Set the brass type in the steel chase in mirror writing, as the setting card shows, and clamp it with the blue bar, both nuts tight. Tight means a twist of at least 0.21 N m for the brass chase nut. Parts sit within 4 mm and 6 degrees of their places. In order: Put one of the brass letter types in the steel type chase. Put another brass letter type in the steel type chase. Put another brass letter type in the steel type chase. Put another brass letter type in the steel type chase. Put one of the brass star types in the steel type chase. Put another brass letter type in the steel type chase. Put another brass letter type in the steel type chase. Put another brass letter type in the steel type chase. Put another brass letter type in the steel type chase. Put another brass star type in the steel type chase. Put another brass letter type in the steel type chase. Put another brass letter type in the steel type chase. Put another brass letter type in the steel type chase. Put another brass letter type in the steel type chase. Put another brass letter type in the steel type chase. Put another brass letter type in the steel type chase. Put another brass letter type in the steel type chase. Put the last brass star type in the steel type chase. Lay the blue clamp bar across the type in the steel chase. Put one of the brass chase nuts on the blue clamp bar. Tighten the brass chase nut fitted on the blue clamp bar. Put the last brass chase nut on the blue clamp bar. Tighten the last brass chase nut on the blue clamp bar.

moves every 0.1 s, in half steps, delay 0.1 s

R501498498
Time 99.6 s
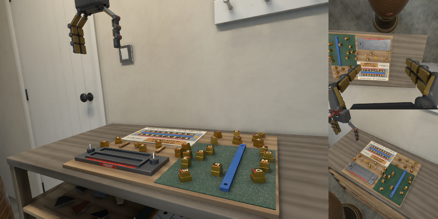C509 R452477405500600499408500539132e403370321

B500496500
B499485500
R502496494 B497470500
B496458500
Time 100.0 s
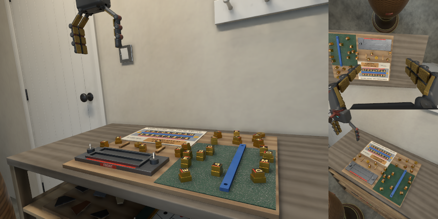C509 R456477403501600498408501538132e409370318

B496452500
B496451500
B496455500
B497465500
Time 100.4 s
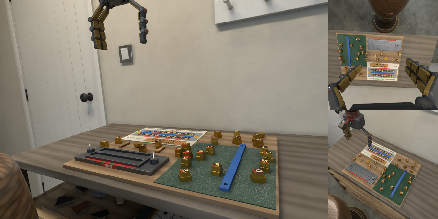C509 R476477392500600499408500539132e427370309

B498479500
hold
hold
hold
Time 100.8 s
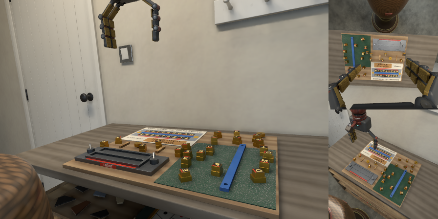C509 R480477391500600499408500539132e431370306

hold
hold
hold
hold
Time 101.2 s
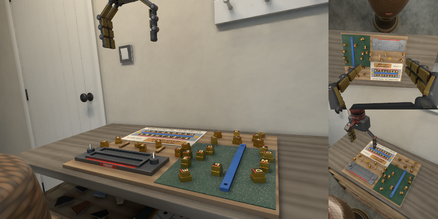C509 R480477390500600499408500539132e431370306

hold
R506512496500490500460
R517530496500476500460
R537558494500452500460
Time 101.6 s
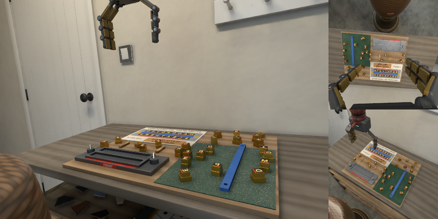C509 R481481390500600499405500531132e432370308

R553578492501432498500
R563590490503422499500
R564592488503418499460
R564590488503416497460
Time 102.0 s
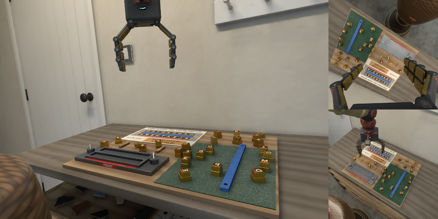C509 R494499389499600499403499476117e441375317

R561590489502416496460
R554590490502424496460
R547590492501438498460
R533582494501458498460
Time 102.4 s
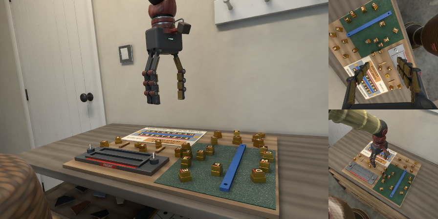C509 R505519387499600499430499429080e453382326

R519572497502476496460
R506546496502490496460
R499522497501496498466
R498504499
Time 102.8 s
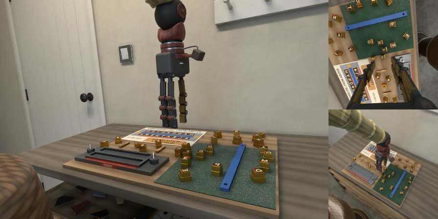C509 R508531387500600500439500421043e458387331

hold
hold
hold
hold
hold
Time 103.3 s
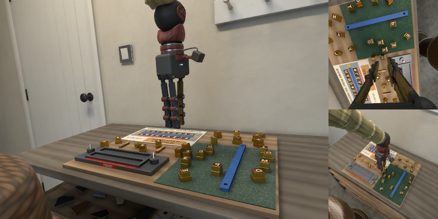C509 R508531387500600500439500421028e459387331

hold
R497494497
hold
hold
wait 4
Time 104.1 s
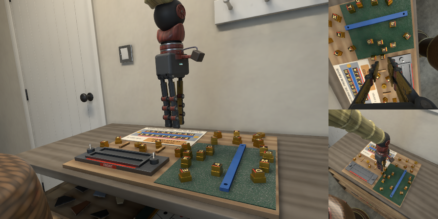C509 R508531387500600500439500421028e458387331

R498512499
R497532501
R498556504
R500566506
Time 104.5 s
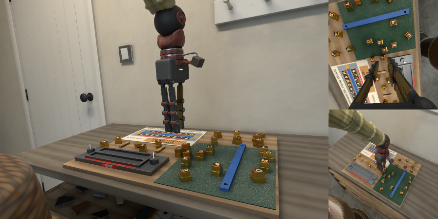C509 R507537387500600500439500421028e461390334

R498552504500500500500
R497526501
R498504499
R497498497
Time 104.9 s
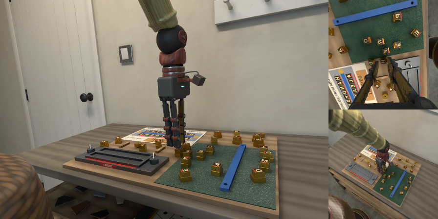C509 R507545388499600499439499421028e464394338

hold
hold
hold
hold
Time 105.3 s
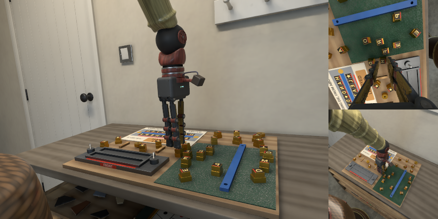C509 R507546388500600500439499421028e464394338

R500502500
R500508500
R500514500
R498516499498500499485
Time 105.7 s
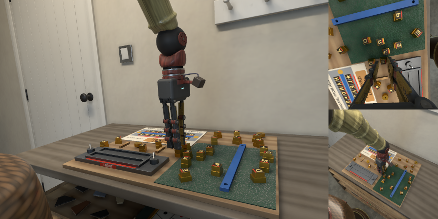C509 R508547388500600500439500421028e465396339

R497512497
R497506497
hold
hold
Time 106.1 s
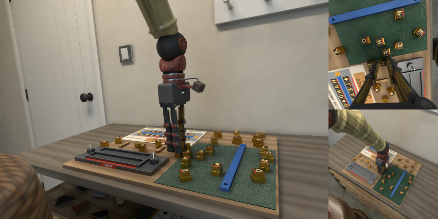C509 R508550388500600499439499421021e466397340

hold
hold
hold
hold
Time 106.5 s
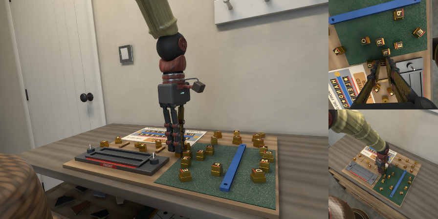C509 R508550388500600499439499421019e466397340

R498482499
R494464498
R475444492503496499500
R450436485505490498500
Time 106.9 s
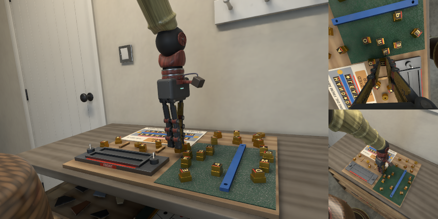C509 R506544388500600499440500420019e462393337

R418450478507484494500
R397476472507482494500
R404498475508484497500
R431508484504488500500
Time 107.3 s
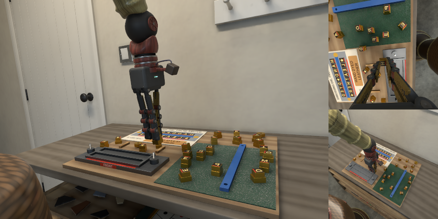C509 R487538383505600506450507414019e448384327

R463522491502492501500
R487530495
R497524497
R499512497
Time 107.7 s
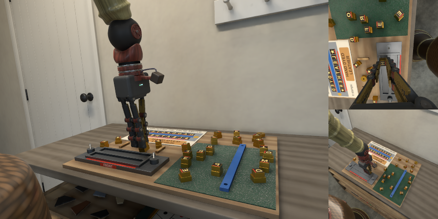C509 R482543382504600506453507412019e448386329

hold
hold
hold
R501498498
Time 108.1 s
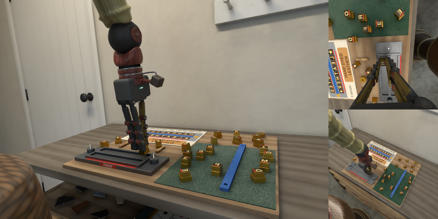C509 R482544382504600507453508412019e448386330

hold
hold
hold
hold
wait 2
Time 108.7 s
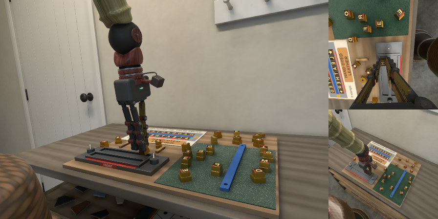C509 R482544382504600507453508412019e448386330

R500496496
R499496493
R500500494
R502504496
R501506498
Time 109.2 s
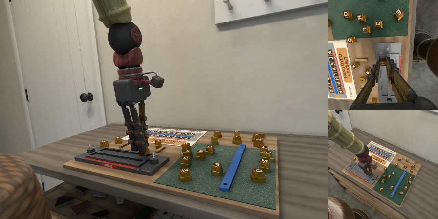C509 R482545381504600507453508412019e449386330

R500506500499500502500
R503504499495500502500
R506502496492500503500
R505500498492500503500
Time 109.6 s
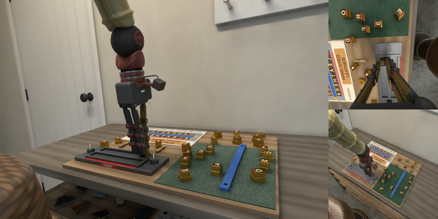C509 R483546381502600503453504412019e450388332

R503498497497500503500
hold
R501496498500500500500
hold
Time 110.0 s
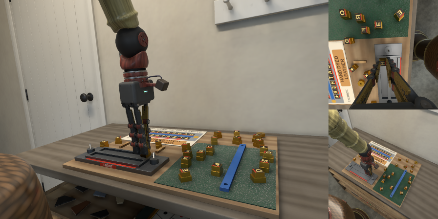C509 R483546381501600501453502412019e451388333

hold
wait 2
R502498496500500500500
hold
hold
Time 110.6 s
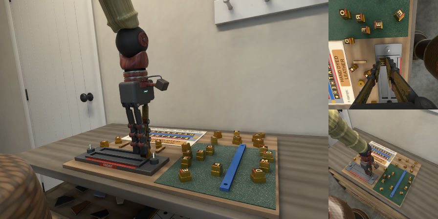C509 R483546381501600501453501412019e451388333

R501496498500500500510
R501496498500500500505
hold
hold
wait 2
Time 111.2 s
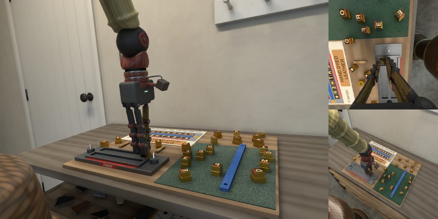C509 R483546381501600501453501412024e451388333

R499496497
hold
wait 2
R501490498500500500504
R507482503500498500500
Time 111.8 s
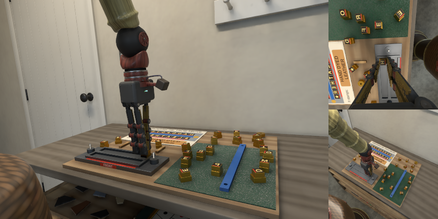C509 R483546381501600501453501412024e451388333

R534476517500492500500
R565476532500486500500
R593484546498482499500
R610494553497478501500
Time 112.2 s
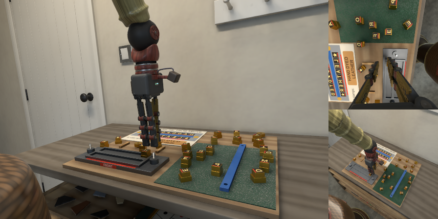C509 R496542387501600500461501408028e456390335

R617498558500476500500
R616502555500476500500
R612508554501476498500
R607514554501476498500
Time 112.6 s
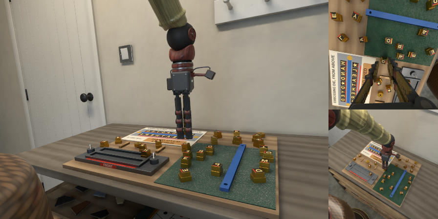C509 R521543400499600499478499403028e471400344

R595512547501478498500
R577506539499484497500
R546500524502490496500
R519496512502494496500
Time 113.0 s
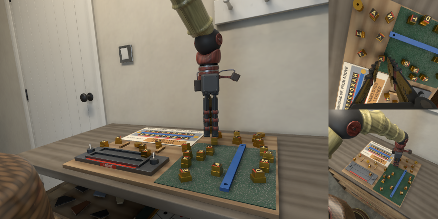C509 R538546409499600499490499401028e481410350

R503494503
hold
hold
hold
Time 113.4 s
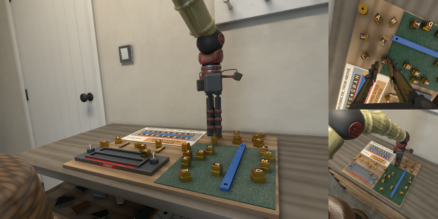C509 R538546409500600499491499400028e481411350

hold
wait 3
R496496498
R494494500
hold
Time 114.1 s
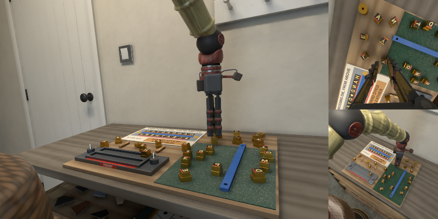C509 R538546409500600499491499400028e481410350

R496496498
hold
hold
R497502497500506500500
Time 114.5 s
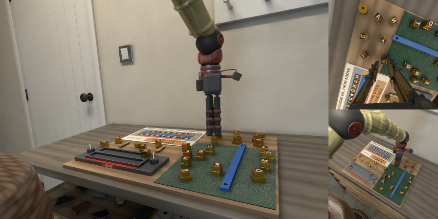C509 R538546409500600499491499400028e480410350

R497508497500512500500
R497514497500510500500
R498514499500504500485
R496510498
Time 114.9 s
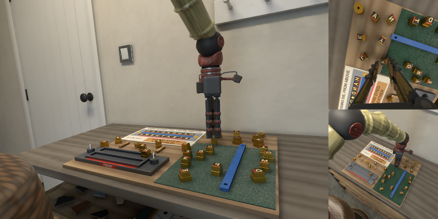C509 R538548409500600499485499401028e481412351

R496504498
hold
hold
hold
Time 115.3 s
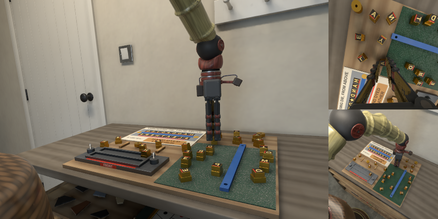C509 R538550409500600499485499401019e482413351

hold
hold
R498482499
R494466498
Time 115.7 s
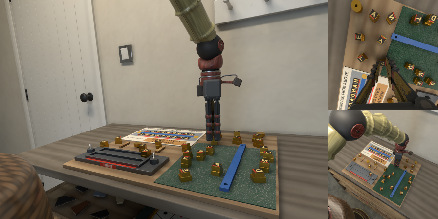C509 R538549409500600499485499401019e481412350

R476444490501504498500
R452436480503508499500
R421448467503512499500
R396474454503516499500
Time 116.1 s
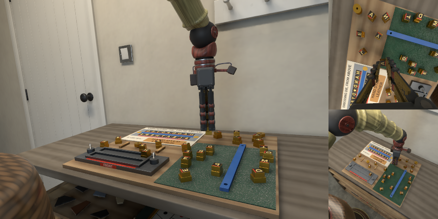C509 R529538405501600501480501402019e473401344

R384492451504518500500
R381496452504518502500
R384498451504518502500
R385498449504520502500
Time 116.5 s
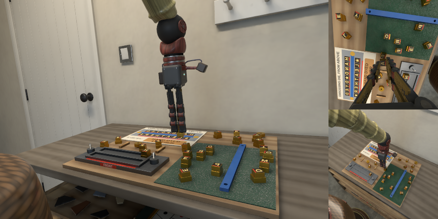C509 R504537395503600504467505406019e458390336

R387498450504520500500
R393498455503518499500
R413502463502514501500
R437510474501510503500
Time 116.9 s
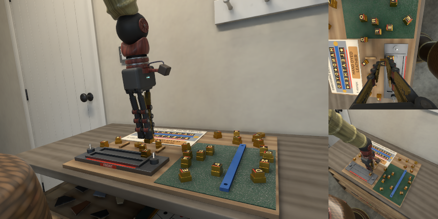C509 R482538385505600506455508411019e446384328

R467522486
R488528493
R499522497
R502510496
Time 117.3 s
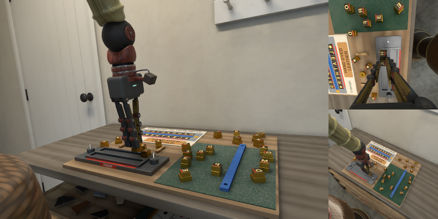C509 R477543384504600506453507412019e446386330

R500502496
hold
R499496497501500498500
hold
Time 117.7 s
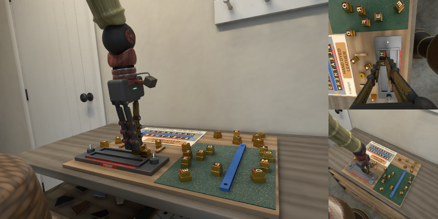C509 R477544383504600507453508412019e446386330

hold
hold
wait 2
R503498497
hold
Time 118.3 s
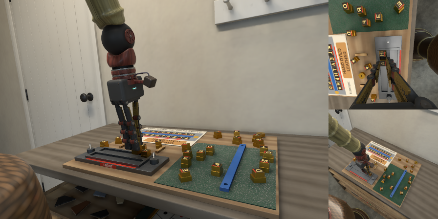C509 R477544383505600507453508412019e446386330

hold
hold
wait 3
R503498497
R507500494
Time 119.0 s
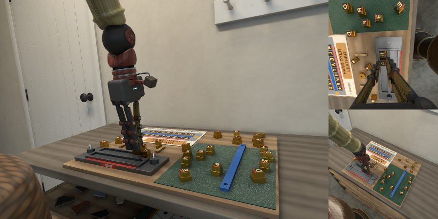C509 R478544383505600507453508412019e446386330

R505502493
R502504496
R501506498
R501506498497500501500
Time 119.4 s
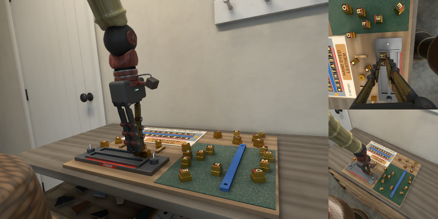C509 R479545383504600506453508412019e447387331

R503508499494500504500
R504508500493500506500
R505508498494500504500
R506508496497500503500
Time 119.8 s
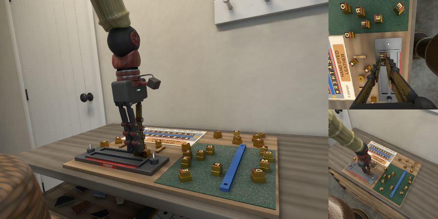C509 R479545383502600502453502412019e449388334

hold
hold
hold
R496498494506500496500
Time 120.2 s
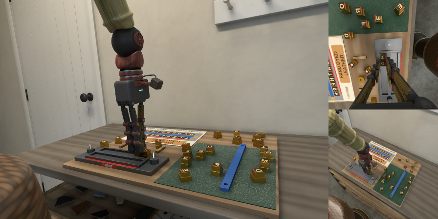C509 R480546383501600500453501412019e449388334

R493488495512500492500
R490486498511500494500
R490488502
hold
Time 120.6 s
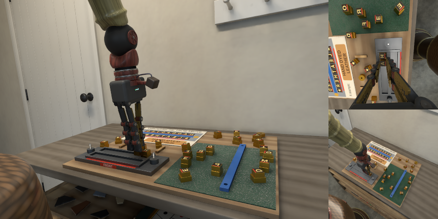C509 R478544383505600507453508412019e446386330

hold
hold
hold
hold
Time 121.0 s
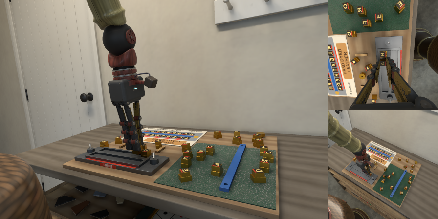C509 R478544384504600506453508412019e446386330

hold
R503498497500494500500
R506498496500490500500
R504502495500492500500
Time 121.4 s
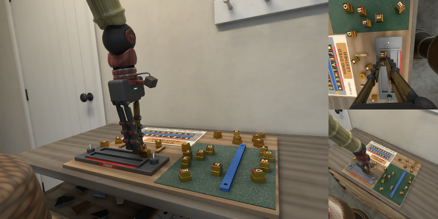C509 R478544384504600507455508411019e447386330

R502504494
R502506496
R501506498497500501500
R503504499494500504500
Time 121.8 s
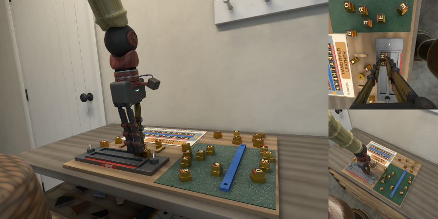C509 R479545383504600506457507410019e447387332

R504506495491500505500
R504506495494500504500
R504506495497500503500
hold
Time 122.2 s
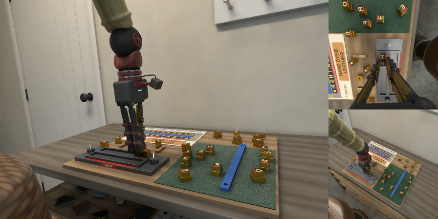C509 R479546383501600501457501410019e449388334

hold
R498496495506500496500
R496488494512500492500
R492486499510500496500
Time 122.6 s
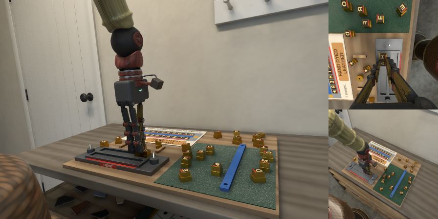C509 R479545383502600503457504410019e447387331

R491488505
hold
hold
hold
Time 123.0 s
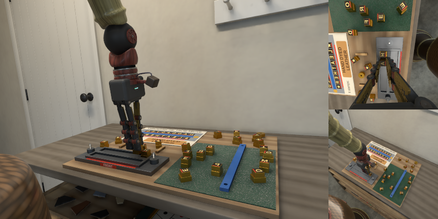C509 R478544384503600506457507410019e447387331

hold
hold
R501498498
R504500500
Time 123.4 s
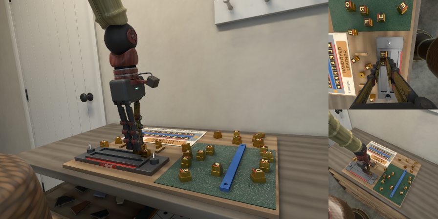C509 R478544384503600507457507410019e447386331

R504504500
R503506499
R501506498
R501508498500498500500
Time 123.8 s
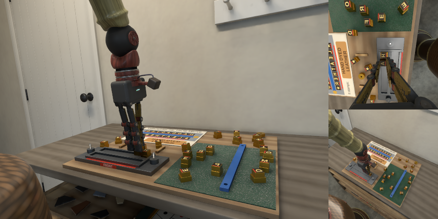C509 R479545384503600506457507410019e447387332

R502510494495498502500
R506510492491500505500
R506510492491500505500
R506512492
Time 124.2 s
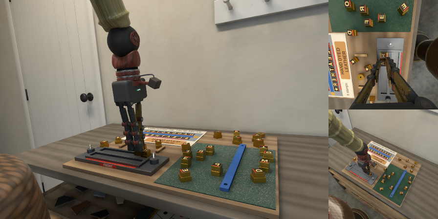C509 R479545384502600502457502410019e449388334

R503512493499500502500
hold
hold
R499500493507500499500
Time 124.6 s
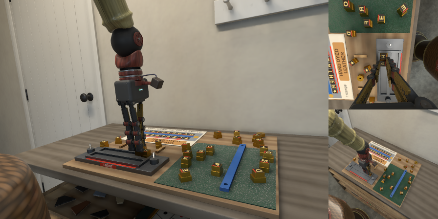C509 R480545384501600501457501410019e449388334

R495492491513500495500
R493490497
R490490502
R495494507
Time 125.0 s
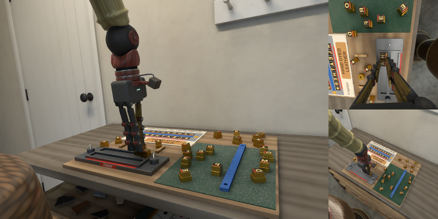C509 R479544383504600507457508410019e447387331

hold
hold
hold
hold
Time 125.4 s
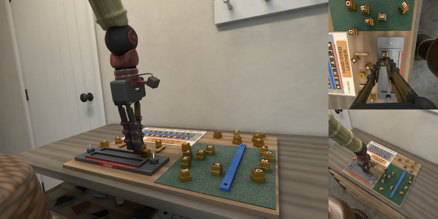C509 R478544384503600506457507410019e447387331

R500496496503504499500
R501498498503508499500
R501502498500506500500
R502506496
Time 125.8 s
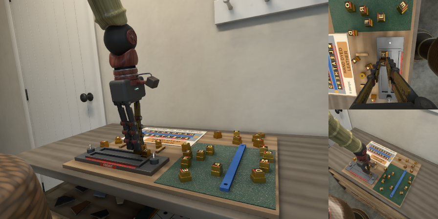C509 R478544384504600507454508412019e447387331

R502506496
R502508496497500501500
R505508493494500504500
R508510490493500506500
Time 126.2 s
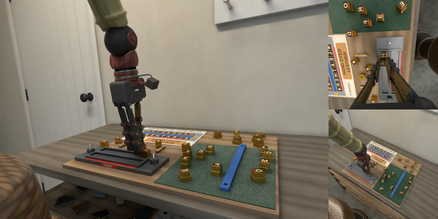C509 R479545384504600505454506411019e448388333

R508510490494500504500
R506512492497500503500
hold
R502510494499498502500
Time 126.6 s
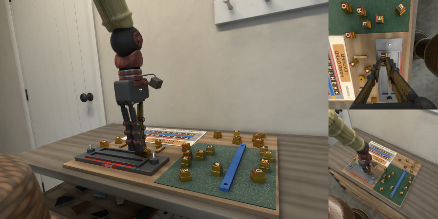C509 R480545384501600501453501412019e449388334

hold
hold
R497500492508500497500
R494492493514500493500
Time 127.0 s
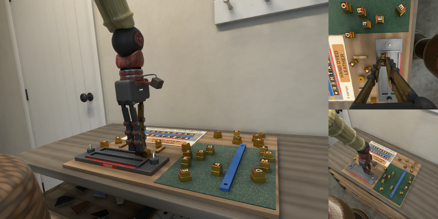C509 R480545384501600501454501411019e449388333

R491490496
R490490502
hold
R499496502
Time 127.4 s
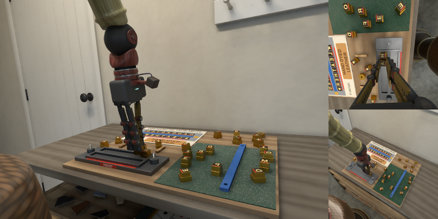C509 R478544384504600506454507411019e447387331

R500496500502500501500
R501496498
hold
hold
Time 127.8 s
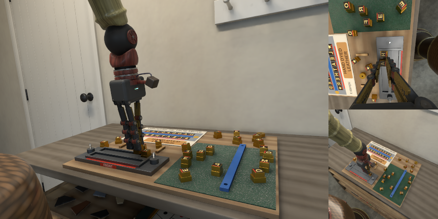C509 R478544384504600507454508412019e447387331

hold
hold
R500498496
R500502496
R500504496
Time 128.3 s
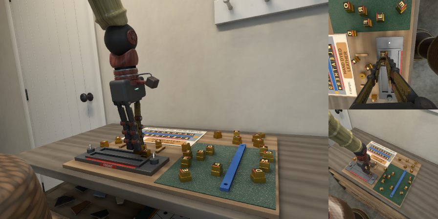C509 R478545384504600507454508412019e447387331

R501506498
R501506498497500501500
R505508493495500502500
R510508491492500503500
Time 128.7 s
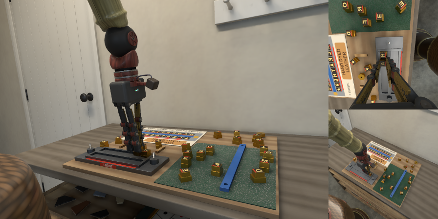C509 R478545384503600504454506411019e448388332

R509508489493500506500
R507506494496500505500
R502498494497500501500
hold
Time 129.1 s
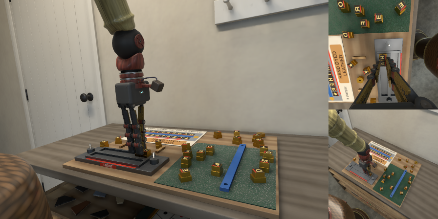C509 R480547383500600501453501411019e450389334

hold
R502496496498500499510
R500496496498500499505
hold
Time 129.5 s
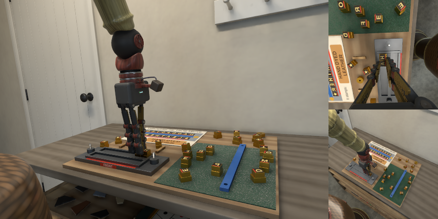C509 R480547383501600501453501411019e450389334

hold
hold
hold
hold
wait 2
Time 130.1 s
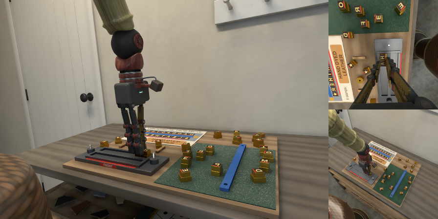C509 R480547383501600501454501411023e449389334

R500496500
hold
hold
hold
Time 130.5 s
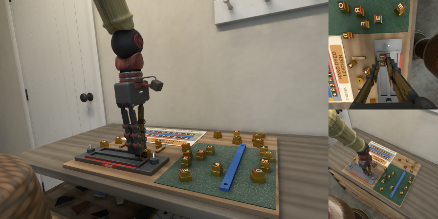C509 R480547383501600500454501411024e449389334

R501488498500500500504
R509480499500506500500
R538474503502526501500
R570474508502548501500
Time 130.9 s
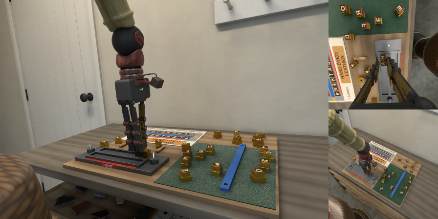C509 R483544383501600501447501415024e450388333

R603482513500572500500
R623492517499588502500
R631498518500594500500
R630498516500594500500
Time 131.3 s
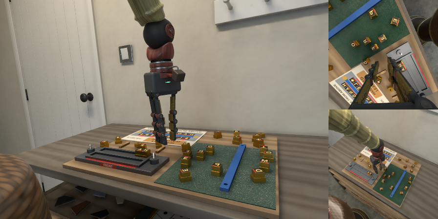C509 R507542387500600500408500460028e462392336

R630496516501594498500
R630496516501594498500
R627496517501594498500
R627498519501594498500
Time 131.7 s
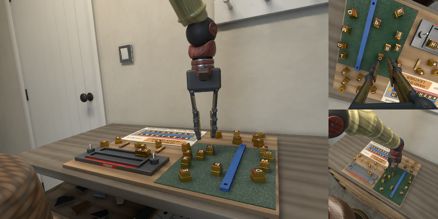C509 R535542391500600499404500529028e477402339

R627508519501594498500
R625514518501592498500
R609514515501580498500
R586508512501564498500
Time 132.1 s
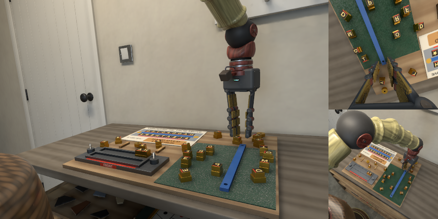C509 R562545395499600499442500581028e493416343

R552502507499542497500
R524498504500522496500
R506494502502508496500
hold
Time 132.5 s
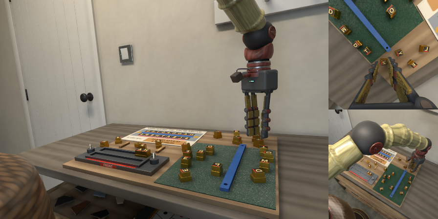C509 R570546396500600499460501592028e497421344

hold
hold
hold
hold
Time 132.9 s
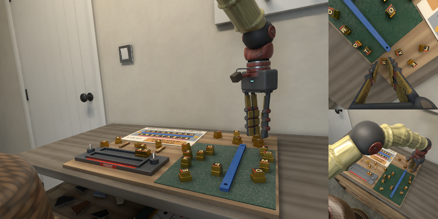C509 R570546396500600499460501592028e497421344

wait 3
R496496500
hold
hold
R496496498
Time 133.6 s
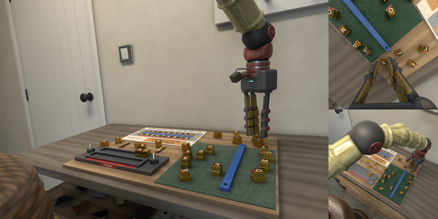C509 R569546397500600499460501592028e497421344

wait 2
R496502498
R497510497
R497516497
R498514499499502502485
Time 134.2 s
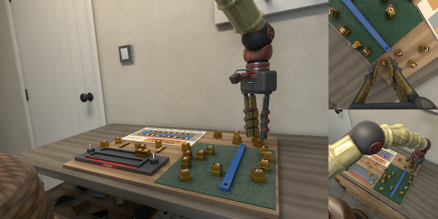C509 R569548396500600499460501592028e497422344

R498508499
R498502499500500500500
hold
R496496498
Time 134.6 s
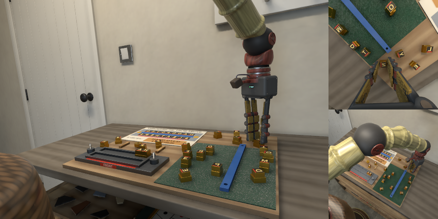C509 R570550396499600499461501592022e498423344

hold
hold
hold
hold
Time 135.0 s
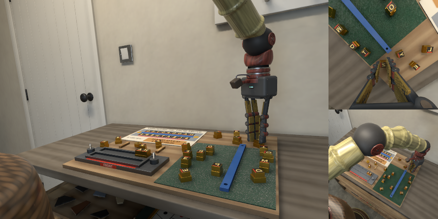C509 R569550396499600499461501592019e498423344

R498482499
R494464498
R476442496501506498500
R448432493498514499500
R412446491498522499500
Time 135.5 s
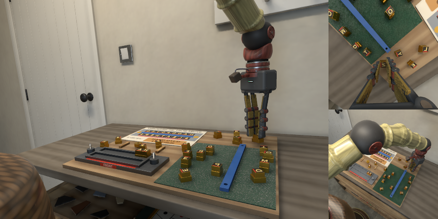C509 R567543396500600499463501593019e493415342

R383474490497530501500
R369494486496534500500
R368496488496534500500
R368498488497536503500
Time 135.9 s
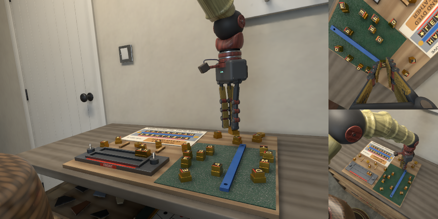C509 R542537394501600497485503599019e478402340

R369496486497536503500
R369496486497536503500
R369496486496534500500
R367498487495534502500
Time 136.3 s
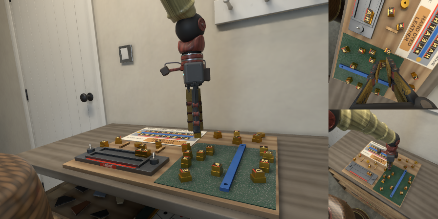C509 R515537391500600494511506599019e463394338

R367498487497536503500
R371496487498536504500
R379498488498532504500
R400502490497526503500
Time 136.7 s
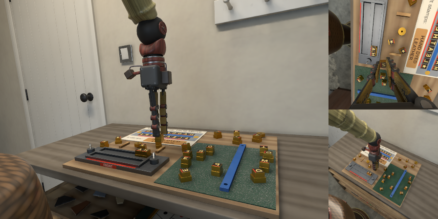C509 R487537388498600492536508593019e450388335

R427508493498520504500
R460520496498512504500
R486528498
R498524499
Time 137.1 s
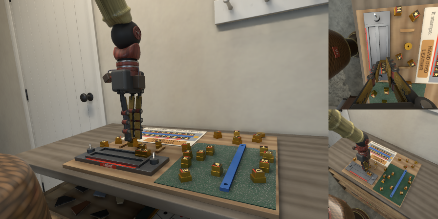C509 R474541387496599491547510588019e447389337

R501512498502500501500
hold
R500498496
hold
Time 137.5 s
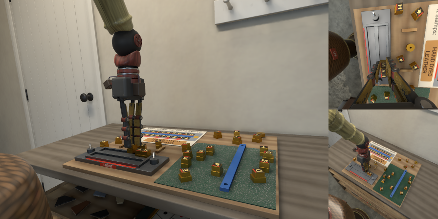C509 R474544387496600491547510588019e448390338

hold
hold
hold
hold
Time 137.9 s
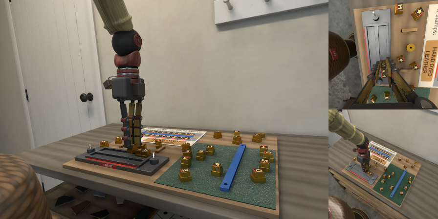C509 R474544387496600491547510588019e448390338

hold
hold
hold
R503498497
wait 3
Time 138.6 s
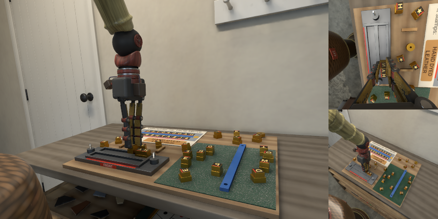C509 R474544387496600491547510588019e448390338

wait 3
R504496495
R507498494
R507502494
R504506495
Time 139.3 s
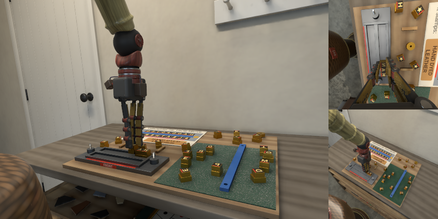C509 R475545387496600491547510588019e449390338

R502506496
R501504498503500499500
R502502496506500496500
R500500494509502495500
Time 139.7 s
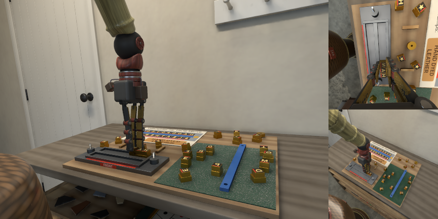C509 R475546386497600493547508588019e449391338

R502498494508502497500
R502498494505500498500
hold
hold
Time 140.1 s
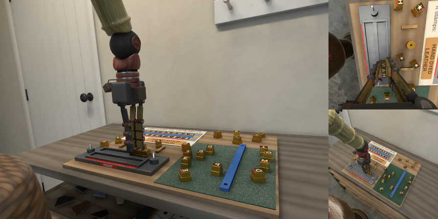C509 R475547386499600498547503588019e448390336

R502498496498500499510
R501496498500500500505
hold
hold
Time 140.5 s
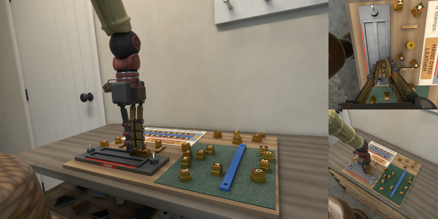C509 R476546386498600498548503588025e448390336

hold
hold
hold
hold
R502490496500500500504
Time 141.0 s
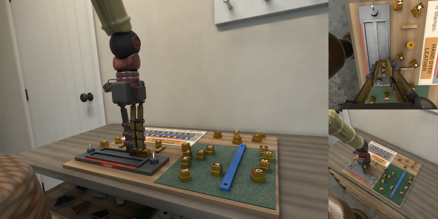C509 R475546386499600497547503588024e448390336

R509482495500504500500
R536474491500518500500
R569474486500536500500
R602482480501552498500
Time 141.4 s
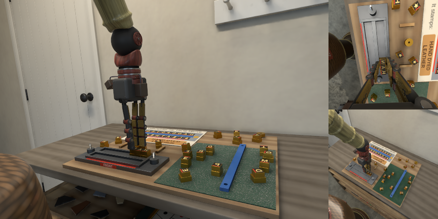C509 R480543385498600498555503583024e450388333

R623492476501562498500
R630498475501566498500
R632498475501568498500
R630498475499568497500
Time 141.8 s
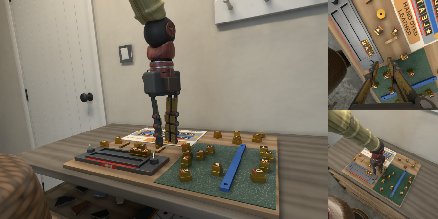C509 R506542381498600499586502551028e464392332

R630496475499568497500
R629498476500568496500
R629500476500568496500
R627508476499566497500
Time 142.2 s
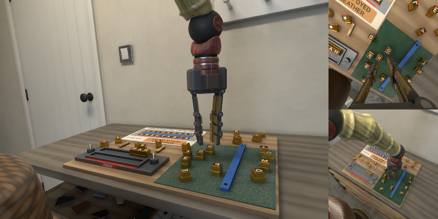C509 R534542376498600500600502503028e478399331

R625514477499564497500
R606514480498558495500
R585508484498546495500
R551500491500530496500
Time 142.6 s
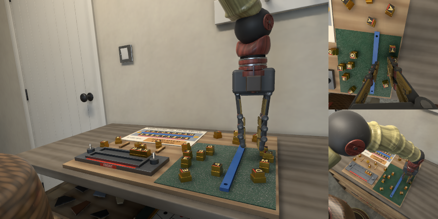C509 R559545371498600499591501459028e492408330

R526496496501516498500
R507494499
hold
hold
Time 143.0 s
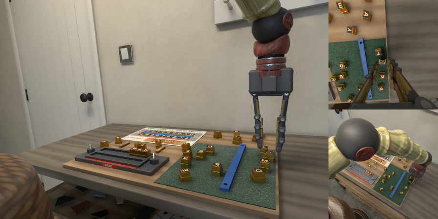C509 R565545370499600499586501450028e494410330

hold
hold
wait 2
R496496500
hold
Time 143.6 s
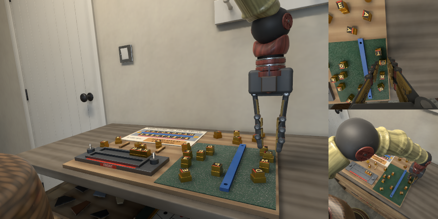C509 R564545370499600499587500450028e493410330

R496496500
hold
hold
R496502498500498500500
R496508500500496500500
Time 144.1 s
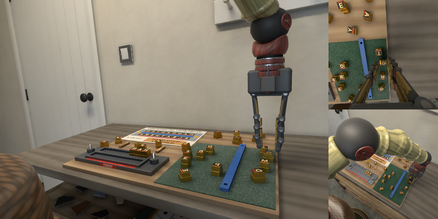C509 R564546370499600499587500451028e493410330

R496514500500496500500
R496516498500498500485
R496510498
R498502499
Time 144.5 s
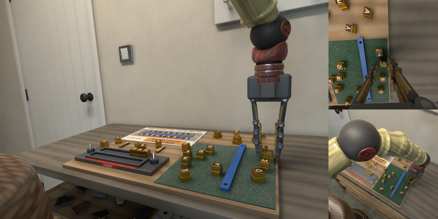C509 R564550370499600499588500452028e495412331

hold
hold
hold
hold
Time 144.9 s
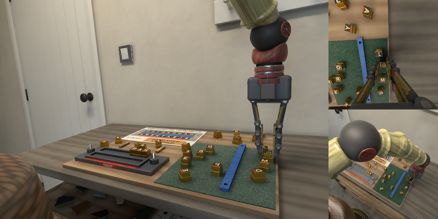C509 R564550371499600499588500452019e495412331

hold
hold
R496482498
R492466499500498500500
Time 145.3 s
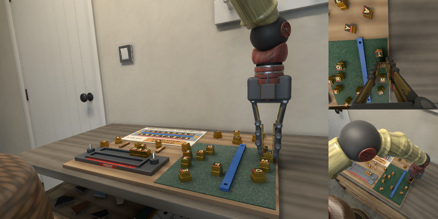C509 R564549370499600499588500452019e494411331

R472444504500488500500
R446436510500476500500
R412450517502460501500
R384476523500446504500
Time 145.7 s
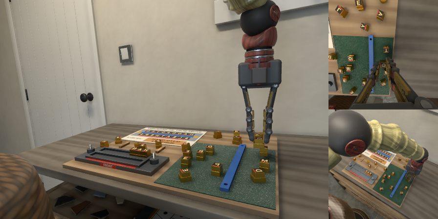C509 R554538373499600500595500468019e485402329

R371494524500440506500
R372496526500438504500
R373498524500438504500
R371498524500438506500
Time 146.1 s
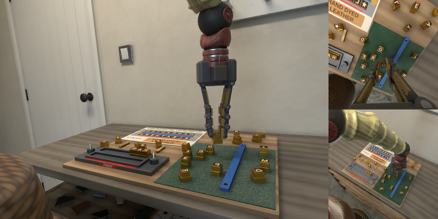C509 R527538378498600498599503513019e471394331

R368498525500440506500
R370498525500440506500
R370496525498438506500
R371496524498438506500
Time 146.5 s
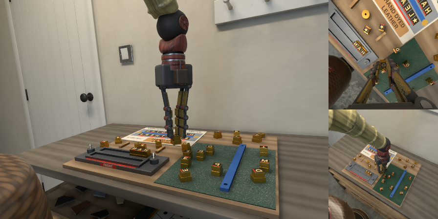C509 R499537384496600496584506554019e458390333

R373498524498440506500
R380500523498444506500
R401502519498454504500
R427508513498466504500
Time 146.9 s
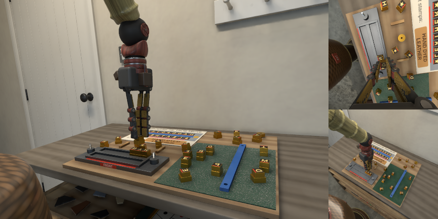C509 R475538389496600492555509583019e446387335

R460520507498480504500
R486530503501492503500
R498524499501498503500
R501512498
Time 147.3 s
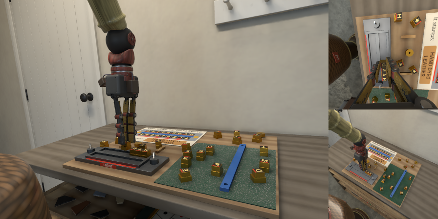C509 R469543390495599491547510588019e445390339

hold
hold
hold
hold
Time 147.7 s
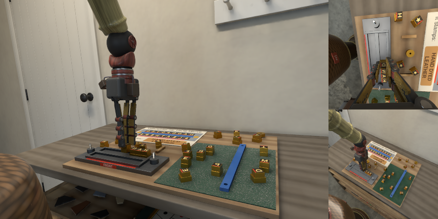C509 R469544390495599491547510588019e446390339

hold
hold
R502498496
R504498495
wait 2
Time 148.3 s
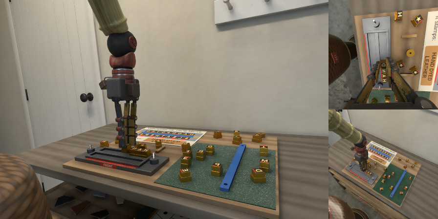C509 R470544390495599491547510588019e446390339

R501496498
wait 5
R506498496
R509498493
R507502494
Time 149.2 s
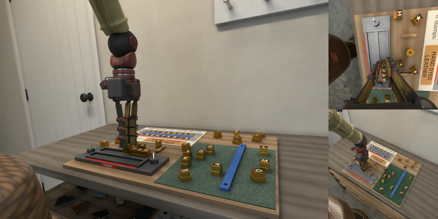C509 R471544389495599491547510588019e447391339

R504504495
R502506496501500498500
R501506498503500497500
R500504496506500496500
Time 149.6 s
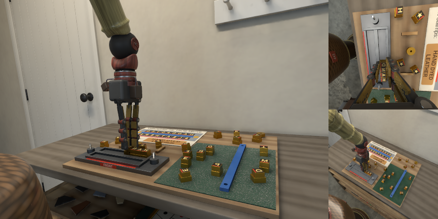C509 R471546389496600492547509588019e447391340

R502500494508500497500
R502500494508500497500
R504500495505500498500
hold
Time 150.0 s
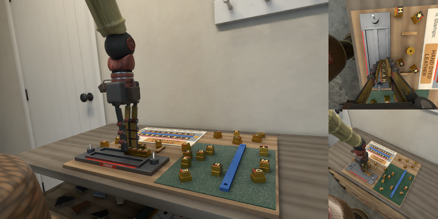C509 R471546388499600497547503588019e446390337

hold
R503498497500500500510
R503498497501500498505
hold
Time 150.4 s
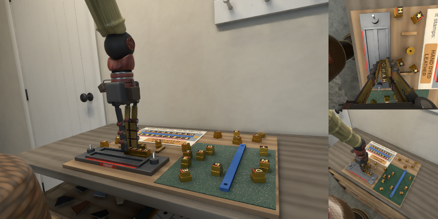C509 R471546388499600497547503588019e446390337

R502498496500500500500
hold
hold
hold
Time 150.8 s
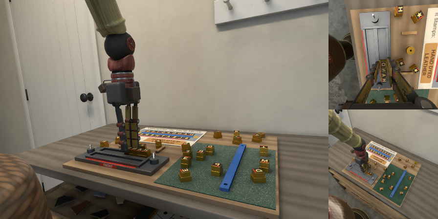C509 R471547388499600497547503588024e446390337

hold
R501490498500500500504
R506482502500496500500
R522476520500482500500
R543476542502466501500
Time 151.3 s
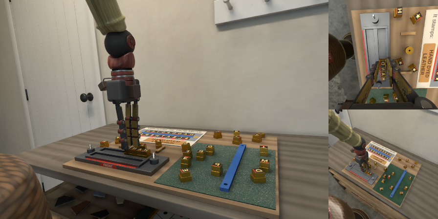C509 R473544390499600497542503591024e446389337

R564492564503448499500
R577508574503436499500
R573514570502440501500
R559510555503452499500
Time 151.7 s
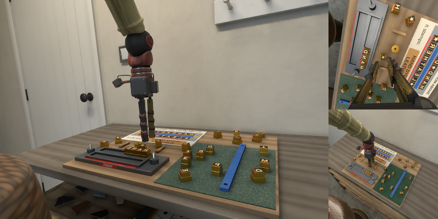C509 R488545405499600498503502600028e454396346

R534502532503470499500
R514496513503484499500
R506494502
hold
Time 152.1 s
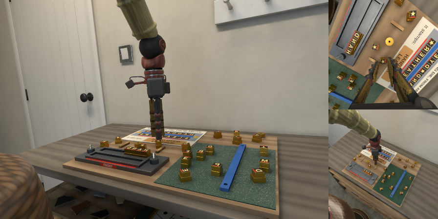C509 R493545410499600499487501599028e457399348

hold
hold
hold
hold
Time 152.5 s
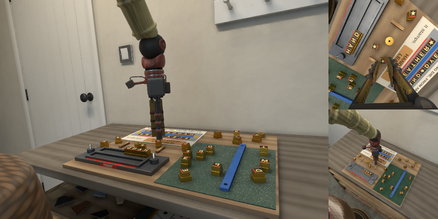C509 R493545410499600499487501599028e457399348

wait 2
R499504497
R499512497
R498516499
R498516499500500500485
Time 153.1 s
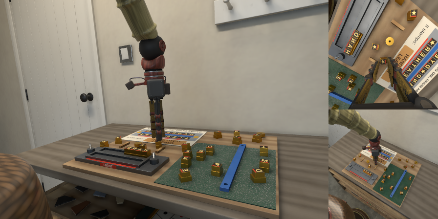C509 R493547410499600499487501599028e457400350

R499510497
R501504498
hold
R499498497
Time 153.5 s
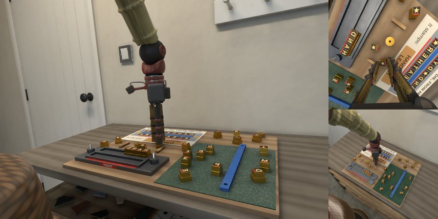C509 R493550410499600499487501599028e458401351

hold
hold
hold
hold
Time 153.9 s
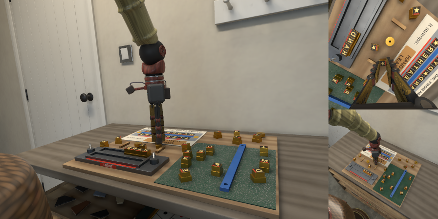C509 R493550410499600499487501599019e458401350

R499484497
R497468497500496500500
R492444492498478499500
R483436484498456499500
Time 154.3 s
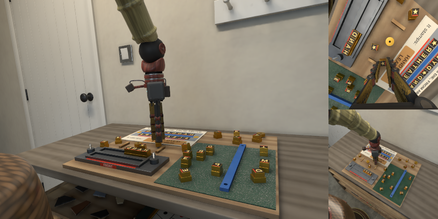C509 R492546410500600499485501599019e456398348

R472450479498432499500
R467474475498414499500
R463490474497408497500
R465496474499406497500
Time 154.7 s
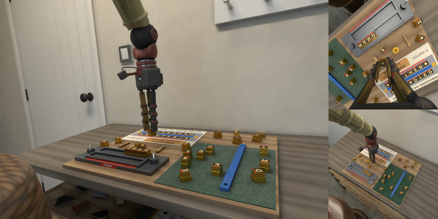C509 R486538405501600498436503577019e450392342

R463498474498406499500
R464498472498406499500
R464496472499406497500
R464496472499406497500
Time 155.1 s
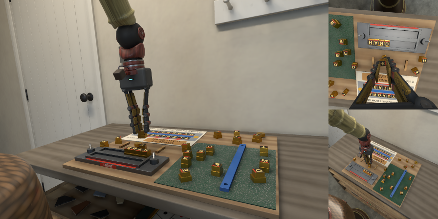C509 R479538400504600499402504518019e445389338

R463496474499406497500
R465496474501404498500
R465498474501406498500
R466498473501410498500
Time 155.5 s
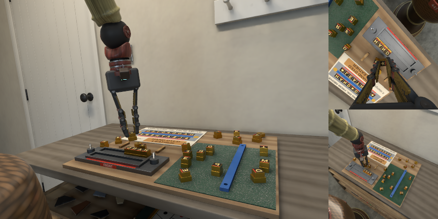C509 R471538395505600502413506451019e441385333

R471502477501424498500
R477508482503442499500
R488520488500464500500
R496528494500482500500
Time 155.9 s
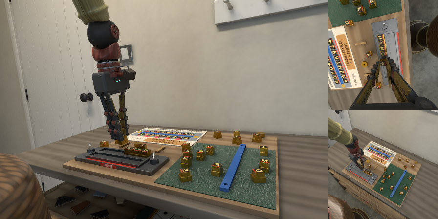C509 R465539391504600506448508415019e439385331

R499522497500492500500
R501510498
hold
hold
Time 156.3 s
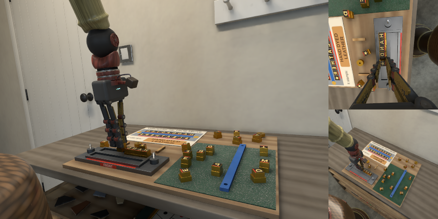C509 R465544391504600506453507412019e440387333

R501496498
hold
hold
hold
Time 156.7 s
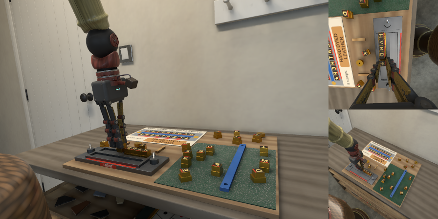C509 R465544391504600506453507412019e440387333

hold
R504498495
R507500494
R507502494
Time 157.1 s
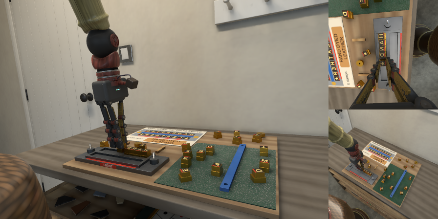C509 R465544390504600506453507412019e440387333

R505504498
R503506497
R501508498499500502500
R503504499497500503500
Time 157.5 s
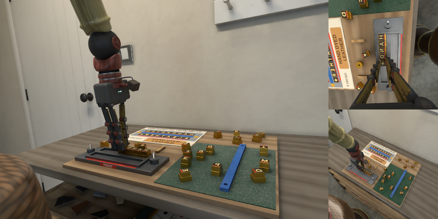C509 R466546390503600506453507412019e441388335

R505502498491500505500
R505498498491500505500
R505498498
Re509500519
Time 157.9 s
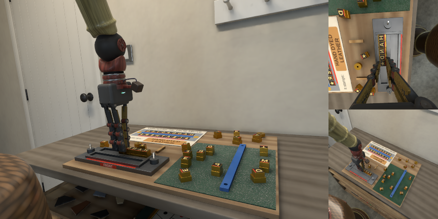C509 R466547390500600500453500412019e443389337

R502498496500500500500
hold
hold
R501498498500500500510
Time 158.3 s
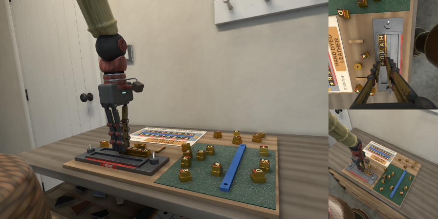C509 R466547390500600500453500412019e444389338

R501496498500500500505
hold
hold
hold
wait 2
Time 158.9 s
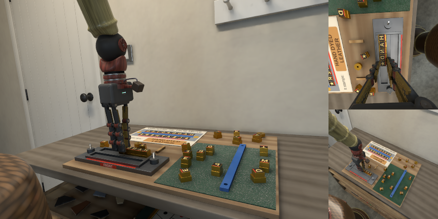C509 R467547390500600500453500412024e444389338

hold
R501488498500500500504
R507480499
R534474501500502500500
R567476506
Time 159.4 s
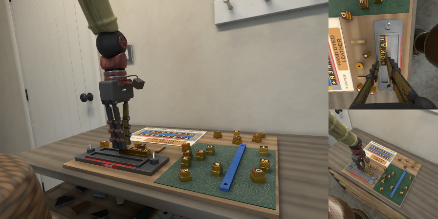C509 R469544391500600500452500412024e444388336

R601484512500504500500
R624498515498506499500
R630510516497506501500
R626514516498506499500
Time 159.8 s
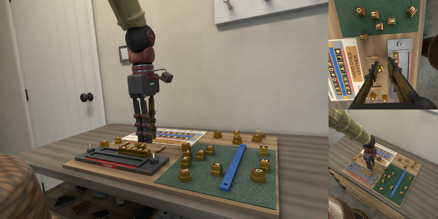C509 R493543394499600499449499414028e456392340

R609512514
R588506509499504497500
R554500505
R525498502
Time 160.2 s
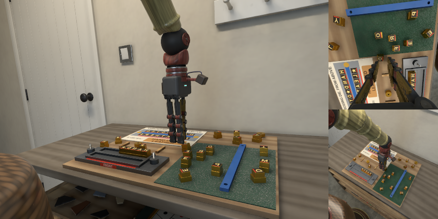C509 R512545397499600498447498415028e467398343

R506496500
R500496500
hold
hold
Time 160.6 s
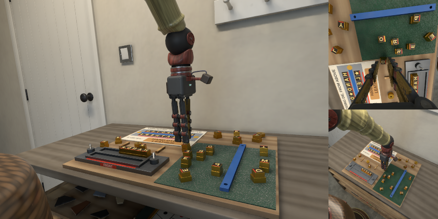C509 R514545397500600498447498415028e468399343

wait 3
R496496498
R494496500
hold
hold
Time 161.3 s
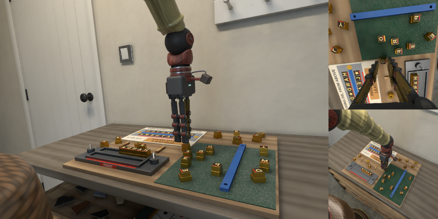C509 R513545397500600498447498415028e467399343

hold
R496492500
R487484505
R464476519
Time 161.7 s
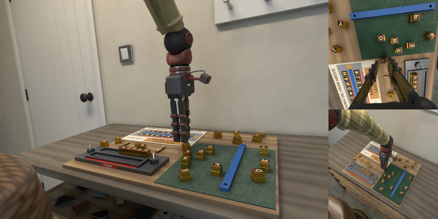C509 R512544398500600498447498415028e466398343

R446472531
R440478535
R448488530
R466496518
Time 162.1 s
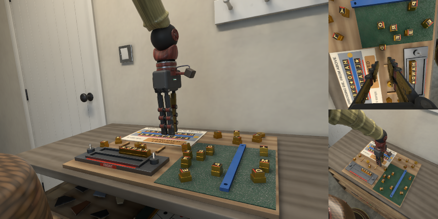C509 R501540405500600498447499415028e460396345

R484496508
hold
hold
hold
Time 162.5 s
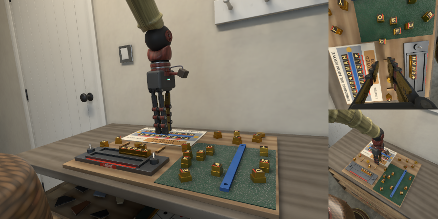C509 R499540406500600498447498415028e459395345

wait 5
R501498498
hold
hold
hold
R514498488
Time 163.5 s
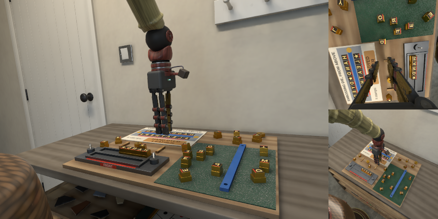C509 R499541406500600498447498415028e459396345

R534502475
R555512462
R566522456
R553520466
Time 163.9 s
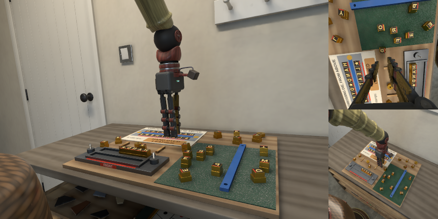C509 R509544399499600498447498415028e465398344

R530510480
R508502492501502498500
hold
R496496498
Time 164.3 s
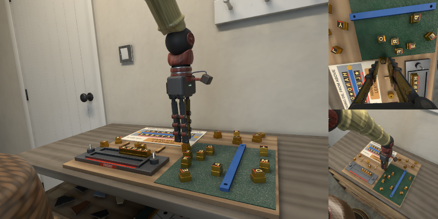C509 R513545397499600499446499416028e467399343

hold
hold
R493492501
R484484506
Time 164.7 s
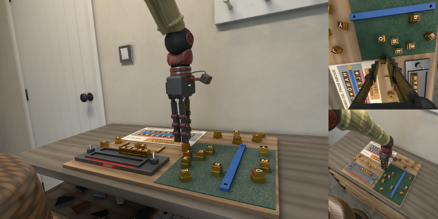C509 R513545397500600499446499416028e467398343

R464476519
R446472531
R441478536
R448488530
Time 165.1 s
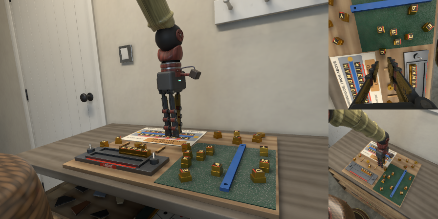C509 R504541403500600499446499416028e461396344

R466496518
R484496508
hold
hold
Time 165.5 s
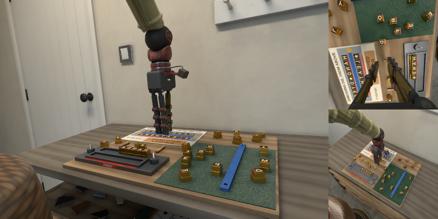C509 R499540406500600498446499416028e459395345

hold
hold
hold
R515498489
R533502477
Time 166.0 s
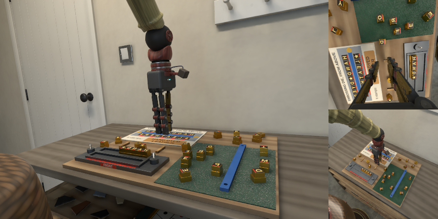C509 R499540406500600499446499416028e459396345

R555514462
R566522456
R552520465
R528510479
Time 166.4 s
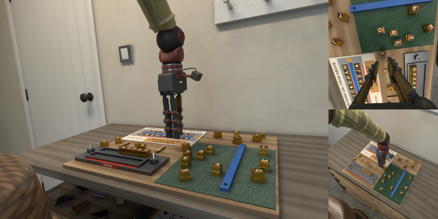C509 R511544399499600499446499416028e466398343

R508502490
hold
hold
hold
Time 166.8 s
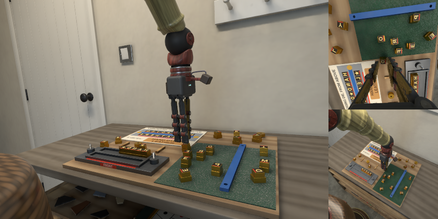C509 R513545397500600499446499416028e467399343

hold
R495492502
R486484507
R464476519
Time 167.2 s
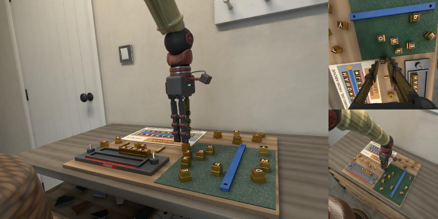C509 R513545398500600499446499416028e466398343

R446472531
R441478536
R448488530
R466496518
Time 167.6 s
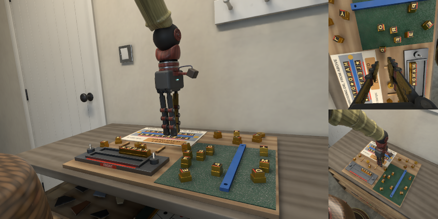C509 R502540404500600499446499416028e460396345

R484496508
hold
hold
hold
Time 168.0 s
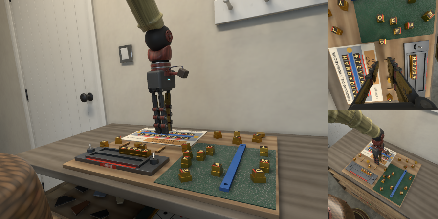C509 R499540406500600499446499416028e459395345

hold
hold
R515498489
R533502477
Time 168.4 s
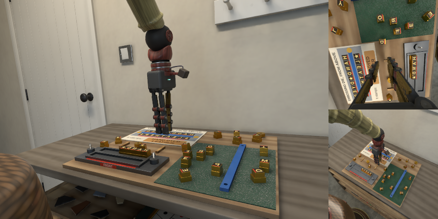C509 R500540406500600499446499416028e459396345

R555514462
R564522456
R552520465
R530510480
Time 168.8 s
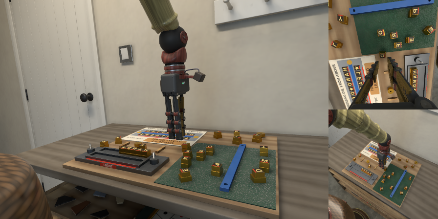C509 R512545398499600499446499416028e466398343

R510502491
hold
hold
hold
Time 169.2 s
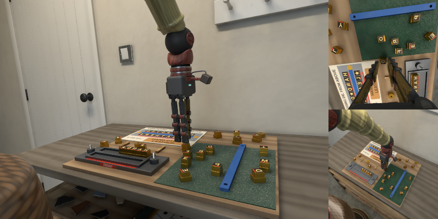C509 R513545397500600499446499416028e467399343

hold
R493492501
R484484506
R464476519
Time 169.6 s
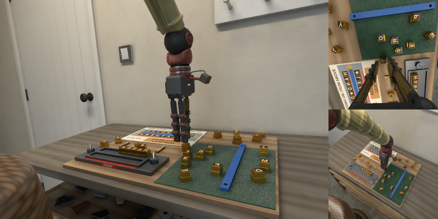C509 R512544398500600499446499416028e466398343

R447472532
R441478536
R448488530
R466496518
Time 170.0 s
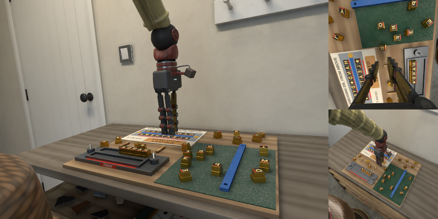C509 R501540405500600498446499416028e460396345

R484496508
hold
hold
hold
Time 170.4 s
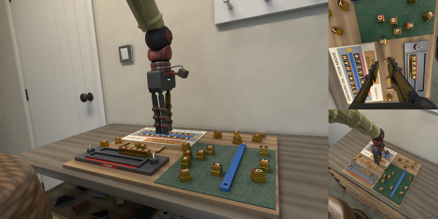C509 R499540406500600499446499416028e459396345

hold
hold
R515500489
R533504477
R555514462
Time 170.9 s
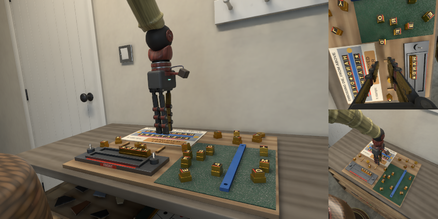C509 R501541405500600499446499416028e460396344

R564522456
R552520465
R528510479
R508500490
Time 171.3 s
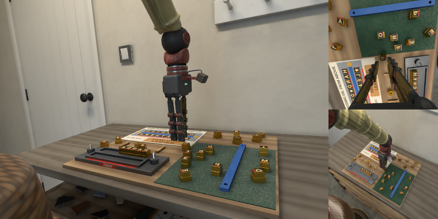C509 R513545398499600499446499416028e467399343

hold
hold
hold
R500498500
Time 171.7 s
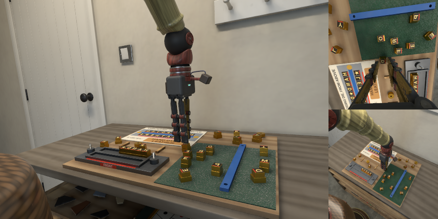C509 R513545397500600499446499416028e467399343

hold
hold
hold
R498504499500502500500
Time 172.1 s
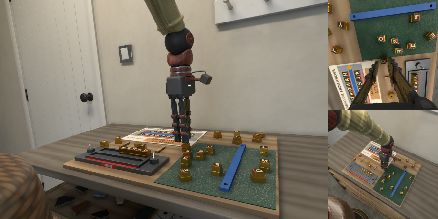C509 R513545397500600499446499416028e467399343

R498512499
R500516500500502500500
R500516500500502500485
R499510497
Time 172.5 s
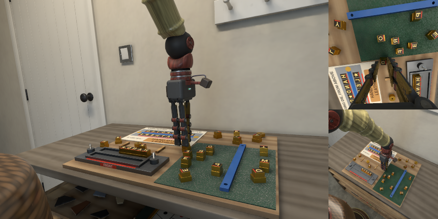C509 R513549397499600498445498417028e469401345

R499504497
hold
hold
hold
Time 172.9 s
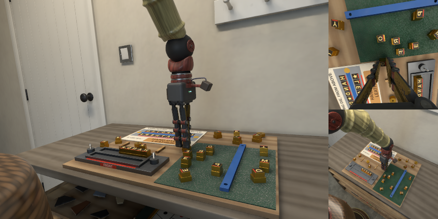C509 R513550397499600498445498417019e469401345

hold
hold
R498482499
R494466498
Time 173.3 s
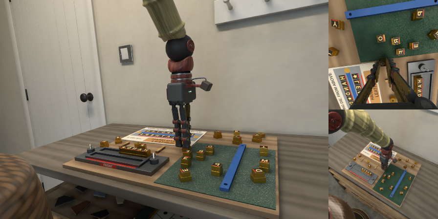C509 R513549397499600498445498417019e469401344

R473444497503498499500
R446436495503496499500
R411450491503496497500
R383476490503494497500
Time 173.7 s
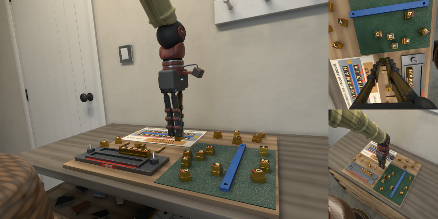C509 R503538396501600501446501416019e459392338

R370494489503494499500
R372496489504494500500
R377498489504494500500
R381498489504494500500e447480491
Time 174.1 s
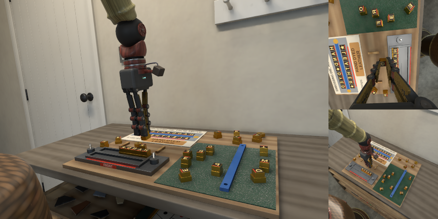C509 R476538394504600504450505413019e444386333

R402502491504496500500
R430508492504496502500
R462524493
R486528498
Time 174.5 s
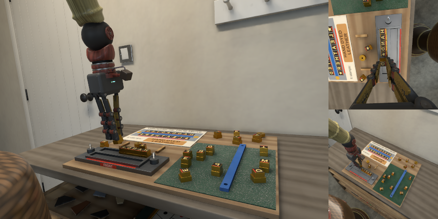C509 R460540393504600506453507412019e437384333

R498522499
R501512498
hold
hold
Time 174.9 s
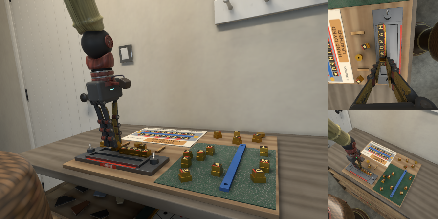C509 R459544393503600506453507412019e438386336

hold
hold
hold
hold
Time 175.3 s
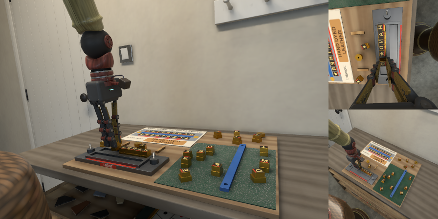C509 R459544393504600506453507412019e438386336

hold
R502498496
hold
R503496497
hold
R501496498
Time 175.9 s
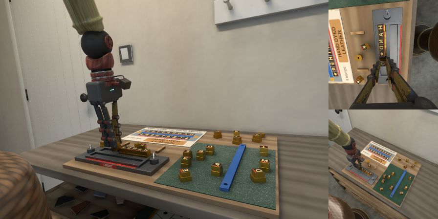C509 R460544393504600506453507412019e438386336

hold
hold
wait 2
R506498496
R509500495
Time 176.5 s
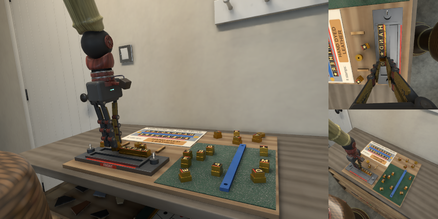C509 R460544393504600506453507412019e439386336

R507502494
R504504495
R502506496
R501506498
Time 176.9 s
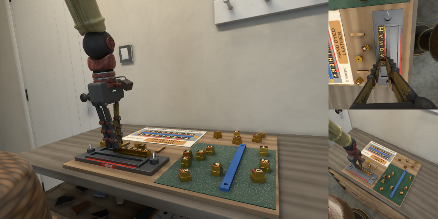C509 R461545393503600506453507412019e439387337

R503504499495500502500
R504502500491500505500
R505500498491500505500
R505498498
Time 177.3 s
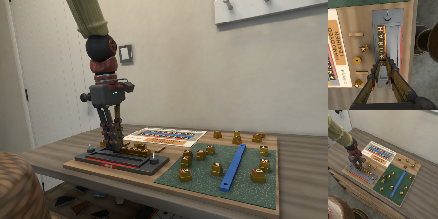C509 R461547393501600502453502412019e441389339

hold
R502498496500500500500
hold
hold
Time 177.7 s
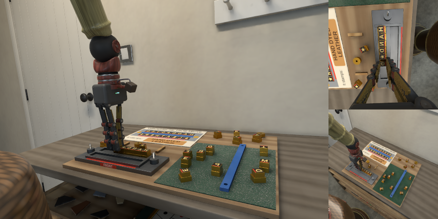C509 R462547393500600500453500412019e441389340

R502498496500500500510
R501496498500500500505
hold
hold
hold
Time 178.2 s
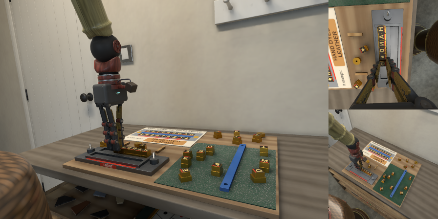C509 R462547393500600500453500412019e441389340

hold
hold
R502490496500500500504
R507482499500504500500
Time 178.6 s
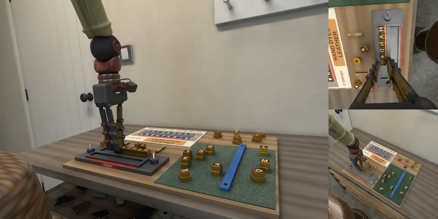C509 R462547393500600500453500412024e441389340

R530474502500518500500
R559474505500532500500
R593482511500550500500
R614492513500564500500
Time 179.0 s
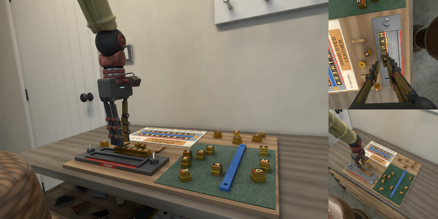C509 R470542394500600500439500421028e446388338

R625496513501570498500
R625496513501570498500
R623496513501570498500
R622496515501570498500
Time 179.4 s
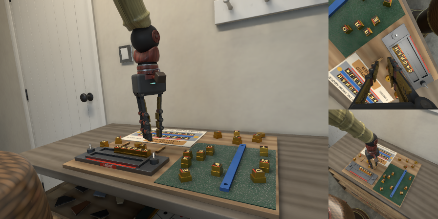C509 R496542398500600500408500461028e459393341

R621496516499570497500
R622498515498570499500
R621500516501570498500
R621502516501570498500
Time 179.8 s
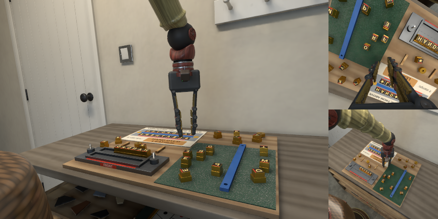C509 R522542401499600499401499512028e473402345

R619508516501570498500
R616514514499566497500
R597514513499556497500
R574508510501544498500
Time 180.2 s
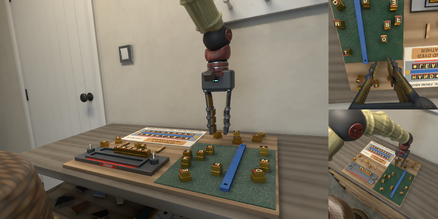C509 R548545404499600498419500558028e487414348

R544500508502528496500
R521496502502514496500
hold
hold
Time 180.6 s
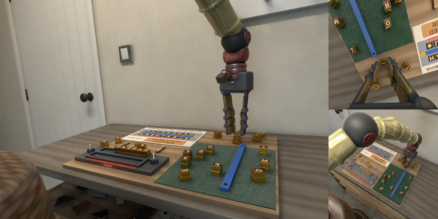C509 R557546406499600499431501572028e491417348

R497498501500500500500
hold
hold
hold
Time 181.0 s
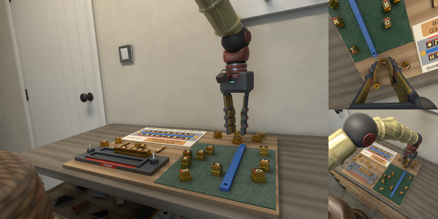C509 R557546406499600499431500572028e491418349

hold
hold
R496496498
R494496500
hold
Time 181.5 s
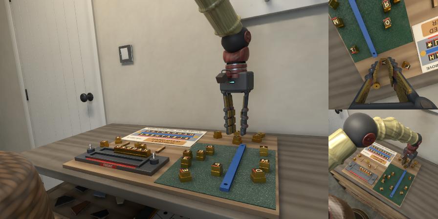C509 R557546406499600499431500572028e491418349

R494494500
hold
hold
R499504497
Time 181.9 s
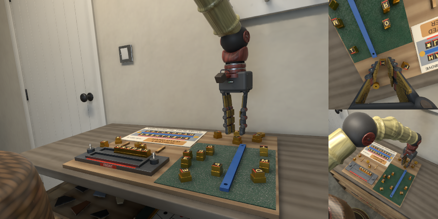C509 R556546406499600499431501572028e490417349

R499510497
R496514498
R496514498500500500485
R496510498
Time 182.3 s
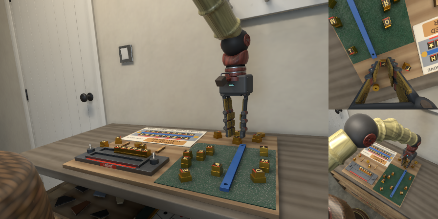C509 R556549406499600498431500572028e491419349

R498504499
hold
hold
hold
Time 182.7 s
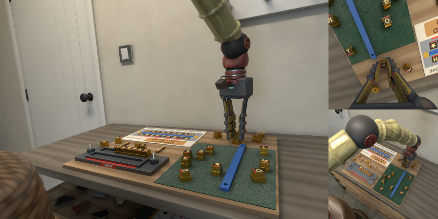C509 R556550406499600498431500572019e491420350

hold
hold
hold
R496480498
R492462499
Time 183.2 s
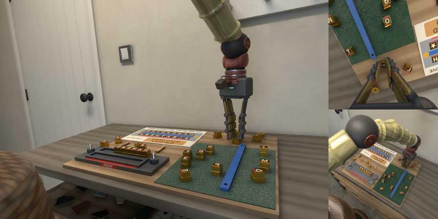C509 R556549406499600498431500572019e491419349

R469442496501510498500
R440436492499520497500
R404450490498532499500
R377476487496542498500
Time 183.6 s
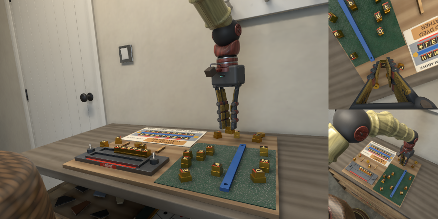C509 R545538405501600499441501581019e482407346

R367496487496548500500
R367498487497550501500
R367498487497548501500
R365496485496548500500
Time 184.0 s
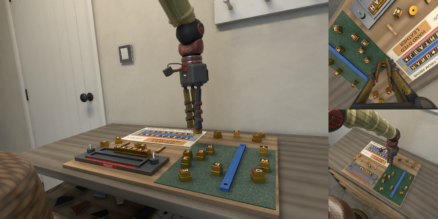C509 R517538402501600496473504596019e466397344

R365496485495548502500
R367496487497548503500
R367498487497548503500
R367498487497548503500
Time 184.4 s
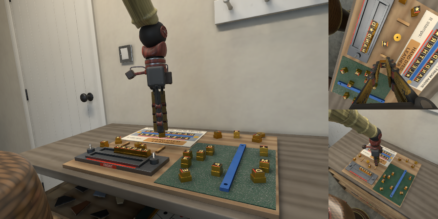C509 R488538400500600493509507599019e452391342

R369498486497548503500
R375498487497546503500
R394502488498538504500
R421508491498528504500
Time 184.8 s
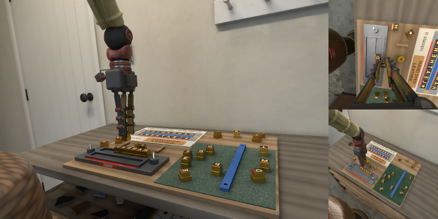C509 R462538397498600491540509591019e441388340

R456518497498518504500
R484528497
R498526499
R501514498
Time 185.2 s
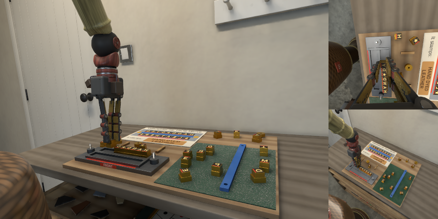C509 R456544397495599490547511588019e440390344

hold
hold
hold
hold
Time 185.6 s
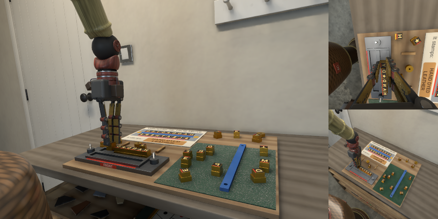C509 R456544396496599491547510588019e440390344

hold
hold
hold
R503498497
R506498496
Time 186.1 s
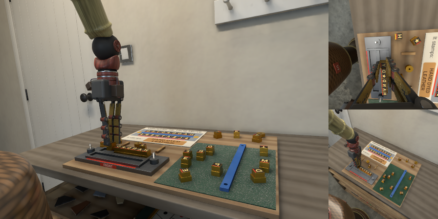C509 R456544397495599491547510588019e440390344

hold
hold
hold
hold
hold
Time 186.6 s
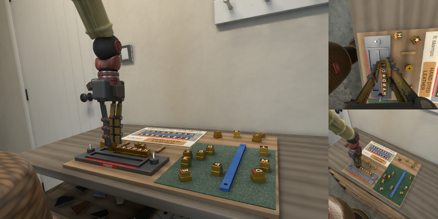C509 R457544396495599491547510588019e440390344

hold
R504498495
R507498494
R505502493
R503504497
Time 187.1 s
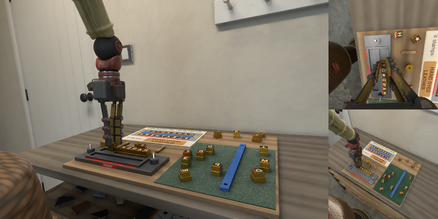C509 R458545396495599491547510588019e441391344

R502506496503500499500
R501506498
R502504494506500496500
R502500494509500495500
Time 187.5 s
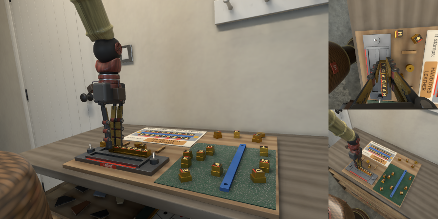C509 R458547396497600493547508588019e441391344

R503500493508500497500
R502500494505500498500
R504500495
hold
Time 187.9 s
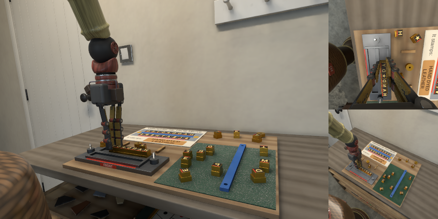C509 R458547395499600498547503588019e440390342

hold
R502498496500500500510
R501498498500500500505
hold
hold
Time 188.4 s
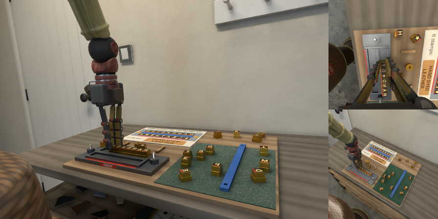C509 R458547395499600497547503588021e440390342

hold
hold
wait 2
R502488496500500500504
R507480494
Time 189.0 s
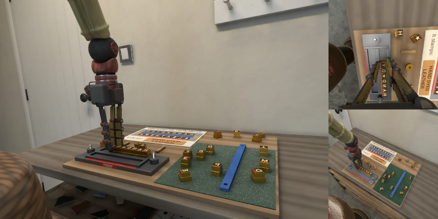C509 R458547395499600497547503588024e440390341

R531472483
R561472469
R591482454
R608494444
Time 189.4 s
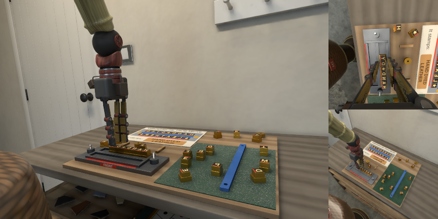C509 R466542391498600498547503588028e444387336

R616500440501500498500
R618504441
R617510443
R613514443500500496500
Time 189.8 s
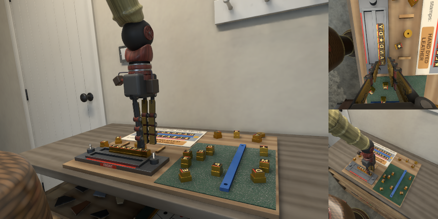C509 R491543379498600499547502588028e456389331

R597512450
R578504459
R550500473
R525498487
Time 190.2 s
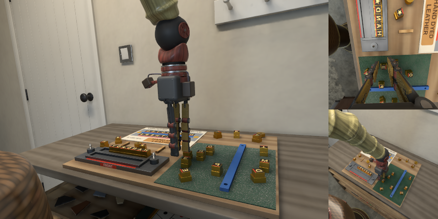C509 R510545370499600499547502588028e465391328

hold
hold
hold
hold
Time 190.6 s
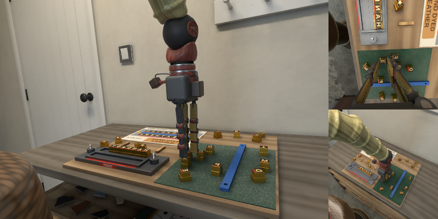C509 R512545369499600498547502588028e465391328

hold
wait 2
R496496500
hold
hold
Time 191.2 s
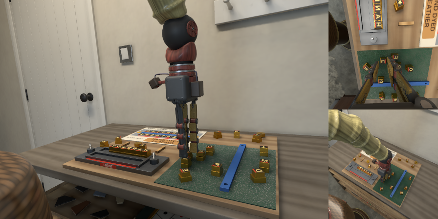C509 R512545369500600498547502588028e465391328

hold
R496504498
R496510500502502501500
R496514500
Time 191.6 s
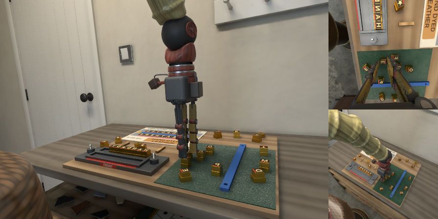C509 R511547369499600499548501588028e466392329

R498514499500500500485
R499512497
hold
hold
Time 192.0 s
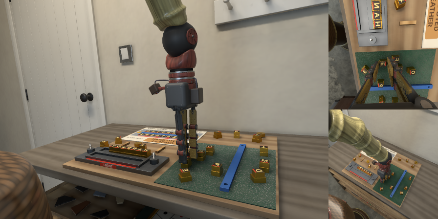C509 R511549369499600499547502588028e467394330

R496498498
hold
hold
hold
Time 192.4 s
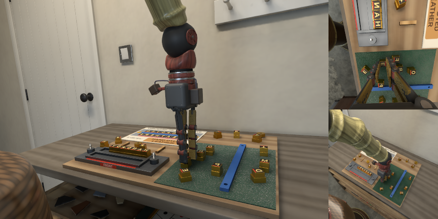C509 R511549369499600499548501588019e467394330

hold
R498484499
R496468500500496500500
R484448506500480500500
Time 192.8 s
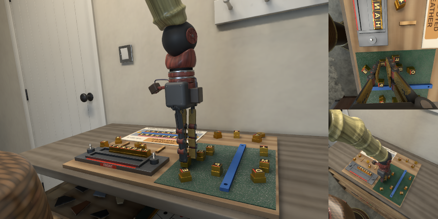C509 R511547369499600499547501588019e466392329

R467438510500458500500
R453452519498434499500
R442476525498416499500
R437492530497408501500
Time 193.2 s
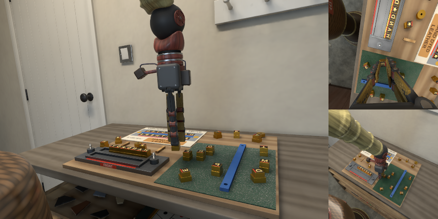C509 R502538373501600498503502600019e457387327

R437496530497406501500
R436498527498406499500
R437496526500406500500
R436496527500406500500
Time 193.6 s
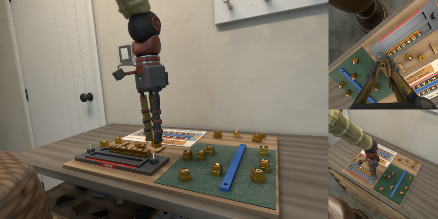C509 R489538380503600497438504579019e450385329

R436496527498406499500
R438496528499406497500
R438496528500406500500
R437498526500406500500
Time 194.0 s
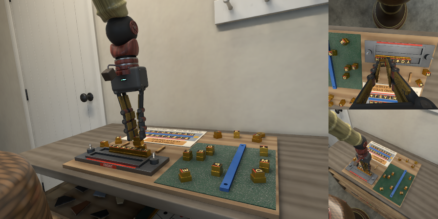C509 R476538386505600499402505520019e443384331

R438496528501406498500
R438496528501406498500
R439496526500408500500
R442498525500410500500
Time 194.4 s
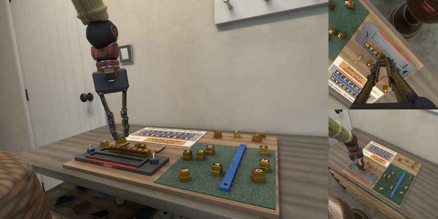C509 R462538392506600502412507453019e437384332

R444498524502414501500
R453502519502430501500
R466508514502448501500
R482520507502470501500
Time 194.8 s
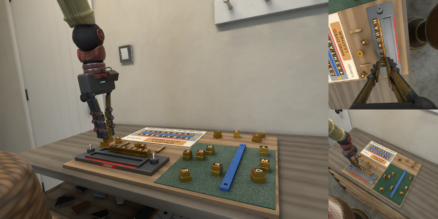C509 R452539397504600506448507415019e434384334

R495528502502486501500
R501522498
R502510496
hold
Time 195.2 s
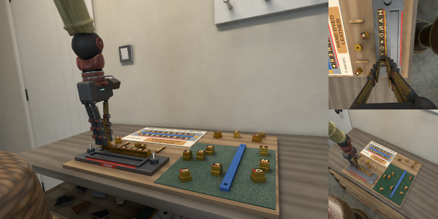C509 R451544398503600506453507412019e435387338

hold
R501496498
hold
hold
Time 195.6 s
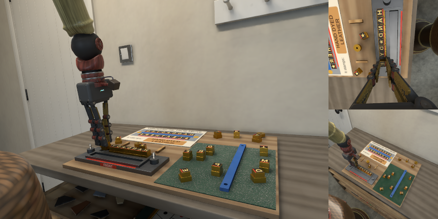C509 R451544398504600506453507412019e435387338

hold
hold
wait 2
R504496495
hold
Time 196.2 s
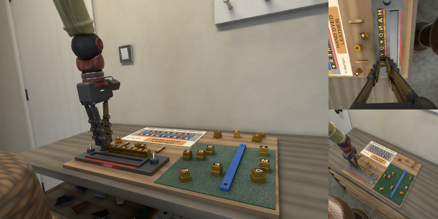C509 R451544398504600506453507412019e435387338

hold
hold
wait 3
R506498496
R509498493
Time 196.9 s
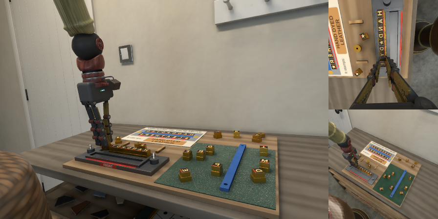C509 R452544397504600506453507412019e435387338

R509502493
R504504495
R501506498498500499500
R501506498
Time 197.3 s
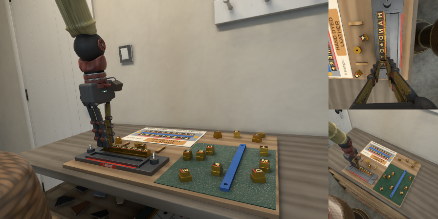C509 R453545397503600506453507412019e436387339

R503504499495500502500
R505500498491500505500
R507500499493500506500
R505498498497500503500
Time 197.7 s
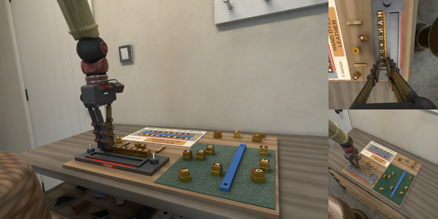C509 R453547397501600501453502412019e437389342

hold
R502498496500500500500
hold
hold
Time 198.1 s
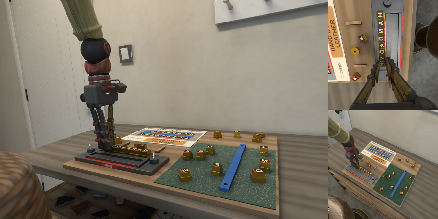C509 R454547397500600500453501412019e438389342

R501496498500500500510
R501496498500500500505
hold
hold
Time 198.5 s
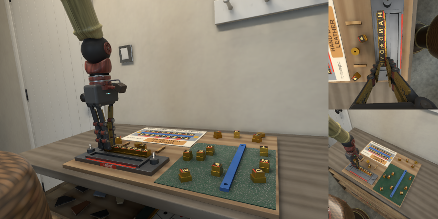C509 R454547397500600500453500412023e438389342

hold
hold
hold
hold
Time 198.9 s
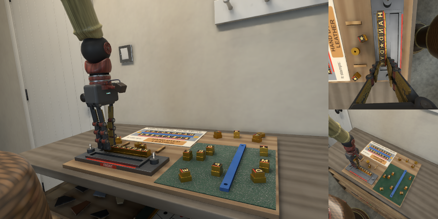C509 R454547397500600500453500412024e437389342

R502488496500500500504
R508480492500502500500
R533474479500512500500
R563474464500522500500
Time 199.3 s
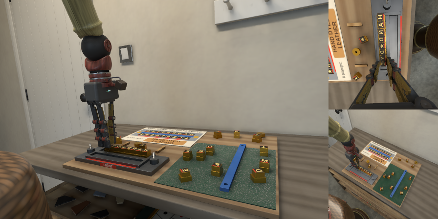C509 R456544396501600500450500414027e438387339

R593482450500532500500
R612492441500538500500
R620498436498540499500
R619498433498542499500
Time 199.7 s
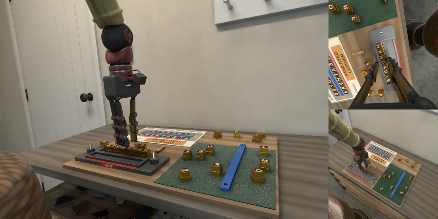C509 R478542384500600500429500429028e448386333

R619498433498542499500
R619498433499542497500
R619498435497542497500
R619498435497542497500
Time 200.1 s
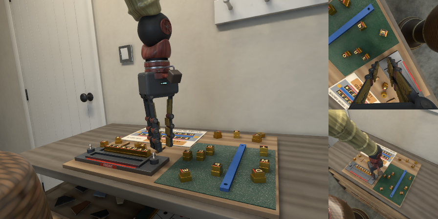C509 R503542371499600500411499454028e460388327

R619498435498542499500
R617502434498540499500
R617508434497540497500
R613514437497540497500
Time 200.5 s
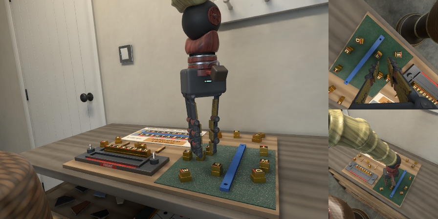C509 R528543357499600500402499483028e473392322

R599512444499536497500
R580508455499530497500
R549502471499518497500
R523498486499508497500
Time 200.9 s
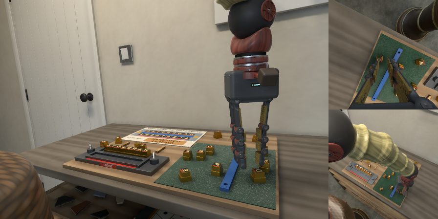C509 R546545348498600500400498504028e484397318

R507496494499504497500
hold
hold
hold
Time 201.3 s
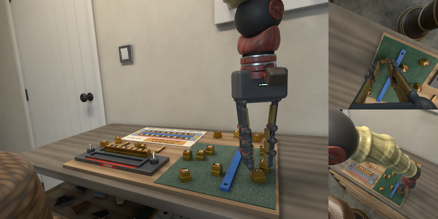C509 R547545347499600499400499506028e484397318

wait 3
R495496502
hold
R496496500
hold
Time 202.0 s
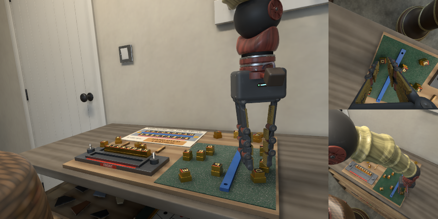C509 R547545348500600499400500506028e484397318

hold
R496502498500498500500
R496510498500496500500
R498516499
R498516499500500500485
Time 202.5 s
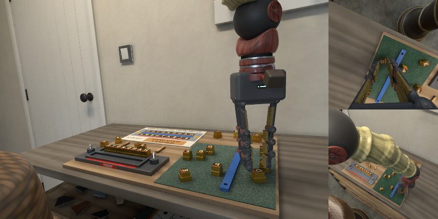C509 R546547348499600499400499504028e485398319

R498510499500500500500
hold
R498498499
hold
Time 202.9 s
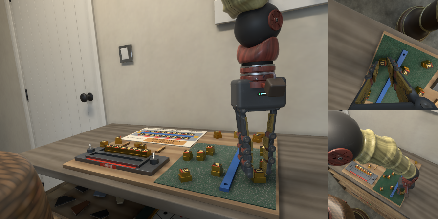C509 R547549348499600499400499504026e486399319

hold
hold
hold
hold
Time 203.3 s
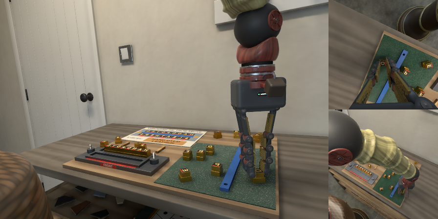C509 R547550348499600499400499504019e486399319

R496482498
R493464501500498500500
R473444513501492498500
R444436524501484498500
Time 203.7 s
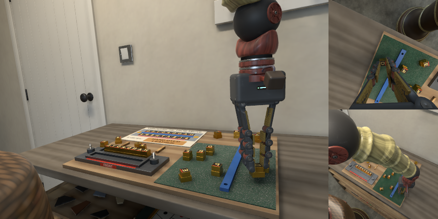C509 R545544349500600499400500501019e482395318

R413452541499474497500
R392478554499466497500
R383496561500462500500
R383498561502462501500
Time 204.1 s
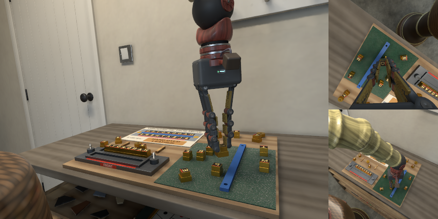C509 R524538360502600499402502479019e467388321

R384498560503462499500
R379496560503462499500
R379496560503462499500
R381496561502462501500
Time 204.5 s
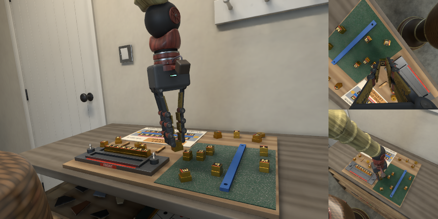C509 R499538372505600500412504453019e454384325

R381498561504462502500
R380498562504462502500
R381498561504462502500
R383496561504462502500
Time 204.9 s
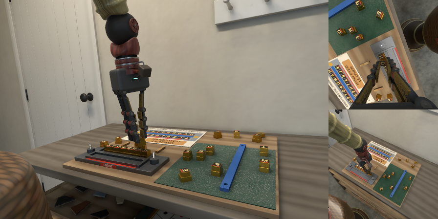C509 R474538385505600502429505430019e442383329

R386496560504464502500
R392498556504466502500
R411502547504472502500
R434506533504478502500
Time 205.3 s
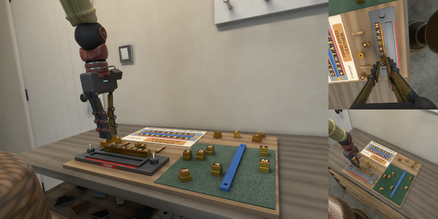C509 R452538397505600505448507415019e433384334

R464518519503486503500
R486528507
R499524502
R502512501
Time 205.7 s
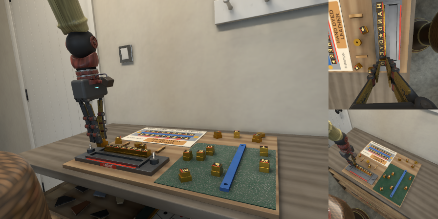C509 R447543400503600506453507412019e432387338

R501502498
hold
hold
hold
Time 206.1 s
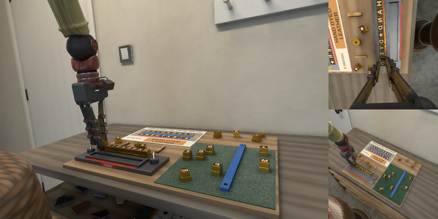C509 R447544400503600506453507412019e432387339

hold
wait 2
R504498495
hold
hold
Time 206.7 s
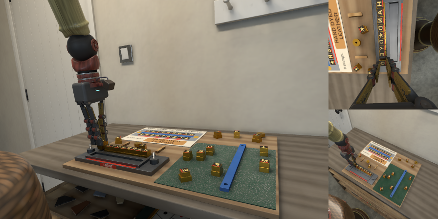C509 R447544400503600506453507412019e433387339

hold
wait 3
R506496496
R509498493
R509502493
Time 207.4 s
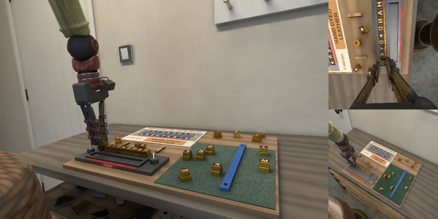C509 R448544400503600506453507412019e433387339

R504504495
R501506498498500499500
R500506500
R502504501492500503500
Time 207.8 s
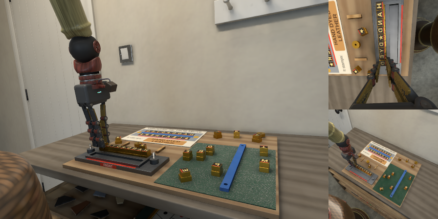C509 R448546399504600505453507412019e434388341

R504500500489500506500
R504498500
hold
hold
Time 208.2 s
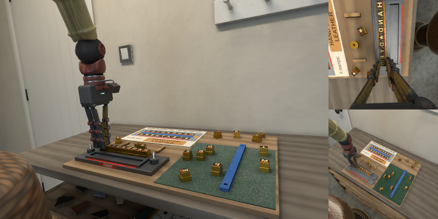C509 R449547400501600500453500412019e435390343

R499496497500500500510
R498496499499500502505
hold
hold
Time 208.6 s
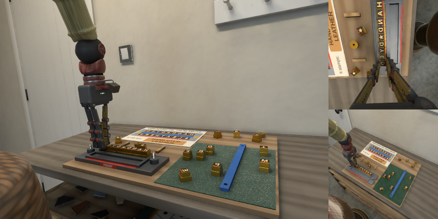C509 R448547400500600500453500412019e435390344

hold
hold
hold
hold
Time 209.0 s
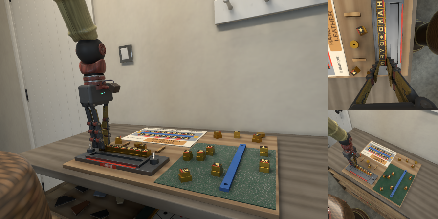C509 R448547400500600500453500412024e435390343

R501488498500502500504
R503480503500506500500
R508476527500530500500
R512480555500556500500
R515496582500580500500
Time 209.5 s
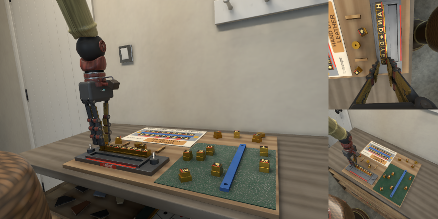C509 R449543404500600500440500420025e435390345

R519512593499592502500
R520512587499586502500
R516504570500572500500
R508498542502548501500
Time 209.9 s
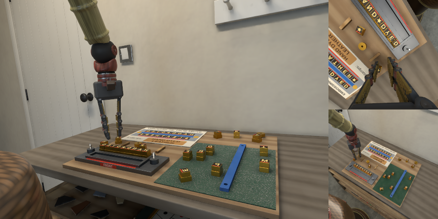C509 R453546423500600498405499470028e438398357

R504496517502524501500
R503496503
R503496499501502498500
hold
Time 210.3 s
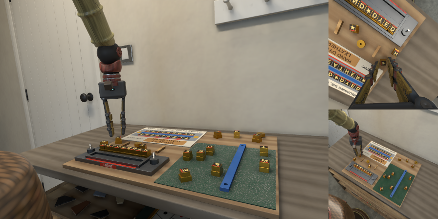C509 R454546427500600498401499486028e438399359

hold
hold
R501504498
R501510498
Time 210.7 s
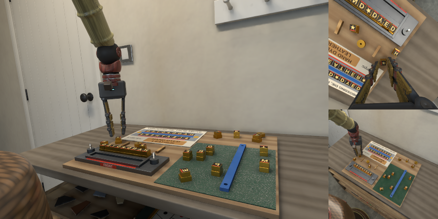C509 R454546428500600498401500486028e438399359

R501516498500502500500
R501516498502502501485
R501510498
R502504496
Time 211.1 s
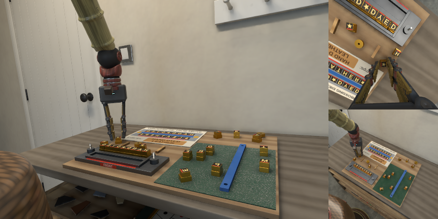C509 R454550428500600499401500487028e438401361

hold
hold
hold
hold
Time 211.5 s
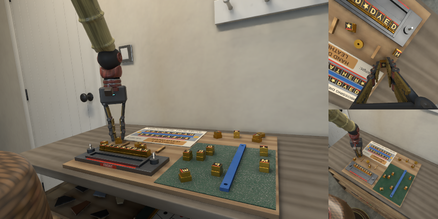C509 R454550428500600499401500487019e439401361

hold
R501482498
R502464494500502500500
R508442482500520500500
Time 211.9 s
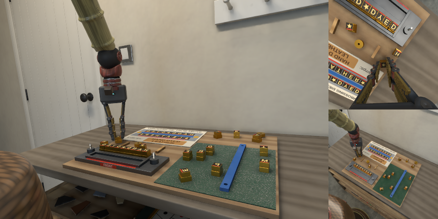C509 R454547428500600499401500488019e438399359

R516434461501540498500
R527450440499566497500
R537476422499586497500
R540494415497596497500
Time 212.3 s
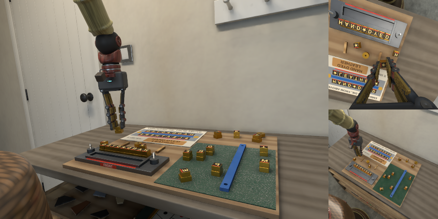C509 R459538416501600499405502533019e439391348

R539498417497598497500
R539496417497598497500
R538496414495598496500
R539498412494598498500
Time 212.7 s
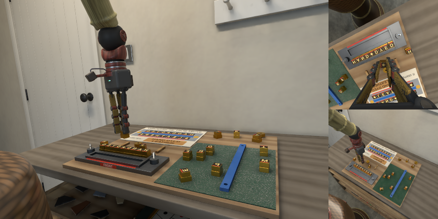C509 R467538399502600496451505587019e441387339

R538498414494598498500
R539496417494598500500
R536498420494592500500
R531502433496576500500
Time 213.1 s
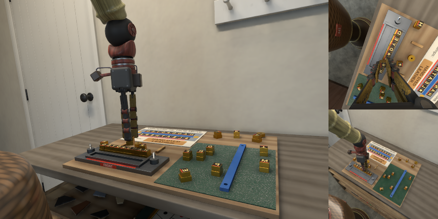C509 R475538381498600492520509598019e445385331

R521508450496558500500
R512518471498534499500
R505528487498514499500
R502524496
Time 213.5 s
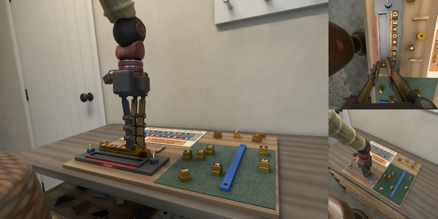C509 R478542374495599491547510588019e449386331

R500512500500502500500
R499502497
hold
hold
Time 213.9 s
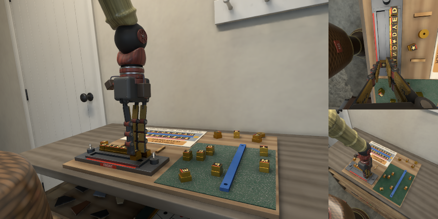C509 R478544374495599491548510587019e450387332

hold
hold
hold
hold
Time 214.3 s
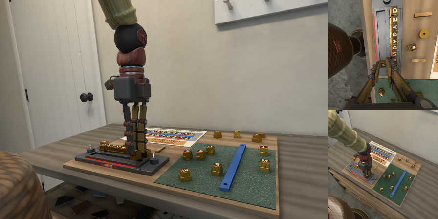C509 R478544374495599491547510587019e450387332

R498496499
hold
hold
hold
R499498497
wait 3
R503496497
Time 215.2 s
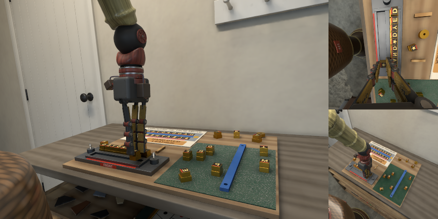C509 R478544374495599491547510587019e450387332

R505498493
R505502493
R502506494
R501506498
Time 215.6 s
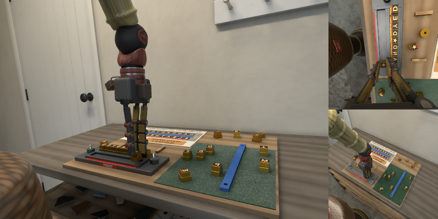C509 R479545373495599491547510587019e451388332

R501506498501500498500
R502504496506500496500
R503500493509500495500
R503498493509500495500
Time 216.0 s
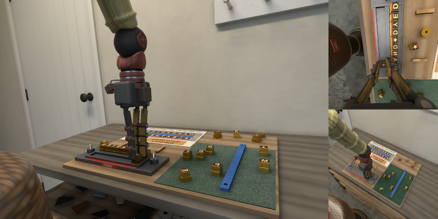C509 R479547373497600495548506588019e450388331

R502498494
hold
R501498498500500500500
hold
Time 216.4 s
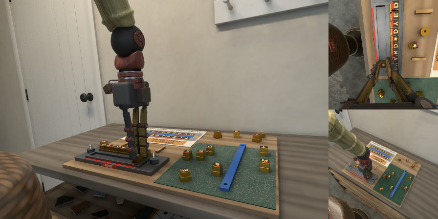C509 R480547373498600496547504588019e450388330

hold
R499496497500500500510
R499496497500500500505
hold
hold
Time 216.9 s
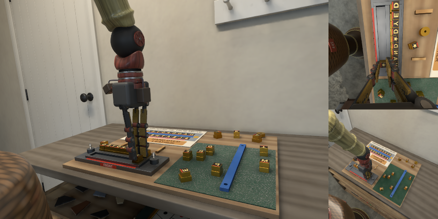C509 R479547373498600497547504588021e450387330

hold
hold
hold
hold
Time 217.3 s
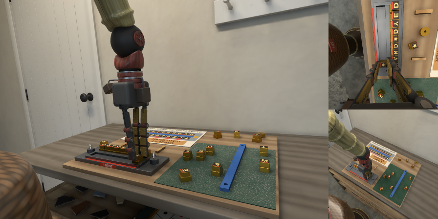C509 R479547373498600497547504588024e450387330

R501490498500500500504
R504482502501496498500
R518474514501478498500
R538474529500458500500
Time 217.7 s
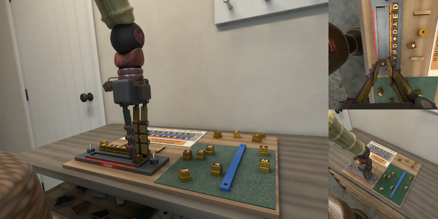C509 R481544374499600497542503591024e449386329

R563482546500436500500
R581492560502418501500
R586496564502410501500
R586496564503408499500
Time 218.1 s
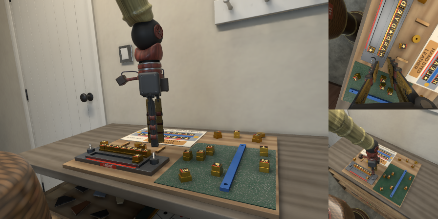C509 R497542386499600497487503599028e457391335

R584496564503408499500
R586494564503408499500
R585496566503406499500
R585496566503406499500
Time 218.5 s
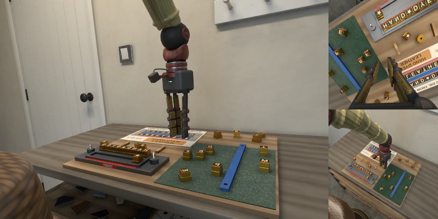C509 R515542400499600499427501569028e467398343

R583500565501408498500
R583504565501408498500
R581510565501410498500
R580514562503414499500
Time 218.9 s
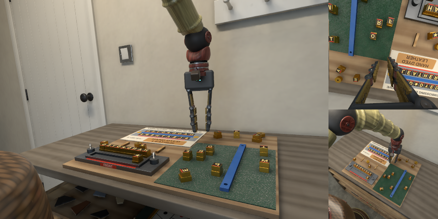C509 R533543415499600498400499508028e478410352

R567512552502426501500
R551506539501442498500
R529498525501462498500
R512494512501480498500
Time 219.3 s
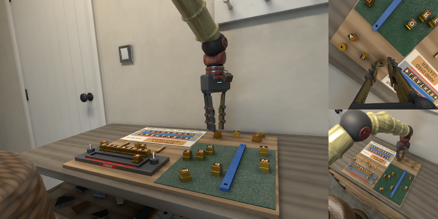C509 R546546424499600498406498465028e485421358

hold
hold
hold
hold
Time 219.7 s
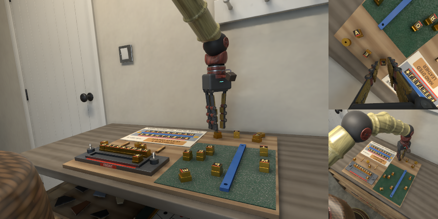C509 R546546424499600498407499462028e485422358

hold
hold
hold
R494496500
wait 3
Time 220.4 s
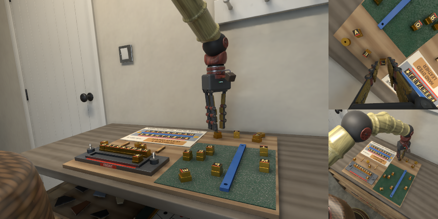C509 R546546425499600498407499463028e485422358

R496502498
R496510498
R496516498
R498516499501500498485
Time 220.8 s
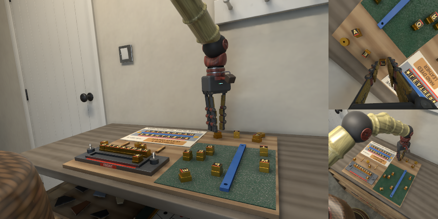C509 R546548425499600498407499463028e486423359

R498510499
R496502498
R496498498
hold
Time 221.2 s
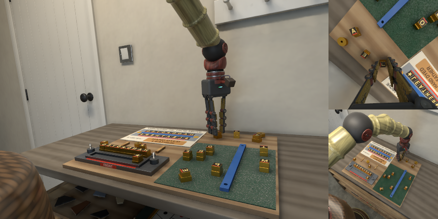C509 R546550425500600498407499463023e486424359

hold
hold
hold
hold
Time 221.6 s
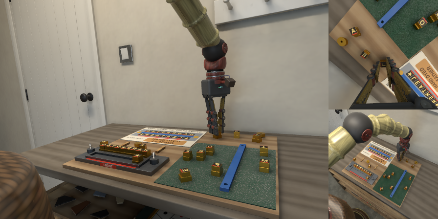C509 R546550425500600498407499462019e486424359

R496482498
R495466496500504500500
R481442488500516500500
R461432473500534500500
R434444457501560498500
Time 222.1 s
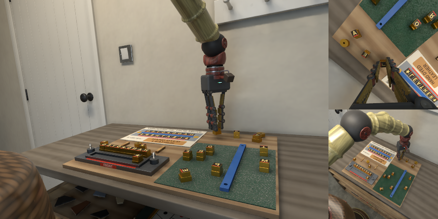C509 R543543423500600499405500470019e481415355

R412470441501584498500
R402490435501594498500
R402496435499596497500
R400498434496596498500
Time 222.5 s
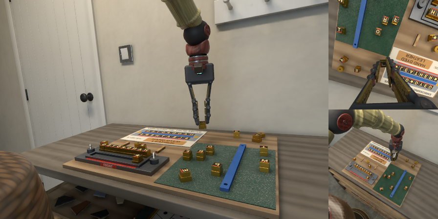C509 R525537411502600499405502530019e469401347

R401498432496598498500
R401498432498598499500
R401496432497598501500
R401496432496598500500
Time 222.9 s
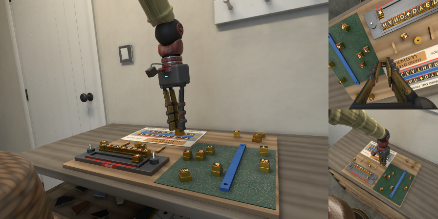C509 R504538397503600496448505585019e457392339

R402498433496596500500
R404498435495594502500
R409498438494590504500
R428502450497572503500
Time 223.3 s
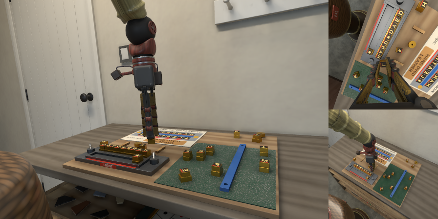C509 R483537383500600492515508599019e448386331

R448508465498552504500
R472518479498530504500
R490526492499514502500
R499524497
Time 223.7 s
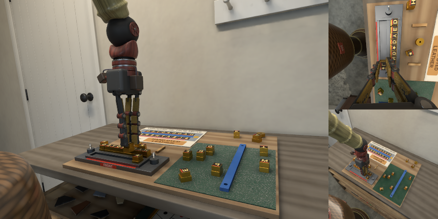C509 R474541376495599491546510588019e446386331

R501512498
hold
hold
R499496497
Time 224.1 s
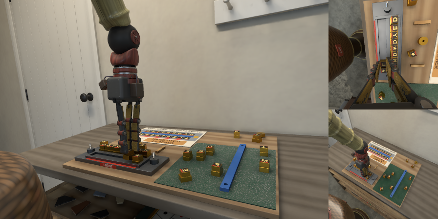C509 R474544376495599491547510588019e447387332

hold
hold
hold
hold
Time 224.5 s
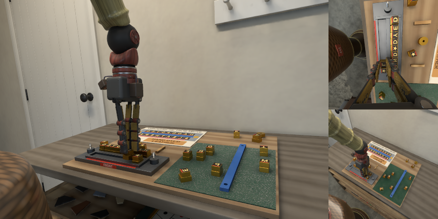C509 R473544376495599491547510588019e447387332

hold
hold
R503498497
hold
hold
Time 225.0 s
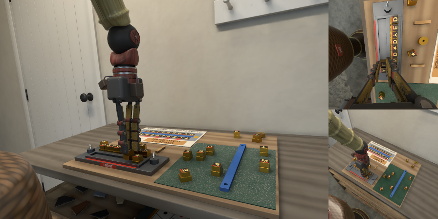C509 R474544376495599491547510588019e447387332

hold
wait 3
R506498496
R509498493
R509502493
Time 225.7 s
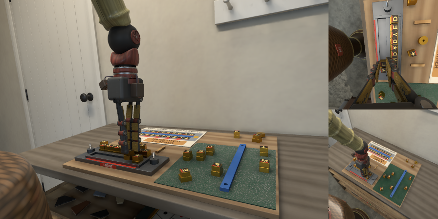C509 R475544376495599491547510588019e448388332

R504504495
R502506496501500498500
R499506497
R500504496506500496500
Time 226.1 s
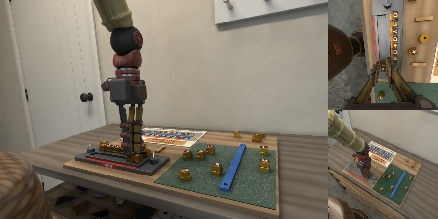C509 R476546375496600491547510588019e449388333

R500500494509500495500
R503498493508500497500
R502500494505500498500
hold
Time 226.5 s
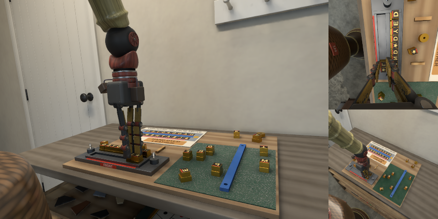C509 R475546375498600497547504588019e448388330

hold
hold
R503498497500500500510
R502498496500500500505
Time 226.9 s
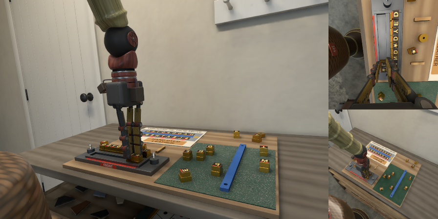C509 R475546375499600497547503588019e447388330

hold
hold
hold
hold
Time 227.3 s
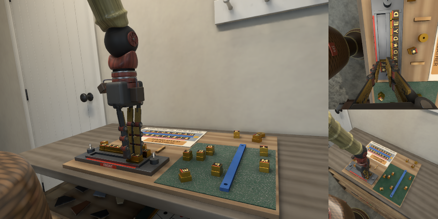C509 R476546375499600497547503588024e447388330

R501496498
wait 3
R499492497500500500504
R504484495500504500500
R522476483500516500500
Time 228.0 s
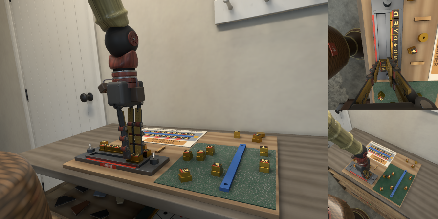C509 R476545375499600497547503588024e447387329

R544476468501532498500
R570486452501552498500
R589498438501566498500
R597508435501572498500
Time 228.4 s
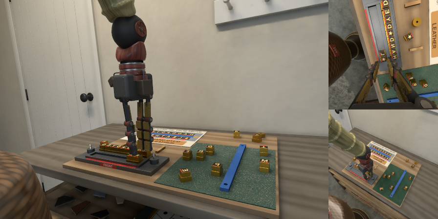C509 R487542367499600498571502571028e452386323

R594512437499570497500
R579510446499558497500
R561504458499544497500
R536500472499528497500
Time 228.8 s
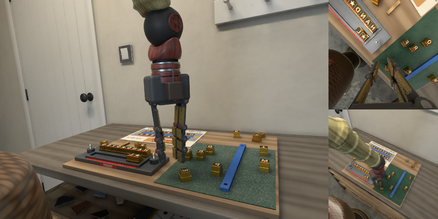C509 R505545355498600499595502531028e461388319

R515498485499514497500
hold
R498496499
R500496500499500497500
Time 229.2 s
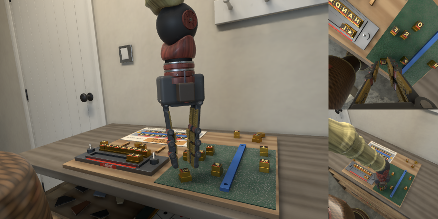C509 R509545353499600499598501522028e462388319

hold
R498498499
hold
hold
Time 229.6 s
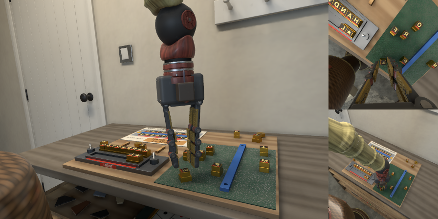C509 R509545353500600498598501522028e462388319

hold
hold
hold
R496496500
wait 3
R498504499
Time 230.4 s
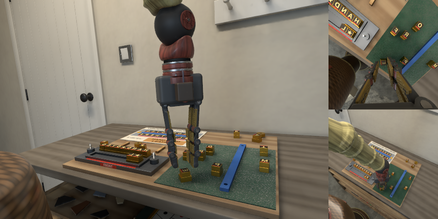C509 R509545353500600498598501522028e462388319

R496510498
R496516498502498501500
R498516499502498501485
R498512499500500500500
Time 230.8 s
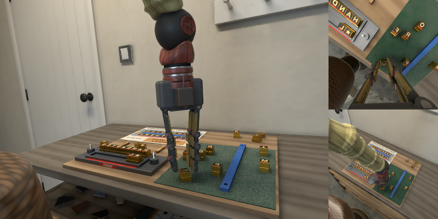C509 R508548353499600499597501523028e464390320

hold
R496498498
hold
hold
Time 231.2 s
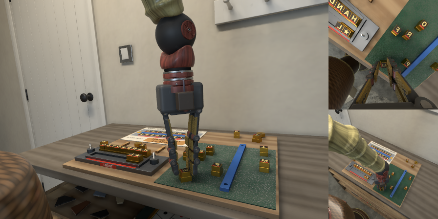C509 R508549353499600499597501522019e464390321

hold
hold
hold
R498486499
R496470500500498500500
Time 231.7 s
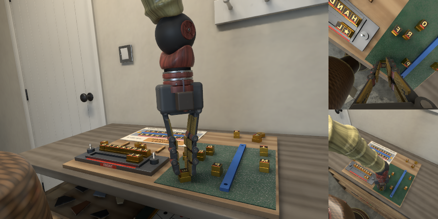C509 R508549353499600499597501522019e464390320

R481450509500490500500
R463440521499478502500
R435450542498462504500
R411472556497446507500
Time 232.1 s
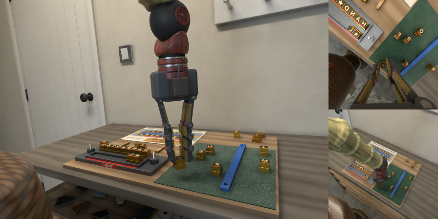C509 R503539356499600499594501533019e455384318

R399492564497438507500
R398498566497438507500
R403498561497440507500
R411498556497446507500
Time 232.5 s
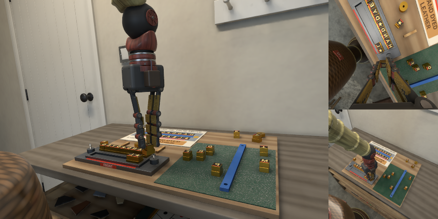C509 R483538370497600494571506570019e447384325

R430504542498458506500
R453512530500470504500
R477522514500484504500
R494526504501494503500
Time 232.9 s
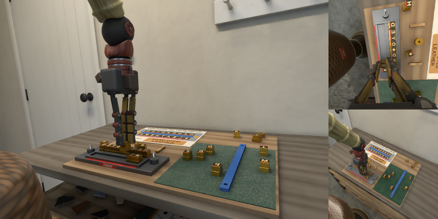C509 R470540378496600491548510587019e444386331

R500520500
R499510497
R499502497500500500500
hold
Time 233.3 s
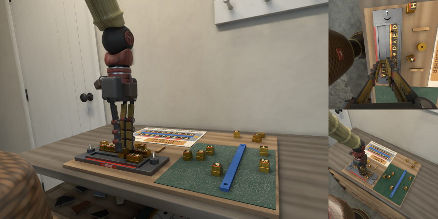C509 R469544379495599491547510588019e445387333

R501498498
hold
hold
hold
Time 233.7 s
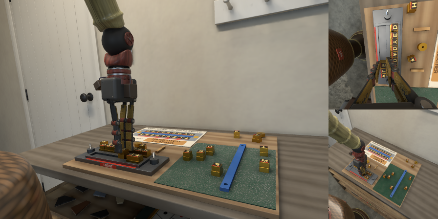C509 R469544379495599491547510588019e445388333

hold
hold
R502496496
R503496497
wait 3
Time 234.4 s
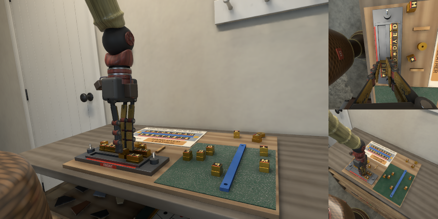C509 R470544379495599491547510588019e445388333

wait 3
R502498494
R505500493
R504502495
R503504497
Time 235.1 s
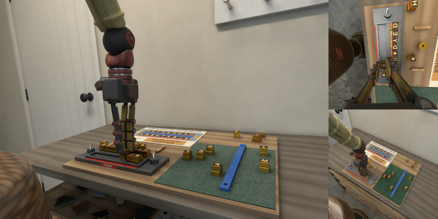C509 R470545378495599491547510588019e446388333

R502506496
R502506496503500499500
R502504496506500496500
R500500494509500495500
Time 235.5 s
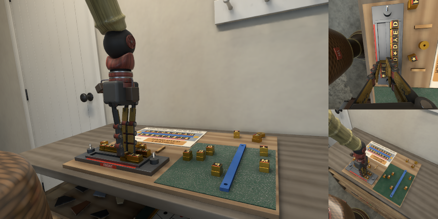C509 R471546378497600493547508588019e446388334

R502498494509500495500
R502498494
hold
R502498496500500500500
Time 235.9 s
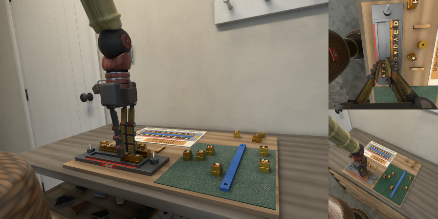C509 R471547377499600497547504588019e445388332

hold
hold
R502496496500500500510
R502496496500500500505
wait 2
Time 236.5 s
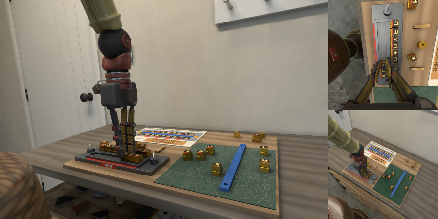C509 R471547377499600497547503588019e445388331

hold
R501496498
hold
hold
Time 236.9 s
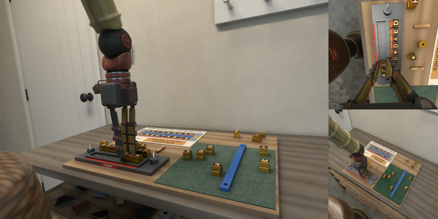C509 R471546377499600497547503588024e445388331

hold
R499490497500500500504
R505482498500498500500
R530476506500490500500
R557476515500482500500
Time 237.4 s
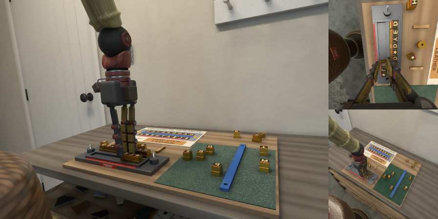C509 R472544378499600497546503589024e445387330

R587482526500472500500
R610490531501464498500
R619496533501462498500
R619498533503460499500
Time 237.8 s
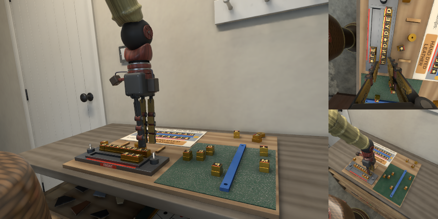C509 R491542384499600497526503597028e456390334

R617496532503460499500
R617496532501460498500
R616496534501462498500
R615496536501462498500
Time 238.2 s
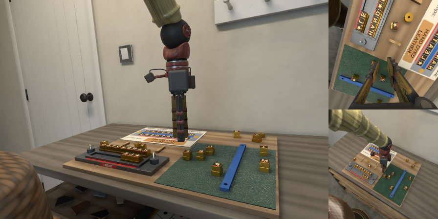C509 R516542391499600498497502600028e469398339

R615496536501460498500
R615496536502460496500
R616500534502462496500
R614502533503462499500
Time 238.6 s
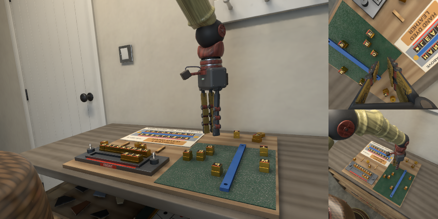C509 R542542399499600498468502595028e483409344

R612510534503462499500
R608516532501462498500
R590514529501468498500
R571506523502476496500
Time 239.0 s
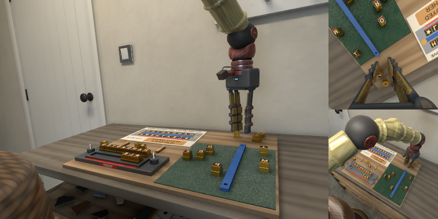C509 R566545406498600498443501582028e497425349

R542498513502486496500
R517496505501492498500
hold
hold
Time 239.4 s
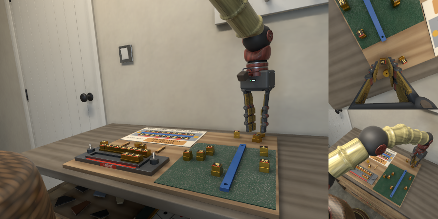C509 R574546409499600498435501576028e500431350

R498496499
R498496499501500498500
R498496499
hold
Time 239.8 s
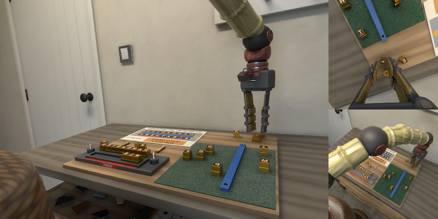C509 R574546409500600498435501576028e500430350

hold
hold
hold
R494496500
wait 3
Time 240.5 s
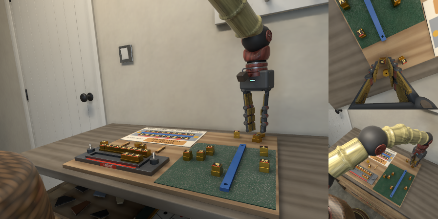C509 R574546409500600498435501576028e499430350

R496502498
R496510498
R496516498
R498516499500500500485
R498510499
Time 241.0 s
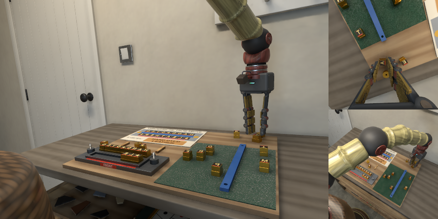C509 R574549409499600498435501576028e500432351

hold
R496498498
hold
hold
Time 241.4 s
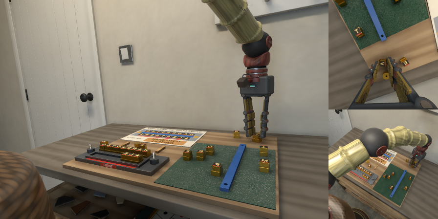C509 R574550409499600498435501576023e500433351

hold
hold
hold
R496480498
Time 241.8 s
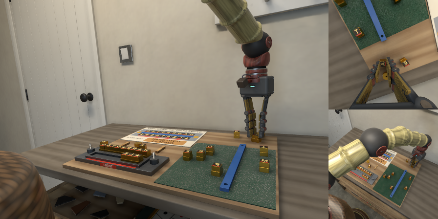C509 R574550409499600498435501576019e500433351

R493462497
R474440494501488498500
R448432485500474500500
R411446475498456499500
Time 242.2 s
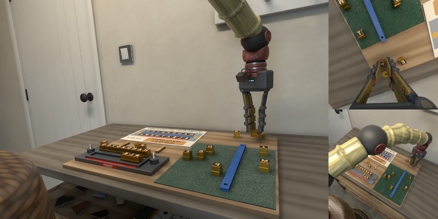C509 R571543408500600499431501572019e495422349

R381472467498444499500
R370492465497436497500
R371496465498434499500
R372498463498434499500
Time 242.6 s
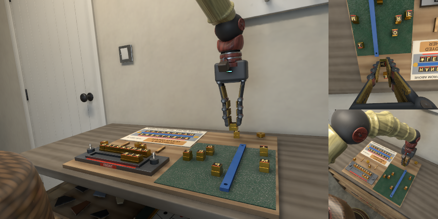C509 R546537402503600499407503538019e479405343

R372498463498434499500
R370496465498434499500
R370496465498434499500
R370496465498436499500
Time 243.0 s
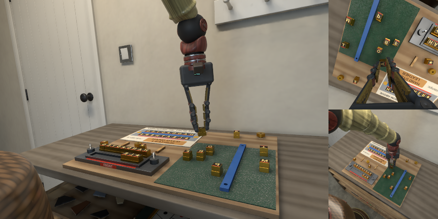C509 R519538394505600500401505490019e463394337

R370498465500436500500
R371498467500434500500
R371498465500434500500
R373496466500436500500
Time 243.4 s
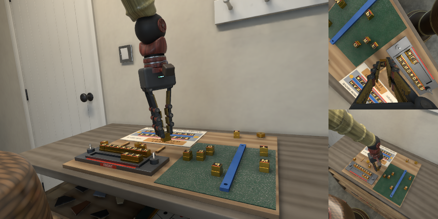C509 R492538387506600503417507444019e448386329

R380496467502438501500
R399502472501448503500
R424508479501462503500
R459518489499478502500
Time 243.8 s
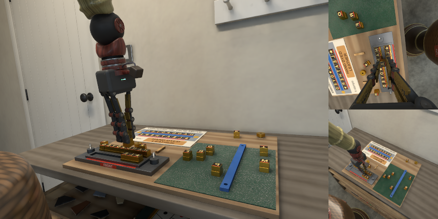C509 R468538380505600506447508416019e438382323

R483528495499490502500
R498524499
R500512500
R501500498
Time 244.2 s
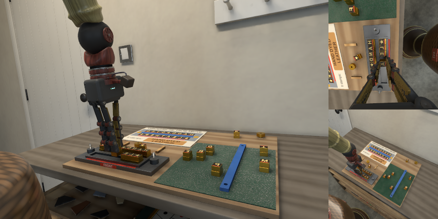C509 R464544380504600506453507412019e439384327

hold
hold
R501498498
hold
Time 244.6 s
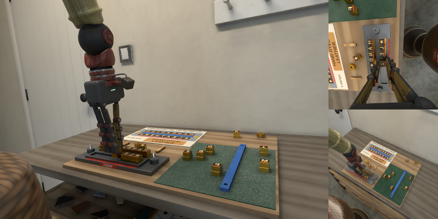C509 R464544380504600506453507412019e439385327

hold
hold
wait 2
R503496497
R505498498
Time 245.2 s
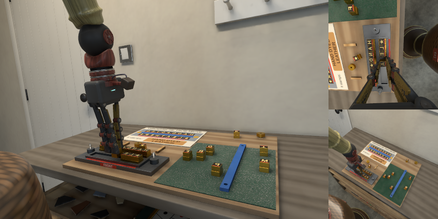C509 R464544380504600506453507412019e439385327

R503498497
hold
hold
hold
hold
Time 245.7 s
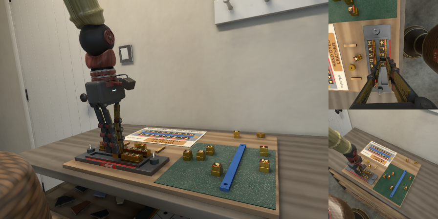C509 R465544380504600506453507412019e439385327

hold
R504498495
R509500493
R508502492
R504504495
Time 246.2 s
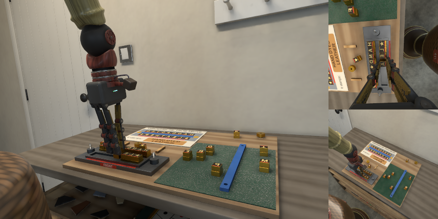C509 R466545379504600506453507412019e440385327

R501506498
R501506498497500501500
R503504499494500504500
R504500500491500505500
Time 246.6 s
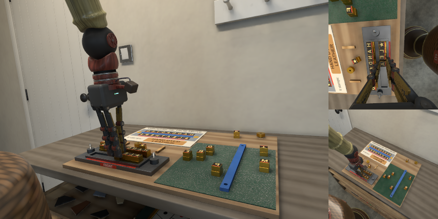C509 R466546379503600504453505412019e441386329

R505500498494500504500
R503498497497500503500
hold
hold
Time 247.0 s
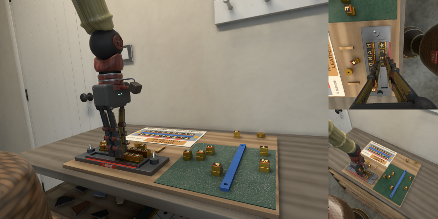C509 R467547379500600500453500412019e443387331

hold
R501498498498500499510
R501496498498500499505
hold
hold
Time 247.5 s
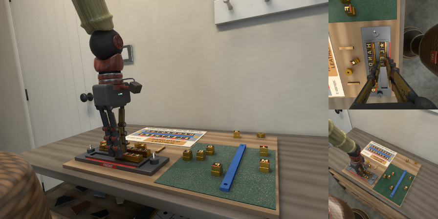C509 R467547379500600499453500412019e443387331

hold
hold
hold
R501490498502502501504
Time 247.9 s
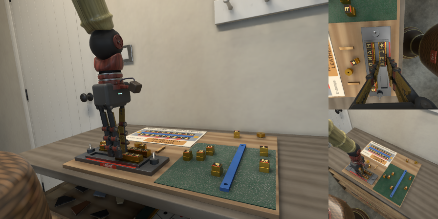C509 R467547379501600500453500412024e443387331

R507480499502506501500
R531474498500528500500
R562474498500554500500
R590484499500576500500
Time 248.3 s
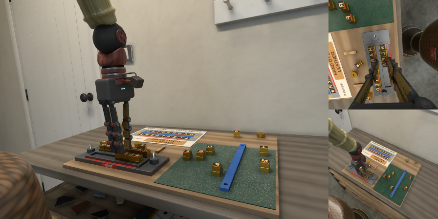C509 R473542379500600500436500423028e444386329

R605492499500592500500
R612498497500598500500
R612498497500598500500
R610496496501598498500
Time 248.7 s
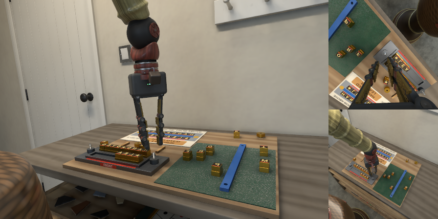C509 R496542379499600500402499482028e456389330

R609496498501600498500
R609496498501600498500
R611498499499598497500
R611496499499598497500
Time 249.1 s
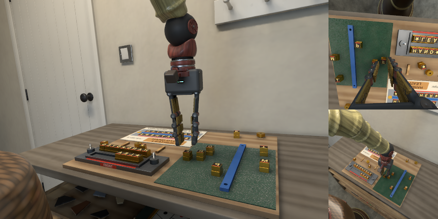C509 R520542379500600500415500553028e468394332

R609498498501598498500
R607498498501598498500
R607502499501598498500
R607508499499598497500
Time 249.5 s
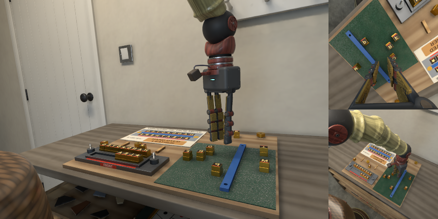C509 R543542379500600499472501596028e481402333

R602514500498596499500
R589510501501584498500
R572504500501566498500
R542498498501542498500
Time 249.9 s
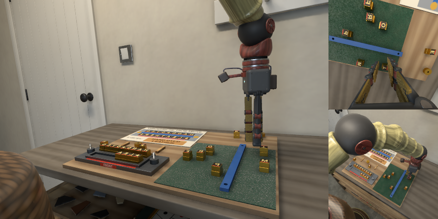C509 R563545379499600498533502595028e493412335

R520496500501522498500
hold
hold
hold
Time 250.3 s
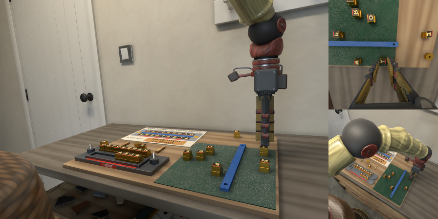C509 R566545379499600499542502591028e495413335

hold
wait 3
R496494500
hold
R496496500
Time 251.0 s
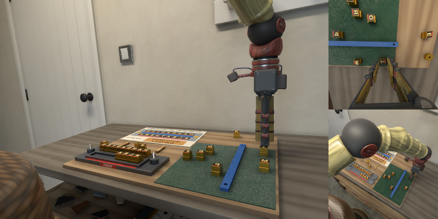C509 R566545380499600499542501591028e494413335

hold
R496496498
hold
R497502497
R499510497500502500500
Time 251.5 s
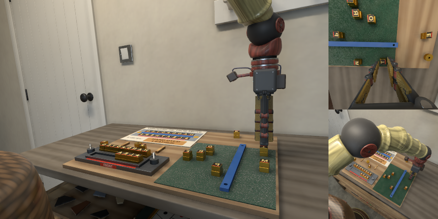C509 R566546380499600499542501591028e494413335

R499516497
R498516499501500498485
R496512498
R496504498
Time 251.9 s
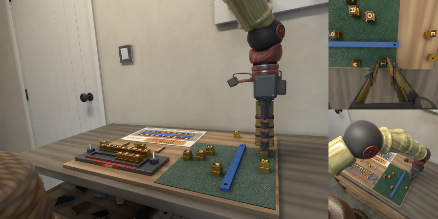C509 R566550379500600499542501591028e495415335

hold
hold
hold
hold
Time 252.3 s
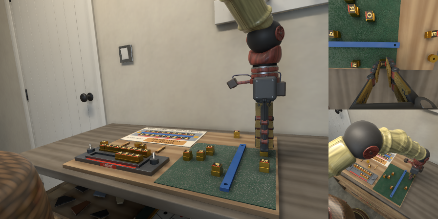C509 R566550379500600499542501591019e496415335

hold
R498482499
R494466500500498500500
R476446501500484500500
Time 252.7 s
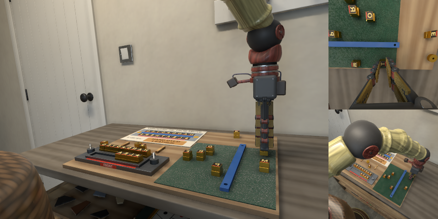C509 R566547379500600499542501591019e495413335

R452436499498464499500
R422448500498438499500
R398472500497418501500
R386492502496408500500
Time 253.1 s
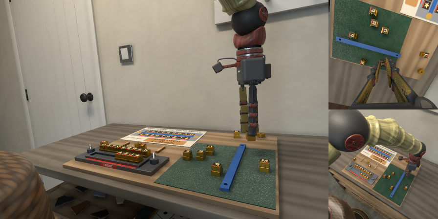C509 R551538380501600498501502600019e483402333

R388496503496406500500
R386498502497406501500
R387498500497406501500
R385498499498406499500
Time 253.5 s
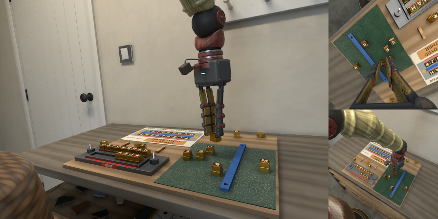C509 R527538380503600497436504577019e469394332

R386496502498406499500
R386496502498406499500
R386496502498406499500
R386498502498406499500
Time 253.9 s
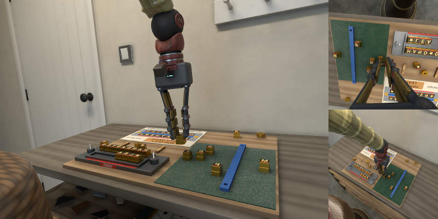C509 R503538381506600499402506518019e456388329

R386498502498406499500
R386498502500406500500
R388496503500408500500
R391496502500410500500
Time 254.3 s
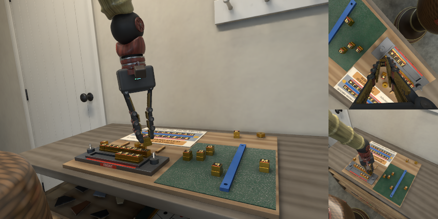C509 R479538382507600503413507451019e443384326

R397498502500414500500
R419504503501432503500
R444510500501452503500
R471520501501472503500
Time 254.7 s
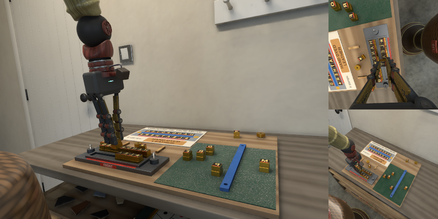C509 R461539382505600506448507415019e436382325

R489526500
R498520499
R499510497500500500500
hold
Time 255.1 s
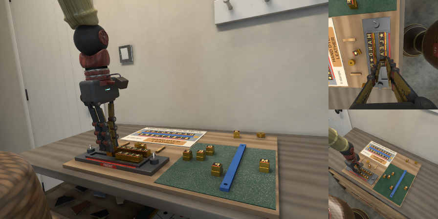C509 R460544382504600506453507412019e437384328

hold
hold
R503498499
hold
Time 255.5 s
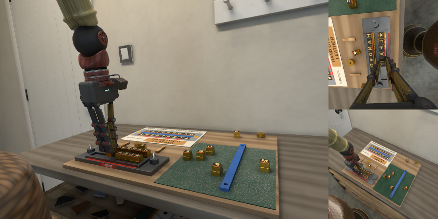C509 R460544382504600506453507412019e437384328

hold
hold
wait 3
R503498497
R504498495
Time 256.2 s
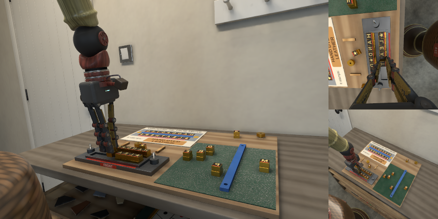C509 R460544382504600506453507412019e438385329

hold
hold
R501496498
hold
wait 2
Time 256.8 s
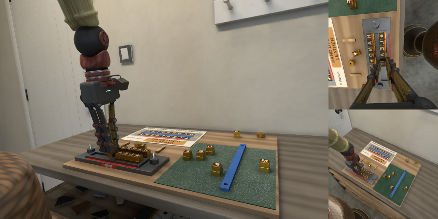C509 R460544382504600506453507412019e438385329

hold
R504498495502496501500
R509498493502492501500
R509502493500494500500
R504504495
R501506498
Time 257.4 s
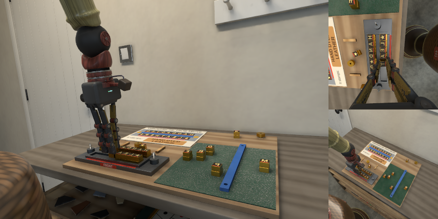C509 R462545381503600506456507410019e439385329

R501506498497500501500
R503504499495500502500
R505506498491500505500
R507502499
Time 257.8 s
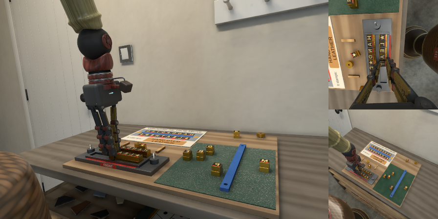C509 R462546381502600503456504410019e440386332

R505500498497500503500
hold
hold
R503496499501498498510
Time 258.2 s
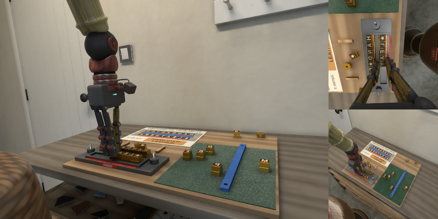C509 R462547382500600500455500410019e441387333

R501496498501500498505
hold
hold
R501496498500498500500
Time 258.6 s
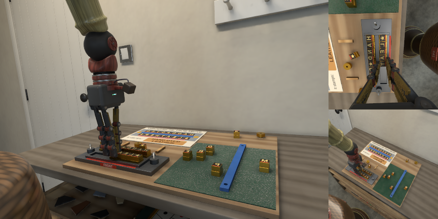C509 R462547382500600500455500411020e441387333

hold
hold
hold
R501490498500500500504
R498482504
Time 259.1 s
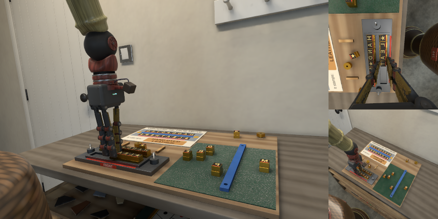C509 R462547382500600500456500410024e441387333

R488474523
R474474546
R457486575
R447500595499500502500
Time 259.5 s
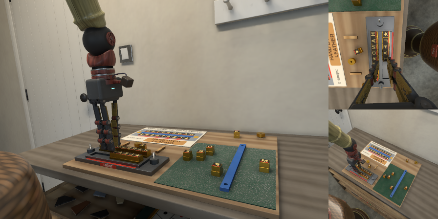C509 R458542389501600500456500410028e437386335

R445512605
R446514601499500502500
R454510583
R465502563
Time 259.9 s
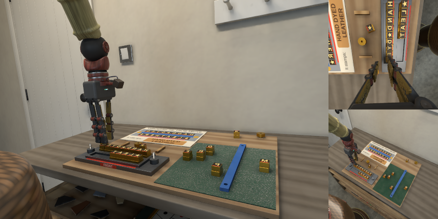C509 R447545411501600498456498410028e433393350

R478498536
R491496516501500503500
R498498504
hold
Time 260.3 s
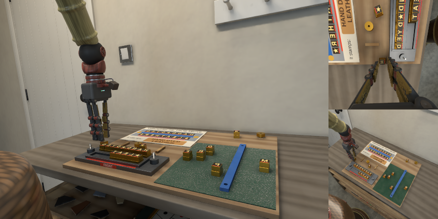C509 R443545418500600498456498410028e432395353

hold
hold
hold
R501502498
R501510498
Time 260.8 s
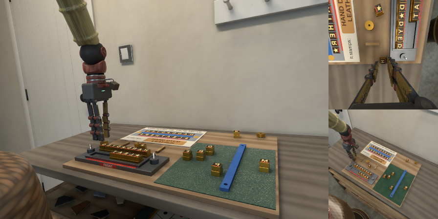C509 R443546418500600498456498410028e432395353

R501516498
R501518498500500500485
R501512498
R501504498
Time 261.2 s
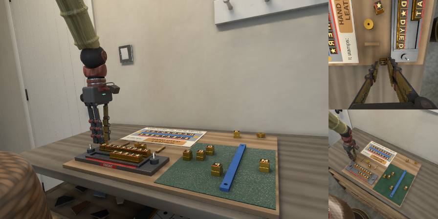C509 R443550419500600498456498410028e433398356

hold
hold
hold
hold
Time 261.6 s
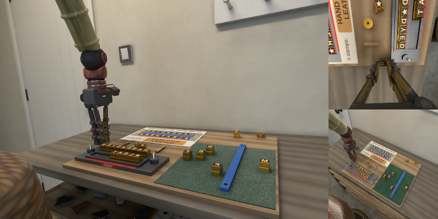C509 R443550419500600498456498410019e433398356

hold
hold
R502484496
R502468494
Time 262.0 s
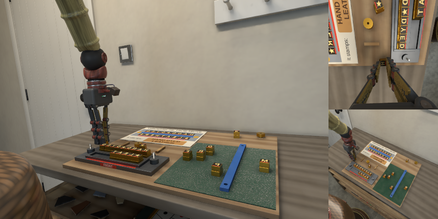C509 R443550419500600498456498410019e433397355

R509446480503500499500
R516434457503502499500
R528448423505502498500
R539472397506502496500
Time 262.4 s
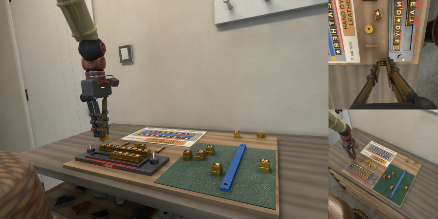C509 R445539413500600500455501411019e433388343

R543492388506504496500
R542496396504504495500
R533504416503502497500
R525510441502502496500
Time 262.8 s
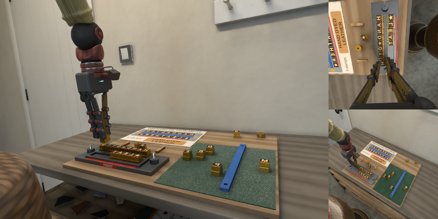C509 R453538390503600506453506412019e434383328

R515522465
R506528485
R502522496500500500500
R502510496
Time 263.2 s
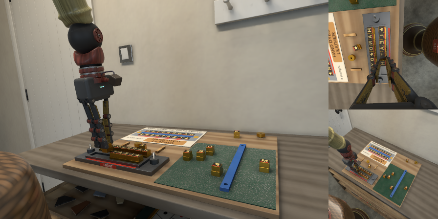C509 R456543385504600506453507412019e436384329

R500500496
hold
R501496498
hold
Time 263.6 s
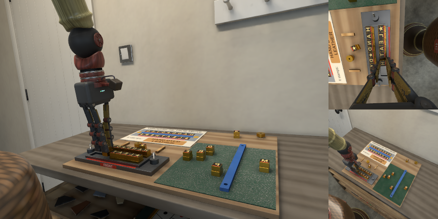C509 R456544384504600506453507412019e436385329

hold
hold
hold
hold
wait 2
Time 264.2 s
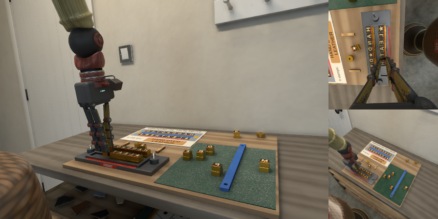C509 R456544384504600506453507412019e436385329

R504498495
R507500494
R507502494
R504504495
R502506496
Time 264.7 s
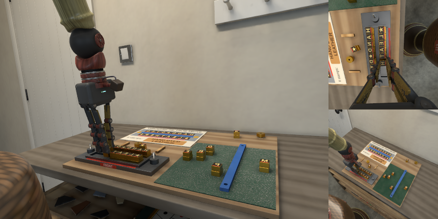C509 R457545384504600506453507412019e436385330

R501506498497500501500
R503504499495500502500
R504502500491500505500
R505500498
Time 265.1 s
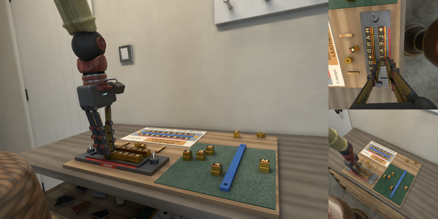C509 R457547384503600503453504412019e438387333

R505498498497500503500
hold
hold
R502496496500500500510
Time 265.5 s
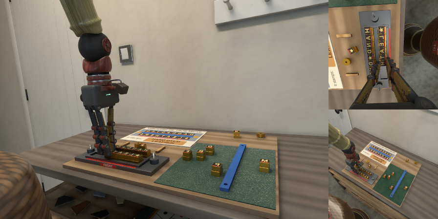C509 R457547384500600500453500412019e439387334

R501496498500500500505
hold
hold
R500496496
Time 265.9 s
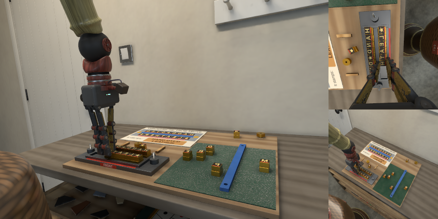C509 R458547384500600500453500412023e439387334

hold
hold
hold
R503490499500500500504
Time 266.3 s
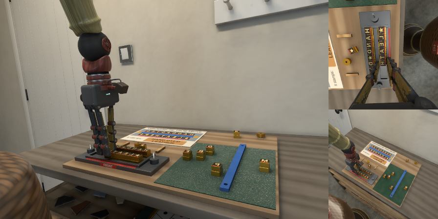C509 R457547384500600500453500412024e438387334

R508482501
R531474509
R560474517500498500500
R592482530500496500500
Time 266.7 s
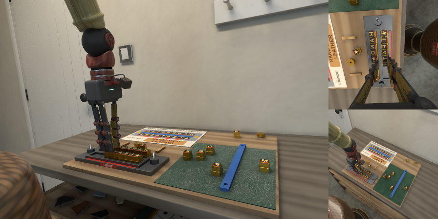C509 R464542386500600500453501412028e441386333

R612492538498496499500
R619496542498496499500
R619496542500496500500
R618496539501496498500
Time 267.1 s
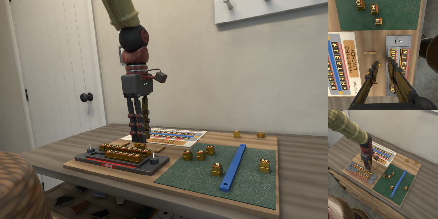C509 R488542395499600499456499410028e453391339

R620496540501494498500
R619496542
R619496542501496498500
R617496541499494497500
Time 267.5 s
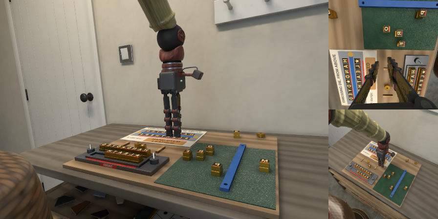C509 R513542404499600499459499409028e467399345

R617498541
R617500543502496496500
R617504543502496496500
R615510542501496498500
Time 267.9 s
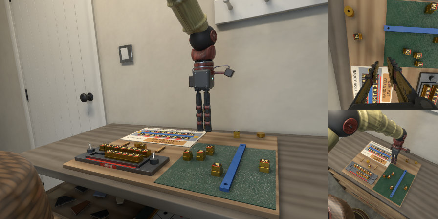C509 R539543414499600498462498407028e481412351

R611514540501496498500
R594512535501496498500
R573506528502496496500
R542500518
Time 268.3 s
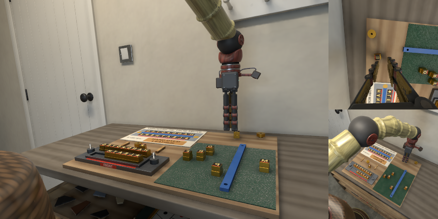C509 R560546421498600498465497406028e493428357

R520496509
hold
hold
hold
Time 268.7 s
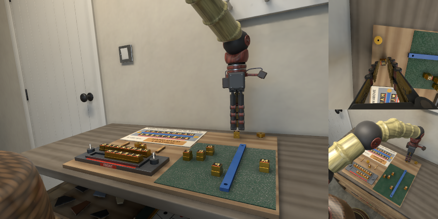C509 R563546422500600499465499406028e494430357

hold
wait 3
R494494500
hold
hold
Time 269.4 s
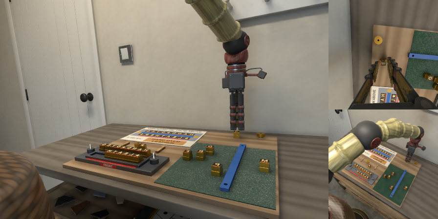C509 R563546423500600499465499406028e494430357

hold
R496502500
R496508500
R496514498
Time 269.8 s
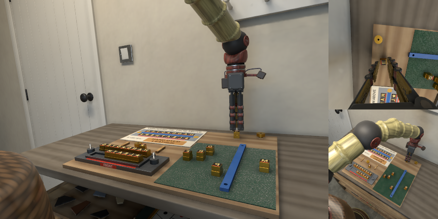C509 R562547423500600499465499406028e494431358

R498516499500500500485
R496512498
R496504498
hold
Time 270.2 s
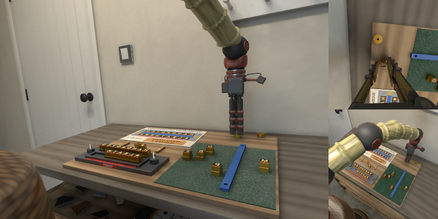C509 R562550423500600498465498406028e494432358

hold
hold
hold
hold
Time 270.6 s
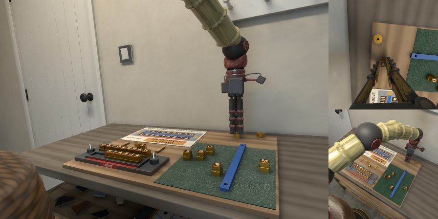C509 R562550423500600499465498406019e494432358

hold
R498482499
R494464498500502500500
R477442493500516500500
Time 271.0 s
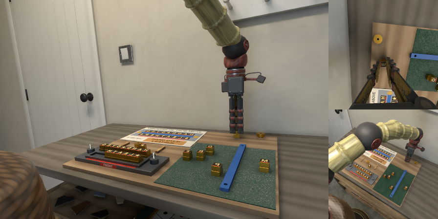C509 R562547423500600499465499406019e494430358

R452432484502536501500
R421446476503564499500
R395472466503586499500
R384492462502596501500
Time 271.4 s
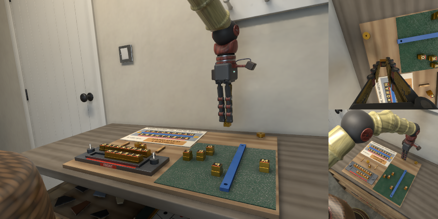C509 R547538418501600501429501430019e483414352

R385494464502598501500
R385496464500600500500
R383498464500600500500
R384498462500600500500
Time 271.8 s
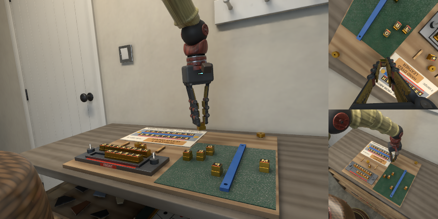C509 R523538410503600501400503495019e469401346

R382496461500600500500
R382496461498600499500
R384496462497600501500
R385498464497600501500
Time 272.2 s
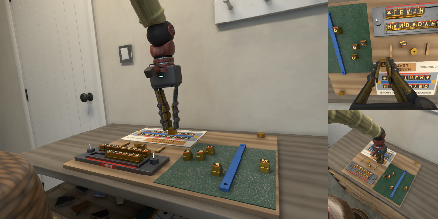C509 R498537402505600497423506563019e455393342

R385498464497600501500
R384498462497600501500
R384496462497600503500
R386496463497598503500
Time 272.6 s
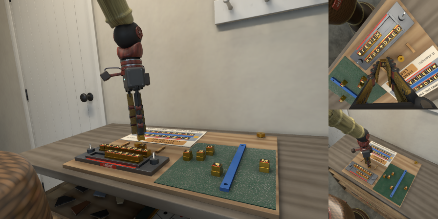C509 R473537395503600493485508599019e443388337

R393498466496594505500
R410502471498578506500
R435506479498558504500
R464518487498534504500
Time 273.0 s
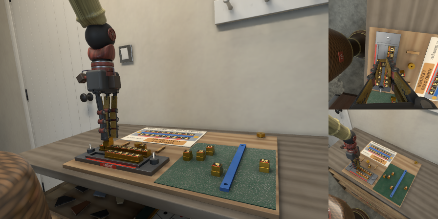C509 R454538388497600491541509591019e436386334

R485528494499516502500
R499524497
R501512498
hold
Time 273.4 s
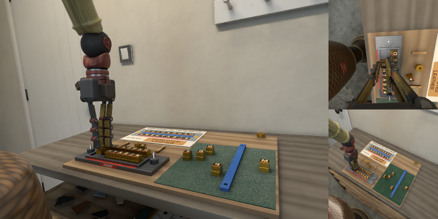C509 R452544388496599491547510588019e437388337

hold
R501496498
hold
hold
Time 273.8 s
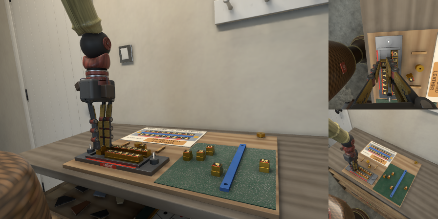C509 R452544388496599491547510588019e437388337

hold
hold
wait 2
R503498497
R506498496
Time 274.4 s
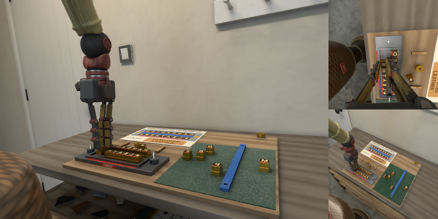C509 R452544388496599491547510588019e437388337

hold
hold
hold
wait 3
R507496494
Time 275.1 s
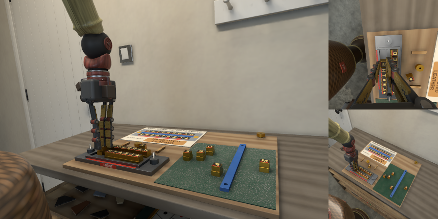C509 R452544388496599491547510588019e437388337

R510498491
R509502493
R504506495
R501506498
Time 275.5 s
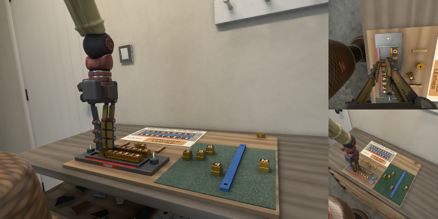C509 R454545387496599491547510588019e438389338

R501506498503500499500
R502504494506500496500
R503500493509500495500
R503498493508500497500
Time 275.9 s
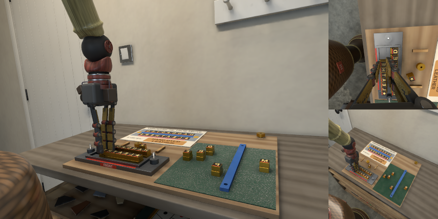C509 R454546387498600494547506588019e438389337

R502498494505500498500
hold
hold
R502496496500502500510
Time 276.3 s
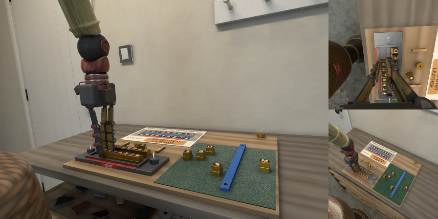C509 R454546386499600497547503588019e437388335

R502496496500502500505
R502496496500500500500
hold
hold
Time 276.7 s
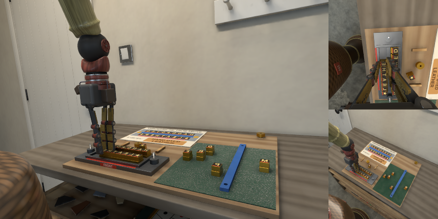C509 R454546386499600497547503588027e437388335

hold
hold
hold
R501490498500500500504
R508484497
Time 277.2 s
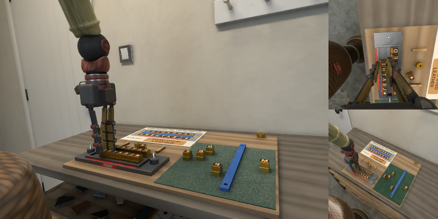C509 R454546386499600497547504588024e437388335

R533476494
R560474491
R592482489
R613492485501498498500
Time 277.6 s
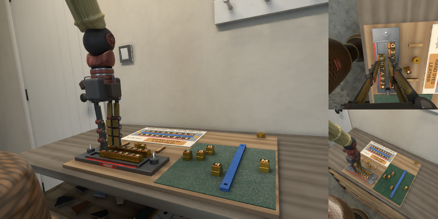C509 R463542386499600497547503588028e442387332

R622498484
R624498485
R622502484501500498500
R622506484
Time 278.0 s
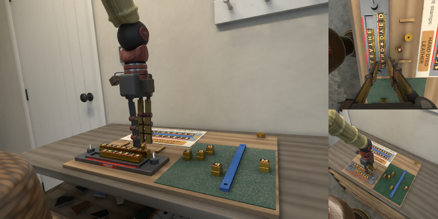C509 R488542383498600498547503588028e454390332

R619510485502498496500
R615512485
R599508487
R576502491
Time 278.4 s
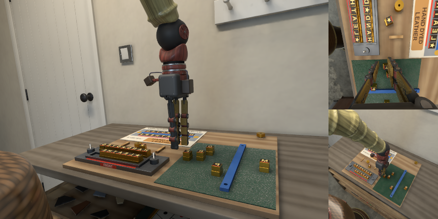C509 R513545380498600499546502589028e467395333

R546498493
R521498496
hold
hold
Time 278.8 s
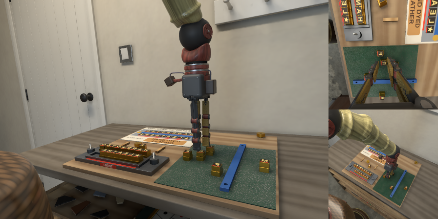C509 R522545379499600499546502589028e471397333

hold
R498496499
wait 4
R496496500
hold
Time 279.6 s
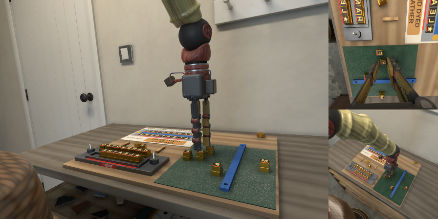C509 R522545379499600499546502589028e471397333

R496496500
hold
hold
R496504498
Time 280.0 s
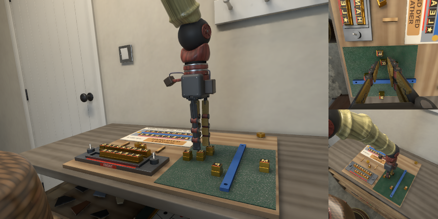C509 R522545379499600498546502589028e470397333

R496512498
R496516498
R498514499500500500485
R498510499
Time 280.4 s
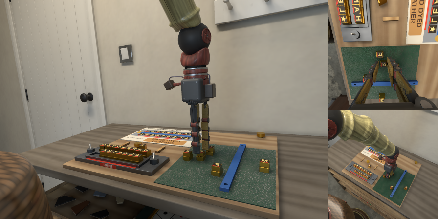C509 R521549379499600498546502589028e472399334

R498504499
hold
hold
hold
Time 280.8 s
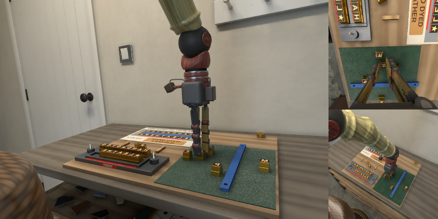C509 R521550379499600498546502589019e472399335

hold
hold
R496484498
R494468500
R478448501
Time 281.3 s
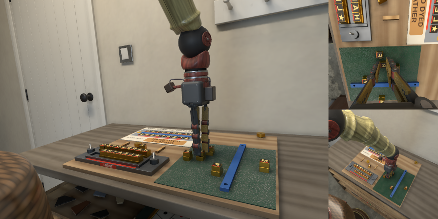C509 R521548379499600498546502589019e471397334

R455438505
R420450510497500501500
R393474516497500503500
R379492519495500502500
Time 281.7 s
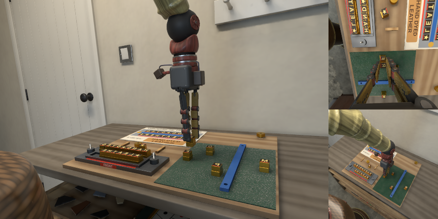C509 R509538381499600498546502589019e460390331

R377496520497502503500
R376498517496502505500
R376498515
R378498516498500506500
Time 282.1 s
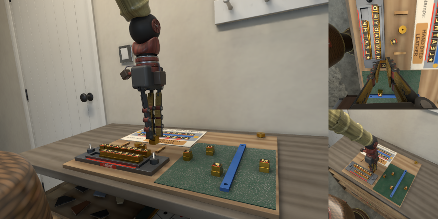C509 R483538385499600494547506588019e447387332

R378498516498500506500
R382498517496502505500
R392500515
R415504512498500504500
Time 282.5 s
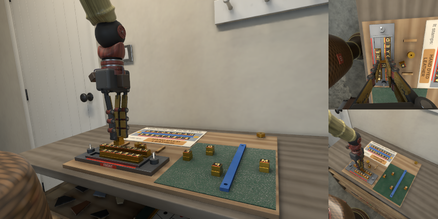C509 R458538389497600491547509588019e437386334

R440510507
R469520502
R489528500
R499522497
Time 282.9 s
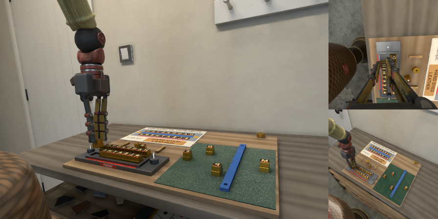C509 R447541390496600491547510588019e435388338

R501510498
R501500498
hold
hold
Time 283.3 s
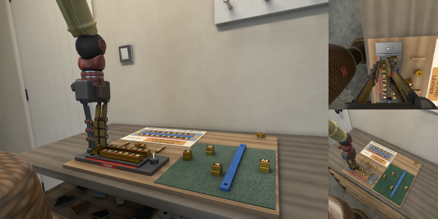C509 R447544390496600491547510588019e435388339

hold
hold
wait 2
R503498497
R504498495
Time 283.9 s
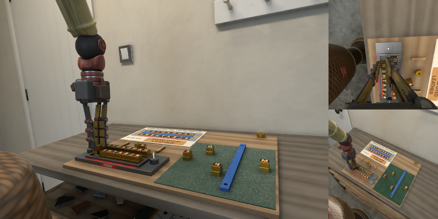C509 R447544391496600491547510588019e435388339

hold
hold
R501496498
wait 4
R504496495
R509498495
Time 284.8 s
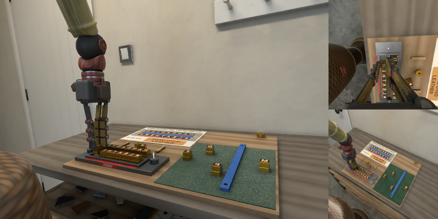C509 R448544390496600491547510588019e435388339

R507502494499502502500
R503506497
R501506498501500498500
R502506496
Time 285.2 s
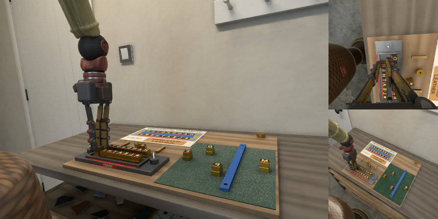C509 R449545390495599491548511587019e436389340

R502502494506500496500
R503500493508500497500
R502498494508500497500
R502498494505500498500
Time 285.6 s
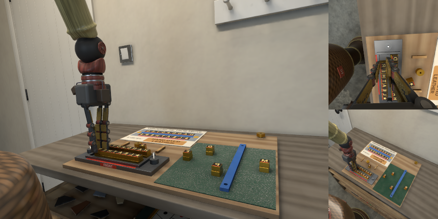C509 R449547389498600495547505588019e435389338

hold
hold
R503498497500500500510
R502496496500500500505
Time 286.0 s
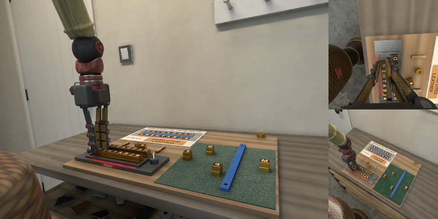C509 R449547389499600497547504588019e435389337

hold
hold
hold
hold
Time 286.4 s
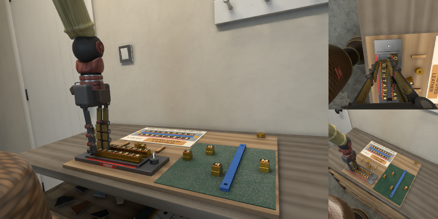C509 R449547389499600497548504588028e435388337

hold
hold
R503490499500500500504
R508480501500498500500
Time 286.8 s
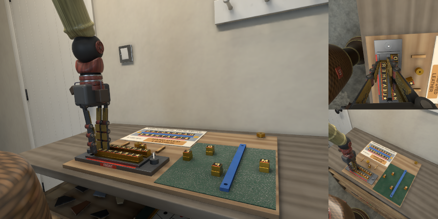C509 R449546389499600497547504588024e435388337

R535476510502488501500
R567478522503478499500
R598494535503468499500
R613510541501464498500
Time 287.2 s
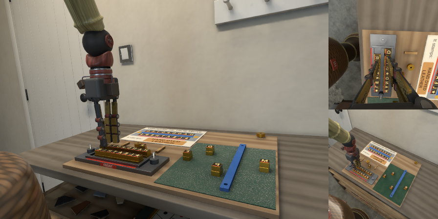C509 R461543394499600498534502594028e440389338

R605514540501466498500
R584508531501472498500
R551502517503482499500
R526498506503490499500
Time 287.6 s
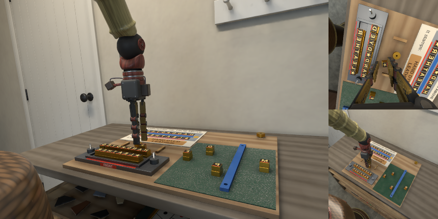C509 R479546401499600498514502599028e450394344

hold
R501496498
hold
hold
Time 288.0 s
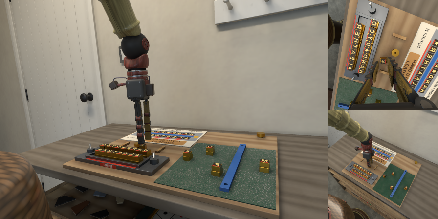C509 R480545402499600499513502599028e450394344

hold
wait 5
R499504497
R499510497
R499516497
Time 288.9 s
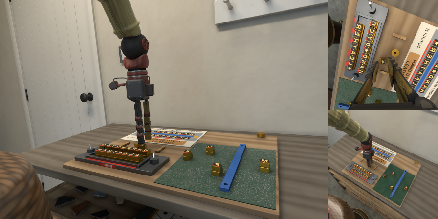C509 R480546401499600498513502599028e451395344

R500516500500500500485
R501512498
R501504498
hold
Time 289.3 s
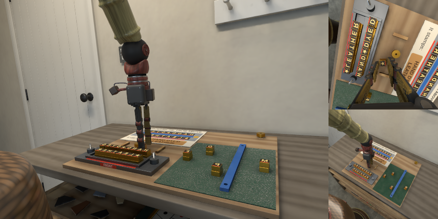C509 R480550402499600498513502599028e451397346

hold
hold
hold
hold
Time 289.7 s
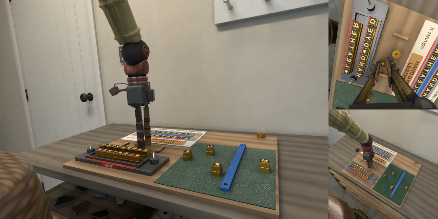C509 R480550402499600498513502599019e451397346

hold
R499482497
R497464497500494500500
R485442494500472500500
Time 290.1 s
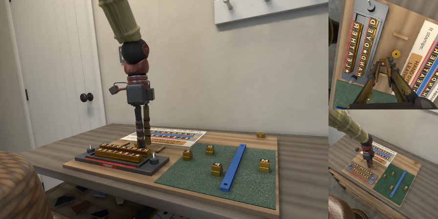C509 R480547402499600498511502599019e450395344

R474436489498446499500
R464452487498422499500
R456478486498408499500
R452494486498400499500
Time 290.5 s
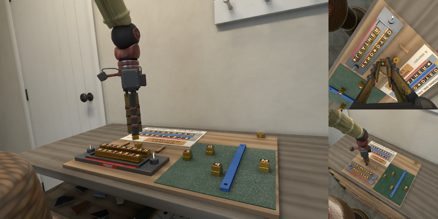C509 R473538399501600498460502591019e444389338

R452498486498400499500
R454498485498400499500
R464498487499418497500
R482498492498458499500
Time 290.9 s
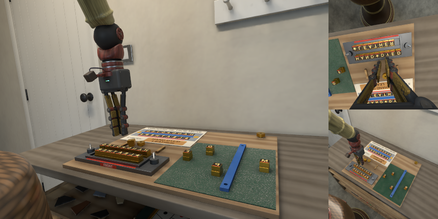C509 R463538397504600498410504544013e438387336

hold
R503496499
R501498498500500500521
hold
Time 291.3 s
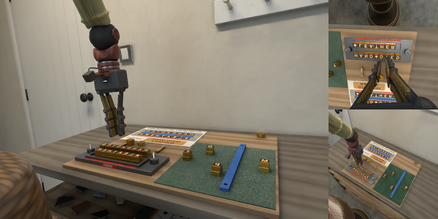C509 R463538397504600497408505539013e438387336

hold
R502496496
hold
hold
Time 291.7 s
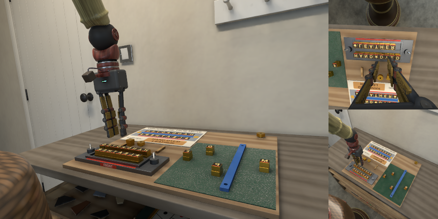C509 R463538397504600497408505539034e438387336

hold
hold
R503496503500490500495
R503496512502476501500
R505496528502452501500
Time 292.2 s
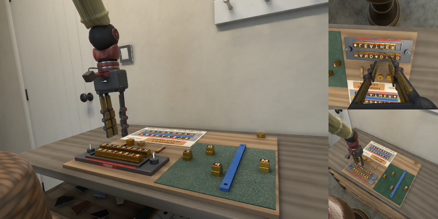C509 R463538398504600498406505535034e438387337

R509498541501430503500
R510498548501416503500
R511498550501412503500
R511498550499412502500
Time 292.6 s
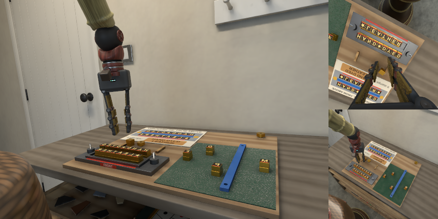C509 R464538407502600500401502483029e440390342

R510500548499416502500
R509504541501428503500
R509508530503442503500
R509508515508464508500
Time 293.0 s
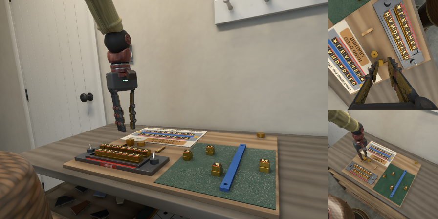C509 R466539417500600500426500432029e443394349

R509508499515482517500
R514510488524494530500
R518512484532500537500
R522514483535502541500
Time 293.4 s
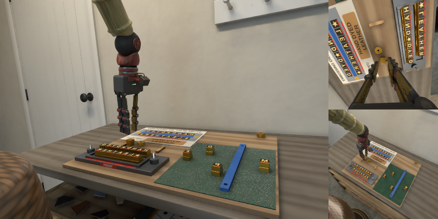C509 R468542417484598512436498423029e451395345

R519512486534502538500
R515510491528500531500
R509506493520500524500
R505502493512500514500
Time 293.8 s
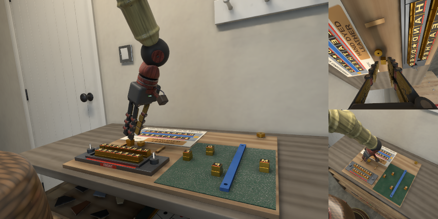C509 R472545415460586532436499423029e462402342

R502500496506500507500
R496500498
R494504500
R492510503
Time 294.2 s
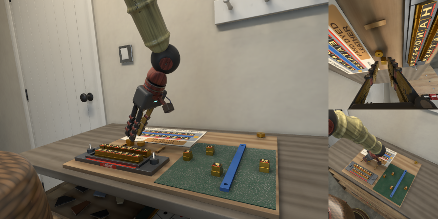C509 R472546415456583535436498423029e464404342

R490514504
R489514506
R491512505
R494510504
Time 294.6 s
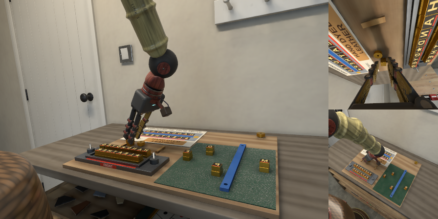C509 R470549416456583535436498423029e464406344

R495508502
R496504500
R496500498
hold
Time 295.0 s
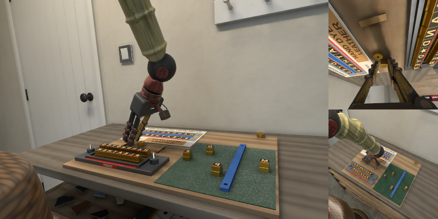C509 R469551417456583535436498423029e464407345

hold
R499498497502500501486
hold
R499496497500500500500
hold
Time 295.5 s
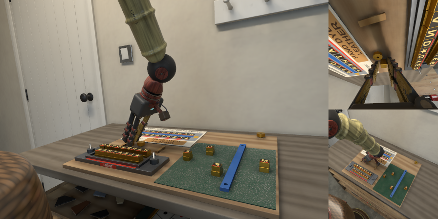C509 R469551417456582536436499424029e464407345

hold
hold
hold
hold
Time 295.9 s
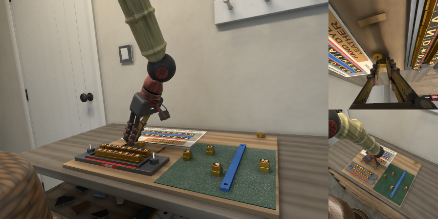C509 R469551417456582535436498424020e464407345

hold
hold
R498484499
R498470499499500497500
R491460501491500490500
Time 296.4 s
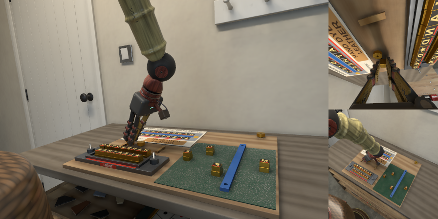C509 R469549417456583535436499424020e463405343

R483458504484500482500
R475472507479500474500
R473488508476500470500
R470498509472500469500
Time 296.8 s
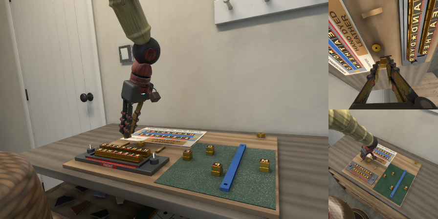C509 R465543418472593522435499424020e452397344

R470498509472500469500
R473496508473500467500
R472498505472498469500
R473496508472498469500
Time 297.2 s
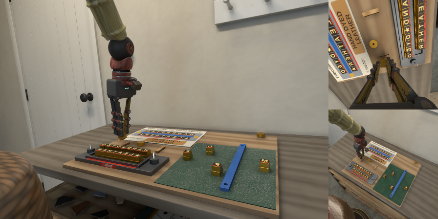C509 R459544420495600502436498424020e442395352

R474498506473500467500
R474496506475500468500
R474498504475500468500
R474496506473500467500
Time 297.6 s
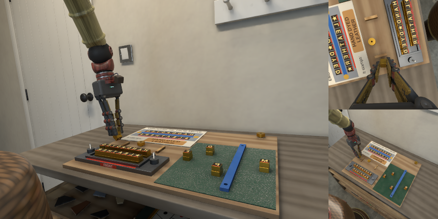C509 R453543422519597483436499424020e431400362

R474498506472500469500
R474500506474500469500
R477506503476500470500
R482520501480500476500
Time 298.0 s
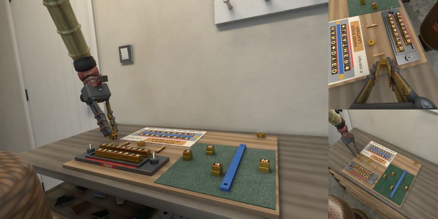C509 R448544424540584465435499424020e421411373

R487530501485500483500
R494524498
R499512497499498497500
R502502496500500500500
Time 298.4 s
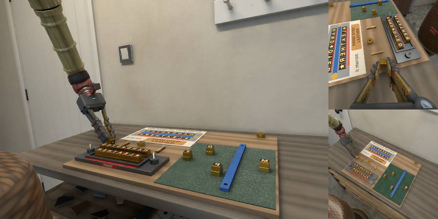C509 R446549425547578459436499424020e418419379

hold
hold
hold
hold
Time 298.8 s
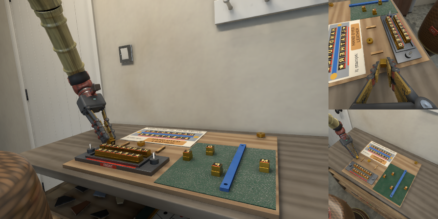C509 R446550425547578459435498424020e418419380

hold
R500498496
R500500496500498500500
R499502497
R501504498
R501496498
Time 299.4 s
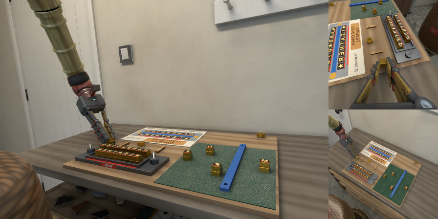C509 R446550425547578459436498423020e417420380

hold
hold
hold
hold
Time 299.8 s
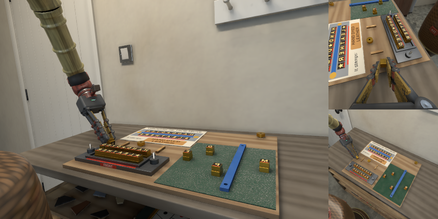C509 R446550425547578459436498423020e417420380

hold
R502496496500500500510
R502494496500500500509
hold
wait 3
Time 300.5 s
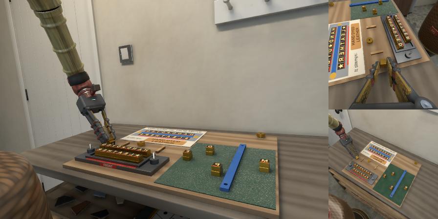C509 R446550425547578459436498423029e417419380

hold
hold
R497486501
R491476505
R488470508
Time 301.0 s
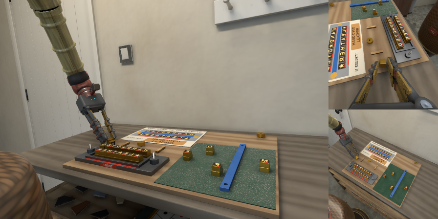C509 R445548426547578459436498423029e417419379

R489470506502500501500
R494476504505500504500
R501482498509500510500
R508490492516502520500
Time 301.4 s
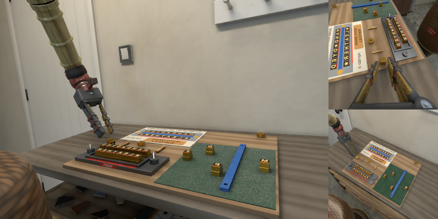C509 R443544427545581462436499423029e417414376

R513492490523502527500
R514494487527500533500
R513494486529500534500
R512496488529500534500
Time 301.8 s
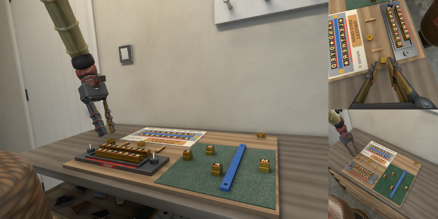C509 R446543425525594478436499423029e425403365

R513498490527500533500
R513498490524500530500
R510496491520502524500
R507494494513502516500
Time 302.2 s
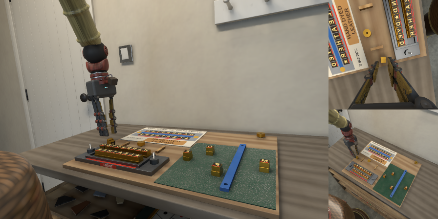C509 R448543423504600496436499424029e433396356

R504496495505500509500
hold
R501498498502500501500
hold
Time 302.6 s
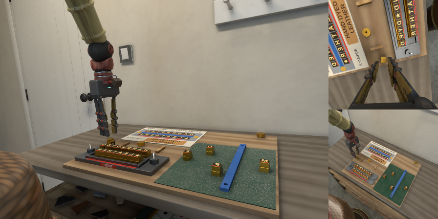C509 R448544423500600498436498424029e435395355

hold
hold
hold
hold
R502498494504500506500
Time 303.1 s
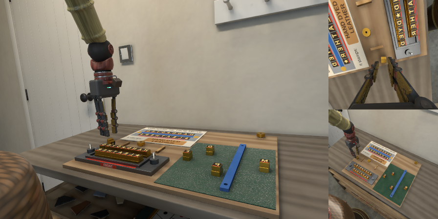C509 R448543423500600499435499424029e435395355

R504498491512500512500
R508500486522502520500
R514500482530502528500
R517500481532502531500
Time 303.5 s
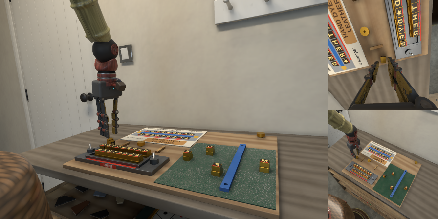C509 R449544421486598512435500424029e440394349

R518500484532502531500
R515500485530502528500
R512500488529502525500
R508498490522502520500
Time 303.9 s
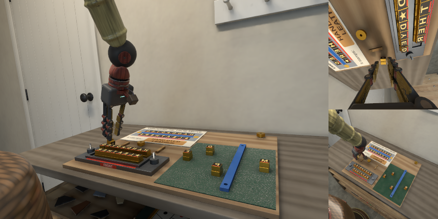C509 R452545418467588533433503426029e448398340

R508498492515502515500
R504498495510500508500
R502498496505500504500
R498500499
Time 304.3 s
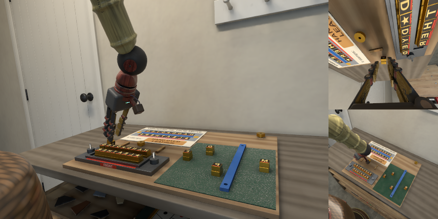C509 R453545417461583541432504426029e451401338

R496504500
R495510502
R494512504
R491514505
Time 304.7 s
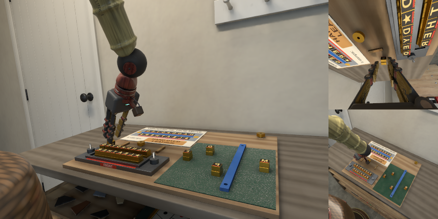C509 R452547418460583540432503427029e451402340

R491514507
R493512506
R495506502
R498502499
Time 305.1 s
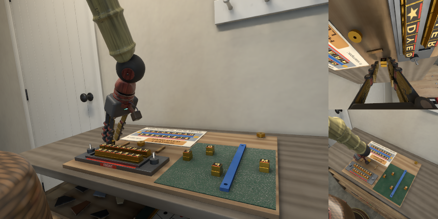C509 R450551420461583540432503426029e451405342

hold
R501498498
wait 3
R499496497500500500486
hold
hold
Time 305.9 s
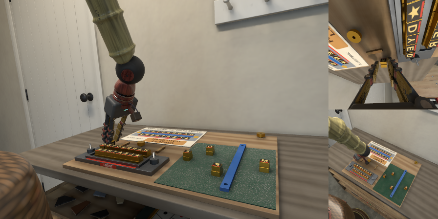C509 R450551420461583540432504427029e451405342

hold
hold
hold
hold
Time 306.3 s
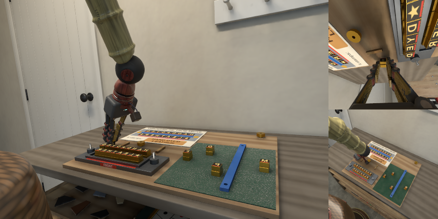C509 R450551420461583540432503427020e451405342

hold
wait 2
R501492498497500497500
R498484499492500492500
R496480500484500482500
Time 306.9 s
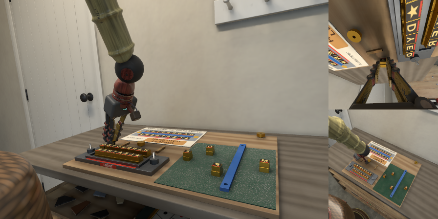C509 R450550420463585538432503427020e449403342

R496480500474500474500
R495486502471500470500
R494494504469500470500
R494498504469500470500
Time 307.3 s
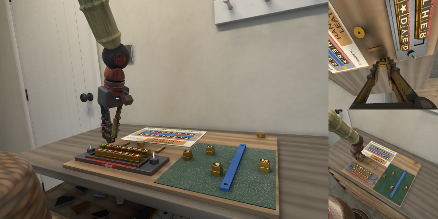C509 R449547420481596520433502426020e442395349

R496498505469502470500
R497498503469502470500
R496496500470500468500
R497496501470500468500
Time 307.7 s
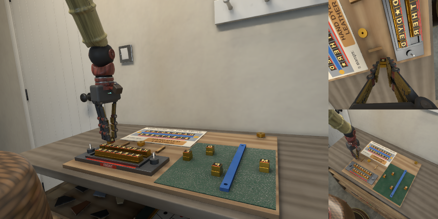C509 R448548422503600498433501426020e434396358

R498498499470500468500
R497498501470502468500
R497498501470502468500
R497502501470500468500
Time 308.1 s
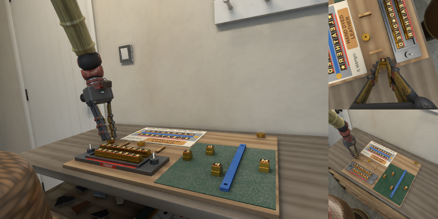C509 R448547423526594476433500426020e426404368

R497508501469500470500
R496512500469500470500
R496510500471500470500
R496506498477500473500
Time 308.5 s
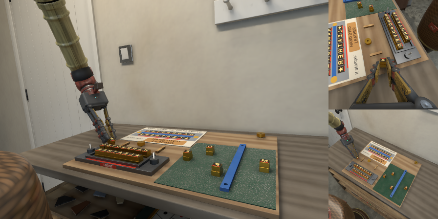C509 R447550424545578457432498426020e419418381

R499498497481500479500
R499496497487500486500
hold
hold
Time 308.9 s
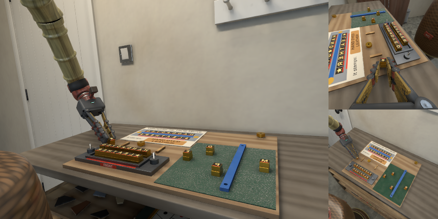C509 R446550424553568449432499427020e415426386

R502496496500500500500
hold
hold
hold
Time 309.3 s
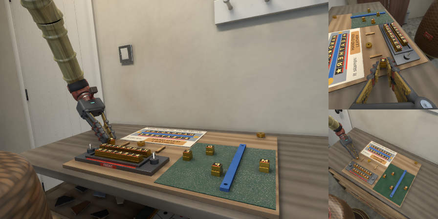C509 R446550424554567449432498427020e415427386

R501498498
R501502498
R501504498
R501504498
R501496498
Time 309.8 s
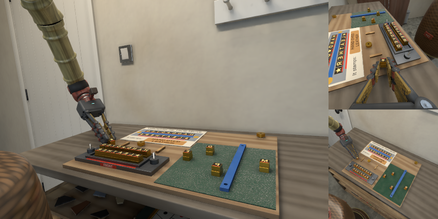C509 R446551424554567449432498427020e415428386

hold
hold
hold
hold
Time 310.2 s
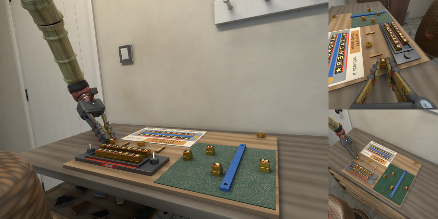C509 R446551424553568449432498427020e415427386

hold
R501496498500500500510
R501494498500500500509
hold
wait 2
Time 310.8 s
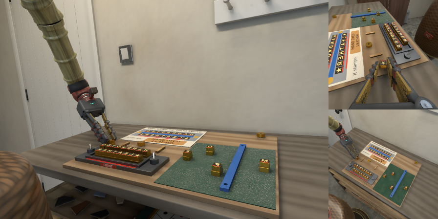C509 R446551424553567449432498427029e415427386

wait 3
R497488501
R491478507
R487472510
R487472510500502500500
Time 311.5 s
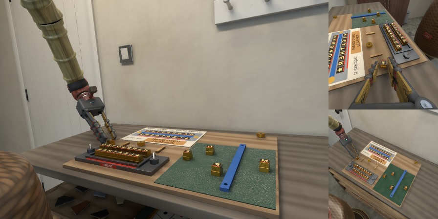C509 R445548425553568449432498427029e414426386

R493478506503510503500
R498488499510524508500
R506494492522548516500
R509496489531570520500
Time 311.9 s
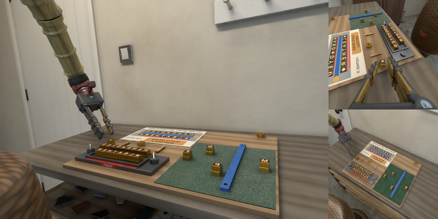C509 R443545427544572447424499436029e419423384

R514496488538580518500
R512498488542584513500
R509496489544584508500
R510496491545584502500
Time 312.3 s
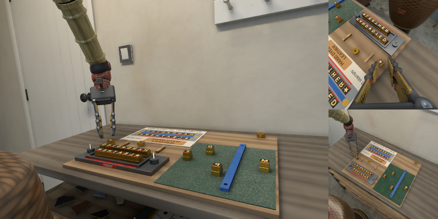C509 R445546425506589456401501489029e434411375

R512496492544584493500
R515496491540582487500
R513496490535572484500
R512498492526558485500
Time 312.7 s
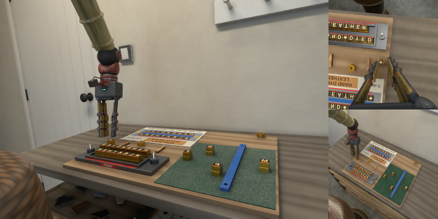C509 R448546423494599487412502548029e437399360

R506498496515538489500
R503498497509520495500
hold
hold
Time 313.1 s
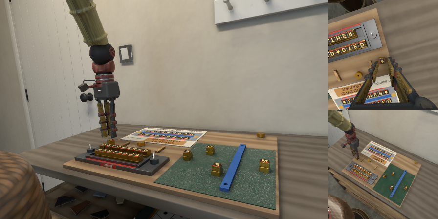C509 R449546423499600498427501568029e436396357

hold
hold
hold
R498498490
R495500485501502498500
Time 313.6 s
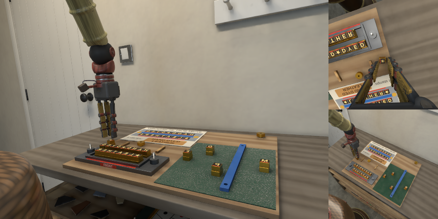C509 R449546422499600498426501568029e436396356

R497504486
R499508493500500500500
R502514496
R503516499500500500484
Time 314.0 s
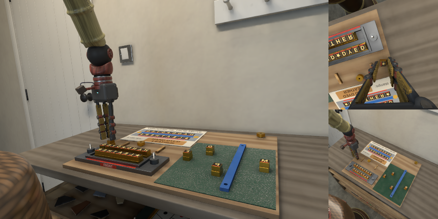C509 R448548421500600498427501568029e435397357

R501510498
R501502498
hold
R502498496
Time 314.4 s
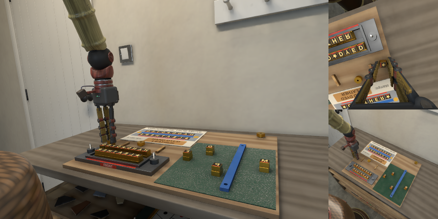C509 R448550421500600498427501568022e436398358

hold
hold
hold
hold
R501484498
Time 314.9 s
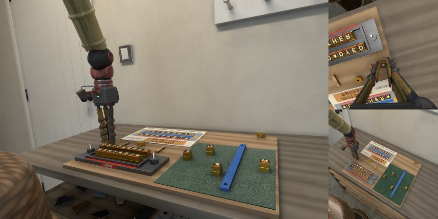C509 R448550421500600498427501568019e436398358

R500470496500502500500
R499446487500516500500
R497434471498532499500
R493446454496558498500
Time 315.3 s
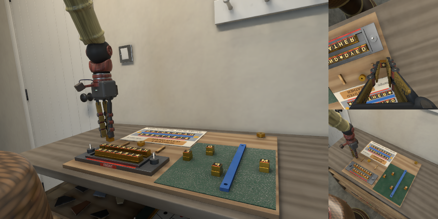C509 R448541418500600498435502576019e434392351

R490472437494578498500
R490490431494588498500
R491494433494592500500
R491496433492590499500
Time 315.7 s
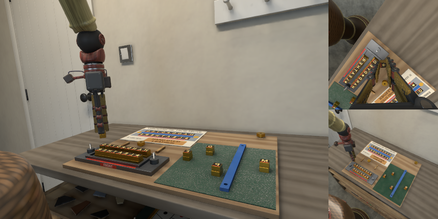C509 R445537405500600494492506600019e433387343

R490498435491584501500
R492504447495568502500
R495512461497550501500
R499520478497530501500
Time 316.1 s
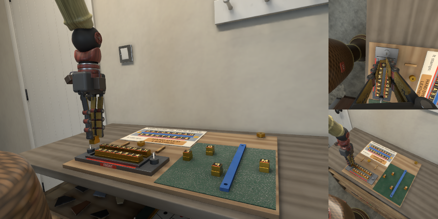C509 R444539394496600491541509591019e433385339

R498526488498514499500
R502520496
R501510498500500500500
hold
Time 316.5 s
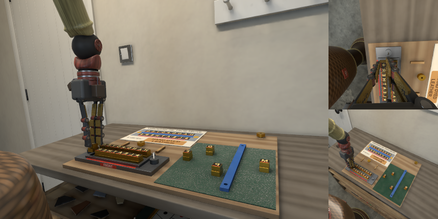C509 R443544393496599490547511588019e434387342

hold
R502496496
hold
hold
R507498494
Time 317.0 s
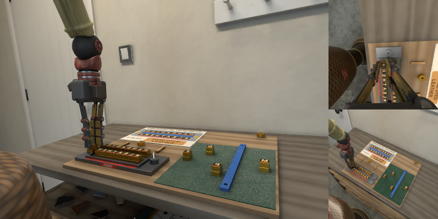C509 R443544393496599490547511588019e434387342

R510500491
R508502492
R504504495
R501506498501500498500
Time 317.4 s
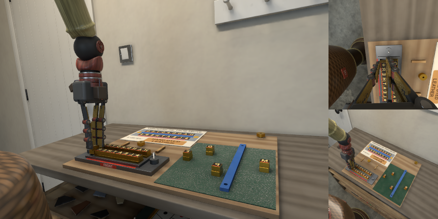C509 R445545392496599490547511588019e435388342

R501506498503500497500
R500504496508500497500
R500500494511500494500
R500498494509500495500
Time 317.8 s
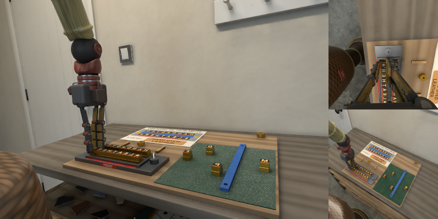C509 R445547392499600495547505588019e434388341

hold
hold
hold
hold
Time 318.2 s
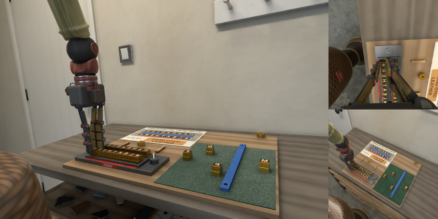C509 R445547391499600497547503588019e433387341

hold
hold
hold
R502496496500500500510
R501494498500500500505
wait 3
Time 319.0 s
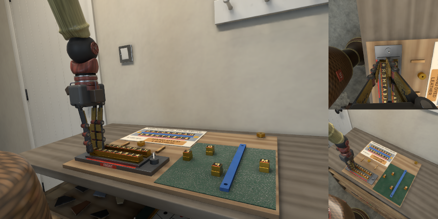C509 R445546391499600497547503588020e433387340

hold
hold
hold
R502490496500500500505
R509482495500504500500
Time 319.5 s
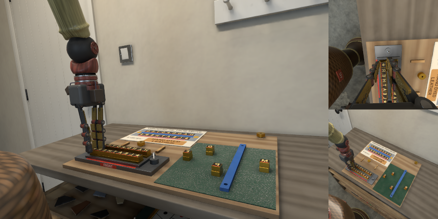C509 R445546391499600497547503588024e433387340

R535476489502516501500
R566476482502530501500
R597482476500542500500
R618492472500552500500
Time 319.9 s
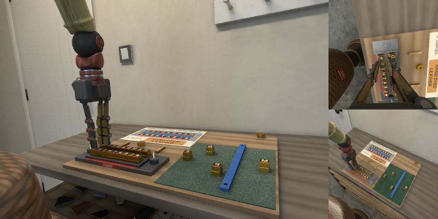C509 R454542389498600498560503580028e439385335

R626498469501558498500
R628496469499558497500
R626496469500558496500
R626498469500558496500
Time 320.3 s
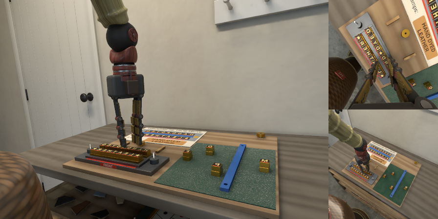C509 R480542383497600498587503549029e451387333

R627498467499558497500
R628498469499558497500
R628498469500558496500
R625502470500558496500
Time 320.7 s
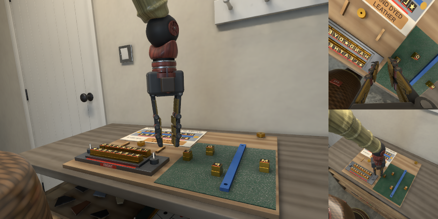C509 R507542377497600499600503508029e465390331

R624510470497558497500
R619518470497556497500
R604516474500548496500
R583510479500538496500
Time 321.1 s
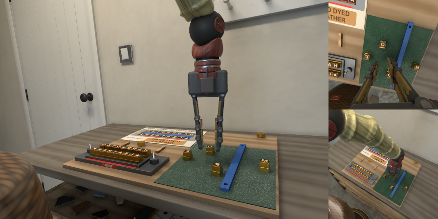C509 R533545371498600499594502467029e479398330

R549502486499524497500
R522498494499512497500
R507496499
hold
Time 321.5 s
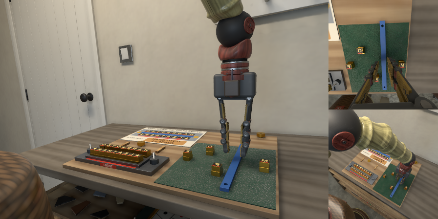C509 R543546368499600499588501453029e483400329

hold
hold
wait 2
R496496500
R493496501
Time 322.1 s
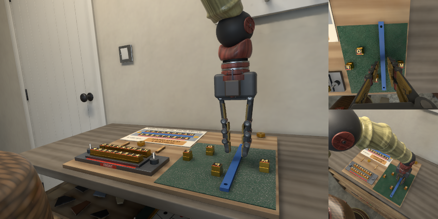C509 R543546368499600499588500453029e483400329

R493496501
hold
hold
R496504498
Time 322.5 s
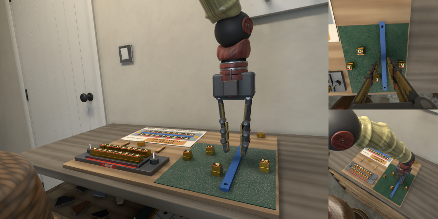C509 R542546369499600499588500453029e483400330

R496510498
R496516498
R498516499
R496516498
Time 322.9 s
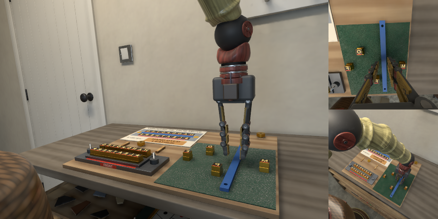C509 R542549369499600499588500453029e484402330

R496514498500502500480
R496510498
hold
hold
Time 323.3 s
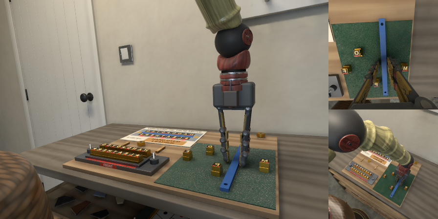C509 R542552369499600499588500452029e485403331

hold
hold
hold
hold
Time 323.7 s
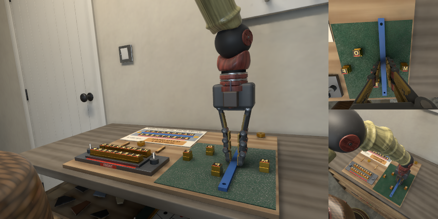C509 R542552369499600499588500452017e485403331

hold
hold
hold
hold
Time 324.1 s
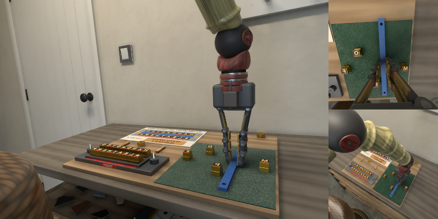C509 R542552369499600499588500452017e485403331

R498482499
R496466498501496498500
R487448501501480498500
R473440502500460500500
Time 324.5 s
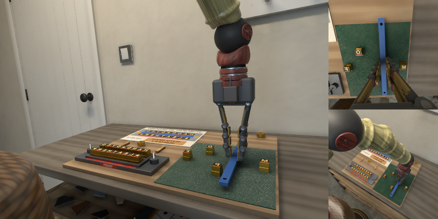C509 R541547369500600499591500458017e482400329

R460454507500436500500
R448478511498416499500
R444494513498406499500
R445496512500404500500
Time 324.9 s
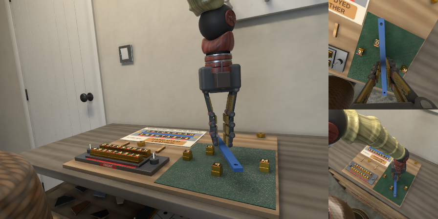C509 R532541371501600498599499514017e474394329

R443496511500404500500
R441496510500404500500
R443496511500404500500
R441496510499404502500
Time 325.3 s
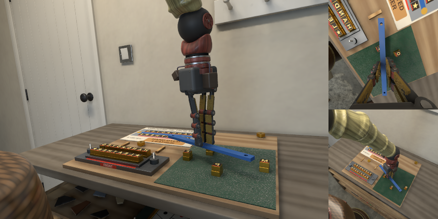C509 R520541374502600500566499575017e468391329

R443496511500404500500
R443496511500404500500
R443496511500404500500
R443496513499404502500
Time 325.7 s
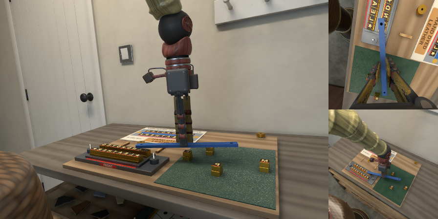C509 R508541376501600500500500600017e462389330

R443496511499404502500
R443498511499404502500
R443498511502404501500
R443496511500404500500
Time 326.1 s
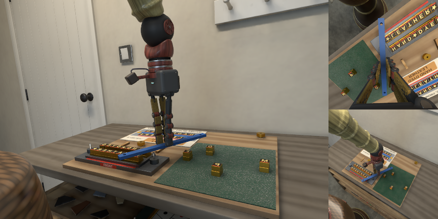C509 R496541379500600501435499576017e456387330

R443496511500404500500
R443496511499404502500
R444496509499404502500
R446496510500404500500
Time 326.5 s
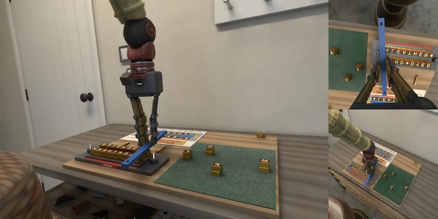C509 R484541382499600500401499514017e451386331

R444498509500404500500
R443496511500404500500
R445496512500404500500
R446496510499408502500
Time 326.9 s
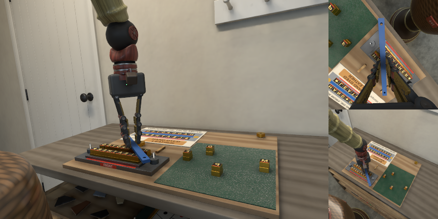C509 R473541384500600499416499446017e445385332

R454498507499422502500
R465496505500438500500
R480496502500460500500
R489496500500478500500
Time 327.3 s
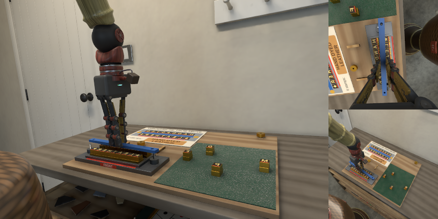C509 R465541386500600498449498414017e441385333

hold
R501496498
hold
hold
hold
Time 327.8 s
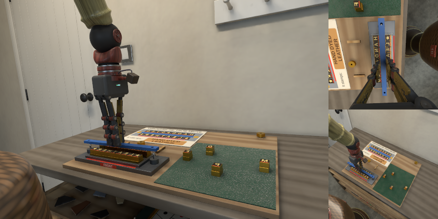C509 R464541386500600498453498412017e441385333

hold
hold
R503498497
R504498495
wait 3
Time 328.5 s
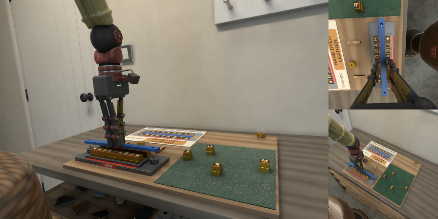C509 R465541386500600498453498412017e441385333

R501496498
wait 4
R501498498501500503500
R501500498
R501502498
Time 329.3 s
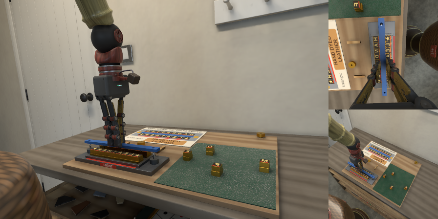C509 R465542386499600498453498412017e442385333

R501504498
R501506498
R501506498
R499506497
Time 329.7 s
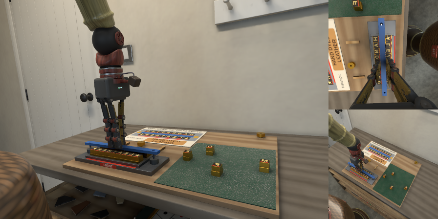C509 R465544386499600498453498412017e442386335

R499506497e506504516
hold
R501500498
hold
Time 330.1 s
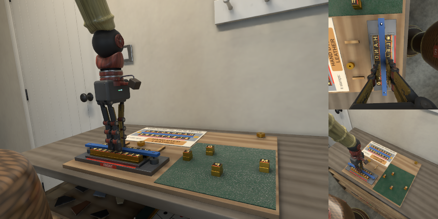C509 R465545386499600498453498412017e443386336

hold
hold
R502496496500498500510
R502494496500498500509
hold
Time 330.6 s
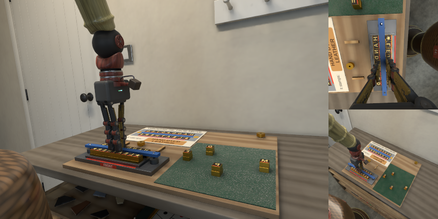C509 R465545386499600498453498412017e443386336

hold
hold
hold
hold
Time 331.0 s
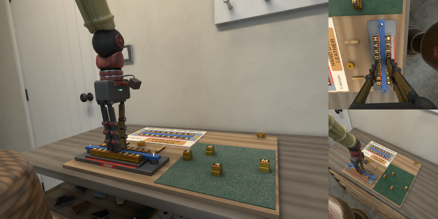C509 R465545386499600498453498412026e443386336

hold
R503494508500494500514
R509490521500484500500
R520486550502462501500
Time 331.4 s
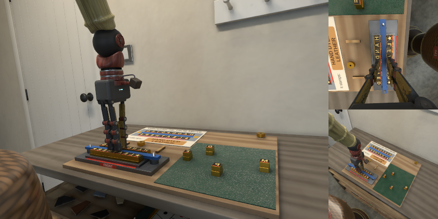C509 R465544388499600498458498409027e443387337

R532486579502442501500
R539496592500430500500
R539508592500428500500
R532514579503440499500
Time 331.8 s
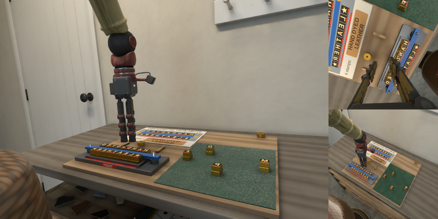C509 R473544407499600497505498400040e447393347

R523512558503454499500
R515506532503472499500
R507500514503486499500
R503498503
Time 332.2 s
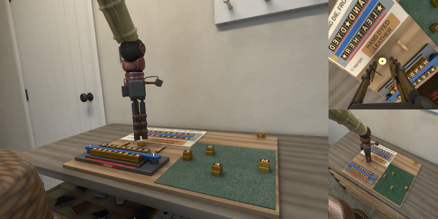C509 R476546416500600498528498404040e449397353

hold
R501498498500500500500
hold
hold
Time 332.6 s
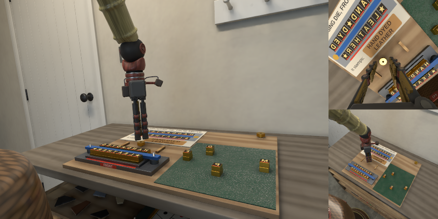C509 R477546416500600498529498404040e449397354

hold
R500506496e503518503
R499518497
R500524496
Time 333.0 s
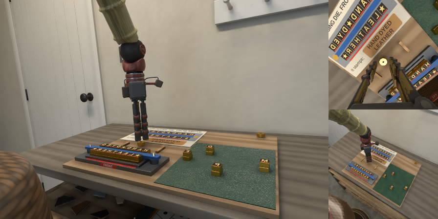C509 R476549416500600498529498404040e449400354

R502518501502500501482
R501514498
R501508498
hold
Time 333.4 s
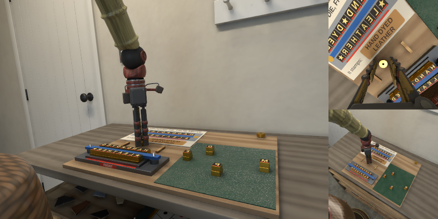C509 R476552416499600498529499404040e450401355

hold
hold
hold
hold
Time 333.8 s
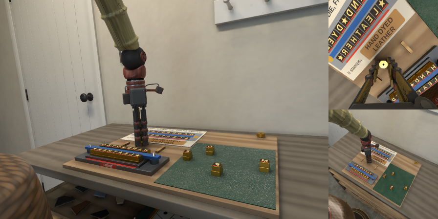C509 R476552416499600499529499404026e450401355

hold
R501482498
R497466497500498500500
R481446490500488500500
R457438478500474500500
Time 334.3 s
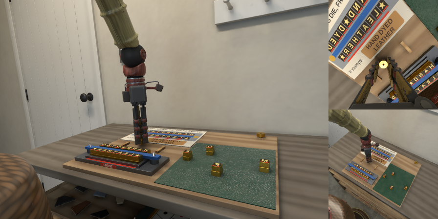C509 R476548416499600499530499405026e448398352

R424452464500454500500
R398476455499438502500
R388494451499432502500
R391498454499432502500
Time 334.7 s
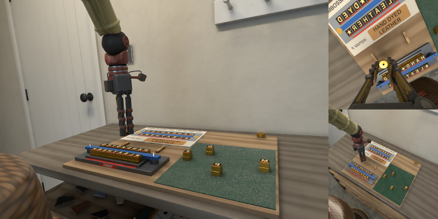C509 R458540408500600499562499422026e437390343

R405500458499440502500
R425500466499452502500
R454500476498470504500
R479500487498486504500
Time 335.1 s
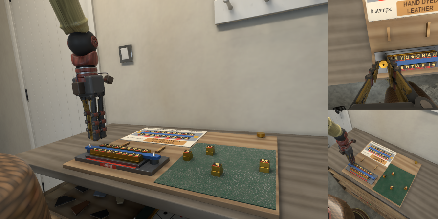C509 R440541401501600499588499452026e430387339

R495498496
R499498497500498500500
hold
hold
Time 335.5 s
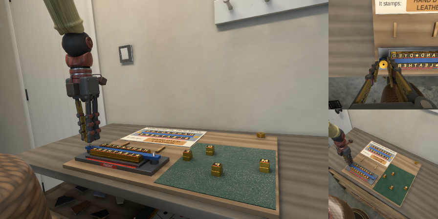C509 R438541400500600498590499456026e429387339

R501496498
hold
hold
hold
R500498500
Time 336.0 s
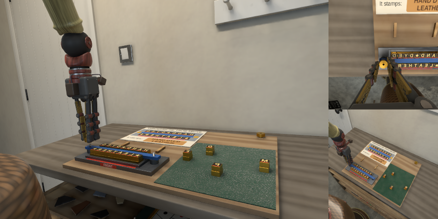C509 R438541400500600498590499456026e429387339

R498500499
R498502499
R501504498
R502504496
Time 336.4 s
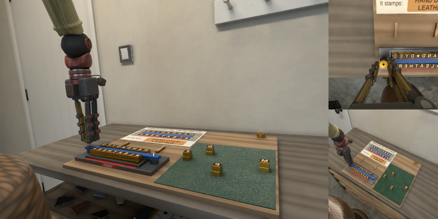C509 R438542400500600498590499456026e429388340

R502504496
R502496496
hold
hold
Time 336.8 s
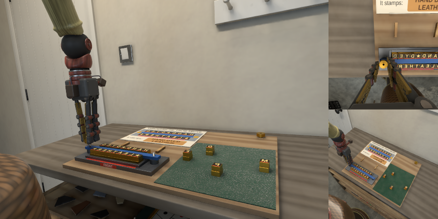C509 R438542400500600498590499456026e429388340

hold
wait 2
R501498498
R501500498
hold
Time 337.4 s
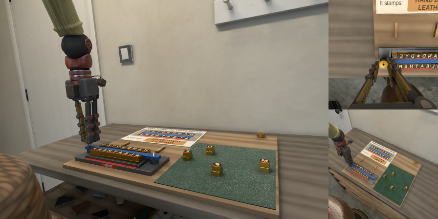C509 R438542400500600498590499456026e429388340

R500500496
R500502496
hold
R499500497
R501496498
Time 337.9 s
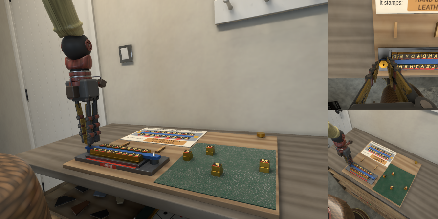C509 R438543400500600498590499456026e429388341

R501498498
hold
R502500496
R501500498
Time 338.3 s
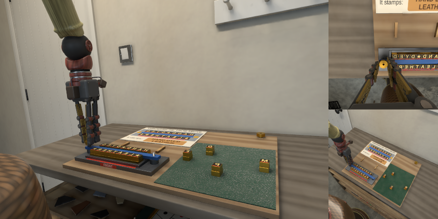C509 R438543400500600498590499456026e429388341

R501502498501500498500
R501504498
R502504496
R502502496
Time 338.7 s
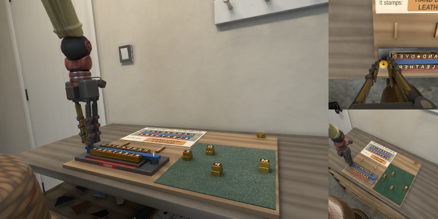C509 R438543400501600498590498456026e429388341

hold
R502500496
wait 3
R503500497
R502500494
R500500494
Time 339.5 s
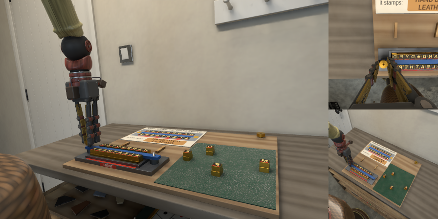C509 R438543400501600498590499456026e429388341

R500500496
hold
hold
R499502497
R498500499
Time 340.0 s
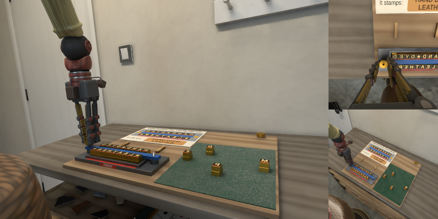C509 R438543400501600498590498456026e429388341

R500500500
R503500499
hold
R502502501
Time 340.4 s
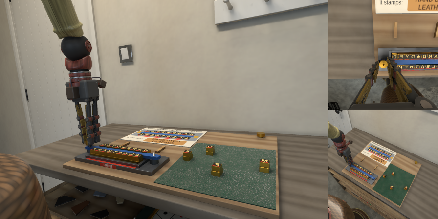C509 R438543400501600498590498456026e429388341

R504500500
R505500498
R506500496
hold
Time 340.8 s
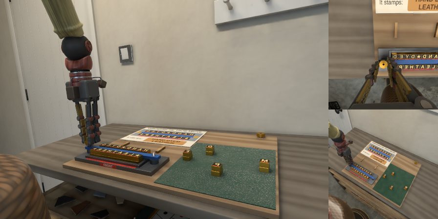C509 R438543400501600498590499456026e429388341

hold
R505500493
R502496496500500500500
hold
hold
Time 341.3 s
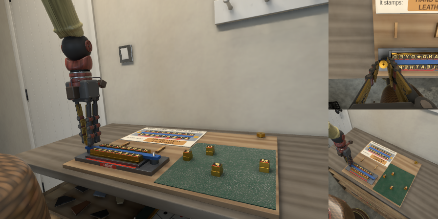C509 R438543400500600498590499456026e429388341

hold
hold
R501496498500506500500
R501496498500518500500
R501496498500556500500
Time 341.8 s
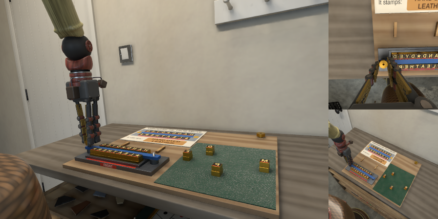C509 R438543400500600498587499451026e429388341

R501496498501594498500
R501496498501614498500
R501496498501618498500
R501496498500618500500
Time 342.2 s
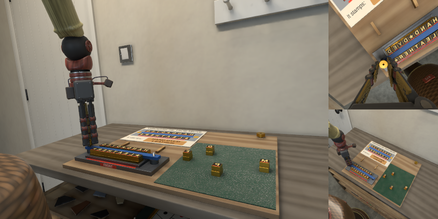C509 R438543400501600498528498404026e429388341

R501496498500616500500
R499496497500616500500
R499496497501618498500
R499496497501618498500
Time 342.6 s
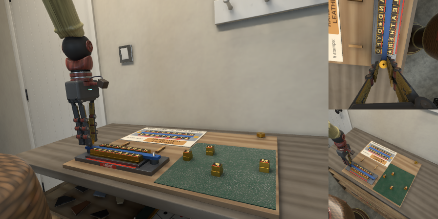C509 R438543400501600498446499416026e429388341

R499496497502618501500
R499496497502618501500
R498496499502616501500
R498496499500616500500
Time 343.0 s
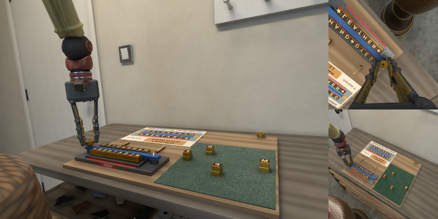C509 R438543400501600498401500487026e429388341

R498496499501618498500
R498496499501618498500
R498496499503618499500
R500496500502618501500
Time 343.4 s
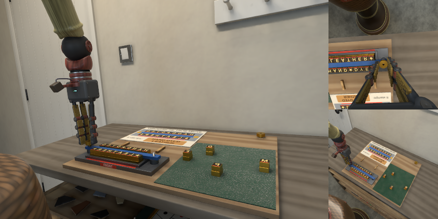C509 R438543400501600498426502567026e429388341

R500496500502616501500
R500496500503616499500
R500496500503618499500
R500496500503618499500
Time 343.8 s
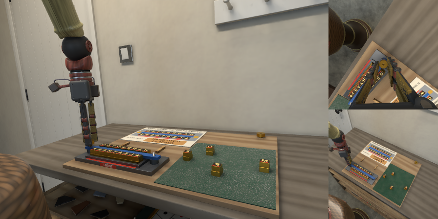C509 R438543400501600498502502600026e429388341

R500496500501618498500
R500496500501618498500
R500496500503618499500
R502496501503616499500
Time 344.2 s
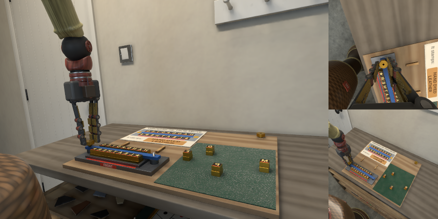C509 R438544400501600498578501563026e429389341

R502496501503610499510
R503496499503578499500
hold
R501496498500466500500
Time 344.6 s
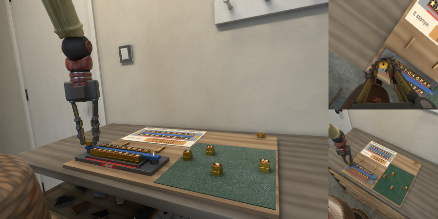C509 R438543400500600498599500512032e429389341

R500498496500410500500
R502496496500384500500
R502496496499380502500
R501496498499380502500
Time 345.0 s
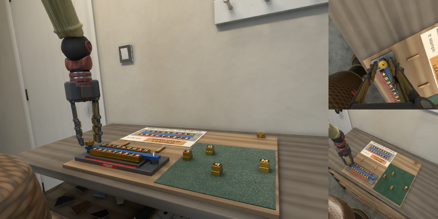C509 R438543400501600498564501577036e429388341

R501498498499380502500
R501498498500380500500
R502498496500380500500
R502496496499380502500
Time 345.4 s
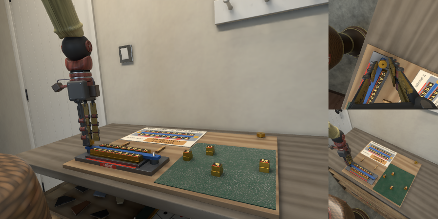C509 R438544400501600498481502598036e429389341

R502496496499380502500
R501496498499380502500
R501498498499380502500
R501498498499380502500
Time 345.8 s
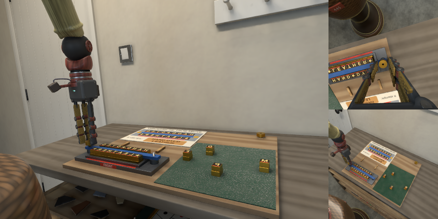C509 R438543400500600498412501548036e429389341

R502496496500380500500
R502496496502380501500
R501496498501380503500
R501498498499380502500
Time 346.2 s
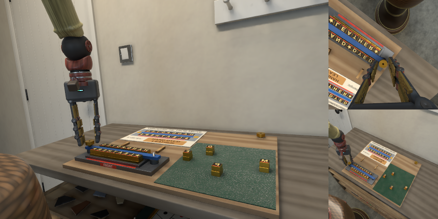C509 R438543400500600498407499462036e429388341

R501498498500380500500
R502498496500380500500
R502496496500380500500
R501496498499380502500
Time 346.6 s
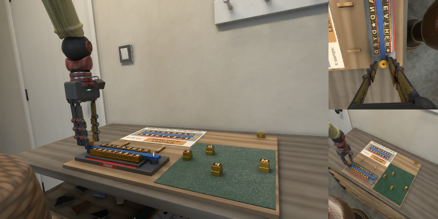C509 R438543400501600498471498404036e429388341

R501496498499380502500
R501496498499380502500
R501496498502380501500
R501498498502380501500
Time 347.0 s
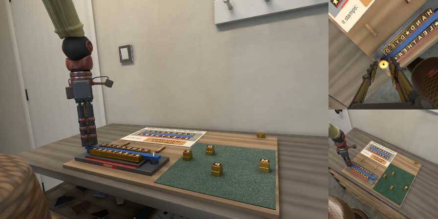C509 R438543401500600498556498417036e429388341

R500498496499386502487
R500498496499420502500
R501496498500460500500
R502496496500486500500
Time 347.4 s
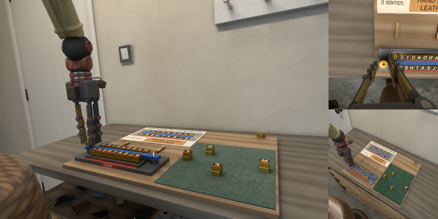C509 R438544400500600498593499462034e429388341

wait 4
R501498498500500500496
hold
hold
R501498498503550499500
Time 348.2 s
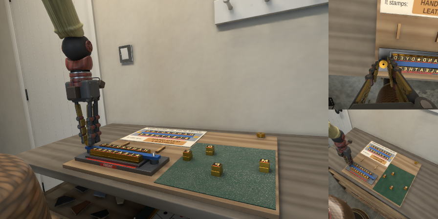C509 R438543400500600498593499464026e429389341

R501498498503598499500
R501498498501618498500
R501498498500620500500
R501496498500620500500
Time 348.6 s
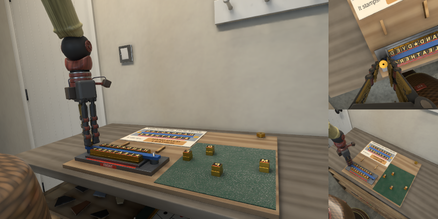C509 R438543400501600498550498413026e429388341

R501496498500620500500
R501496498501620498500
R501496498501620498500
R501496498502620501500
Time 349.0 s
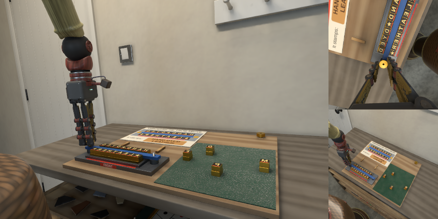C509 R438544400501600498465498406026e429389341

R501496498502620501500
R499496497501620498500
R499496497501620498500
R499496497502620501500
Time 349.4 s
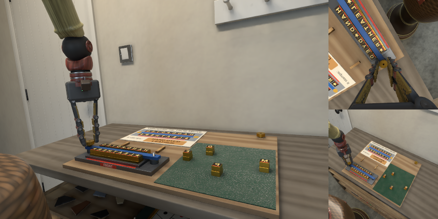C509 R438544400501600498405500468026e429389341

R499496497502622501500
R498496499500620500500
R498496499500620500500
R498496499503620499500
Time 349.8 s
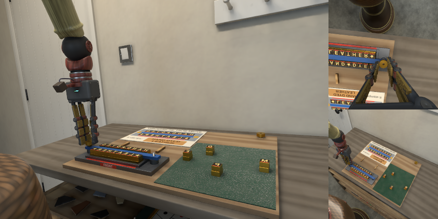C509 R438544400500600498415502553026e429389341

R498496499503620499500
R498496499503620499500
R500496500502620501500
R500496500502620501500
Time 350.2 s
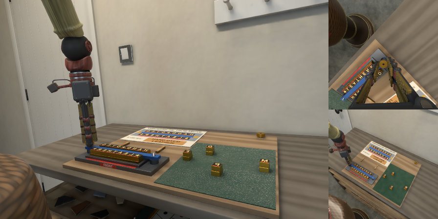C509 R438544400501600498487502599026e429389341

R500496500502620501500
R500496500501620498500
R500496500501622498500
R500496500503622499500
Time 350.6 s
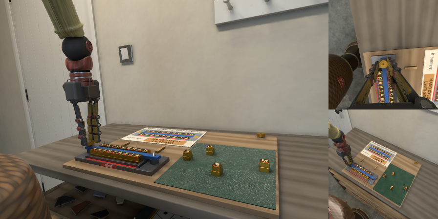C509 R438544400501600497569502573026e429389341

R500496500503614499510
R500496500503578499500
hold
R502496501500466500500
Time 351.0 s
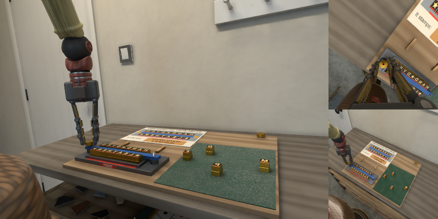C509 R438544400500600498599500513027e429389341

R501496498500410500500
R502498496499384502500
R502496496499380502500
R502496496499380502500
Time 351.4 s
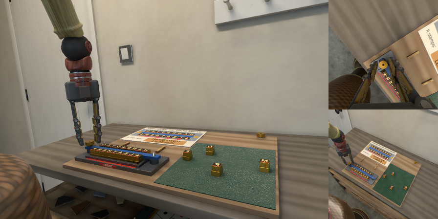C509 R438544400500600498572501569036e429389341

R502496496502380501500
R502498496499380502500
R501498498499380502500
R501498498499380502500
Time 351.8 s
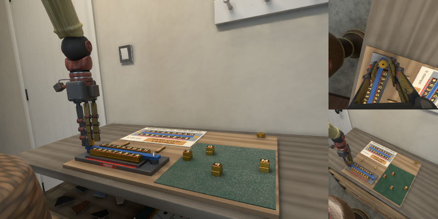C509 R438544400500600498492502600036e429389341

R502496496500380500500
R502496496500380500500
R501496498499380502500
R501498498499380502500
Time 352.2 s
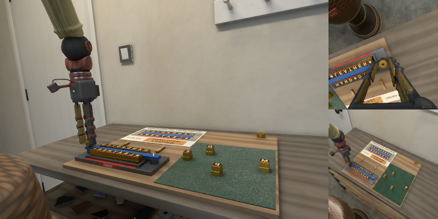C509 R438544400501600498418502557036e429389341

R501498498499380502500
R502498496499380502500
R501496498502380501500
R501496498502380501500
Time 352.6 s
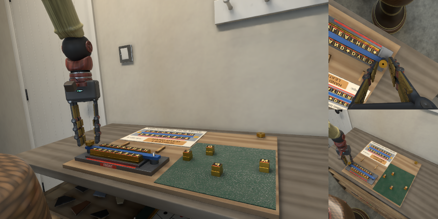C509 R438544400500600498404500472036e429389341

R502496496499380502500
R502496496499380502500
R501498498500380500500
R501498498500380500500
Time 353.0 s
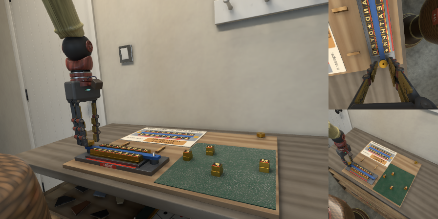C509 R438543400500600498461498408036e429389341

R499496497500380500500
R502496496499380502500
R502496496499380502500
R501498498501380503500
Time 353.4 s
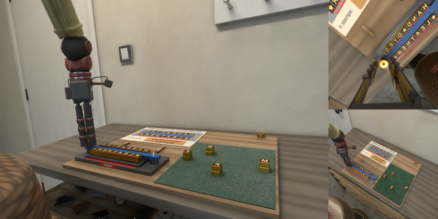C509 R438544400501600498547498412036e429389341

R501498498501386503487
R502498496500422500500
R502496496500460500500
R499496497500486500500
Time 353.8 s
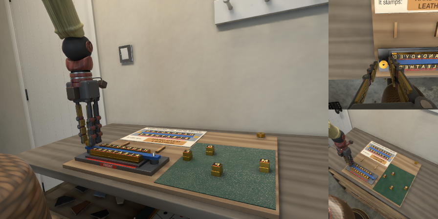C509 R438544400500600498592499461036e429389341

R501496498500496500500
hold
hold
hold
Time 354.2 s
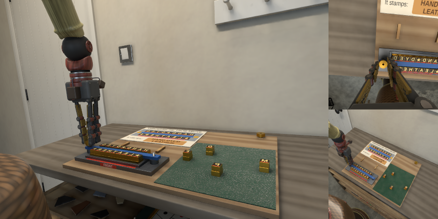C509 R438544400501600498593499464026e429389341

R501498498502500501497
R501498498502500501497
hold
R501498498500500500497
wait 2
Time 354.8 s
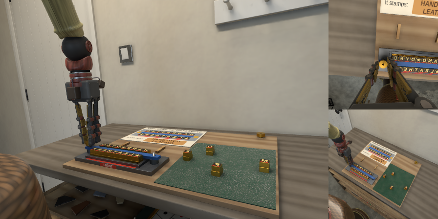C509 R438544400501600498593499464026e429389341

R501498498500550500500
R501498498500598500500
R499498497501618498500
R499498497501620498500
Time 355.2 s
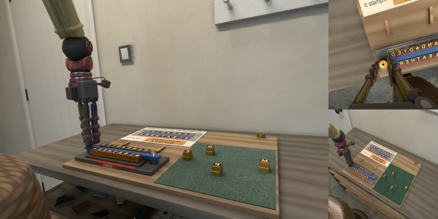C509 R438544400501600498560498420026e429389341

R499496497501622498500
R498496499502622501500
R498496499502620501500
R500496500502620501500
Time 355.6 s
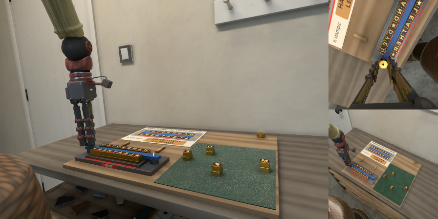C509 R438544400501600498476498403026e429389341

R500496500500622500500
R500496500501622498500
R500496500503620499500
R500496500503620499500
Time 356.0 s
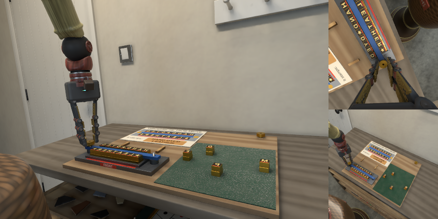C509 R438544400501600498410500457026e429389341

R500496500502622501500
R500496500502620501500
R500496500503620499500
R500496500501622498500
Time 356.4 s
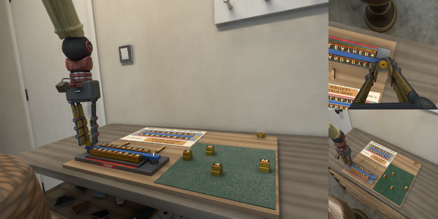C509 R438544400500600498410501543026e429389341

R500496500501622498500
R500496500503620499500
R501496498503620499500
R501496498502620501500
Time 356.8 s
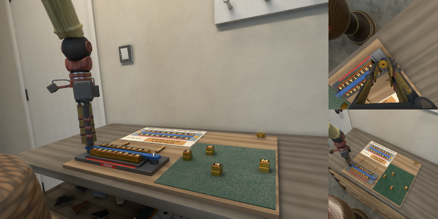C509 R438544400501600498476502597026e429389341

R501496498502620501500
R501496498501620498500
R501496498501620498500
R501496498501620498500
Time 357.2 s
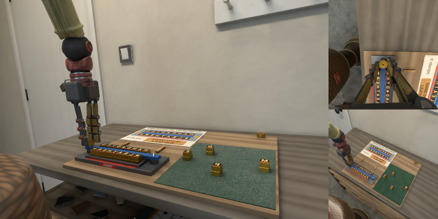C509 R438544400500600498560501580026e429389341

R501496498501620498500
R501496498501614498510
R501496498503580499500
hold
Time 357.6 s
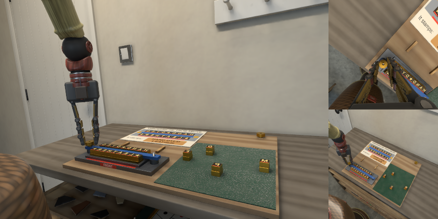C509 R438544400500600498599500516026e429389341

R501496498500466500500
R501496498499410502500
R501496498499384502500
R502496496500380500500
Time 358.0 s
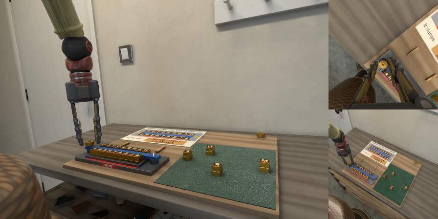C509 R438544400500600498579501561036e429389341

R502498496500380500500
R500498496499380502500
R501496498499380502500
R501496498499380502500
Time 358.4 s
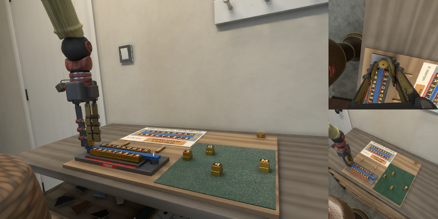C509 R438544400501600498503502600036e429389341

R501498498499380502500
R502498496499380502500
R502496496502380501500
R502496496502380501500
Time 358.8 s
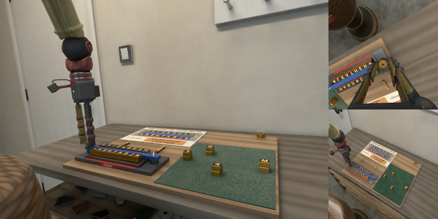C509 R438544400500600498424501565036e429389341

R501496498499380502500
R501498498499380502500
R501498498500380500500
R502498496500380500500
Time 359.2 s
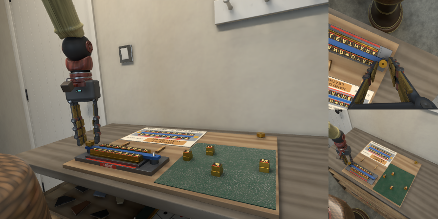C509 R438544400500600498402500483036e429389341

R501496498500380500500
R501496498499380502500
R501496498499380502500
R502498496500380500500
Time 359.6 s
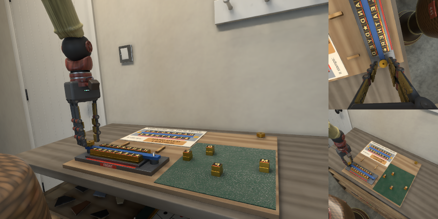C509 R438544400500600498451498413036e429389341

R502498496500380500500
R502496496499380502500
R501496498499380502500
R501498498501380503500
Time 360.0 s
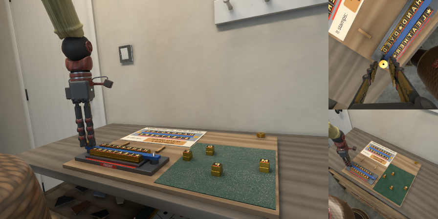C509 R438544400501600498537498407036e429389341

R501498498501380503500
R502496496500386500487
R502496496500420500500
R499498497500460500500
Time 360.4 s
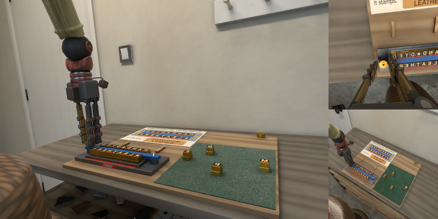C509 R438544400501600498591499459036e429389341

R501498498500486500500
hold
hold
hold
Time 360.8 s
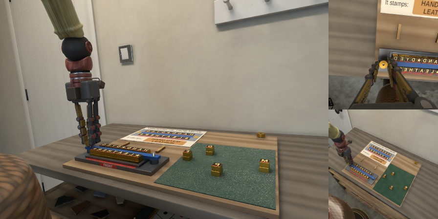C509 R438544400501600498593499465026e429389341

hold
R502496496500500500496
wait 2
R502496496500550500500
R502496496500598500500
R501496498501618498500
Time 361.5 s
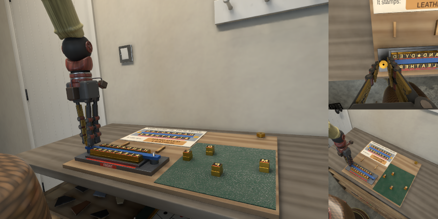C509 R438544400500600498576498435026e429389341

R499496497501620498500
R499496497501620498500
R499496497500620500500
R499496497500620500500
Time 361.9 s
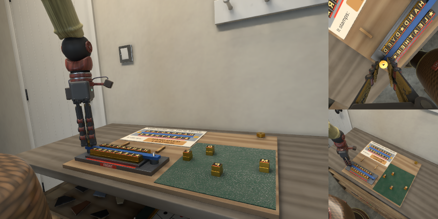C509 R438544400501600498498498400026e429389341

R499496497502620501500
R499496497502620501500
R499496497500620500500
R498496499500620500500
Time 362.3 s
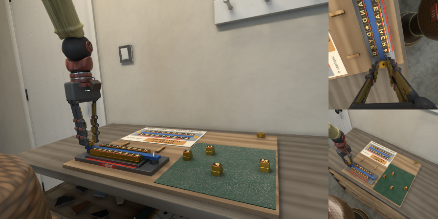C509 R438544400500600498421499439026e429389341

R498496499501620498500
R498496499503620499500
R498496499502620501500
R500496500502620501500
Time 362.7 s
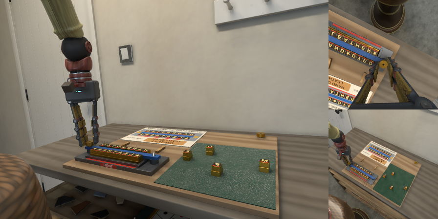C509 R438544400501600498402501522026e429389341

R500496500500620500500
R500496500501620498500
R500496500503620499500
R500496500503620499500
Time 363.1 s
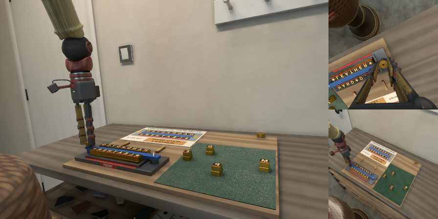C509 R438544400501600498455502589026e429389341

R500494500503622499500
R500494500501622498500
R502494501501620498500
R502494501503620499500
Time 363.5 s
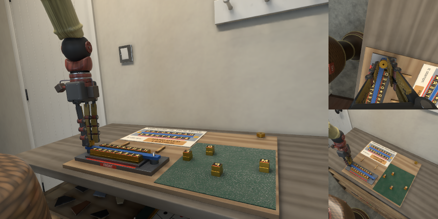C509 R438544400501600497541502591026e429389341

R502494501503620499500
R503494499503620499500
R503494499501614498510
R501494498501578498500
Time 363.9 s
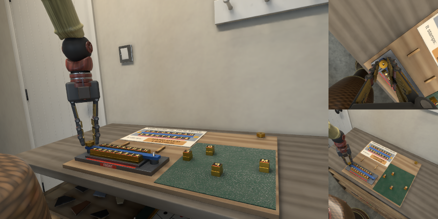C509 R438544400500600498596501527026e429389341

R501496498
R501496498502468501500
R501496498500414500500
R502496496500390500500
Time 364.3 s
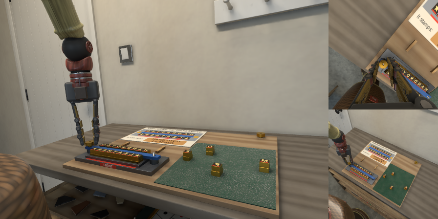C509 R438544400500600498591501542035e429389341

R502496496500386500500
R502496496499384502500
R501498498499384502500
R501498498499386502500
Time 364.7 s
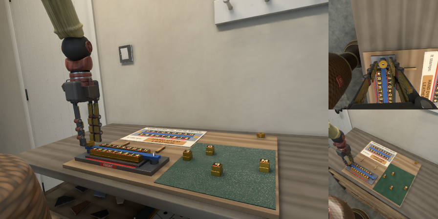C509 R438544400500600498529502596036e429389341

R502498496500386500500
R502496496500384500500
R502496496499384502500
R501496498499384502500
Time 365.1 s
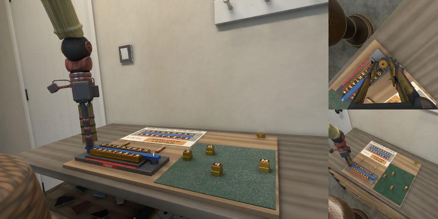C509 R438544400501600498447502585036e429389341

R501498498499386502500
R501498498499386502500
R501496498499384502500
R502496496502384501500
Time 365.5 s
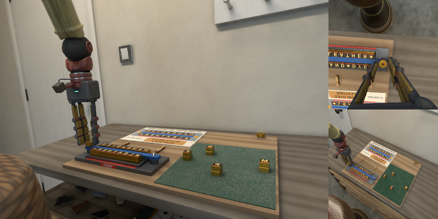C509 R438544400500600498401501516036e429389341

R502498496502386501500
R502498496499386502500
R501496498499384502500
R501496498500384500500
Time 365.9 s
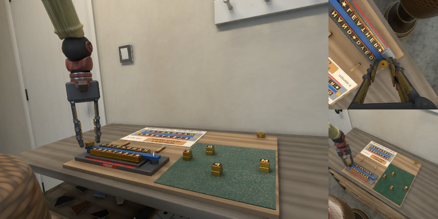C509 R438544400500600498423499437036e430389341

R501496498500386500500
R499498497500386500500
R501498498499392502480
R502498496499424502500
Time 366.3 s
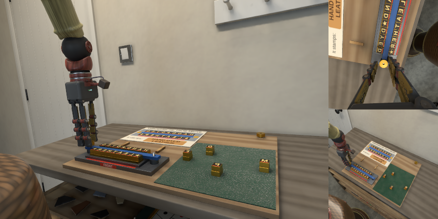C509 R438544400501600498494498400036e429389341

R502496496502460501500
hold
R501496498500496500500
hold
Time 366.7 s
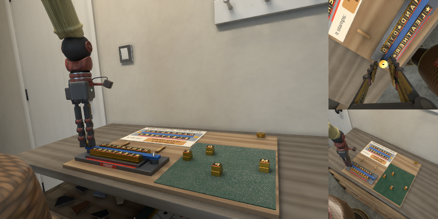C509 R438544400500600498513498401029e429389341

R501498498
hold
hold
R501498498500538500500
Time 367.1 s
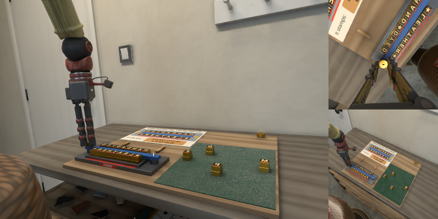C509 R438544400500600498513498401025e429389341

R501498498500576500500
R501498498501590498500
R499498497501592498500
R499498497502592501500
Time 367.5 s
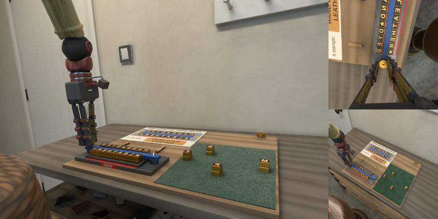C509 R438544400501600498454498411025e429389341

R499498497502592501500
R499498497502590501500
R499498497501590498500
R498498499501592498500
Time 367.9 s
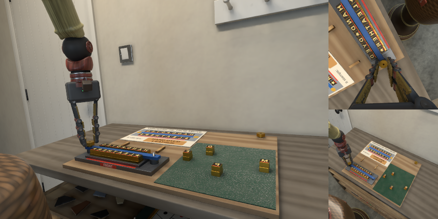C509 R438544400501600498409500459025e429389341

R498496499502588501500
R498496499502572501500
R498496499502552501500
R500496500500542500500
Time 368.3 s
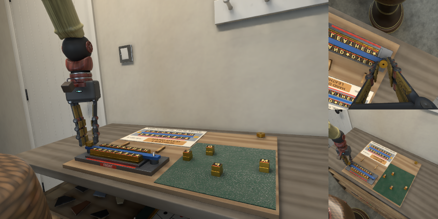C509 R438544400500600498401501511025e429389341

R500496500500542500500
R500496500503542499500
R498496499503540499500
R500496500502540501500
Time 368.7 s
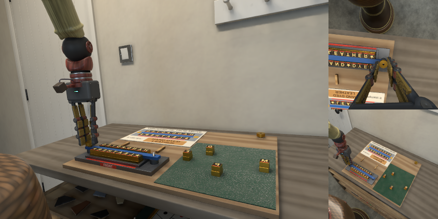C509 R438544400501600498409501541025e429389341

R500496500500542500500
R500496500500542500500
R500496500502542501500
R500496500502542501500
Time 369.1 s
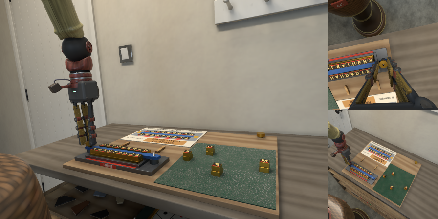C509 R438544400500600498425502566025e429389341

R502496501501540498500
R502496501501530498500
R502496501502520501500
R502496501502516501500
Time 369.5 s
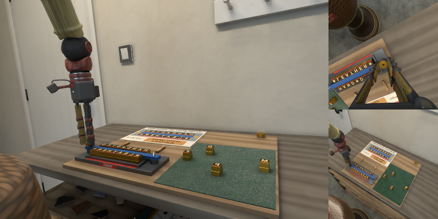C509 R438544400500600498441502581025e429389341

R501496498500500500500
hold
hold
hold
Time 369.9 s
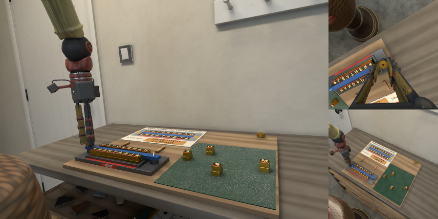C509 R438544400500600497442502581025e429389341

hold
R501496498500498500510
R501494498
hold
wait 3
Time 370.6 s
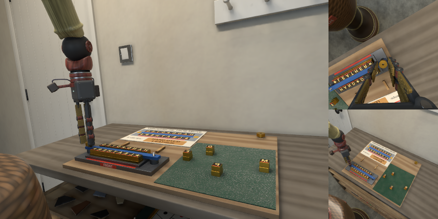C509 R438544400500600497441502581035e429389341

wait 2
R502488496500500500505
R503478497
R512470498502494501500
R526470500502486501500
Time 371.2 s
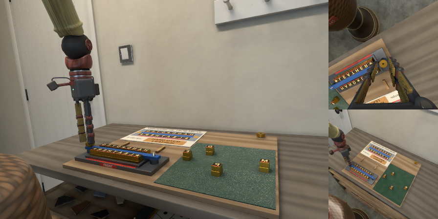C509 R438541400500600498441502580038e429387338

R563478505500466500500
R597488511501446498500
R619496516501434498500
R624498515501430498500
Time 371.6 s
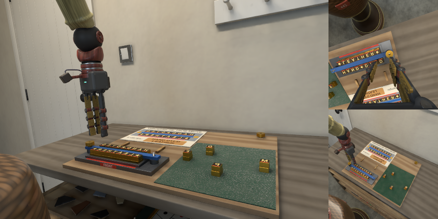C509 R453538402500600499420501559040e437388339

R626498516501428498500
R626496514502428496500
R626496514502428496500
R626496514501428498500
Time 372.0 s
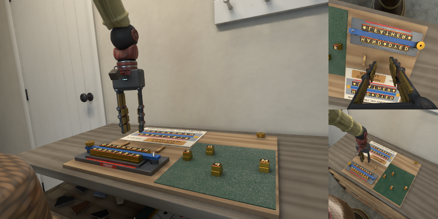C509 R480538406500600500401500511040e449392342

R626498516501428498500
R627498517502428496500
R626498516502428496500
R624496515501428498500
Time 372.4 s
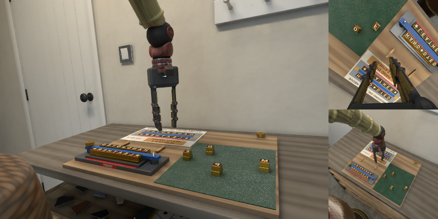C509 R507538410500600500409500459040e463398346

R624496515501430498500
R626496516501430498500
R624498515500428496500
R623498517500428496500
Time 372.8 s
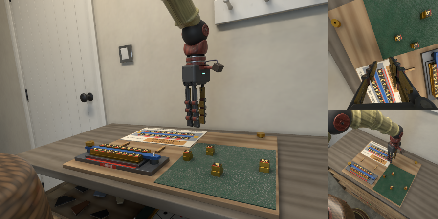C509 R533537413498600500442499419040e478409349

R621498516501428498500
R621500516501428498500
R621518516501430498500
R615534516499432497500
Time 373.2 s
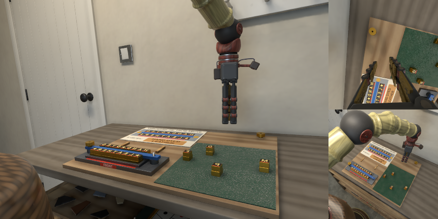C509 R560538417498600499491499400040e493425353

R599538513500440496500
R578528511502452496500
R544512508502470496500
R518502503502486496500
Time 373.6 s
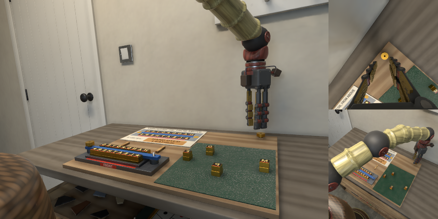C509 R581546420498600498531499405040e504444356

R502496501
R498496499501498498500
hold
hold
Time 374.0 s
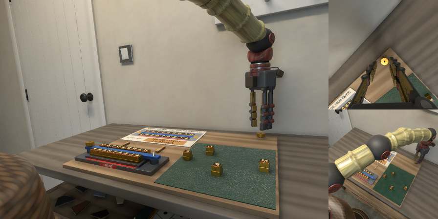C509 R582546420500600499535499406040e504445356

R496496498
hold
hold
hold
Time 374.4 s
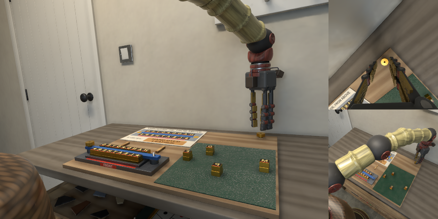C509 R582546420500600499535499406040e504445356

hold
R494496500
hold
R494494500
hold
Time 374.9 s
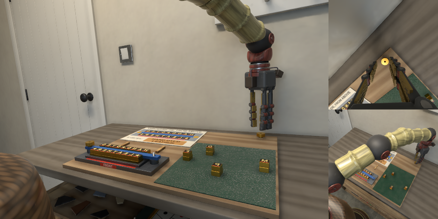C509 R582546421500600499535499406040e504445357

hold
R498504490500502500500
R497510486
R498514488500502500500
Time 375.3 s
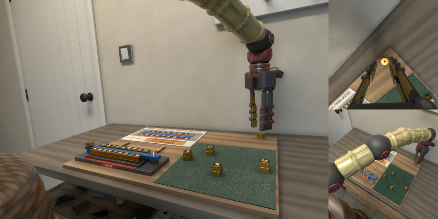C509 R582548419500600499534499406040e504445356

R498512495
R494516498
R494518498500500500482
R496512498
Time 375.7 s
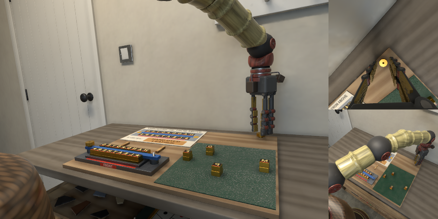C509 R582552419499600499533499406040e505447356

R498504499
R496498498
hold
hold
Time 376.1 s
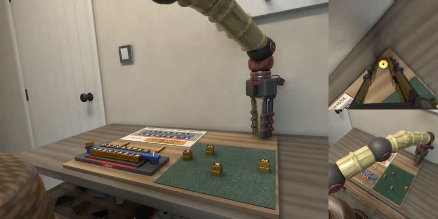C509 R582553419499600499533499406026e505448356

hold
hold
hold
R497480497
R493462495
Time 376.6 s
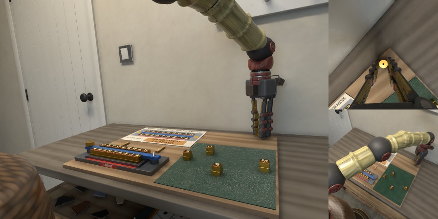C509 R582552419499600499533499406026e505447356

R471438486500498500500
R443430471500496500500
R418442457500494500500
R403470448499492502500
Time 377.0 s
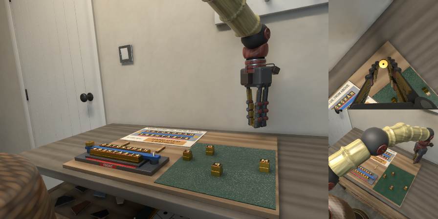C509 R572540414500600499536499407026e497427352

R391492443499492502500
R386496441497492501500
R380496439497490501500
R379496438498490504500
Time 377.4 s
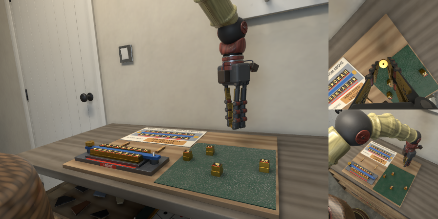C509 R548540401501600499542499409026e483409344

R379496438498490504500
R379498438499490502500
R380498439499490502500
R380498439499492502500
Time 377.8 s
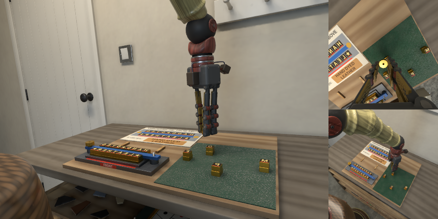C509 R522540388500600500548499412026e469396335

R380496439499492502500
R380498439498490504500
R395500445498492504500
R416504456497494501500
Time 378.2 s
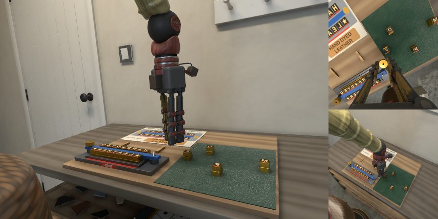C509 R498540376500600499554500416026e455388327

R444504472499496502500
R471502486499496502500
R492500494
hold
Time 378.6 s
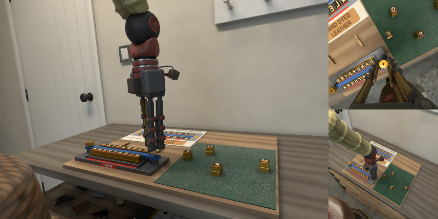C509 R490541372499600499556499417026e451386325

hold
hold
hold
hold
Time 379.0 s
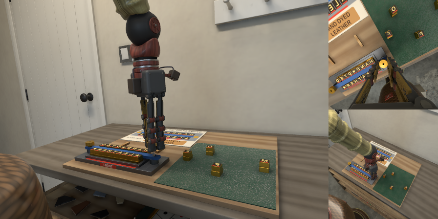C509 R490541372499600499556499417026e452386325

hold
R501498498
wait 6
R498500499
R496502498
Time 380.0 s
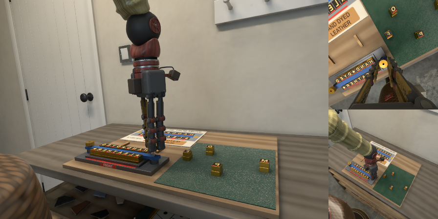C509 R491541372499600499556499417026e452387325

R496504498
R498504499
R498504499
R499502497
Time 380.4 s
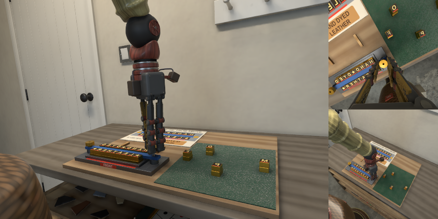C509 R490543372499600498556499417026e452387326

R501504498
hold
hold
hold
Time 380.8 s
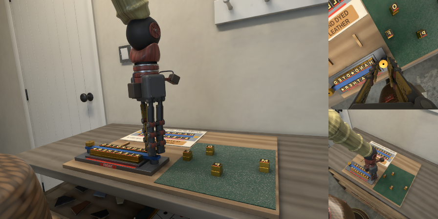C509 R490544372499600499556499417026e453388327

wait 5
R499496497500506500500
R499496497500520500500
R499496497501558498500
R499496497501596498500
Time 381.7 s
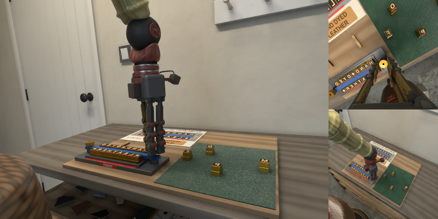C509 R490544372499600499546499411026e453388327

R499496497500614500500
R499496497500616500500
R497496497500618500500
R498496495500618500500
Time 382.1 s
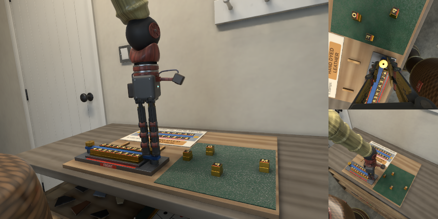C509 R490544372500600499466499406026e452388326

R498496495499618502500
R498496495499618502500
R496496494497618501500
R496496494498618499500
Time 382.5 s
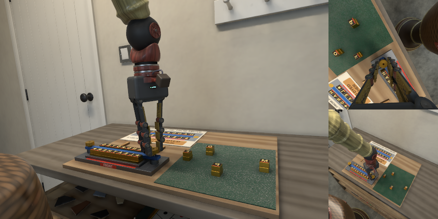C509 R491544372500600499406499465026e453388326

R495496496500618500500
R493496495500618500500
R493496495499618502500
R493496495499618502500
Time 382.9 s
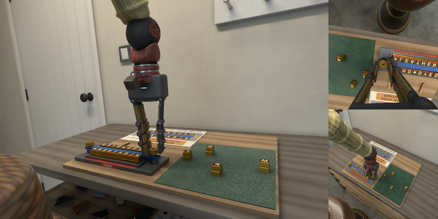C509 R491544372500600499413501549026e452388326

R493496497499618502500
R493496497499618502500
R493496497500618500500
R494496498500618500500
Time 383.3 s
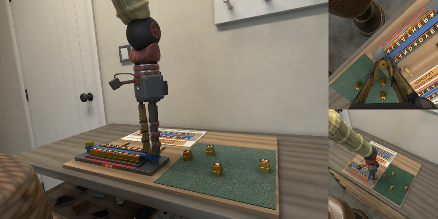C509 R491544372500600499481501598026e453388327

R494496498500618500500
R494496498501618503500
R494496500502618501500
R494496500500618500500
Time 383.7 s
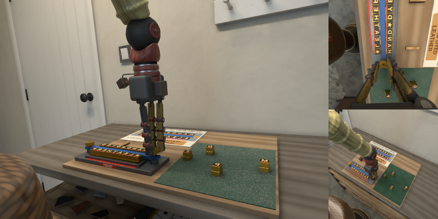C509 R491544372499600499563501578026e453388326

R496496498500618500500
R496496498500618500500
R496496498500618500500
R496496498500612500510
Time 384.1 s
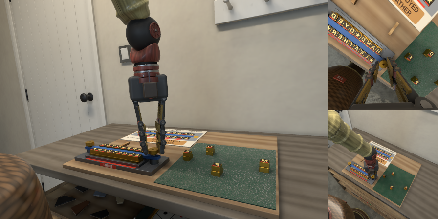C509 R490544372500600499600500502026e453388327

R496496498500578500500
hold
R496496498500466500500
R496496498500410500500
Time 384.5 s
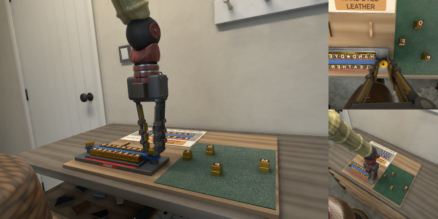C509 R490544372499600499592500460026e453388327

R498496499500384500500
R499498497500378500500
R501498498499380502500
R499498497499380502500
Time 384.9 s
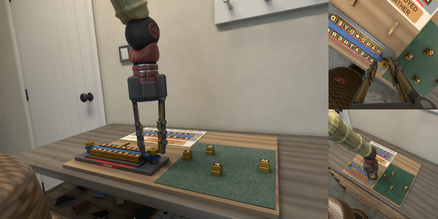C509 R490544372500600499591501542036e453388327

R501496498502380501500
R499498497502380501500
R499498497500380500500
R499498497500380500500
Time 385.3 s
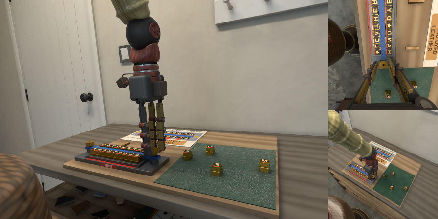C509 R490544372499600499526501597036e453388327

R498496499500380500500
R498496499500380500500
R499496497500380500500
R501498498500380500500
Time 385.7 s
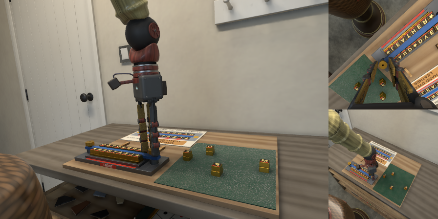C509 R490544372500600499441501581036e453388327

R501498498500380500500
R499498497499380502500
R499496497499380502500
R498496499502380501500
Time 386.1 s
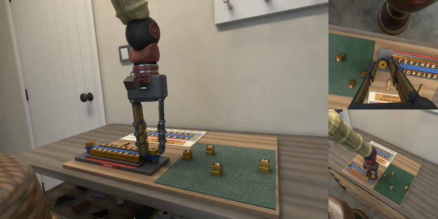C509 R490544372499600498400499506036e453388327

R498498499502380501500
R499498497500380500500
R501498498500380500500
R500496500502380501500
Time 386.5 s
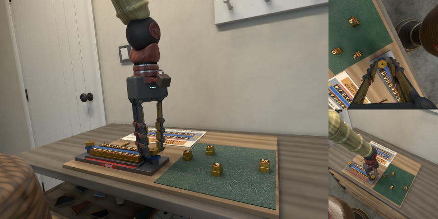C509 R490544372499600498432498426036e453388327

R499496497502380501500
R499496497500380500500
R499498497500380500500
R498498499502386501487
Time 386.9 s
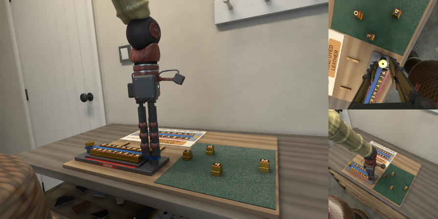C509 R490544372499600498514498401036e453388327

R499498497502420501500
R499498497500460500500
R499498497500486500500
hold
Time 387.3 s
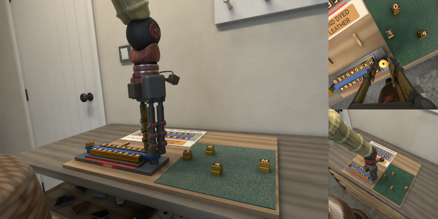C509 R490544372499600499560499420032e453388327

hold
hold
R498496499
R498496499500500500497
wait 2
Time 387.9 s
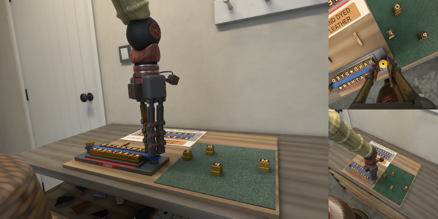C509 R490544372499600498560499420026e453388327

R498496499501550498500
R498496499501598498500
R498496499500618500500
R499496497500620500500
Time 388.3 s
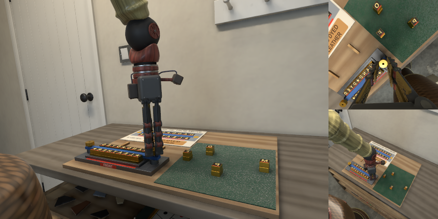C509 R490544372499600499508499400026e453388327

R499496497500622500500
R499496497500620500500
R500496496500620500500
R498496495498620499500
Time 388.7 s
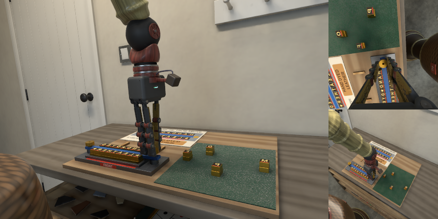C509 R490544372500600499428499431025e453388327

R498496495498620499500
R498496495499620502500
R496496494500620500500
R496496494500620500500
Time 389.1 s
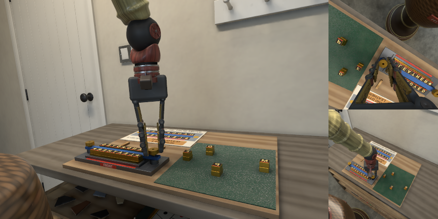C509 R491544372500600499401500512026e453388327

R494496493499620502500
R494496493499622502500
R493496495497622501500
R493496495497620501500
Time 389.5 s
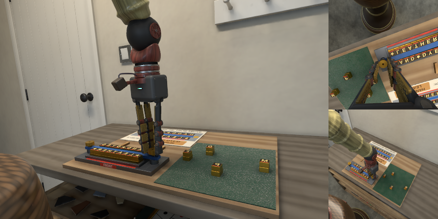C509 R491544372500600499447501585026e453388327

R493496497499620502500
R493496497500620500500
R493496497500620500500
R493496497500620500500
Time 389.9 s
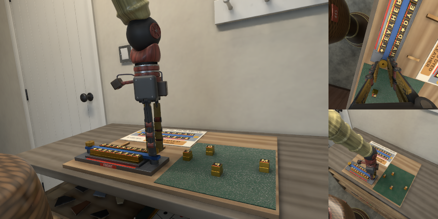C509 R491544372500600499532501595026e453388327

R494496498501620503500
R494496498502620501500
R494496500500620500500
R494496500500620500500
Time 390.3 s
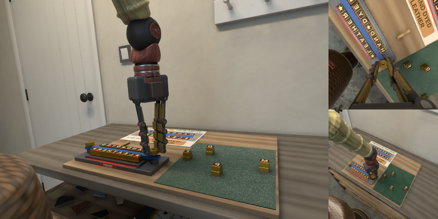C509 R491544372500600499594501535026e453388327

R494496500500620500500
R496496500500614500510
R496496498500578500500
hold
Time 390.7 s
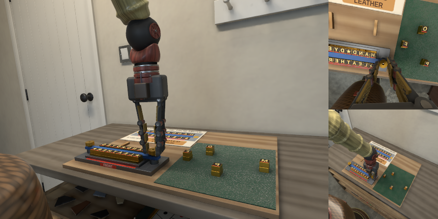C509 R490544372500600499592500461026e453388327

R496496498500466500500
R496496498499412502500
R498496499499384502500
R498498499502378501500
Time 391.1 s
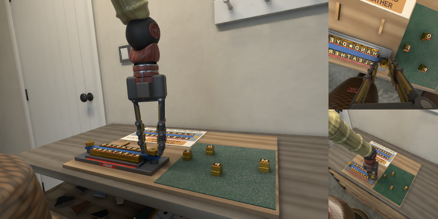C509 R490544372499600498600501509036e453388327

R498498499502380501500
R499498497500380500500
R499496497500380500500
R499496497500380500500
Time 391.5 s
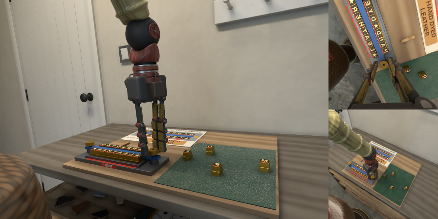C509 R490544372500600499556501583036e453388327

R501498498500380500500
R501498498499380502500
R499498497499380502500
R499496497502380501500
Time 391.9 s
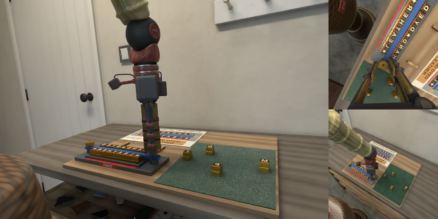C509 R490544372499600498471501596036e453388327

R499496497502380501500
R499496497500380500500
R498498499500380500500
R500498500500380500500
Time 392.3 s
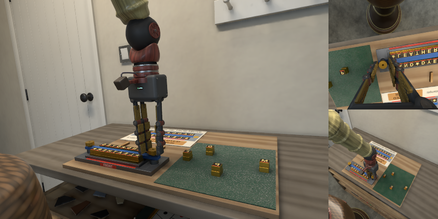C509 R490544372499600499408500538036e453388327

R501498498500380500500
R499496497500380500500
R499496497500380500500
R498496499502380501500
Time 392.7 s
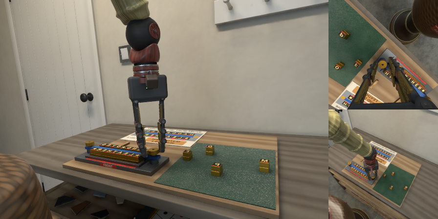C509 R490544372500600499412499452036e453388327

R498498499502380501500
R499498497500380500500
R499498497500380500500
R501498498500380500500
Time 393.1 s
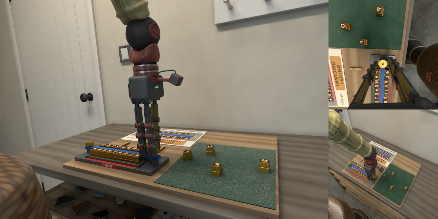C509 R490544372499600499481499402036e453388327

R501496498500380500500
R499496497500386500487
R498496499500420500500
R498498499500460500500
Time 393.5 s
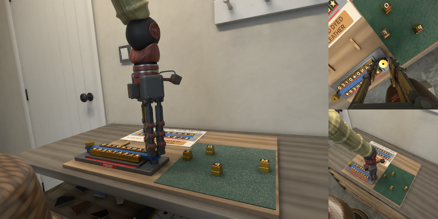C509 R490544372500600498555499416035e453388327

R499498497500486500500
R499498497
hold
hold
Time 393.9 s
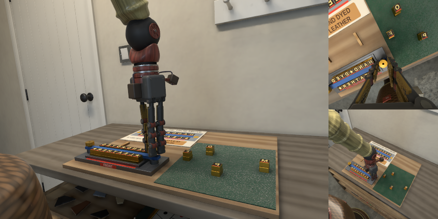C509 R490544372500600498560499420027e453388327

R498498499502500501495
hold
hold
R498498499500550500500
R498498499500598500500
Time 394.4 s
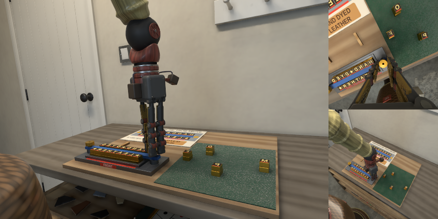C509 R490544372499600499557499418027e453388327

R498496499500618500500
R499496497500620500500
R499496497500620500500
R499496497500620500500
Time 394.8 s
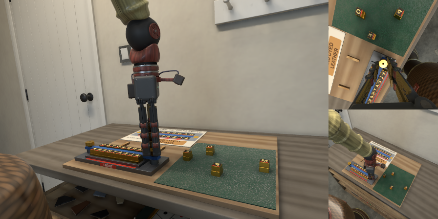C509 R490544372499600499475499403025e453388327

R500496496498620499500
R498496495498620499500
R498496495500620500500
R498496495500620500500
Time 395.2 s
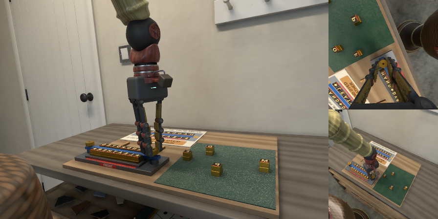C509 R490544372500600499409499458025e453388327

R496496494500620500500
R496496494497620501500
R494496493497620501500
R494496493499620502500
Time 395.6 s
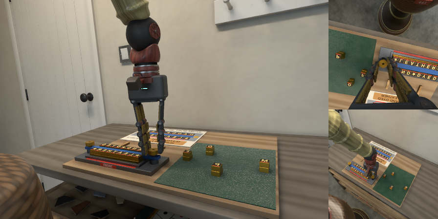C509 R491544372500600499410500544025e453388327

R493496495500620500500
R493496495499620502500
R493496495499620502500
R493496497499620502500
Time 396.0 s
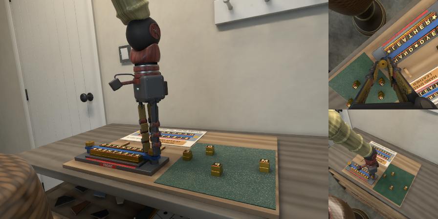C509 R491544372500600499477501597026e453388327

R493496497499620502500
R493496497499620502500
R492496499500620500500
R494496500500620500500
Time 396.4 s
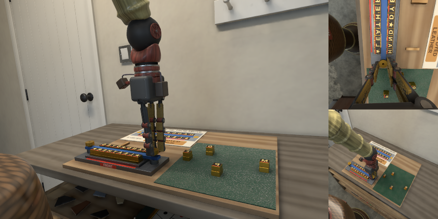C509 R491544372500600499561501580025e453388327

R494496500500620500500
R494496500500620500500
R496496500500620500500
R496496500500614500510
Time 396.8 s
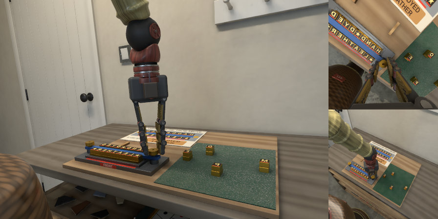C509 R491544372500600498600500503025e453388327

R496496500500580500500
hold
R496496498502466501500
R496496498502410501500
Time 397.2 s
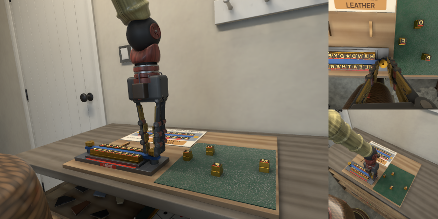C509 R490544372499600498592500461026e453388327

R497496501500382500500
R498498499500378500500
R499498497500380500500
R499498497500380500500
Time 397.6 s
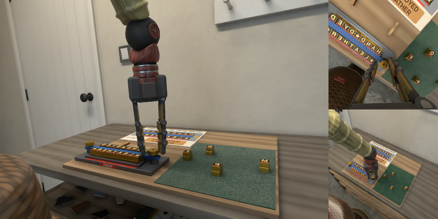C509 R490544372500600499591501542036e453388327

R499496497499380502500
R499496497499380502500
R501496498502380501500
R501498498502380501500
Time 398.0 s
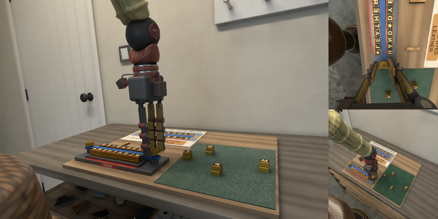C509 R490544372499600498525502597036e453388327

R499498497500380500500
R498498499500380500500
R498496499500380500500
R501496498500380500500
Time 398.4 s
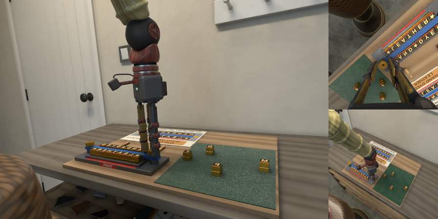C509 R490544372500600499441501581036e453388327

R499496497500380500500
R499498497499380502500
R499498497500380500500
R500498500502380501500
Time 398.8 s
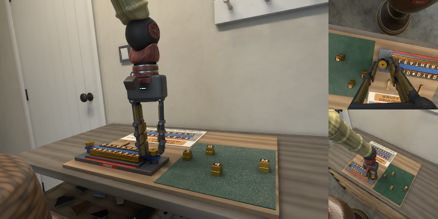C509 R490544372499600498400499505036e453388327

R498496499500380500500
R499496497500380500500
R499496497500380500500
R501498498500380500500
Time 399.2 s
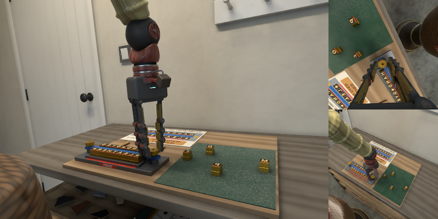C509 R490544372499600499433498426036e453388327

R500498500502380501500
R498498499502380501500
R499496497500380500500
R499496497500386500487
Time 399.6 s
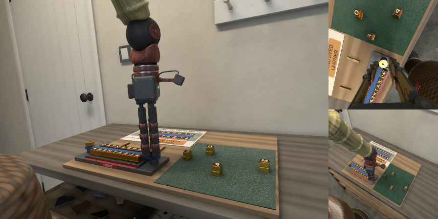C509 R490544372499600499515499401036e453388327

R499496497500422500500
R499498497500460500500
hold
R500498500500496500500
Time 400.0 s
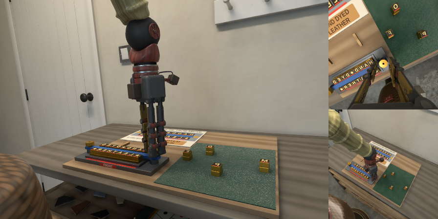C509 R490544372499600499560499420035e453388327

hold
hold
hold
hold
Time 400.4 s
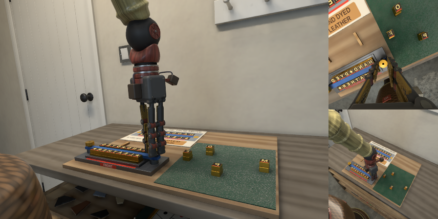C509 R490544372499600498561499420027e453388327

R498496499500550500500
R498496499500598500500
R498496499501618498500
R499496497501620498500
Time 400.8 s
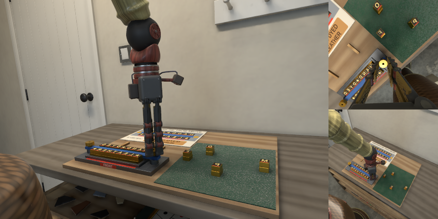C509 R490544372499600498508499400026e453388327

R499496497500620500500
R499496497500620500500
R499496497500620500500
R498496495500620500500
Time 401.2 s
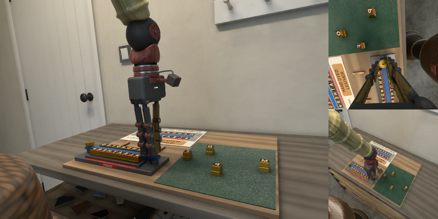C509 R490544372500600499428499430025e453388327

R498496495500620500500
R498496495500620500500
R496496494500620500500
R496496494499622502500
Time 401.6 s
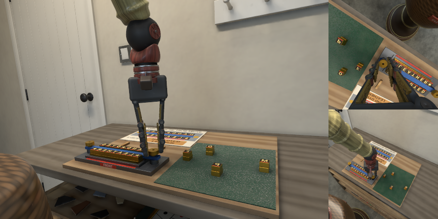C509 R491544372500600500401500511026e453388327

R496496494497622501500
R493496495497620501500
R493496495499620502500
R493496495499620502500
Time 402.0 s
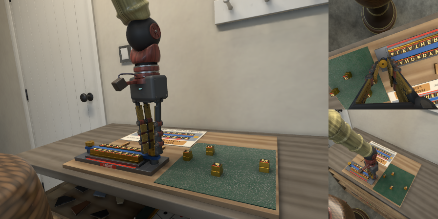C509 R491544372500600499446501584026e453388327

R493496495499620502500
R493496497500620500500
R493496497500620500500
R494496498499620502500
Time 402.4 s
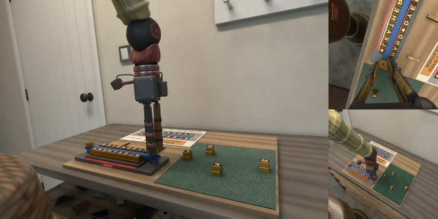C509 R491544372500600499531501595026e453388327

R494496498499620502500
R494496498500620500500
R494496500500620500500
R494496500500620500500
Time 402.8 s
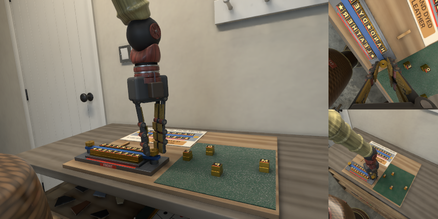C509 R491544372500600499593501536026e453388327

R496496500500620500500
R496496500500614500510
R496496498500578500500
R496496498500532500500
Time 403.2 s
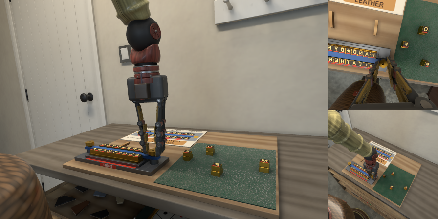C509 R490544372499600499592500462026e453388327

R496498498500468500500
R498498499500414500500
R498498499500390500500
R501496498502386501500
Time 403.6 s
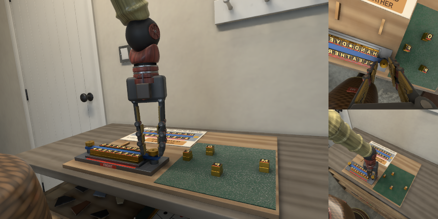C509 R490544372500600498600501508036e453388327

R499496497502386501500
R499496497500386500500
R499498497500386500500
R500498500500386500500
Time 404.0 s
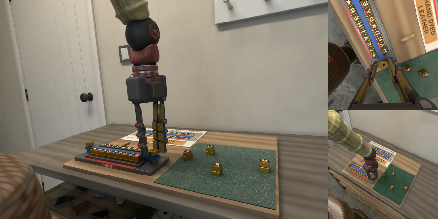C509 R490544372500600499560501580036e453388327

R501498498500386500500
R499496497500384500500
R499496497499384502500
R498496499499386502500
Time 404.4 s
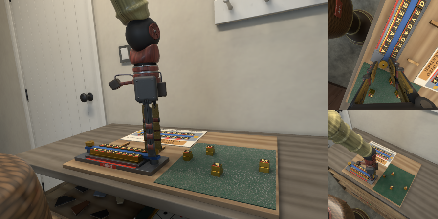C509 R490544372499600499480501598036e453388327

R500498500500386500500
R499498497502386501500
R499498497502386501500
R499496497500386500500
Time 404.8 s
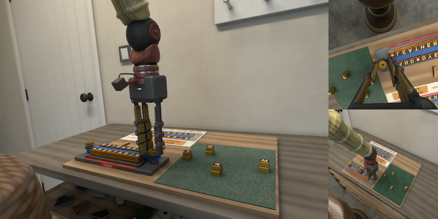C509 R490544372499600499413500550036e453388327

R499496497500386500500
R498498499500386500500
R501498498500386500500
R501496498500384500500
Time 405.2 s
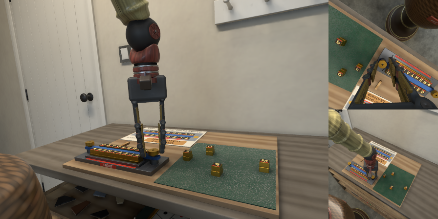C509 R490544372499600498405499469036e453388327

R499496497502386501500
R498498499502392501480
R499498497500424500500
R499498497500462500500
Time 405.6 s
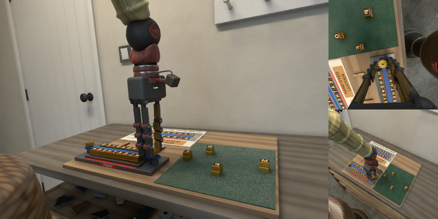C509 R490544372499600499451498413036e453388327

R498498499500486500500
hold
hold
hold
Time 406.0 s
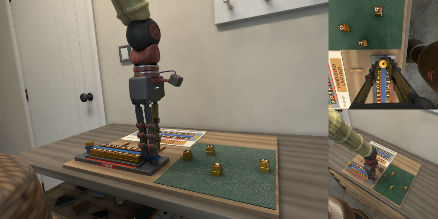C509 R490544372499600499456499410025e453388327

hold
R498496495500546500500
R498496495500592500500
R498496495500614500500
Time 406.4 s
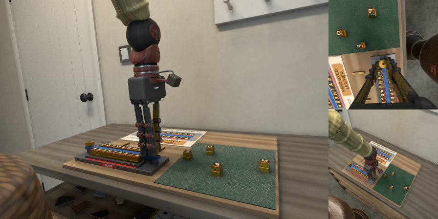C509 R490544372499600499430499428025e453388327

R498496495500616500500
R496496494500614500500
R496496494498614499500
R495496496498614499500
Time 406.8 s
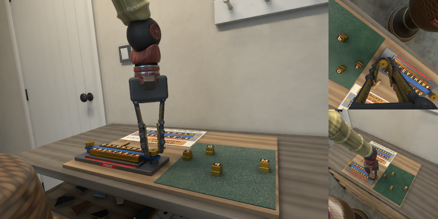C509 R491544372499600499400500503025e453388327

R495496496498610499500
R493496495500586500500
R493496495499560502500
R493496495499546502500
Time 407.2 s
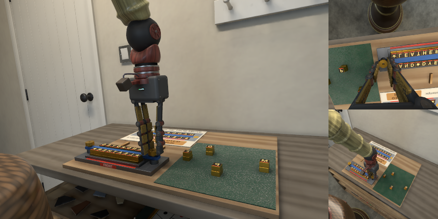C509 R491544372500600499421500561025e453388327

R493496495499544502500
R493496495499544502500
R493496497499544502500
R493496497499542502500
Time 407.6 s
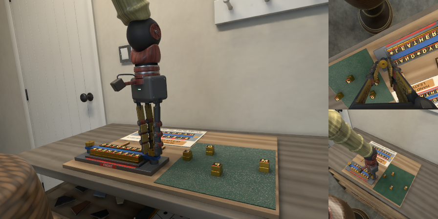C509 R491544372500600499443501582025e453388327

R493496497499542502500
R493496497499544502500
R493496497499544502500
R493496497499542502500
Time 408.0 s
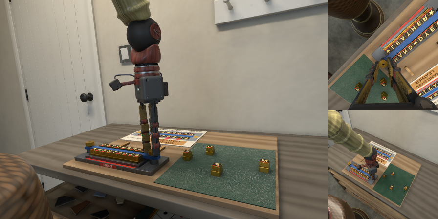C509 R491544372500600499471501596025e453388327

R493496497499542502500
R493496497499544502500
R493496497499544502500
R493496497500544500500
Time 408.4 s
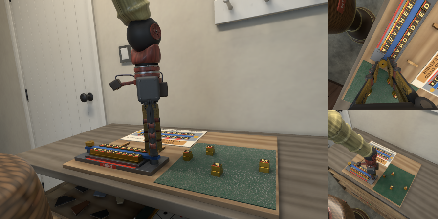C509 R491544372500600499501501600025e453388327

R492496499500544500500
R494496500499542502500
R494496500499542502500
R494496500499534502500
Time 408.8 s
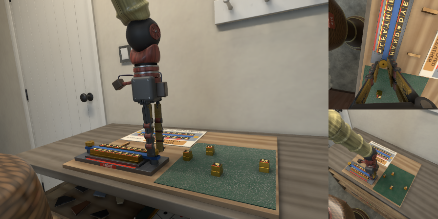C509 R491544372500600499530502595025e453388327

R496496498500522500500
R496496498502518501500
R496496498502516501500
R496496498500516500500
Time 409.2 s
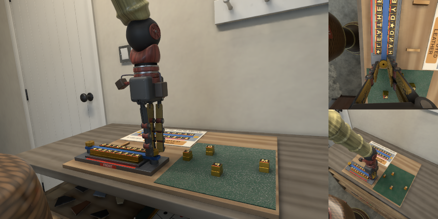C509 R490544372499600499542501591025e453388327

R496496498500516500500
R496496498500516500500
R496496498500516500500
R496496498500516500500
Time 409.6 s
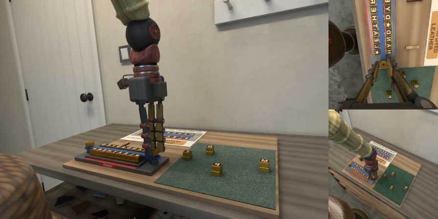C509 R490544372500600499551501586025e453388327

R496496498499516502500
R498496499499516502500
R499496497500518500500
R497496497500528500500
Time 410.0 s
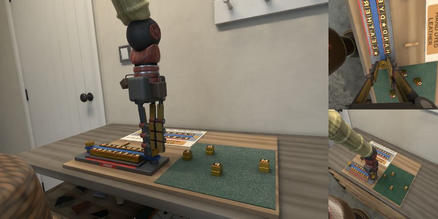C509 R490544372499600499560501580025e453388327

R497496497500538500500
R499496497500542500500
R498498495500542500500
R498498495500532500500
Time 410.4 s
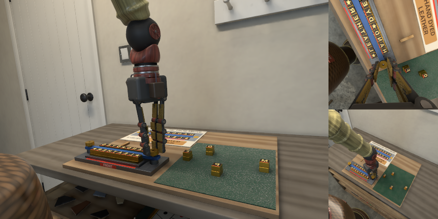C509 R490544372499600499579501561025e453388327

R498498495498522499500
R499496497500492500500
hold
hold
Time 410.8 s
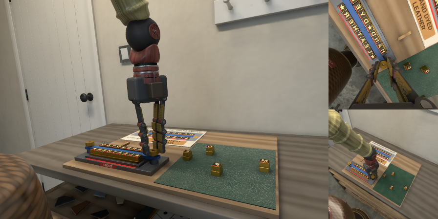C509 R490544372499600500580501559025e453388327

hold
hold
R499496497500498500510
R499494497
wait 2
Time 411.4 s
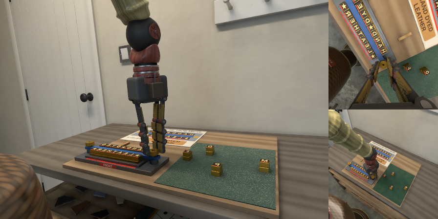C509 R490544372499600500580501560028e453388327

hold
hold
R500498500
hold
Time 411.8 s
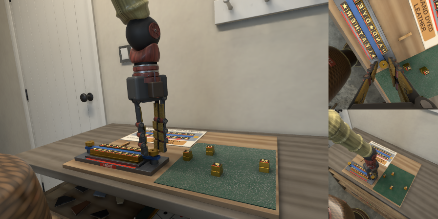C509 R490544372499600500580501560035e453388327

hold
hold
R499486497
R498470495500500500540
R487446484500500500540
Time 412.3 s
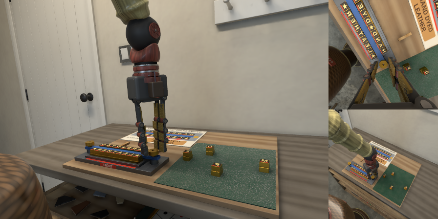C509 R490542372499600500580501560035e452386325

R477428473500500500540
R472418464500500500540
R472418464500500500540
R481420477500500500540
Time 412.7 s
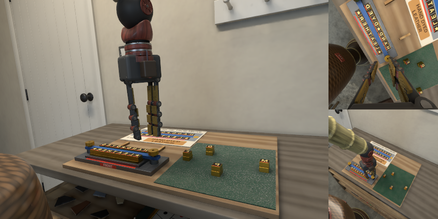C509 R486528366500600500580500560041e440378312

R491428490497500501540
R499448497497500501540
R500468500499500502540
R501484498499500502540
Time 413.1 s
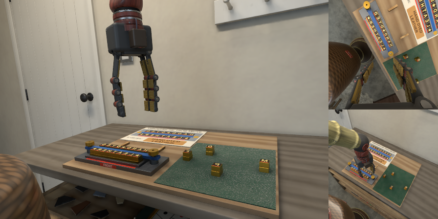C509 R484515364500600500580500560075e435374305

R501492498499500502540
R501496498500500500540
R499498497500500500535
hold
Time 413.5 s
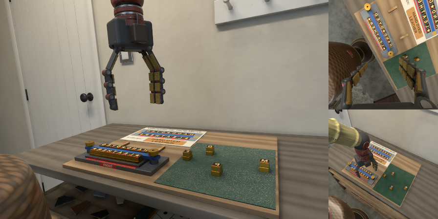C509 R484514364499600499580501560110e434374305

hold
hold
hold
hold
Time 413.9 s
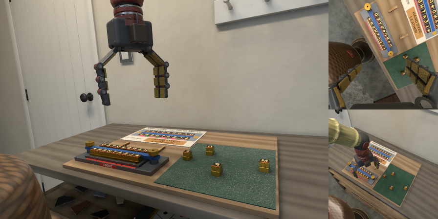C509 R484514364499600499580501560132e434374305

hold
hold
hold
hold
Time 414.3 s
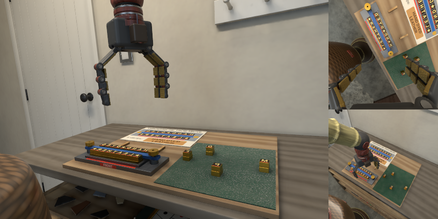C509 R484514364499600499580501560132e435374305

hold
hold
hold
hold
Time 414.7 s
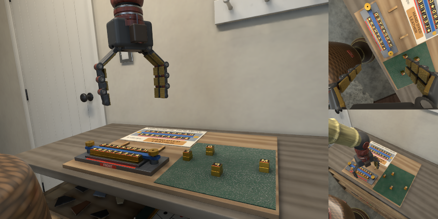C509 R484514364499600499580501560132e435374305

done
